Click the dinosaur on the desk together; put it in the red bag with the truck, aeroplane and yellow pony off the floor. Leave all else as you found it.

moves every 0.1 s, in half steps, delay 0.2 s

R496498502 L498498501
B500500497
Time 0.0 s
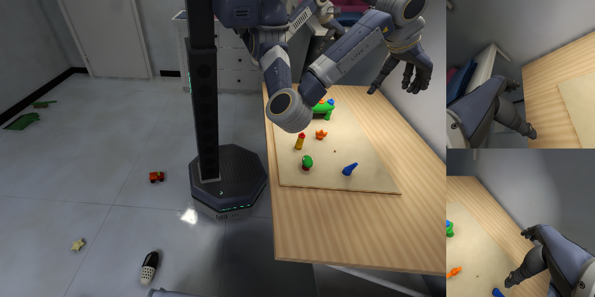C542 R619572393500600500598500520096t515488623i521606624m504606625r487607622l472604602e542575370 L621584504500600500402500480096t515512623i521394624m504394625r487393622l472396602e543585481

B500500488
L496500502 B500500475
B500500462
B500500452
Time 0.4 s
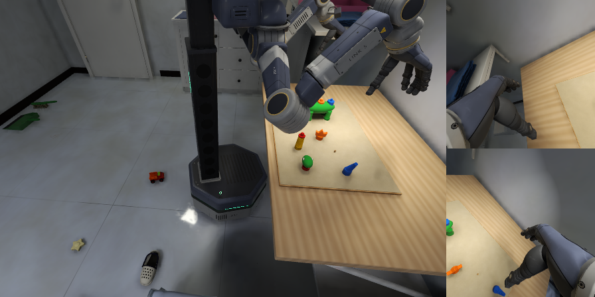C542 R615572389499600500599501516096t515488623i521606624m504606625r487607622l472604602e538575368 L622584500500600500401500484096t515512623i521394624m504394625r487393622l472396602e543585480

B500500443
B500500435
R499498503 B500500429
B500500426
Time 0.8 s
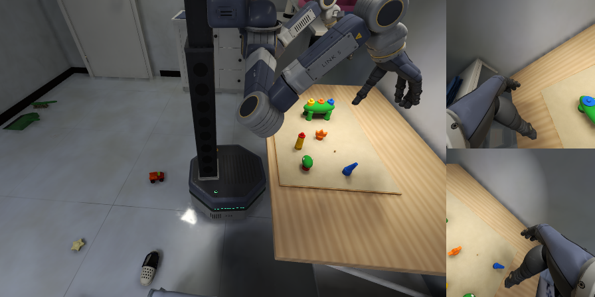C542 R596572372499600500600501499096t515488623i521606624m504606625r487607622l472604602e517575365 L622584480500600500400500501096t515512623i521394624m504394625r487393622l472396602e541585474

B500500424
B500500424
B500500427
B500500433
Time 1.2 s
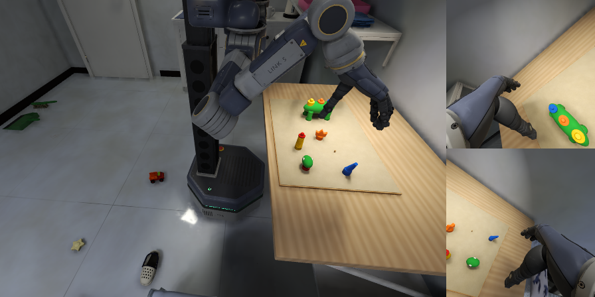C542 R567572354500600500597501477096t515488623i521606624m504606625r487607622l472604602e488575366 L617584454500600500403500523096t515512623i521394624m504394625r487393622l472396602e536585467

B500500439
B500500447
B500500458
B500500469
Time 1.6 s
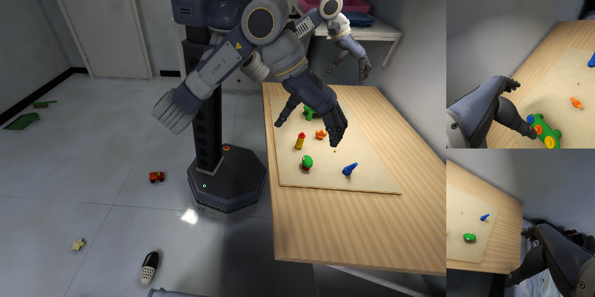C542 R541572345500600500591500459096t515488623i521606624m504606625r487607622l472604602e465575371 L608584434500600500409500541096t515512623i521394624m504394625r487393622l472396602e531585461

B500500481
hold
hold
B500500500
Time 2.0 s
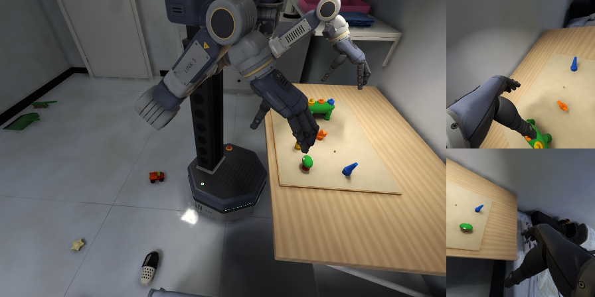C542 R531572344500600500588500453096t515488623i521606624m504606625r487607622l472604602e458575374 L604584428500600500412500547096t515512623i521394624m504394625r487393622l472396602e530585460

Rm500498500
Ri498500500m500481499r500489501l500498501
Ri496500500m500456485r500458494l502476507
Ri495500500m502445462r502437467l506446496
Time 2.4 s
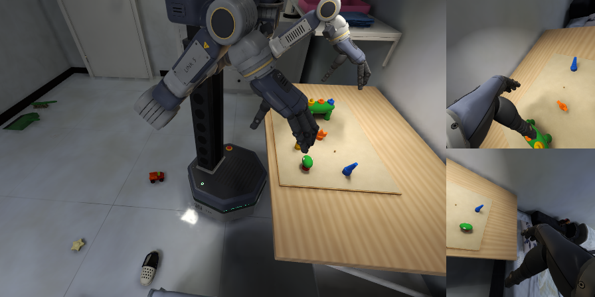C542 R531572344500600500588501453096t515488623i521606624m504600625r487604622l472604603e458575374 L604584428500600500412500547096t515512623i521394624m504394625r487393622l472396602e529585460

Rm502460457r503451448l507440468
Ri498500500m502484470l505463455
Rm501496488l501490465
Rm500499494l500500486
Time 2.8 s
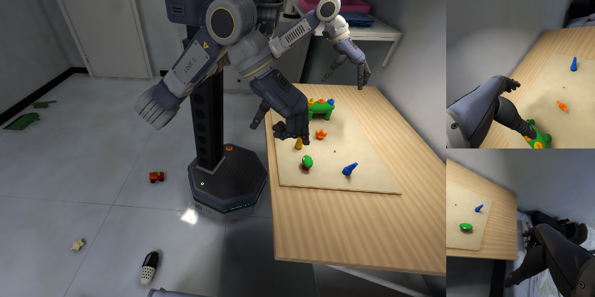C542 R531572344500600500588501453071t515488623i516604624m506544581r490540574l479538576e458575374 L604584428500600500412500547096t515512623i521394624m504394625r487393622l472396602e529585460

Rt500501500i500499500m500500495r500500495l500501494
R504502509500496500500t500509501i500491501 L502504517
R512506516500490500500t500514501i500488501 L506512539
R524514531500482500500t500515501i500485501 L510520566500498500500
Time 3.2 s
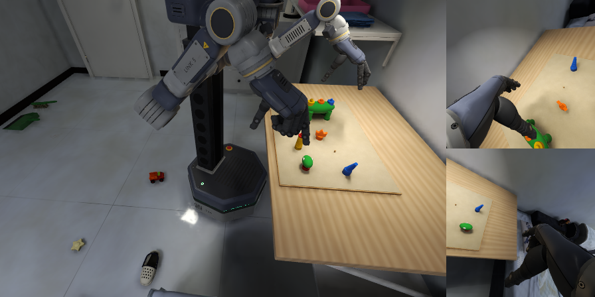C542 R532572344500600500589501454067t515491624i515602625m506544574r490540567l479539560e458575374 L605584429500600500412500547096t515512623i521394624m504394625r487393622l472396602e529585460

R537520544500474500500t500513500i500486500 L516530590500496500500
R544526552499468498500t500513500i500487500 L518534603e505530515
R547528555499466498500t500513500i500488500 L519534607500496500500e508526512
R547528555500464500500t500512500i500488500 L517534607
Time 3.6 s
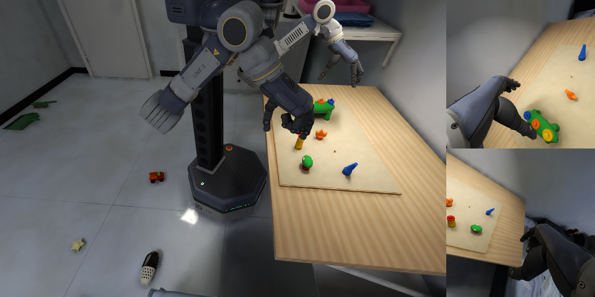C542 R539576352500600500596500471039t515509624i515583625m506544574r490540566l479539560e462579373 L608590447500600500411500546096t515512623i521394624m504394625r487393622l472396602e531592463

R547528555500464500500t500510500i500495500e529516490 L517536607500498500500
R548528557500464500500t500503500i500495500e530516492 L518536605500496500500e529516504
R548528557500466500500t500502500e534518492 L518534605e525494492
R548528557500464500500t500504499i500494499e536518491 L518534605502496499500e537490489
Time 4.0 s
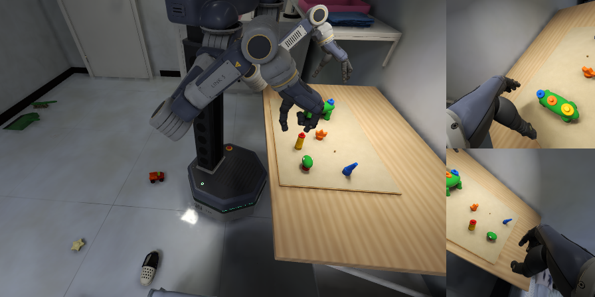C542 R550583364499600500600501498022t515521624i516573625m506544574r490540566l479539560e468583371 L612598469500600499410500543096t515512623i521394624m504394625r487393622l472396602e535597465

R547528555499464498500t501521495i502480495m500500498r500500498l500500498e538516492 L518534603e555502493
R547528555502466499500t500506499i500494499m500499500r500500499l500500499e540516491 L513528585500498500500e556498492
R547528555502466499500t501515496i501487496m500500498r500501498l500500498e545514491 L510518560500498500500e540482487
R547528555500464500500t499489503i498512503m500500501r500500501l500500501e547512492 L505510533e521480488
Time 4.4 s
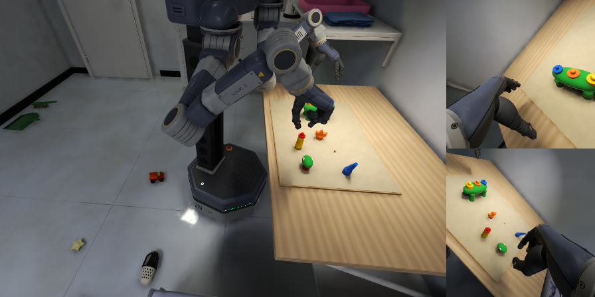C542 R560589376500600500597500524002t516534622i517559623m506543573r490540565l478539558e477587369 L615606490500600499409501541096t515512623i521394624m504394625r487393622l472396602e546595463

R547528555499464498500e549510491 L501504515e506490495
R547528555499466498500m500500502e550510493
R547530555500466500500e553508494
R547528555500464500500i500501500
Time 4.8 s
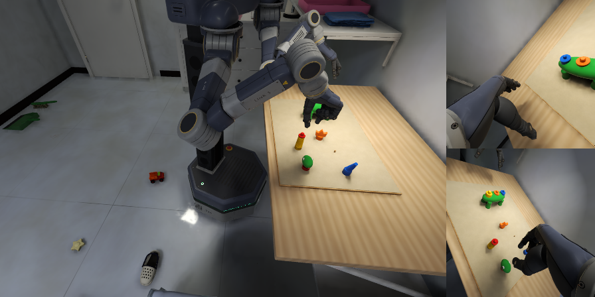C542 R571596387500600500587500550017t515525625i515569626m506543574r490540566l478539559e487589367 L616607495500600500409500541096t515512623i521394624m504394625r487393622l472396602e549593461

R548528557499464498500
R548528557499466498500
R547528555500466500500
R546530553500464500500
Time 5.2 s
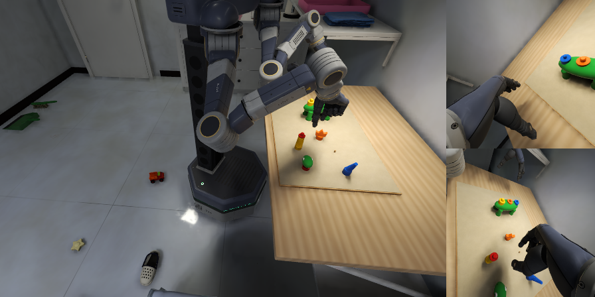C542 R582603399500600500570500571019t515523625i515570626m506543574r490540566l478539559e501590367 L616607495500600500409500541096t515512623i521394624m504394625r487393622l472396602e548593461

R544532552501464497500e562498507
R538538546501466497500e551500508
R528546535500466500500
R518546522500470500500
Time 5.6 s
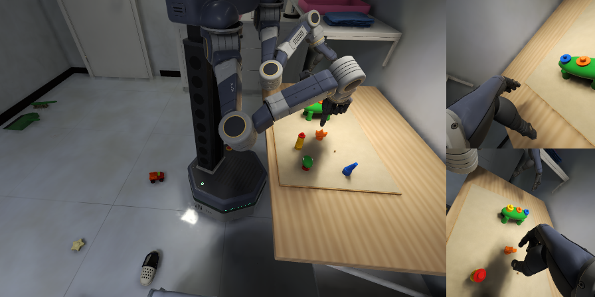C542 R591610410500600500549500587019t515523625i515570626m506543574r490540566l478539559e514590368 L616607495500600500409500541096t515512623i521394624m504394625r487393622l472396602e548593461

R507538510499478498500
R500524504499488498500
R497510504500494500500
R498502501
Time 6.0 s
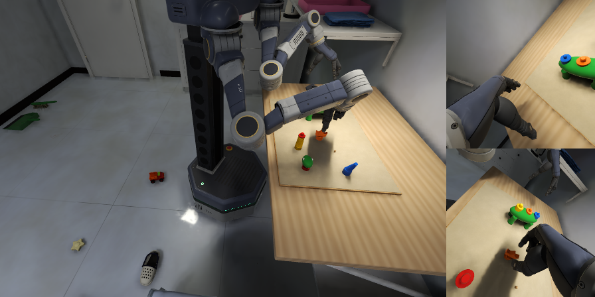C542 R594619413500600500533500594019t515523625i515570626m506543574r490540566l478539559e518592371 L616607495500600500409500541096t515512623i521394624m504394625r487393622l472396602e548593461

R500500500
hold
R499500503
hold
hold
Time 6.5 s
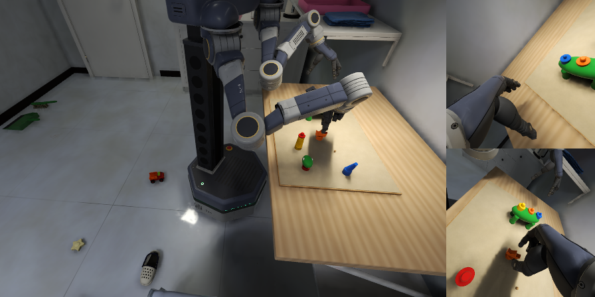C542 R594620413500600500532500595019t515523625i515570626m506543574r490540566l478539559e518593371 L616607495500600500409500541096t515512623i521394624m504394625r487393622l472396602e548593461

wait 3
R497498504
L497498504
R499498503
L499500503
hold
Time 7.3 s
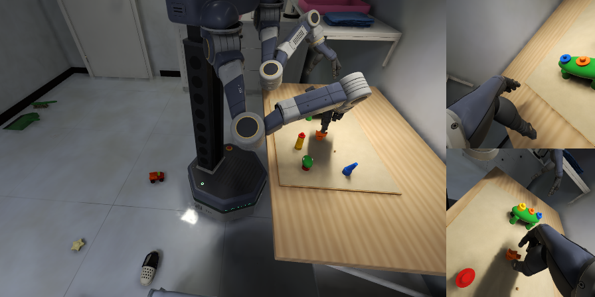C542 R594619413500600500532500595019t515523625i515570626m506543574r490540566l478539559e518593371 L616607495500600500409500541096t515512623i521394624m504394625r487393622l472396602e549593461

R499502503
R500518504
R501532506500498500500
R501538506
R500532504
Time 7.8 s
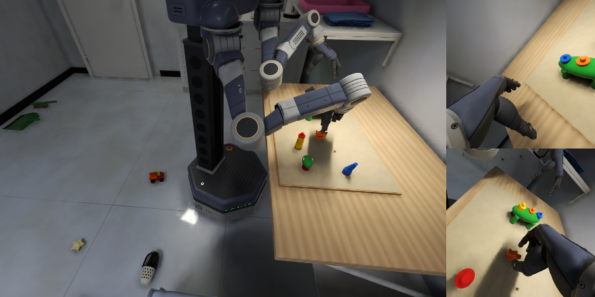C542 R594622413500600500532500595019t515523625i515570626m506543574r490540566l478539559e518595372 L616607495500600500409500541096t515512623i521394624m504394625r487393622l472396602e549593461

R498518501
R498504501
hold
Rt501507500i500494500
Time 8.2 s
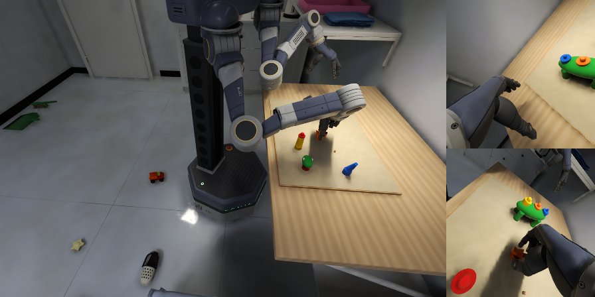C542 R594628413500600500531500595019t515523625i515570626m506543574r490540566l478539559e517597373 L616607495500600500409500541096t515512623i521394624m504394625r487393622l472396602e549593461

hold
Rt500507500i500494500
Rt500506500i501494500
Rt500506500i501494500
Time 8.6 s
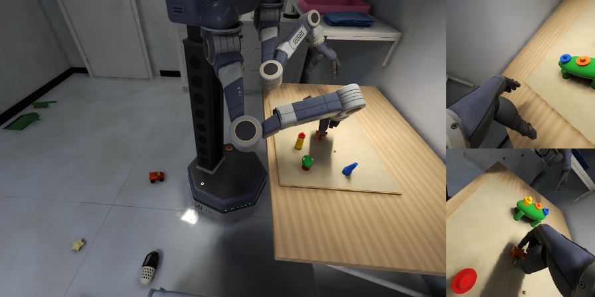C542 R594628413500600500531500595009t515530625i515565626m506543574r490540566l478539559e517597373 L616607495500600500409500541096t515512623i521394624m504394625r487393622l472396602e548593461

Rt500506500i501494500
Rt500506500i500494500
Rt500503499i500497499
Rt501509497i501491497m500500498r500500499l501500499
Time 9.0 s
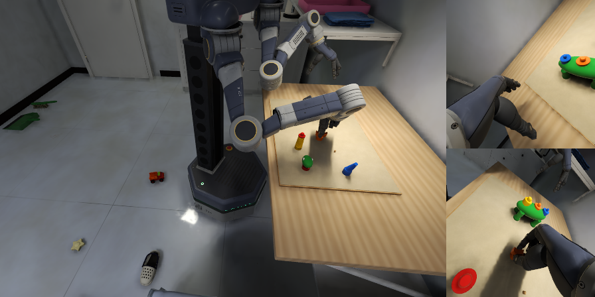C542 R594628413500600500531500595001t515535625i516559626m506543574r490540566l478539559e517597373 L616607495500600500409500541096t515512623i521394624m504394625r487393622l472396602e549593461

Rt501515494i502485494m500500497r500500497l501500497
Rt502518493i503483493m500500497
Rm500500497r500500497l501500497
Rt501518494i503482493m500500497r500500497
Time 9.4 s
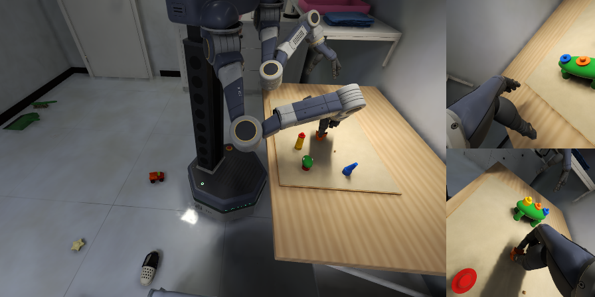C542 R594628413500600500531500595000t515536624i516558626m506544572r490540564l479539557e517597373 L616607495500600500409500541096t515512623i521394624m504394625r487393622l472396602e549593461

Rm500500497r500500497l500501498
Rm500500497r500500497l500500498
R499496503
R499480503t502518493m500500497r500501497l500501498e503486492
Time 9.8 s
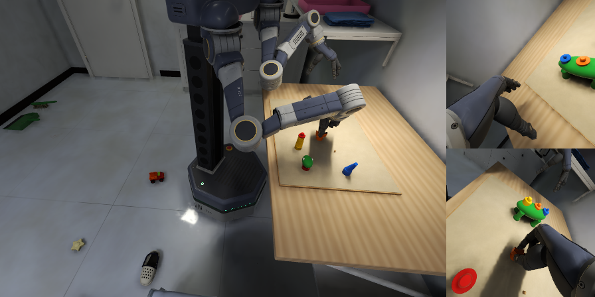C542 R594628413500600500531500595000t515537625i516558626m506544568r491540560l479540554e517597373 L616607495500600500409500541096t515512623i521394624m504394625r487393622l472396602e549593461

R499462503
R498442501499494498500m500500497l500501498
R500424504500488500500m500500497r499501499l500501499
R503412514500484500500
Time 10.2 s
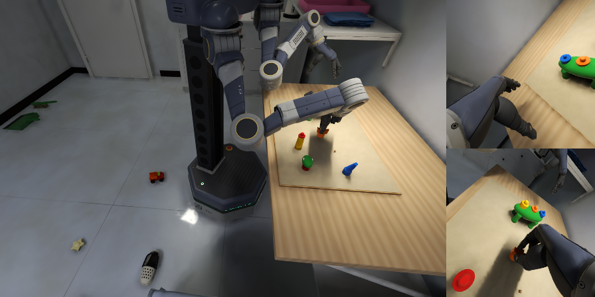C542 R594620413501600500530500596000t515537624i516558626m506544565r491541557l479541552e519593371 L616607495500600500409500541096t515512623i521394624m504394625r487393622l472396602e548593461

R506414530500480500500e547448492
R512436556500480500500m500501499r500501499l500501499e557456503
R518460581500480500500e564470517
R522478594500482500500e567480527
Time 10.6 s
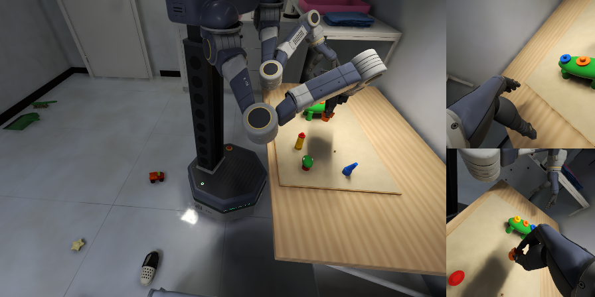C542 R596603420501600500516500599000t515537624i516558626m507544563r490541557l478542551e529583370 L616607495500600500409500541096t515512623i521394624m504394625r487393622l472396602e548593461

R524486598502482499500e566484534
R521492597502484499500e564488540
R519492589500486500500e560486540
R515494566500488500500
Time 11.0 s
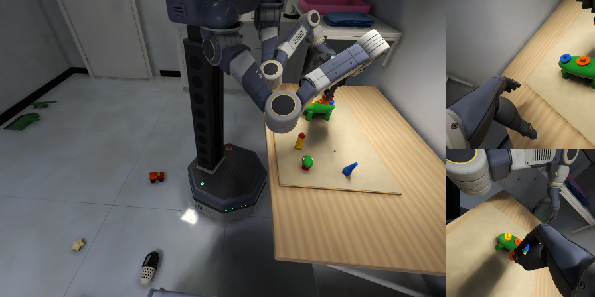C542 R600600440501600501503499600000t515537624i516558626m507545562r490542556l478542551e543579377 L616607495500600500409500541096t515512623i521394624m504394625r487393622l472396602e548593461

R510494542501492497500
R504496521
R500498509
hold
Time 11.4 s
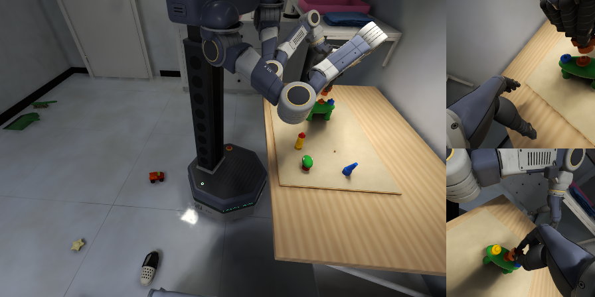C542 R603599451501600501496499600000t515537624i516558626m507545562r490542556l478542551e550577382 L616607495500600500409500541096t515512623i521394624m504394625r487393622l472396602e549593461

R499500503
hold
hold
R496502502500498500500
R497518504500498496500
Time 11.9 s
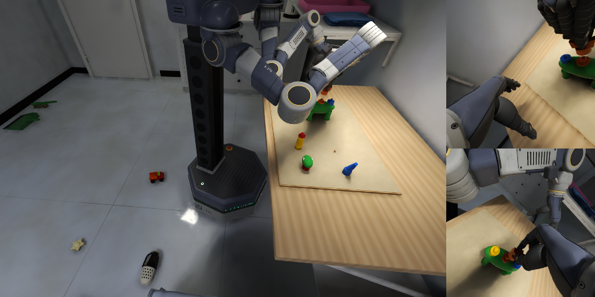C542 R603599451501600501496499600000t515537624i516558626m507545562r490542556l478542551e551577383 L616607495500600500409500541096t515512623i521394624m504394625r487393622l472396602e549593461

R496534506499498494500
R498534505500498496500
R499526503499498498500
R498520501
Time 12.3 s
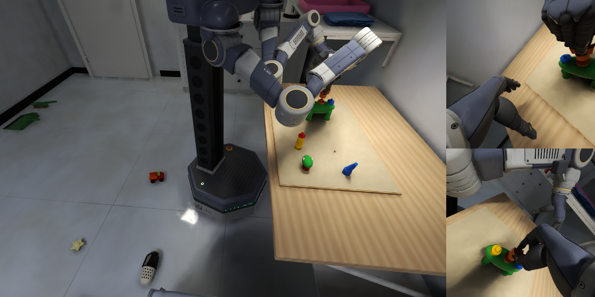C542 R603605452504600501495499600000t515537624i516558626m507545562r490542556l478542551e549581383 L616607495500600500409500541096t515512623i521394624m504394625r487393622l472396602e549593461

R498518501t503517494r500501500
hold
hold
R502508504
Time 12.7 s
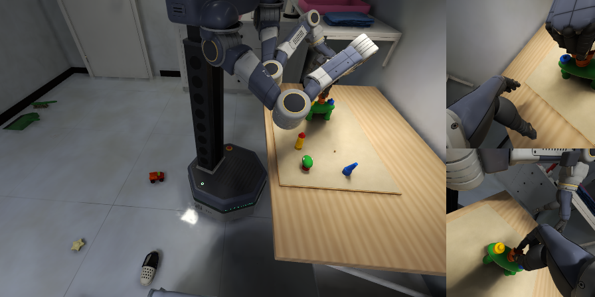C542 R603607452505600501494500600000t515536624i516557625m507545562r490543556l478542551e548583383 L616607495500600500409500541096t515512623i521394624m504394625r487393622l472396602e549593461

hold
Rt503522491i504479491m500500501
R499512503t505533484i507469483l500499501e497500499
R499518503t506538480i508465479e496502497
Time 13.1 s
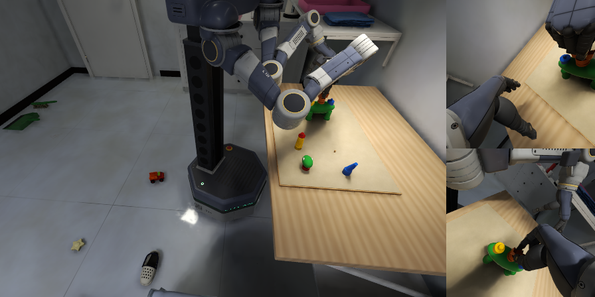C542 R603607452505600501494500600000t515536624i516557625m507545563r490543556l478542551e548583383 L616607495500600500409500541096t515512623i521394624m504394625r487393622l472396602e549593461

R499524503i508464479
R499530503t505538480l501500500
R500534504m500500499
R500538504
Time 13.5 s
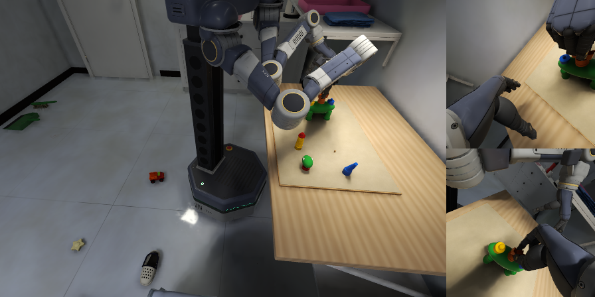C542 R603608452505600501495499600000t515537624i516556625m507545563r490543556l478541551e548583382 L616607495501600500409500541096t515512623i521394624m504394625r487393622l472396602e549593461

hold
hold
R499526503
R499514503
R500506504
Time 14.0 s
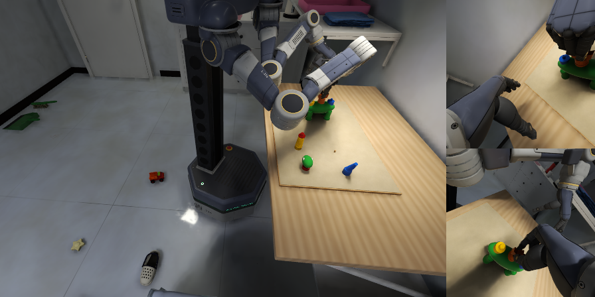C542 R603608452506600501495499600000t515536624i516556625m507545562r490543556l478542551e548583383 L616607495500600500409500541096t515512623i521394624m504394625r487393622l472396602e549593461

R500498504
R499494503
R499492503
hold
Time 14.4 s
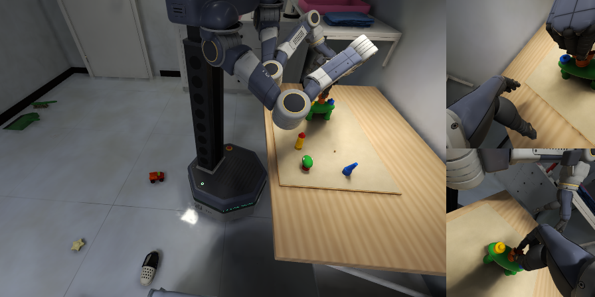C542 R603608452504600501494500600000t515536624i516556625m507545562r490543556l478542551e548582383 L616607495500600500409500541096t515512623i521394624m504394625r487393622l472396602e549593461

R498494501
R498496501
hold
hold
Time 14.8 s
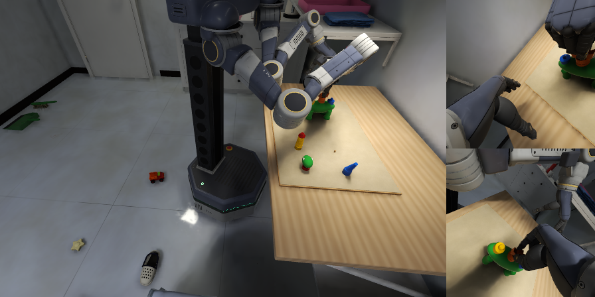C542 R603607452504600500494500600000t515536624i516557625m507545562r490543556l478542551e549582383 L616607495500600500409500541096t515512623i521394624m504394625r487393622l472396602e549593461

R498484501500502500500t505536482i507467481
R498470501500504500500t505534483i507469483
R498476501500514500500t504532484i506470484
R498490501500524500500t504531485i506471485e487496487
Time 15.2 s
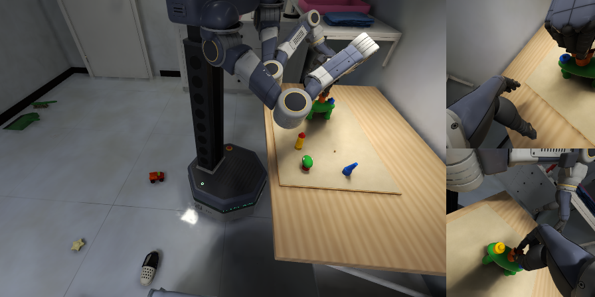C542 R603605452504600501495500600000t515536624i516557625m507545562r490543556l478542551e549581383 L616607495500600500409500541096t515512623i521394624m504394625r487393622l472396602e549593461

R499498498500532500500t504531486e480500483
R499500498500536500500t504530486i506472486
R499500498500536500500
R501498497500534500500t504530487
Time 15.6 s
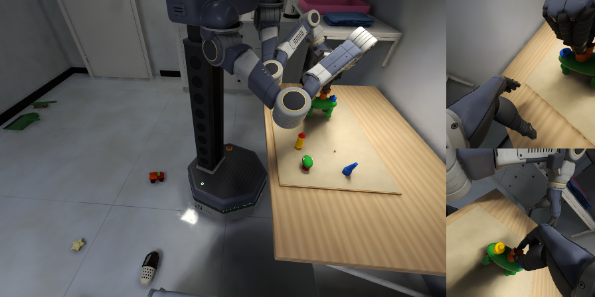C542 R603603451504600500515500599000t515536624i516557625m507545562r490543556l478542551e545581380 L616607495500600500409500541096t515512623i521394624m504394625r487393622l472396602e549593461

R500498500500534500500
R500500500499532498500
R498506501499522498500
R497512499500512500500t504529487i505473487
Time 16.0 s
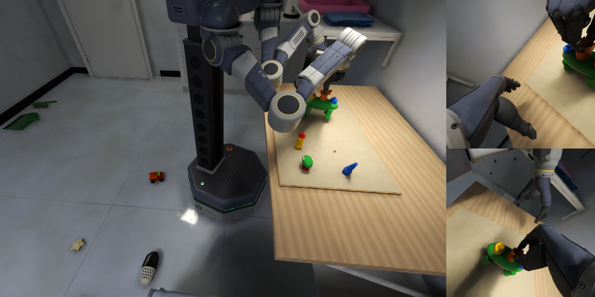C542 R603603451504600499540500592000t515536625i516557625m507545562r490543556l478542551e542582377 L616607495500600500409500541096t515512623i521394624m504394625r487393622l472396602e549593461

R500520500e489508496
R498524501e492508497
R498516501
hold
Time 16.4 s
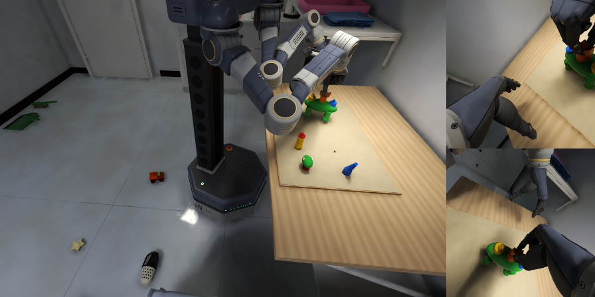C542 R603606450504600498547500588000t515536625i517557625m507545562r490543556l478542551e540583377 L616607495500600500409500541096t515512623i521394624m504394625r487393622l472396602e548593461

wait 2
Rt502515495i502486495
Rt499500500i500499500
Rt500499500i500501500
Rt500498500i500503500
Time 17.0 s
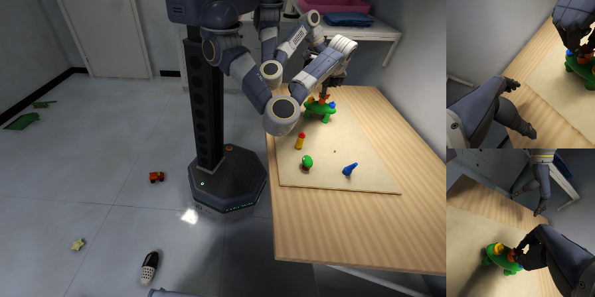C542 R603607450504600498547499588000t515536625i517557626m507545562r490543556l478542551e540584377 L616607495500600500409500541096t515512623i521394624m504394625r487393622l472396602e549593461

Rt500497499i499504499
Rt500493499i499508499m500500502r500499502l500499501
Rt500491499i499508500m500497504r500498504l500499504
Rt500494500m500500505r500499503l500499503
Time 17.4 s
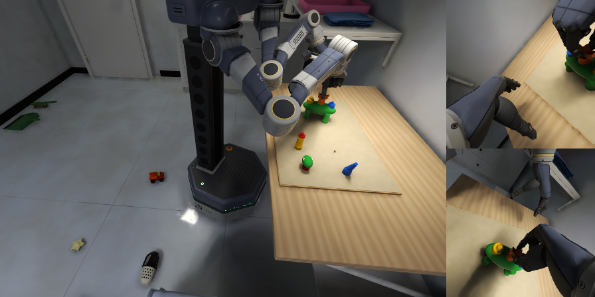C542 R603608450504600498547500588006t515532625i517561625m507545562r490543556l478542551e540584377 L616607495500600500409500541096t515512623i521394624m504394625r487393622l472396602e549593461

Rt500498500i499503500m500500506r500499506l501499505
Ri499501500m500500506r500499505
R499486503m500500505r500499505l500499504
R499464503m500499503l500500502
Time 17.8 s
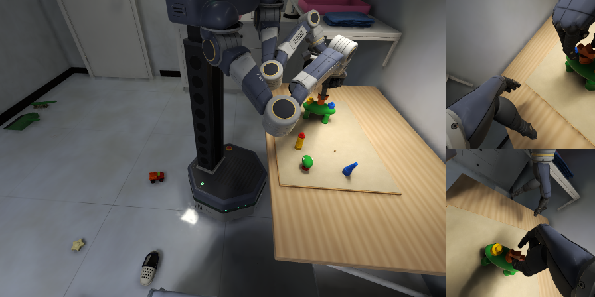C542 R603608450504600498547500588016t515525624i515568625m507544569r490541562l479540556e540584377 L616607495500600500409500541096t515512623i521394624m504394625r487393622l472396602e549593461

R499454489497506499500t500494500i500506500m499500502
R499460467496516497500m499500502
R498472443496524497500l500500501
R496488419495530498500e453490468
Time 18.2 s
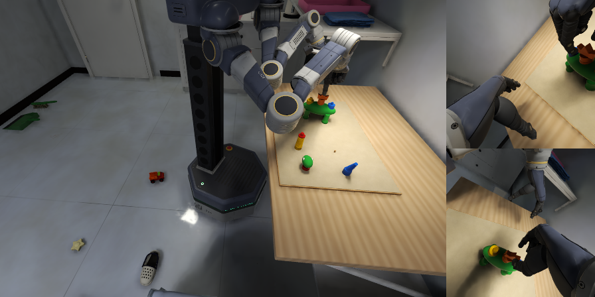C542 R604601448504600497550501586020t515522624i515572625m506543573r490540566l479539559e540580375 L616607495500600500409500541096t515512623i521394624m504394625r487393622l472396602e549593461

R494498407492534497500e443492466
R496500402491534495500
R497500403492534497500
R495498404492534497500
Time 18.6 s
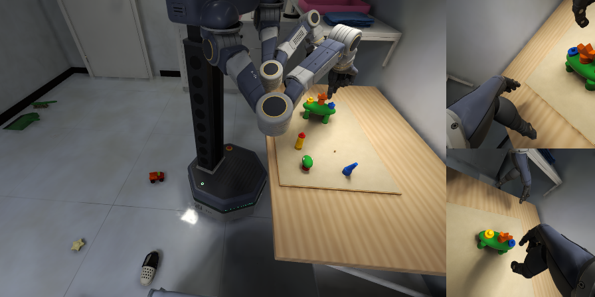C542 R603598430506599491569502572024t515519624i515574625m506543574r490540566l478539560e529579368 L616607495500600500409500541096t515512623i521394624m504394625r487393622l472396602e549593461

R495498404492534497500e448496481
R495500404492534497500e452494484
R497500403491534495500e456496488
R498498405491534495500
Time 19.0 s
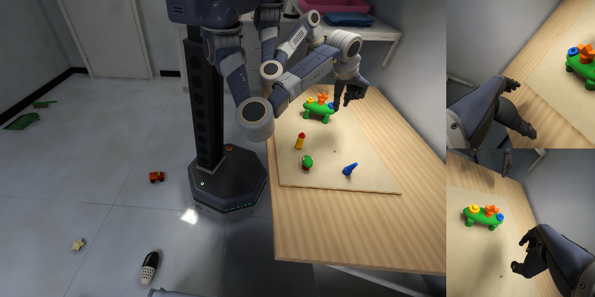C542 R602598408505599485585504552024t515519624i515574625m506543574r490540566l478539560e517578364 L616607495500600500409500541096t515512623i521394624m504394625r487393622l472396602e549593461

R498498405492534497500
R498500405492534497500
R497506412491534495500
R498516423491534495500e477502498
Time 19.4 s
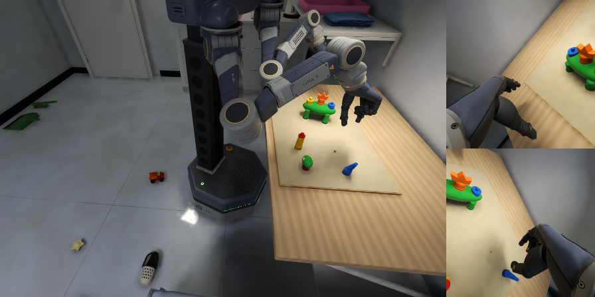C542 R602598386502598478596504528024t515519624i515574625m506543574r490540566l478539560e510578363 L616607495500600500409500541096t515512623i521394624m504394625r487393622l472396602e548593461

R498534441492532497500
R499554462492532497500
R499564485494528496500
R499554498494522496500
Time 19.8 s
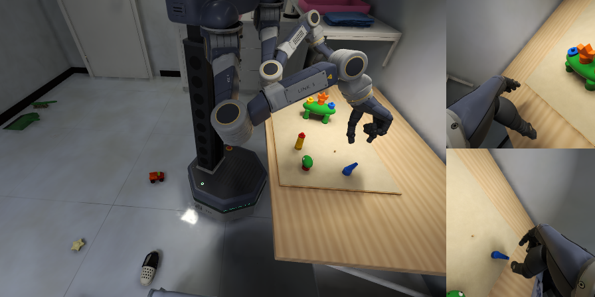C542 R602604370499596473600502503024t515519624i515574625m506543574r490540566l478539560e506581364 L616607495500600500409500541096t515512623i521394624m504394625r487393622l472396602e548593461

R499536503495514498500
R499516503497506499500
R499504503
R499500503
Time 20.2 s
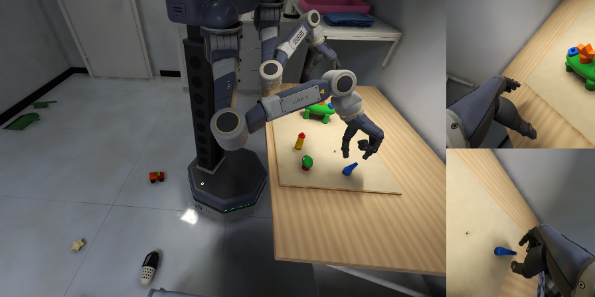C542 R602614368496595470599500488024t515519624i515574625m506543574r490540566l478539560e505587366 L616607495500600500409500541096t515512623i521394624m504394625r487393622l472396602e548593461

R499500503
hold
hold
hold
R504516504e503502501
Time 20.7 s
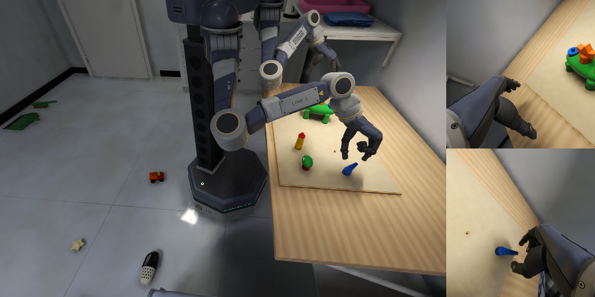C542 R602615368496595470599500488024t515519624i515574625m506543574r490540566l478539560e505587366 L616607495500600500409500541096t515512623i521394624m504394625r487393622l472396602e548593461

R507534505e503510505
R504540504e500518509
R502540504e495520509
R499538503
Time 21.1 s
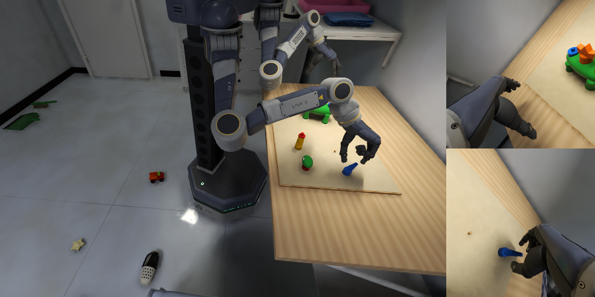C542 R603621369496595470599500488024t515519624i515574625m506543574r490540566l478539560e505589367 L616607495500600500409500541096t515512623i521394624m504394625r487393622l472396602e548593461

R499532503
R499518503
hold
R499500503
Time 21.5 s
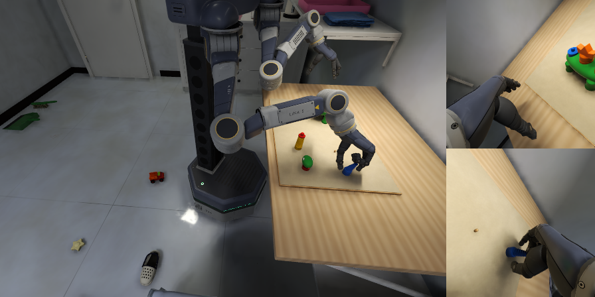C542 R603628369496595470599500488024t515519624i515574625m506543574r490540566l478539560e504593368 L616607495500600500409500541096t515512623i521394624m504394625r487393622l472396602e549593461

Rt500504500i500496500
Rt500505500
Ri500496500
Rt500504500i500495500
Rt500503500
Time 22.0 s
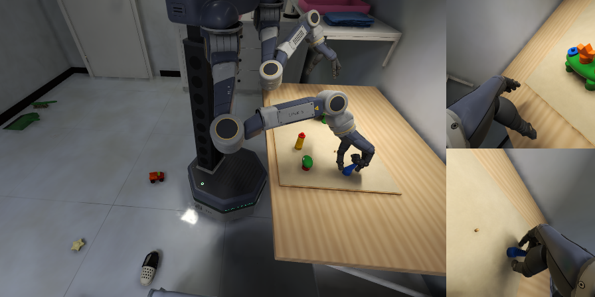C542 R603628369496595470599500488019t515524624i515571625m506543574r490540566l478539560e504593369 L616607495500600500409500541096t515512623i521394624m504394625r487393622l472396602e548593461

Rt500503500i500495500
Rt500503500i500495500
Rt500504500i500495500
Rt500504500i500495500
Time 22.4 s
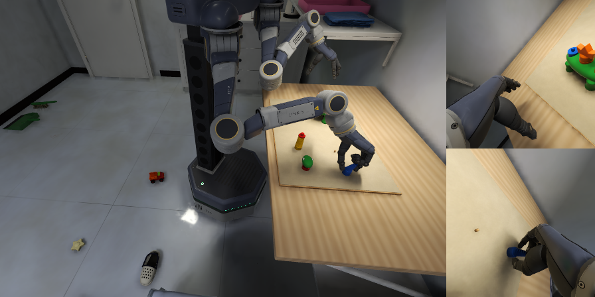C542 R603628369496595470599500488012t515527624i516566625m506543574r490540566l478539560e504593369 L616607495500600500409500541096t515512623i521394624m504394625r487393622l472396602e548593461

Rt500504500i500495500
Rt500504500i499500500
Rt500504500
Rt500505499i501492498m500500499l501500499
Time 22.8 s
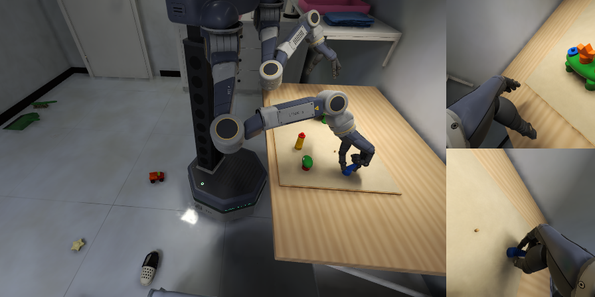C542 R603628369496595470599500488007t515531624i515563626m506543574r490540565l478539560e504593369 L616607495500600500409500541096t515512623i521394624m504394625r487393622l472396602e548593461

Rt501511496i503485495m500500497r500500498l501500497
Rt501516494i503480493r500500497
Rt502517494i503483494m500500497r500500497l500500497
Rt502512497i502489497m500500497r500500497l500500498
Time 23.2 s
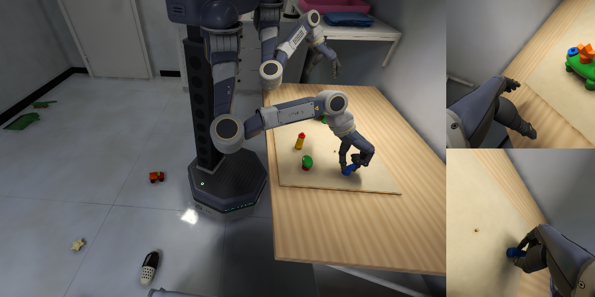C542 R603628369496595470599500488005t515531624i516560625m506544572r490540564l479539557e504593369 L616607495500600500409500541096t515512623i521394624m504394625r487393622l472396602e548593461

Rt501507498i501493498m500500497r500500497l500500498
Rm500500497r500500497l501501498
R499496503m500500497r500500497l500501498
R498478501i501493498m500500497r500501498l500501498
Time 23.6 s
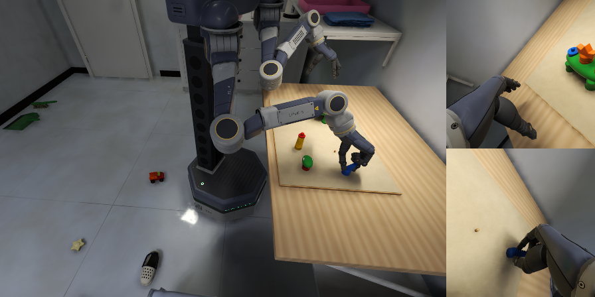C542 R603628369496595470599500488006t515531624i516560625m506544569r490540560l479540555e504593369 L616607495500600500409500541096t515512623i521394624m504394625r487393622l472396602e548593461

R498456501500496500500
R499432503500484500500m500500497r499501499l500501498
R500414504500474500500e502450477
R501412515500466500500e500448478
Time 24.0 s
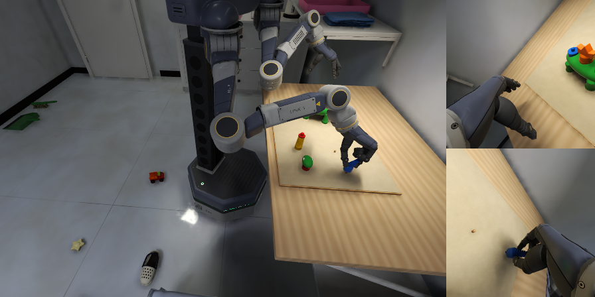C542 R603620369498595470600500493006t515531624i516560625m506544565r490541558l479541553e504589367 L616607495500600500409500541096t515512623i521394624m504394625r487393622l472396602e549593461

R503422532500462500500m500501499r500501499e505458484
R506444557500462500500e516476492
R510466582500462500500t502508498r500502499e525486497
R511484599500464500500e531492500
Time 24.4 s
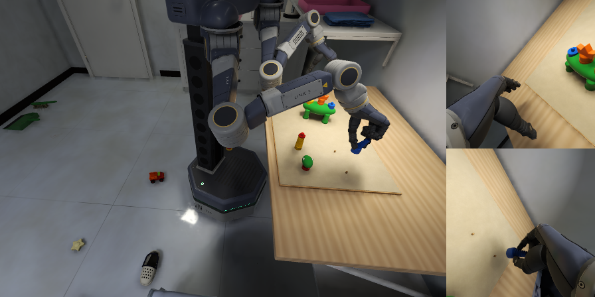C542 R604604376506595470598500521007t515531624i516560625m506545563r490542557l478542552e506580363 L616607495500600500409500541096t515512623i521394624m504394625r487393622l472396602e548593461

R512490606500464500500e538496504
R514494609500462500500t501508498e543498506
R516494608500462500500e551494508
R514494609502462499500e555494513
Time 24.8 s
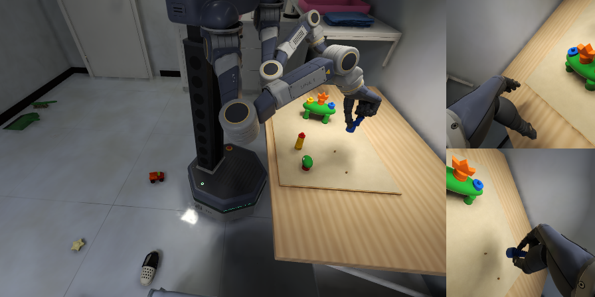C542 R607601398514595473588500547007t516531624i516560625m506545563r490543557l478542551e514578364 L616607495500600500409500541096t515512623i521394624m504394625r487393622l472396602e548593461

R513494607502462499500
R513494607500464500500
R513494607500464500500
R514494605500464500500e564490526
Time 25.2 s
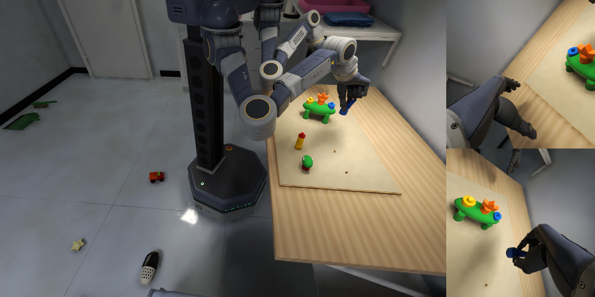C542 R610600421521595478571500570007t516531624i516560625m506545563r490543557l478542551e526577367 L616607495500600500409500541096t515512623i521394624m504394625r487393622l472396602e548593461

R512494597500466500500e561488528
R509496572502474499500e546492526
R504496545502484499500
R502498521
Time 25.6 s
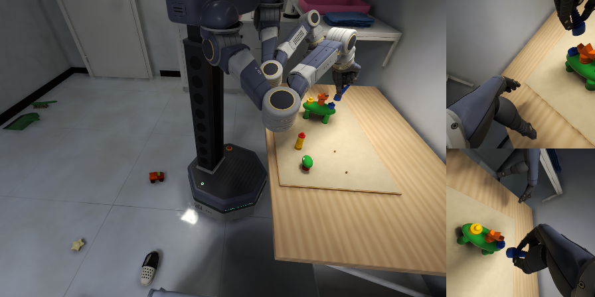C542 R613599442526595484552500585007t516531624i516560625m506545563r490543557l478542551e539575373 L616607495500600500409500541096t515512623i521394624m504394625r487393622l472396602e548593461

R499498507500498500500
R499500503
R499498503
hold
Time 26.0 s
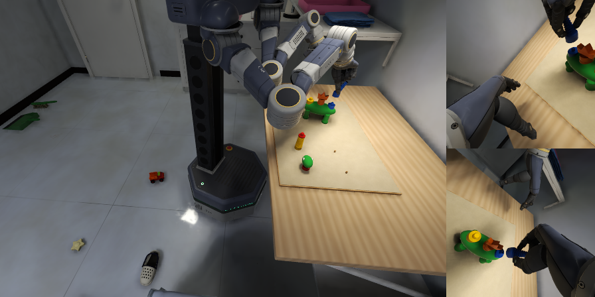C542 R613599444526595485549500587007t516531624i516560625m506545563r490543557l478542551e541575374 L616607495500600500409500541096t515512623i521394624m504394625r487393622l472396602e548593461

hold
R499500503
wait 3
R496514502502504499500
R496530502502508499500
R496532502502506499500
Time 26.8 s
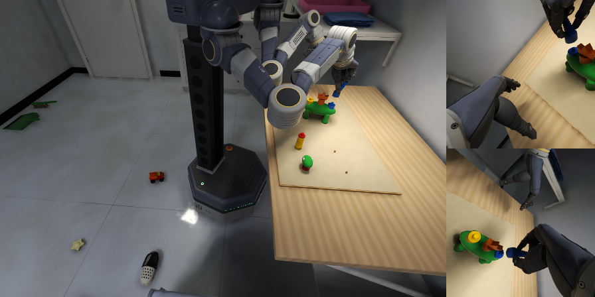C542 R614599445526595485550500587007t516531624i516560625m506545563r490543557l478542551e541576374 L616607495500600500409500541096t515512623i521394624m504394625r487393622l472396602e548593461

R496524502500504500500
R498518501
R499514503
R499512503
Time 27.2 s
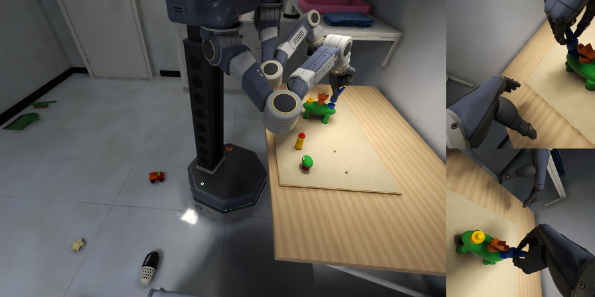C542 R613606445526595485553499585007t516531624i516560625m506545563r490543557l478542551e539580374 L616607495500600500409500541096t515512623i521394624m504394625r487393622l472396602e548593461

R498512501
hold
hold
Rt500510497i501492497
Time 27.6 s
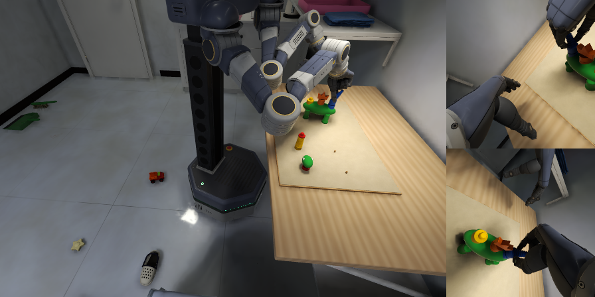C542 R613608445526595485553499585007t515531624i516560625m506545563r490543557l478542551e538581374 L616607495500600500409500541096t515512623i521394624m504394625r487393622l472396602e548593461

Rt500508498i501493498
R499502503t500510497i501492497
R499506503t502515495i503486495m500500501
R498512501t502520493i503481493
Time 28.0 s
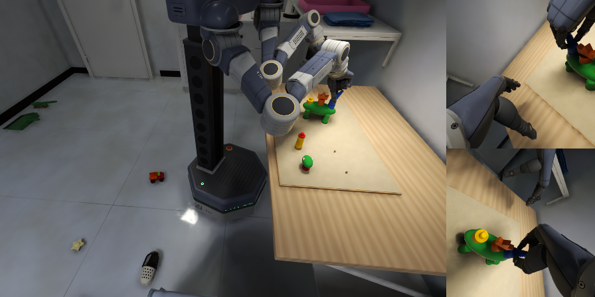C542 R613609445526595485553499585006t515531624i515561625m506545563r490543557l478542551e538581374 L616607495500600500409500541096t515512623i521394624m504394625r487393622l472396602e548593461

R498518501t504523491i504478491m500500499
R498522501t504526489i504475489m500500499
R498528501t505529488i505471487r500500499
R496532502t505531486i504467483
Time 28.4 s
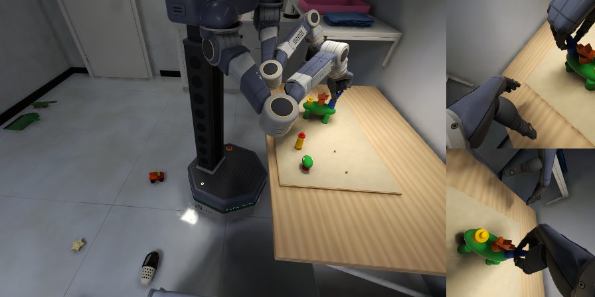C542 R613609445527595485553498584004t514533623i518560625m506545563r490543557l478542551e538582375 L616607495500600500409500541096t515512623i521394624m504394625r487393622l472396602e548593461

Rt506534483i505464480
R498528501t507535483i507465481
R498518501
R498508501e501496497
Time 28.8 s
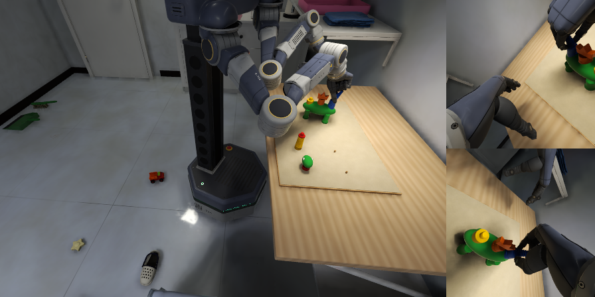C542 R613610445528595486553497584004t512533623i516559625m506545563r490543555l478542551e537583375 L616607495500600500409500541096t515512623i521394624m504394625r487393622l472396602e548593461

R498498501499500503500e504490498
R498490501e504488498
R498486501
R499486503
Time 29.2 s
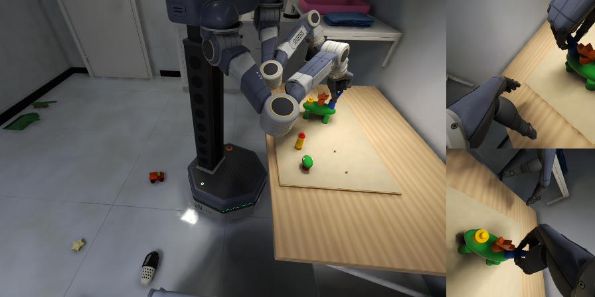C542 R613609445526596485553499585004t513533623i516559625m506545563r490543556l478542551e538581374 L616607495500600500409500541096t515512623i521394624m504394625r487393622l472396602e548593461

hold
R498496501
R498496501
hold
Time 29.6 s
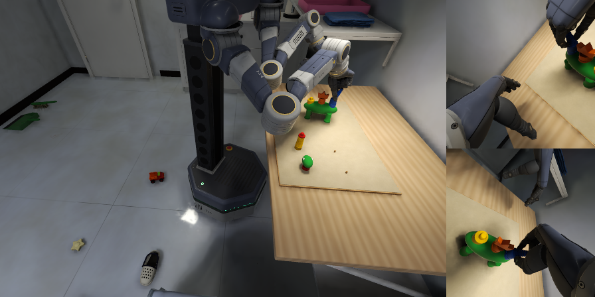C542 R613607445526595485553499585004t513532623i516559625m506545563r490543556l478542551e538580374 L616607495500600500409500541096t515512623i521394624m504394625r487393622l472396602e548593461

hold
hold
R498508501
R498514501t504528489i505473487
R498510501t501510497i501490497
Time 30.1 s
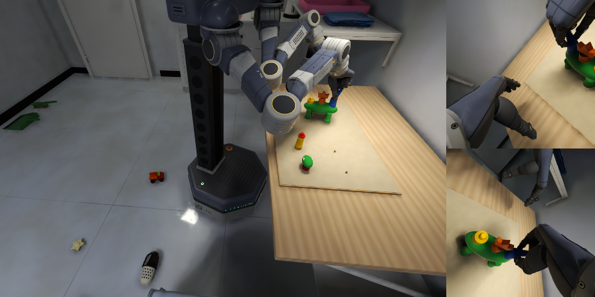C542 R613607445526595485553499585004t513532623i516559625m506545563r490543556l478542551e538580374 L616607495500600500409500541096t515512623i521394624m504394625r487393622l472396602e548593461

Rt500499500i500501500
R499500503t500498500i499502500
Rt501498500i500503500
Rt501497500i500504500
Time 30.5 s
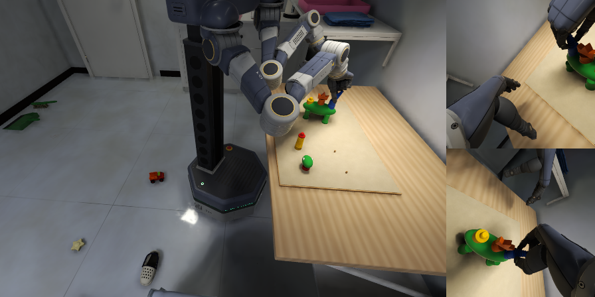C542 R613609444526595485553499585007t512530624i516561625m506545563r490543556l478542551e538581374 L616607495500600500409500541096t515512623i521394624m504394625r487393622l472396602e548593461

Rt502491500i500510500m500498503r500498504l500499501
Rt502490500m500497505r500499504l500498505
Rt502494500m500501507r500498507l500499504
Rt501499500m500500506l500499502
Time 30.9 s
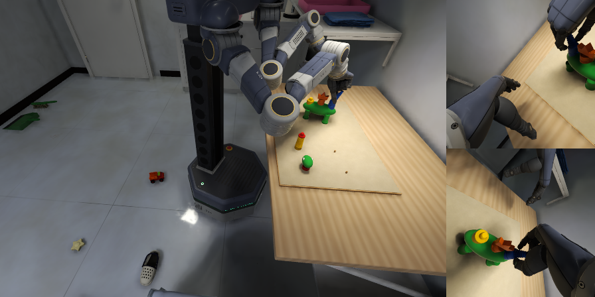C542 R613609445526595485553499585017t514524624i515568625m506543565r490541558l478541552e538581374 L616607495500600500409500541096t515512623i521394624m504394625r487393622l472396602e548593461

R498494501m500501506r500500503l500500502
R498474501m500500502r500500503
R499450503t500498500i500503500m500500502l501500502
R499434503r500500502l501500502
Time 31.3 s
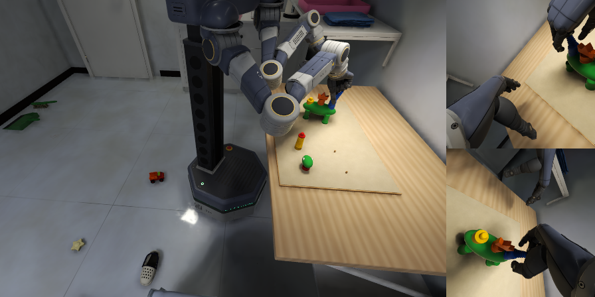C542 R613608444526595485553499585022t515521624i515572625m506543573r490541563l478540556e538580374 L616607495500600500409500541096t515512623i521394624m504394625r487393622l472396602e548593461

R494432496501502502500
R471452472503504505500r500500501l500500502e480476478
R445474443506506508500e442496464
R430490425506506508500l500499501e418514460
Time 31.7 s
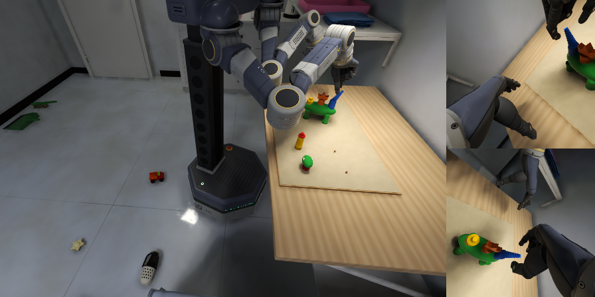C542 R612595444525596486554499584025t515519624i515575625m506543574r490541566l479540558e539573372 L616607495500600500409500541096t515512623i521394624m504394625r487393622l472396602e548593461

R423496422506506508500e410522467
R421500421507508510500e404524474
R422500420505508511500
R423500422505506511500
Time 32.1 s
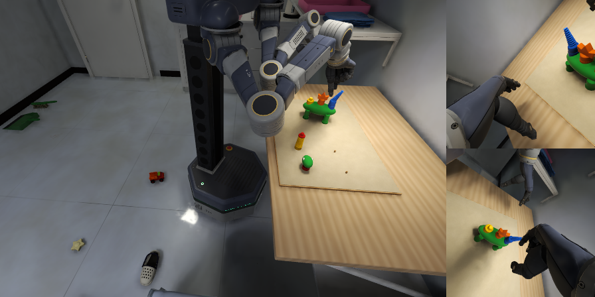C542 R597593427519598489558498581025t515519624i515575625m506543574r490540566l478539560e519578364 L616607495500600500409500541096t515512623i521394624m504394625r487393622l472396602e549593461

R423500422508506512500
R426510423508508512500e409522505
R431526429506508513500e415524513
R451558451506508513500e434540524
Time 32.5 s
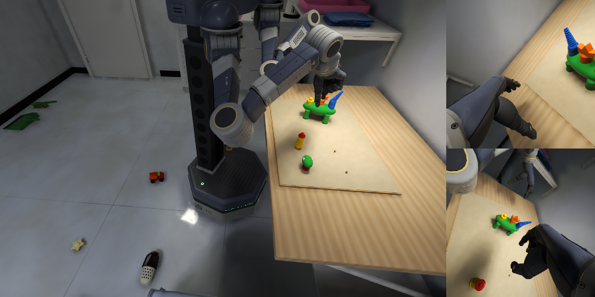C542 R580593410511599494563498578025t515519624i515575625m506543574r490540566l478539560e498583364 L616607495500600500409500541096t515512623i521394624m504394625r487393622l472396602e549593461

R475584472506508513500e454552529
R490580489504506509500e476544528
R499558498503504505500e487530520
R501530502
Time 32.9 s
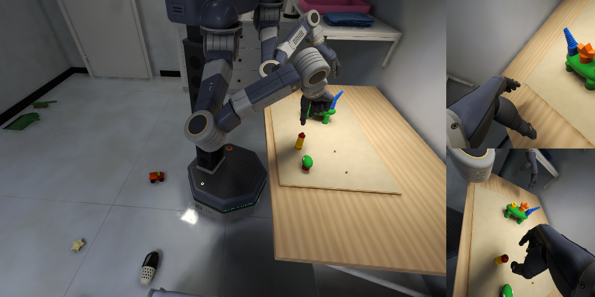C542 R570607400502600499567500574025t515519624i515575625m506543574r490540566l478539560e487593370 L616607495500600500409500541096t515512623i521394624m504394625r487393622l472396602e549593461

R499510503
R499502503
hold
R499500503501500502500
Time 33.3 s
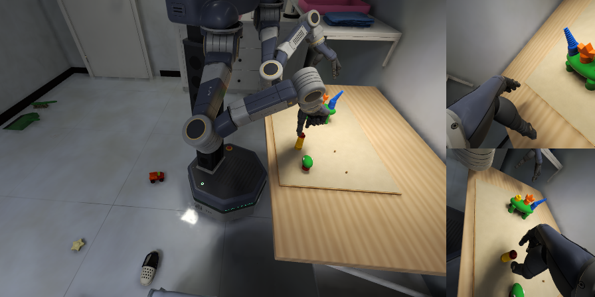C542 R570613400500600500568500573025t515519624i515575625m506543574r490540566l478539560e486595371 L616607495500600500409500541096t515512623i521394624m504394625r487393622l472396602e549593461

hold
hold
R499516503499502498500
R499534503
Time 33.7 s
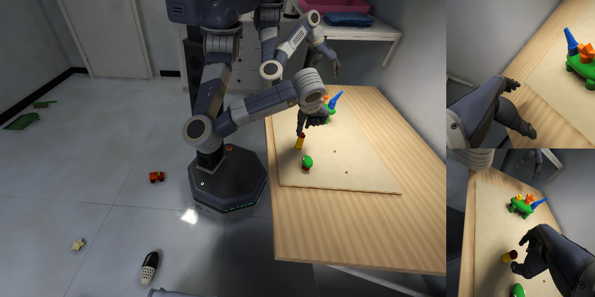C542 R570613400500600500568500573025t515519624i515575625m506543574r490540566l478539560e487595371 L616607495500600500409500541096t515512623i521394624m504394625r487393622l472396602e549593461

R499540503
R501536502
R501520502
R499506503
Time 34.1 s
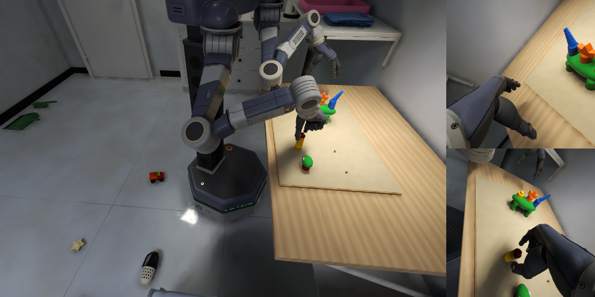C542 R570620400500600500569500572025t515519624i515575625m506543574r490540566l478539560e484600375 L616607495500600500409500541096t515512623i521394624m504394625r487393622l472396602e549593461

hold
Rt500503500i500497500
Rt500504500i500496500
Ri500496500
Rt500503500i500496500
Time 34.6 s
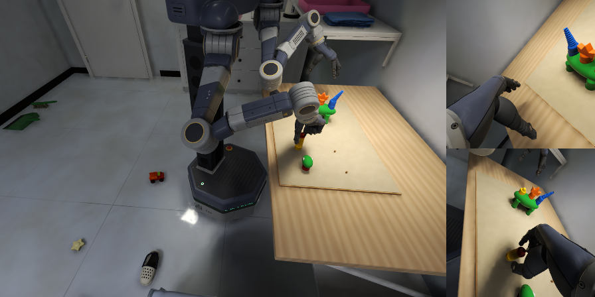C542 R570622400500600500569500572023t515520624i515573625m506543574r490540566l478539560e484601375 L616607495500600500409500541096t515512623i521394624m504394625r487393622l472396602e549593461

Ri500496500
Rt500503500i500496500
Ri500496500
Rt500503500i500496500
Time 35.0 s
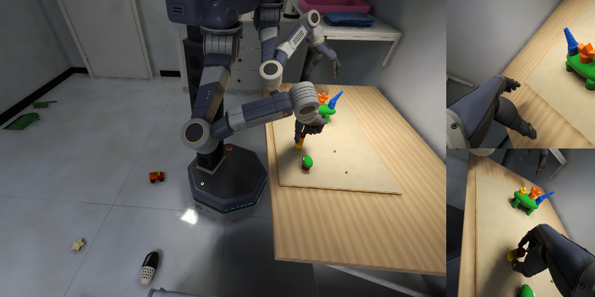C542 R570622400500600500569500572017t515524624i516568625m506543574r490540566l478539560e484600375 L616607495500600500409500541096t515512623i521394624m504394625r487393622l472396602e549593461

Rt500503500i500496500
Ri500496500
Rt500503500i500496500
Rt500503500i500495500
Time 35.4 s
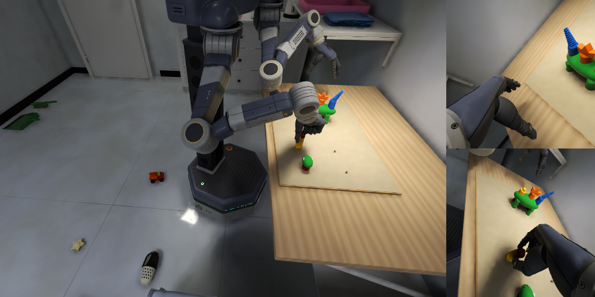C542 R570622400500600500569500572011t515527624i516563625m506543574r490540566l478539560e484600375 L616607495500600500409500541096t515512623i521394624m504394625r487393622l472396602e549593461

Rt500501500i500497499
Rt500507498i501492497m500500499r500500498l501501498
Rt501514496i502486495m500500497r500500497
Rt501517495i502485495r500500497l501500497
Rm500500497r500500497l500500497
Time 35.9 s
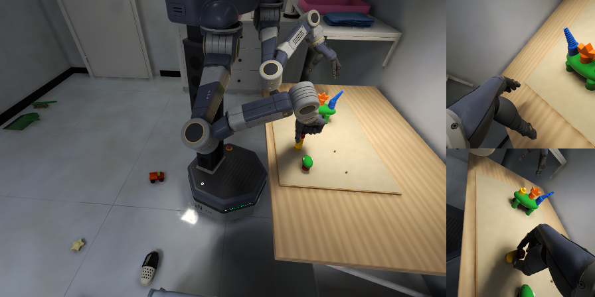C542 R570622400500600500569500572009t515527624i516560625m506543573r490540565l479539559e484600375 L616607495500600500409500541096t515512623i521394624m504394625r487393622l472396602e549593461

Rt502517496i503485495m500500497r500500497
Rm500500497r500500497l500500498
Rm500500497r500500497l501501498
hold
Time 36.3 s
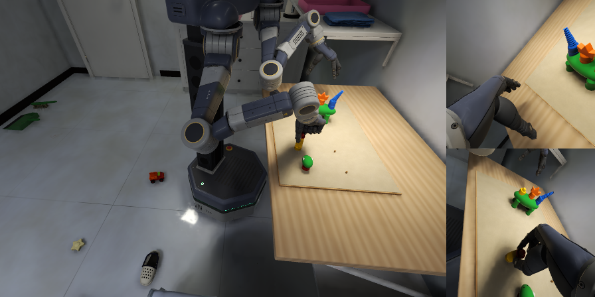C542 R570622400500600500569500572008t515529624i516560625m506544569r490540561l479540555e484600375 L616607495500600500409500541096t515512623i521394624m504394625r487393622l472396602e549593461

R499496503m500500497r500501497l500501498
R499480503
R499460503m500500497l500500498
R498436501e517462471
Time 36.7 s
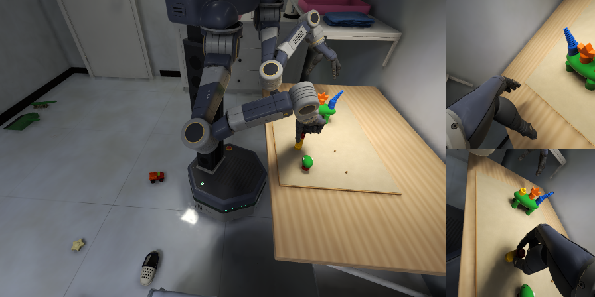C542 R570622400500600500569500572008t515529624i517561625m507544566r490541558l479541553e485600375 L616607495500600500409500541096t515512623i521394624m504394625r487393622l472396602e549593461

R499416503t503516495m500501498r499501499l500501499e520450463
R500402504e528442462
R503398510e533438463
R512410530r500502499e547440468
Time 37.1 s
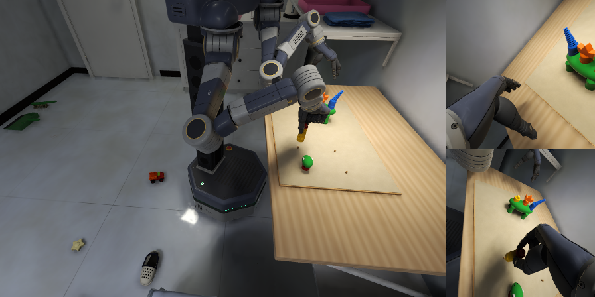C542 R570606400501600500569500572008t515529624i517561625m507544563r490541557l478541551e489590368 L616607495500600500409500541096t515512623i521394624m504394625r487393622l472396602e548593461

R523428556e556450474
R533458580502498499500e568460484
R538484595e572472493
R541496600e580476500
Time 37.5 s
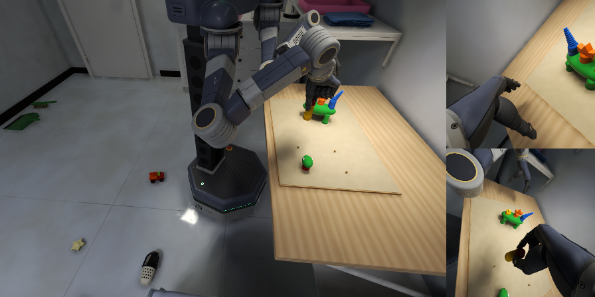C542 R574589408501600500569500573008t515529624i517561625m507545563r490543556l478542551e501578362 L616607495500600500409500541096t515512623i521394624m504394625r487393622l472396602e549593461

R541500600e586476507
R543500599e589474512
R543500599
R541500600
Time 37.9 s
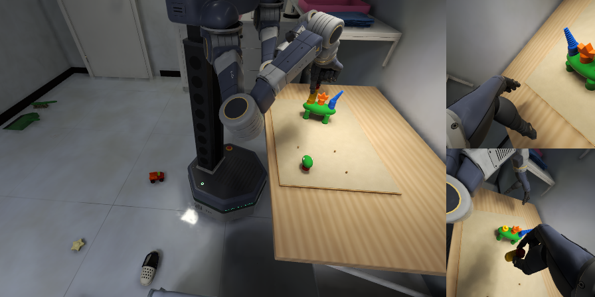C542 R583588430500600500568500573008t515529624i517561625m507545563r490543556l478542551e520572363 L616607495500600500409500541096t515512623i521394624m504394625r487393622l472396602e548593461

R538502595
R528510571
R517518543e531498518
R506514521
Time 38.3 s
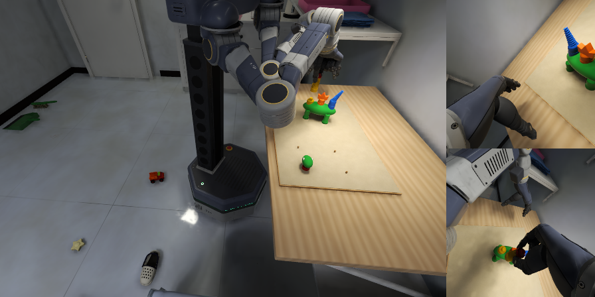C542 R592589450500600500568500573008t515529624i517561625m507545563r490543556l478542551e538568370 L616607495500600500409500541096t515512623i521394624m504394625r487393622l472396602e548593461

R502504508501500497500
R499502503
hold
hold
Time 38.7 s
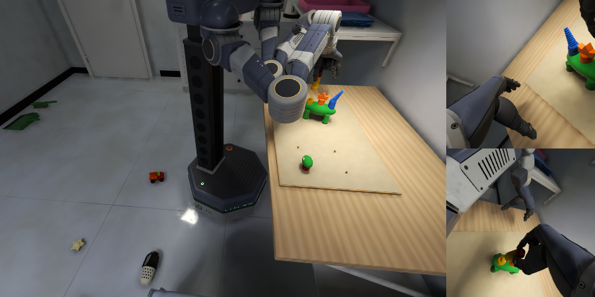C542 R594591454501600500568499573008t515529624i517561625m507545563r490543556l478542551e540568372 L616607495500600500409500541096t515512623i521394624m504394625r487393622l472396602e548593461

Rt503516495
hold
hold
R498516501
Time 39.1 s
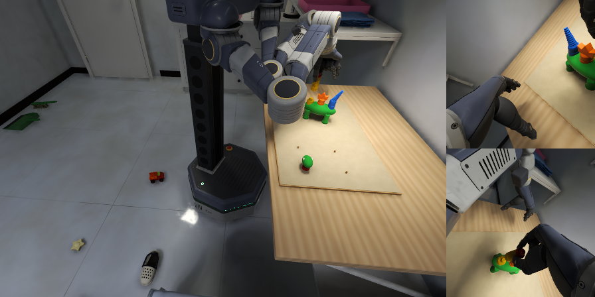C542 R594591454502600501568499573008t516529624i517561625m507545563r490543556l478542551e540568371 L616607495500600500409500541096t515512623i521394624m504394625r487393622l472396602e548593461

R500534500498500501500
R500538500
R500532500
R498524501
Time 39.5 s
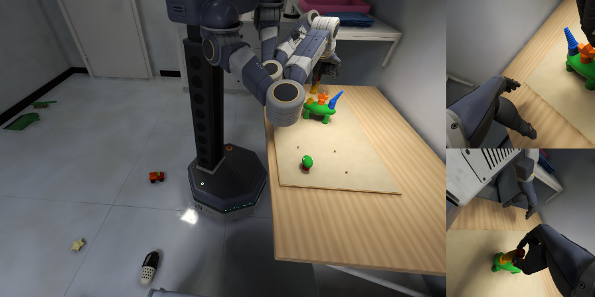C542 R594597454501600500568499573008t516529624i517561625m507545563r490543556l478542551e539572372 L616607495500600500409500541096t515512623i521394624m504394625r487393622l472396602e548593461

R498518501
R498516501
R498514501
hold
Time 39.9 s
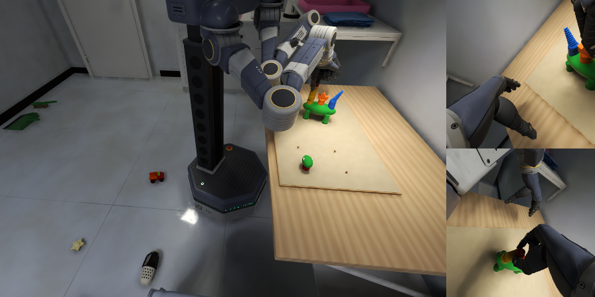C542 R594602454501600500568499573008t516529624i517561625m507545563r490543556l478542551e537575372 L616607495500600500409500541096t515512623i521394624m504394625r487393622l472396602e548593461

hold
hold
R499506503t504525491i503475489m500500501
R499512503t505535484i506466482e496502497
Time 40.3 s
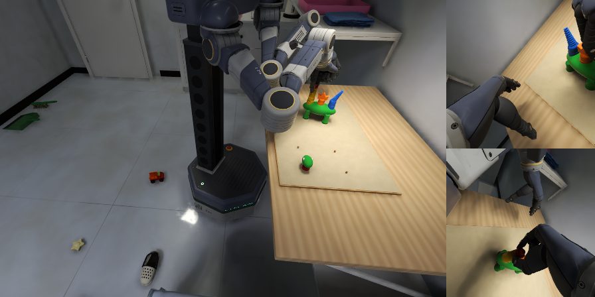C542 R594602454501600500568499573008t516529624i517561625m507545563r490543556l478542551e537576372 L616607495500600500409500541096t515512623i521394624m504394625r487393622l472396602e548593461

R498518501t505536483i505465481
R498524501t505537483i505464480m500500499
R500530500t504536483i507463480
R500532500
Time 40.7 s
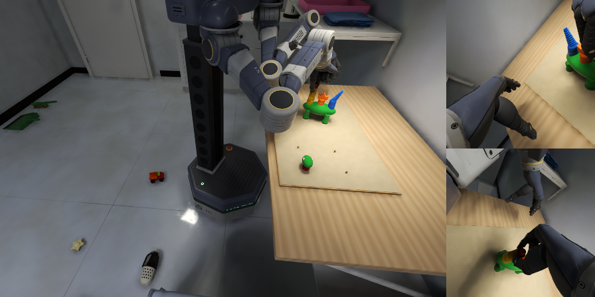C542 R594603454502600500568498573007t516531624i516560625m507545563r490543556l478542551e536576371 L616607495500600500409500541096t515512623i521394624m504394625r487393622l472396602e548593461

R500532500
R500530500
R500520500
R500508500
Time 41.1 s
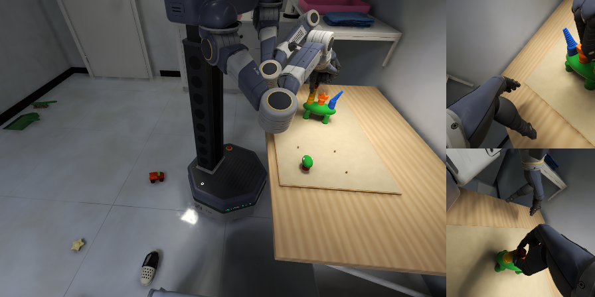C542 R593604454503600501568498573007t515530623i516560625m507545563r490543556l478542551e536576371 L615607495501600500409500541096t515512623i521394624m504394625r487393622l472396602e548593461

R500500500
R500492500
R500490500
R499490503
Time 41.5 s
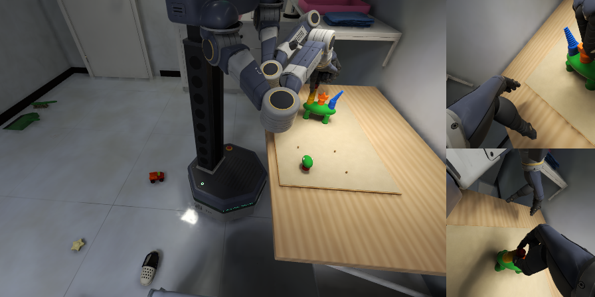C542 R594603454501600500568499573007t515530623i516560625m507545563r490543556l478542551e537575371 L616607495500600500409500541096t515512623i521394624m504394625r487393622l472396602e549593461

R497490504
hold
hold
hold
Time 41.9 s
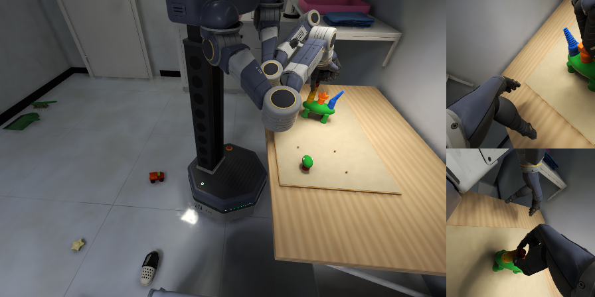C542 R594601454501600500568499573007t515530623i516560625m507544563r490543556l478542551e537575371 L616607495500600500409500541096t515512623i521394624m504394625r487393622l472396602e548593461

R498502501
R498504501t503529489i505471487
R499504503t501510498i502490497
Rt500499500i500501500
Rt500498500i499502500
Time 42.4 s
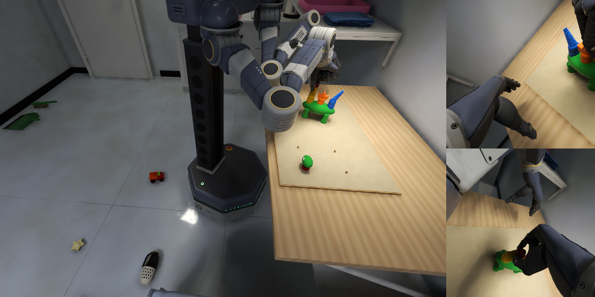C542 R594602454501600500568499573008t515529624i516560626m507544563r490543556l478542551e537575371 L616607495500600500409500541096t515512623i521394624m504394625r487393622l472396602e548593461

Rt500498499i499503499
Rt500497499i499504499
Rt500491500i500511500m500499505r500498503l501498502
Rt500493501m500499504r500499503l500498505
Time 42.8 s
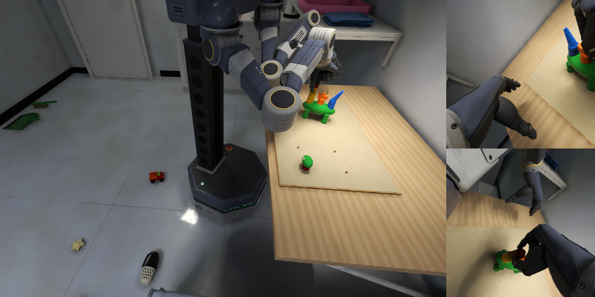C542 R594602454501600500568499573012t515526624i516563625m507544563r490543556l478542551e537575372 L616607495500600500409500541096t515512623i521394624m504394625r487393622l472396602e548593461

Rt500497501i500506500m500499509r500498506l501498505
Rm500500506r500499504l500499502
R498496501m500500506l500500502
R498474501r500500502l500500502
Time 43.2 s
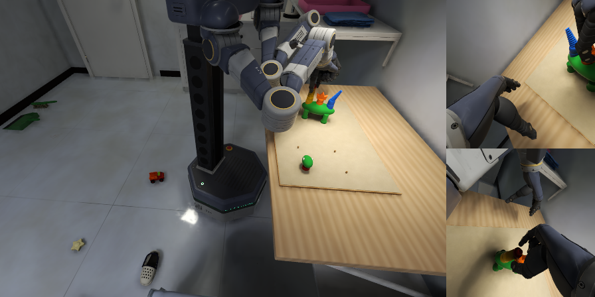C542 R594602454501600500568499573023t515519624i515573625m507543570r490541561l479539556e537575372 L616607495500600500409500541096t515512623i521394624m504394625r487393622l472396602e548593461

R499452498t500496500i500505500r500500502e510466497
R494450483500506500500t500493500i500507500r500500502l501500502
R486458458500514500500r500500502
R476476429500520500500
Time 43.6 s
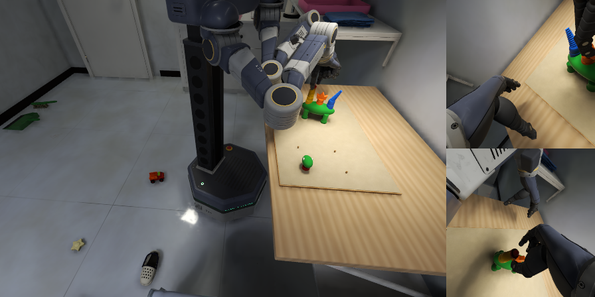C542 R594595453501600500569499573026t515518624i515576625m507543574r490541564l478539558e537570370 L616607495500600500409500541096t515512623i521394624m504394625r487393622l472396602e548593461

R470492408500524500500l500500501
R468498400500526500500r500499501e404514467
R467498398498526501500e403512475
R468500400499524503500e405516484
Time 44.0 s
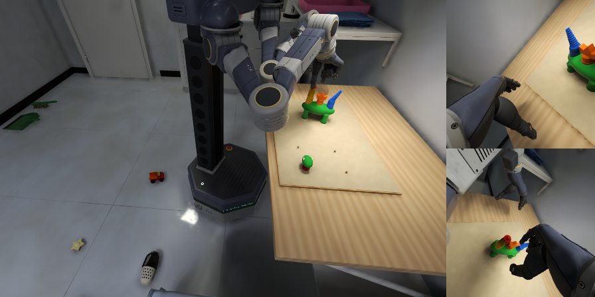C542 R589591436501600500580499561033t515513624i515580625m507543574r490541565l479539559e521572363 L616607495500600500409500541096t515512623i521394624m504394625r487393622l472396602e548593461

R470500399501524502500e407518492
R470498399500526500500e410516498
R468498400498526501500e417516503
R468498400498526501500e427512510
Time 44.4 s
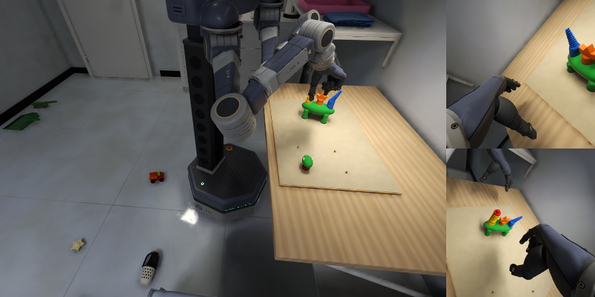C542 R582591413501600500590499544033t515513624i515580625m507543574r490540566l479539560e500576361 L616607495500600500409500541096t515512623i521394624m504394625r487393622l472396602e549593461

R468500400498526501500e430514512
R468504400498526501500e440510514
R470510403498526501500e445512516
R476538420500530500500e453528523
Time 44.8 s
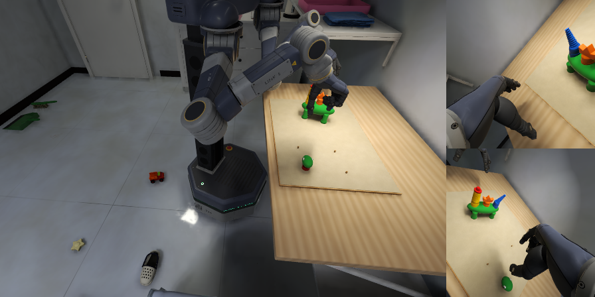C542 R575591391501600500597499526033t515513624i515580625m507543574r490540566l479539560e484579364 L616607495500600500409500541096t515512623i521394624m504394625r487393622l472396602e549593461

R483570444500532500500e460546531
R491592473498530501500e469556537
R497596495498526501500e477558540
R500578504500518500500e486548534
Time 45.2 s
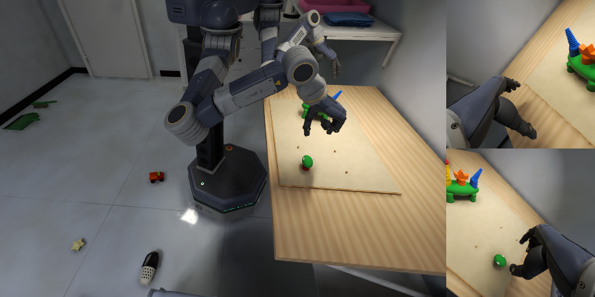C542 R571602375501600500600499503033t515513624i515580625m507543574r490540566l479539560e475588371 L616607495500600500409500541096t515512623i521394624m504394625r487393622l472396602e549593461

R500554504500512500500e492532524
R500528504
R499508503498504501500
R499500503
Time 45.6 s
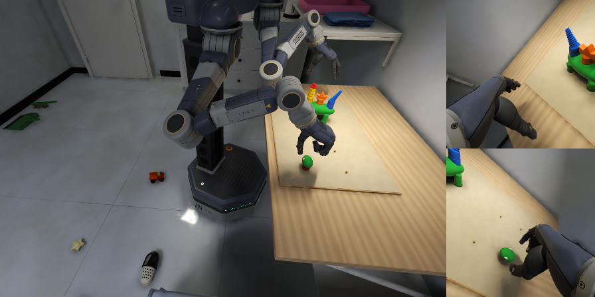C542 R570618374500600500600500491033t515513624i515580625m507543574r490540566l479539560e472595376 L616607495500600500409500541096t515512623i521394624m504394625r487393622l472396602e549593461

R499500503
hold
hold
R500516504
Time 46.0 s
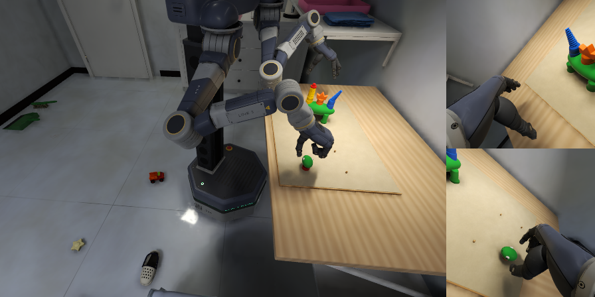C542 R570619374500600500599500490033t515513624i515580625m507543574r490540566l479539560e472595376 L616607495500600500409500541096t515512623i521394624m504394625r487393622l472396602e548593461

R502532504499500498500
R502538504
R499532503
R498520501
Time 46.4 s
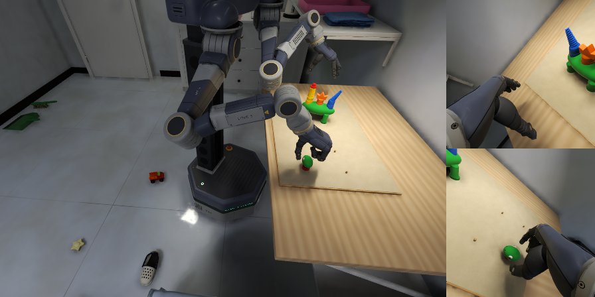C542 R571624375500600500599500490033t515513624i515580625m507543574r490540566l479539560e471599379 L616607495500600500409500541096t515512623i521394624m504394625r487393622l472396602e548593461

hold
R499498503
Rt500504500i500496500
Rt500505500i500495500
Rt500505500
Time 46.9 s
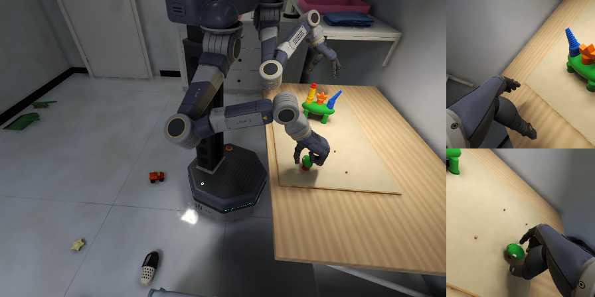C542 R571627375500600500599500490033t515513624i515580625m507543574r490540566l479539560e471600381 L616607495500600500409500541096t515512623i521394624m504394625r487393622l472396602e548593461

Rt500504500i500496500
Rt500504500i500496500
Rt500504500i500496500
Rt500504500i500496500
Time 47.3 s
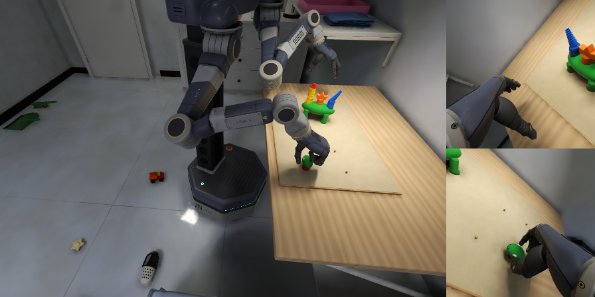C542 R571627375500600500599500490024t515519624i515574625m507543574r490540566l479539560e471600381 L616607495500600500409500541096t515512623i521394624m504394625r487393622l472396602e548593461

Rt500504500i500496500
Rt500504500i500496500
Rt500504500i500496500
Rt500501500i499500500
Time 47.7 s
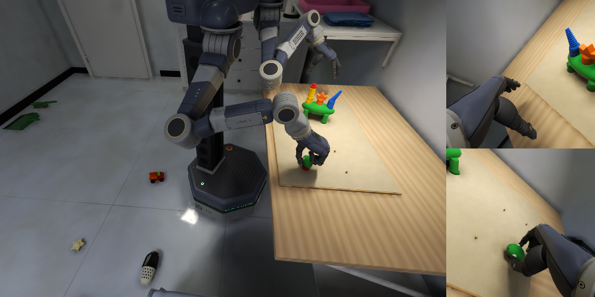C542 R571627375500600500599500490017t515524624i515569625m507543574r490540566l479539560e471600381 L616607495500600500409500541096t515512623i521394624m504394625r487393622l472396602e548593461

Rt500506499i501494499m500500499r500500499l500500499
Rt501513497i502488497m500500497r500500497l501500497
Rt501517495i502484495
Rm500500497r500500497l501501497
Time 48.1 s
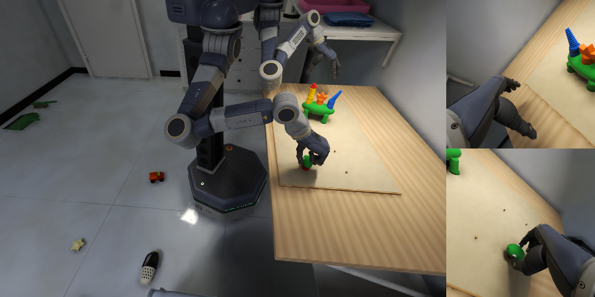C542 R571627375500600500599500490015t515525625i515568625m507543573r490540565l479539559e471600381 L616607495500600500409500541096t515512623i521394624m504394625r487393622l472396602e548593461

Rt501517495i502483495m500500497r500500497l501500497
Rm500500497r500500497l500500498
Rm500500497r500500497l500500498
Rm500500497r500500497l500500498
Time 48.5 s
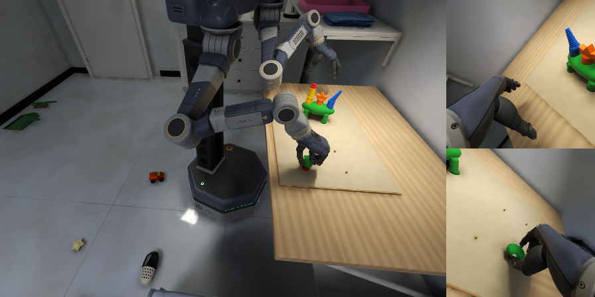C542 R571627375500600500599500490014t515527624i515567625m507543569r490540561l479539555e471600381 L616607495500600500409500541096t515512623i521394624m504394625r487393622l472396602e548593461

R499496503
R499480503500498500500m500500497r500501498l500501498
R499460503500496500500
R501438502500488500500
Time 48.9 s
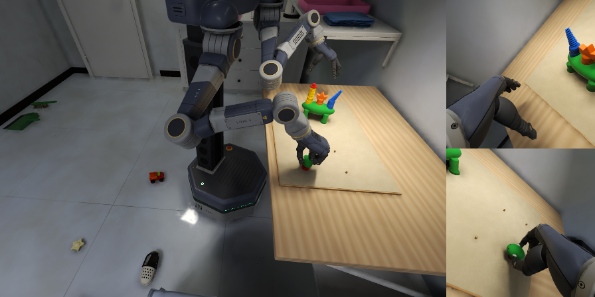C542 R571626375500600500599500490014t515527624i515567625m507543566r491540558l479539553e471600380 L616607495500600500409500541096t515512623i521394624m504394625r487393622l472396602e548593461

R501418502500478500500m500501499r499501499l500501499e514448457
R498404501500472500500e517436454
R499398503500470500500e523436455
R502396508502468499500m500501499r500502499e531438460
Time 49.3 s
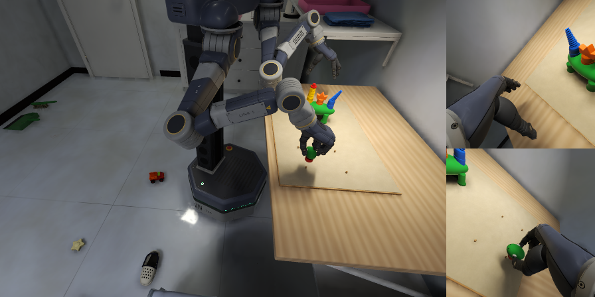C542 R571612375500600500600500502014t515527624i515567625m507544564r490541557l478541551e474589372 L616607495500600500409500541096t515512623i521394624m504394625r487393622l472396602e548593461

R504402518502466499500e536440464
R510424542500466500500
R519448569500466500500
R524472589500466500500
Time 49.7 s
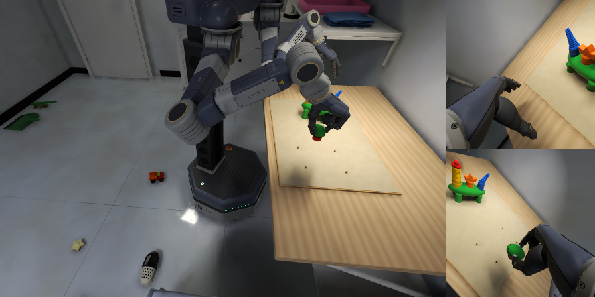C542 R572590377501600500597499526014t515527624i515567625m507545563r490543556l478541551e481577364 L616607495500600500409500541096t515512623i521394624m504394625r487393622l472396602e549593461

R526488598500468500500e558484487
R528494602502470499500e564486490
R526496603502470499500e568488493
R526496603500468500500e576486496
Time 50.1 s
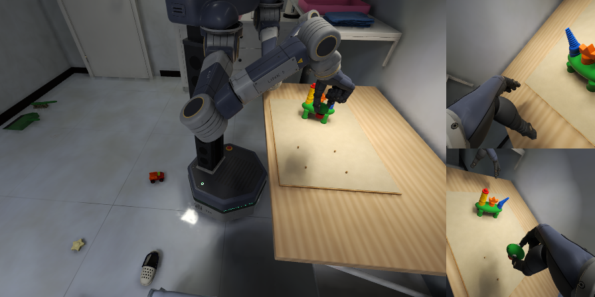C542 R577585396501600500587499549014t515527624i515567625m507545562r490543556l478541551e494573361 L616607495500600500409500541096t515512623i521394624m504394625r487393622l472396602e549593461

R528496602500468500500e586484502
R529496604502470499500e586486507
R526494603502470499500e589484514
R526494603502470499500e593484521
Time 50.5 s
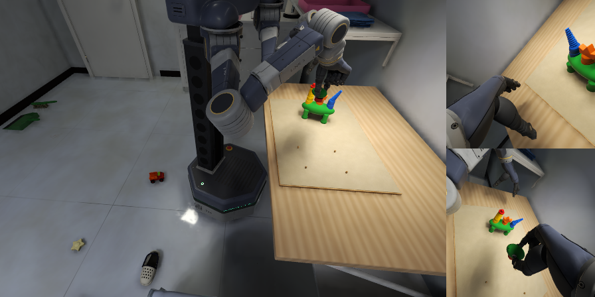C542 R583584418500600500573500569014t515527624i515567625m507545562r490543556l478541551e512569361 L616607495500600500409500541096t515512623i521394624m504394625r487393622l472396602e548593461

R528496602500470500500e594484527
R526496598502470499500e588484533
R525496590501472497500
R517496565499480498500
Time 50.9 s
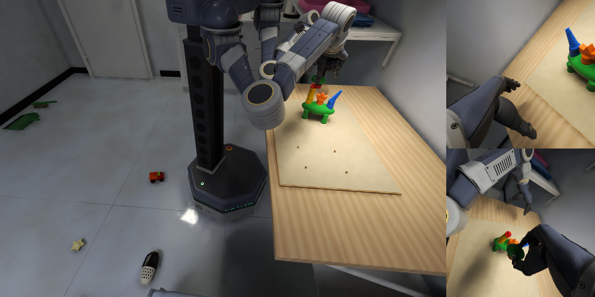C542 R589583441500600501555499583014t515527624i515567625m507545562r490543556l478541551e532565367 L616607495500600500409500541096t515512623i521394624m504394625r487393622l472396602e548593461

R509496540500490500500
R503498519502496499500
R501498506
R499498503
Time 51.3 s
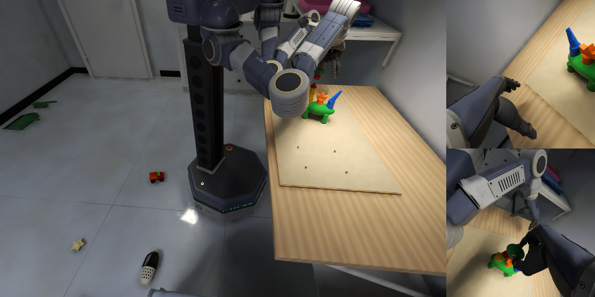C542 R592583453500600501544499590014t515527624i515567625m507545562r490543556l478541551e542564372 L616607495500600500409500541096t515512623i521394624m504394625r487393622l472396602e548593461

R500500504500498500500
hold
R499500503500500500500
R498498501
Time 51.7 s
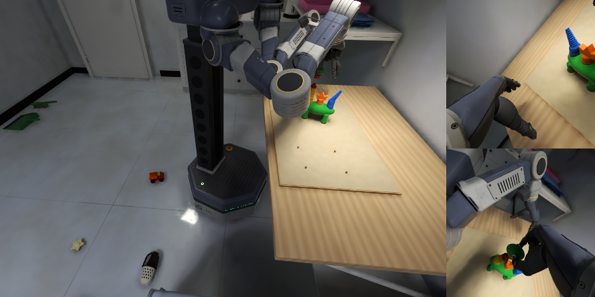C542 R593583454500600502543498590014t515527624i515567625m507545562r490543556l478541551e542564372 L616607495500600500409500541096t515512623i521394624m504394625r487393622l472396602e548593461

hold
hold
hold
R495518503499504498500
R493536504499508498500
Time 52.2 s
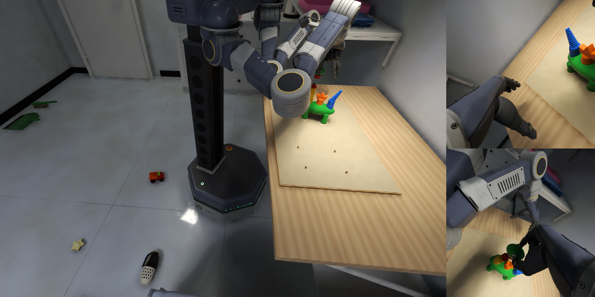C542 R593583453500600502543498590014t515527624i515567625m507545562r490543556l478541551e542564372 L616607495500600500409500541096t515512623i521394624m504394625r487393622l472396602e548593461

R495534503
R499524503
R499520503499500498500
R499516503
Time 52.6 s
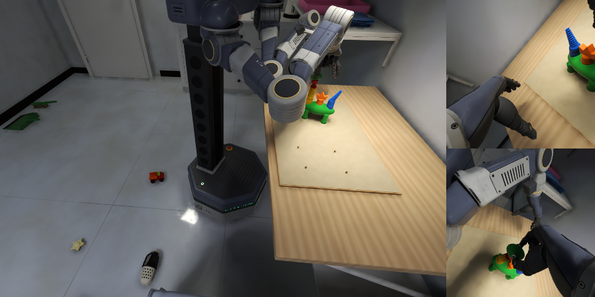C542 R592590454501600501546498589014t515527624i515567625m507545562r490543556l478541551e540568371 L616607495500600500409500541096t515512623i521394624m504394625r487393622l472396602e548593461

R498512501e494504496
Re496500497
hold
hold
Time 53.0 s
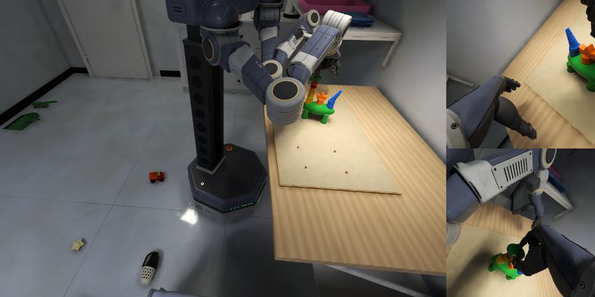C542 R592591454503600502546497589014t515527624i515567625m507545562r490543556l478541551e539569371 L616607495500600500409500541096t515512623i521394624m504394625r487393622l472396602e548593461

R498514501t501520494i503479493m500500501
R498520501t503532488i506468487r500500501
R498524501t504536485i507464484
R498530501t505537484
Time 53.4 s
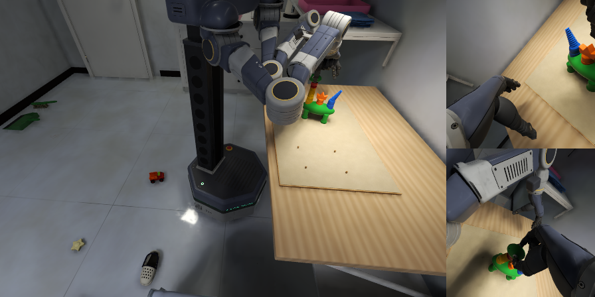C542 R592591454503600502546497589014t515527624i515567624m507545563r490543556l478541551e539569371 L616607495500600500409500541096t515512623i521394624m504394625r487393622l472396602e549593461

R498534501r500500499
R497536499m500500499
hold
hold
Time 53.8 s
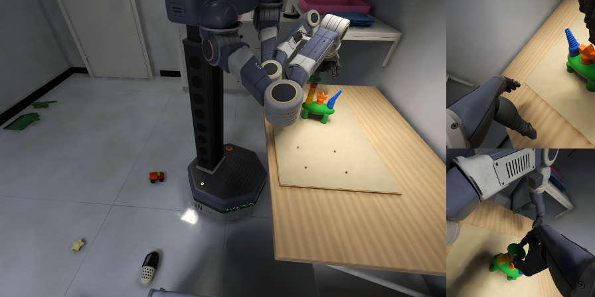C542 R592593454503600502546497588013t514528623i515567625m507545563r490543556l478541551e538571371 L616607495500600500409500541096t515512623i521394624m504394625r487393622l472396602e548593461

R500518500
R500508500
R498498501
R498490501
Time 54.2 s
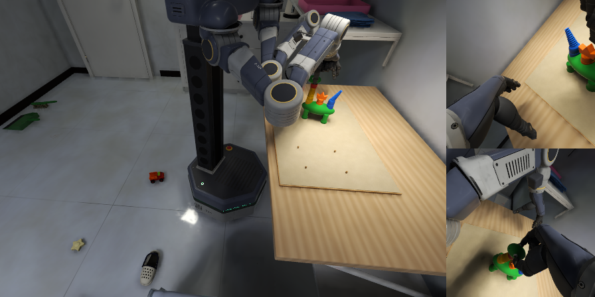C542 R592593454502600502546497589013t514528623i515567625m507545562r490543556l478541551e539570371 L616607495500600500409500541096t515512623i521394624m504394625r487393622l472396602e549593461

R498488501
R496488502
R497492504
R499494503
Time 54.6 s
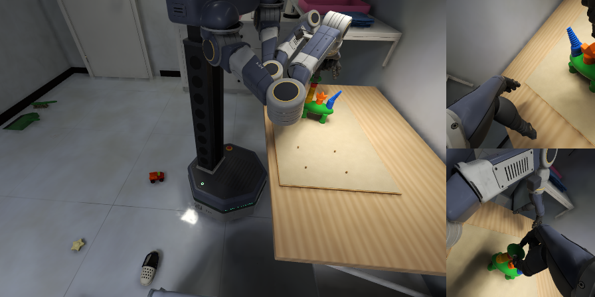C542 R592591454502600501546498589013t515528624i515567625m507545562r490543556l478541551e539569371 L616607495500600500409500541096t515512623i521394624m504394625r487393622l472396602e549593461

hold
hold
hold
hold
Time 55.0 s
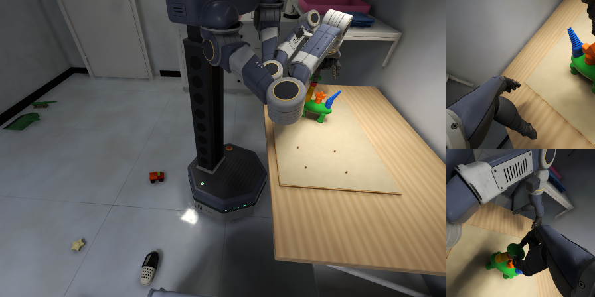C542 R592591454502600501546498589013t515528624i515567625m507545562r490543556l478541551e539569371 L616607495500600500409500541096t515512623i521394624m504394625r487393622l472396602e549593461

R496470497e500478496
R495446489500502500500t504535486i507466485
R490452476500516500500
R486472462500530500500
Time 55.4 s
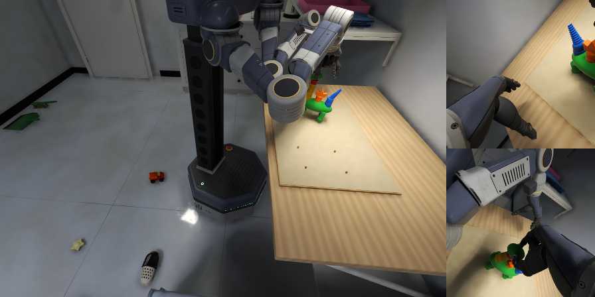C542 R592585452502600501547498588013t515527624i515567625m507545562r490543556l478541551e540565371 L616607495500600500409500541096t515512623i521394624m504394625r487393622l472396602e549593461

R482488451500536500500
R480496445500536500500t503534486i506467486e442494473
R480498445500536500500e437496473
R481498444498538501500e439492477
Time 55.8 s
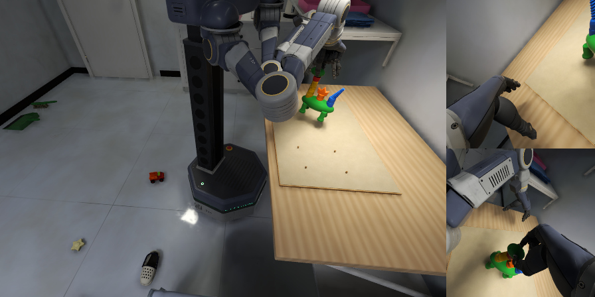C542 R589581442502600501567498574013t515527624i515567625m507545562r490543556l478541551e529563365 L616607495500600500409500541096t515512623i521394624m504394625r487393622l472396602e549593461

R481498444499538503500
R480498445500538500500
R480498445500538500500
R481498443498536501500
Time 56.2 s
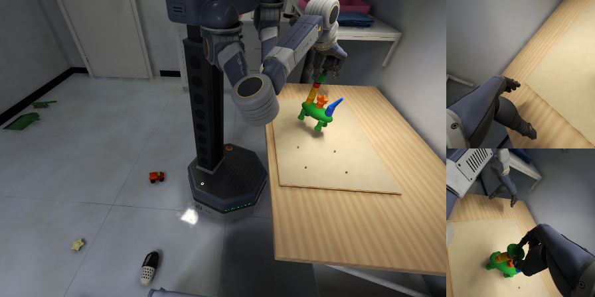C542 R585581429502600501586498552013t514528624i516567625m507545562r490543556l478541551e516562361 L616607495500600500409500541096t515512623i521394624m504394625r487393622l472396602e548593461

R481498444498536501500e445492492
R480498445499538503500e448490494
R480498445499538503500e452490497
R481496444498536501500e453492499
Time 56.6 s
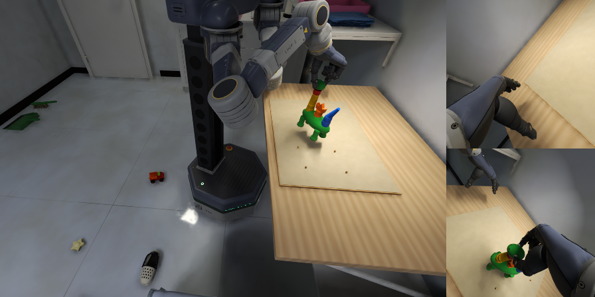C542 R580581417501600501597499525013t514528624i516567625m507545562r490543556l478541551e504562359 L616607495500600500409500541096t515512623i521394624m504394625r487393622l472396602e548593461

R481496444500536500500t506533486e454492503
R481498444500538500500
R480498445498538501500
R480496445498538501500
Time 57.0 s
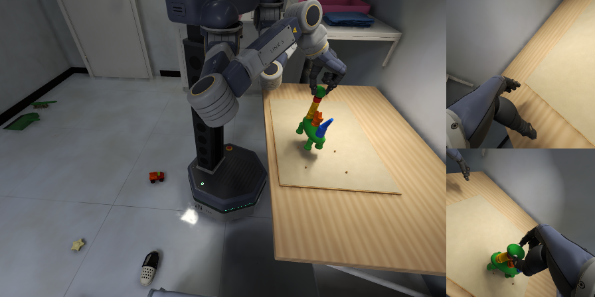C542 R576581404501600501600499497013t515527624i516567625m507545562r490543556l478541551e493561359 L616607495500600500409500541096t515512623i521394624m504394625r487393622l472396602e548593461

R481498444498538501500
R482498446498536501500
R481498449498534501500e471488505
R482496455500530500500e477486507
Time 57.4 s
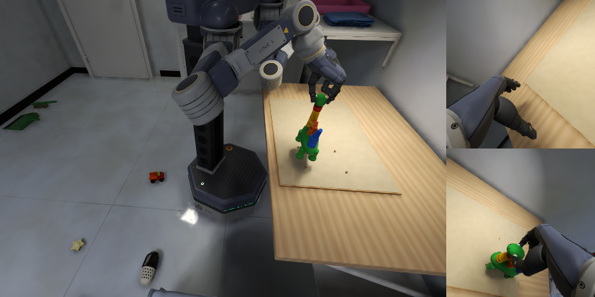C542 R572581391500600500595500469013t515527624i516567625m507545562r490543556l478541551e485560360 L616607495500600500409500541096t515512623i521394624m504394625r487393622l472396602e549593461

R488496470500522500500
R494498483498512501500
R497498495498506501500
hold
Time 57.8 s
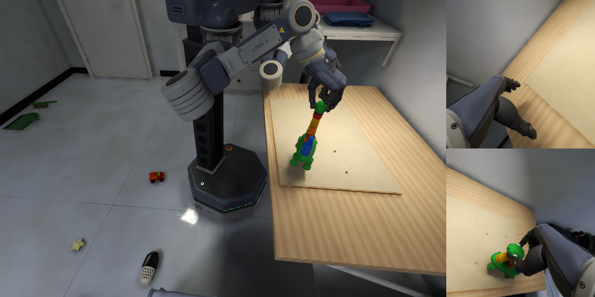C542 R570581383500600500589500453013t515527624i516567625m507545562r490543556l478541551e481558361 L616607495500600500409500541096t515512623i521394624m504394625r487393622l472396602e549593461

hold
hold
hold
hold
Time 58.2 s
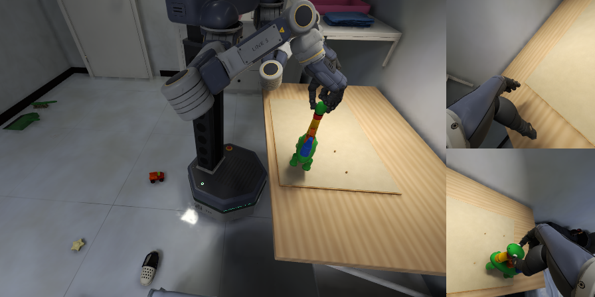C542 R570581383500600500588500452013t515527624i516567625m507545562r490543556l478541551e481558361 L616607495500600500409500541096t515512623i521394624m504394625r487393622l472396602e549593461

hold
hold
B500500497
B500499488
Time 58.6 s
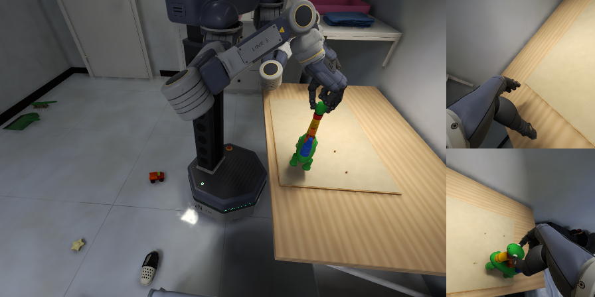C542 R570581383500600500588500453013t515527624i516567625m507545562r490543556l478541551e481558361 L616607495500600500409500541096t515512623i521394624m504394625r487393622l472396602e548593461

R499498503 B501498474
B501496461
B501495450
B501494441
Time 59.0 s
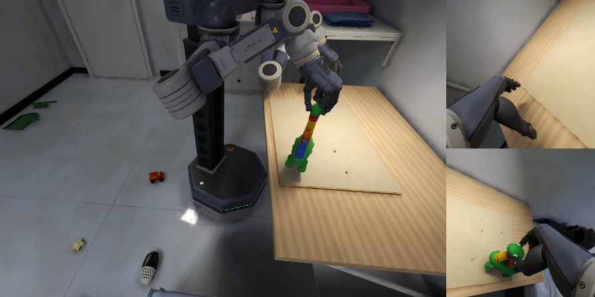C542 R562581378500600500584500446013t515527624i516567625m507545562r490543556l478541551e472558362 L616607486500600500412500547096t515512623i521394624m504394625r487393622l472396602e546593457

B501494433
B501494428
B501494426
B501493427
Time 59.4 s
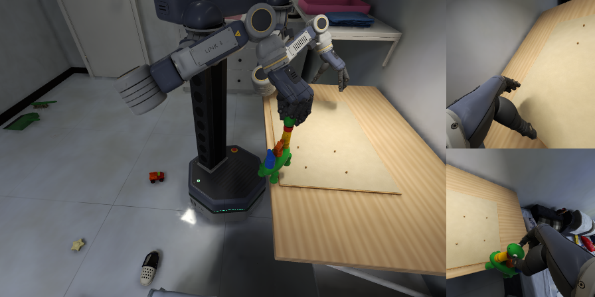C542 R538581367500600500572500431013t515527624i516567625m507545562r490543556l478541551e447558369 L612607462500600500423500564096t515512623i521394624m504394625r487393622l472396602e538593448

B501493429
B501494434
B501495442
B501496452
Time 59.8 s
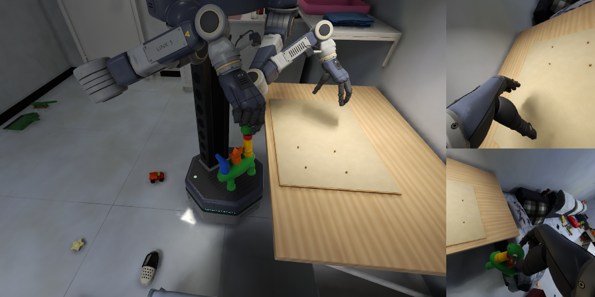C542 R509581360500600500556500417013t515527624i516567625m507545562r490543556l478541551e421558382 L602607437500600500439500579096t515512623i521394624m504394625r487393622l472396602e527593439

B501497463
B501498475
B500499488
B500499492
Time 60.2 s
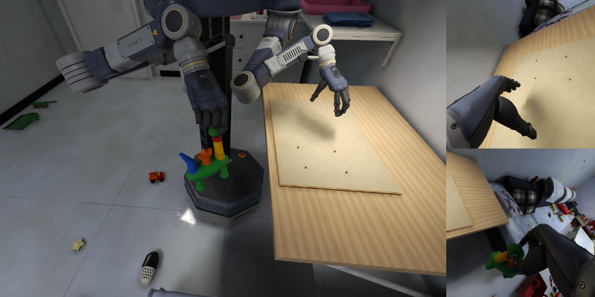C542 R494581360500600500545500411013t515527624i516567625m507545562r490543556l478541551e409558392 L595607425500600500448500586096t515512623i521394624m504394625r487393622l472396602e521593436

B500498485
B501497471
B501496458
B501495447
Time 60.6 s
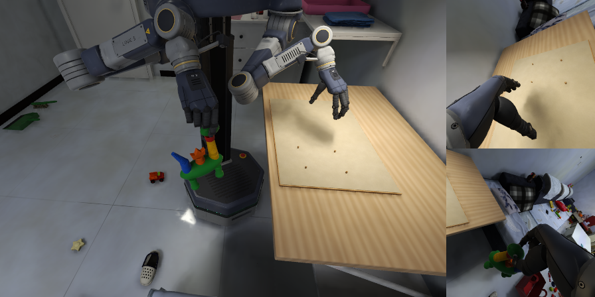C542 R488581360500600500541500409013t515527624i516567625m507545562r490543556l478541551e404558396 L592607420500600500453500588096t515512623i521394624m504394625r487393622l472396602e518593434

B501494438
B501494431
B501494427
B501493426
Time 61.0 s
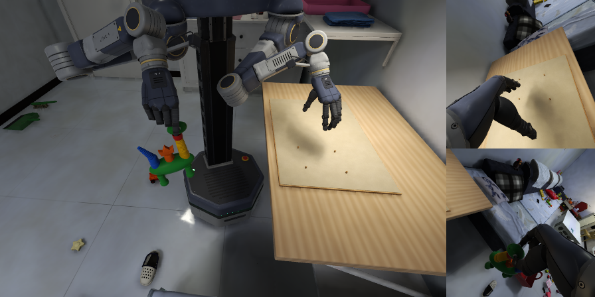C542 R463581363500600500523500403013t515527624i516567625m507545562r490543556l478541551e387558414 L577607403500600500470500595096t515512623i521394624m504394625r487393622l472396602e507593431

B501493427
B501493430
B501494435
B501495443
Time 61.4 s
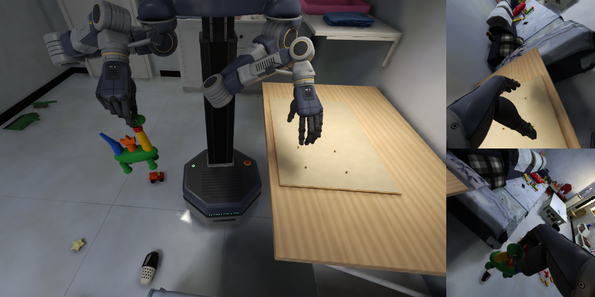C542 R435581373500600500501500400013t515527624i516567625m507545562r490543556l478541551e373558440 L555607387500600500491500600096t515512623i521394624m504394625r487393622l472396602e493593430

B501496454
B501497466
B500498478
B500499490
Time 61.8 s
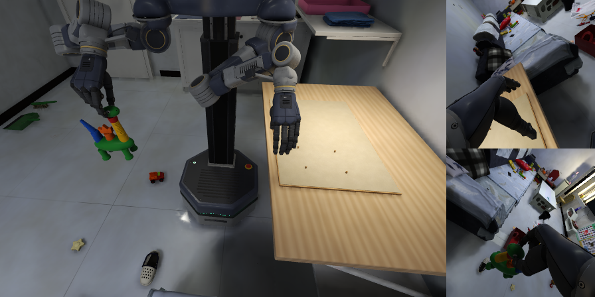C542 R418581383500600500487500401013t515527624i516567625m507545562r490543556l478541551e366558458 L539607380500600500506500600096t515512623i521394624m504394625r487393622l472396602e484593431

B500499492
B501499483
B501497468
B501496456
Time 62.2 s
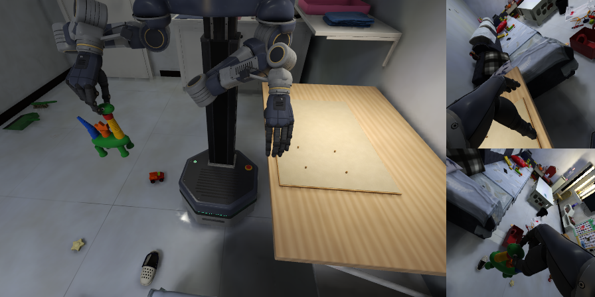C542 R414581386500600500483500401013t515527624i516567625m507545562r490543556l478541551e365558463 L535607378500600500510500599096t515512623i521394624m504394625r487393622l472396602e481593431

B501495445
Rt506534486i505468486 B501494437
B501493431
B501493427
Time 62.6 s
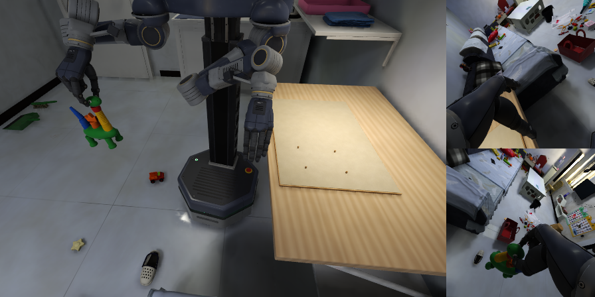C542 R398581400500600500467500406013t516527624i515567625m507545562r490543556l478541551e362558484 L515607373500600500526500597096t515512623i521394624m504394625r487393622l472396602e471593434

B501494425
Rt501534486 B501494426
B501494430
B501494436
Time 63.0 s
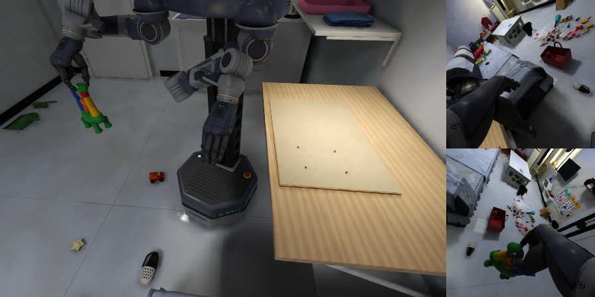C542 R380581424500600500447500415013t519528624i515567625m507545562r490543556l478541551e363558514 L488607371500600500547500588096t515512623i521394624m504394625r487393622l472396602e459593441

B501495444
B501496454
Rt500533486 B500497466
B500498478
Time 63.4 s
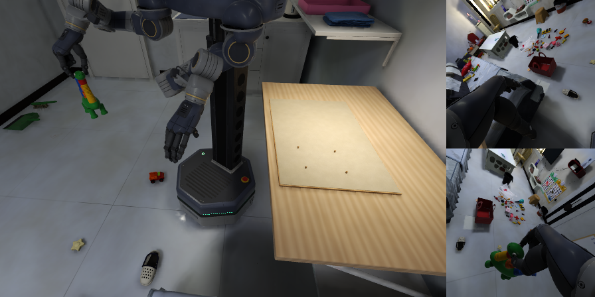C542 R369581445500600500433500426013t518528624i515567625m507545562r490543556l478541551e369558536 L467607374500600500561500579096t515512623i521394624m504394625r487393622l472396602e450593447

hold
hold
hold
B500500499
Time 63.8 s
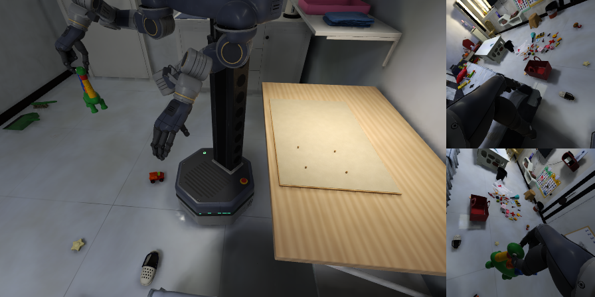C542 R368581450500600500430500428013t517528624i515567625m507545562r490543556l478541551e371558541 L463607375500600500564500576096t515512623i521394624m504394625r487393622l472396602e449593449

hold
hold
Rt500533486
hold
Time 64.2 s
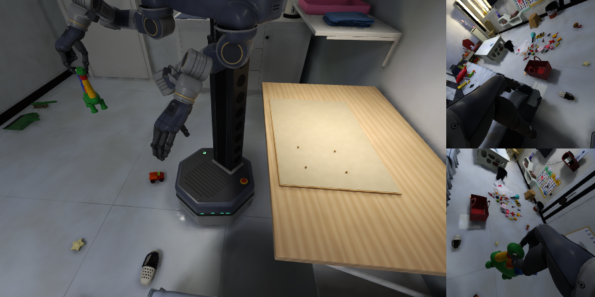C542 R368581451500600500430500429013t517528624i515567625m507545562r490543556l478541551e371558542 L462607375500600500565500576096t515512623i521394624m504394625r487393622l472396602e449593449

hold
hold
hold
hold
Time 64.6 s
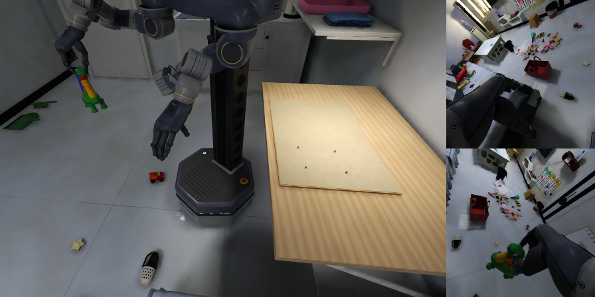C542 R368581450500600500430500429013t514528624i515567625m507545562r490543556l478541551e371558542 L462607375500600500565500576096t515512623i521394624m504394625r487393622l472396602e449593449

hold
B502499495
B507497482
B513494464
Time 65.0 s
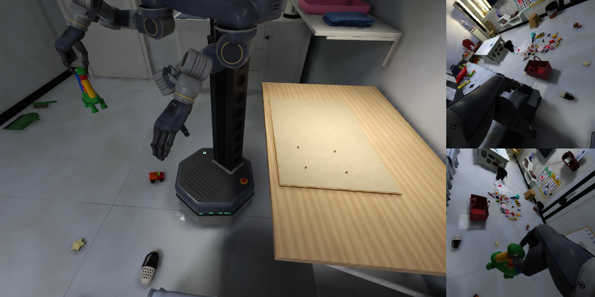C542 R368581451500600500430500429013t514528624i515567625m507545562r490543556l478541551e371558542 L462607375500600500565500576096t515512623i521394624m504394625r487393622l472396602e448593449

B518491449
B521490441
B521490441
B518491450
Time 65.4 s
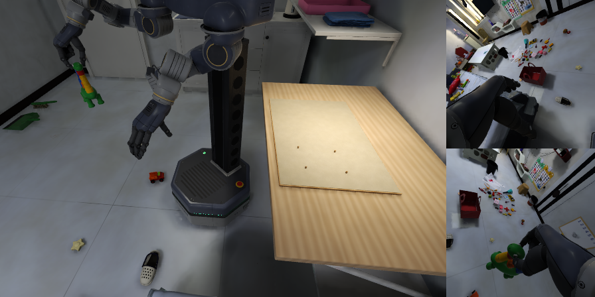C542 R357581465500600500420500439013t514528624i515567625m507545562r490543556l478541551e373558555 L439607377500600500575500566096t515512623i521394624m504394625r487393622l472396602e437593453

B512494464
B505497483
B501500492
B500500488
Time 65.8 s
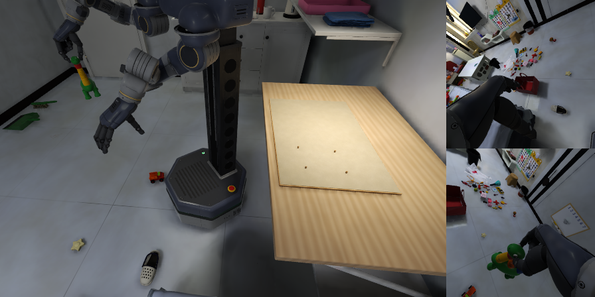C542 R349581479500600500414500449013t514528624i515567625m507545562r490543556l478541551e376558566 L422607382500600500582500557096t515512623i521394624m504394625r487393622l472396602e428593457

B500500476
B501500465
B501500455
B501500447
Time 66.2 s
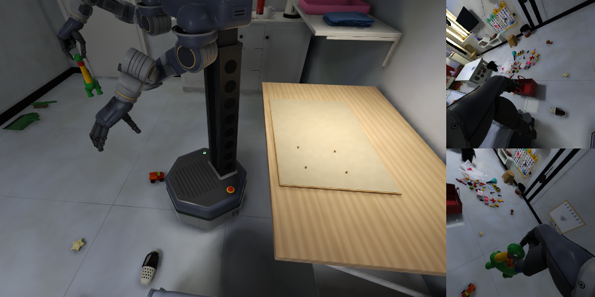C542 R350581486500600500411500455013t514528624i515567625m507545562r490543556l478541551e382558572 L416607385500600500586500552096t515512623i521394624m504394625r487393622l472396602e426593460

B501500439
B502500432
B502499427
B502499424
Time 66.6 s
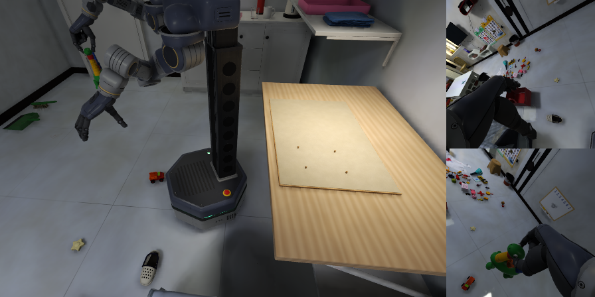C542 R353581508500600500404500472013t514528624i515567625m507545562r490543556l478541551e400558587 L400607397500600500594500535096t515512623i521394624m504394625r487393622l472396602e423593468

B502500422
B502500422
B501500423
B501499426
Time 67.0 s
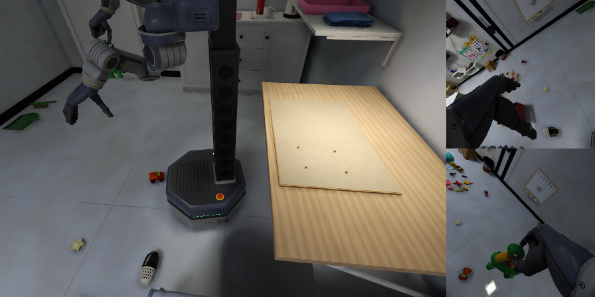C542 R363581536500600500400500495013t514528624i515567625m507545562r490543556l478541551e427558600 L382607416500600500599500512096t515512623i521394624m504394625r487393622l472396602e422593480

B501499430
B502500437
B501500444
B501500452
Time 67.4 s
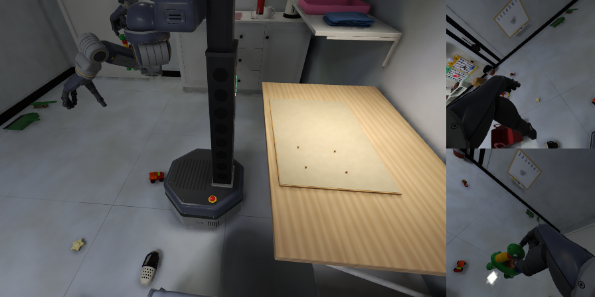C542 R377581558500600500401500516013t514528624i515567625m507545562r490543556l478541551e454558607 L370607437500600500600500491096t515512623i521394624m504394625r487393622l472396602e423593491

B501500461
B501500471
B500500482
hold
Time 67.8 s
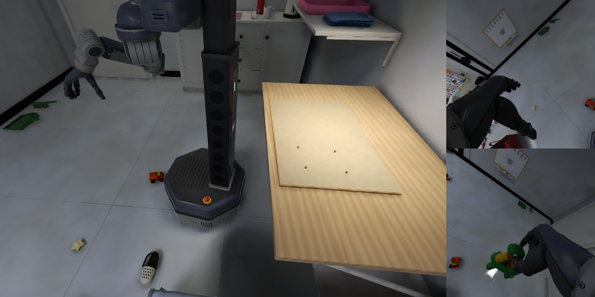C542 R388581569500600500404500528013t514528624i515567625m507545562r490543556l478541551e469558609 L366607450500600500598500479096t515512623i521394624m504394625r487393622l472396602e424593497

hold
hold
hold
hold
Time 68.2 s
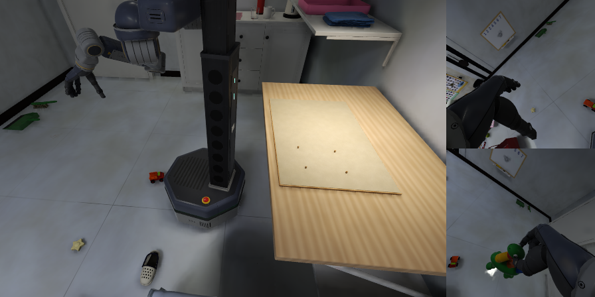C542 R389581570500600500404500529013t514528624i515567625m507545562r490543556l478541551e471558609 L365607451500600500597500478096t515512623i521394624m504394625r487393622l472396602e425593497

hold
hold
hold
R501500497 L501502497
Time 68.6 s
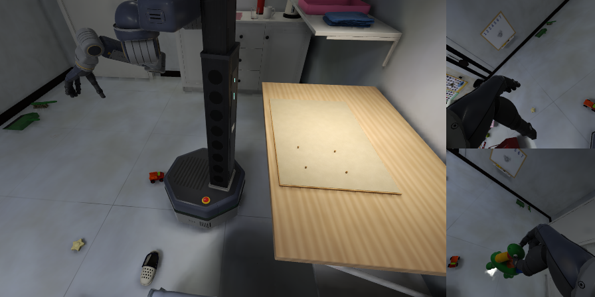C542 R389581570500600500404500529013t514528624i515567625m507545562r490543556l478541551e471558609 L365607451500600500597500478096t515512623i521394624m504394625r487393622l472396602e425593497

R501506497e498510501 L501508497e500510500
R501514497e498518501 L501516497e500518500
R501520497e498522501 L501522497e498524501
R501526497e500528500 L501528497e498528501
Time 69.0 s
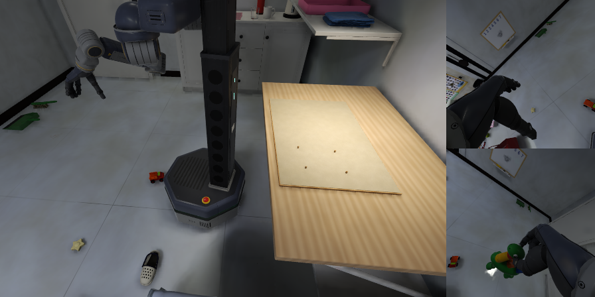C542 R389583570500600500404500529013t514528624i515567625m507545562r490543556l478541551e471560609 L365609451500600500597500478096t515512623i521394624m504394625r487393622l472396602e425595497

R503532496e500534500 L501534497e500534500
R503536496e500538500 L502540499e504540500
R501542497e500544500 L502546499e506544499
R501548497e500548500 L503550496e508548498
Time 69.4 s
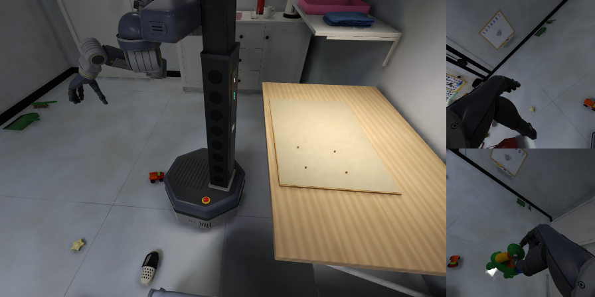C542 R389590570500600500404500529013t514528624i515567625m507545562r490543556l478541551e471567609 L365617451500600500597500478096t515512623i521394624m504394625r487393622l472396602e425602497

R501546497e500546500 L501546497e505544497
R502538499e500540500 L501540497e502540499
R502534499e500536500 L501538497e498538501
R501536497e500538500 L501538497e498540501
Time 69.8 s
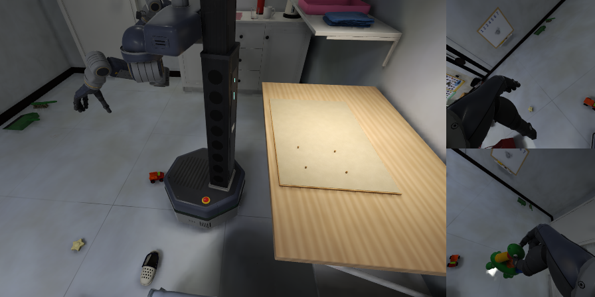C542 R389601570500600500404500529013t514528624i515567625m507545562r490543556l478541551e471577609 L365627451500600500597500478096t515512623i521394624m504394625r487393622l472396602e426612497

R501538497e498540501 L502538499e500540500
R501538497e498540501 L502540499e500540500
R501538497e500540500 L501542497e500542500
R501536497e498540501 L501538497e498540501
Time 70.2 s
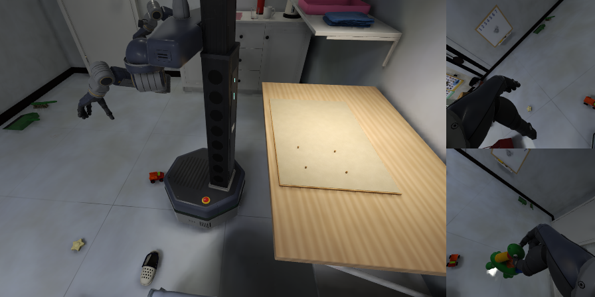C542 R389610570500600500404500529013t514528624i515567625m507545562r490543556l478541551e471586609 L365636451500600500597500478096t515512623i521394624m504394625r487393622l472396602e426621497

R501538497e500542500 L501540497e500540500
R501538497e500540500 L501540497e500540500
R501536497e500538500 L502538499e500540500
R502538499e500540500 L502540499e502542499
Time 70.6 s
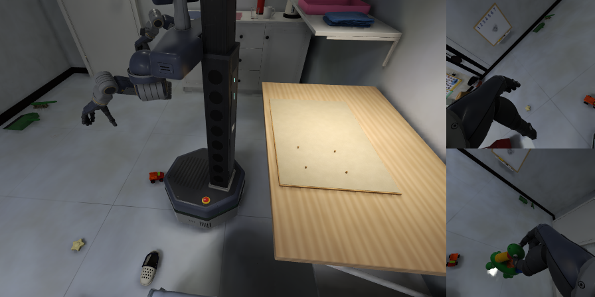C542 R389618570500600500404500529013t514528624i515567625m507545562r490543556l478541551e471595609 L365645451500600500597500478096t515512623i521394624m504394625r487393622l472396602e426630497

R502540499e500542500 L501540497e502542499
R503534496e500538500 L501536497e498538501
R503536496e500538500 L501540497e500540500
R501538497e500540500 L501542497e500540500
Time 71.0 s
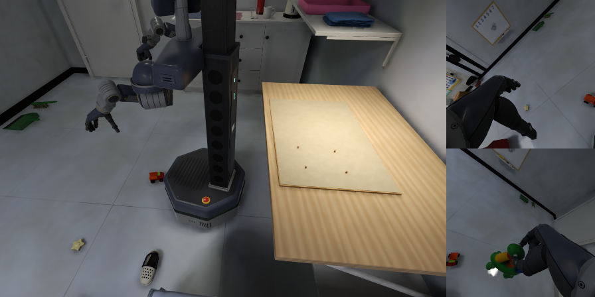C542 R389627570500600500404500529013t514528624i515567625m507545562r490543556l478541551e471604609 L365653451500600500597500478096t515512623i521394624m504394625r487393622l472396602e426639497

R499538498e498540501 L502540499e500540500
R501536497e498540501 L502538499e498540501
R501540497e500542500 L501540497e500542500
R502540499e500540500 L501540497e500540500
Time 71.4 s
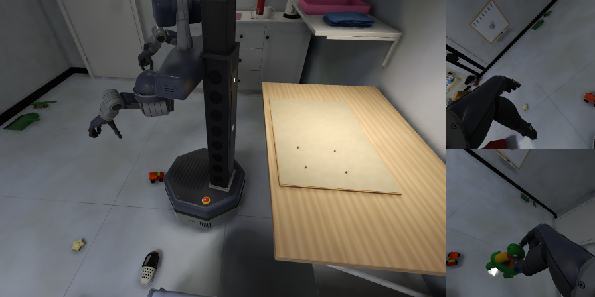C542 R389636570500600500404500529013t514528624i515567625m507545562r490543556l478541551e471613609 L365662451500600500597500478096t515512623i521394624m504394625r487393622l472396602e426648497

R502536499e500540500 L501540497e500540500
R501534497e498538501 L502538499e498540501
R501542497e498542501 L500542500e502544499
R501540497e500542500 L499542498e500542500
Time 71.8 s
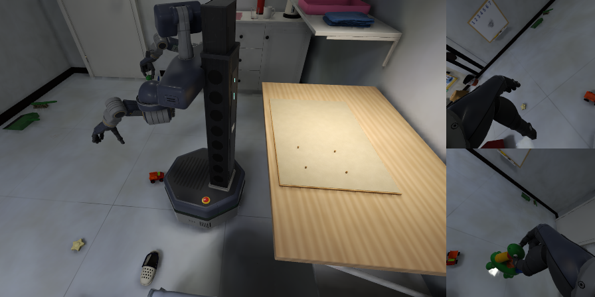C542 R389645570500600500404500529013t514528624i515567625m507545562r490543556l478541551e471622609 L366671451500600500597500478096t515512623i521394624m504394625r487393622l472396602e426657497

R502538499e500542500 L501542497e500540500
R502538499e500542500 L501540497e500542500
R501536497e498540501 L502538499e500540500
R501538497e498540501 L502540499e500540500
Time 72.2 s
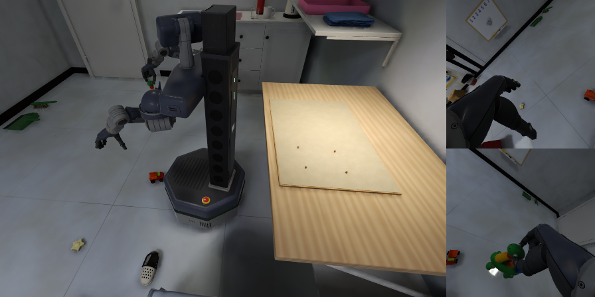C542 R389654570500600500404500529013t514528624i515567625m507545562r490543556l478541551e471631609 L365681451500600500597500478096t515512623i521394624m504394625r487393622l472396602e426666497

R499538498e500540500 L502540499e500540500
R500538500e500540500 L499540498e500542500
R502538499e500540500 L499540498e500540500
R501538497e500540500 L501538497e500540500
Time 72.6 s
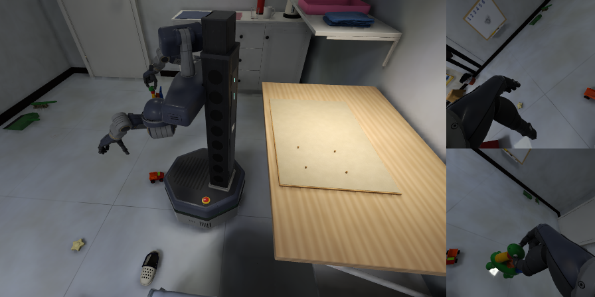C542 R389663570500600500404500529013t514528624i515567625m507545562r490543556l478541551e471640609 L365689451500600500597500478096t515512623i521394624m504394625r487393622l472396602e426675497

R501538497e500538500 L502538499e500540500
R501538497e500540500 L502540499e500540500
R502538499e500540500 L502540499e500540500
R502534499e498538501 L501536497e498538501
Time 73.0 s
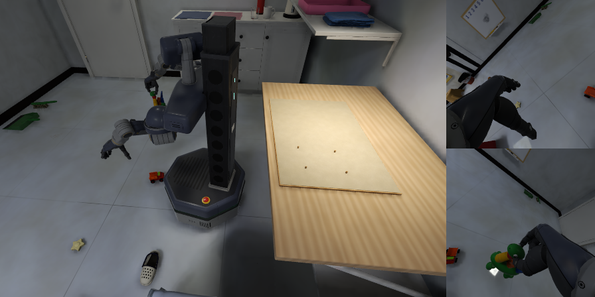C542 R389672570500600500404500529013t514528624i515567625m507545562r490543556l478541551e471649609 L365698451500600500597500478096t515512623i521394624m504394625r487393622l472396602e426684497

R501528497t504534486e498534501 L499532498e494534501
R501522497e496528500 L500526500e490530503
R499516498e498522501 L502518499e495522503
R500510500 L501510497e498512501
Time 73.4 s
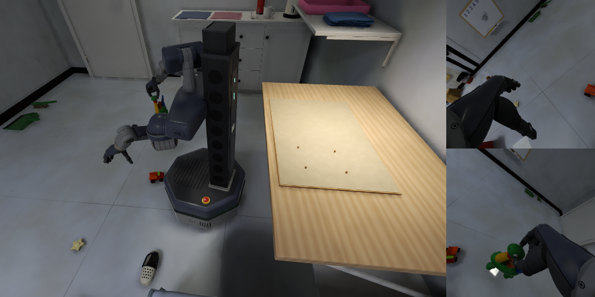C542 R389679570500600500404500529013t514528624i515567625m507545562r490543556l478541551e471656609 L365705451500600500597500478096t515512623i521394624m504394625r487393622l472396602e425691497

R502504499 L501506497
hold
hold
hold
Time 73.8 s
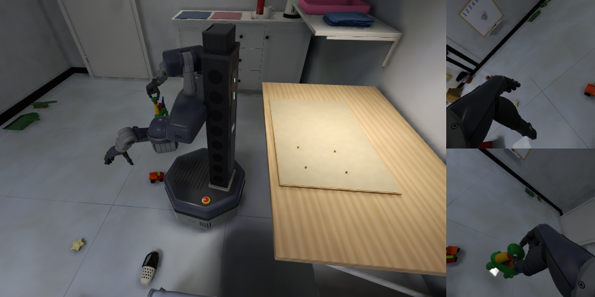C542 R389681570500600500404500529013t514528624i515567625m507545562r490543556l478541551e471658609 L365707451500600500597500478096t515512623i521394624m504394625r487393622l472396602e425693498

hold
hold
hold
hold
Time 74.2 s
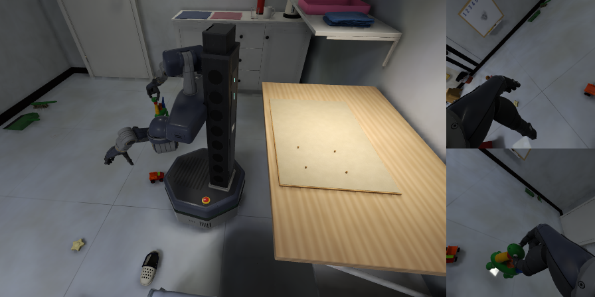C542 R389681570500600500404500529013t514528624i515567625m507545562r490543556l478541551e471658609 L365707451500600500597500478096t515512623i521394624m504394625r487393622l472396602e425693497

R501508497e498510501 L500508500e500510500
R501524497e498526501 L500526500e500526500
R499538498e500540500 L501540497e500540500
R500542500e500542500 L501544497e502544499
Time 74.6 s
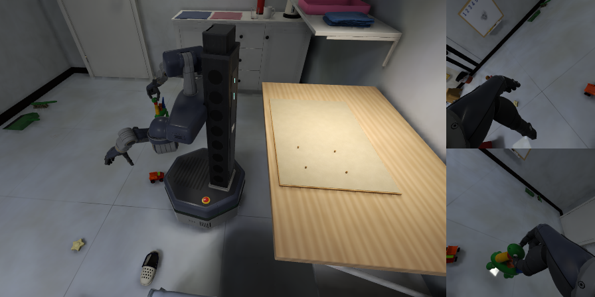C542 R389684570500600500404500529013t514528624i515567625m507545562r490543556l478541551e471661609 L365710451500600500597500478096t515512623i521394624m504394625r487393622l472396602e425695497

R502538499e500540500 L502540499e502542499
R501526497e498530501 L500530500e498532501
hold
hold
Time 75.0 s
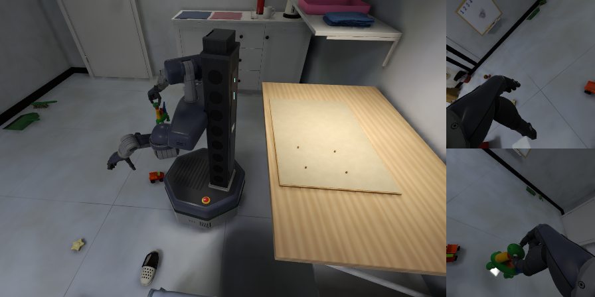C542 R389692570500600500404500529013t514528624i515567625m507545562r490543556l478541551e471669609 L365718451500600500597500478096t515512623i521394624m504394625r487393622l472396602e425704497

R502498499
hold
hold
hold
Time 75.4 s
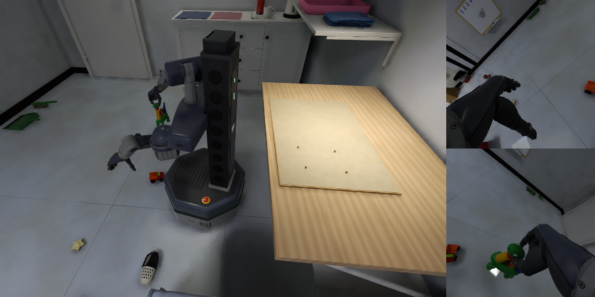C542 R389692570500600500404500529013t514528624i515567625m507545562r490543556l478541551e471669609 L365718451500600500597500478096t515512623i521394624m504394625r487393622l472396602e425704497

hold
hold
L504514512500506500500t500496501i500504501m500505500r500505500l500503502
L503530528500512500500t500487503i500507502m500504500
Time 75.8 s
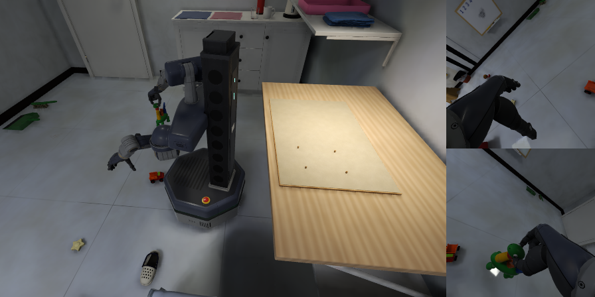C542 R389692570500600500404500529013t514528624i515567625m507545562r490543556l478541551e471669609 L365718451500600500597500478096t515512623i521394624m504394625r487393622l472396602e425704497

L503550546500520500500t500498501i500502501r500503500l500502501
L505566560500526500500t500501500i500501500m500501500r500501500l500501501
L506572566500530500500i500499500e584524481
L505574569501530502500e574516479
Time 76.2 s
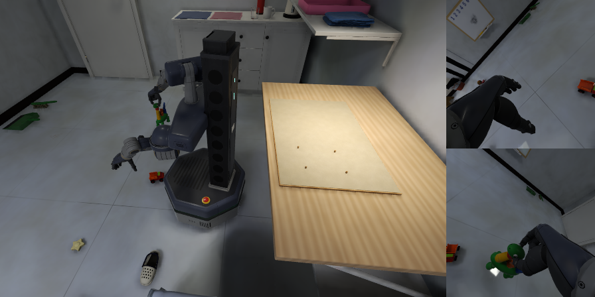C542 R389692570500600500404500529013t514528624i515567625m507545562r490543556l478541551e471669609 L366729461500600500593500464094t515507625i521399626m504398625r488398622l472399604e439710495

L503574570501530502500
L506574571500532500500
L506574571500532500500
L505574569500530500500
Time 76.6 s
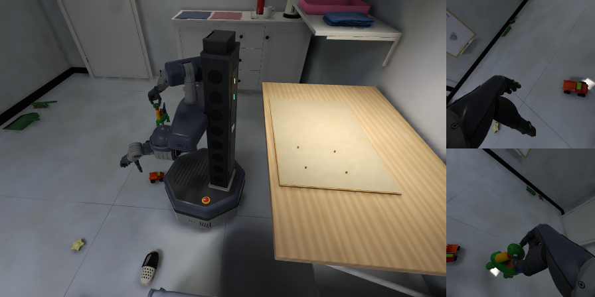C542 R389692570500600500404500529013t514528624i515567625m507545562r490543556l478541551e471669609 L367745476500600500582500443095t515508624i521398626m504398625r488398622l472399604e453714490

L503574570502530499500e515514481
L503574570503530501500e507514483
L505572569501530502500e502518481
L505572569500530500500e493522481
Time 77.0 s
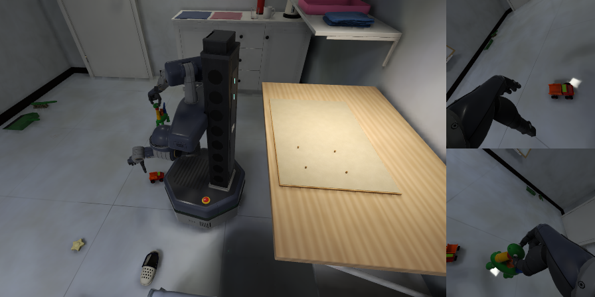C542 R389692570500600500404500529013t514528624i515567625m507545562r490543556l478541551e471669609 L368762492500600500567500426095t515508624i521398626m504398625r488398622l472399604e457718485

L504572572500532500500e485522483
L505574569501532502500e479520486
L505574569501530502500e475516490
L504570567503528501500e468514494
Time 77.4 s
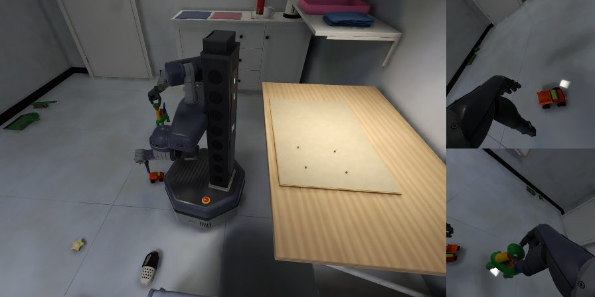C542 R389692570500600500404500529013t514528624i515567625m507545562r490543556l478541551e471669609 L369778507500600499547499412095t515508624i521398626m504398625r488398622l472399604e454722481

L503560547503524501500
L502548526501518502500
L498526510500510500500
L500508504
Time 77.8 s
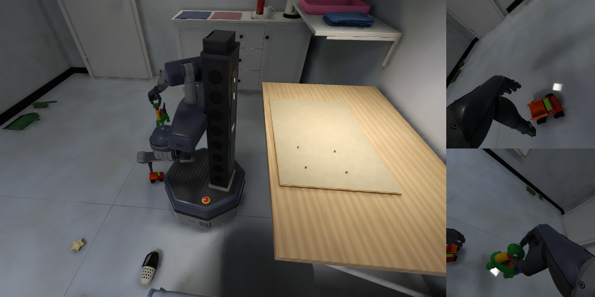C542 R389692570500600500404500529013t514528624i515567625m507545562r490543556l478541551e471669609 L369792518500600499530499405095t515508624i521398626m504398625r488398622l472399604e447725480

hold
L500500500
L500500500501500502500
L500500500
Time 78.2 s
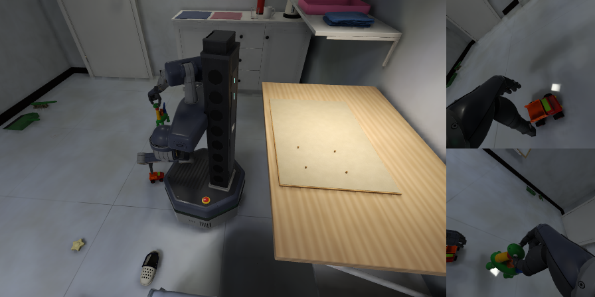C542 R389692570500600500404500529013t514528624i515567625m507545562r490543556l478541551e471669609 L369793519500600500529500404095t515508624i521398626m504398625r488398622l472399604e446726480

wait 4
L500498500
hold
hold
L500526500500504500500
L500554500500506500500
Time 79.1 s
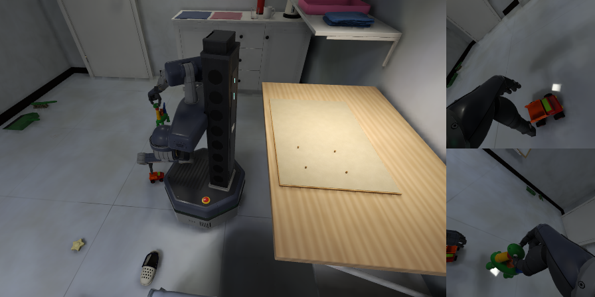C542 R389692570500600500404500529013t514528624i515567625m507545562r490543556l478541551e471669609 L369794519500600500529500404095t515508624i521398626m504398625r488398622l472399604e447726479

L502570499500506500500e473510491
L502574499502506499500e470508493
L502570499502504499500e469510491
L502560499e473508491
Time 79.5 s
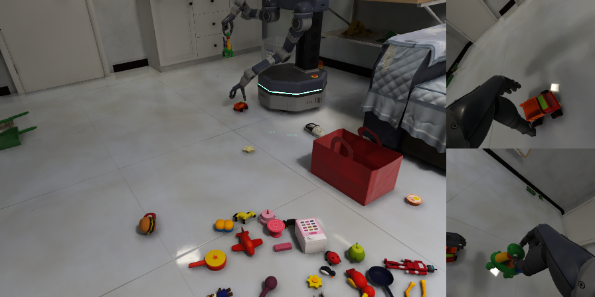C530 R501616875500600500406500466013t514528624i515567625m507545562r490543556l478541551e544593956 L516729823500600500578500437095t515508624i521398626m504398625r488398622l472399604e599651833

L500550502
L500542500
L500524498
hold
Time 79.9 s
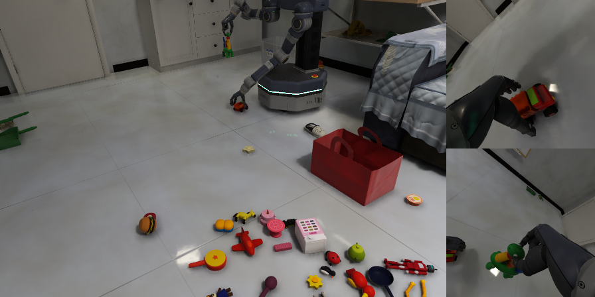C530 R501616875500600500406500466013t514528624i515567625m507545562r490543556l478541551e544593956 L516742823501600500577500437095t515508624i521398626m504398625r488398622l472399604e595653828

L500500500
Lt500496500i500501500m500504500r500504500l500501501
Li500502500m500505500r500505500
Lt500496500i500503500m500505500r500505500l500503501
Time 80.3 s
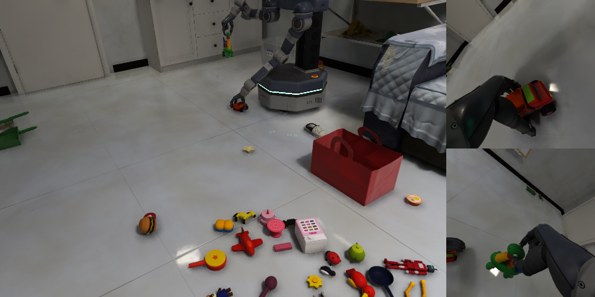C530 R501616875500600500406500466013t514528624i515567625m507545562r490543556l478541551e544593956 L516744823500600500577500437093t515507625i521399626m504399625r488399622l472399604e595653827

Lt500496500i500504500m500505500r500505500l500504502
Lt500495500i500504500m500505500r500505500l500505502
Li500503500m500505500r500505500l500505502
Lt500496500i500503500m500505500r500505500
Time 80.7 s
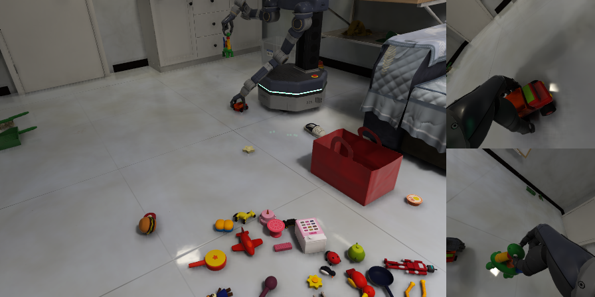C530 R501616875500600500406500466013t514528624i515567625m507545562r490543556l478541551e544593956 L516744823500600500577500437080t515501625i521404626m504406625r488406622l472405607e595653827

Lt500496500i500503500m500505500r500505500l500508501
Lt500501500i500503500m500505500r500501500
Li500503500m500499500l500505500
Lt499500500i500503500m500499500r500499500l500505500
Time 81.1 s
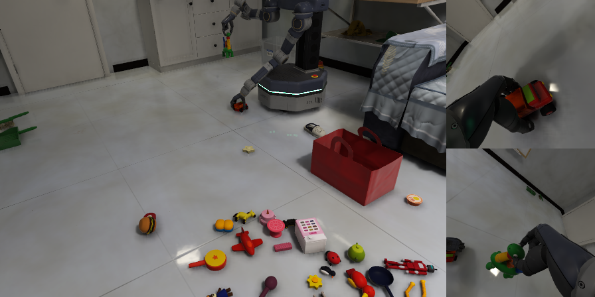C530 R501616875500600500406500466013t514528624i515567625m507545562r490543556l478541551e544593956 L516744823500600500577500437075t516499624i521408626m504411625r488410621l472415609e595653827

Lt499500500i500503500l500506500
Li500503500l500505500
Li500503500l500505500
Li500503500l500506500
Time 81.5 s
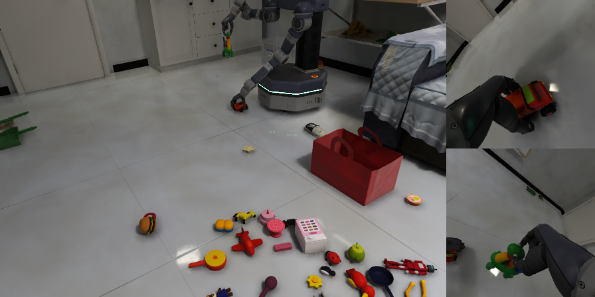C530 R501616875500600500406500466013t514528624i515567625m507545562r490543556l478541551e544593956 L516744823500600500577500437075t515500624i521412626m504410625r488409622l472421609e595653827

Li500503500l500506500
Li500503500l500505500
Li500503500l500505500
Li500504500l501500500
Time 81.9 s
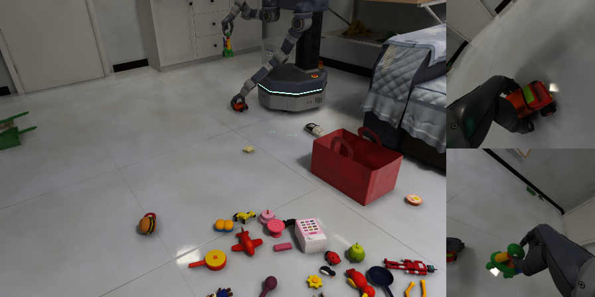C530 R501616875500600500406500466013t514528624i515567625m507545562r490543556l478541551e544593956 L516744823500600500577500437073t515501624i521415626m504410625r488409622l472427609e595653827

Li500504500l501499500
Li500504500
Li500505500
Li500505500
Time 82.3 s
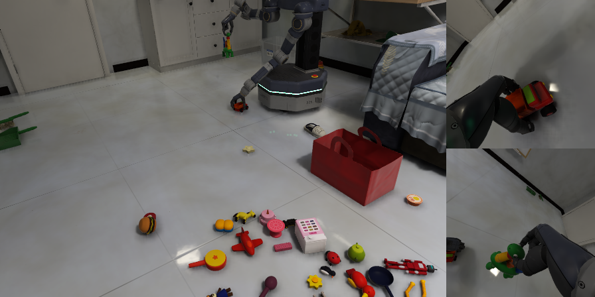C530 R501616875500600500406500466013t514528624i515567625m507545562r490543556l478541551e544593956 L516744823500600500577500437071t515501624i521420626m504410625r488409622l472428609e595653827

Li500506500
Li500506500
Li500507500
Li500507500
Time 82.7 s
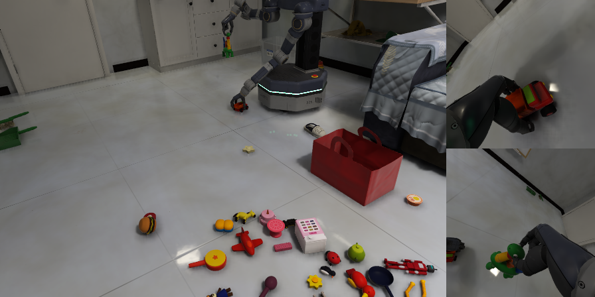C530 R501616875500600500406500466013t514528624i515567625m507545562r490543556l478541551e544593956 L516744823500600500577500437067t515501624i521427626m504410625r488409622l472428609e595653827

Li500502499l500496500
Lt501485501i500507498m500504500r500502500
Lt501471499i500513496m500508499r500504500l500498500
Lt502462495i499518495m500511499r500505500l500502500
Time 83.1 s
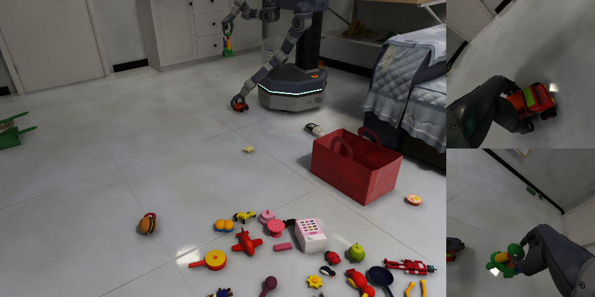C530 R501616875500600500406500466013t514528624i515567625m507545562r490543556l478541551e544593956 L516744823500600500577500437061t515497625i521432625m504411625r488410621l472425609e595653827

Li499517495m500509499r500505500l500502500
Lt502468492i499524492m500514498r500505500l500502500
Li499526492m500515498r500505500l500502500
Lt502468492r500505500
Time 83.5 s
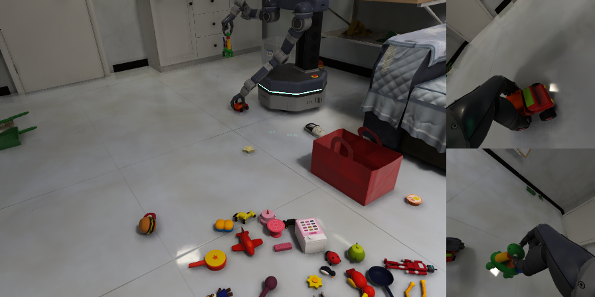C530 R501616875500600500406500466013t514528624i515567625m507545562r490543556l478541551e544593956 L516744823500600500577500437046t515486625i521435625m504415625r487413622l472426609e595653827

Li500524491l500502500
hold
Rt505534485i506468487 L502496500t502465492m501511498r500504500l500502500
L502474500
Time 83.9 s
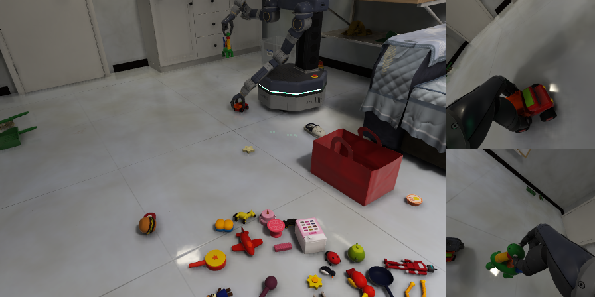C530 R501616875500600500406500466013t514528624i515567625m507545562r490543556l478541551e544593956 L516744823500600501577500437045t516488624i519437626m503418625r487416622l472428609e595653827

L500446500
L498418500l501502500e520490532
L501402496e520486536
L507396485500496500500e521486530
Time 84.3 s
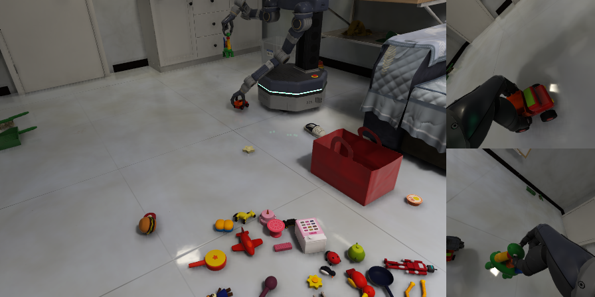C530 R501616875500600500406500466013t515528624i515568625m507545562r490543556l478541551e544593956 L516734823500600500577500437045t516488625i519437626m503418626r487416622l472430609e598652831

L513398472500490500500e518488526
L521408455500480500500e516488523
L525418444500472498500e514488523
L527424434500468498500e507488518
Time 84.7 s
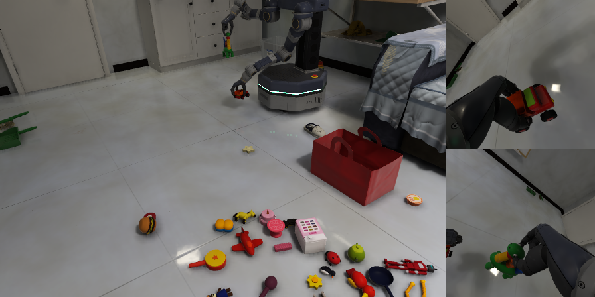C530 R501616875500600500406500466013t515528624i515568625m507545562r490543556l478541551e544593956 L519712817499600500582501443045t516488625i519437626m503418626r487416622l472430609e603650838

L530426428500468500500t500465492l499502500e501488516
L532428429500468500500e493488513
L532430429500468500500e486488510
L530430426500468500500l501502500e477488506
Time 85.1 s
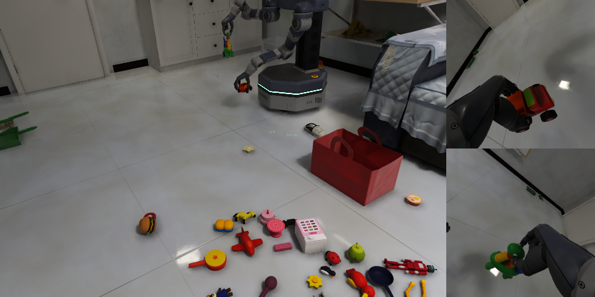C530 R501616875500600500406500466013t515528624i515568625m507545562r490543556l478541551e544593956 L526696802499600500594501465045t515488625i519437626m503418626r487416622l471431609e604647841

L530430426500470498500e469490500
L532430427500470498500e462488495
L532428429500468500500e457488492
L532428429500468500500e452488487
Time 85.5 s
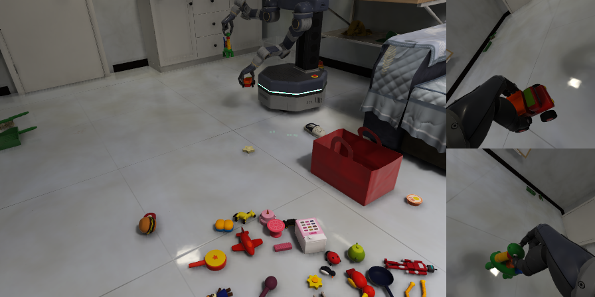C530 R501616875500600500406500466013t515528624i515568625m507545562r490543556l478541551e544593956 L532680786500600500599500488045t515488625i519437626m503418626r487416622l471432610e598645842

L532430427498468500500e443486479
L530430426498468500500
L530430428500470500500
Rt503533486i506467486 L531432433500470500500
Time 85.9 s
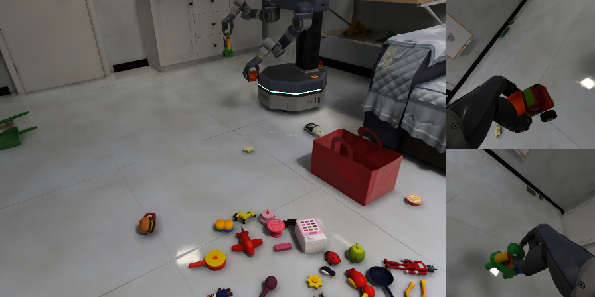C530 R501616875500600500406500466013t515528624i515568625m507545562r490543556l478541551e544593956 L539665770500600499599500513045t515488625i519437626m503418626r487416622l471432610e586642837

L528440438500472500500
L521456453500480500500e449476466
L513472472500488500500t499465492i500524490
L507486487
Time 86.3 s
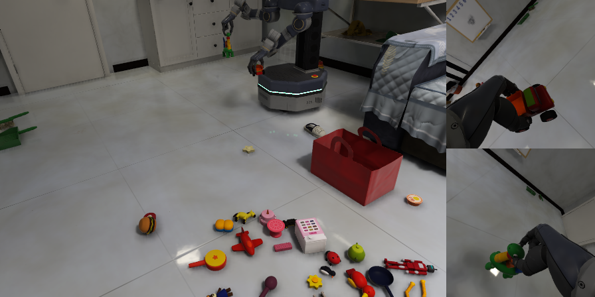C530 R501616875500600500406500466013t514528624i516568625m507545562r490543556l478541551e544593956 L545652757500600500595500532045t515488625i519437626m503418626r487416622l471432610e573637828

hold
hold
Lt502465492i505525490l503501500
hold
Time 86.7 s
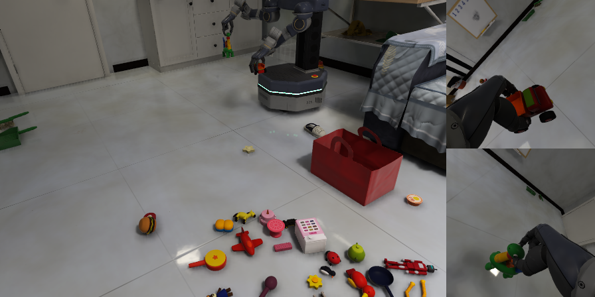C530 R501616875500600500406500466013t514528624i516568625m507545562r490543556l478541551e544593956 L546651755500600499594500534045t513488624i515437625m503418626r487416622l470432610e571636827

hold
hold
hold
hold
B502500502
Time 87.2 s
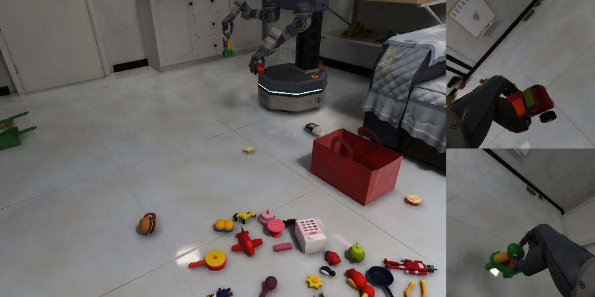C530 R501616875500600500406500466013t514528624i516568625m507545562r490543556l478541551e544593956 L546651755500600499594500534045t514488624i518437626m504418626r487416622l471432610e571636827

B506499506
B513497512
B520495520
B528494527
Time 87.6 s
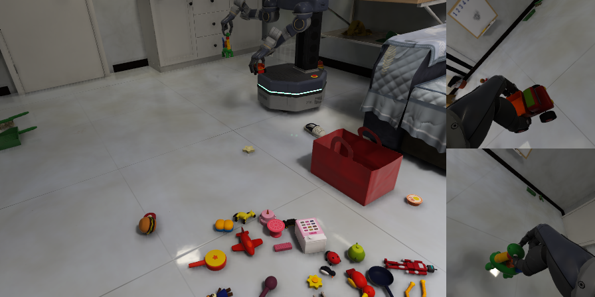C530 R498616872500600500407500464013t514528624i516568625m507545562r490543556l478541551e539593954 L545651754500600499594501535045t514488624i518437626m504418626r487416622l471432610e569636826

B534493533
B540492538
B545491543
Rt505533486 B551490549
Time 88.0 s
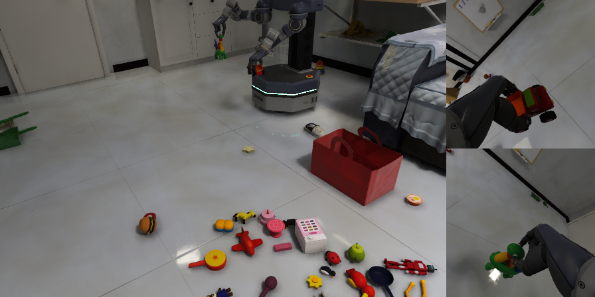C530 R482616858500600500410500455013t514528624i516568625m507545562r490543556l478541551e515593943 L540651744500600499590500544045t514488624i518437626m504418626r487416622l471432610e557636818

B555490554
B559489557
B563489560
B566488564
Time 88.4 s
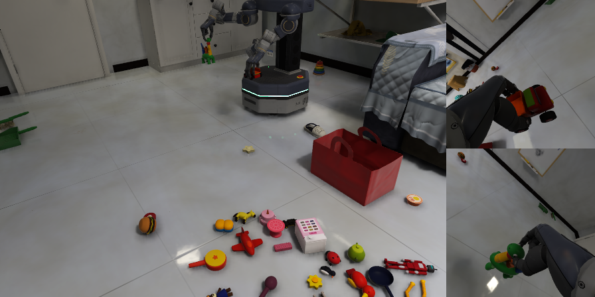C530 R459616831500600500419500442013t515528624i516568625m507545562r490543556l478541551e478593920 L535651728500600499581500558045t514488624i518437626m504418626r487416622l471432610e539636804

B568488566
B570488567
B571488568
B571488568
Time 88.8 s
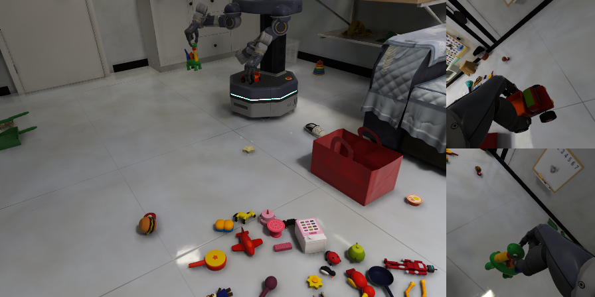C530 R437616792500600500432500427013t515528624i516568625m507545562r490543556l478541551e437593883 L531651706500600499568500573045t514488624i518437626m504418626r487416622l471432610e521636782

Lt502465492i502525489m500511497r499503500l502502499 B570488567
B568488566
B566488564
Li504526489l503501500 B563489561
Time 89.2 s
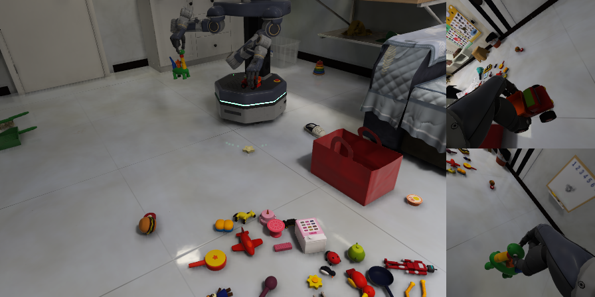C530 R422616749500600500449500414013t515528624i516568625m507545562r490543556l478541551e404593838 L532651684500600500552500586045t514488624i515438625m503419625r486417622l470432609e507636755

B560489558
Li501524489m500510498 B556490554
Li496519492l501502500 B552490550
Li494516493 B546491545
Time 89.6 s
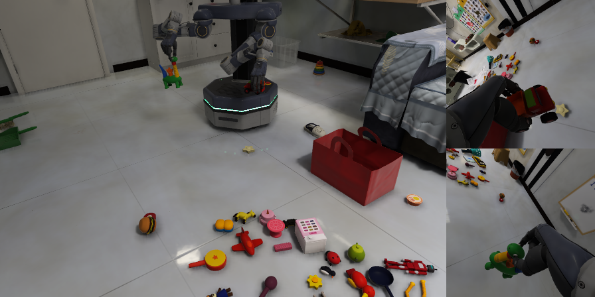C530 R417616709500600500465500406013t515528624i516568625m507545562r490543556l478541551e384593794 L537651665500600500536500593045t515489624i527440625m504418625r486416622l473433609e499636731

B540492539
Lt503464492i497521491m500513497r501503500l500499500 B534493533
B528494527
B522495521
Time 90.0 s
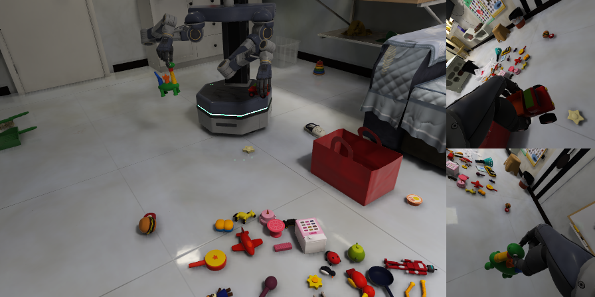C530 R418616682500600500476500403013t515528624i516568625m507545562r490543556l478541551e374593762 L542651653500600500524500597046t513488624i523438626m503417626r485417622l472434609e497636713

Lt504465492 B515497515
B508498508
B503497505
B505491510
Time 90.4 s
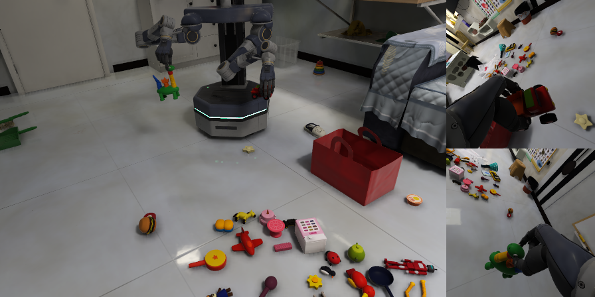C530 R419616671500600500481500402013t515528624i516568625m507545562r490543556l478541551e372593749 L545651648500600500519500598046t514488624i525438626m504417625r485418622l472433609e496636706

B511481522
B518470534
Lt504465492i495522490r502503499l500501500 B524461543
B529454551
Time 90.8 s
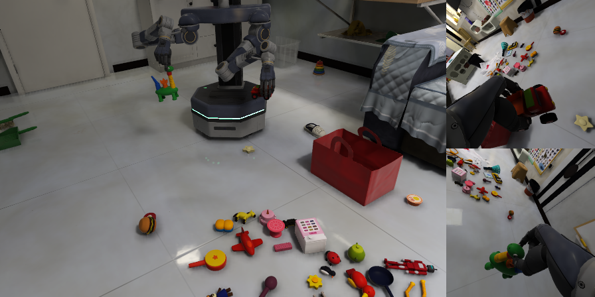C530 R417616663500600500487500401013t515528624i516568625m507545562r490543556l478541551e365593738 L544651648500600500513500599046t514488624i525438626m504417625r485418622l472433609e492636703

B532450557
Li498524489l501499500 B534447562
B535446563
B534447562
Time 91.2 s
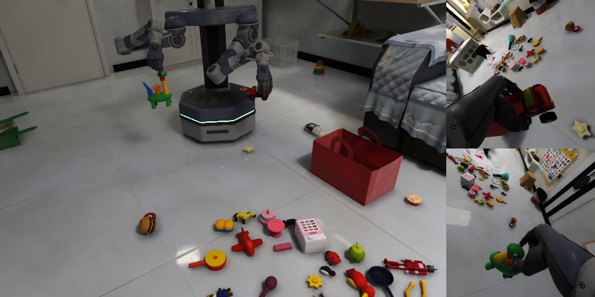C530 R412616640500600500504500400013t515528624i516568625m507545562r490543556l478541551e348593705 L539651646501600500496500600046t514488624i521438625m503417625r486418621l472434609e479636692

B532450559
B529454554
B526460547
B520467537
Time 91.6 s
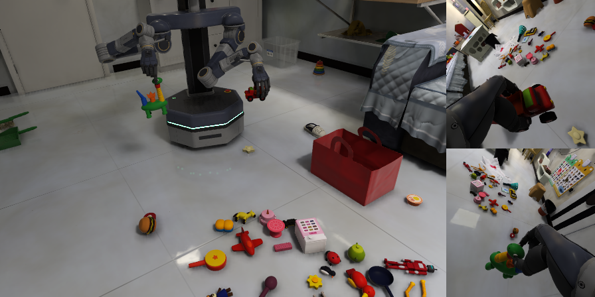C530 R411616615500600500522500402013t515528624i516568625m507545562r490543556l478541551e336593667 L535651644501600500478500598046t514488624i520438625m503417625r486418621l471434609e468636678

B514476527
B508486516
B504494507
Rt506533486 B504493509
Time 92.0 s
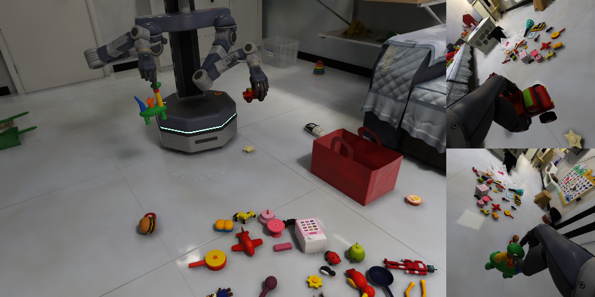C530 R412616603500600500531500405013t515528624i516568625m507545562r490543556l478541551e333593648 L534651643501600500470500595046t514488624i520438625m503417625r486418621l471434609e463636671

B509483521
B517471534
B524462545
B528456554
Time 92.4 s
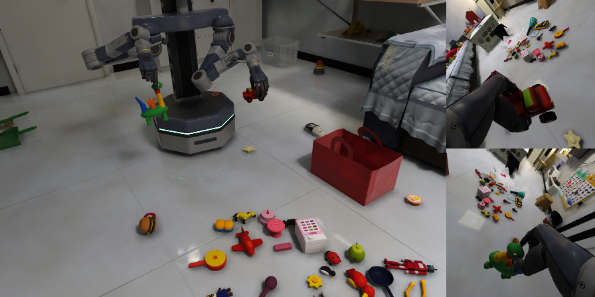C530 R415615596500600500536500407013t517528624i516567625m507545562r490543556l478541551e333593636 L533651643500600500464500593046t514488624i520438625m503417625r486418621l471434609e461636666

B531451561
B534447564
Rt502533486 B535446566
B534447566
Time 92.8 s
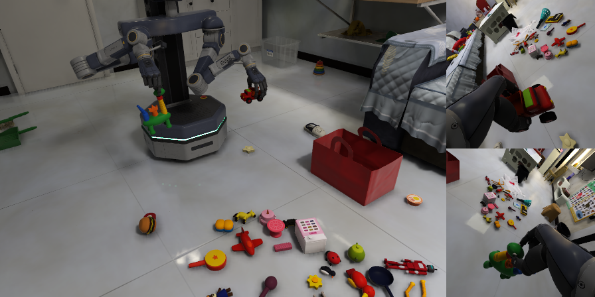C530 R423616573500600500552500415013t518528624i516567625m507545562r490543556l478541551e335593598 L531651641501600500448500585046t514488624i520438625m503417625r486418621l471434609e455636651

Lt504465493i500525489r503503501l501501500 B532450563
B529454556
B525461548
Ll501499500 B520469538
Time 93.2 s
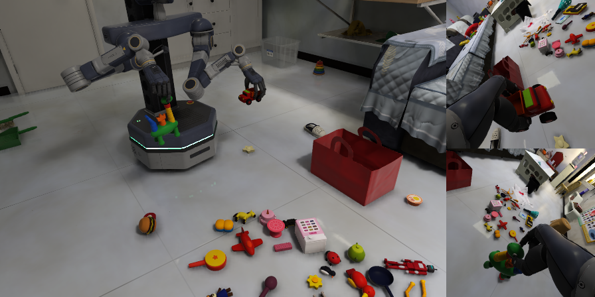C530 R435616551500600500567500426013t517528624i516567625m507545562r490543556l478541551e345593559 L529651638501600500433500574046t514488624i522438625m503417626r486418621l471434609e453636634

B513478527
B507488514
hold
hold
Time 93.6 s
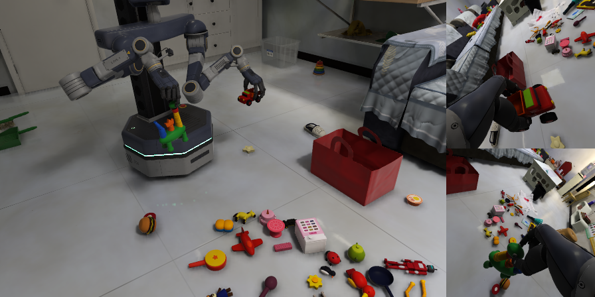C530 R443616542500600500574500432013t517528624i516567625m507545562r490543556l478541551e352593542 L528651637501600500427500568046t515488624i523438625m503417626r487418622l472434609e453636626

Rt501533486
hold
hold
hold
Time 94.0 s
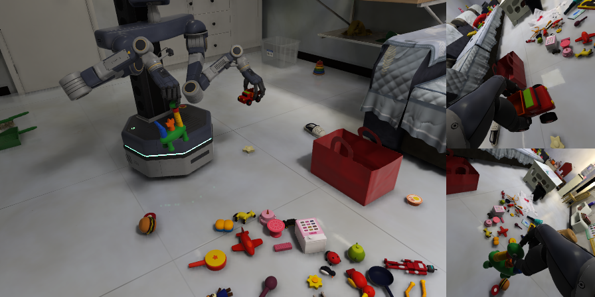C530 R443616542500600500574500432013t516528624i516568625m507545562r490543556l478541551e352593542 L528651637501600500427500568046t515489624i523438625m503417626r487418622l472434609e453636626

hold
hold
hold
hold
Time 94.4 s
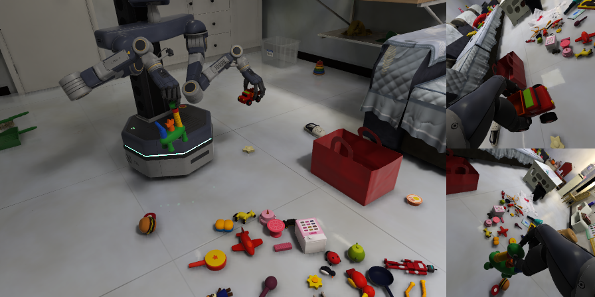C530 R443616542500600500574500432013t515528624i516568625m507545562r490543556l478541551e352593542 L528651637501600500427500568046t515489624i523438625m503417626r487418622l472434609e453636626

Lt505464492i497526488l501500500
hold
hold
hold
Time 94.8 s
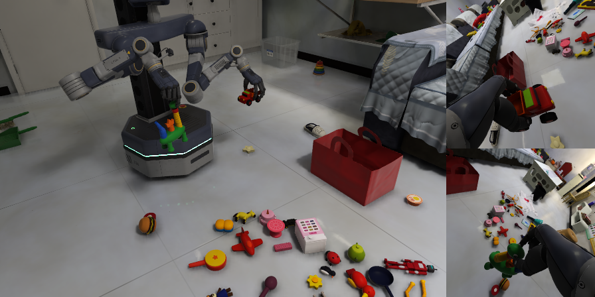C530 R443616542500600500574500432013t515528624i516568625m507545562r490543556l478541551e352593542 L528651637501600500427500568046t515488624i521438625m503418626r487418622l472434609e453636626

hold
hold
hold
hold
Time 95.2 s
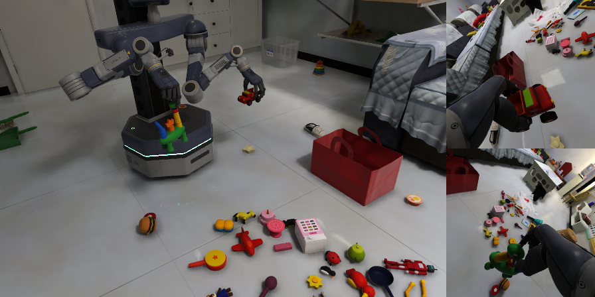C530 R443616542500600500574500432013t515528624i516568625m507545562r490543556l478541551e352593542 L528651637501600500427500568045t516489624i521438625m503418625r487417622l472434609e453636626

Lt502464492m502511497r501503500
hold
hold
hold
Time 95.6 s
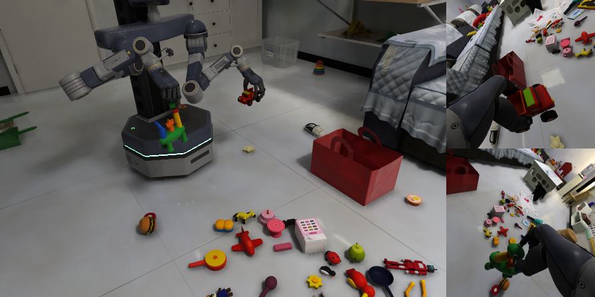C530 R443616542500600500574500432013t515528624i516568625m507545562r490543556l478541551e352593542 L528651637501600500427500568045t516489624i521438625m503418625r488417622l472434609e453636626

Rt505533486
hold
B501500502
Lt502464492l503500500 B505497510
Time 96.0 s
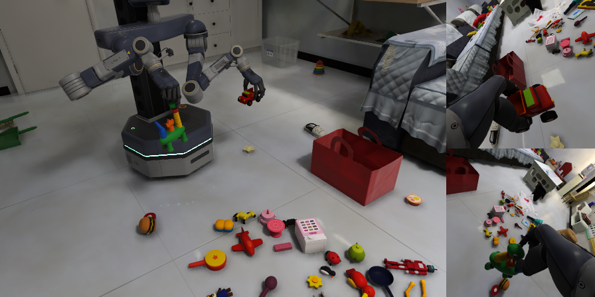C530 R443616542500600500574500432013t515528624i516568625m507545562r490543556l478541551e352593542 L528651637501600500427500568045t516489624i521438625m504418625r489417622l472434609e453636626

B511493523
B517488537
B523484549
B527482559
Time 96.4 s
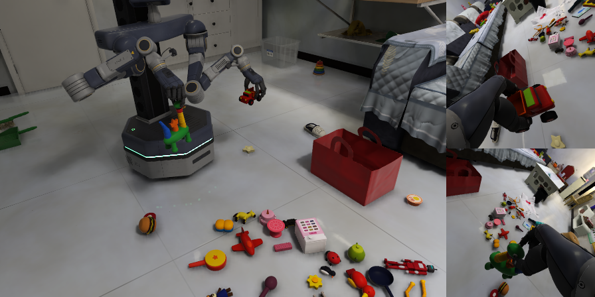C530 R452616540500600500578500437013t516528624i516568625m507545562r490543556l478541551e361593534 L531651640501600500422500563045t516489624i521438625m504418625r489417622l472434609e456636624

B531480566
B534479571
B535478574
B534478574
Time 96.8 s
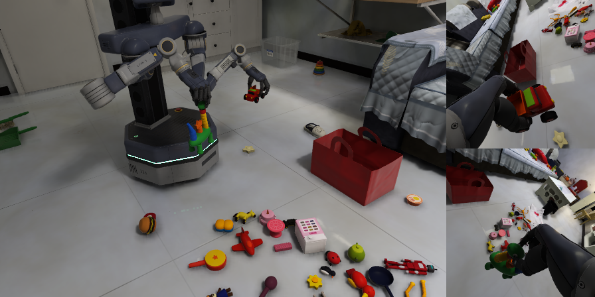C530 R479616535500600500589500454013t516528624i516568625m507545562r490543556l478541551e391593512 L537651649501600500412500547045t516489624i521438625m504418625r489417622l472434609e467636619

B532479570
B530481564
B526484555
B521487545
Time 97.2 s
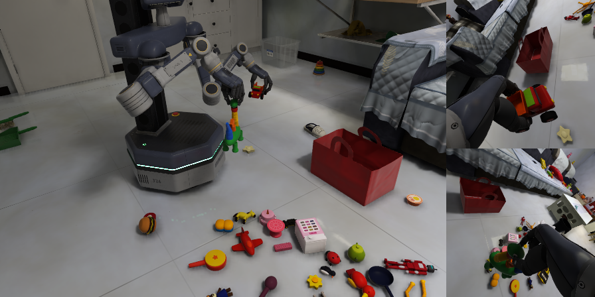C530 R509616537500600500596500474013t516528624i516568625m507545562r490543556l478541551e428593495 L542651660500600500404500527045t516489624i521438625m504418625r489417622l472434609e480636617

B515490533
B509493520
B504497509
B504497509
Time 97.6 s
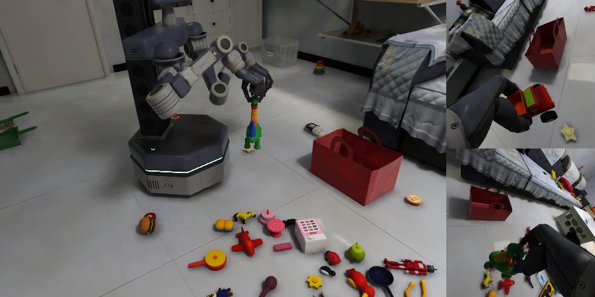C530 R524616540500600500599500484013t516528624i516568625m507545562r490543556l478541551e448593490 L543651667500600500401500516045t516489624i521438625m504418625r489417622l472434609e486636616

B508494520
B515489535
B521485548
B526482557
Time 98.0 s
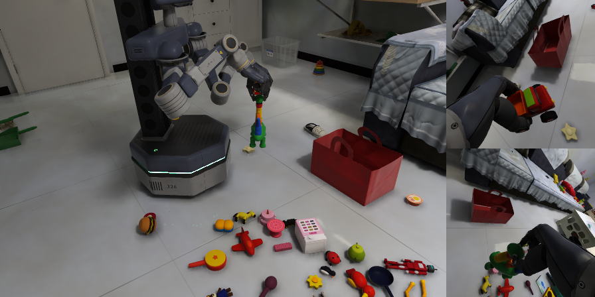C530 R531616543500600500599500490013t516528624i516568625m507545562r490543556l478541551e459593489 L543651670501600500401500510045t516489624i521438625m504418625r489417622l472434609e489636617

B529480565
Lt501464492r499503500l503501499 B531478571
B533478574
B533478574
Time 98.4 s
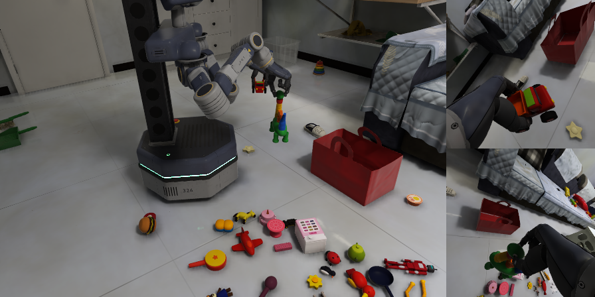C530 R556616554500600500600500509013t516528624i516568625m507545562r490543556l478541551e495593487 L543651681500600501400500491045t515489624i521438625m504418625r488416622l472434609e500636618

Lt502464492l503499500 B532479572
B529480567
B526482560
B522485551
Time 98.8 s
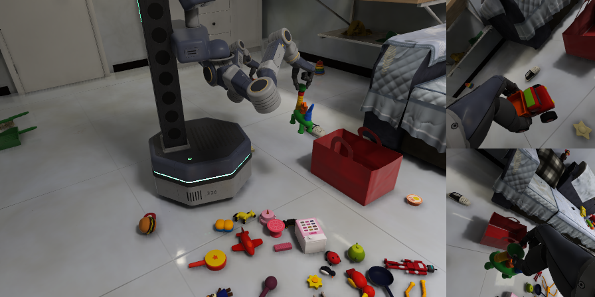C530 R580616572500600500595500531013t516528624i516568625m507545562r490543556l478541551e535593493 L540651693500600501405500469045t515489624i521438625m504418625r488416622l472433609e512636623

B518488540
B512491528
B506495514
hold
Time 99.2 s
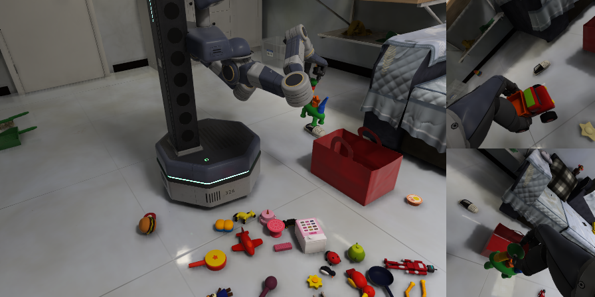C530 R592616586500600500590500543013t516528624i516568625m507545562r490543556l478541551e558593501 L537651700500600500409500458045t515489624i521438625m504418625r488416622l472433609e518636627

hold
hold
hold
hold
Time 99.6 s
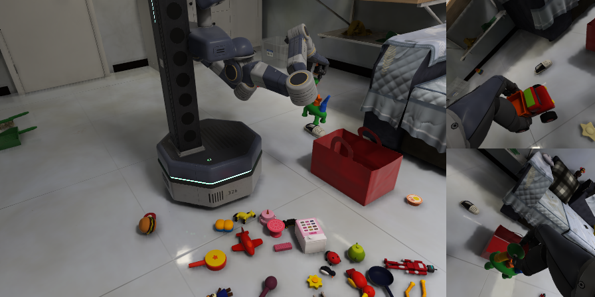C530 R592616586500600500590500543013t516528624i516568625m507545562r490543556l478541551e558593501 L536651701500600501410500457045t515489624i521438625m504418625r488416622l472433609e518636627

hold
hold
R517506495498506500500
R541516487496514499500
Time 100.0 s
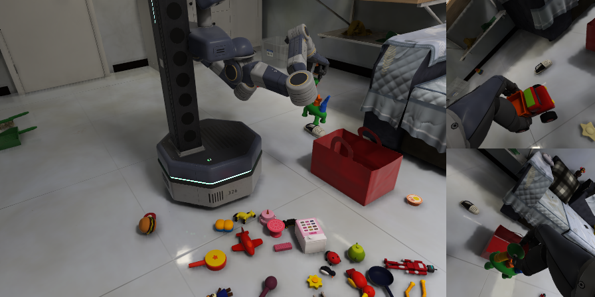C530 R592616586500600500590500543013t516528624i516568625m507545562r490543556l478541551e558593501 L536651701500600501410500457045t515489624i521438625m504418625r488416622l472433609e518636627

R565526480496520497500
R582534475496526497500
R591538472494530497500e514504511
R593538473494530497500e521500520
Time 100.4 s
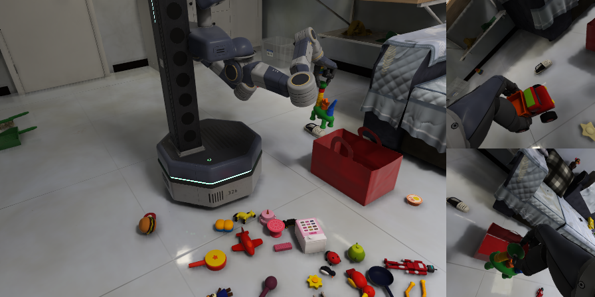C530 R606622582500600498595500530013t516528624i516568625m507545562r490543556l478541551e560595503 L536651700500600501410500457045t515489624i521438625m504418625r488416622l472433609e518636627

R593536471494530497500e524504525
R593536471494530497500e527508528
R593538471493530497500e531504532
R593538473494530497500e532504536
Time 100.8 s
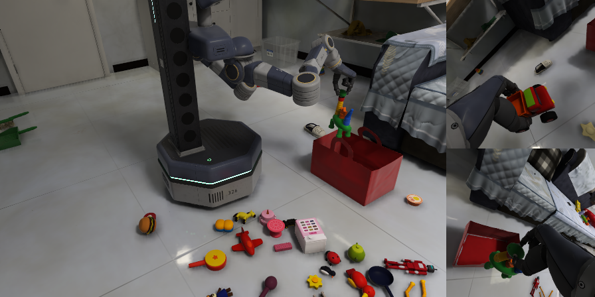C530 R626631575500600494600500508013t516528624i516568625m507545562r490543556l478541551e565596508 L536651701500600501410500457045t515489624i521438625m504418625r488416622l472433609e518636627

R593536473494530497500
R589544472494530497500
R578558476494526497500
R564574482494522497500
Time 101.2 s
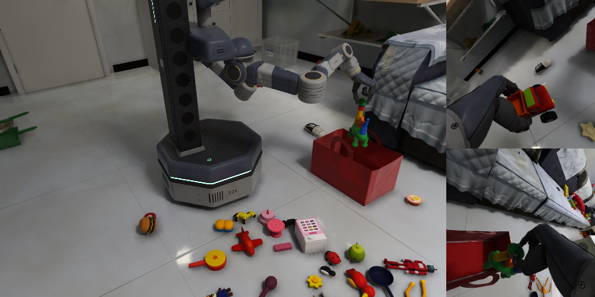C530 R647640569499599490599500485013t516528624i516568625m507545562r490543556l478541551e572598516 L536651701500600501410500457045t515489624i521438625m504418625r488416622l472433609e518636627

R541588489496514497500e514534533
R521598496t503533486e501542518
R507602497e495550513
R500604500e495550515
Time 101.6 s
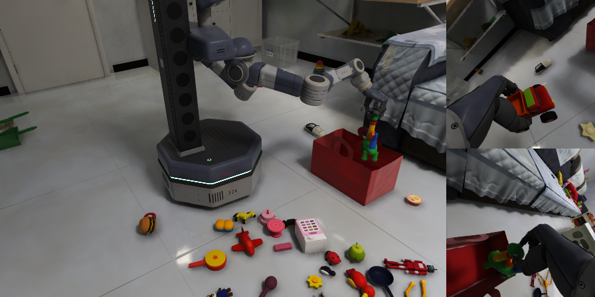C530 R657659566498599487597498475013t516528624i516568625m507545562r490543556l478541551e575605524 L536651701500600501410500457045t515489624i521438625m504418625r488416622l472433609e518636627

R500602502e493548517
R500602502e494548523
R498602500e493548525
R498598500e494544529
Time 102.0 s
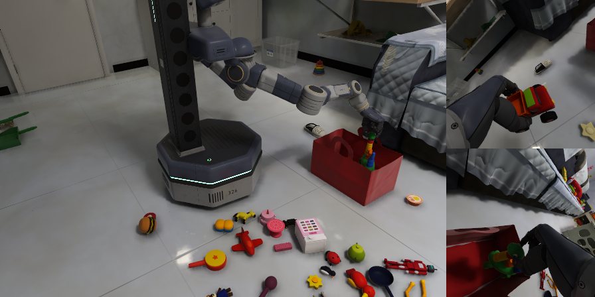C530 R657683566499599487597498475013t516528624i516568625m507545562r490543556l478541551e574616527 L536651701500600501410500457045t515489624i521438625m504418625r488416622l472433609e518636627

R498580500e495536528
R498562502e497526526
R500548502
R500538500t502525491i504474491
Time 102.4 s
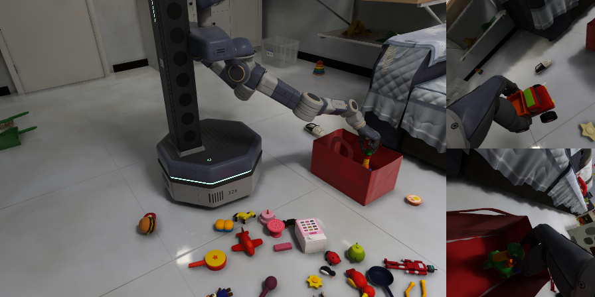C530 R657702566499599488597498475013t516528624i516568625m507545562r490543556l478541551e573624533 L536651701500600501410500457045t515489624i521438625m504418625r488416622l472433609e518636627

R498520500t501509498i501491498
Rt500499500i499501500
Rt501498500i498502500
R500498500t500497500i499503500
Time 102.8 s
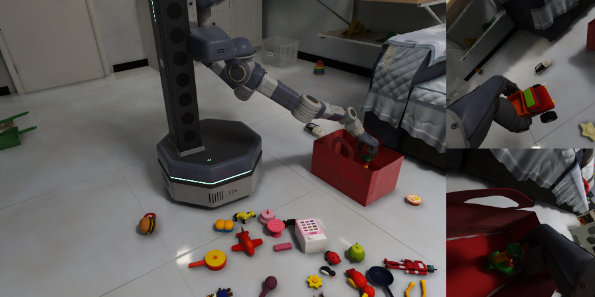C530 R657707566499599487597498475015t515527624i517569626m507545562r490543556l478541551e572627536 L536651701500600501410500457045t515489624i521438625m504418625r488416622l472433609e518636627

Rt500497500i500504500 Lt503464492r499503499l502499500
Rt499490500i499509500m500499505r500500503l500500503
Rt499492500i499505500m500498507r500499504l500499503
Rm500499508r500498507l501498506
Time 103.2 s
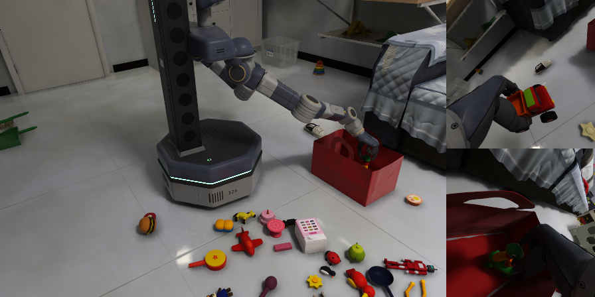C530 R657707566499599487597498475023t515522624i516574626m507545564r490543557l478541551e572627536 L536651701500600501410500457045t515489624i521438625m504418625r487416621l472433609e518636627

Rm499500506r500499504l500499504
Rm499500504r500501503l500500503
Rm500500503r500500502l500500502
hold
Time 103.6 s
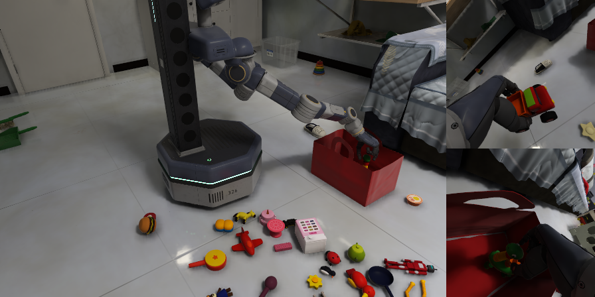C530 R657707566499599487597498475029t514516624i515577626m506543573r490542563l478540557e572627536 L536651701500600501410500457045t515489624i521438625m504418625r487416621l472433609e518636627

hold
Rr500499502l501500501
hold
hold
R500496500
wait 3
R500470500
R498438500
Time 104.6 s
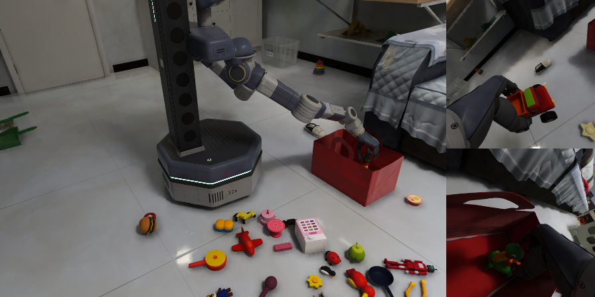C530 R657707566499599487597498475029t514516624i515577626m507543574r490540566l479539559e572627536 L536651701500600501410500457045t515489624i521438625m504418625r487416621l472433609e518636627

R496410499e505462464
R489396504500498500500e503454460
R472394509502492500500e493458450
R450404515504484501500e482466442
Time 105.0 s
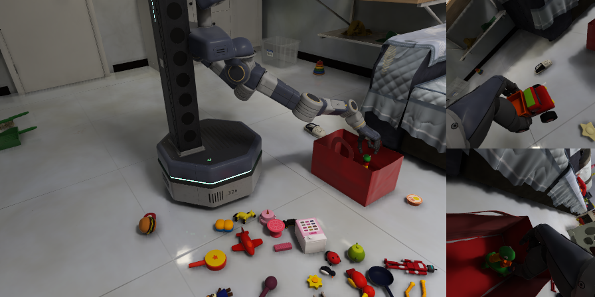C530 R657693566499599487597497475029t514516624i515577626m507543574r490540566l479539559e573619528 L536651701500600501410500457045t515489624i521438625m504418625r487416621l472433609e518636627

R427424519504476503500e471476438
R410440524504470503500e463484438
R403450529506468503500e458486441
R401454530506468503500e459488448
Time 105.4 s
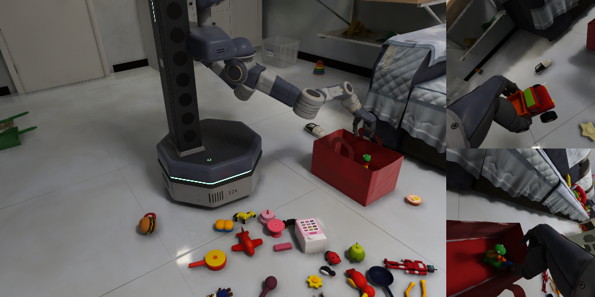C530 R644674570500599490599498489029t514516624i515577626m507543574r490540566l479539559e567614515 L536651700500600501410500457045t515489624i521438625m504418625r487416621l472433609e518636627

R399456528506470503500e460488454
R399456528506470503500e461486458
R401456530506468503500e463484460
R401456530506468503500e466482465
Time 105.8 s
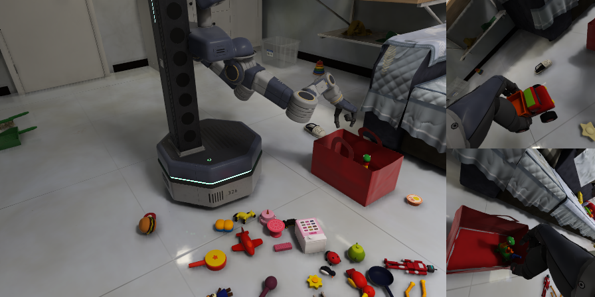C530 R623664576501600494599499512029t514516624i515577626m507543574r490540566l479539559e558611504 L536651701500600501410500457045t515489624i521438625m504418625r487416621l472433609e518636627

R403456529506468503500e467484469
R407458527506470503500e472484476
R429468521506478503500e481486484
R454480516504486503500
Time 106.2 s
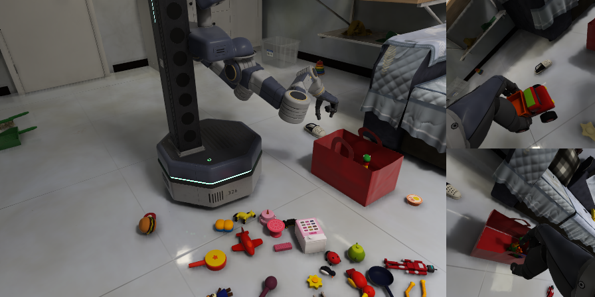C530 R601655582501600498594500535029t514516624i515577626m506543574r490540566l479539559e551607498 L536651701500600501410500457045t515489624i521438625m504418625r487416621l472433609e518636627

R478490508502492500500
hold
R498498502
hold
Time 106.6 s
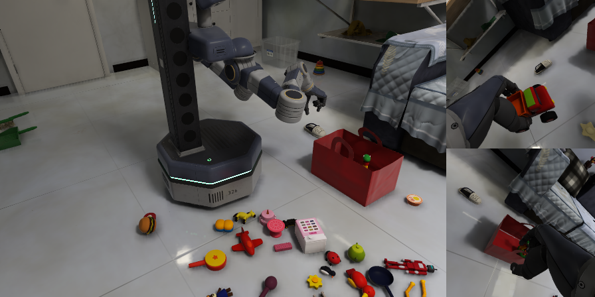C530 R593651584501600500590500543029t514516624i515577626m506543574r490540566l479539559e549606496 L536651700500600501410500457045t515489624i521438625m504418625r487416621l472433609e518636627

hold
R500498500 B500500496
B500500489
B500500481
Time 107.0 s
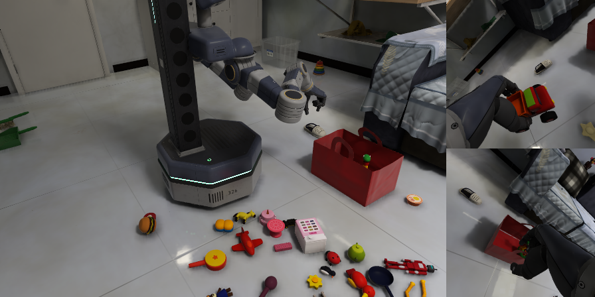C530 R593651584500600500590500543029t514516624i515577626m506543574r490540566l479539559e549606496 L536651700500600501410500457045t515489624i521438625m504418625r487416621l472433609e519636627

B500500474
B500500467
B500500460
B500500453
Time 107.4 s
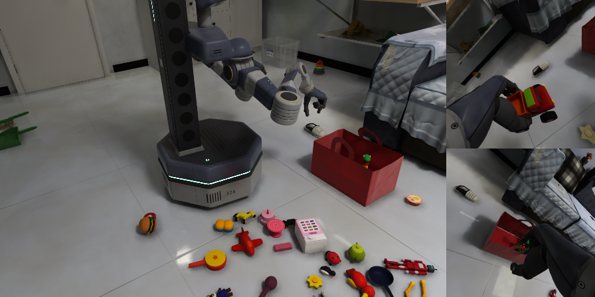C530 R592651576500600500593500537029t514516624i515577626m507543574r490540566l479539559e541606490 L543651696500600501407500463045t515489624i521438625m504418625r487416621l472433609e521636623

B500500447
B500500441
B500500436
B500500432
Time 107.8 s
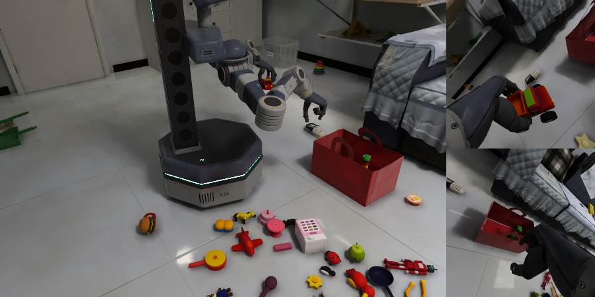C530 R587651558500600500597500523029t514516624i515577626m506543574r490540566l479539559e523606480 L557651684500600501403500477045t515489624i521438625m504418625r487416621l472433609e524636614

B500500428
B500500424
B500500421
B500500419
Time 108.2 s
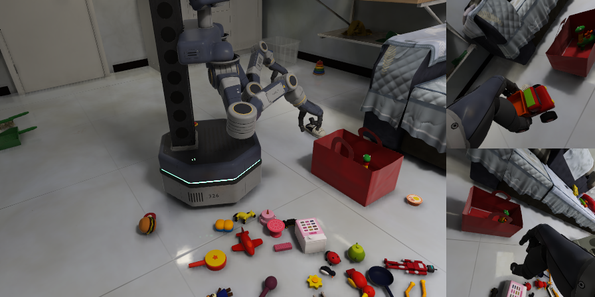C530 R576651534500600500600500502029t514516624i515577626m507543574r490540566l479539559e496606472 L573651664500600501400500498045t515489624i521438625m504418625r487416621l472433609e526636602

B500500418
B500500417
B500500417
B500500418
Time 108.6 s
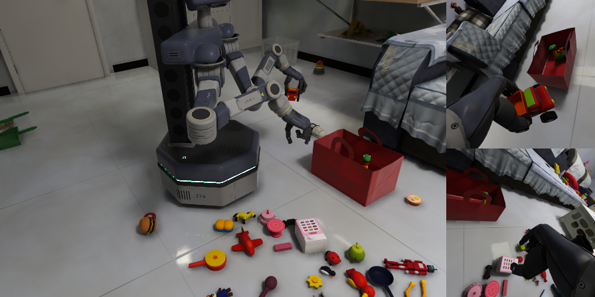C530 R557651510500600500597500477029t514516624i515577626m506543574r490540566l479539559e464606469 L586651636500600500403500523045t515489624i521438625m504418625r487416621l472433609e526636588

B500500419
B500500422
B500500425
B500500428
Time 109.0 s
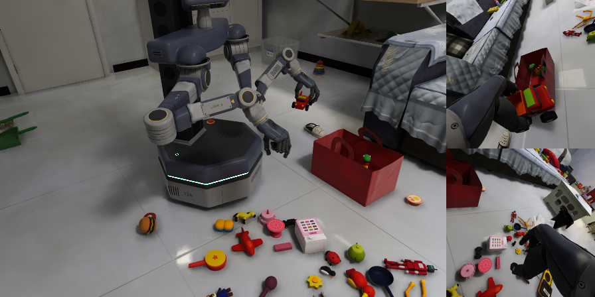C530 R533651491500600500589500454029t514516624i515577626m506543574r490540566l479539559e432606475 L592651606500600500412500547045t515489624i521438625m504418625r487416621l472433609e521636575

B500500432
B500500437
B500500443
B500500449
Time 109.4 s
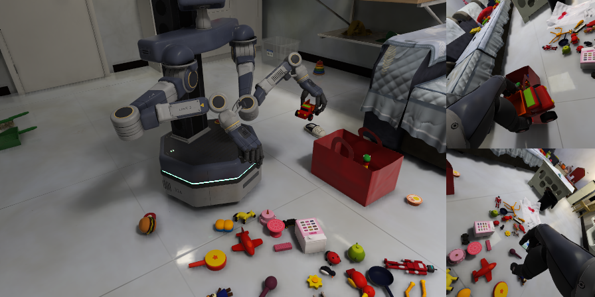C530 R508651480500600500577500436029t514516624i515577626m506543574r490540566l479539559e407606485 L591651579501600500424500564045t515489624i521438625m504418625r487416621l472433609e515636564

B500500455
B500500461
B500500468
B500500475
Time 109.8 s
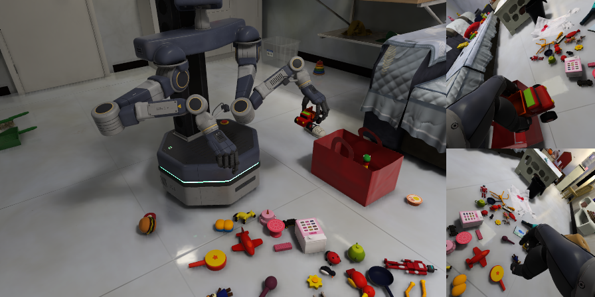C530 R490651475500600500566500425029t514516624i515577626m507543574r490540566l479539559e392606495 L587651561501600500434500575045t515489624i521438625m504418625r487416621l472433609e510636558

B500500483
B500500491
hold
hold
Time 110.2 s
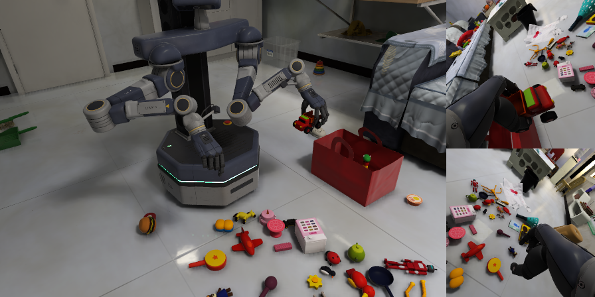C530 R482651474500600500561500421029t514516624i515577626m507543574r490540566l479539559e386606499 L584651553501600500439500580045t515489624i521438625m504418625r487416621l472433609e508636556

L509504508500494502500t502464492m502511497r501503500l502500500
L521508518500486502500
L533516529501476504500
L544520537501468504500
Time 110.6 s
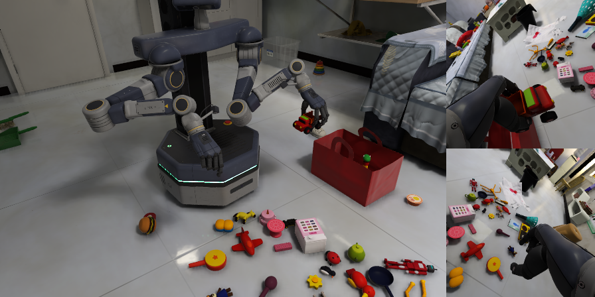C530 R482651474500600500561500421029t514516624i515577626m507543574r490540566l479539559e386606499 L585651554500600500437500578045t515489624i521438625m504418625r488416621l472433609e509636556

L549524542501464504500
L551524544501464506500e530496489
L551524542501464506500e533492488
L551524542501464504500e534494492
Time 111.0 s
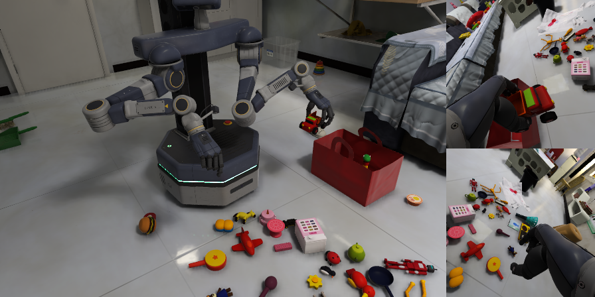C530 R482651474500600500561500421029t514516624i515577626m506543574r490540566l479539559e386606499 L594656562496600501420497560045t515489624i521438625m505418625r488416621l472433609e516636554

L551524542501464504500e534496494
L551524542501464504500e538494495
L551524542501464504500
L549524544501464504500
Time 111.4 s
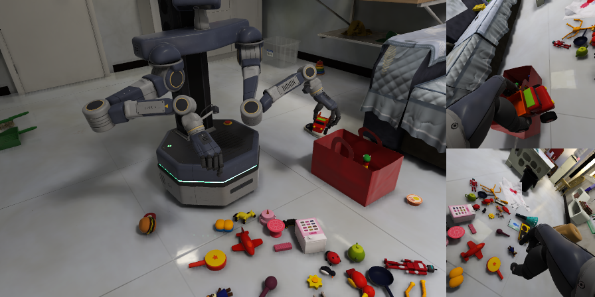C530 R482651474500600500561500421029t514516624i515577626m507543574r490540566l479539559e386606499 L606662571492600500407492536045t515489624i521438625m505418625r488416621l472433609e524635553

L549524544501464504500
L551524542501464504500t504464492m500510498l503501500
L551522542501464504500
L549522542501464506500e549486501
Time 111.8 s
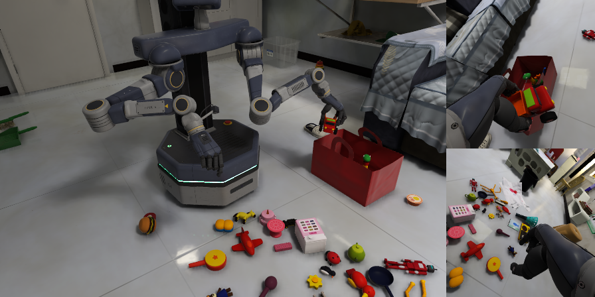C530 R482651474500600500561500421029t514516624i515577626m507543574r490540566l479539559e386606499 L616667581488599498401488510045t515489624i521438625m505418625r488416621l472433609e534634553

L549524542501464506500e550484503
L549526542501464504500e550488507
L546528539501464504500
L542532536501464504500
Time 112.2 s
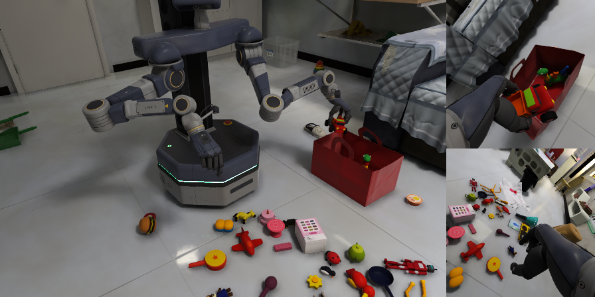C530 R482651474500600500561500421029t514516624i515577626m506543574r490540566l479539559e386606499 L627673590484599494403483482045t515489624i521438625m505418625r488416621l472433609e545631554

L539542532501468504500
L533554529502474502500
L523576521502484500500
L514596513e505530527
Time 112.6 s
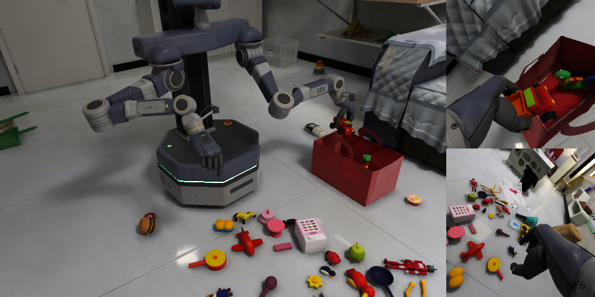C530 R482651474500600500561500421029t514516624i515577626m507543574r490540566l479539559e386606499 L636681597482598491411480459045t515489624i521438625m505418625r488416621l472433609e554631558

L507606507e499532526
L502606502e497536528
L498608502e496536532
L498608500e502532535
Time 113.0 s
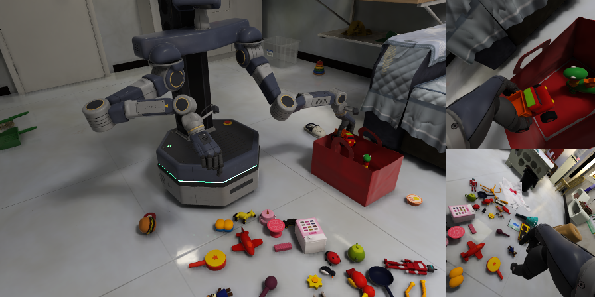C530 R482651474500600500561500421029t514516624i515577626m506543574r490540566l479539559e386606499 L639703600482598491413480454045t515489624i521438625m505418625r488416621l472433609e554638564

L500606500
L500602500
L500586500
L498568500
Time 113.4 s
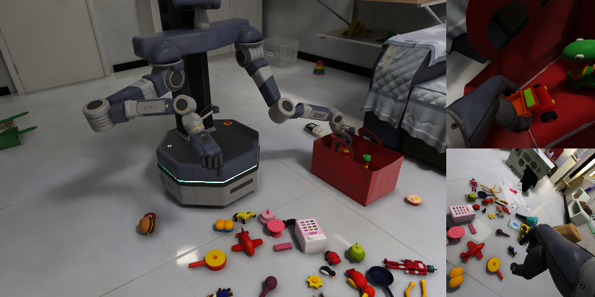C530 R482651474500600500561500421029t514516624i515577626m506543574r490540566l479539559e386606499 L639726600482598491413480454045t515489624i521438625m505418625r488416621l472433609e556645573

L500552500
L500540500t502473496i499520492m500508499r499502500l502500500
L500522500t501491500i500507498m500503500r500501500l501500500
L500506500t500501500i500499500m500499500r500499500l500499500
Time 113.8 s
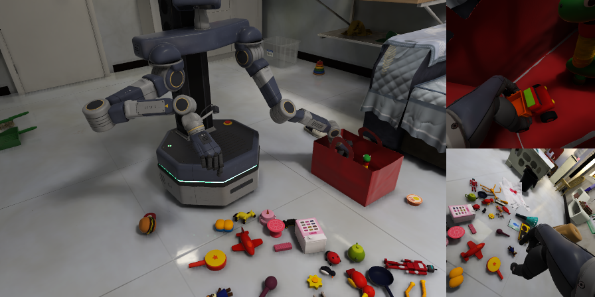C530 R482651474500600500561500421029t514516624i515577626m506543574r490540566l479539559e386606499 L639741600482598491413480454045t515489624i521438625m505418625r488416621l472433609e559648579

Lt500501500i500498500m500498500r500497500l501497500
Lt500502500i500496500m500496500r500496500l500496500
Lt500503500i500496500m500496500r500495500l500495500
Lt500509499i500480500m500489500r500489500l501482500
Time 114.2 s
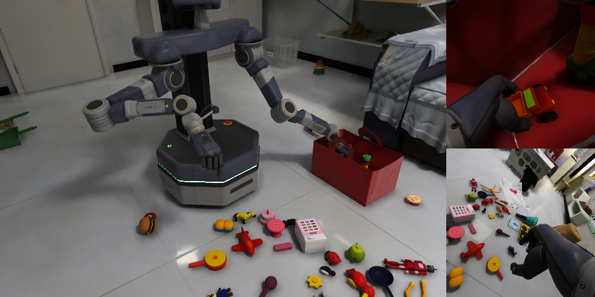C530 R482651474500600500561500421029t514516624i515577626m506543574r490540566l479539559e386606499 L639743600483598491413480454050t515492624i521436626m505417625r488414621l472432609e559648580

Lt500517499i500469500m500482500r500484500l501478498
Lt500517498i500472499m500483500l499477495
Lt500513498m500492500r500493500l500487496
Lt500502500m500501500r500499500
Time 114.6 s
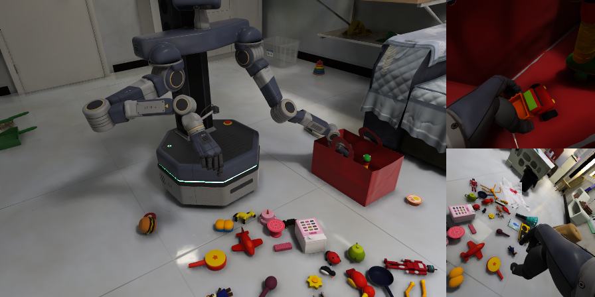C530 R482651474500600500561500421029t514516624i515577626m507543574r490540566l479539559e386606499 L639743600483598491413480454085t515506624i521410626m504401625r488399622l472411609e559648580

Lt500495501m500505500r500503500l501498499
Lt500493502r500504500
Lt500495501r500503500
hold
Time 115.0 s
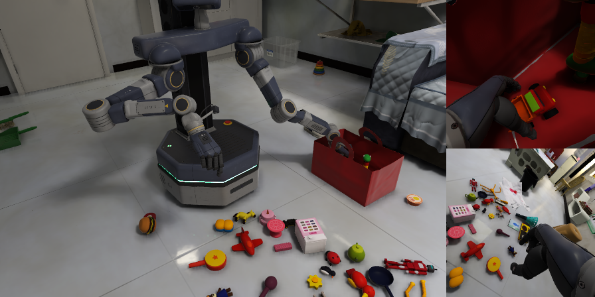C530 R482651474500600500561500421029t514516624i515577626m507543574r490540566l479539559e386606499 L639743600483598491413480454093t515509624i521401625m504400625r488398621l472402605e559648580

Lt500498500
L500496502
L500474502t499499500e497490481
L500448500
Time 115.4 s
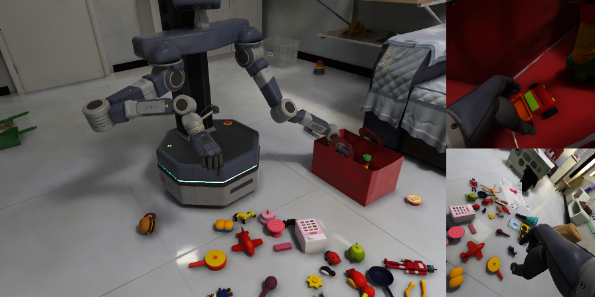C530 R482651474500600500561500421029t514516624i515577626m507543574r490540566l479539559e386606499 L639743600483598491413480454090t515506624i521401625m504401625r488400621l472402606e559648580

L500422500
L500404500
L500394500t500501500
L500394500e495470460
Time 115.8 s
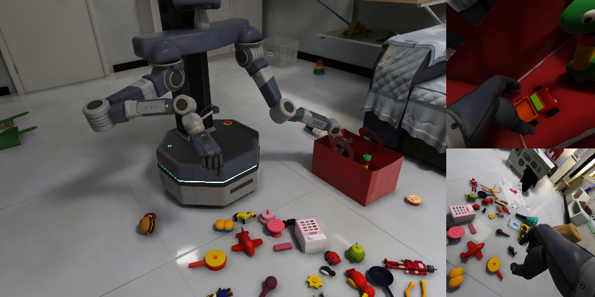C530 R482651474500600500561500421029t514516624i515577626m506543574r490540566l479539559e386606499 L639730600483598491413481454089t515505624i521401625m504401625r488400621l472402606e555645572

L500394500e501464462
L498394498e502466466
L490398490500502502500e494470468
L479408482500508500500e484474468
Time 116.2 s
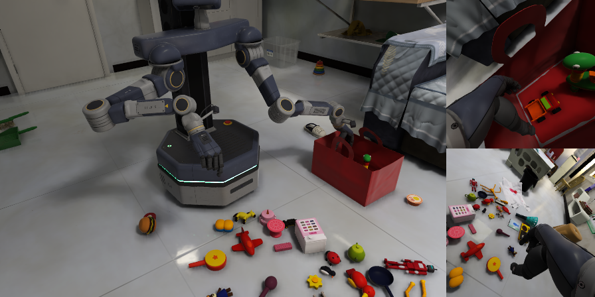C530 R482651474500600500561500421029t514516624i515577626m506543574r490540566l479539559e386606499 L639707600483598491413481454090t515506624i521401625m504401625r488400621l472402606e554638563

L471426478498520498500
L468444474499530496500
L463456469499534496500
L458462464499536496500
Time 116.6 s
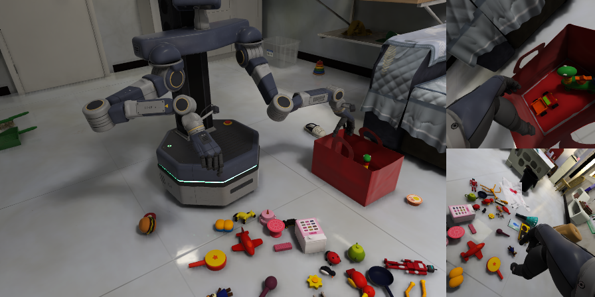C530 R482651474500600500561500421029t514516624i515577626m506543574r490540566l479539559e386606499 L634688596483598492409482464090t515506624i521401625m504401625r488400621l472402606e548634557

L454464461499536496500
L452464461499536496500e453504491
L450466460497536495500e455502492
L450466460497534495500
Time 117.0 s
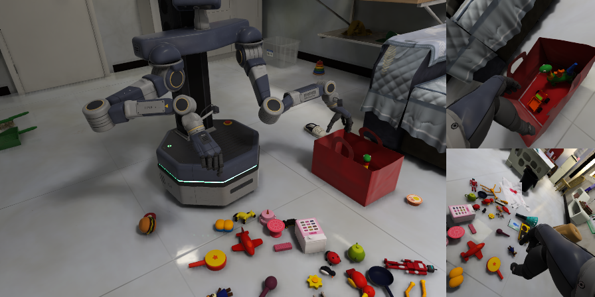C530 R482651474500600500561500421029t514516624i515577626m506543574r490540566l479539559e386606499 L625680587486599496402486490090t515506624i521401625m504401625r488400621l472402606e537636555

L453466459499534496500
L453464459499536496500
L452466461499536496500
L452466461499536496500e465500500
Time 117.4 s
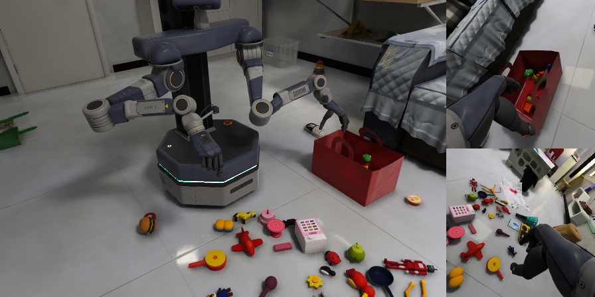C530 R482651474500600500561500421029t514516624i515577626m506543574r490540566l479539559e386606499 L614672578489599498402490516090t515506624i521401625m504401625r488400621l472402606e527638555

L450464460497536495500e468496498
L450464460496536497500
L452466461498534498500
L452466461499534496500
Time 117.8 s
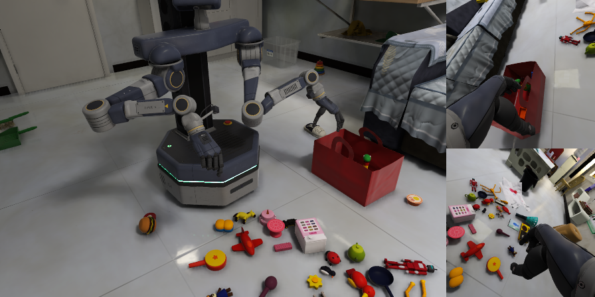C530 R482651474500600500561500421029t514516624i515577626m507543574r490540566l479539559e386606499 L604664569493600500410494543090t515506624i521401625m504401625r488400621l472402606e519638555

L450464460499536496500
L452464461499536496500e478494500
L456468463497532495500e480492498
L459472468496528497500e484494499
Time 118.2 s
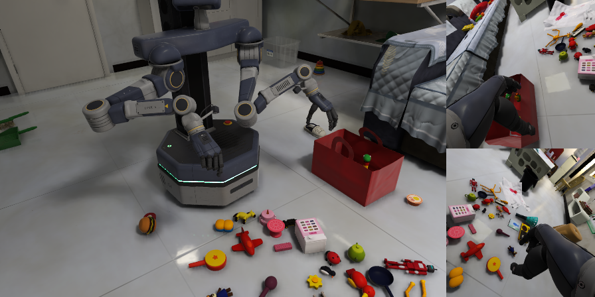C530 R482651474500600500561500421029t514516624i515577626m507543574r490540566l479539559e386606499 L593657560497600501424497565090t515506624i521401625m504401625r488400621l472402606e513638556

L471480478498522498500e490496498
L484488487500512498500
L493494495500506500500
hold
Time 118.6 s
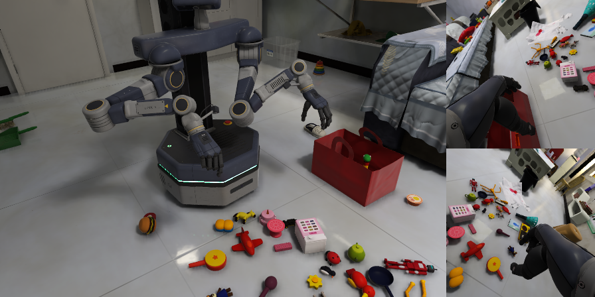C530 R482651474500600500561500421029t514516624i515577626m506543574r490540566l479539559e386606499 L586651554500600500438500579090t515506624i521401625m504401625r488400621l472402606e510637556

hold
hold
B496500497
B485501492
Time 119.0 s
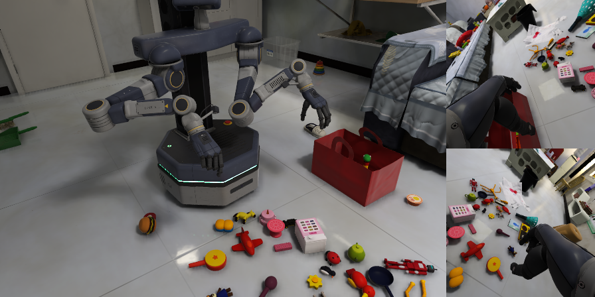C530 R482651474500600500561500421029t514516624i515577626m507543574r490540566l479539559e386606499 L585651554500600500439500580090t515506624i521401625m504401625r488400621l472402606e510637556

B475501488
B475501488
B486500493
hold
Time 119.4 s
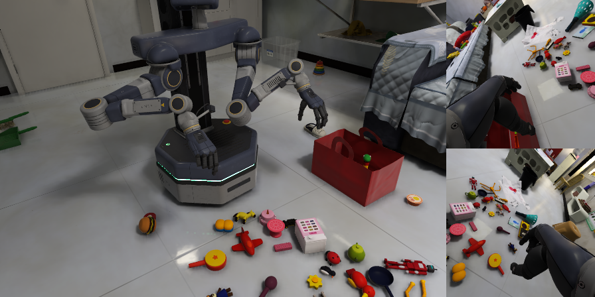C530 R474651480500600499559500419029t514516624i515577626m506543574r490540566l479539559e379606509 L580651557500600500441500581090t515506624i521401625m504401625r488400621l472402606e504637561

hold
hold
hold
hold
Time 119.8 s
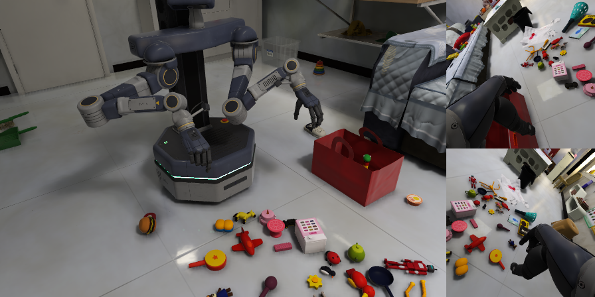C530 R472651481500600500558500419029t514516624i515577626m507543574r490540566l479539559e378606510 L579651557500600500442500581090t515506624i521401625m504401625r488400621l472402606e504637562

hold
R508512501500492500500t501498500i500502499
R516528501500484500500
R526544501500476500500i500502500
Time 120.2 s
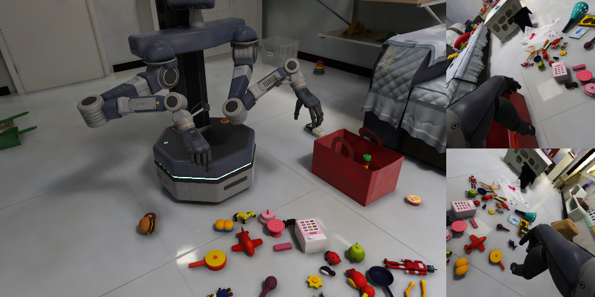C530 R472651481500600500559500419029t515516624i515577626m507543574r490540566l479539559e378607510 L579651557500600500442500581090t515506624i521401625m504401625r488400621l472402606e504637562

R534556502500468500500
R538564501498464500500e519518487
R538566501498464500500
R538566501500464500500
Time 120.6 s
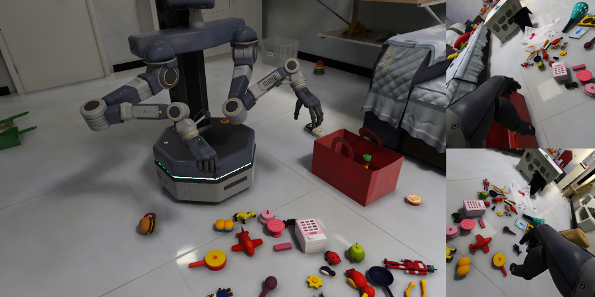C530 R479662481500600500574500433032t515514624i515579625m507543574r490540566l479539559e381611508 L579651557500600500442500581090t515506624i521401625m504401625r488400621l472402606e504637562

R538566501500464500500
R539564499500464500500
R539564499500464500500
R538566501498464498500e545500468
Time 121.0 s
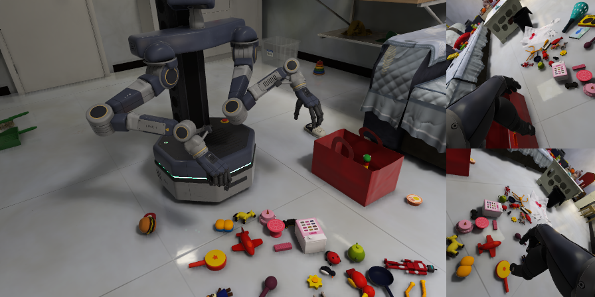C530 R487677481499600500590500455032t515514624i515579625m506543574r490540566l479539559e388614503 L579651557500600500442500581090t515506624i521401625m504401625r488400621l472402606e504637562

R538566501498464498500e551502467
R537564499498464500500e554512471
R536564501500462500500e557528480
R538564501500462500500
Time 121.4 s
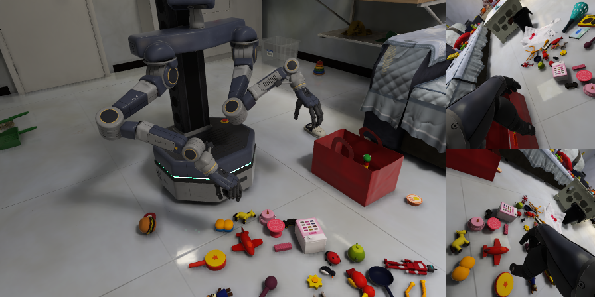C530 R496692481500600500598500481032t515514624i515579625m506543574r490540566l479539559e399615496 L579651557500600500442500581090t515506624i521401625m504401625r488400621l472402606e504637562

R539564499498464500500
R537566499498464500500
R533564500498464500500
R522554502500470500500
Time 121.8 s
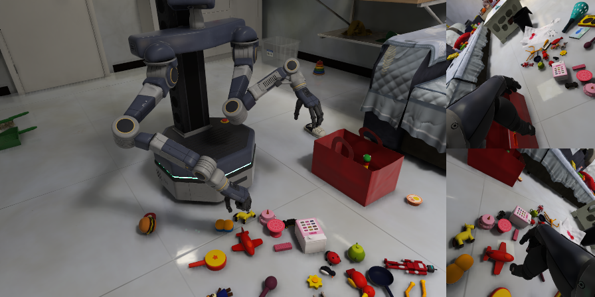C530 R504707481500600500600500509032t515514624i515579625m506543574r490540566l479539559e412626495 L579651557500600500442500581090t515506624i521401625m504401625r488400621l472402606e504637562

R508540501500478500500
R502520500498488500500
R500506500
R500500500
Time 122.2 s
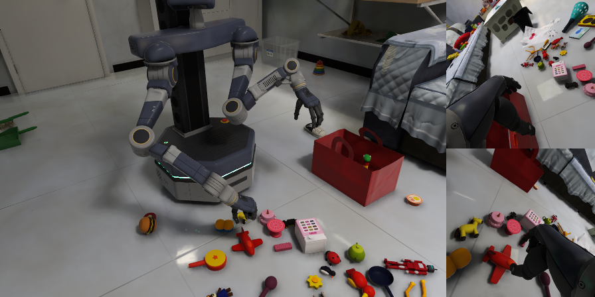C530 R508718481500600501596500529032t515514624i515579625m506543574r490540566l479539559e420634498 L579651557500600500442500581090t515506624i521401625m504401625r488400621l472402606e504637562

R500500500
R500500500500498500500e505496497
hold
hold
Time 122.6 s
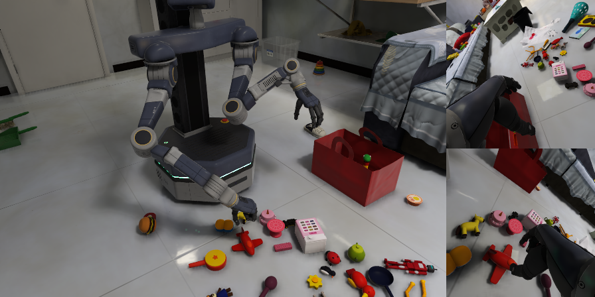C530 R508718481500600500595500530032t515514624i515579625m506543574r490540566l479539559e421634498 L579651557500600500442500581090t515506624i521401625m504401625r488400621l472402606e504637562

R499524508
R495552515498502500500
R494570521
R494574521e523540529
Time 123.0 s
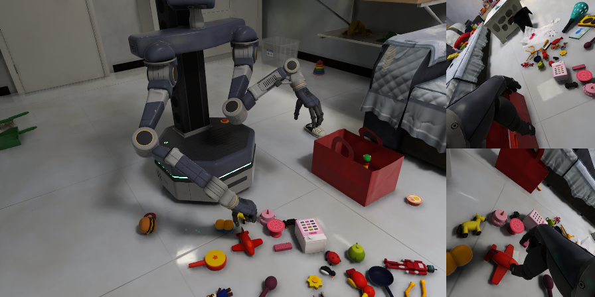C530 R508724483500600500596500530032t515514624i515579625m506543574r490540566l479539559e422637500 L579651557500600500442500581090t515506624i521401625m504401625r488400621l472402606e504637562

R497570516e530534526
R499560508e532530524
R500552502e534526523
R498546500e535520519
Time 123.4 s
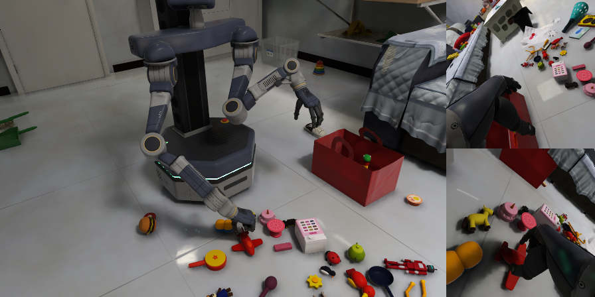C530 R507739486500600500596500529032t515514624i515579625m506543574r490540566l479539559e428644506 L579651557500600500442500581090t515506624i521401625m504401625r488400621l472402606e504637562

R498526502
R500506500
hold
Rt500505500i500496500
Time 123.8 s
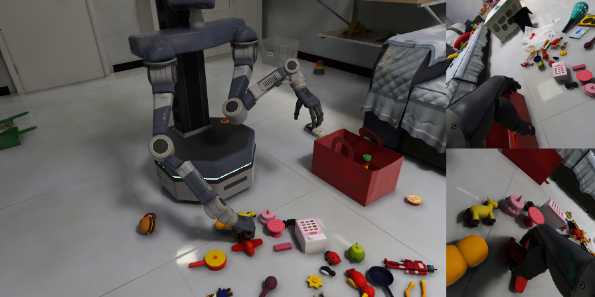C530 R507745486500600499596500529032t515514624i515579625m507543574r490540566l479539559e432647508 L579651557500600500442500581090t515506624i521401625m504401625r488400621l472402606e504637562

Ri500495500
Rt500505500i500495500
Rt500504500i500495500
Rt500504500i500495500
Ri500495500
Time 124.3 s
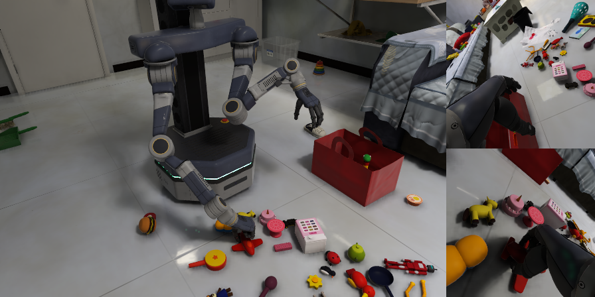C530 R507745486500600499596500529024t516519624i515574625m507543574r490540566l479539559e432647508 L579651557500600500442500581090t515506624i521401625m504401625r488400621l472402606e504637562

Rt499503500i500495500
Rt499503500i500495500
Rt499500500i500498500
Rt501509498i501490497m500500499r500500499l500500499
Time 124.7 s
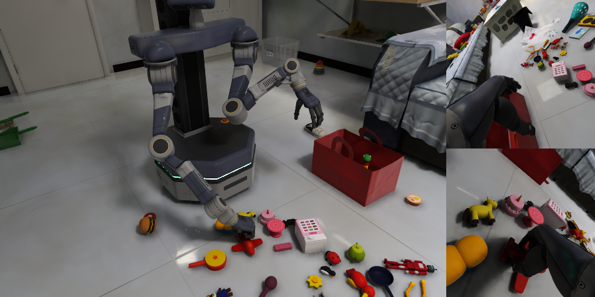C530 R507745486500600499596500529019t515522624i515569626m507543574r490540566l479539559e432647508 L579651557500600500442500581090t515506624i521401625m504401625r488400621l472402606e504637562

Rt502519495i503481494m500500497r500500497l500500497
Rt503526492i504476491
Rm500500497r500500497
Rt503525493i503476492m500500497r500500497l501501498
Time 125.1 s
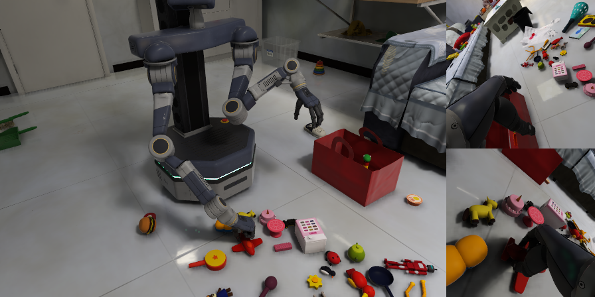C530 R507745486500600499596500529016t515524624i516566625m507543572r490540564l479540557e432647508 L579651557500600500442500581090t515506624i521401625m504401625r488400621l472402606e504637562

Rm500500497l501501498
Rm500500497r500500497l500500498
Rm500500497r500500497l500500498
hold
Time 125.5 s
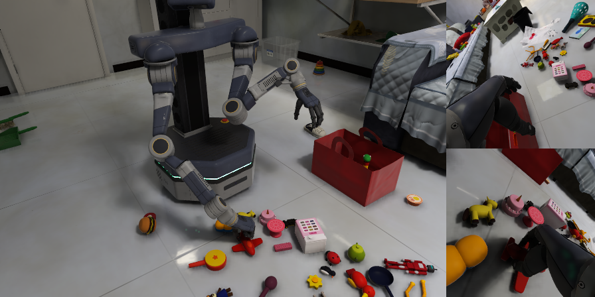C530 R507745486500600499596500529015t515524624i515566625m507544568r491540561l479540555e432647508 L579651557500600500442500581090t515506624i521401625m504401625r488400621l472402606e504637562

Ri504476491m500500497r499501498l500501498 Li499499500m499506500r500502500
Lt500502500i497497500m500528493r500518499l500506502
Lt501505499i496495499m501549472r501548483l503535502
Rm500501498r500501499l500501499 Lt501505499i496495499m502544457r502554459l507556481
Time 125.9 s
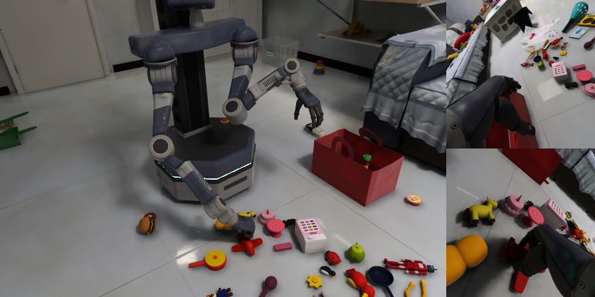C530 R507745486500600499596500529015t515524624i516566625m507544565r490540558l479541552e432647508 L579651557500600500442500581088t515506624i520400625m504405625r488402622l472402606e504637562

Li497497499m502524460r502536448l506547455
Lm501507481l503521457
Rt503525492m500501500r500501499 Lm500502493l500501474
Lm500500496r500499497l500499494
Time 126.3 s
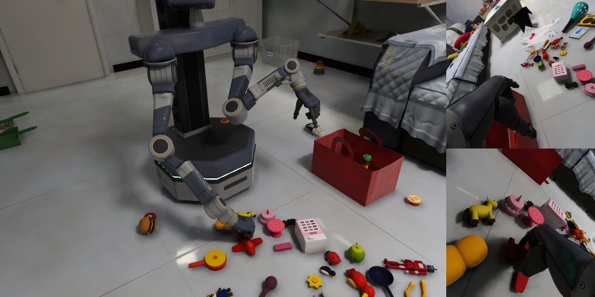C530 R507745486500600499596500529016t515524624i517566625m507545563r490541557l478542551e432647508 L579651557500600500442500581071t515512623i516395624m506456580r490460574l479463576e504637562

Lr500500499l501500498
Ll500500498
Ll500499497
Ll500500499
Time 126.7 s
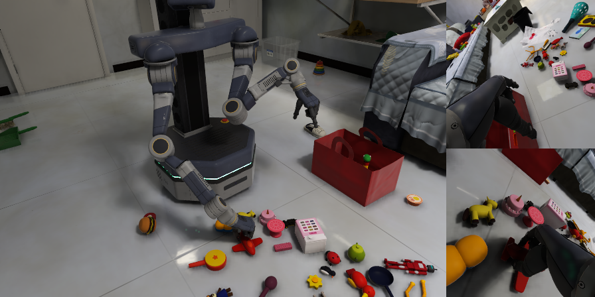C530 R507745486500600499596500529016t516524624i517566625m507545563r490542556l478542551e432647508 L579651557500600500442500581071t515512623i515395624m506456574r490460566l479462561e504637562

Ll500500499
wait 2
R500474500 L487512493500506500500t500497501i500508502
R500444500t504525492r500501500 L471528482500512502500t500489501i500517502
R500418498e449462468 L455544471499520504500t500489501i500516501
R498402500e448450464 L442558463499526504500t500488500i500511500
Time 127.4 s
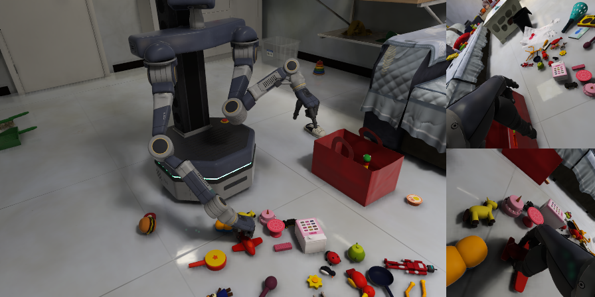C530 R507742486500600499596500529016t516524624i517566625m507545563r490542556l478542551e428645506 L577653556500600500444500583067t515510624i515400625m506456574r490460566l478461560e500639564

R490398498500504500500e445446465 L434564459499530504500t500489500i500510500
R486402499502508500500e446444472 L431566457499530506500t500488500i500505500e444514549
R482416501502518500500e447446478 L431566457499530506500t500495500i500504500e451510544
R478426498500528500500e448444482 L433566457499530506500t500496500i500502500e459508543
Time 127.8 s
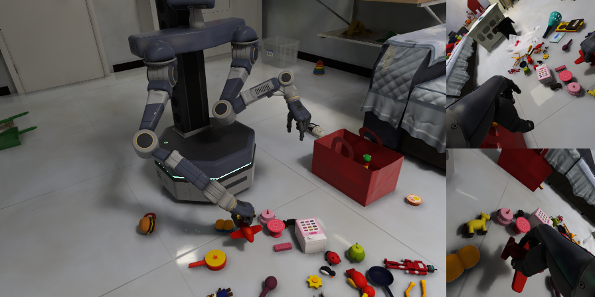C530 R506721485500600499596500527016t517524624i517566625m507545563r490543556l478542551e416633499 L564666548496600500462498593042t516494625i515417626m506456574r490460566l478461560e487643575

R474432497500534500500e450440485 L433566457499530506500t500501500i500501500e470508541
R472432499502536498500e453438489 L433566457499530506500t500491499i501509499m500500499r500499499l501500499e475508536
R469432500502536498500 L433566457499530504500t500498500i500501500m501500500r500499500l501500500e482508531
R468434498502536500500 L433566457499530506500t500490499i500508499m500500499r500500499l500500499e489508526
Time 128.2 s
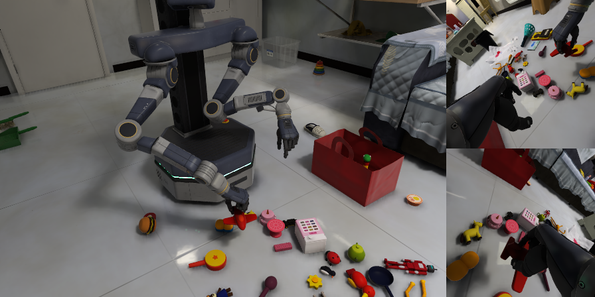C530 R500705485500600499600500506016t517524624i517566625m507545563r490543556l478542551e404620495 L548681538492600501484497599036t515490625i515420626m506456574r490460566l478461560e480645584

R468434498502536500500 L433566457499530506500t499502500i499496500m500500501r500500501l500500501e496508522
R468434498500536500500 L433566455497530506500e499508516
R468434496500536500500 L433566455497530506500e504508509
R470434496502536500500 L433566457499530504500i500498500e509508504
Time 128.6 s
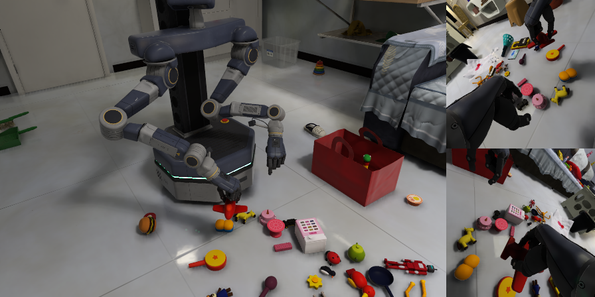C530 R493691485500600500598500480016t517524624i517566625m507545563r490543556l478542551e393612498 L534696528489599504507497600029t515484624i515423625m506456574r490460566l479461559e478647589

R468434498502536500500 L436568460499530504500e517510497
R468434498500536500500 L442570463497530506500e522510490
R468434496500534502500 L462562475497524506500
R468434496500534502500 L484548489497518504500
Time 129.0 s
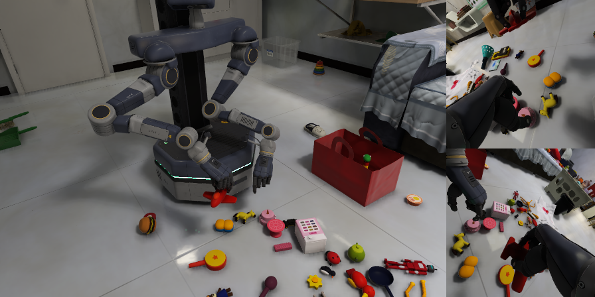C530 R486677484501600500589499454016t517524624i517566625m507545563r490543556l478542551e385611505 L519711519486599506531498595034t515487624i515420625m506456575r490460566l479461560e482649588

R468434498500536500500 L496528497
R468434498502534500500 L500510500500502500500
R470438498502532500500 L500502500500502500500
R474444499500530500500
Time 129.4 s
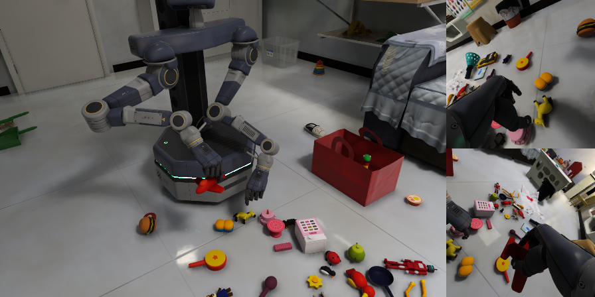C530 R479662483501600500573499432016t517524624i517566625m507545563r490543556l478542551e380609508 L515720516484599507541500591034t515487624i515420625m506456575r490460566l479461560e486650587

R482458501500522502500
R490476500500512502500
R496488499
hold
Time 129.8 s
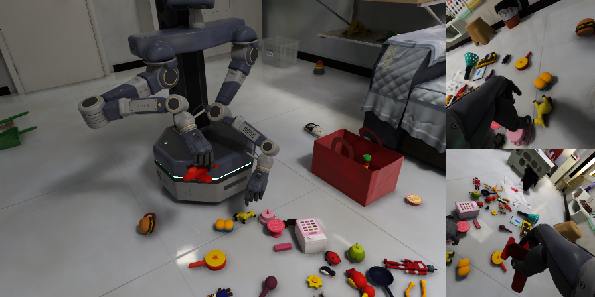C530 R474652482500600500559500419016t517524624i517566625m507545563r490543556l478542551e379606509 L515720516484599507542500591034t515487624i515420625m506456575r490460566l479461560e486650587

R500498502500500500500
hold
L498504502
L489524506
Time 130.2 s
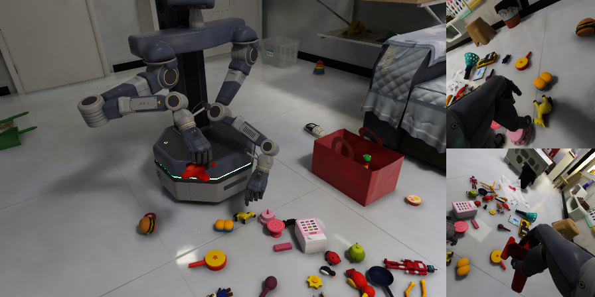C530 R473651482500600500558500418016t517524624i517566625m507545563r490543556l478542551e379606509 L515720516484599507542500591034t515487624i515420625m506456575r490460566l479461560e486650587

L478546510
L469562513500498500500
L467570514e501508514
L478568510e509506504
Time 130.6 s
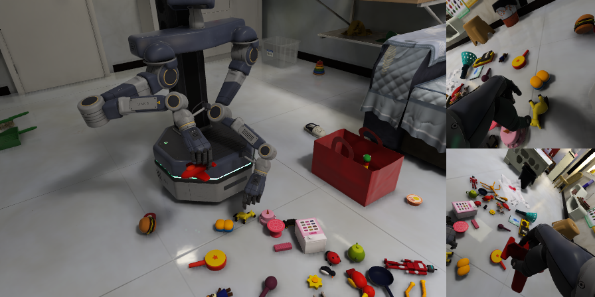C530 R473651482500600500558500419016t517524624i517566625m507545563r490543556l478542551e379606509 L511729518484598507541500591034t515487624i515420625m506456575r490460566l479461560e486652590

L491560504e519506495
L498552502e522506490
L498544500498500500500
L500526500
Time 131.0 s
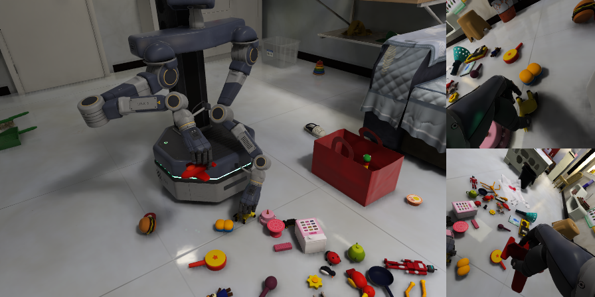C530 R473651482500600500558500419016t517524624i517566625m507545563r490543556l478542551e379606509 L508743519484598507541500591034t515487624i515420625m506456575r490460566l479461560e490654589

hold
hold
Lt500495500i500504500
Lt500494500i500505500
Li500505500
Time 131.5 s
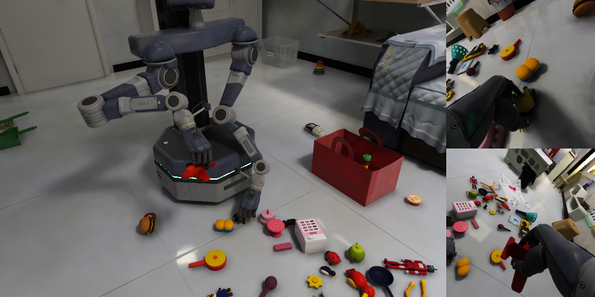C530 R473651482500600500558500419016t517524624i517566625m507545563r490543556l478542551e379606509 L508746519485599507541500591033t515487624i515420625m506456575r490460566l479461560e492654589

Lt500496500i500505500
Lt500496500i500505500
Li500505500
Lt500496500i500505500
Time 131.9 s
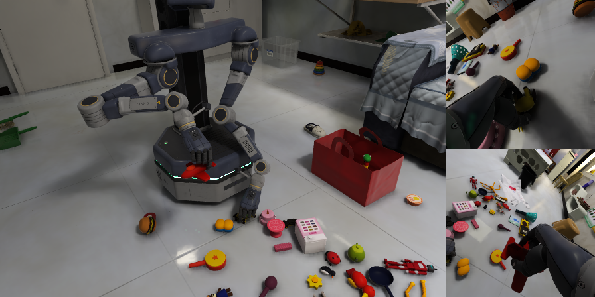C530 R473651482500600500558500419016t517524624i517566625m507545563r490543556l478542551e379606509 L508746519485599507541500591024t515481624i515426625m506456575r490460566l479461560e491654589

Lt500496500i500505500
Lt500496500i500505500
Rt504525492 Lt500496500i500502500
Lt500496499i500505499m500500499r500500499l500500499
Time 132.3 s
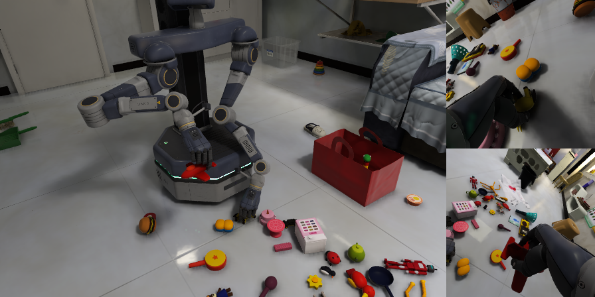C530 R473651482500600500558500419016t517524624i517566625m507545563r490543556l478542551e379606509 L508746519485599507541500591018t515477624i515432625m506456575r490460566l479461560e491654589

Lt501488497i502513496m500500497r500500497l500500498
Lt502480494i503520493l501500497
Lt502479494i503520493m500500497r500500497
Lt501482495i502517495m500500497r500500497l501499497
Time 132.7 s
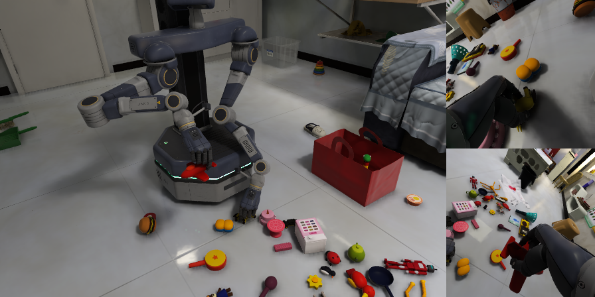C530 R473651482500600500558500419016t519524624i517566625m507545563r490543556l478542551e379606509 L508746519485599507541500591015t515475624i515434625m506456573r490460565l478461559e491654589

Lt500489498i501510498m500500497r500500497
Rt500525492 Lt500491498i501508498m500500497r500500497l500500498
Lm500500497r500500497l500500498
Lm500500497l500499498
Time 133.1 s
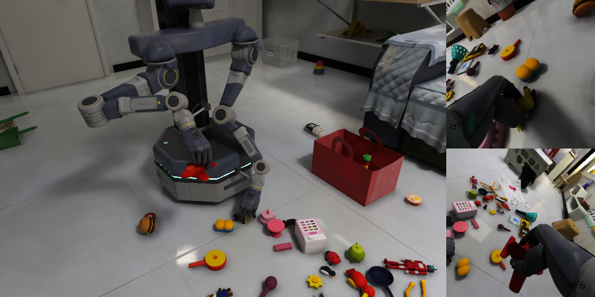C530 R473651482500600500558500419016t519524624i517566625m507545563r490543556l478542551e379606509 L508746519485599507541500591015t515475624i515434625m506456569r490460561l479460555e491654589

Lm500500497r500499497l500499498
hold
L500500500m500500497l500499498
L500500498m500499498r499499499
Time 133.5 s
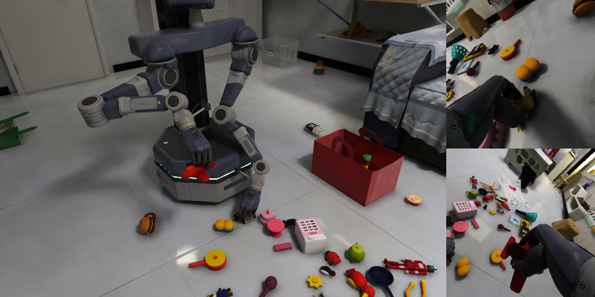C530 R473651482500600500558500419016t518524624i517566625m507545563r490543556l478542551e379606509 L508746519485599507541500591015t515475624i515433625m506456565r490459558l479460553e491654589

hold
hold
Lr500498499
hold
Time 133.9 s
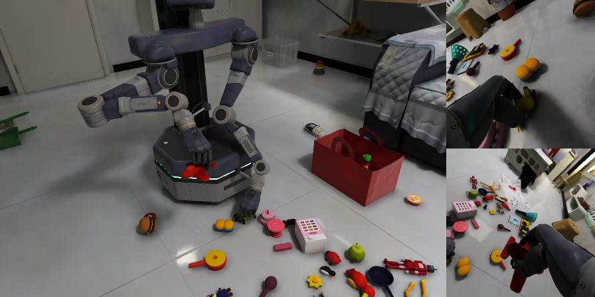C530 R473651482500600500558500419016t518524624i517566625m507545563r490543556l478542551e379606509 L508747519485599507541500591016t515475624i515433625m506455563r490458556l478459551e492654588

L500484500
L500458500
L502434500
L504420503e465488514
L511414508502498500500t501489497i502511497e466486510
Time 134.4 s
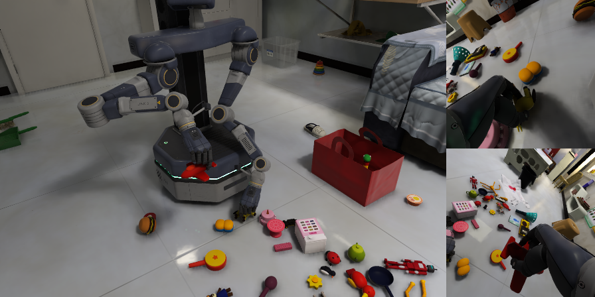C530 R473651482500600500558500419016t518524624i517566625m507545563r490543556l478542551e379606509 L508738519485599507541500591016t515475624i515433625m506455563r490457556l478459551e488654591

L522414514502494500500t501486497i502513497e472488509
L540422526506486499500t501484496i502515496e478490508
L556430537511474498500t501482495i502517495e481488503
L571438544513468498500t502480495i503520494e489490496
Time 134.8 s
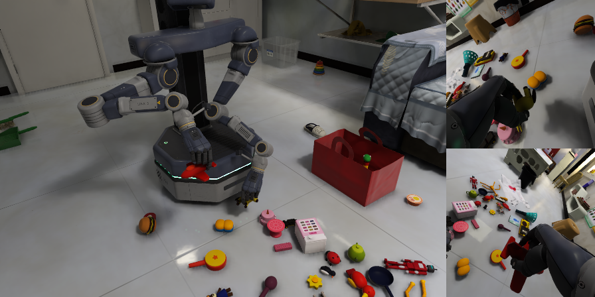C530 R473651482500600500558500419016t518524624i517566625m507545563r490543556l478542551e379606509 L513720522485599508536498593015t515475624i515434625m506455563r490457556l478459551e481651593

L579444547513468498500t502479494e498492487
L582448550514468499500e505496483
L582448552515468497500i503520493e510496478
L582448552513468496500e515498472
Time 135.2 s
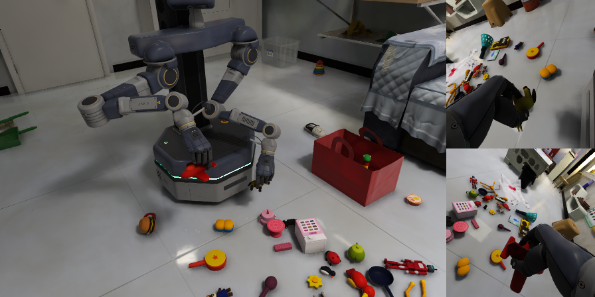C530 R473651482500600500558500419016t518524624i517566625m507545563r490543556l478542551e379606509 L529708533484598513512489599015t515474624i515434625m506455563r490457556l478459551e480649592

L582448552513468496500
L582450550513468498500
Rt500525492 L582450550513468498500t501483495i503517495
L582448552513468496500t501489497i502510497m500500499l500499500e547496458
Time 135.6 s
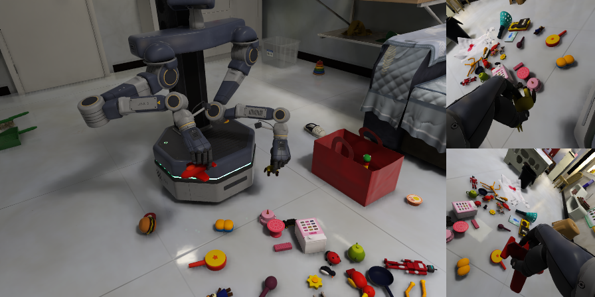C530 R473651482500600500558500419016t518524624i517566625m507545563r490543556l478542551e379606509 L547696544482597518487479597015t515474624i515434625m506455563r490457556l478459551e485649585

L582448552513468496500t501491498i502508498e551492455
L580448552513468498500i501508498e559492454
L582450552513468498500i501509498e568490454
L584450552513466496500e574486455
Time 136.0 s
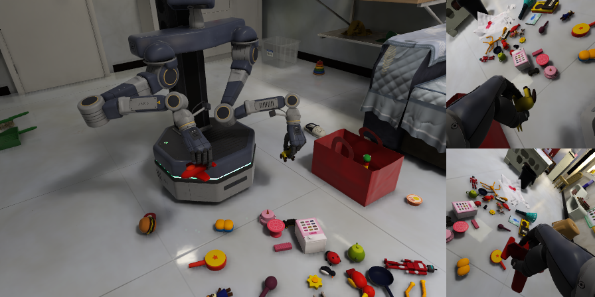C530 R473651482500600500558500419016t517525624i517566625m507545563r490543556l478542551e379606509 L565685556478595523463471588015t515475624i516434625m507455562r490457556l478458551e497648576

L584452552513466496500i501510498e577482457
L583458554513468496500t501488497i502512497e582480464
L587464555513468496500t501487497i502514496e585478471
L589470555511476498500t501484496i502515495e592476478
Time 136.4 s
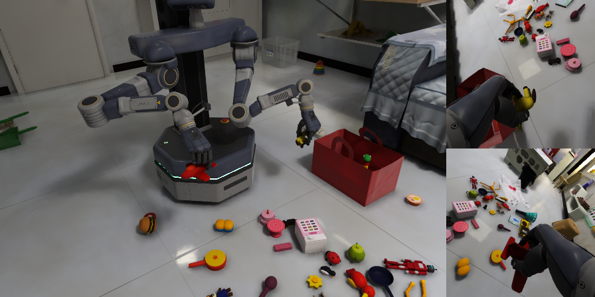C530 R473651482500600500558500419016t517525624i517566625m507545563r490543556l478542551e379606509 L583675567474593526442464573015t515475624i515434625m507455562r490457556l478458551e514644567

L591476558t501482495i502517494e600474488
L591484560t502480494i503519494e602474499
L591490560t502479494i503519494
L591494558
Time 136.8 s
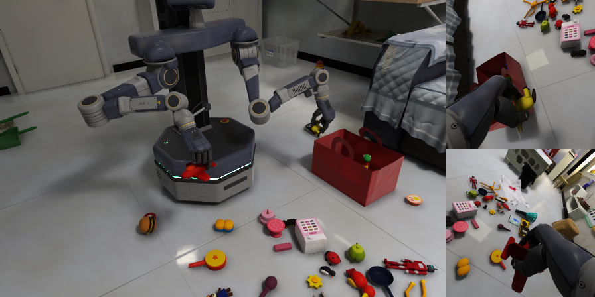C530 R473651482500600500558500419016t517525624i517566625m507545563r490543556l478542551e379606509 L603669580472592527434461565015t515475624i515434625m507455562r490457556l478458551e536638564

L591498558
L578500551
L556500537e553478520
L532498522
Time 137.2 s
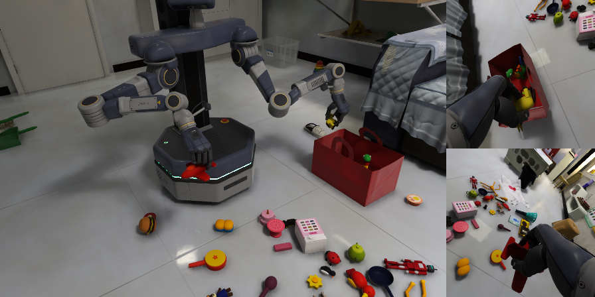C530 R473651482500600500558500419016t517525624i517566625m507545563r490543556l478542551e379606509 L622669592472592527435461565015t515474624i515434625m507455562r490457556l478458551e556633570

L512498510
L504498503t501486496i502513496
L502500500t500491498i501508498
hold
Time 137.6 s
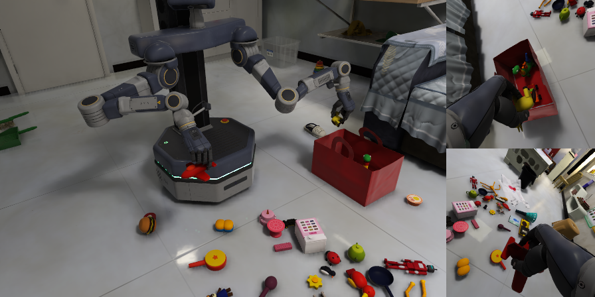C530 R473651482500600500558500419016t517525624i517566625m507545563r490543556l478542551e379606509 L626668595472592527435461565015t515475624i515434625m507455562r490457556l478458551e560631571

hold
hold
hold
L500498502
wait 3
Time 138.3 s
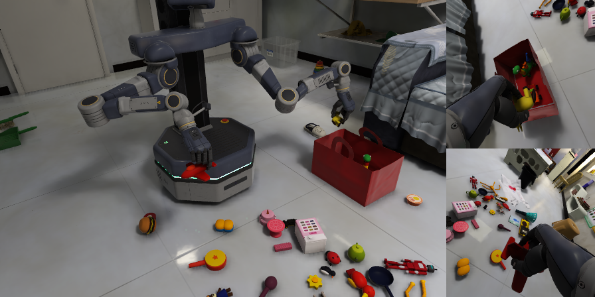C530 R473651482500600500558500419016t517525624i517566625m507545563r490543556l478542551e379606509 L626669595472592527434461565015t515475624i515434625m507455562r490457556l478458551e560631571

L496524499500498500500
L494552497
L494578497
L496592497
L498598498t501490498i502510498e479530514
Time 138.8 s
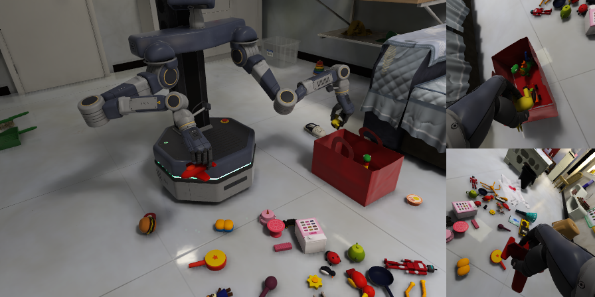C530 R473651482500600500558500419016t517525624i517566625m507545563r490543556l478542551e379606509 L626676595472592527434461564015t515475624i515434625m507455562r490457556l478458551e557636573

L498598500t501487497i502512497e483526515
L498598500t501485496i502514496e486526518
L500600502t501483495i502516495e492526523
Rt503525492 L500600502t502481495i503518495e496522524
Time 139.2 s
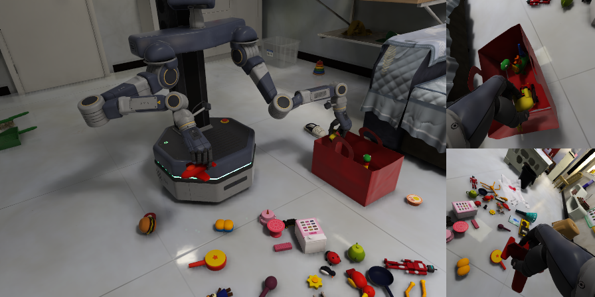C530 R473651482500600500558500419016t517525624i517566625m507545563r490543556l478542551e379606509 L625698595472592527434461564015t515475624i515434625m507455562r490457556l478458551e553642576

L500598500t502479494i504520493
L500594500
L500590502t502480494
L500574500
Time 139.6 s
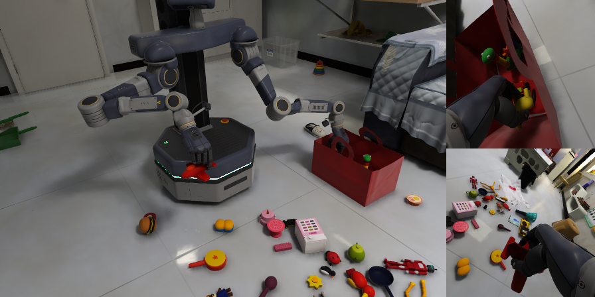C530 R473651482500600500558500419016t518525624i517566625m507545563r490543556l478542551e379606509 L625720595471592527434461564014t515474624i516434625m507455562r490457556l478458551e553646582

L498558500
L500546500i501518495
L500542502t501483496i501513497
L500522500t500495499i501505499
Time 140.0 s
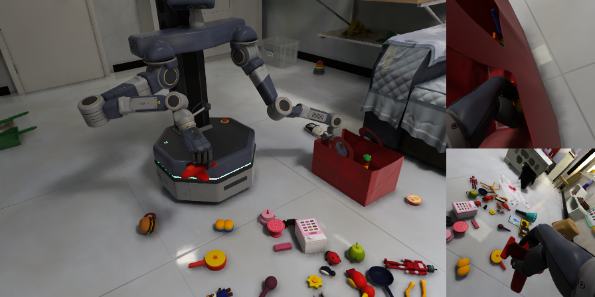C530 R473651482500600500558500419016t518525624i517566625m507545563r490543556l478542551e379606509 L625735595472592527434461564015t515476624i517436624m507455562r490457556l478458551e556648588

Lt500501500i502501499
L498502502t499503500i501499499
Lt500503500i501497500
Lt500504500i500496500
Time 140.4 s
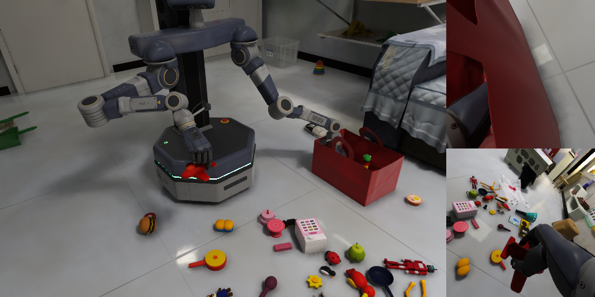C530 R473651482500600500558500419016t518525624i517566625m507545563r490543556l478542551e379606509 L626739595472592527434461564018t516477624i517434625m507455562r490457556l478458551e557648589

Lt500506500i499491501m500501505r500502503l501502503
Li498492501m500502507r500501503l501503504
Lt499502500i498494501m500502508r500502506l500501504
Li499497500m500500506r500501503l500501502
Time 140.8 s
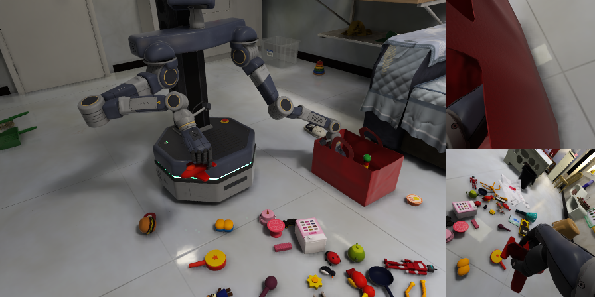C530 R473651482500600500558500419016t518525624i517566625m507545563r490543556l478542551e379606509 L625740595472592527434461564026t516483624i517427625m507456565r490458557l478459552e557648589

Lm500499505l500500502
Lr500500502
Ll501500502
Lr500500502
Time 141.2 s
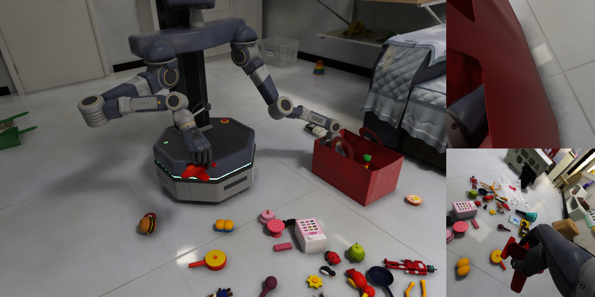C530 R473651482500600500558500419016t518525624i517566625m507545563r490543556l478542551e379606509 L625740595472592527434461564029t515484624i515423625m507457573r490459561l478460556e557648589

Lr500500502l500500502
Rt501525492 L500496500r500500502l500500502
L500476500
L500452500r500501501e488492475
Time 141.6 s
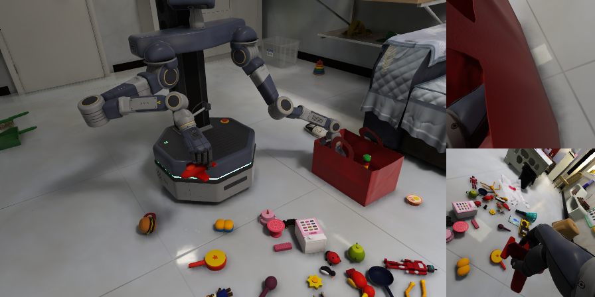C530 R473651482500600500558500419016t518525624i517566625m507545563r490543556l478542551e379606509 L625739595472592527434461564029t515484624i515423625m506456574r490459564l478460558e557648589

L500426500r500501501e484490466
L500406500e484488465
L500396500
L500394500
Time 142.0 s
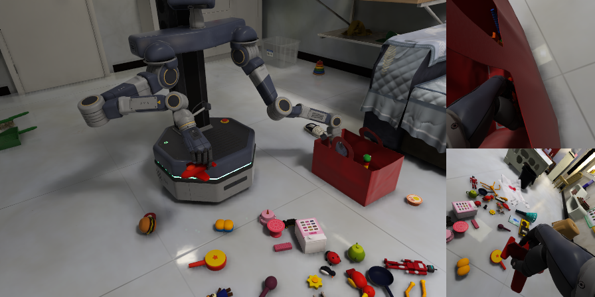C530 R473651482500600500558500419016t517525624i517566625m507545563r490543556l478542551e379606509 L625727595473592527434461564029t515484624i515423625m506456574r490460566l478461559e553647583

L500396500
L500396500e507474473
L500396500
L496396497
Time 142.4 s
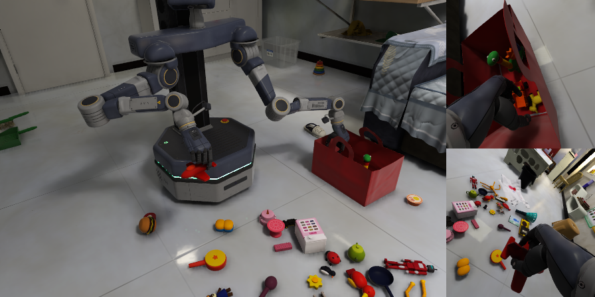C530 R473651482500600500558500419016t517525624i517566625m507545563r490543556l478542551e379606509 L625704595473592527434462564029t515484624i515423625m506456574r490460566l478461559e552643577

L485400491
L473404479496502499500e489476470
L454418465491504494500e468484464
L437434456488506490500e445498465
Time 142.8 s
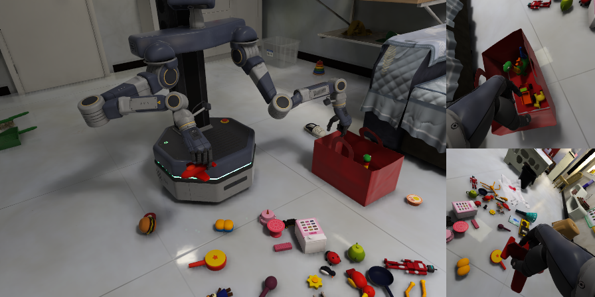C530 R473651482500600500558500419016t517525624i517566625m507545563r490543556l478542551e379606509 L623682593473592527434462564029t515484624i515423625m506456574r490460566l478461559e552637571

L428446448486508489500e432506471
L425454445486510489500e426506474
L423458445486508489500
L423460445486508489500
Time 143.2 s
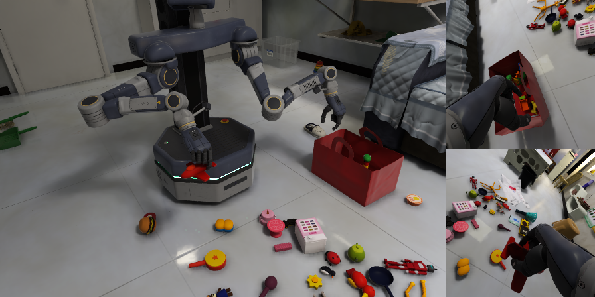C530 R473651482500600500558500419016t517525624i517566625m507545563r490543556l478542551e379606509 L610668582482597519435474571029t515484624i515423625m506456574r490460566l478461559e538638564

L423458445486508489500
L425458445486508489500e416498492
L427460446486508489500e415494496
L430462448485508491500e420496503
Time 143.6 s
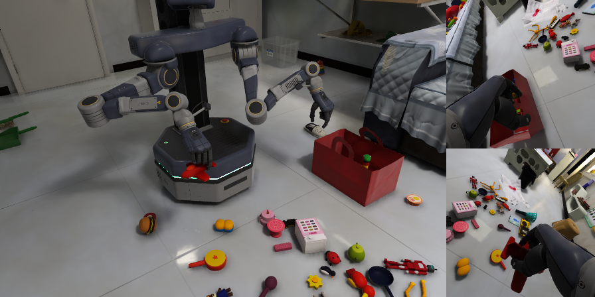C530 R473651482500600500558500419016t517525624i517566625m507545563r490543556l478542551e379606509 L593659570492599509437488577029t515484624i515423625m506456574r490460566l478461559e519639562

L446470461489506494500e440498507
L466482475494504497500e462500505
L484492489496502497500
hold
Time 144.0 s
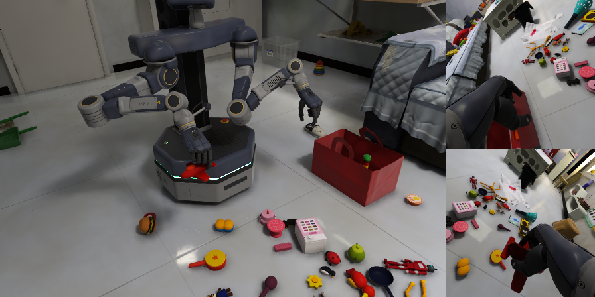C530 R473651482500600500558500419016t517525624i517566625m507545563r490543556l478542551e379606509 L580652559499600501441499581029t515484624i515423625m506456574r490460566l478461559e505639563

hold
hold
hold
hold
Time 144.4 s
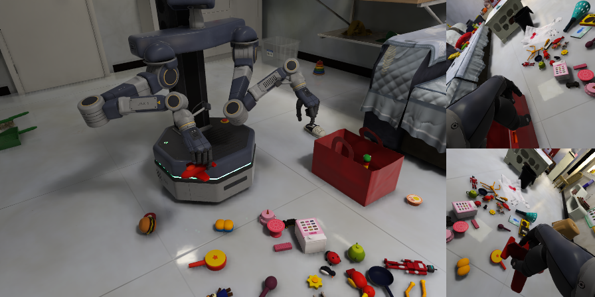C530 R473651482500600500558500419016t517525624i517566625m507545563r490543556l478542551e379606509 L579651558500600500441500581029t515484624i515423625m506456574r490460566l478461559e505639563

B501500504
B502500511
B502499519
B503499526
B504499533
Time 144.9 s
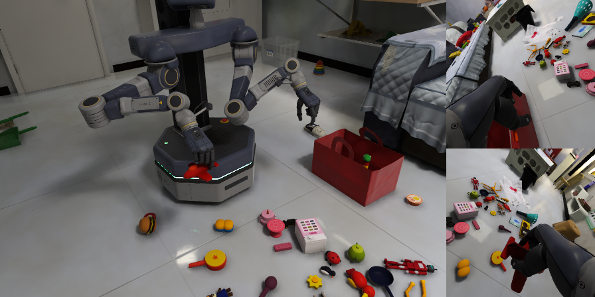C530 R477651482500600500561500420016t517525624i517566625m507545563r490543556l478542551e382606506 L581651561500600500439500579029t515484624i515423625m506456574r490460566l478461559e506639564

B505499541
B506498547
B507498553
B508498559
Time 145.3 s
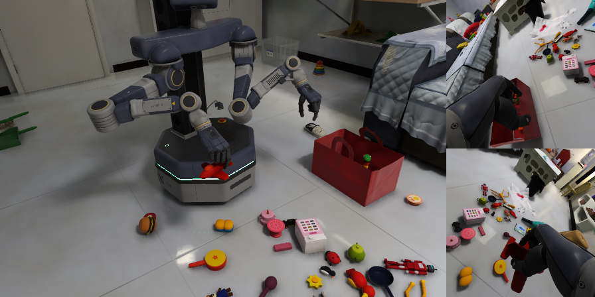C530 R493651483500600500570500428016t517525624i517566625m507545563r490543556l478542551e395606494 L586651574500600500430500571029t515484624i515423625m506456574r490460566l478461559e512639567

B508498565
B508498569
B509498573
B510498576
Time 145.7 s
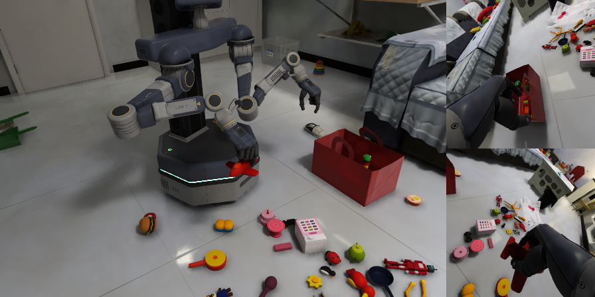C530 R517651487500600500582500443016t517525624i517566625m507545563r490543556l478542551e419606480 L591651594500600500417500556029t515484624i515423625m506456574r490460566l478461559e519639574

B510497579
B510497581
B510498582
B511498583
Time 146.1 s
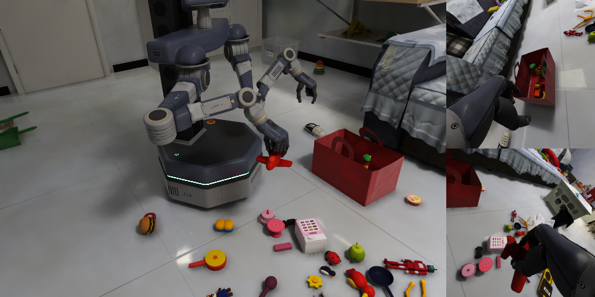C530 R546651499500600500593500464016t517525624i517566625m507545563r490543556l478542551e452606469 L592651621500600500406500535029t515484624i515423625m506456574r490460566l478461559e527639584

B511498583
B510497582
B509497580
B509498577
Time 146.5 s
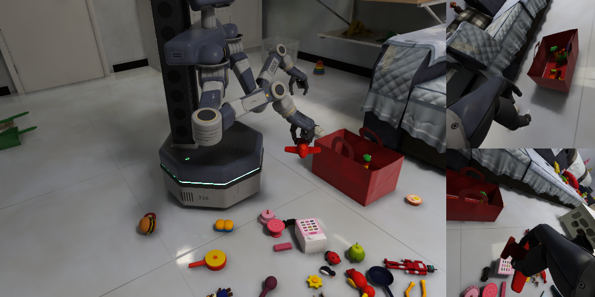C530 R572651519500600500599500489016t517525624i517566625m507545563r490543556l478542551e489606466 L586651648500600500401500510029t515484624i515423625m506456574r490460566l478461559e533639596

B510498574
B509498571
B508498567
B508498562
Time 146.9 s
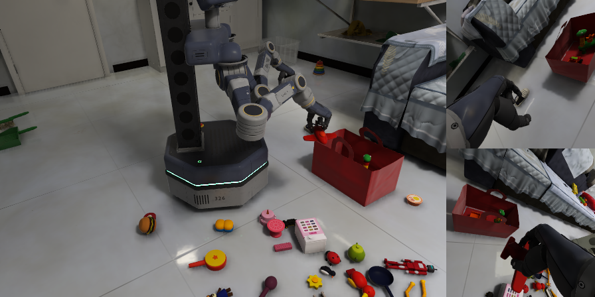C530 R591651541500600500599500512016t517525624i517566625m507545563r490543556l478542551e522606471 L575651671500600500401500487029t515484624i515423625m506456574r490460566l478461559e535639608

B507498556
B506498550
B505498543
B505499537
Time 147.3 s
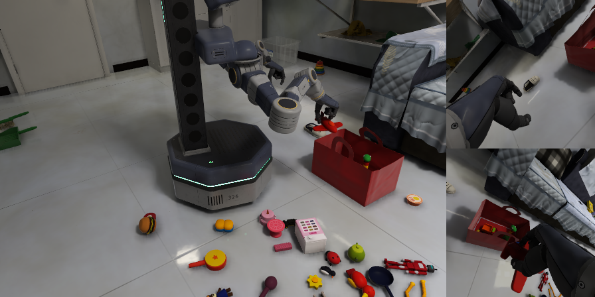C530 R601651561500600500596500529016t517525624i517566625m507545563r490543556l478542551e546606480 L563651686500600500404500470029t515484624i515423625m506456574r490460566l478461559e534639617

B504499530
B503499522
B502499515
hold
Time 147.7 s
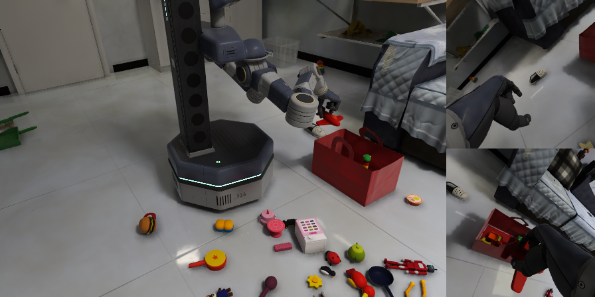C530 R605651573500600500593500538016t517525624i517566625m507545563r490543556l478542551e558606487 L556651693500600500408500461029t515484624i515423625m506456574r490460566l478461559e534639622

hold
hold
hold
R512514512500500502500
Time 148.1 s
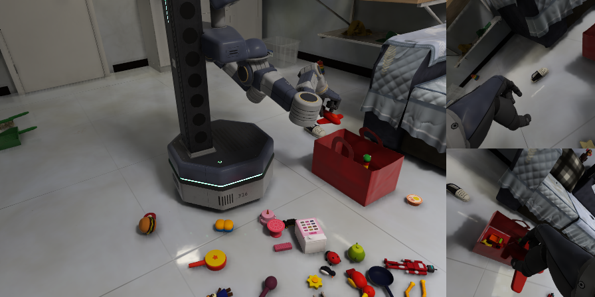C530 R606651574500600500592500539016t517525624i517566625m507545563r490543556l478542551e559606488 L555651694500600500408500460029t515484624i515423625m506456574r490460566l478461559e534639623

R528534526497500504500
R544552539497500507500
R554564549496500509500
R559570554496500509500e565522565
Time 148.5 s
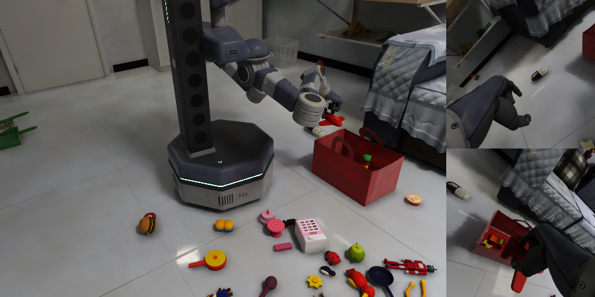C530 R611658579496600499592504539016t517525624i517566625m507545563r490543556l478542551e566609493 L555651694500600500408500460029t515484624i515423625m506456574r490460566l478461559e533639623

R561570554494500509500
R561570554494500509500
R559572552497500507500
R554576549497500507500e537524572
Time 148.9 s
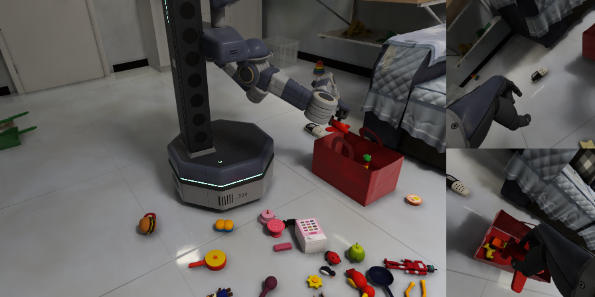C530 R624674591488599495591513539016t517525624i517566625m507545563r490543556l478542551e580614509 L555651694500600500408500460029t515484624i515423625m506456574r490460566l478461559e533639623

R549580544497500507500t500525492e533524575
R538588534497500506500e518532564
R526598523e504542554
R514602511e494546542
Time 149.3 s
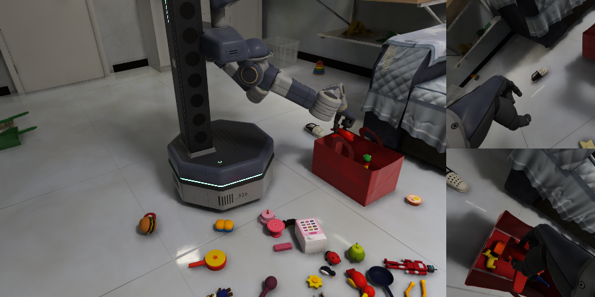C530 R634692600481598492590520538016t516525624i517566625m507545563r490543556l478542551e586620524 L555651694500600500408500460029t515484624i515423625m506456574r490460566l478461559e533639623

R506604503e487546536
R502604500e485546536
R500600500e484542540
R500582500t503525492e487536536
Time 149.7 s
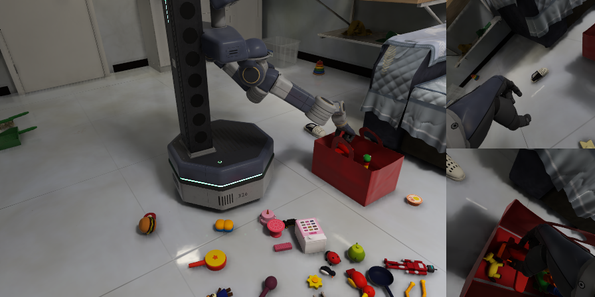C530 R636715602481598492590520538016t515525624i517566625m507545563r490543556l478542551e584630533 L555651694500600500408500460029t515484624i515423625m506456574r490460566l478461559e533639623

R500562500e490526533
R500550500
R498540498t502519495i501482494
R498524498t501507499i500494499
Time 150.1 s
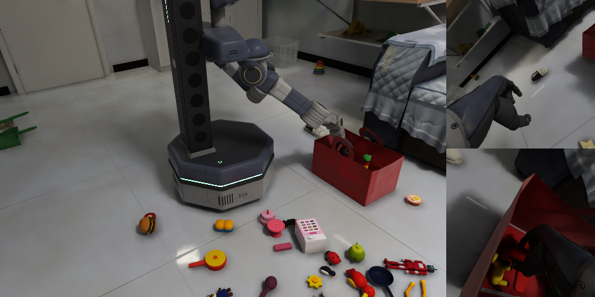C530 R637731602482598492590520538016t515525624i517566625m507545563r490543556l478542551e582636540 L555651694500600500408500460029t515484624i515423625m506456574r490460566l478461559e533639623

Rt500499500i500502501
R500500500t500499500i501503501
Rt500498500i501504500
Rt500496500i501504500
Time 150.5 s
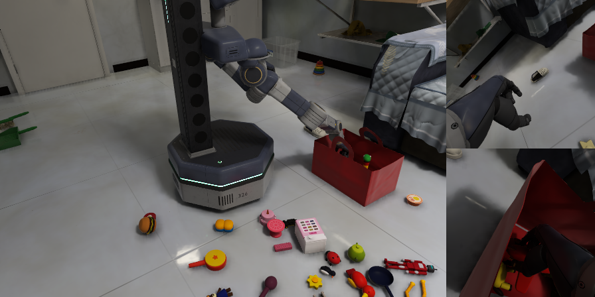C530 R636734602482598492590520538019t515523624i517568626m507545563r490543556l478542551e581638542 L555651694500600500408500460029t515484624i515423625m506456574r490460566l478461559e533639623

Rt500494500i500508500m500499505r500499502l501498502
Ri499508500m500498507r500498506l500499502
Ri498507499m500498507r500499504l500498505
Ri497504499m500500506l500499504
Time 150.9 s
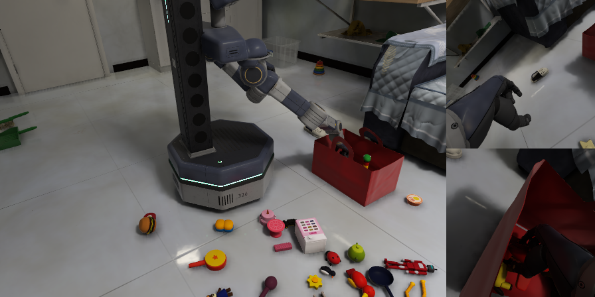C530 R636734602482598492590520538027t515517624i517575626m507544567r490542559l479541553e581637542 L555651694500600500408500460029t515484624i515423625m506456574r490460566l478461559e533639623

Ri498501500m499500505r500500502
Rl500500502
Rm500500503r500500502
Rm500501502r500500502l500500502
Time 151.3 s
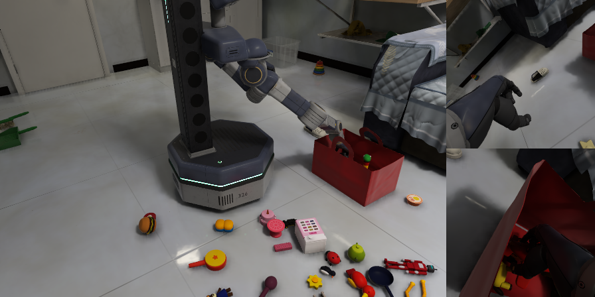C530 R637734602482598492590520538029t515516624i514578625m506543574r490541562l478540557e581637542 L555651694500600500408500460029t515484624i515423625m506456574r490460566l478461559e533639623

Ri501499500
Rr500500502l501500501
Rm500500499l501500501
Rr500499501
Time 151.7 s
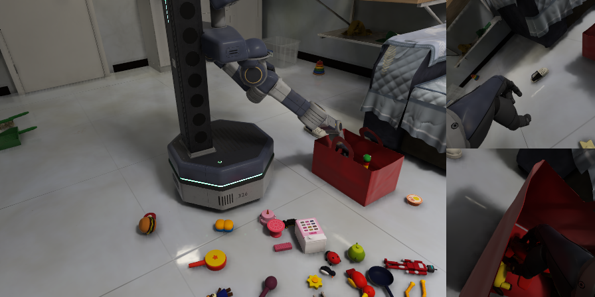C530 R637734602482598492590520538029t515516624i515578625m506544575r490541564l478539559e581637542 L555651694500600500408500460029t515484624i515423625m506456574r490460566l478461559e533639623

Rr500499501
hold
R500496500
R500478500
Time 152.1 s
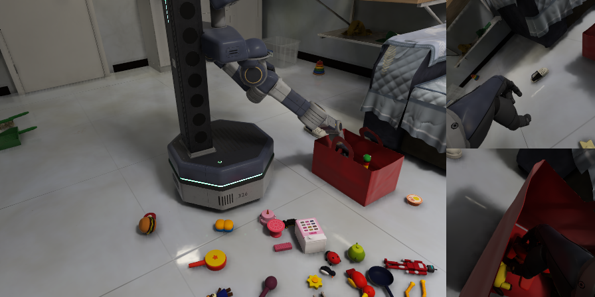C530 R636734602482598492590520538029t515516624i515577625m506544574r490540566l479539559e581637542 L555651694500600500408500460029t515484624i515423625m506456574r490460566l478461559e533639623

R500456500
R500430500e513472466
R500412500e518464461
R500402500e517460463
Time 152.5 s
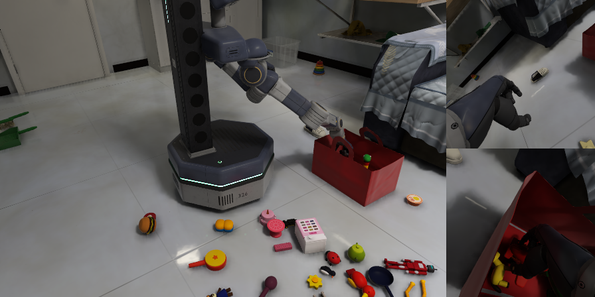C530 R637725602482598492590519538029t515516624i515577625m506544574r490540566l479539559e582634537 L555651694500600500408500460029t515484624i515423625m506456574r490460566l478461559e533639623

R498400502500500502500e514460466
R500398500e513458472
R500400500e515458476
R500400500e514456480
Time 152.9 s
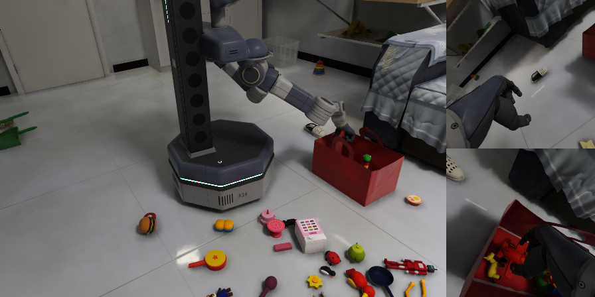C530 R637704602482598492590519538029t515516624i515577625m506544574r490540566l479539559e586625529 L555651694500600500408500460029t515484624i515423625m506456574r490460566l478461559e533639623

R500400500e514456482
R500400500e513454486
R500402502e512454490
R500404502e512454492
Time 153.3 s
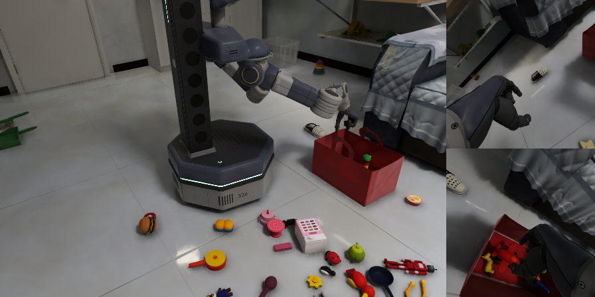C530 R637682602482598492590520538029t515516624i515577625m506544574r490540566l479539559e588615524 L555651694500600500408500460029t515484624i515423625m506456574r490460566l478461559e534639623

R500412500e511458496
R500432500
R500456500
R500480500
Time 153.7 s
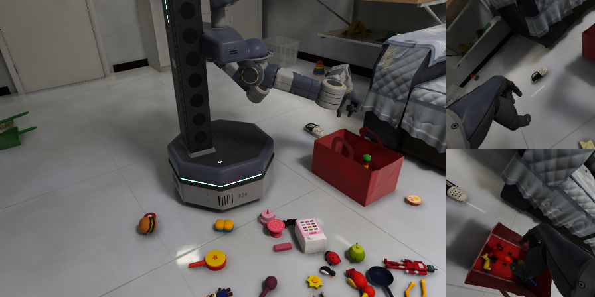C530 R637664602482598492590520538029t515516624i515577625m506544574r490540566l479539559e590607523 L555651694500600500408500460029t515484624i515423625m506456574r490460566l478461559e534639623

hold
hold
hold
hold
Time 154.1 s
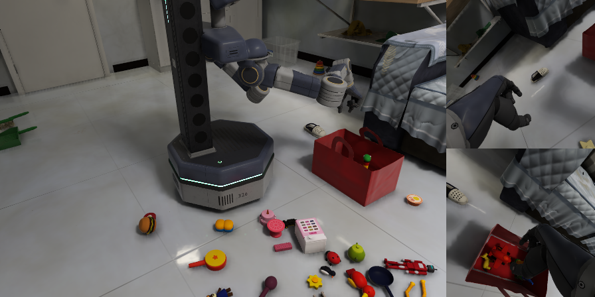C530 R637661602482598492590520538029t515516624i515577625m506544574r490540566l479539559e591605523 L555651694500600500408500460029t515484624i515423625m506456574r490460566l478461559e534639623

R498500502
hold
hold
hold
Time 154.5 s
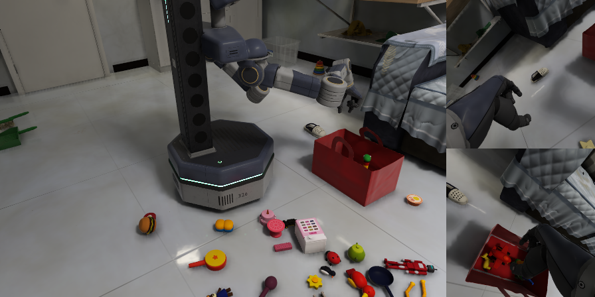C530 R637661602482598492590520538029t515516624i515577625m506544574r490540566l479539559e591606523 L555651694500600500408500460029t515484624i515423625m506456574r490460566l478461559e534639623

hold
hold
hold
hold
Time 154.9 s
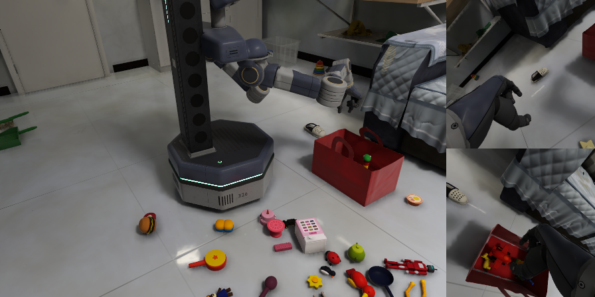C530 R637661602482598492590520538029t515516624i515577625m506544574r490540566l479539559e591606523 L555651694500600500408500460029t515484624i515423625m506456574r490460566l478461559e534639623

hold
hold
hold
hold
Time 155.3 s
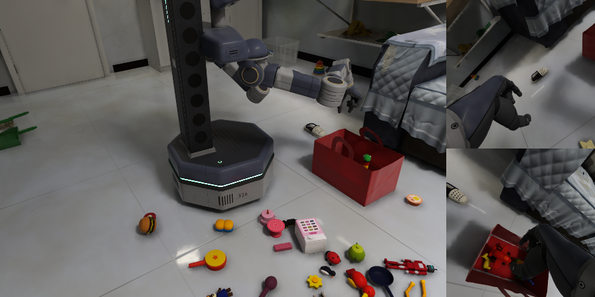C530 R637661602482598492590520538029t515516624i515577625m506544574r490540566l479539559e591606523 L555651694500600500408500460029t515484624i515423625m506456574r490460566l478461559e534639623

hold
hold
hold
hold
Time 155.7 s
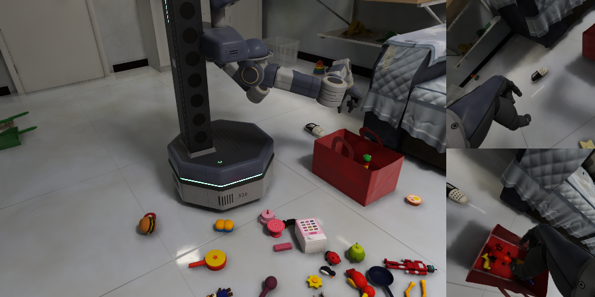C530 R637661602482598492590520538029t515516624i515577625m506544574r490540566l479539559e591606523 L555651694500600500408500460029t515484624i515423625m506456574r490460566l478461559e534639623

hold
hold
hold
hold
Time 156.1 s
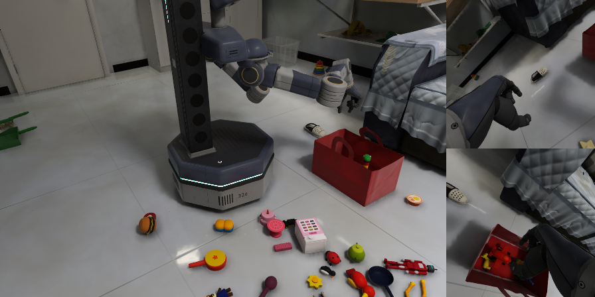C530 R637661602482598492590520538029t515516624i515577625m506544574r490540566l479539559e591606523 L555651694500600500408500460029t515484624i515423625m506456574r490460566l478461559e534639623

hold
hold
hold
hold
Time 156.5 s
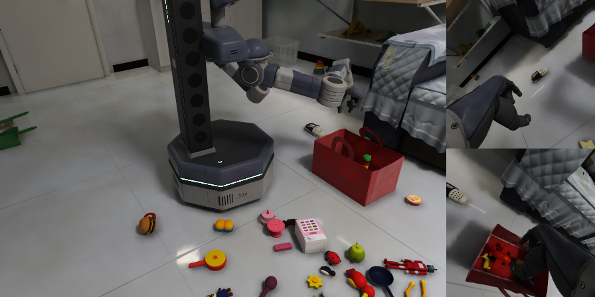C530 R637661602482598492590520538029t515516624i515577625m506544574r490540566l479539559e591606523 L555651694500600500408500460029t515484624i515423625m506456574r490460566l478461559e534639623

hold
hold
hold
hold
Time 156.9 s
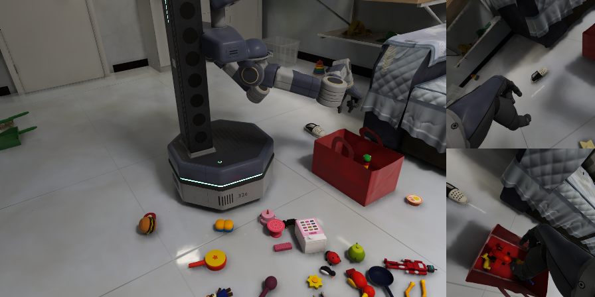C530 R637661602482598492590520538029t515516624i515577625m506544574r490540566l479539559e591606523 L555651694500600500408500460029t515484624i515423625m506456574r490460566l478461559e534639623

hold
hold
hold
hold
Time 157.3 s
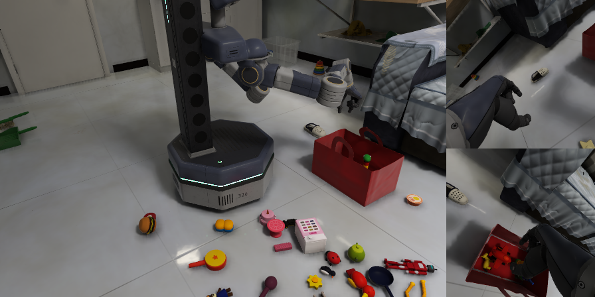C530 R637661602482598492590520538029t515516624i515577625m506544574r490540566l479539559e591606523 L555651694500600500408500460029t515484624i515423625m506456574r490460566l478461559e534639623

hold
hold
hold
hold
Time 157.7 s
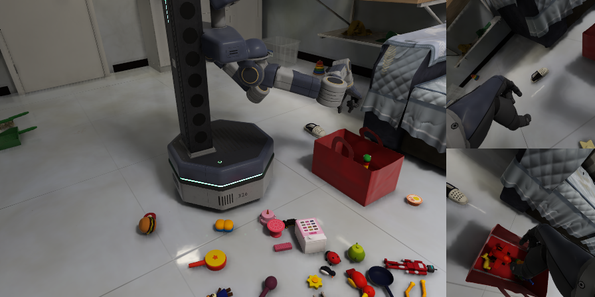C530 R637661602482598492590520538029t515516624i515577625m506544574r490540566l479539559e591606523 L555651694500600500408500460029t515484624i515423625m506456574r490460566l478461559e534639623

done
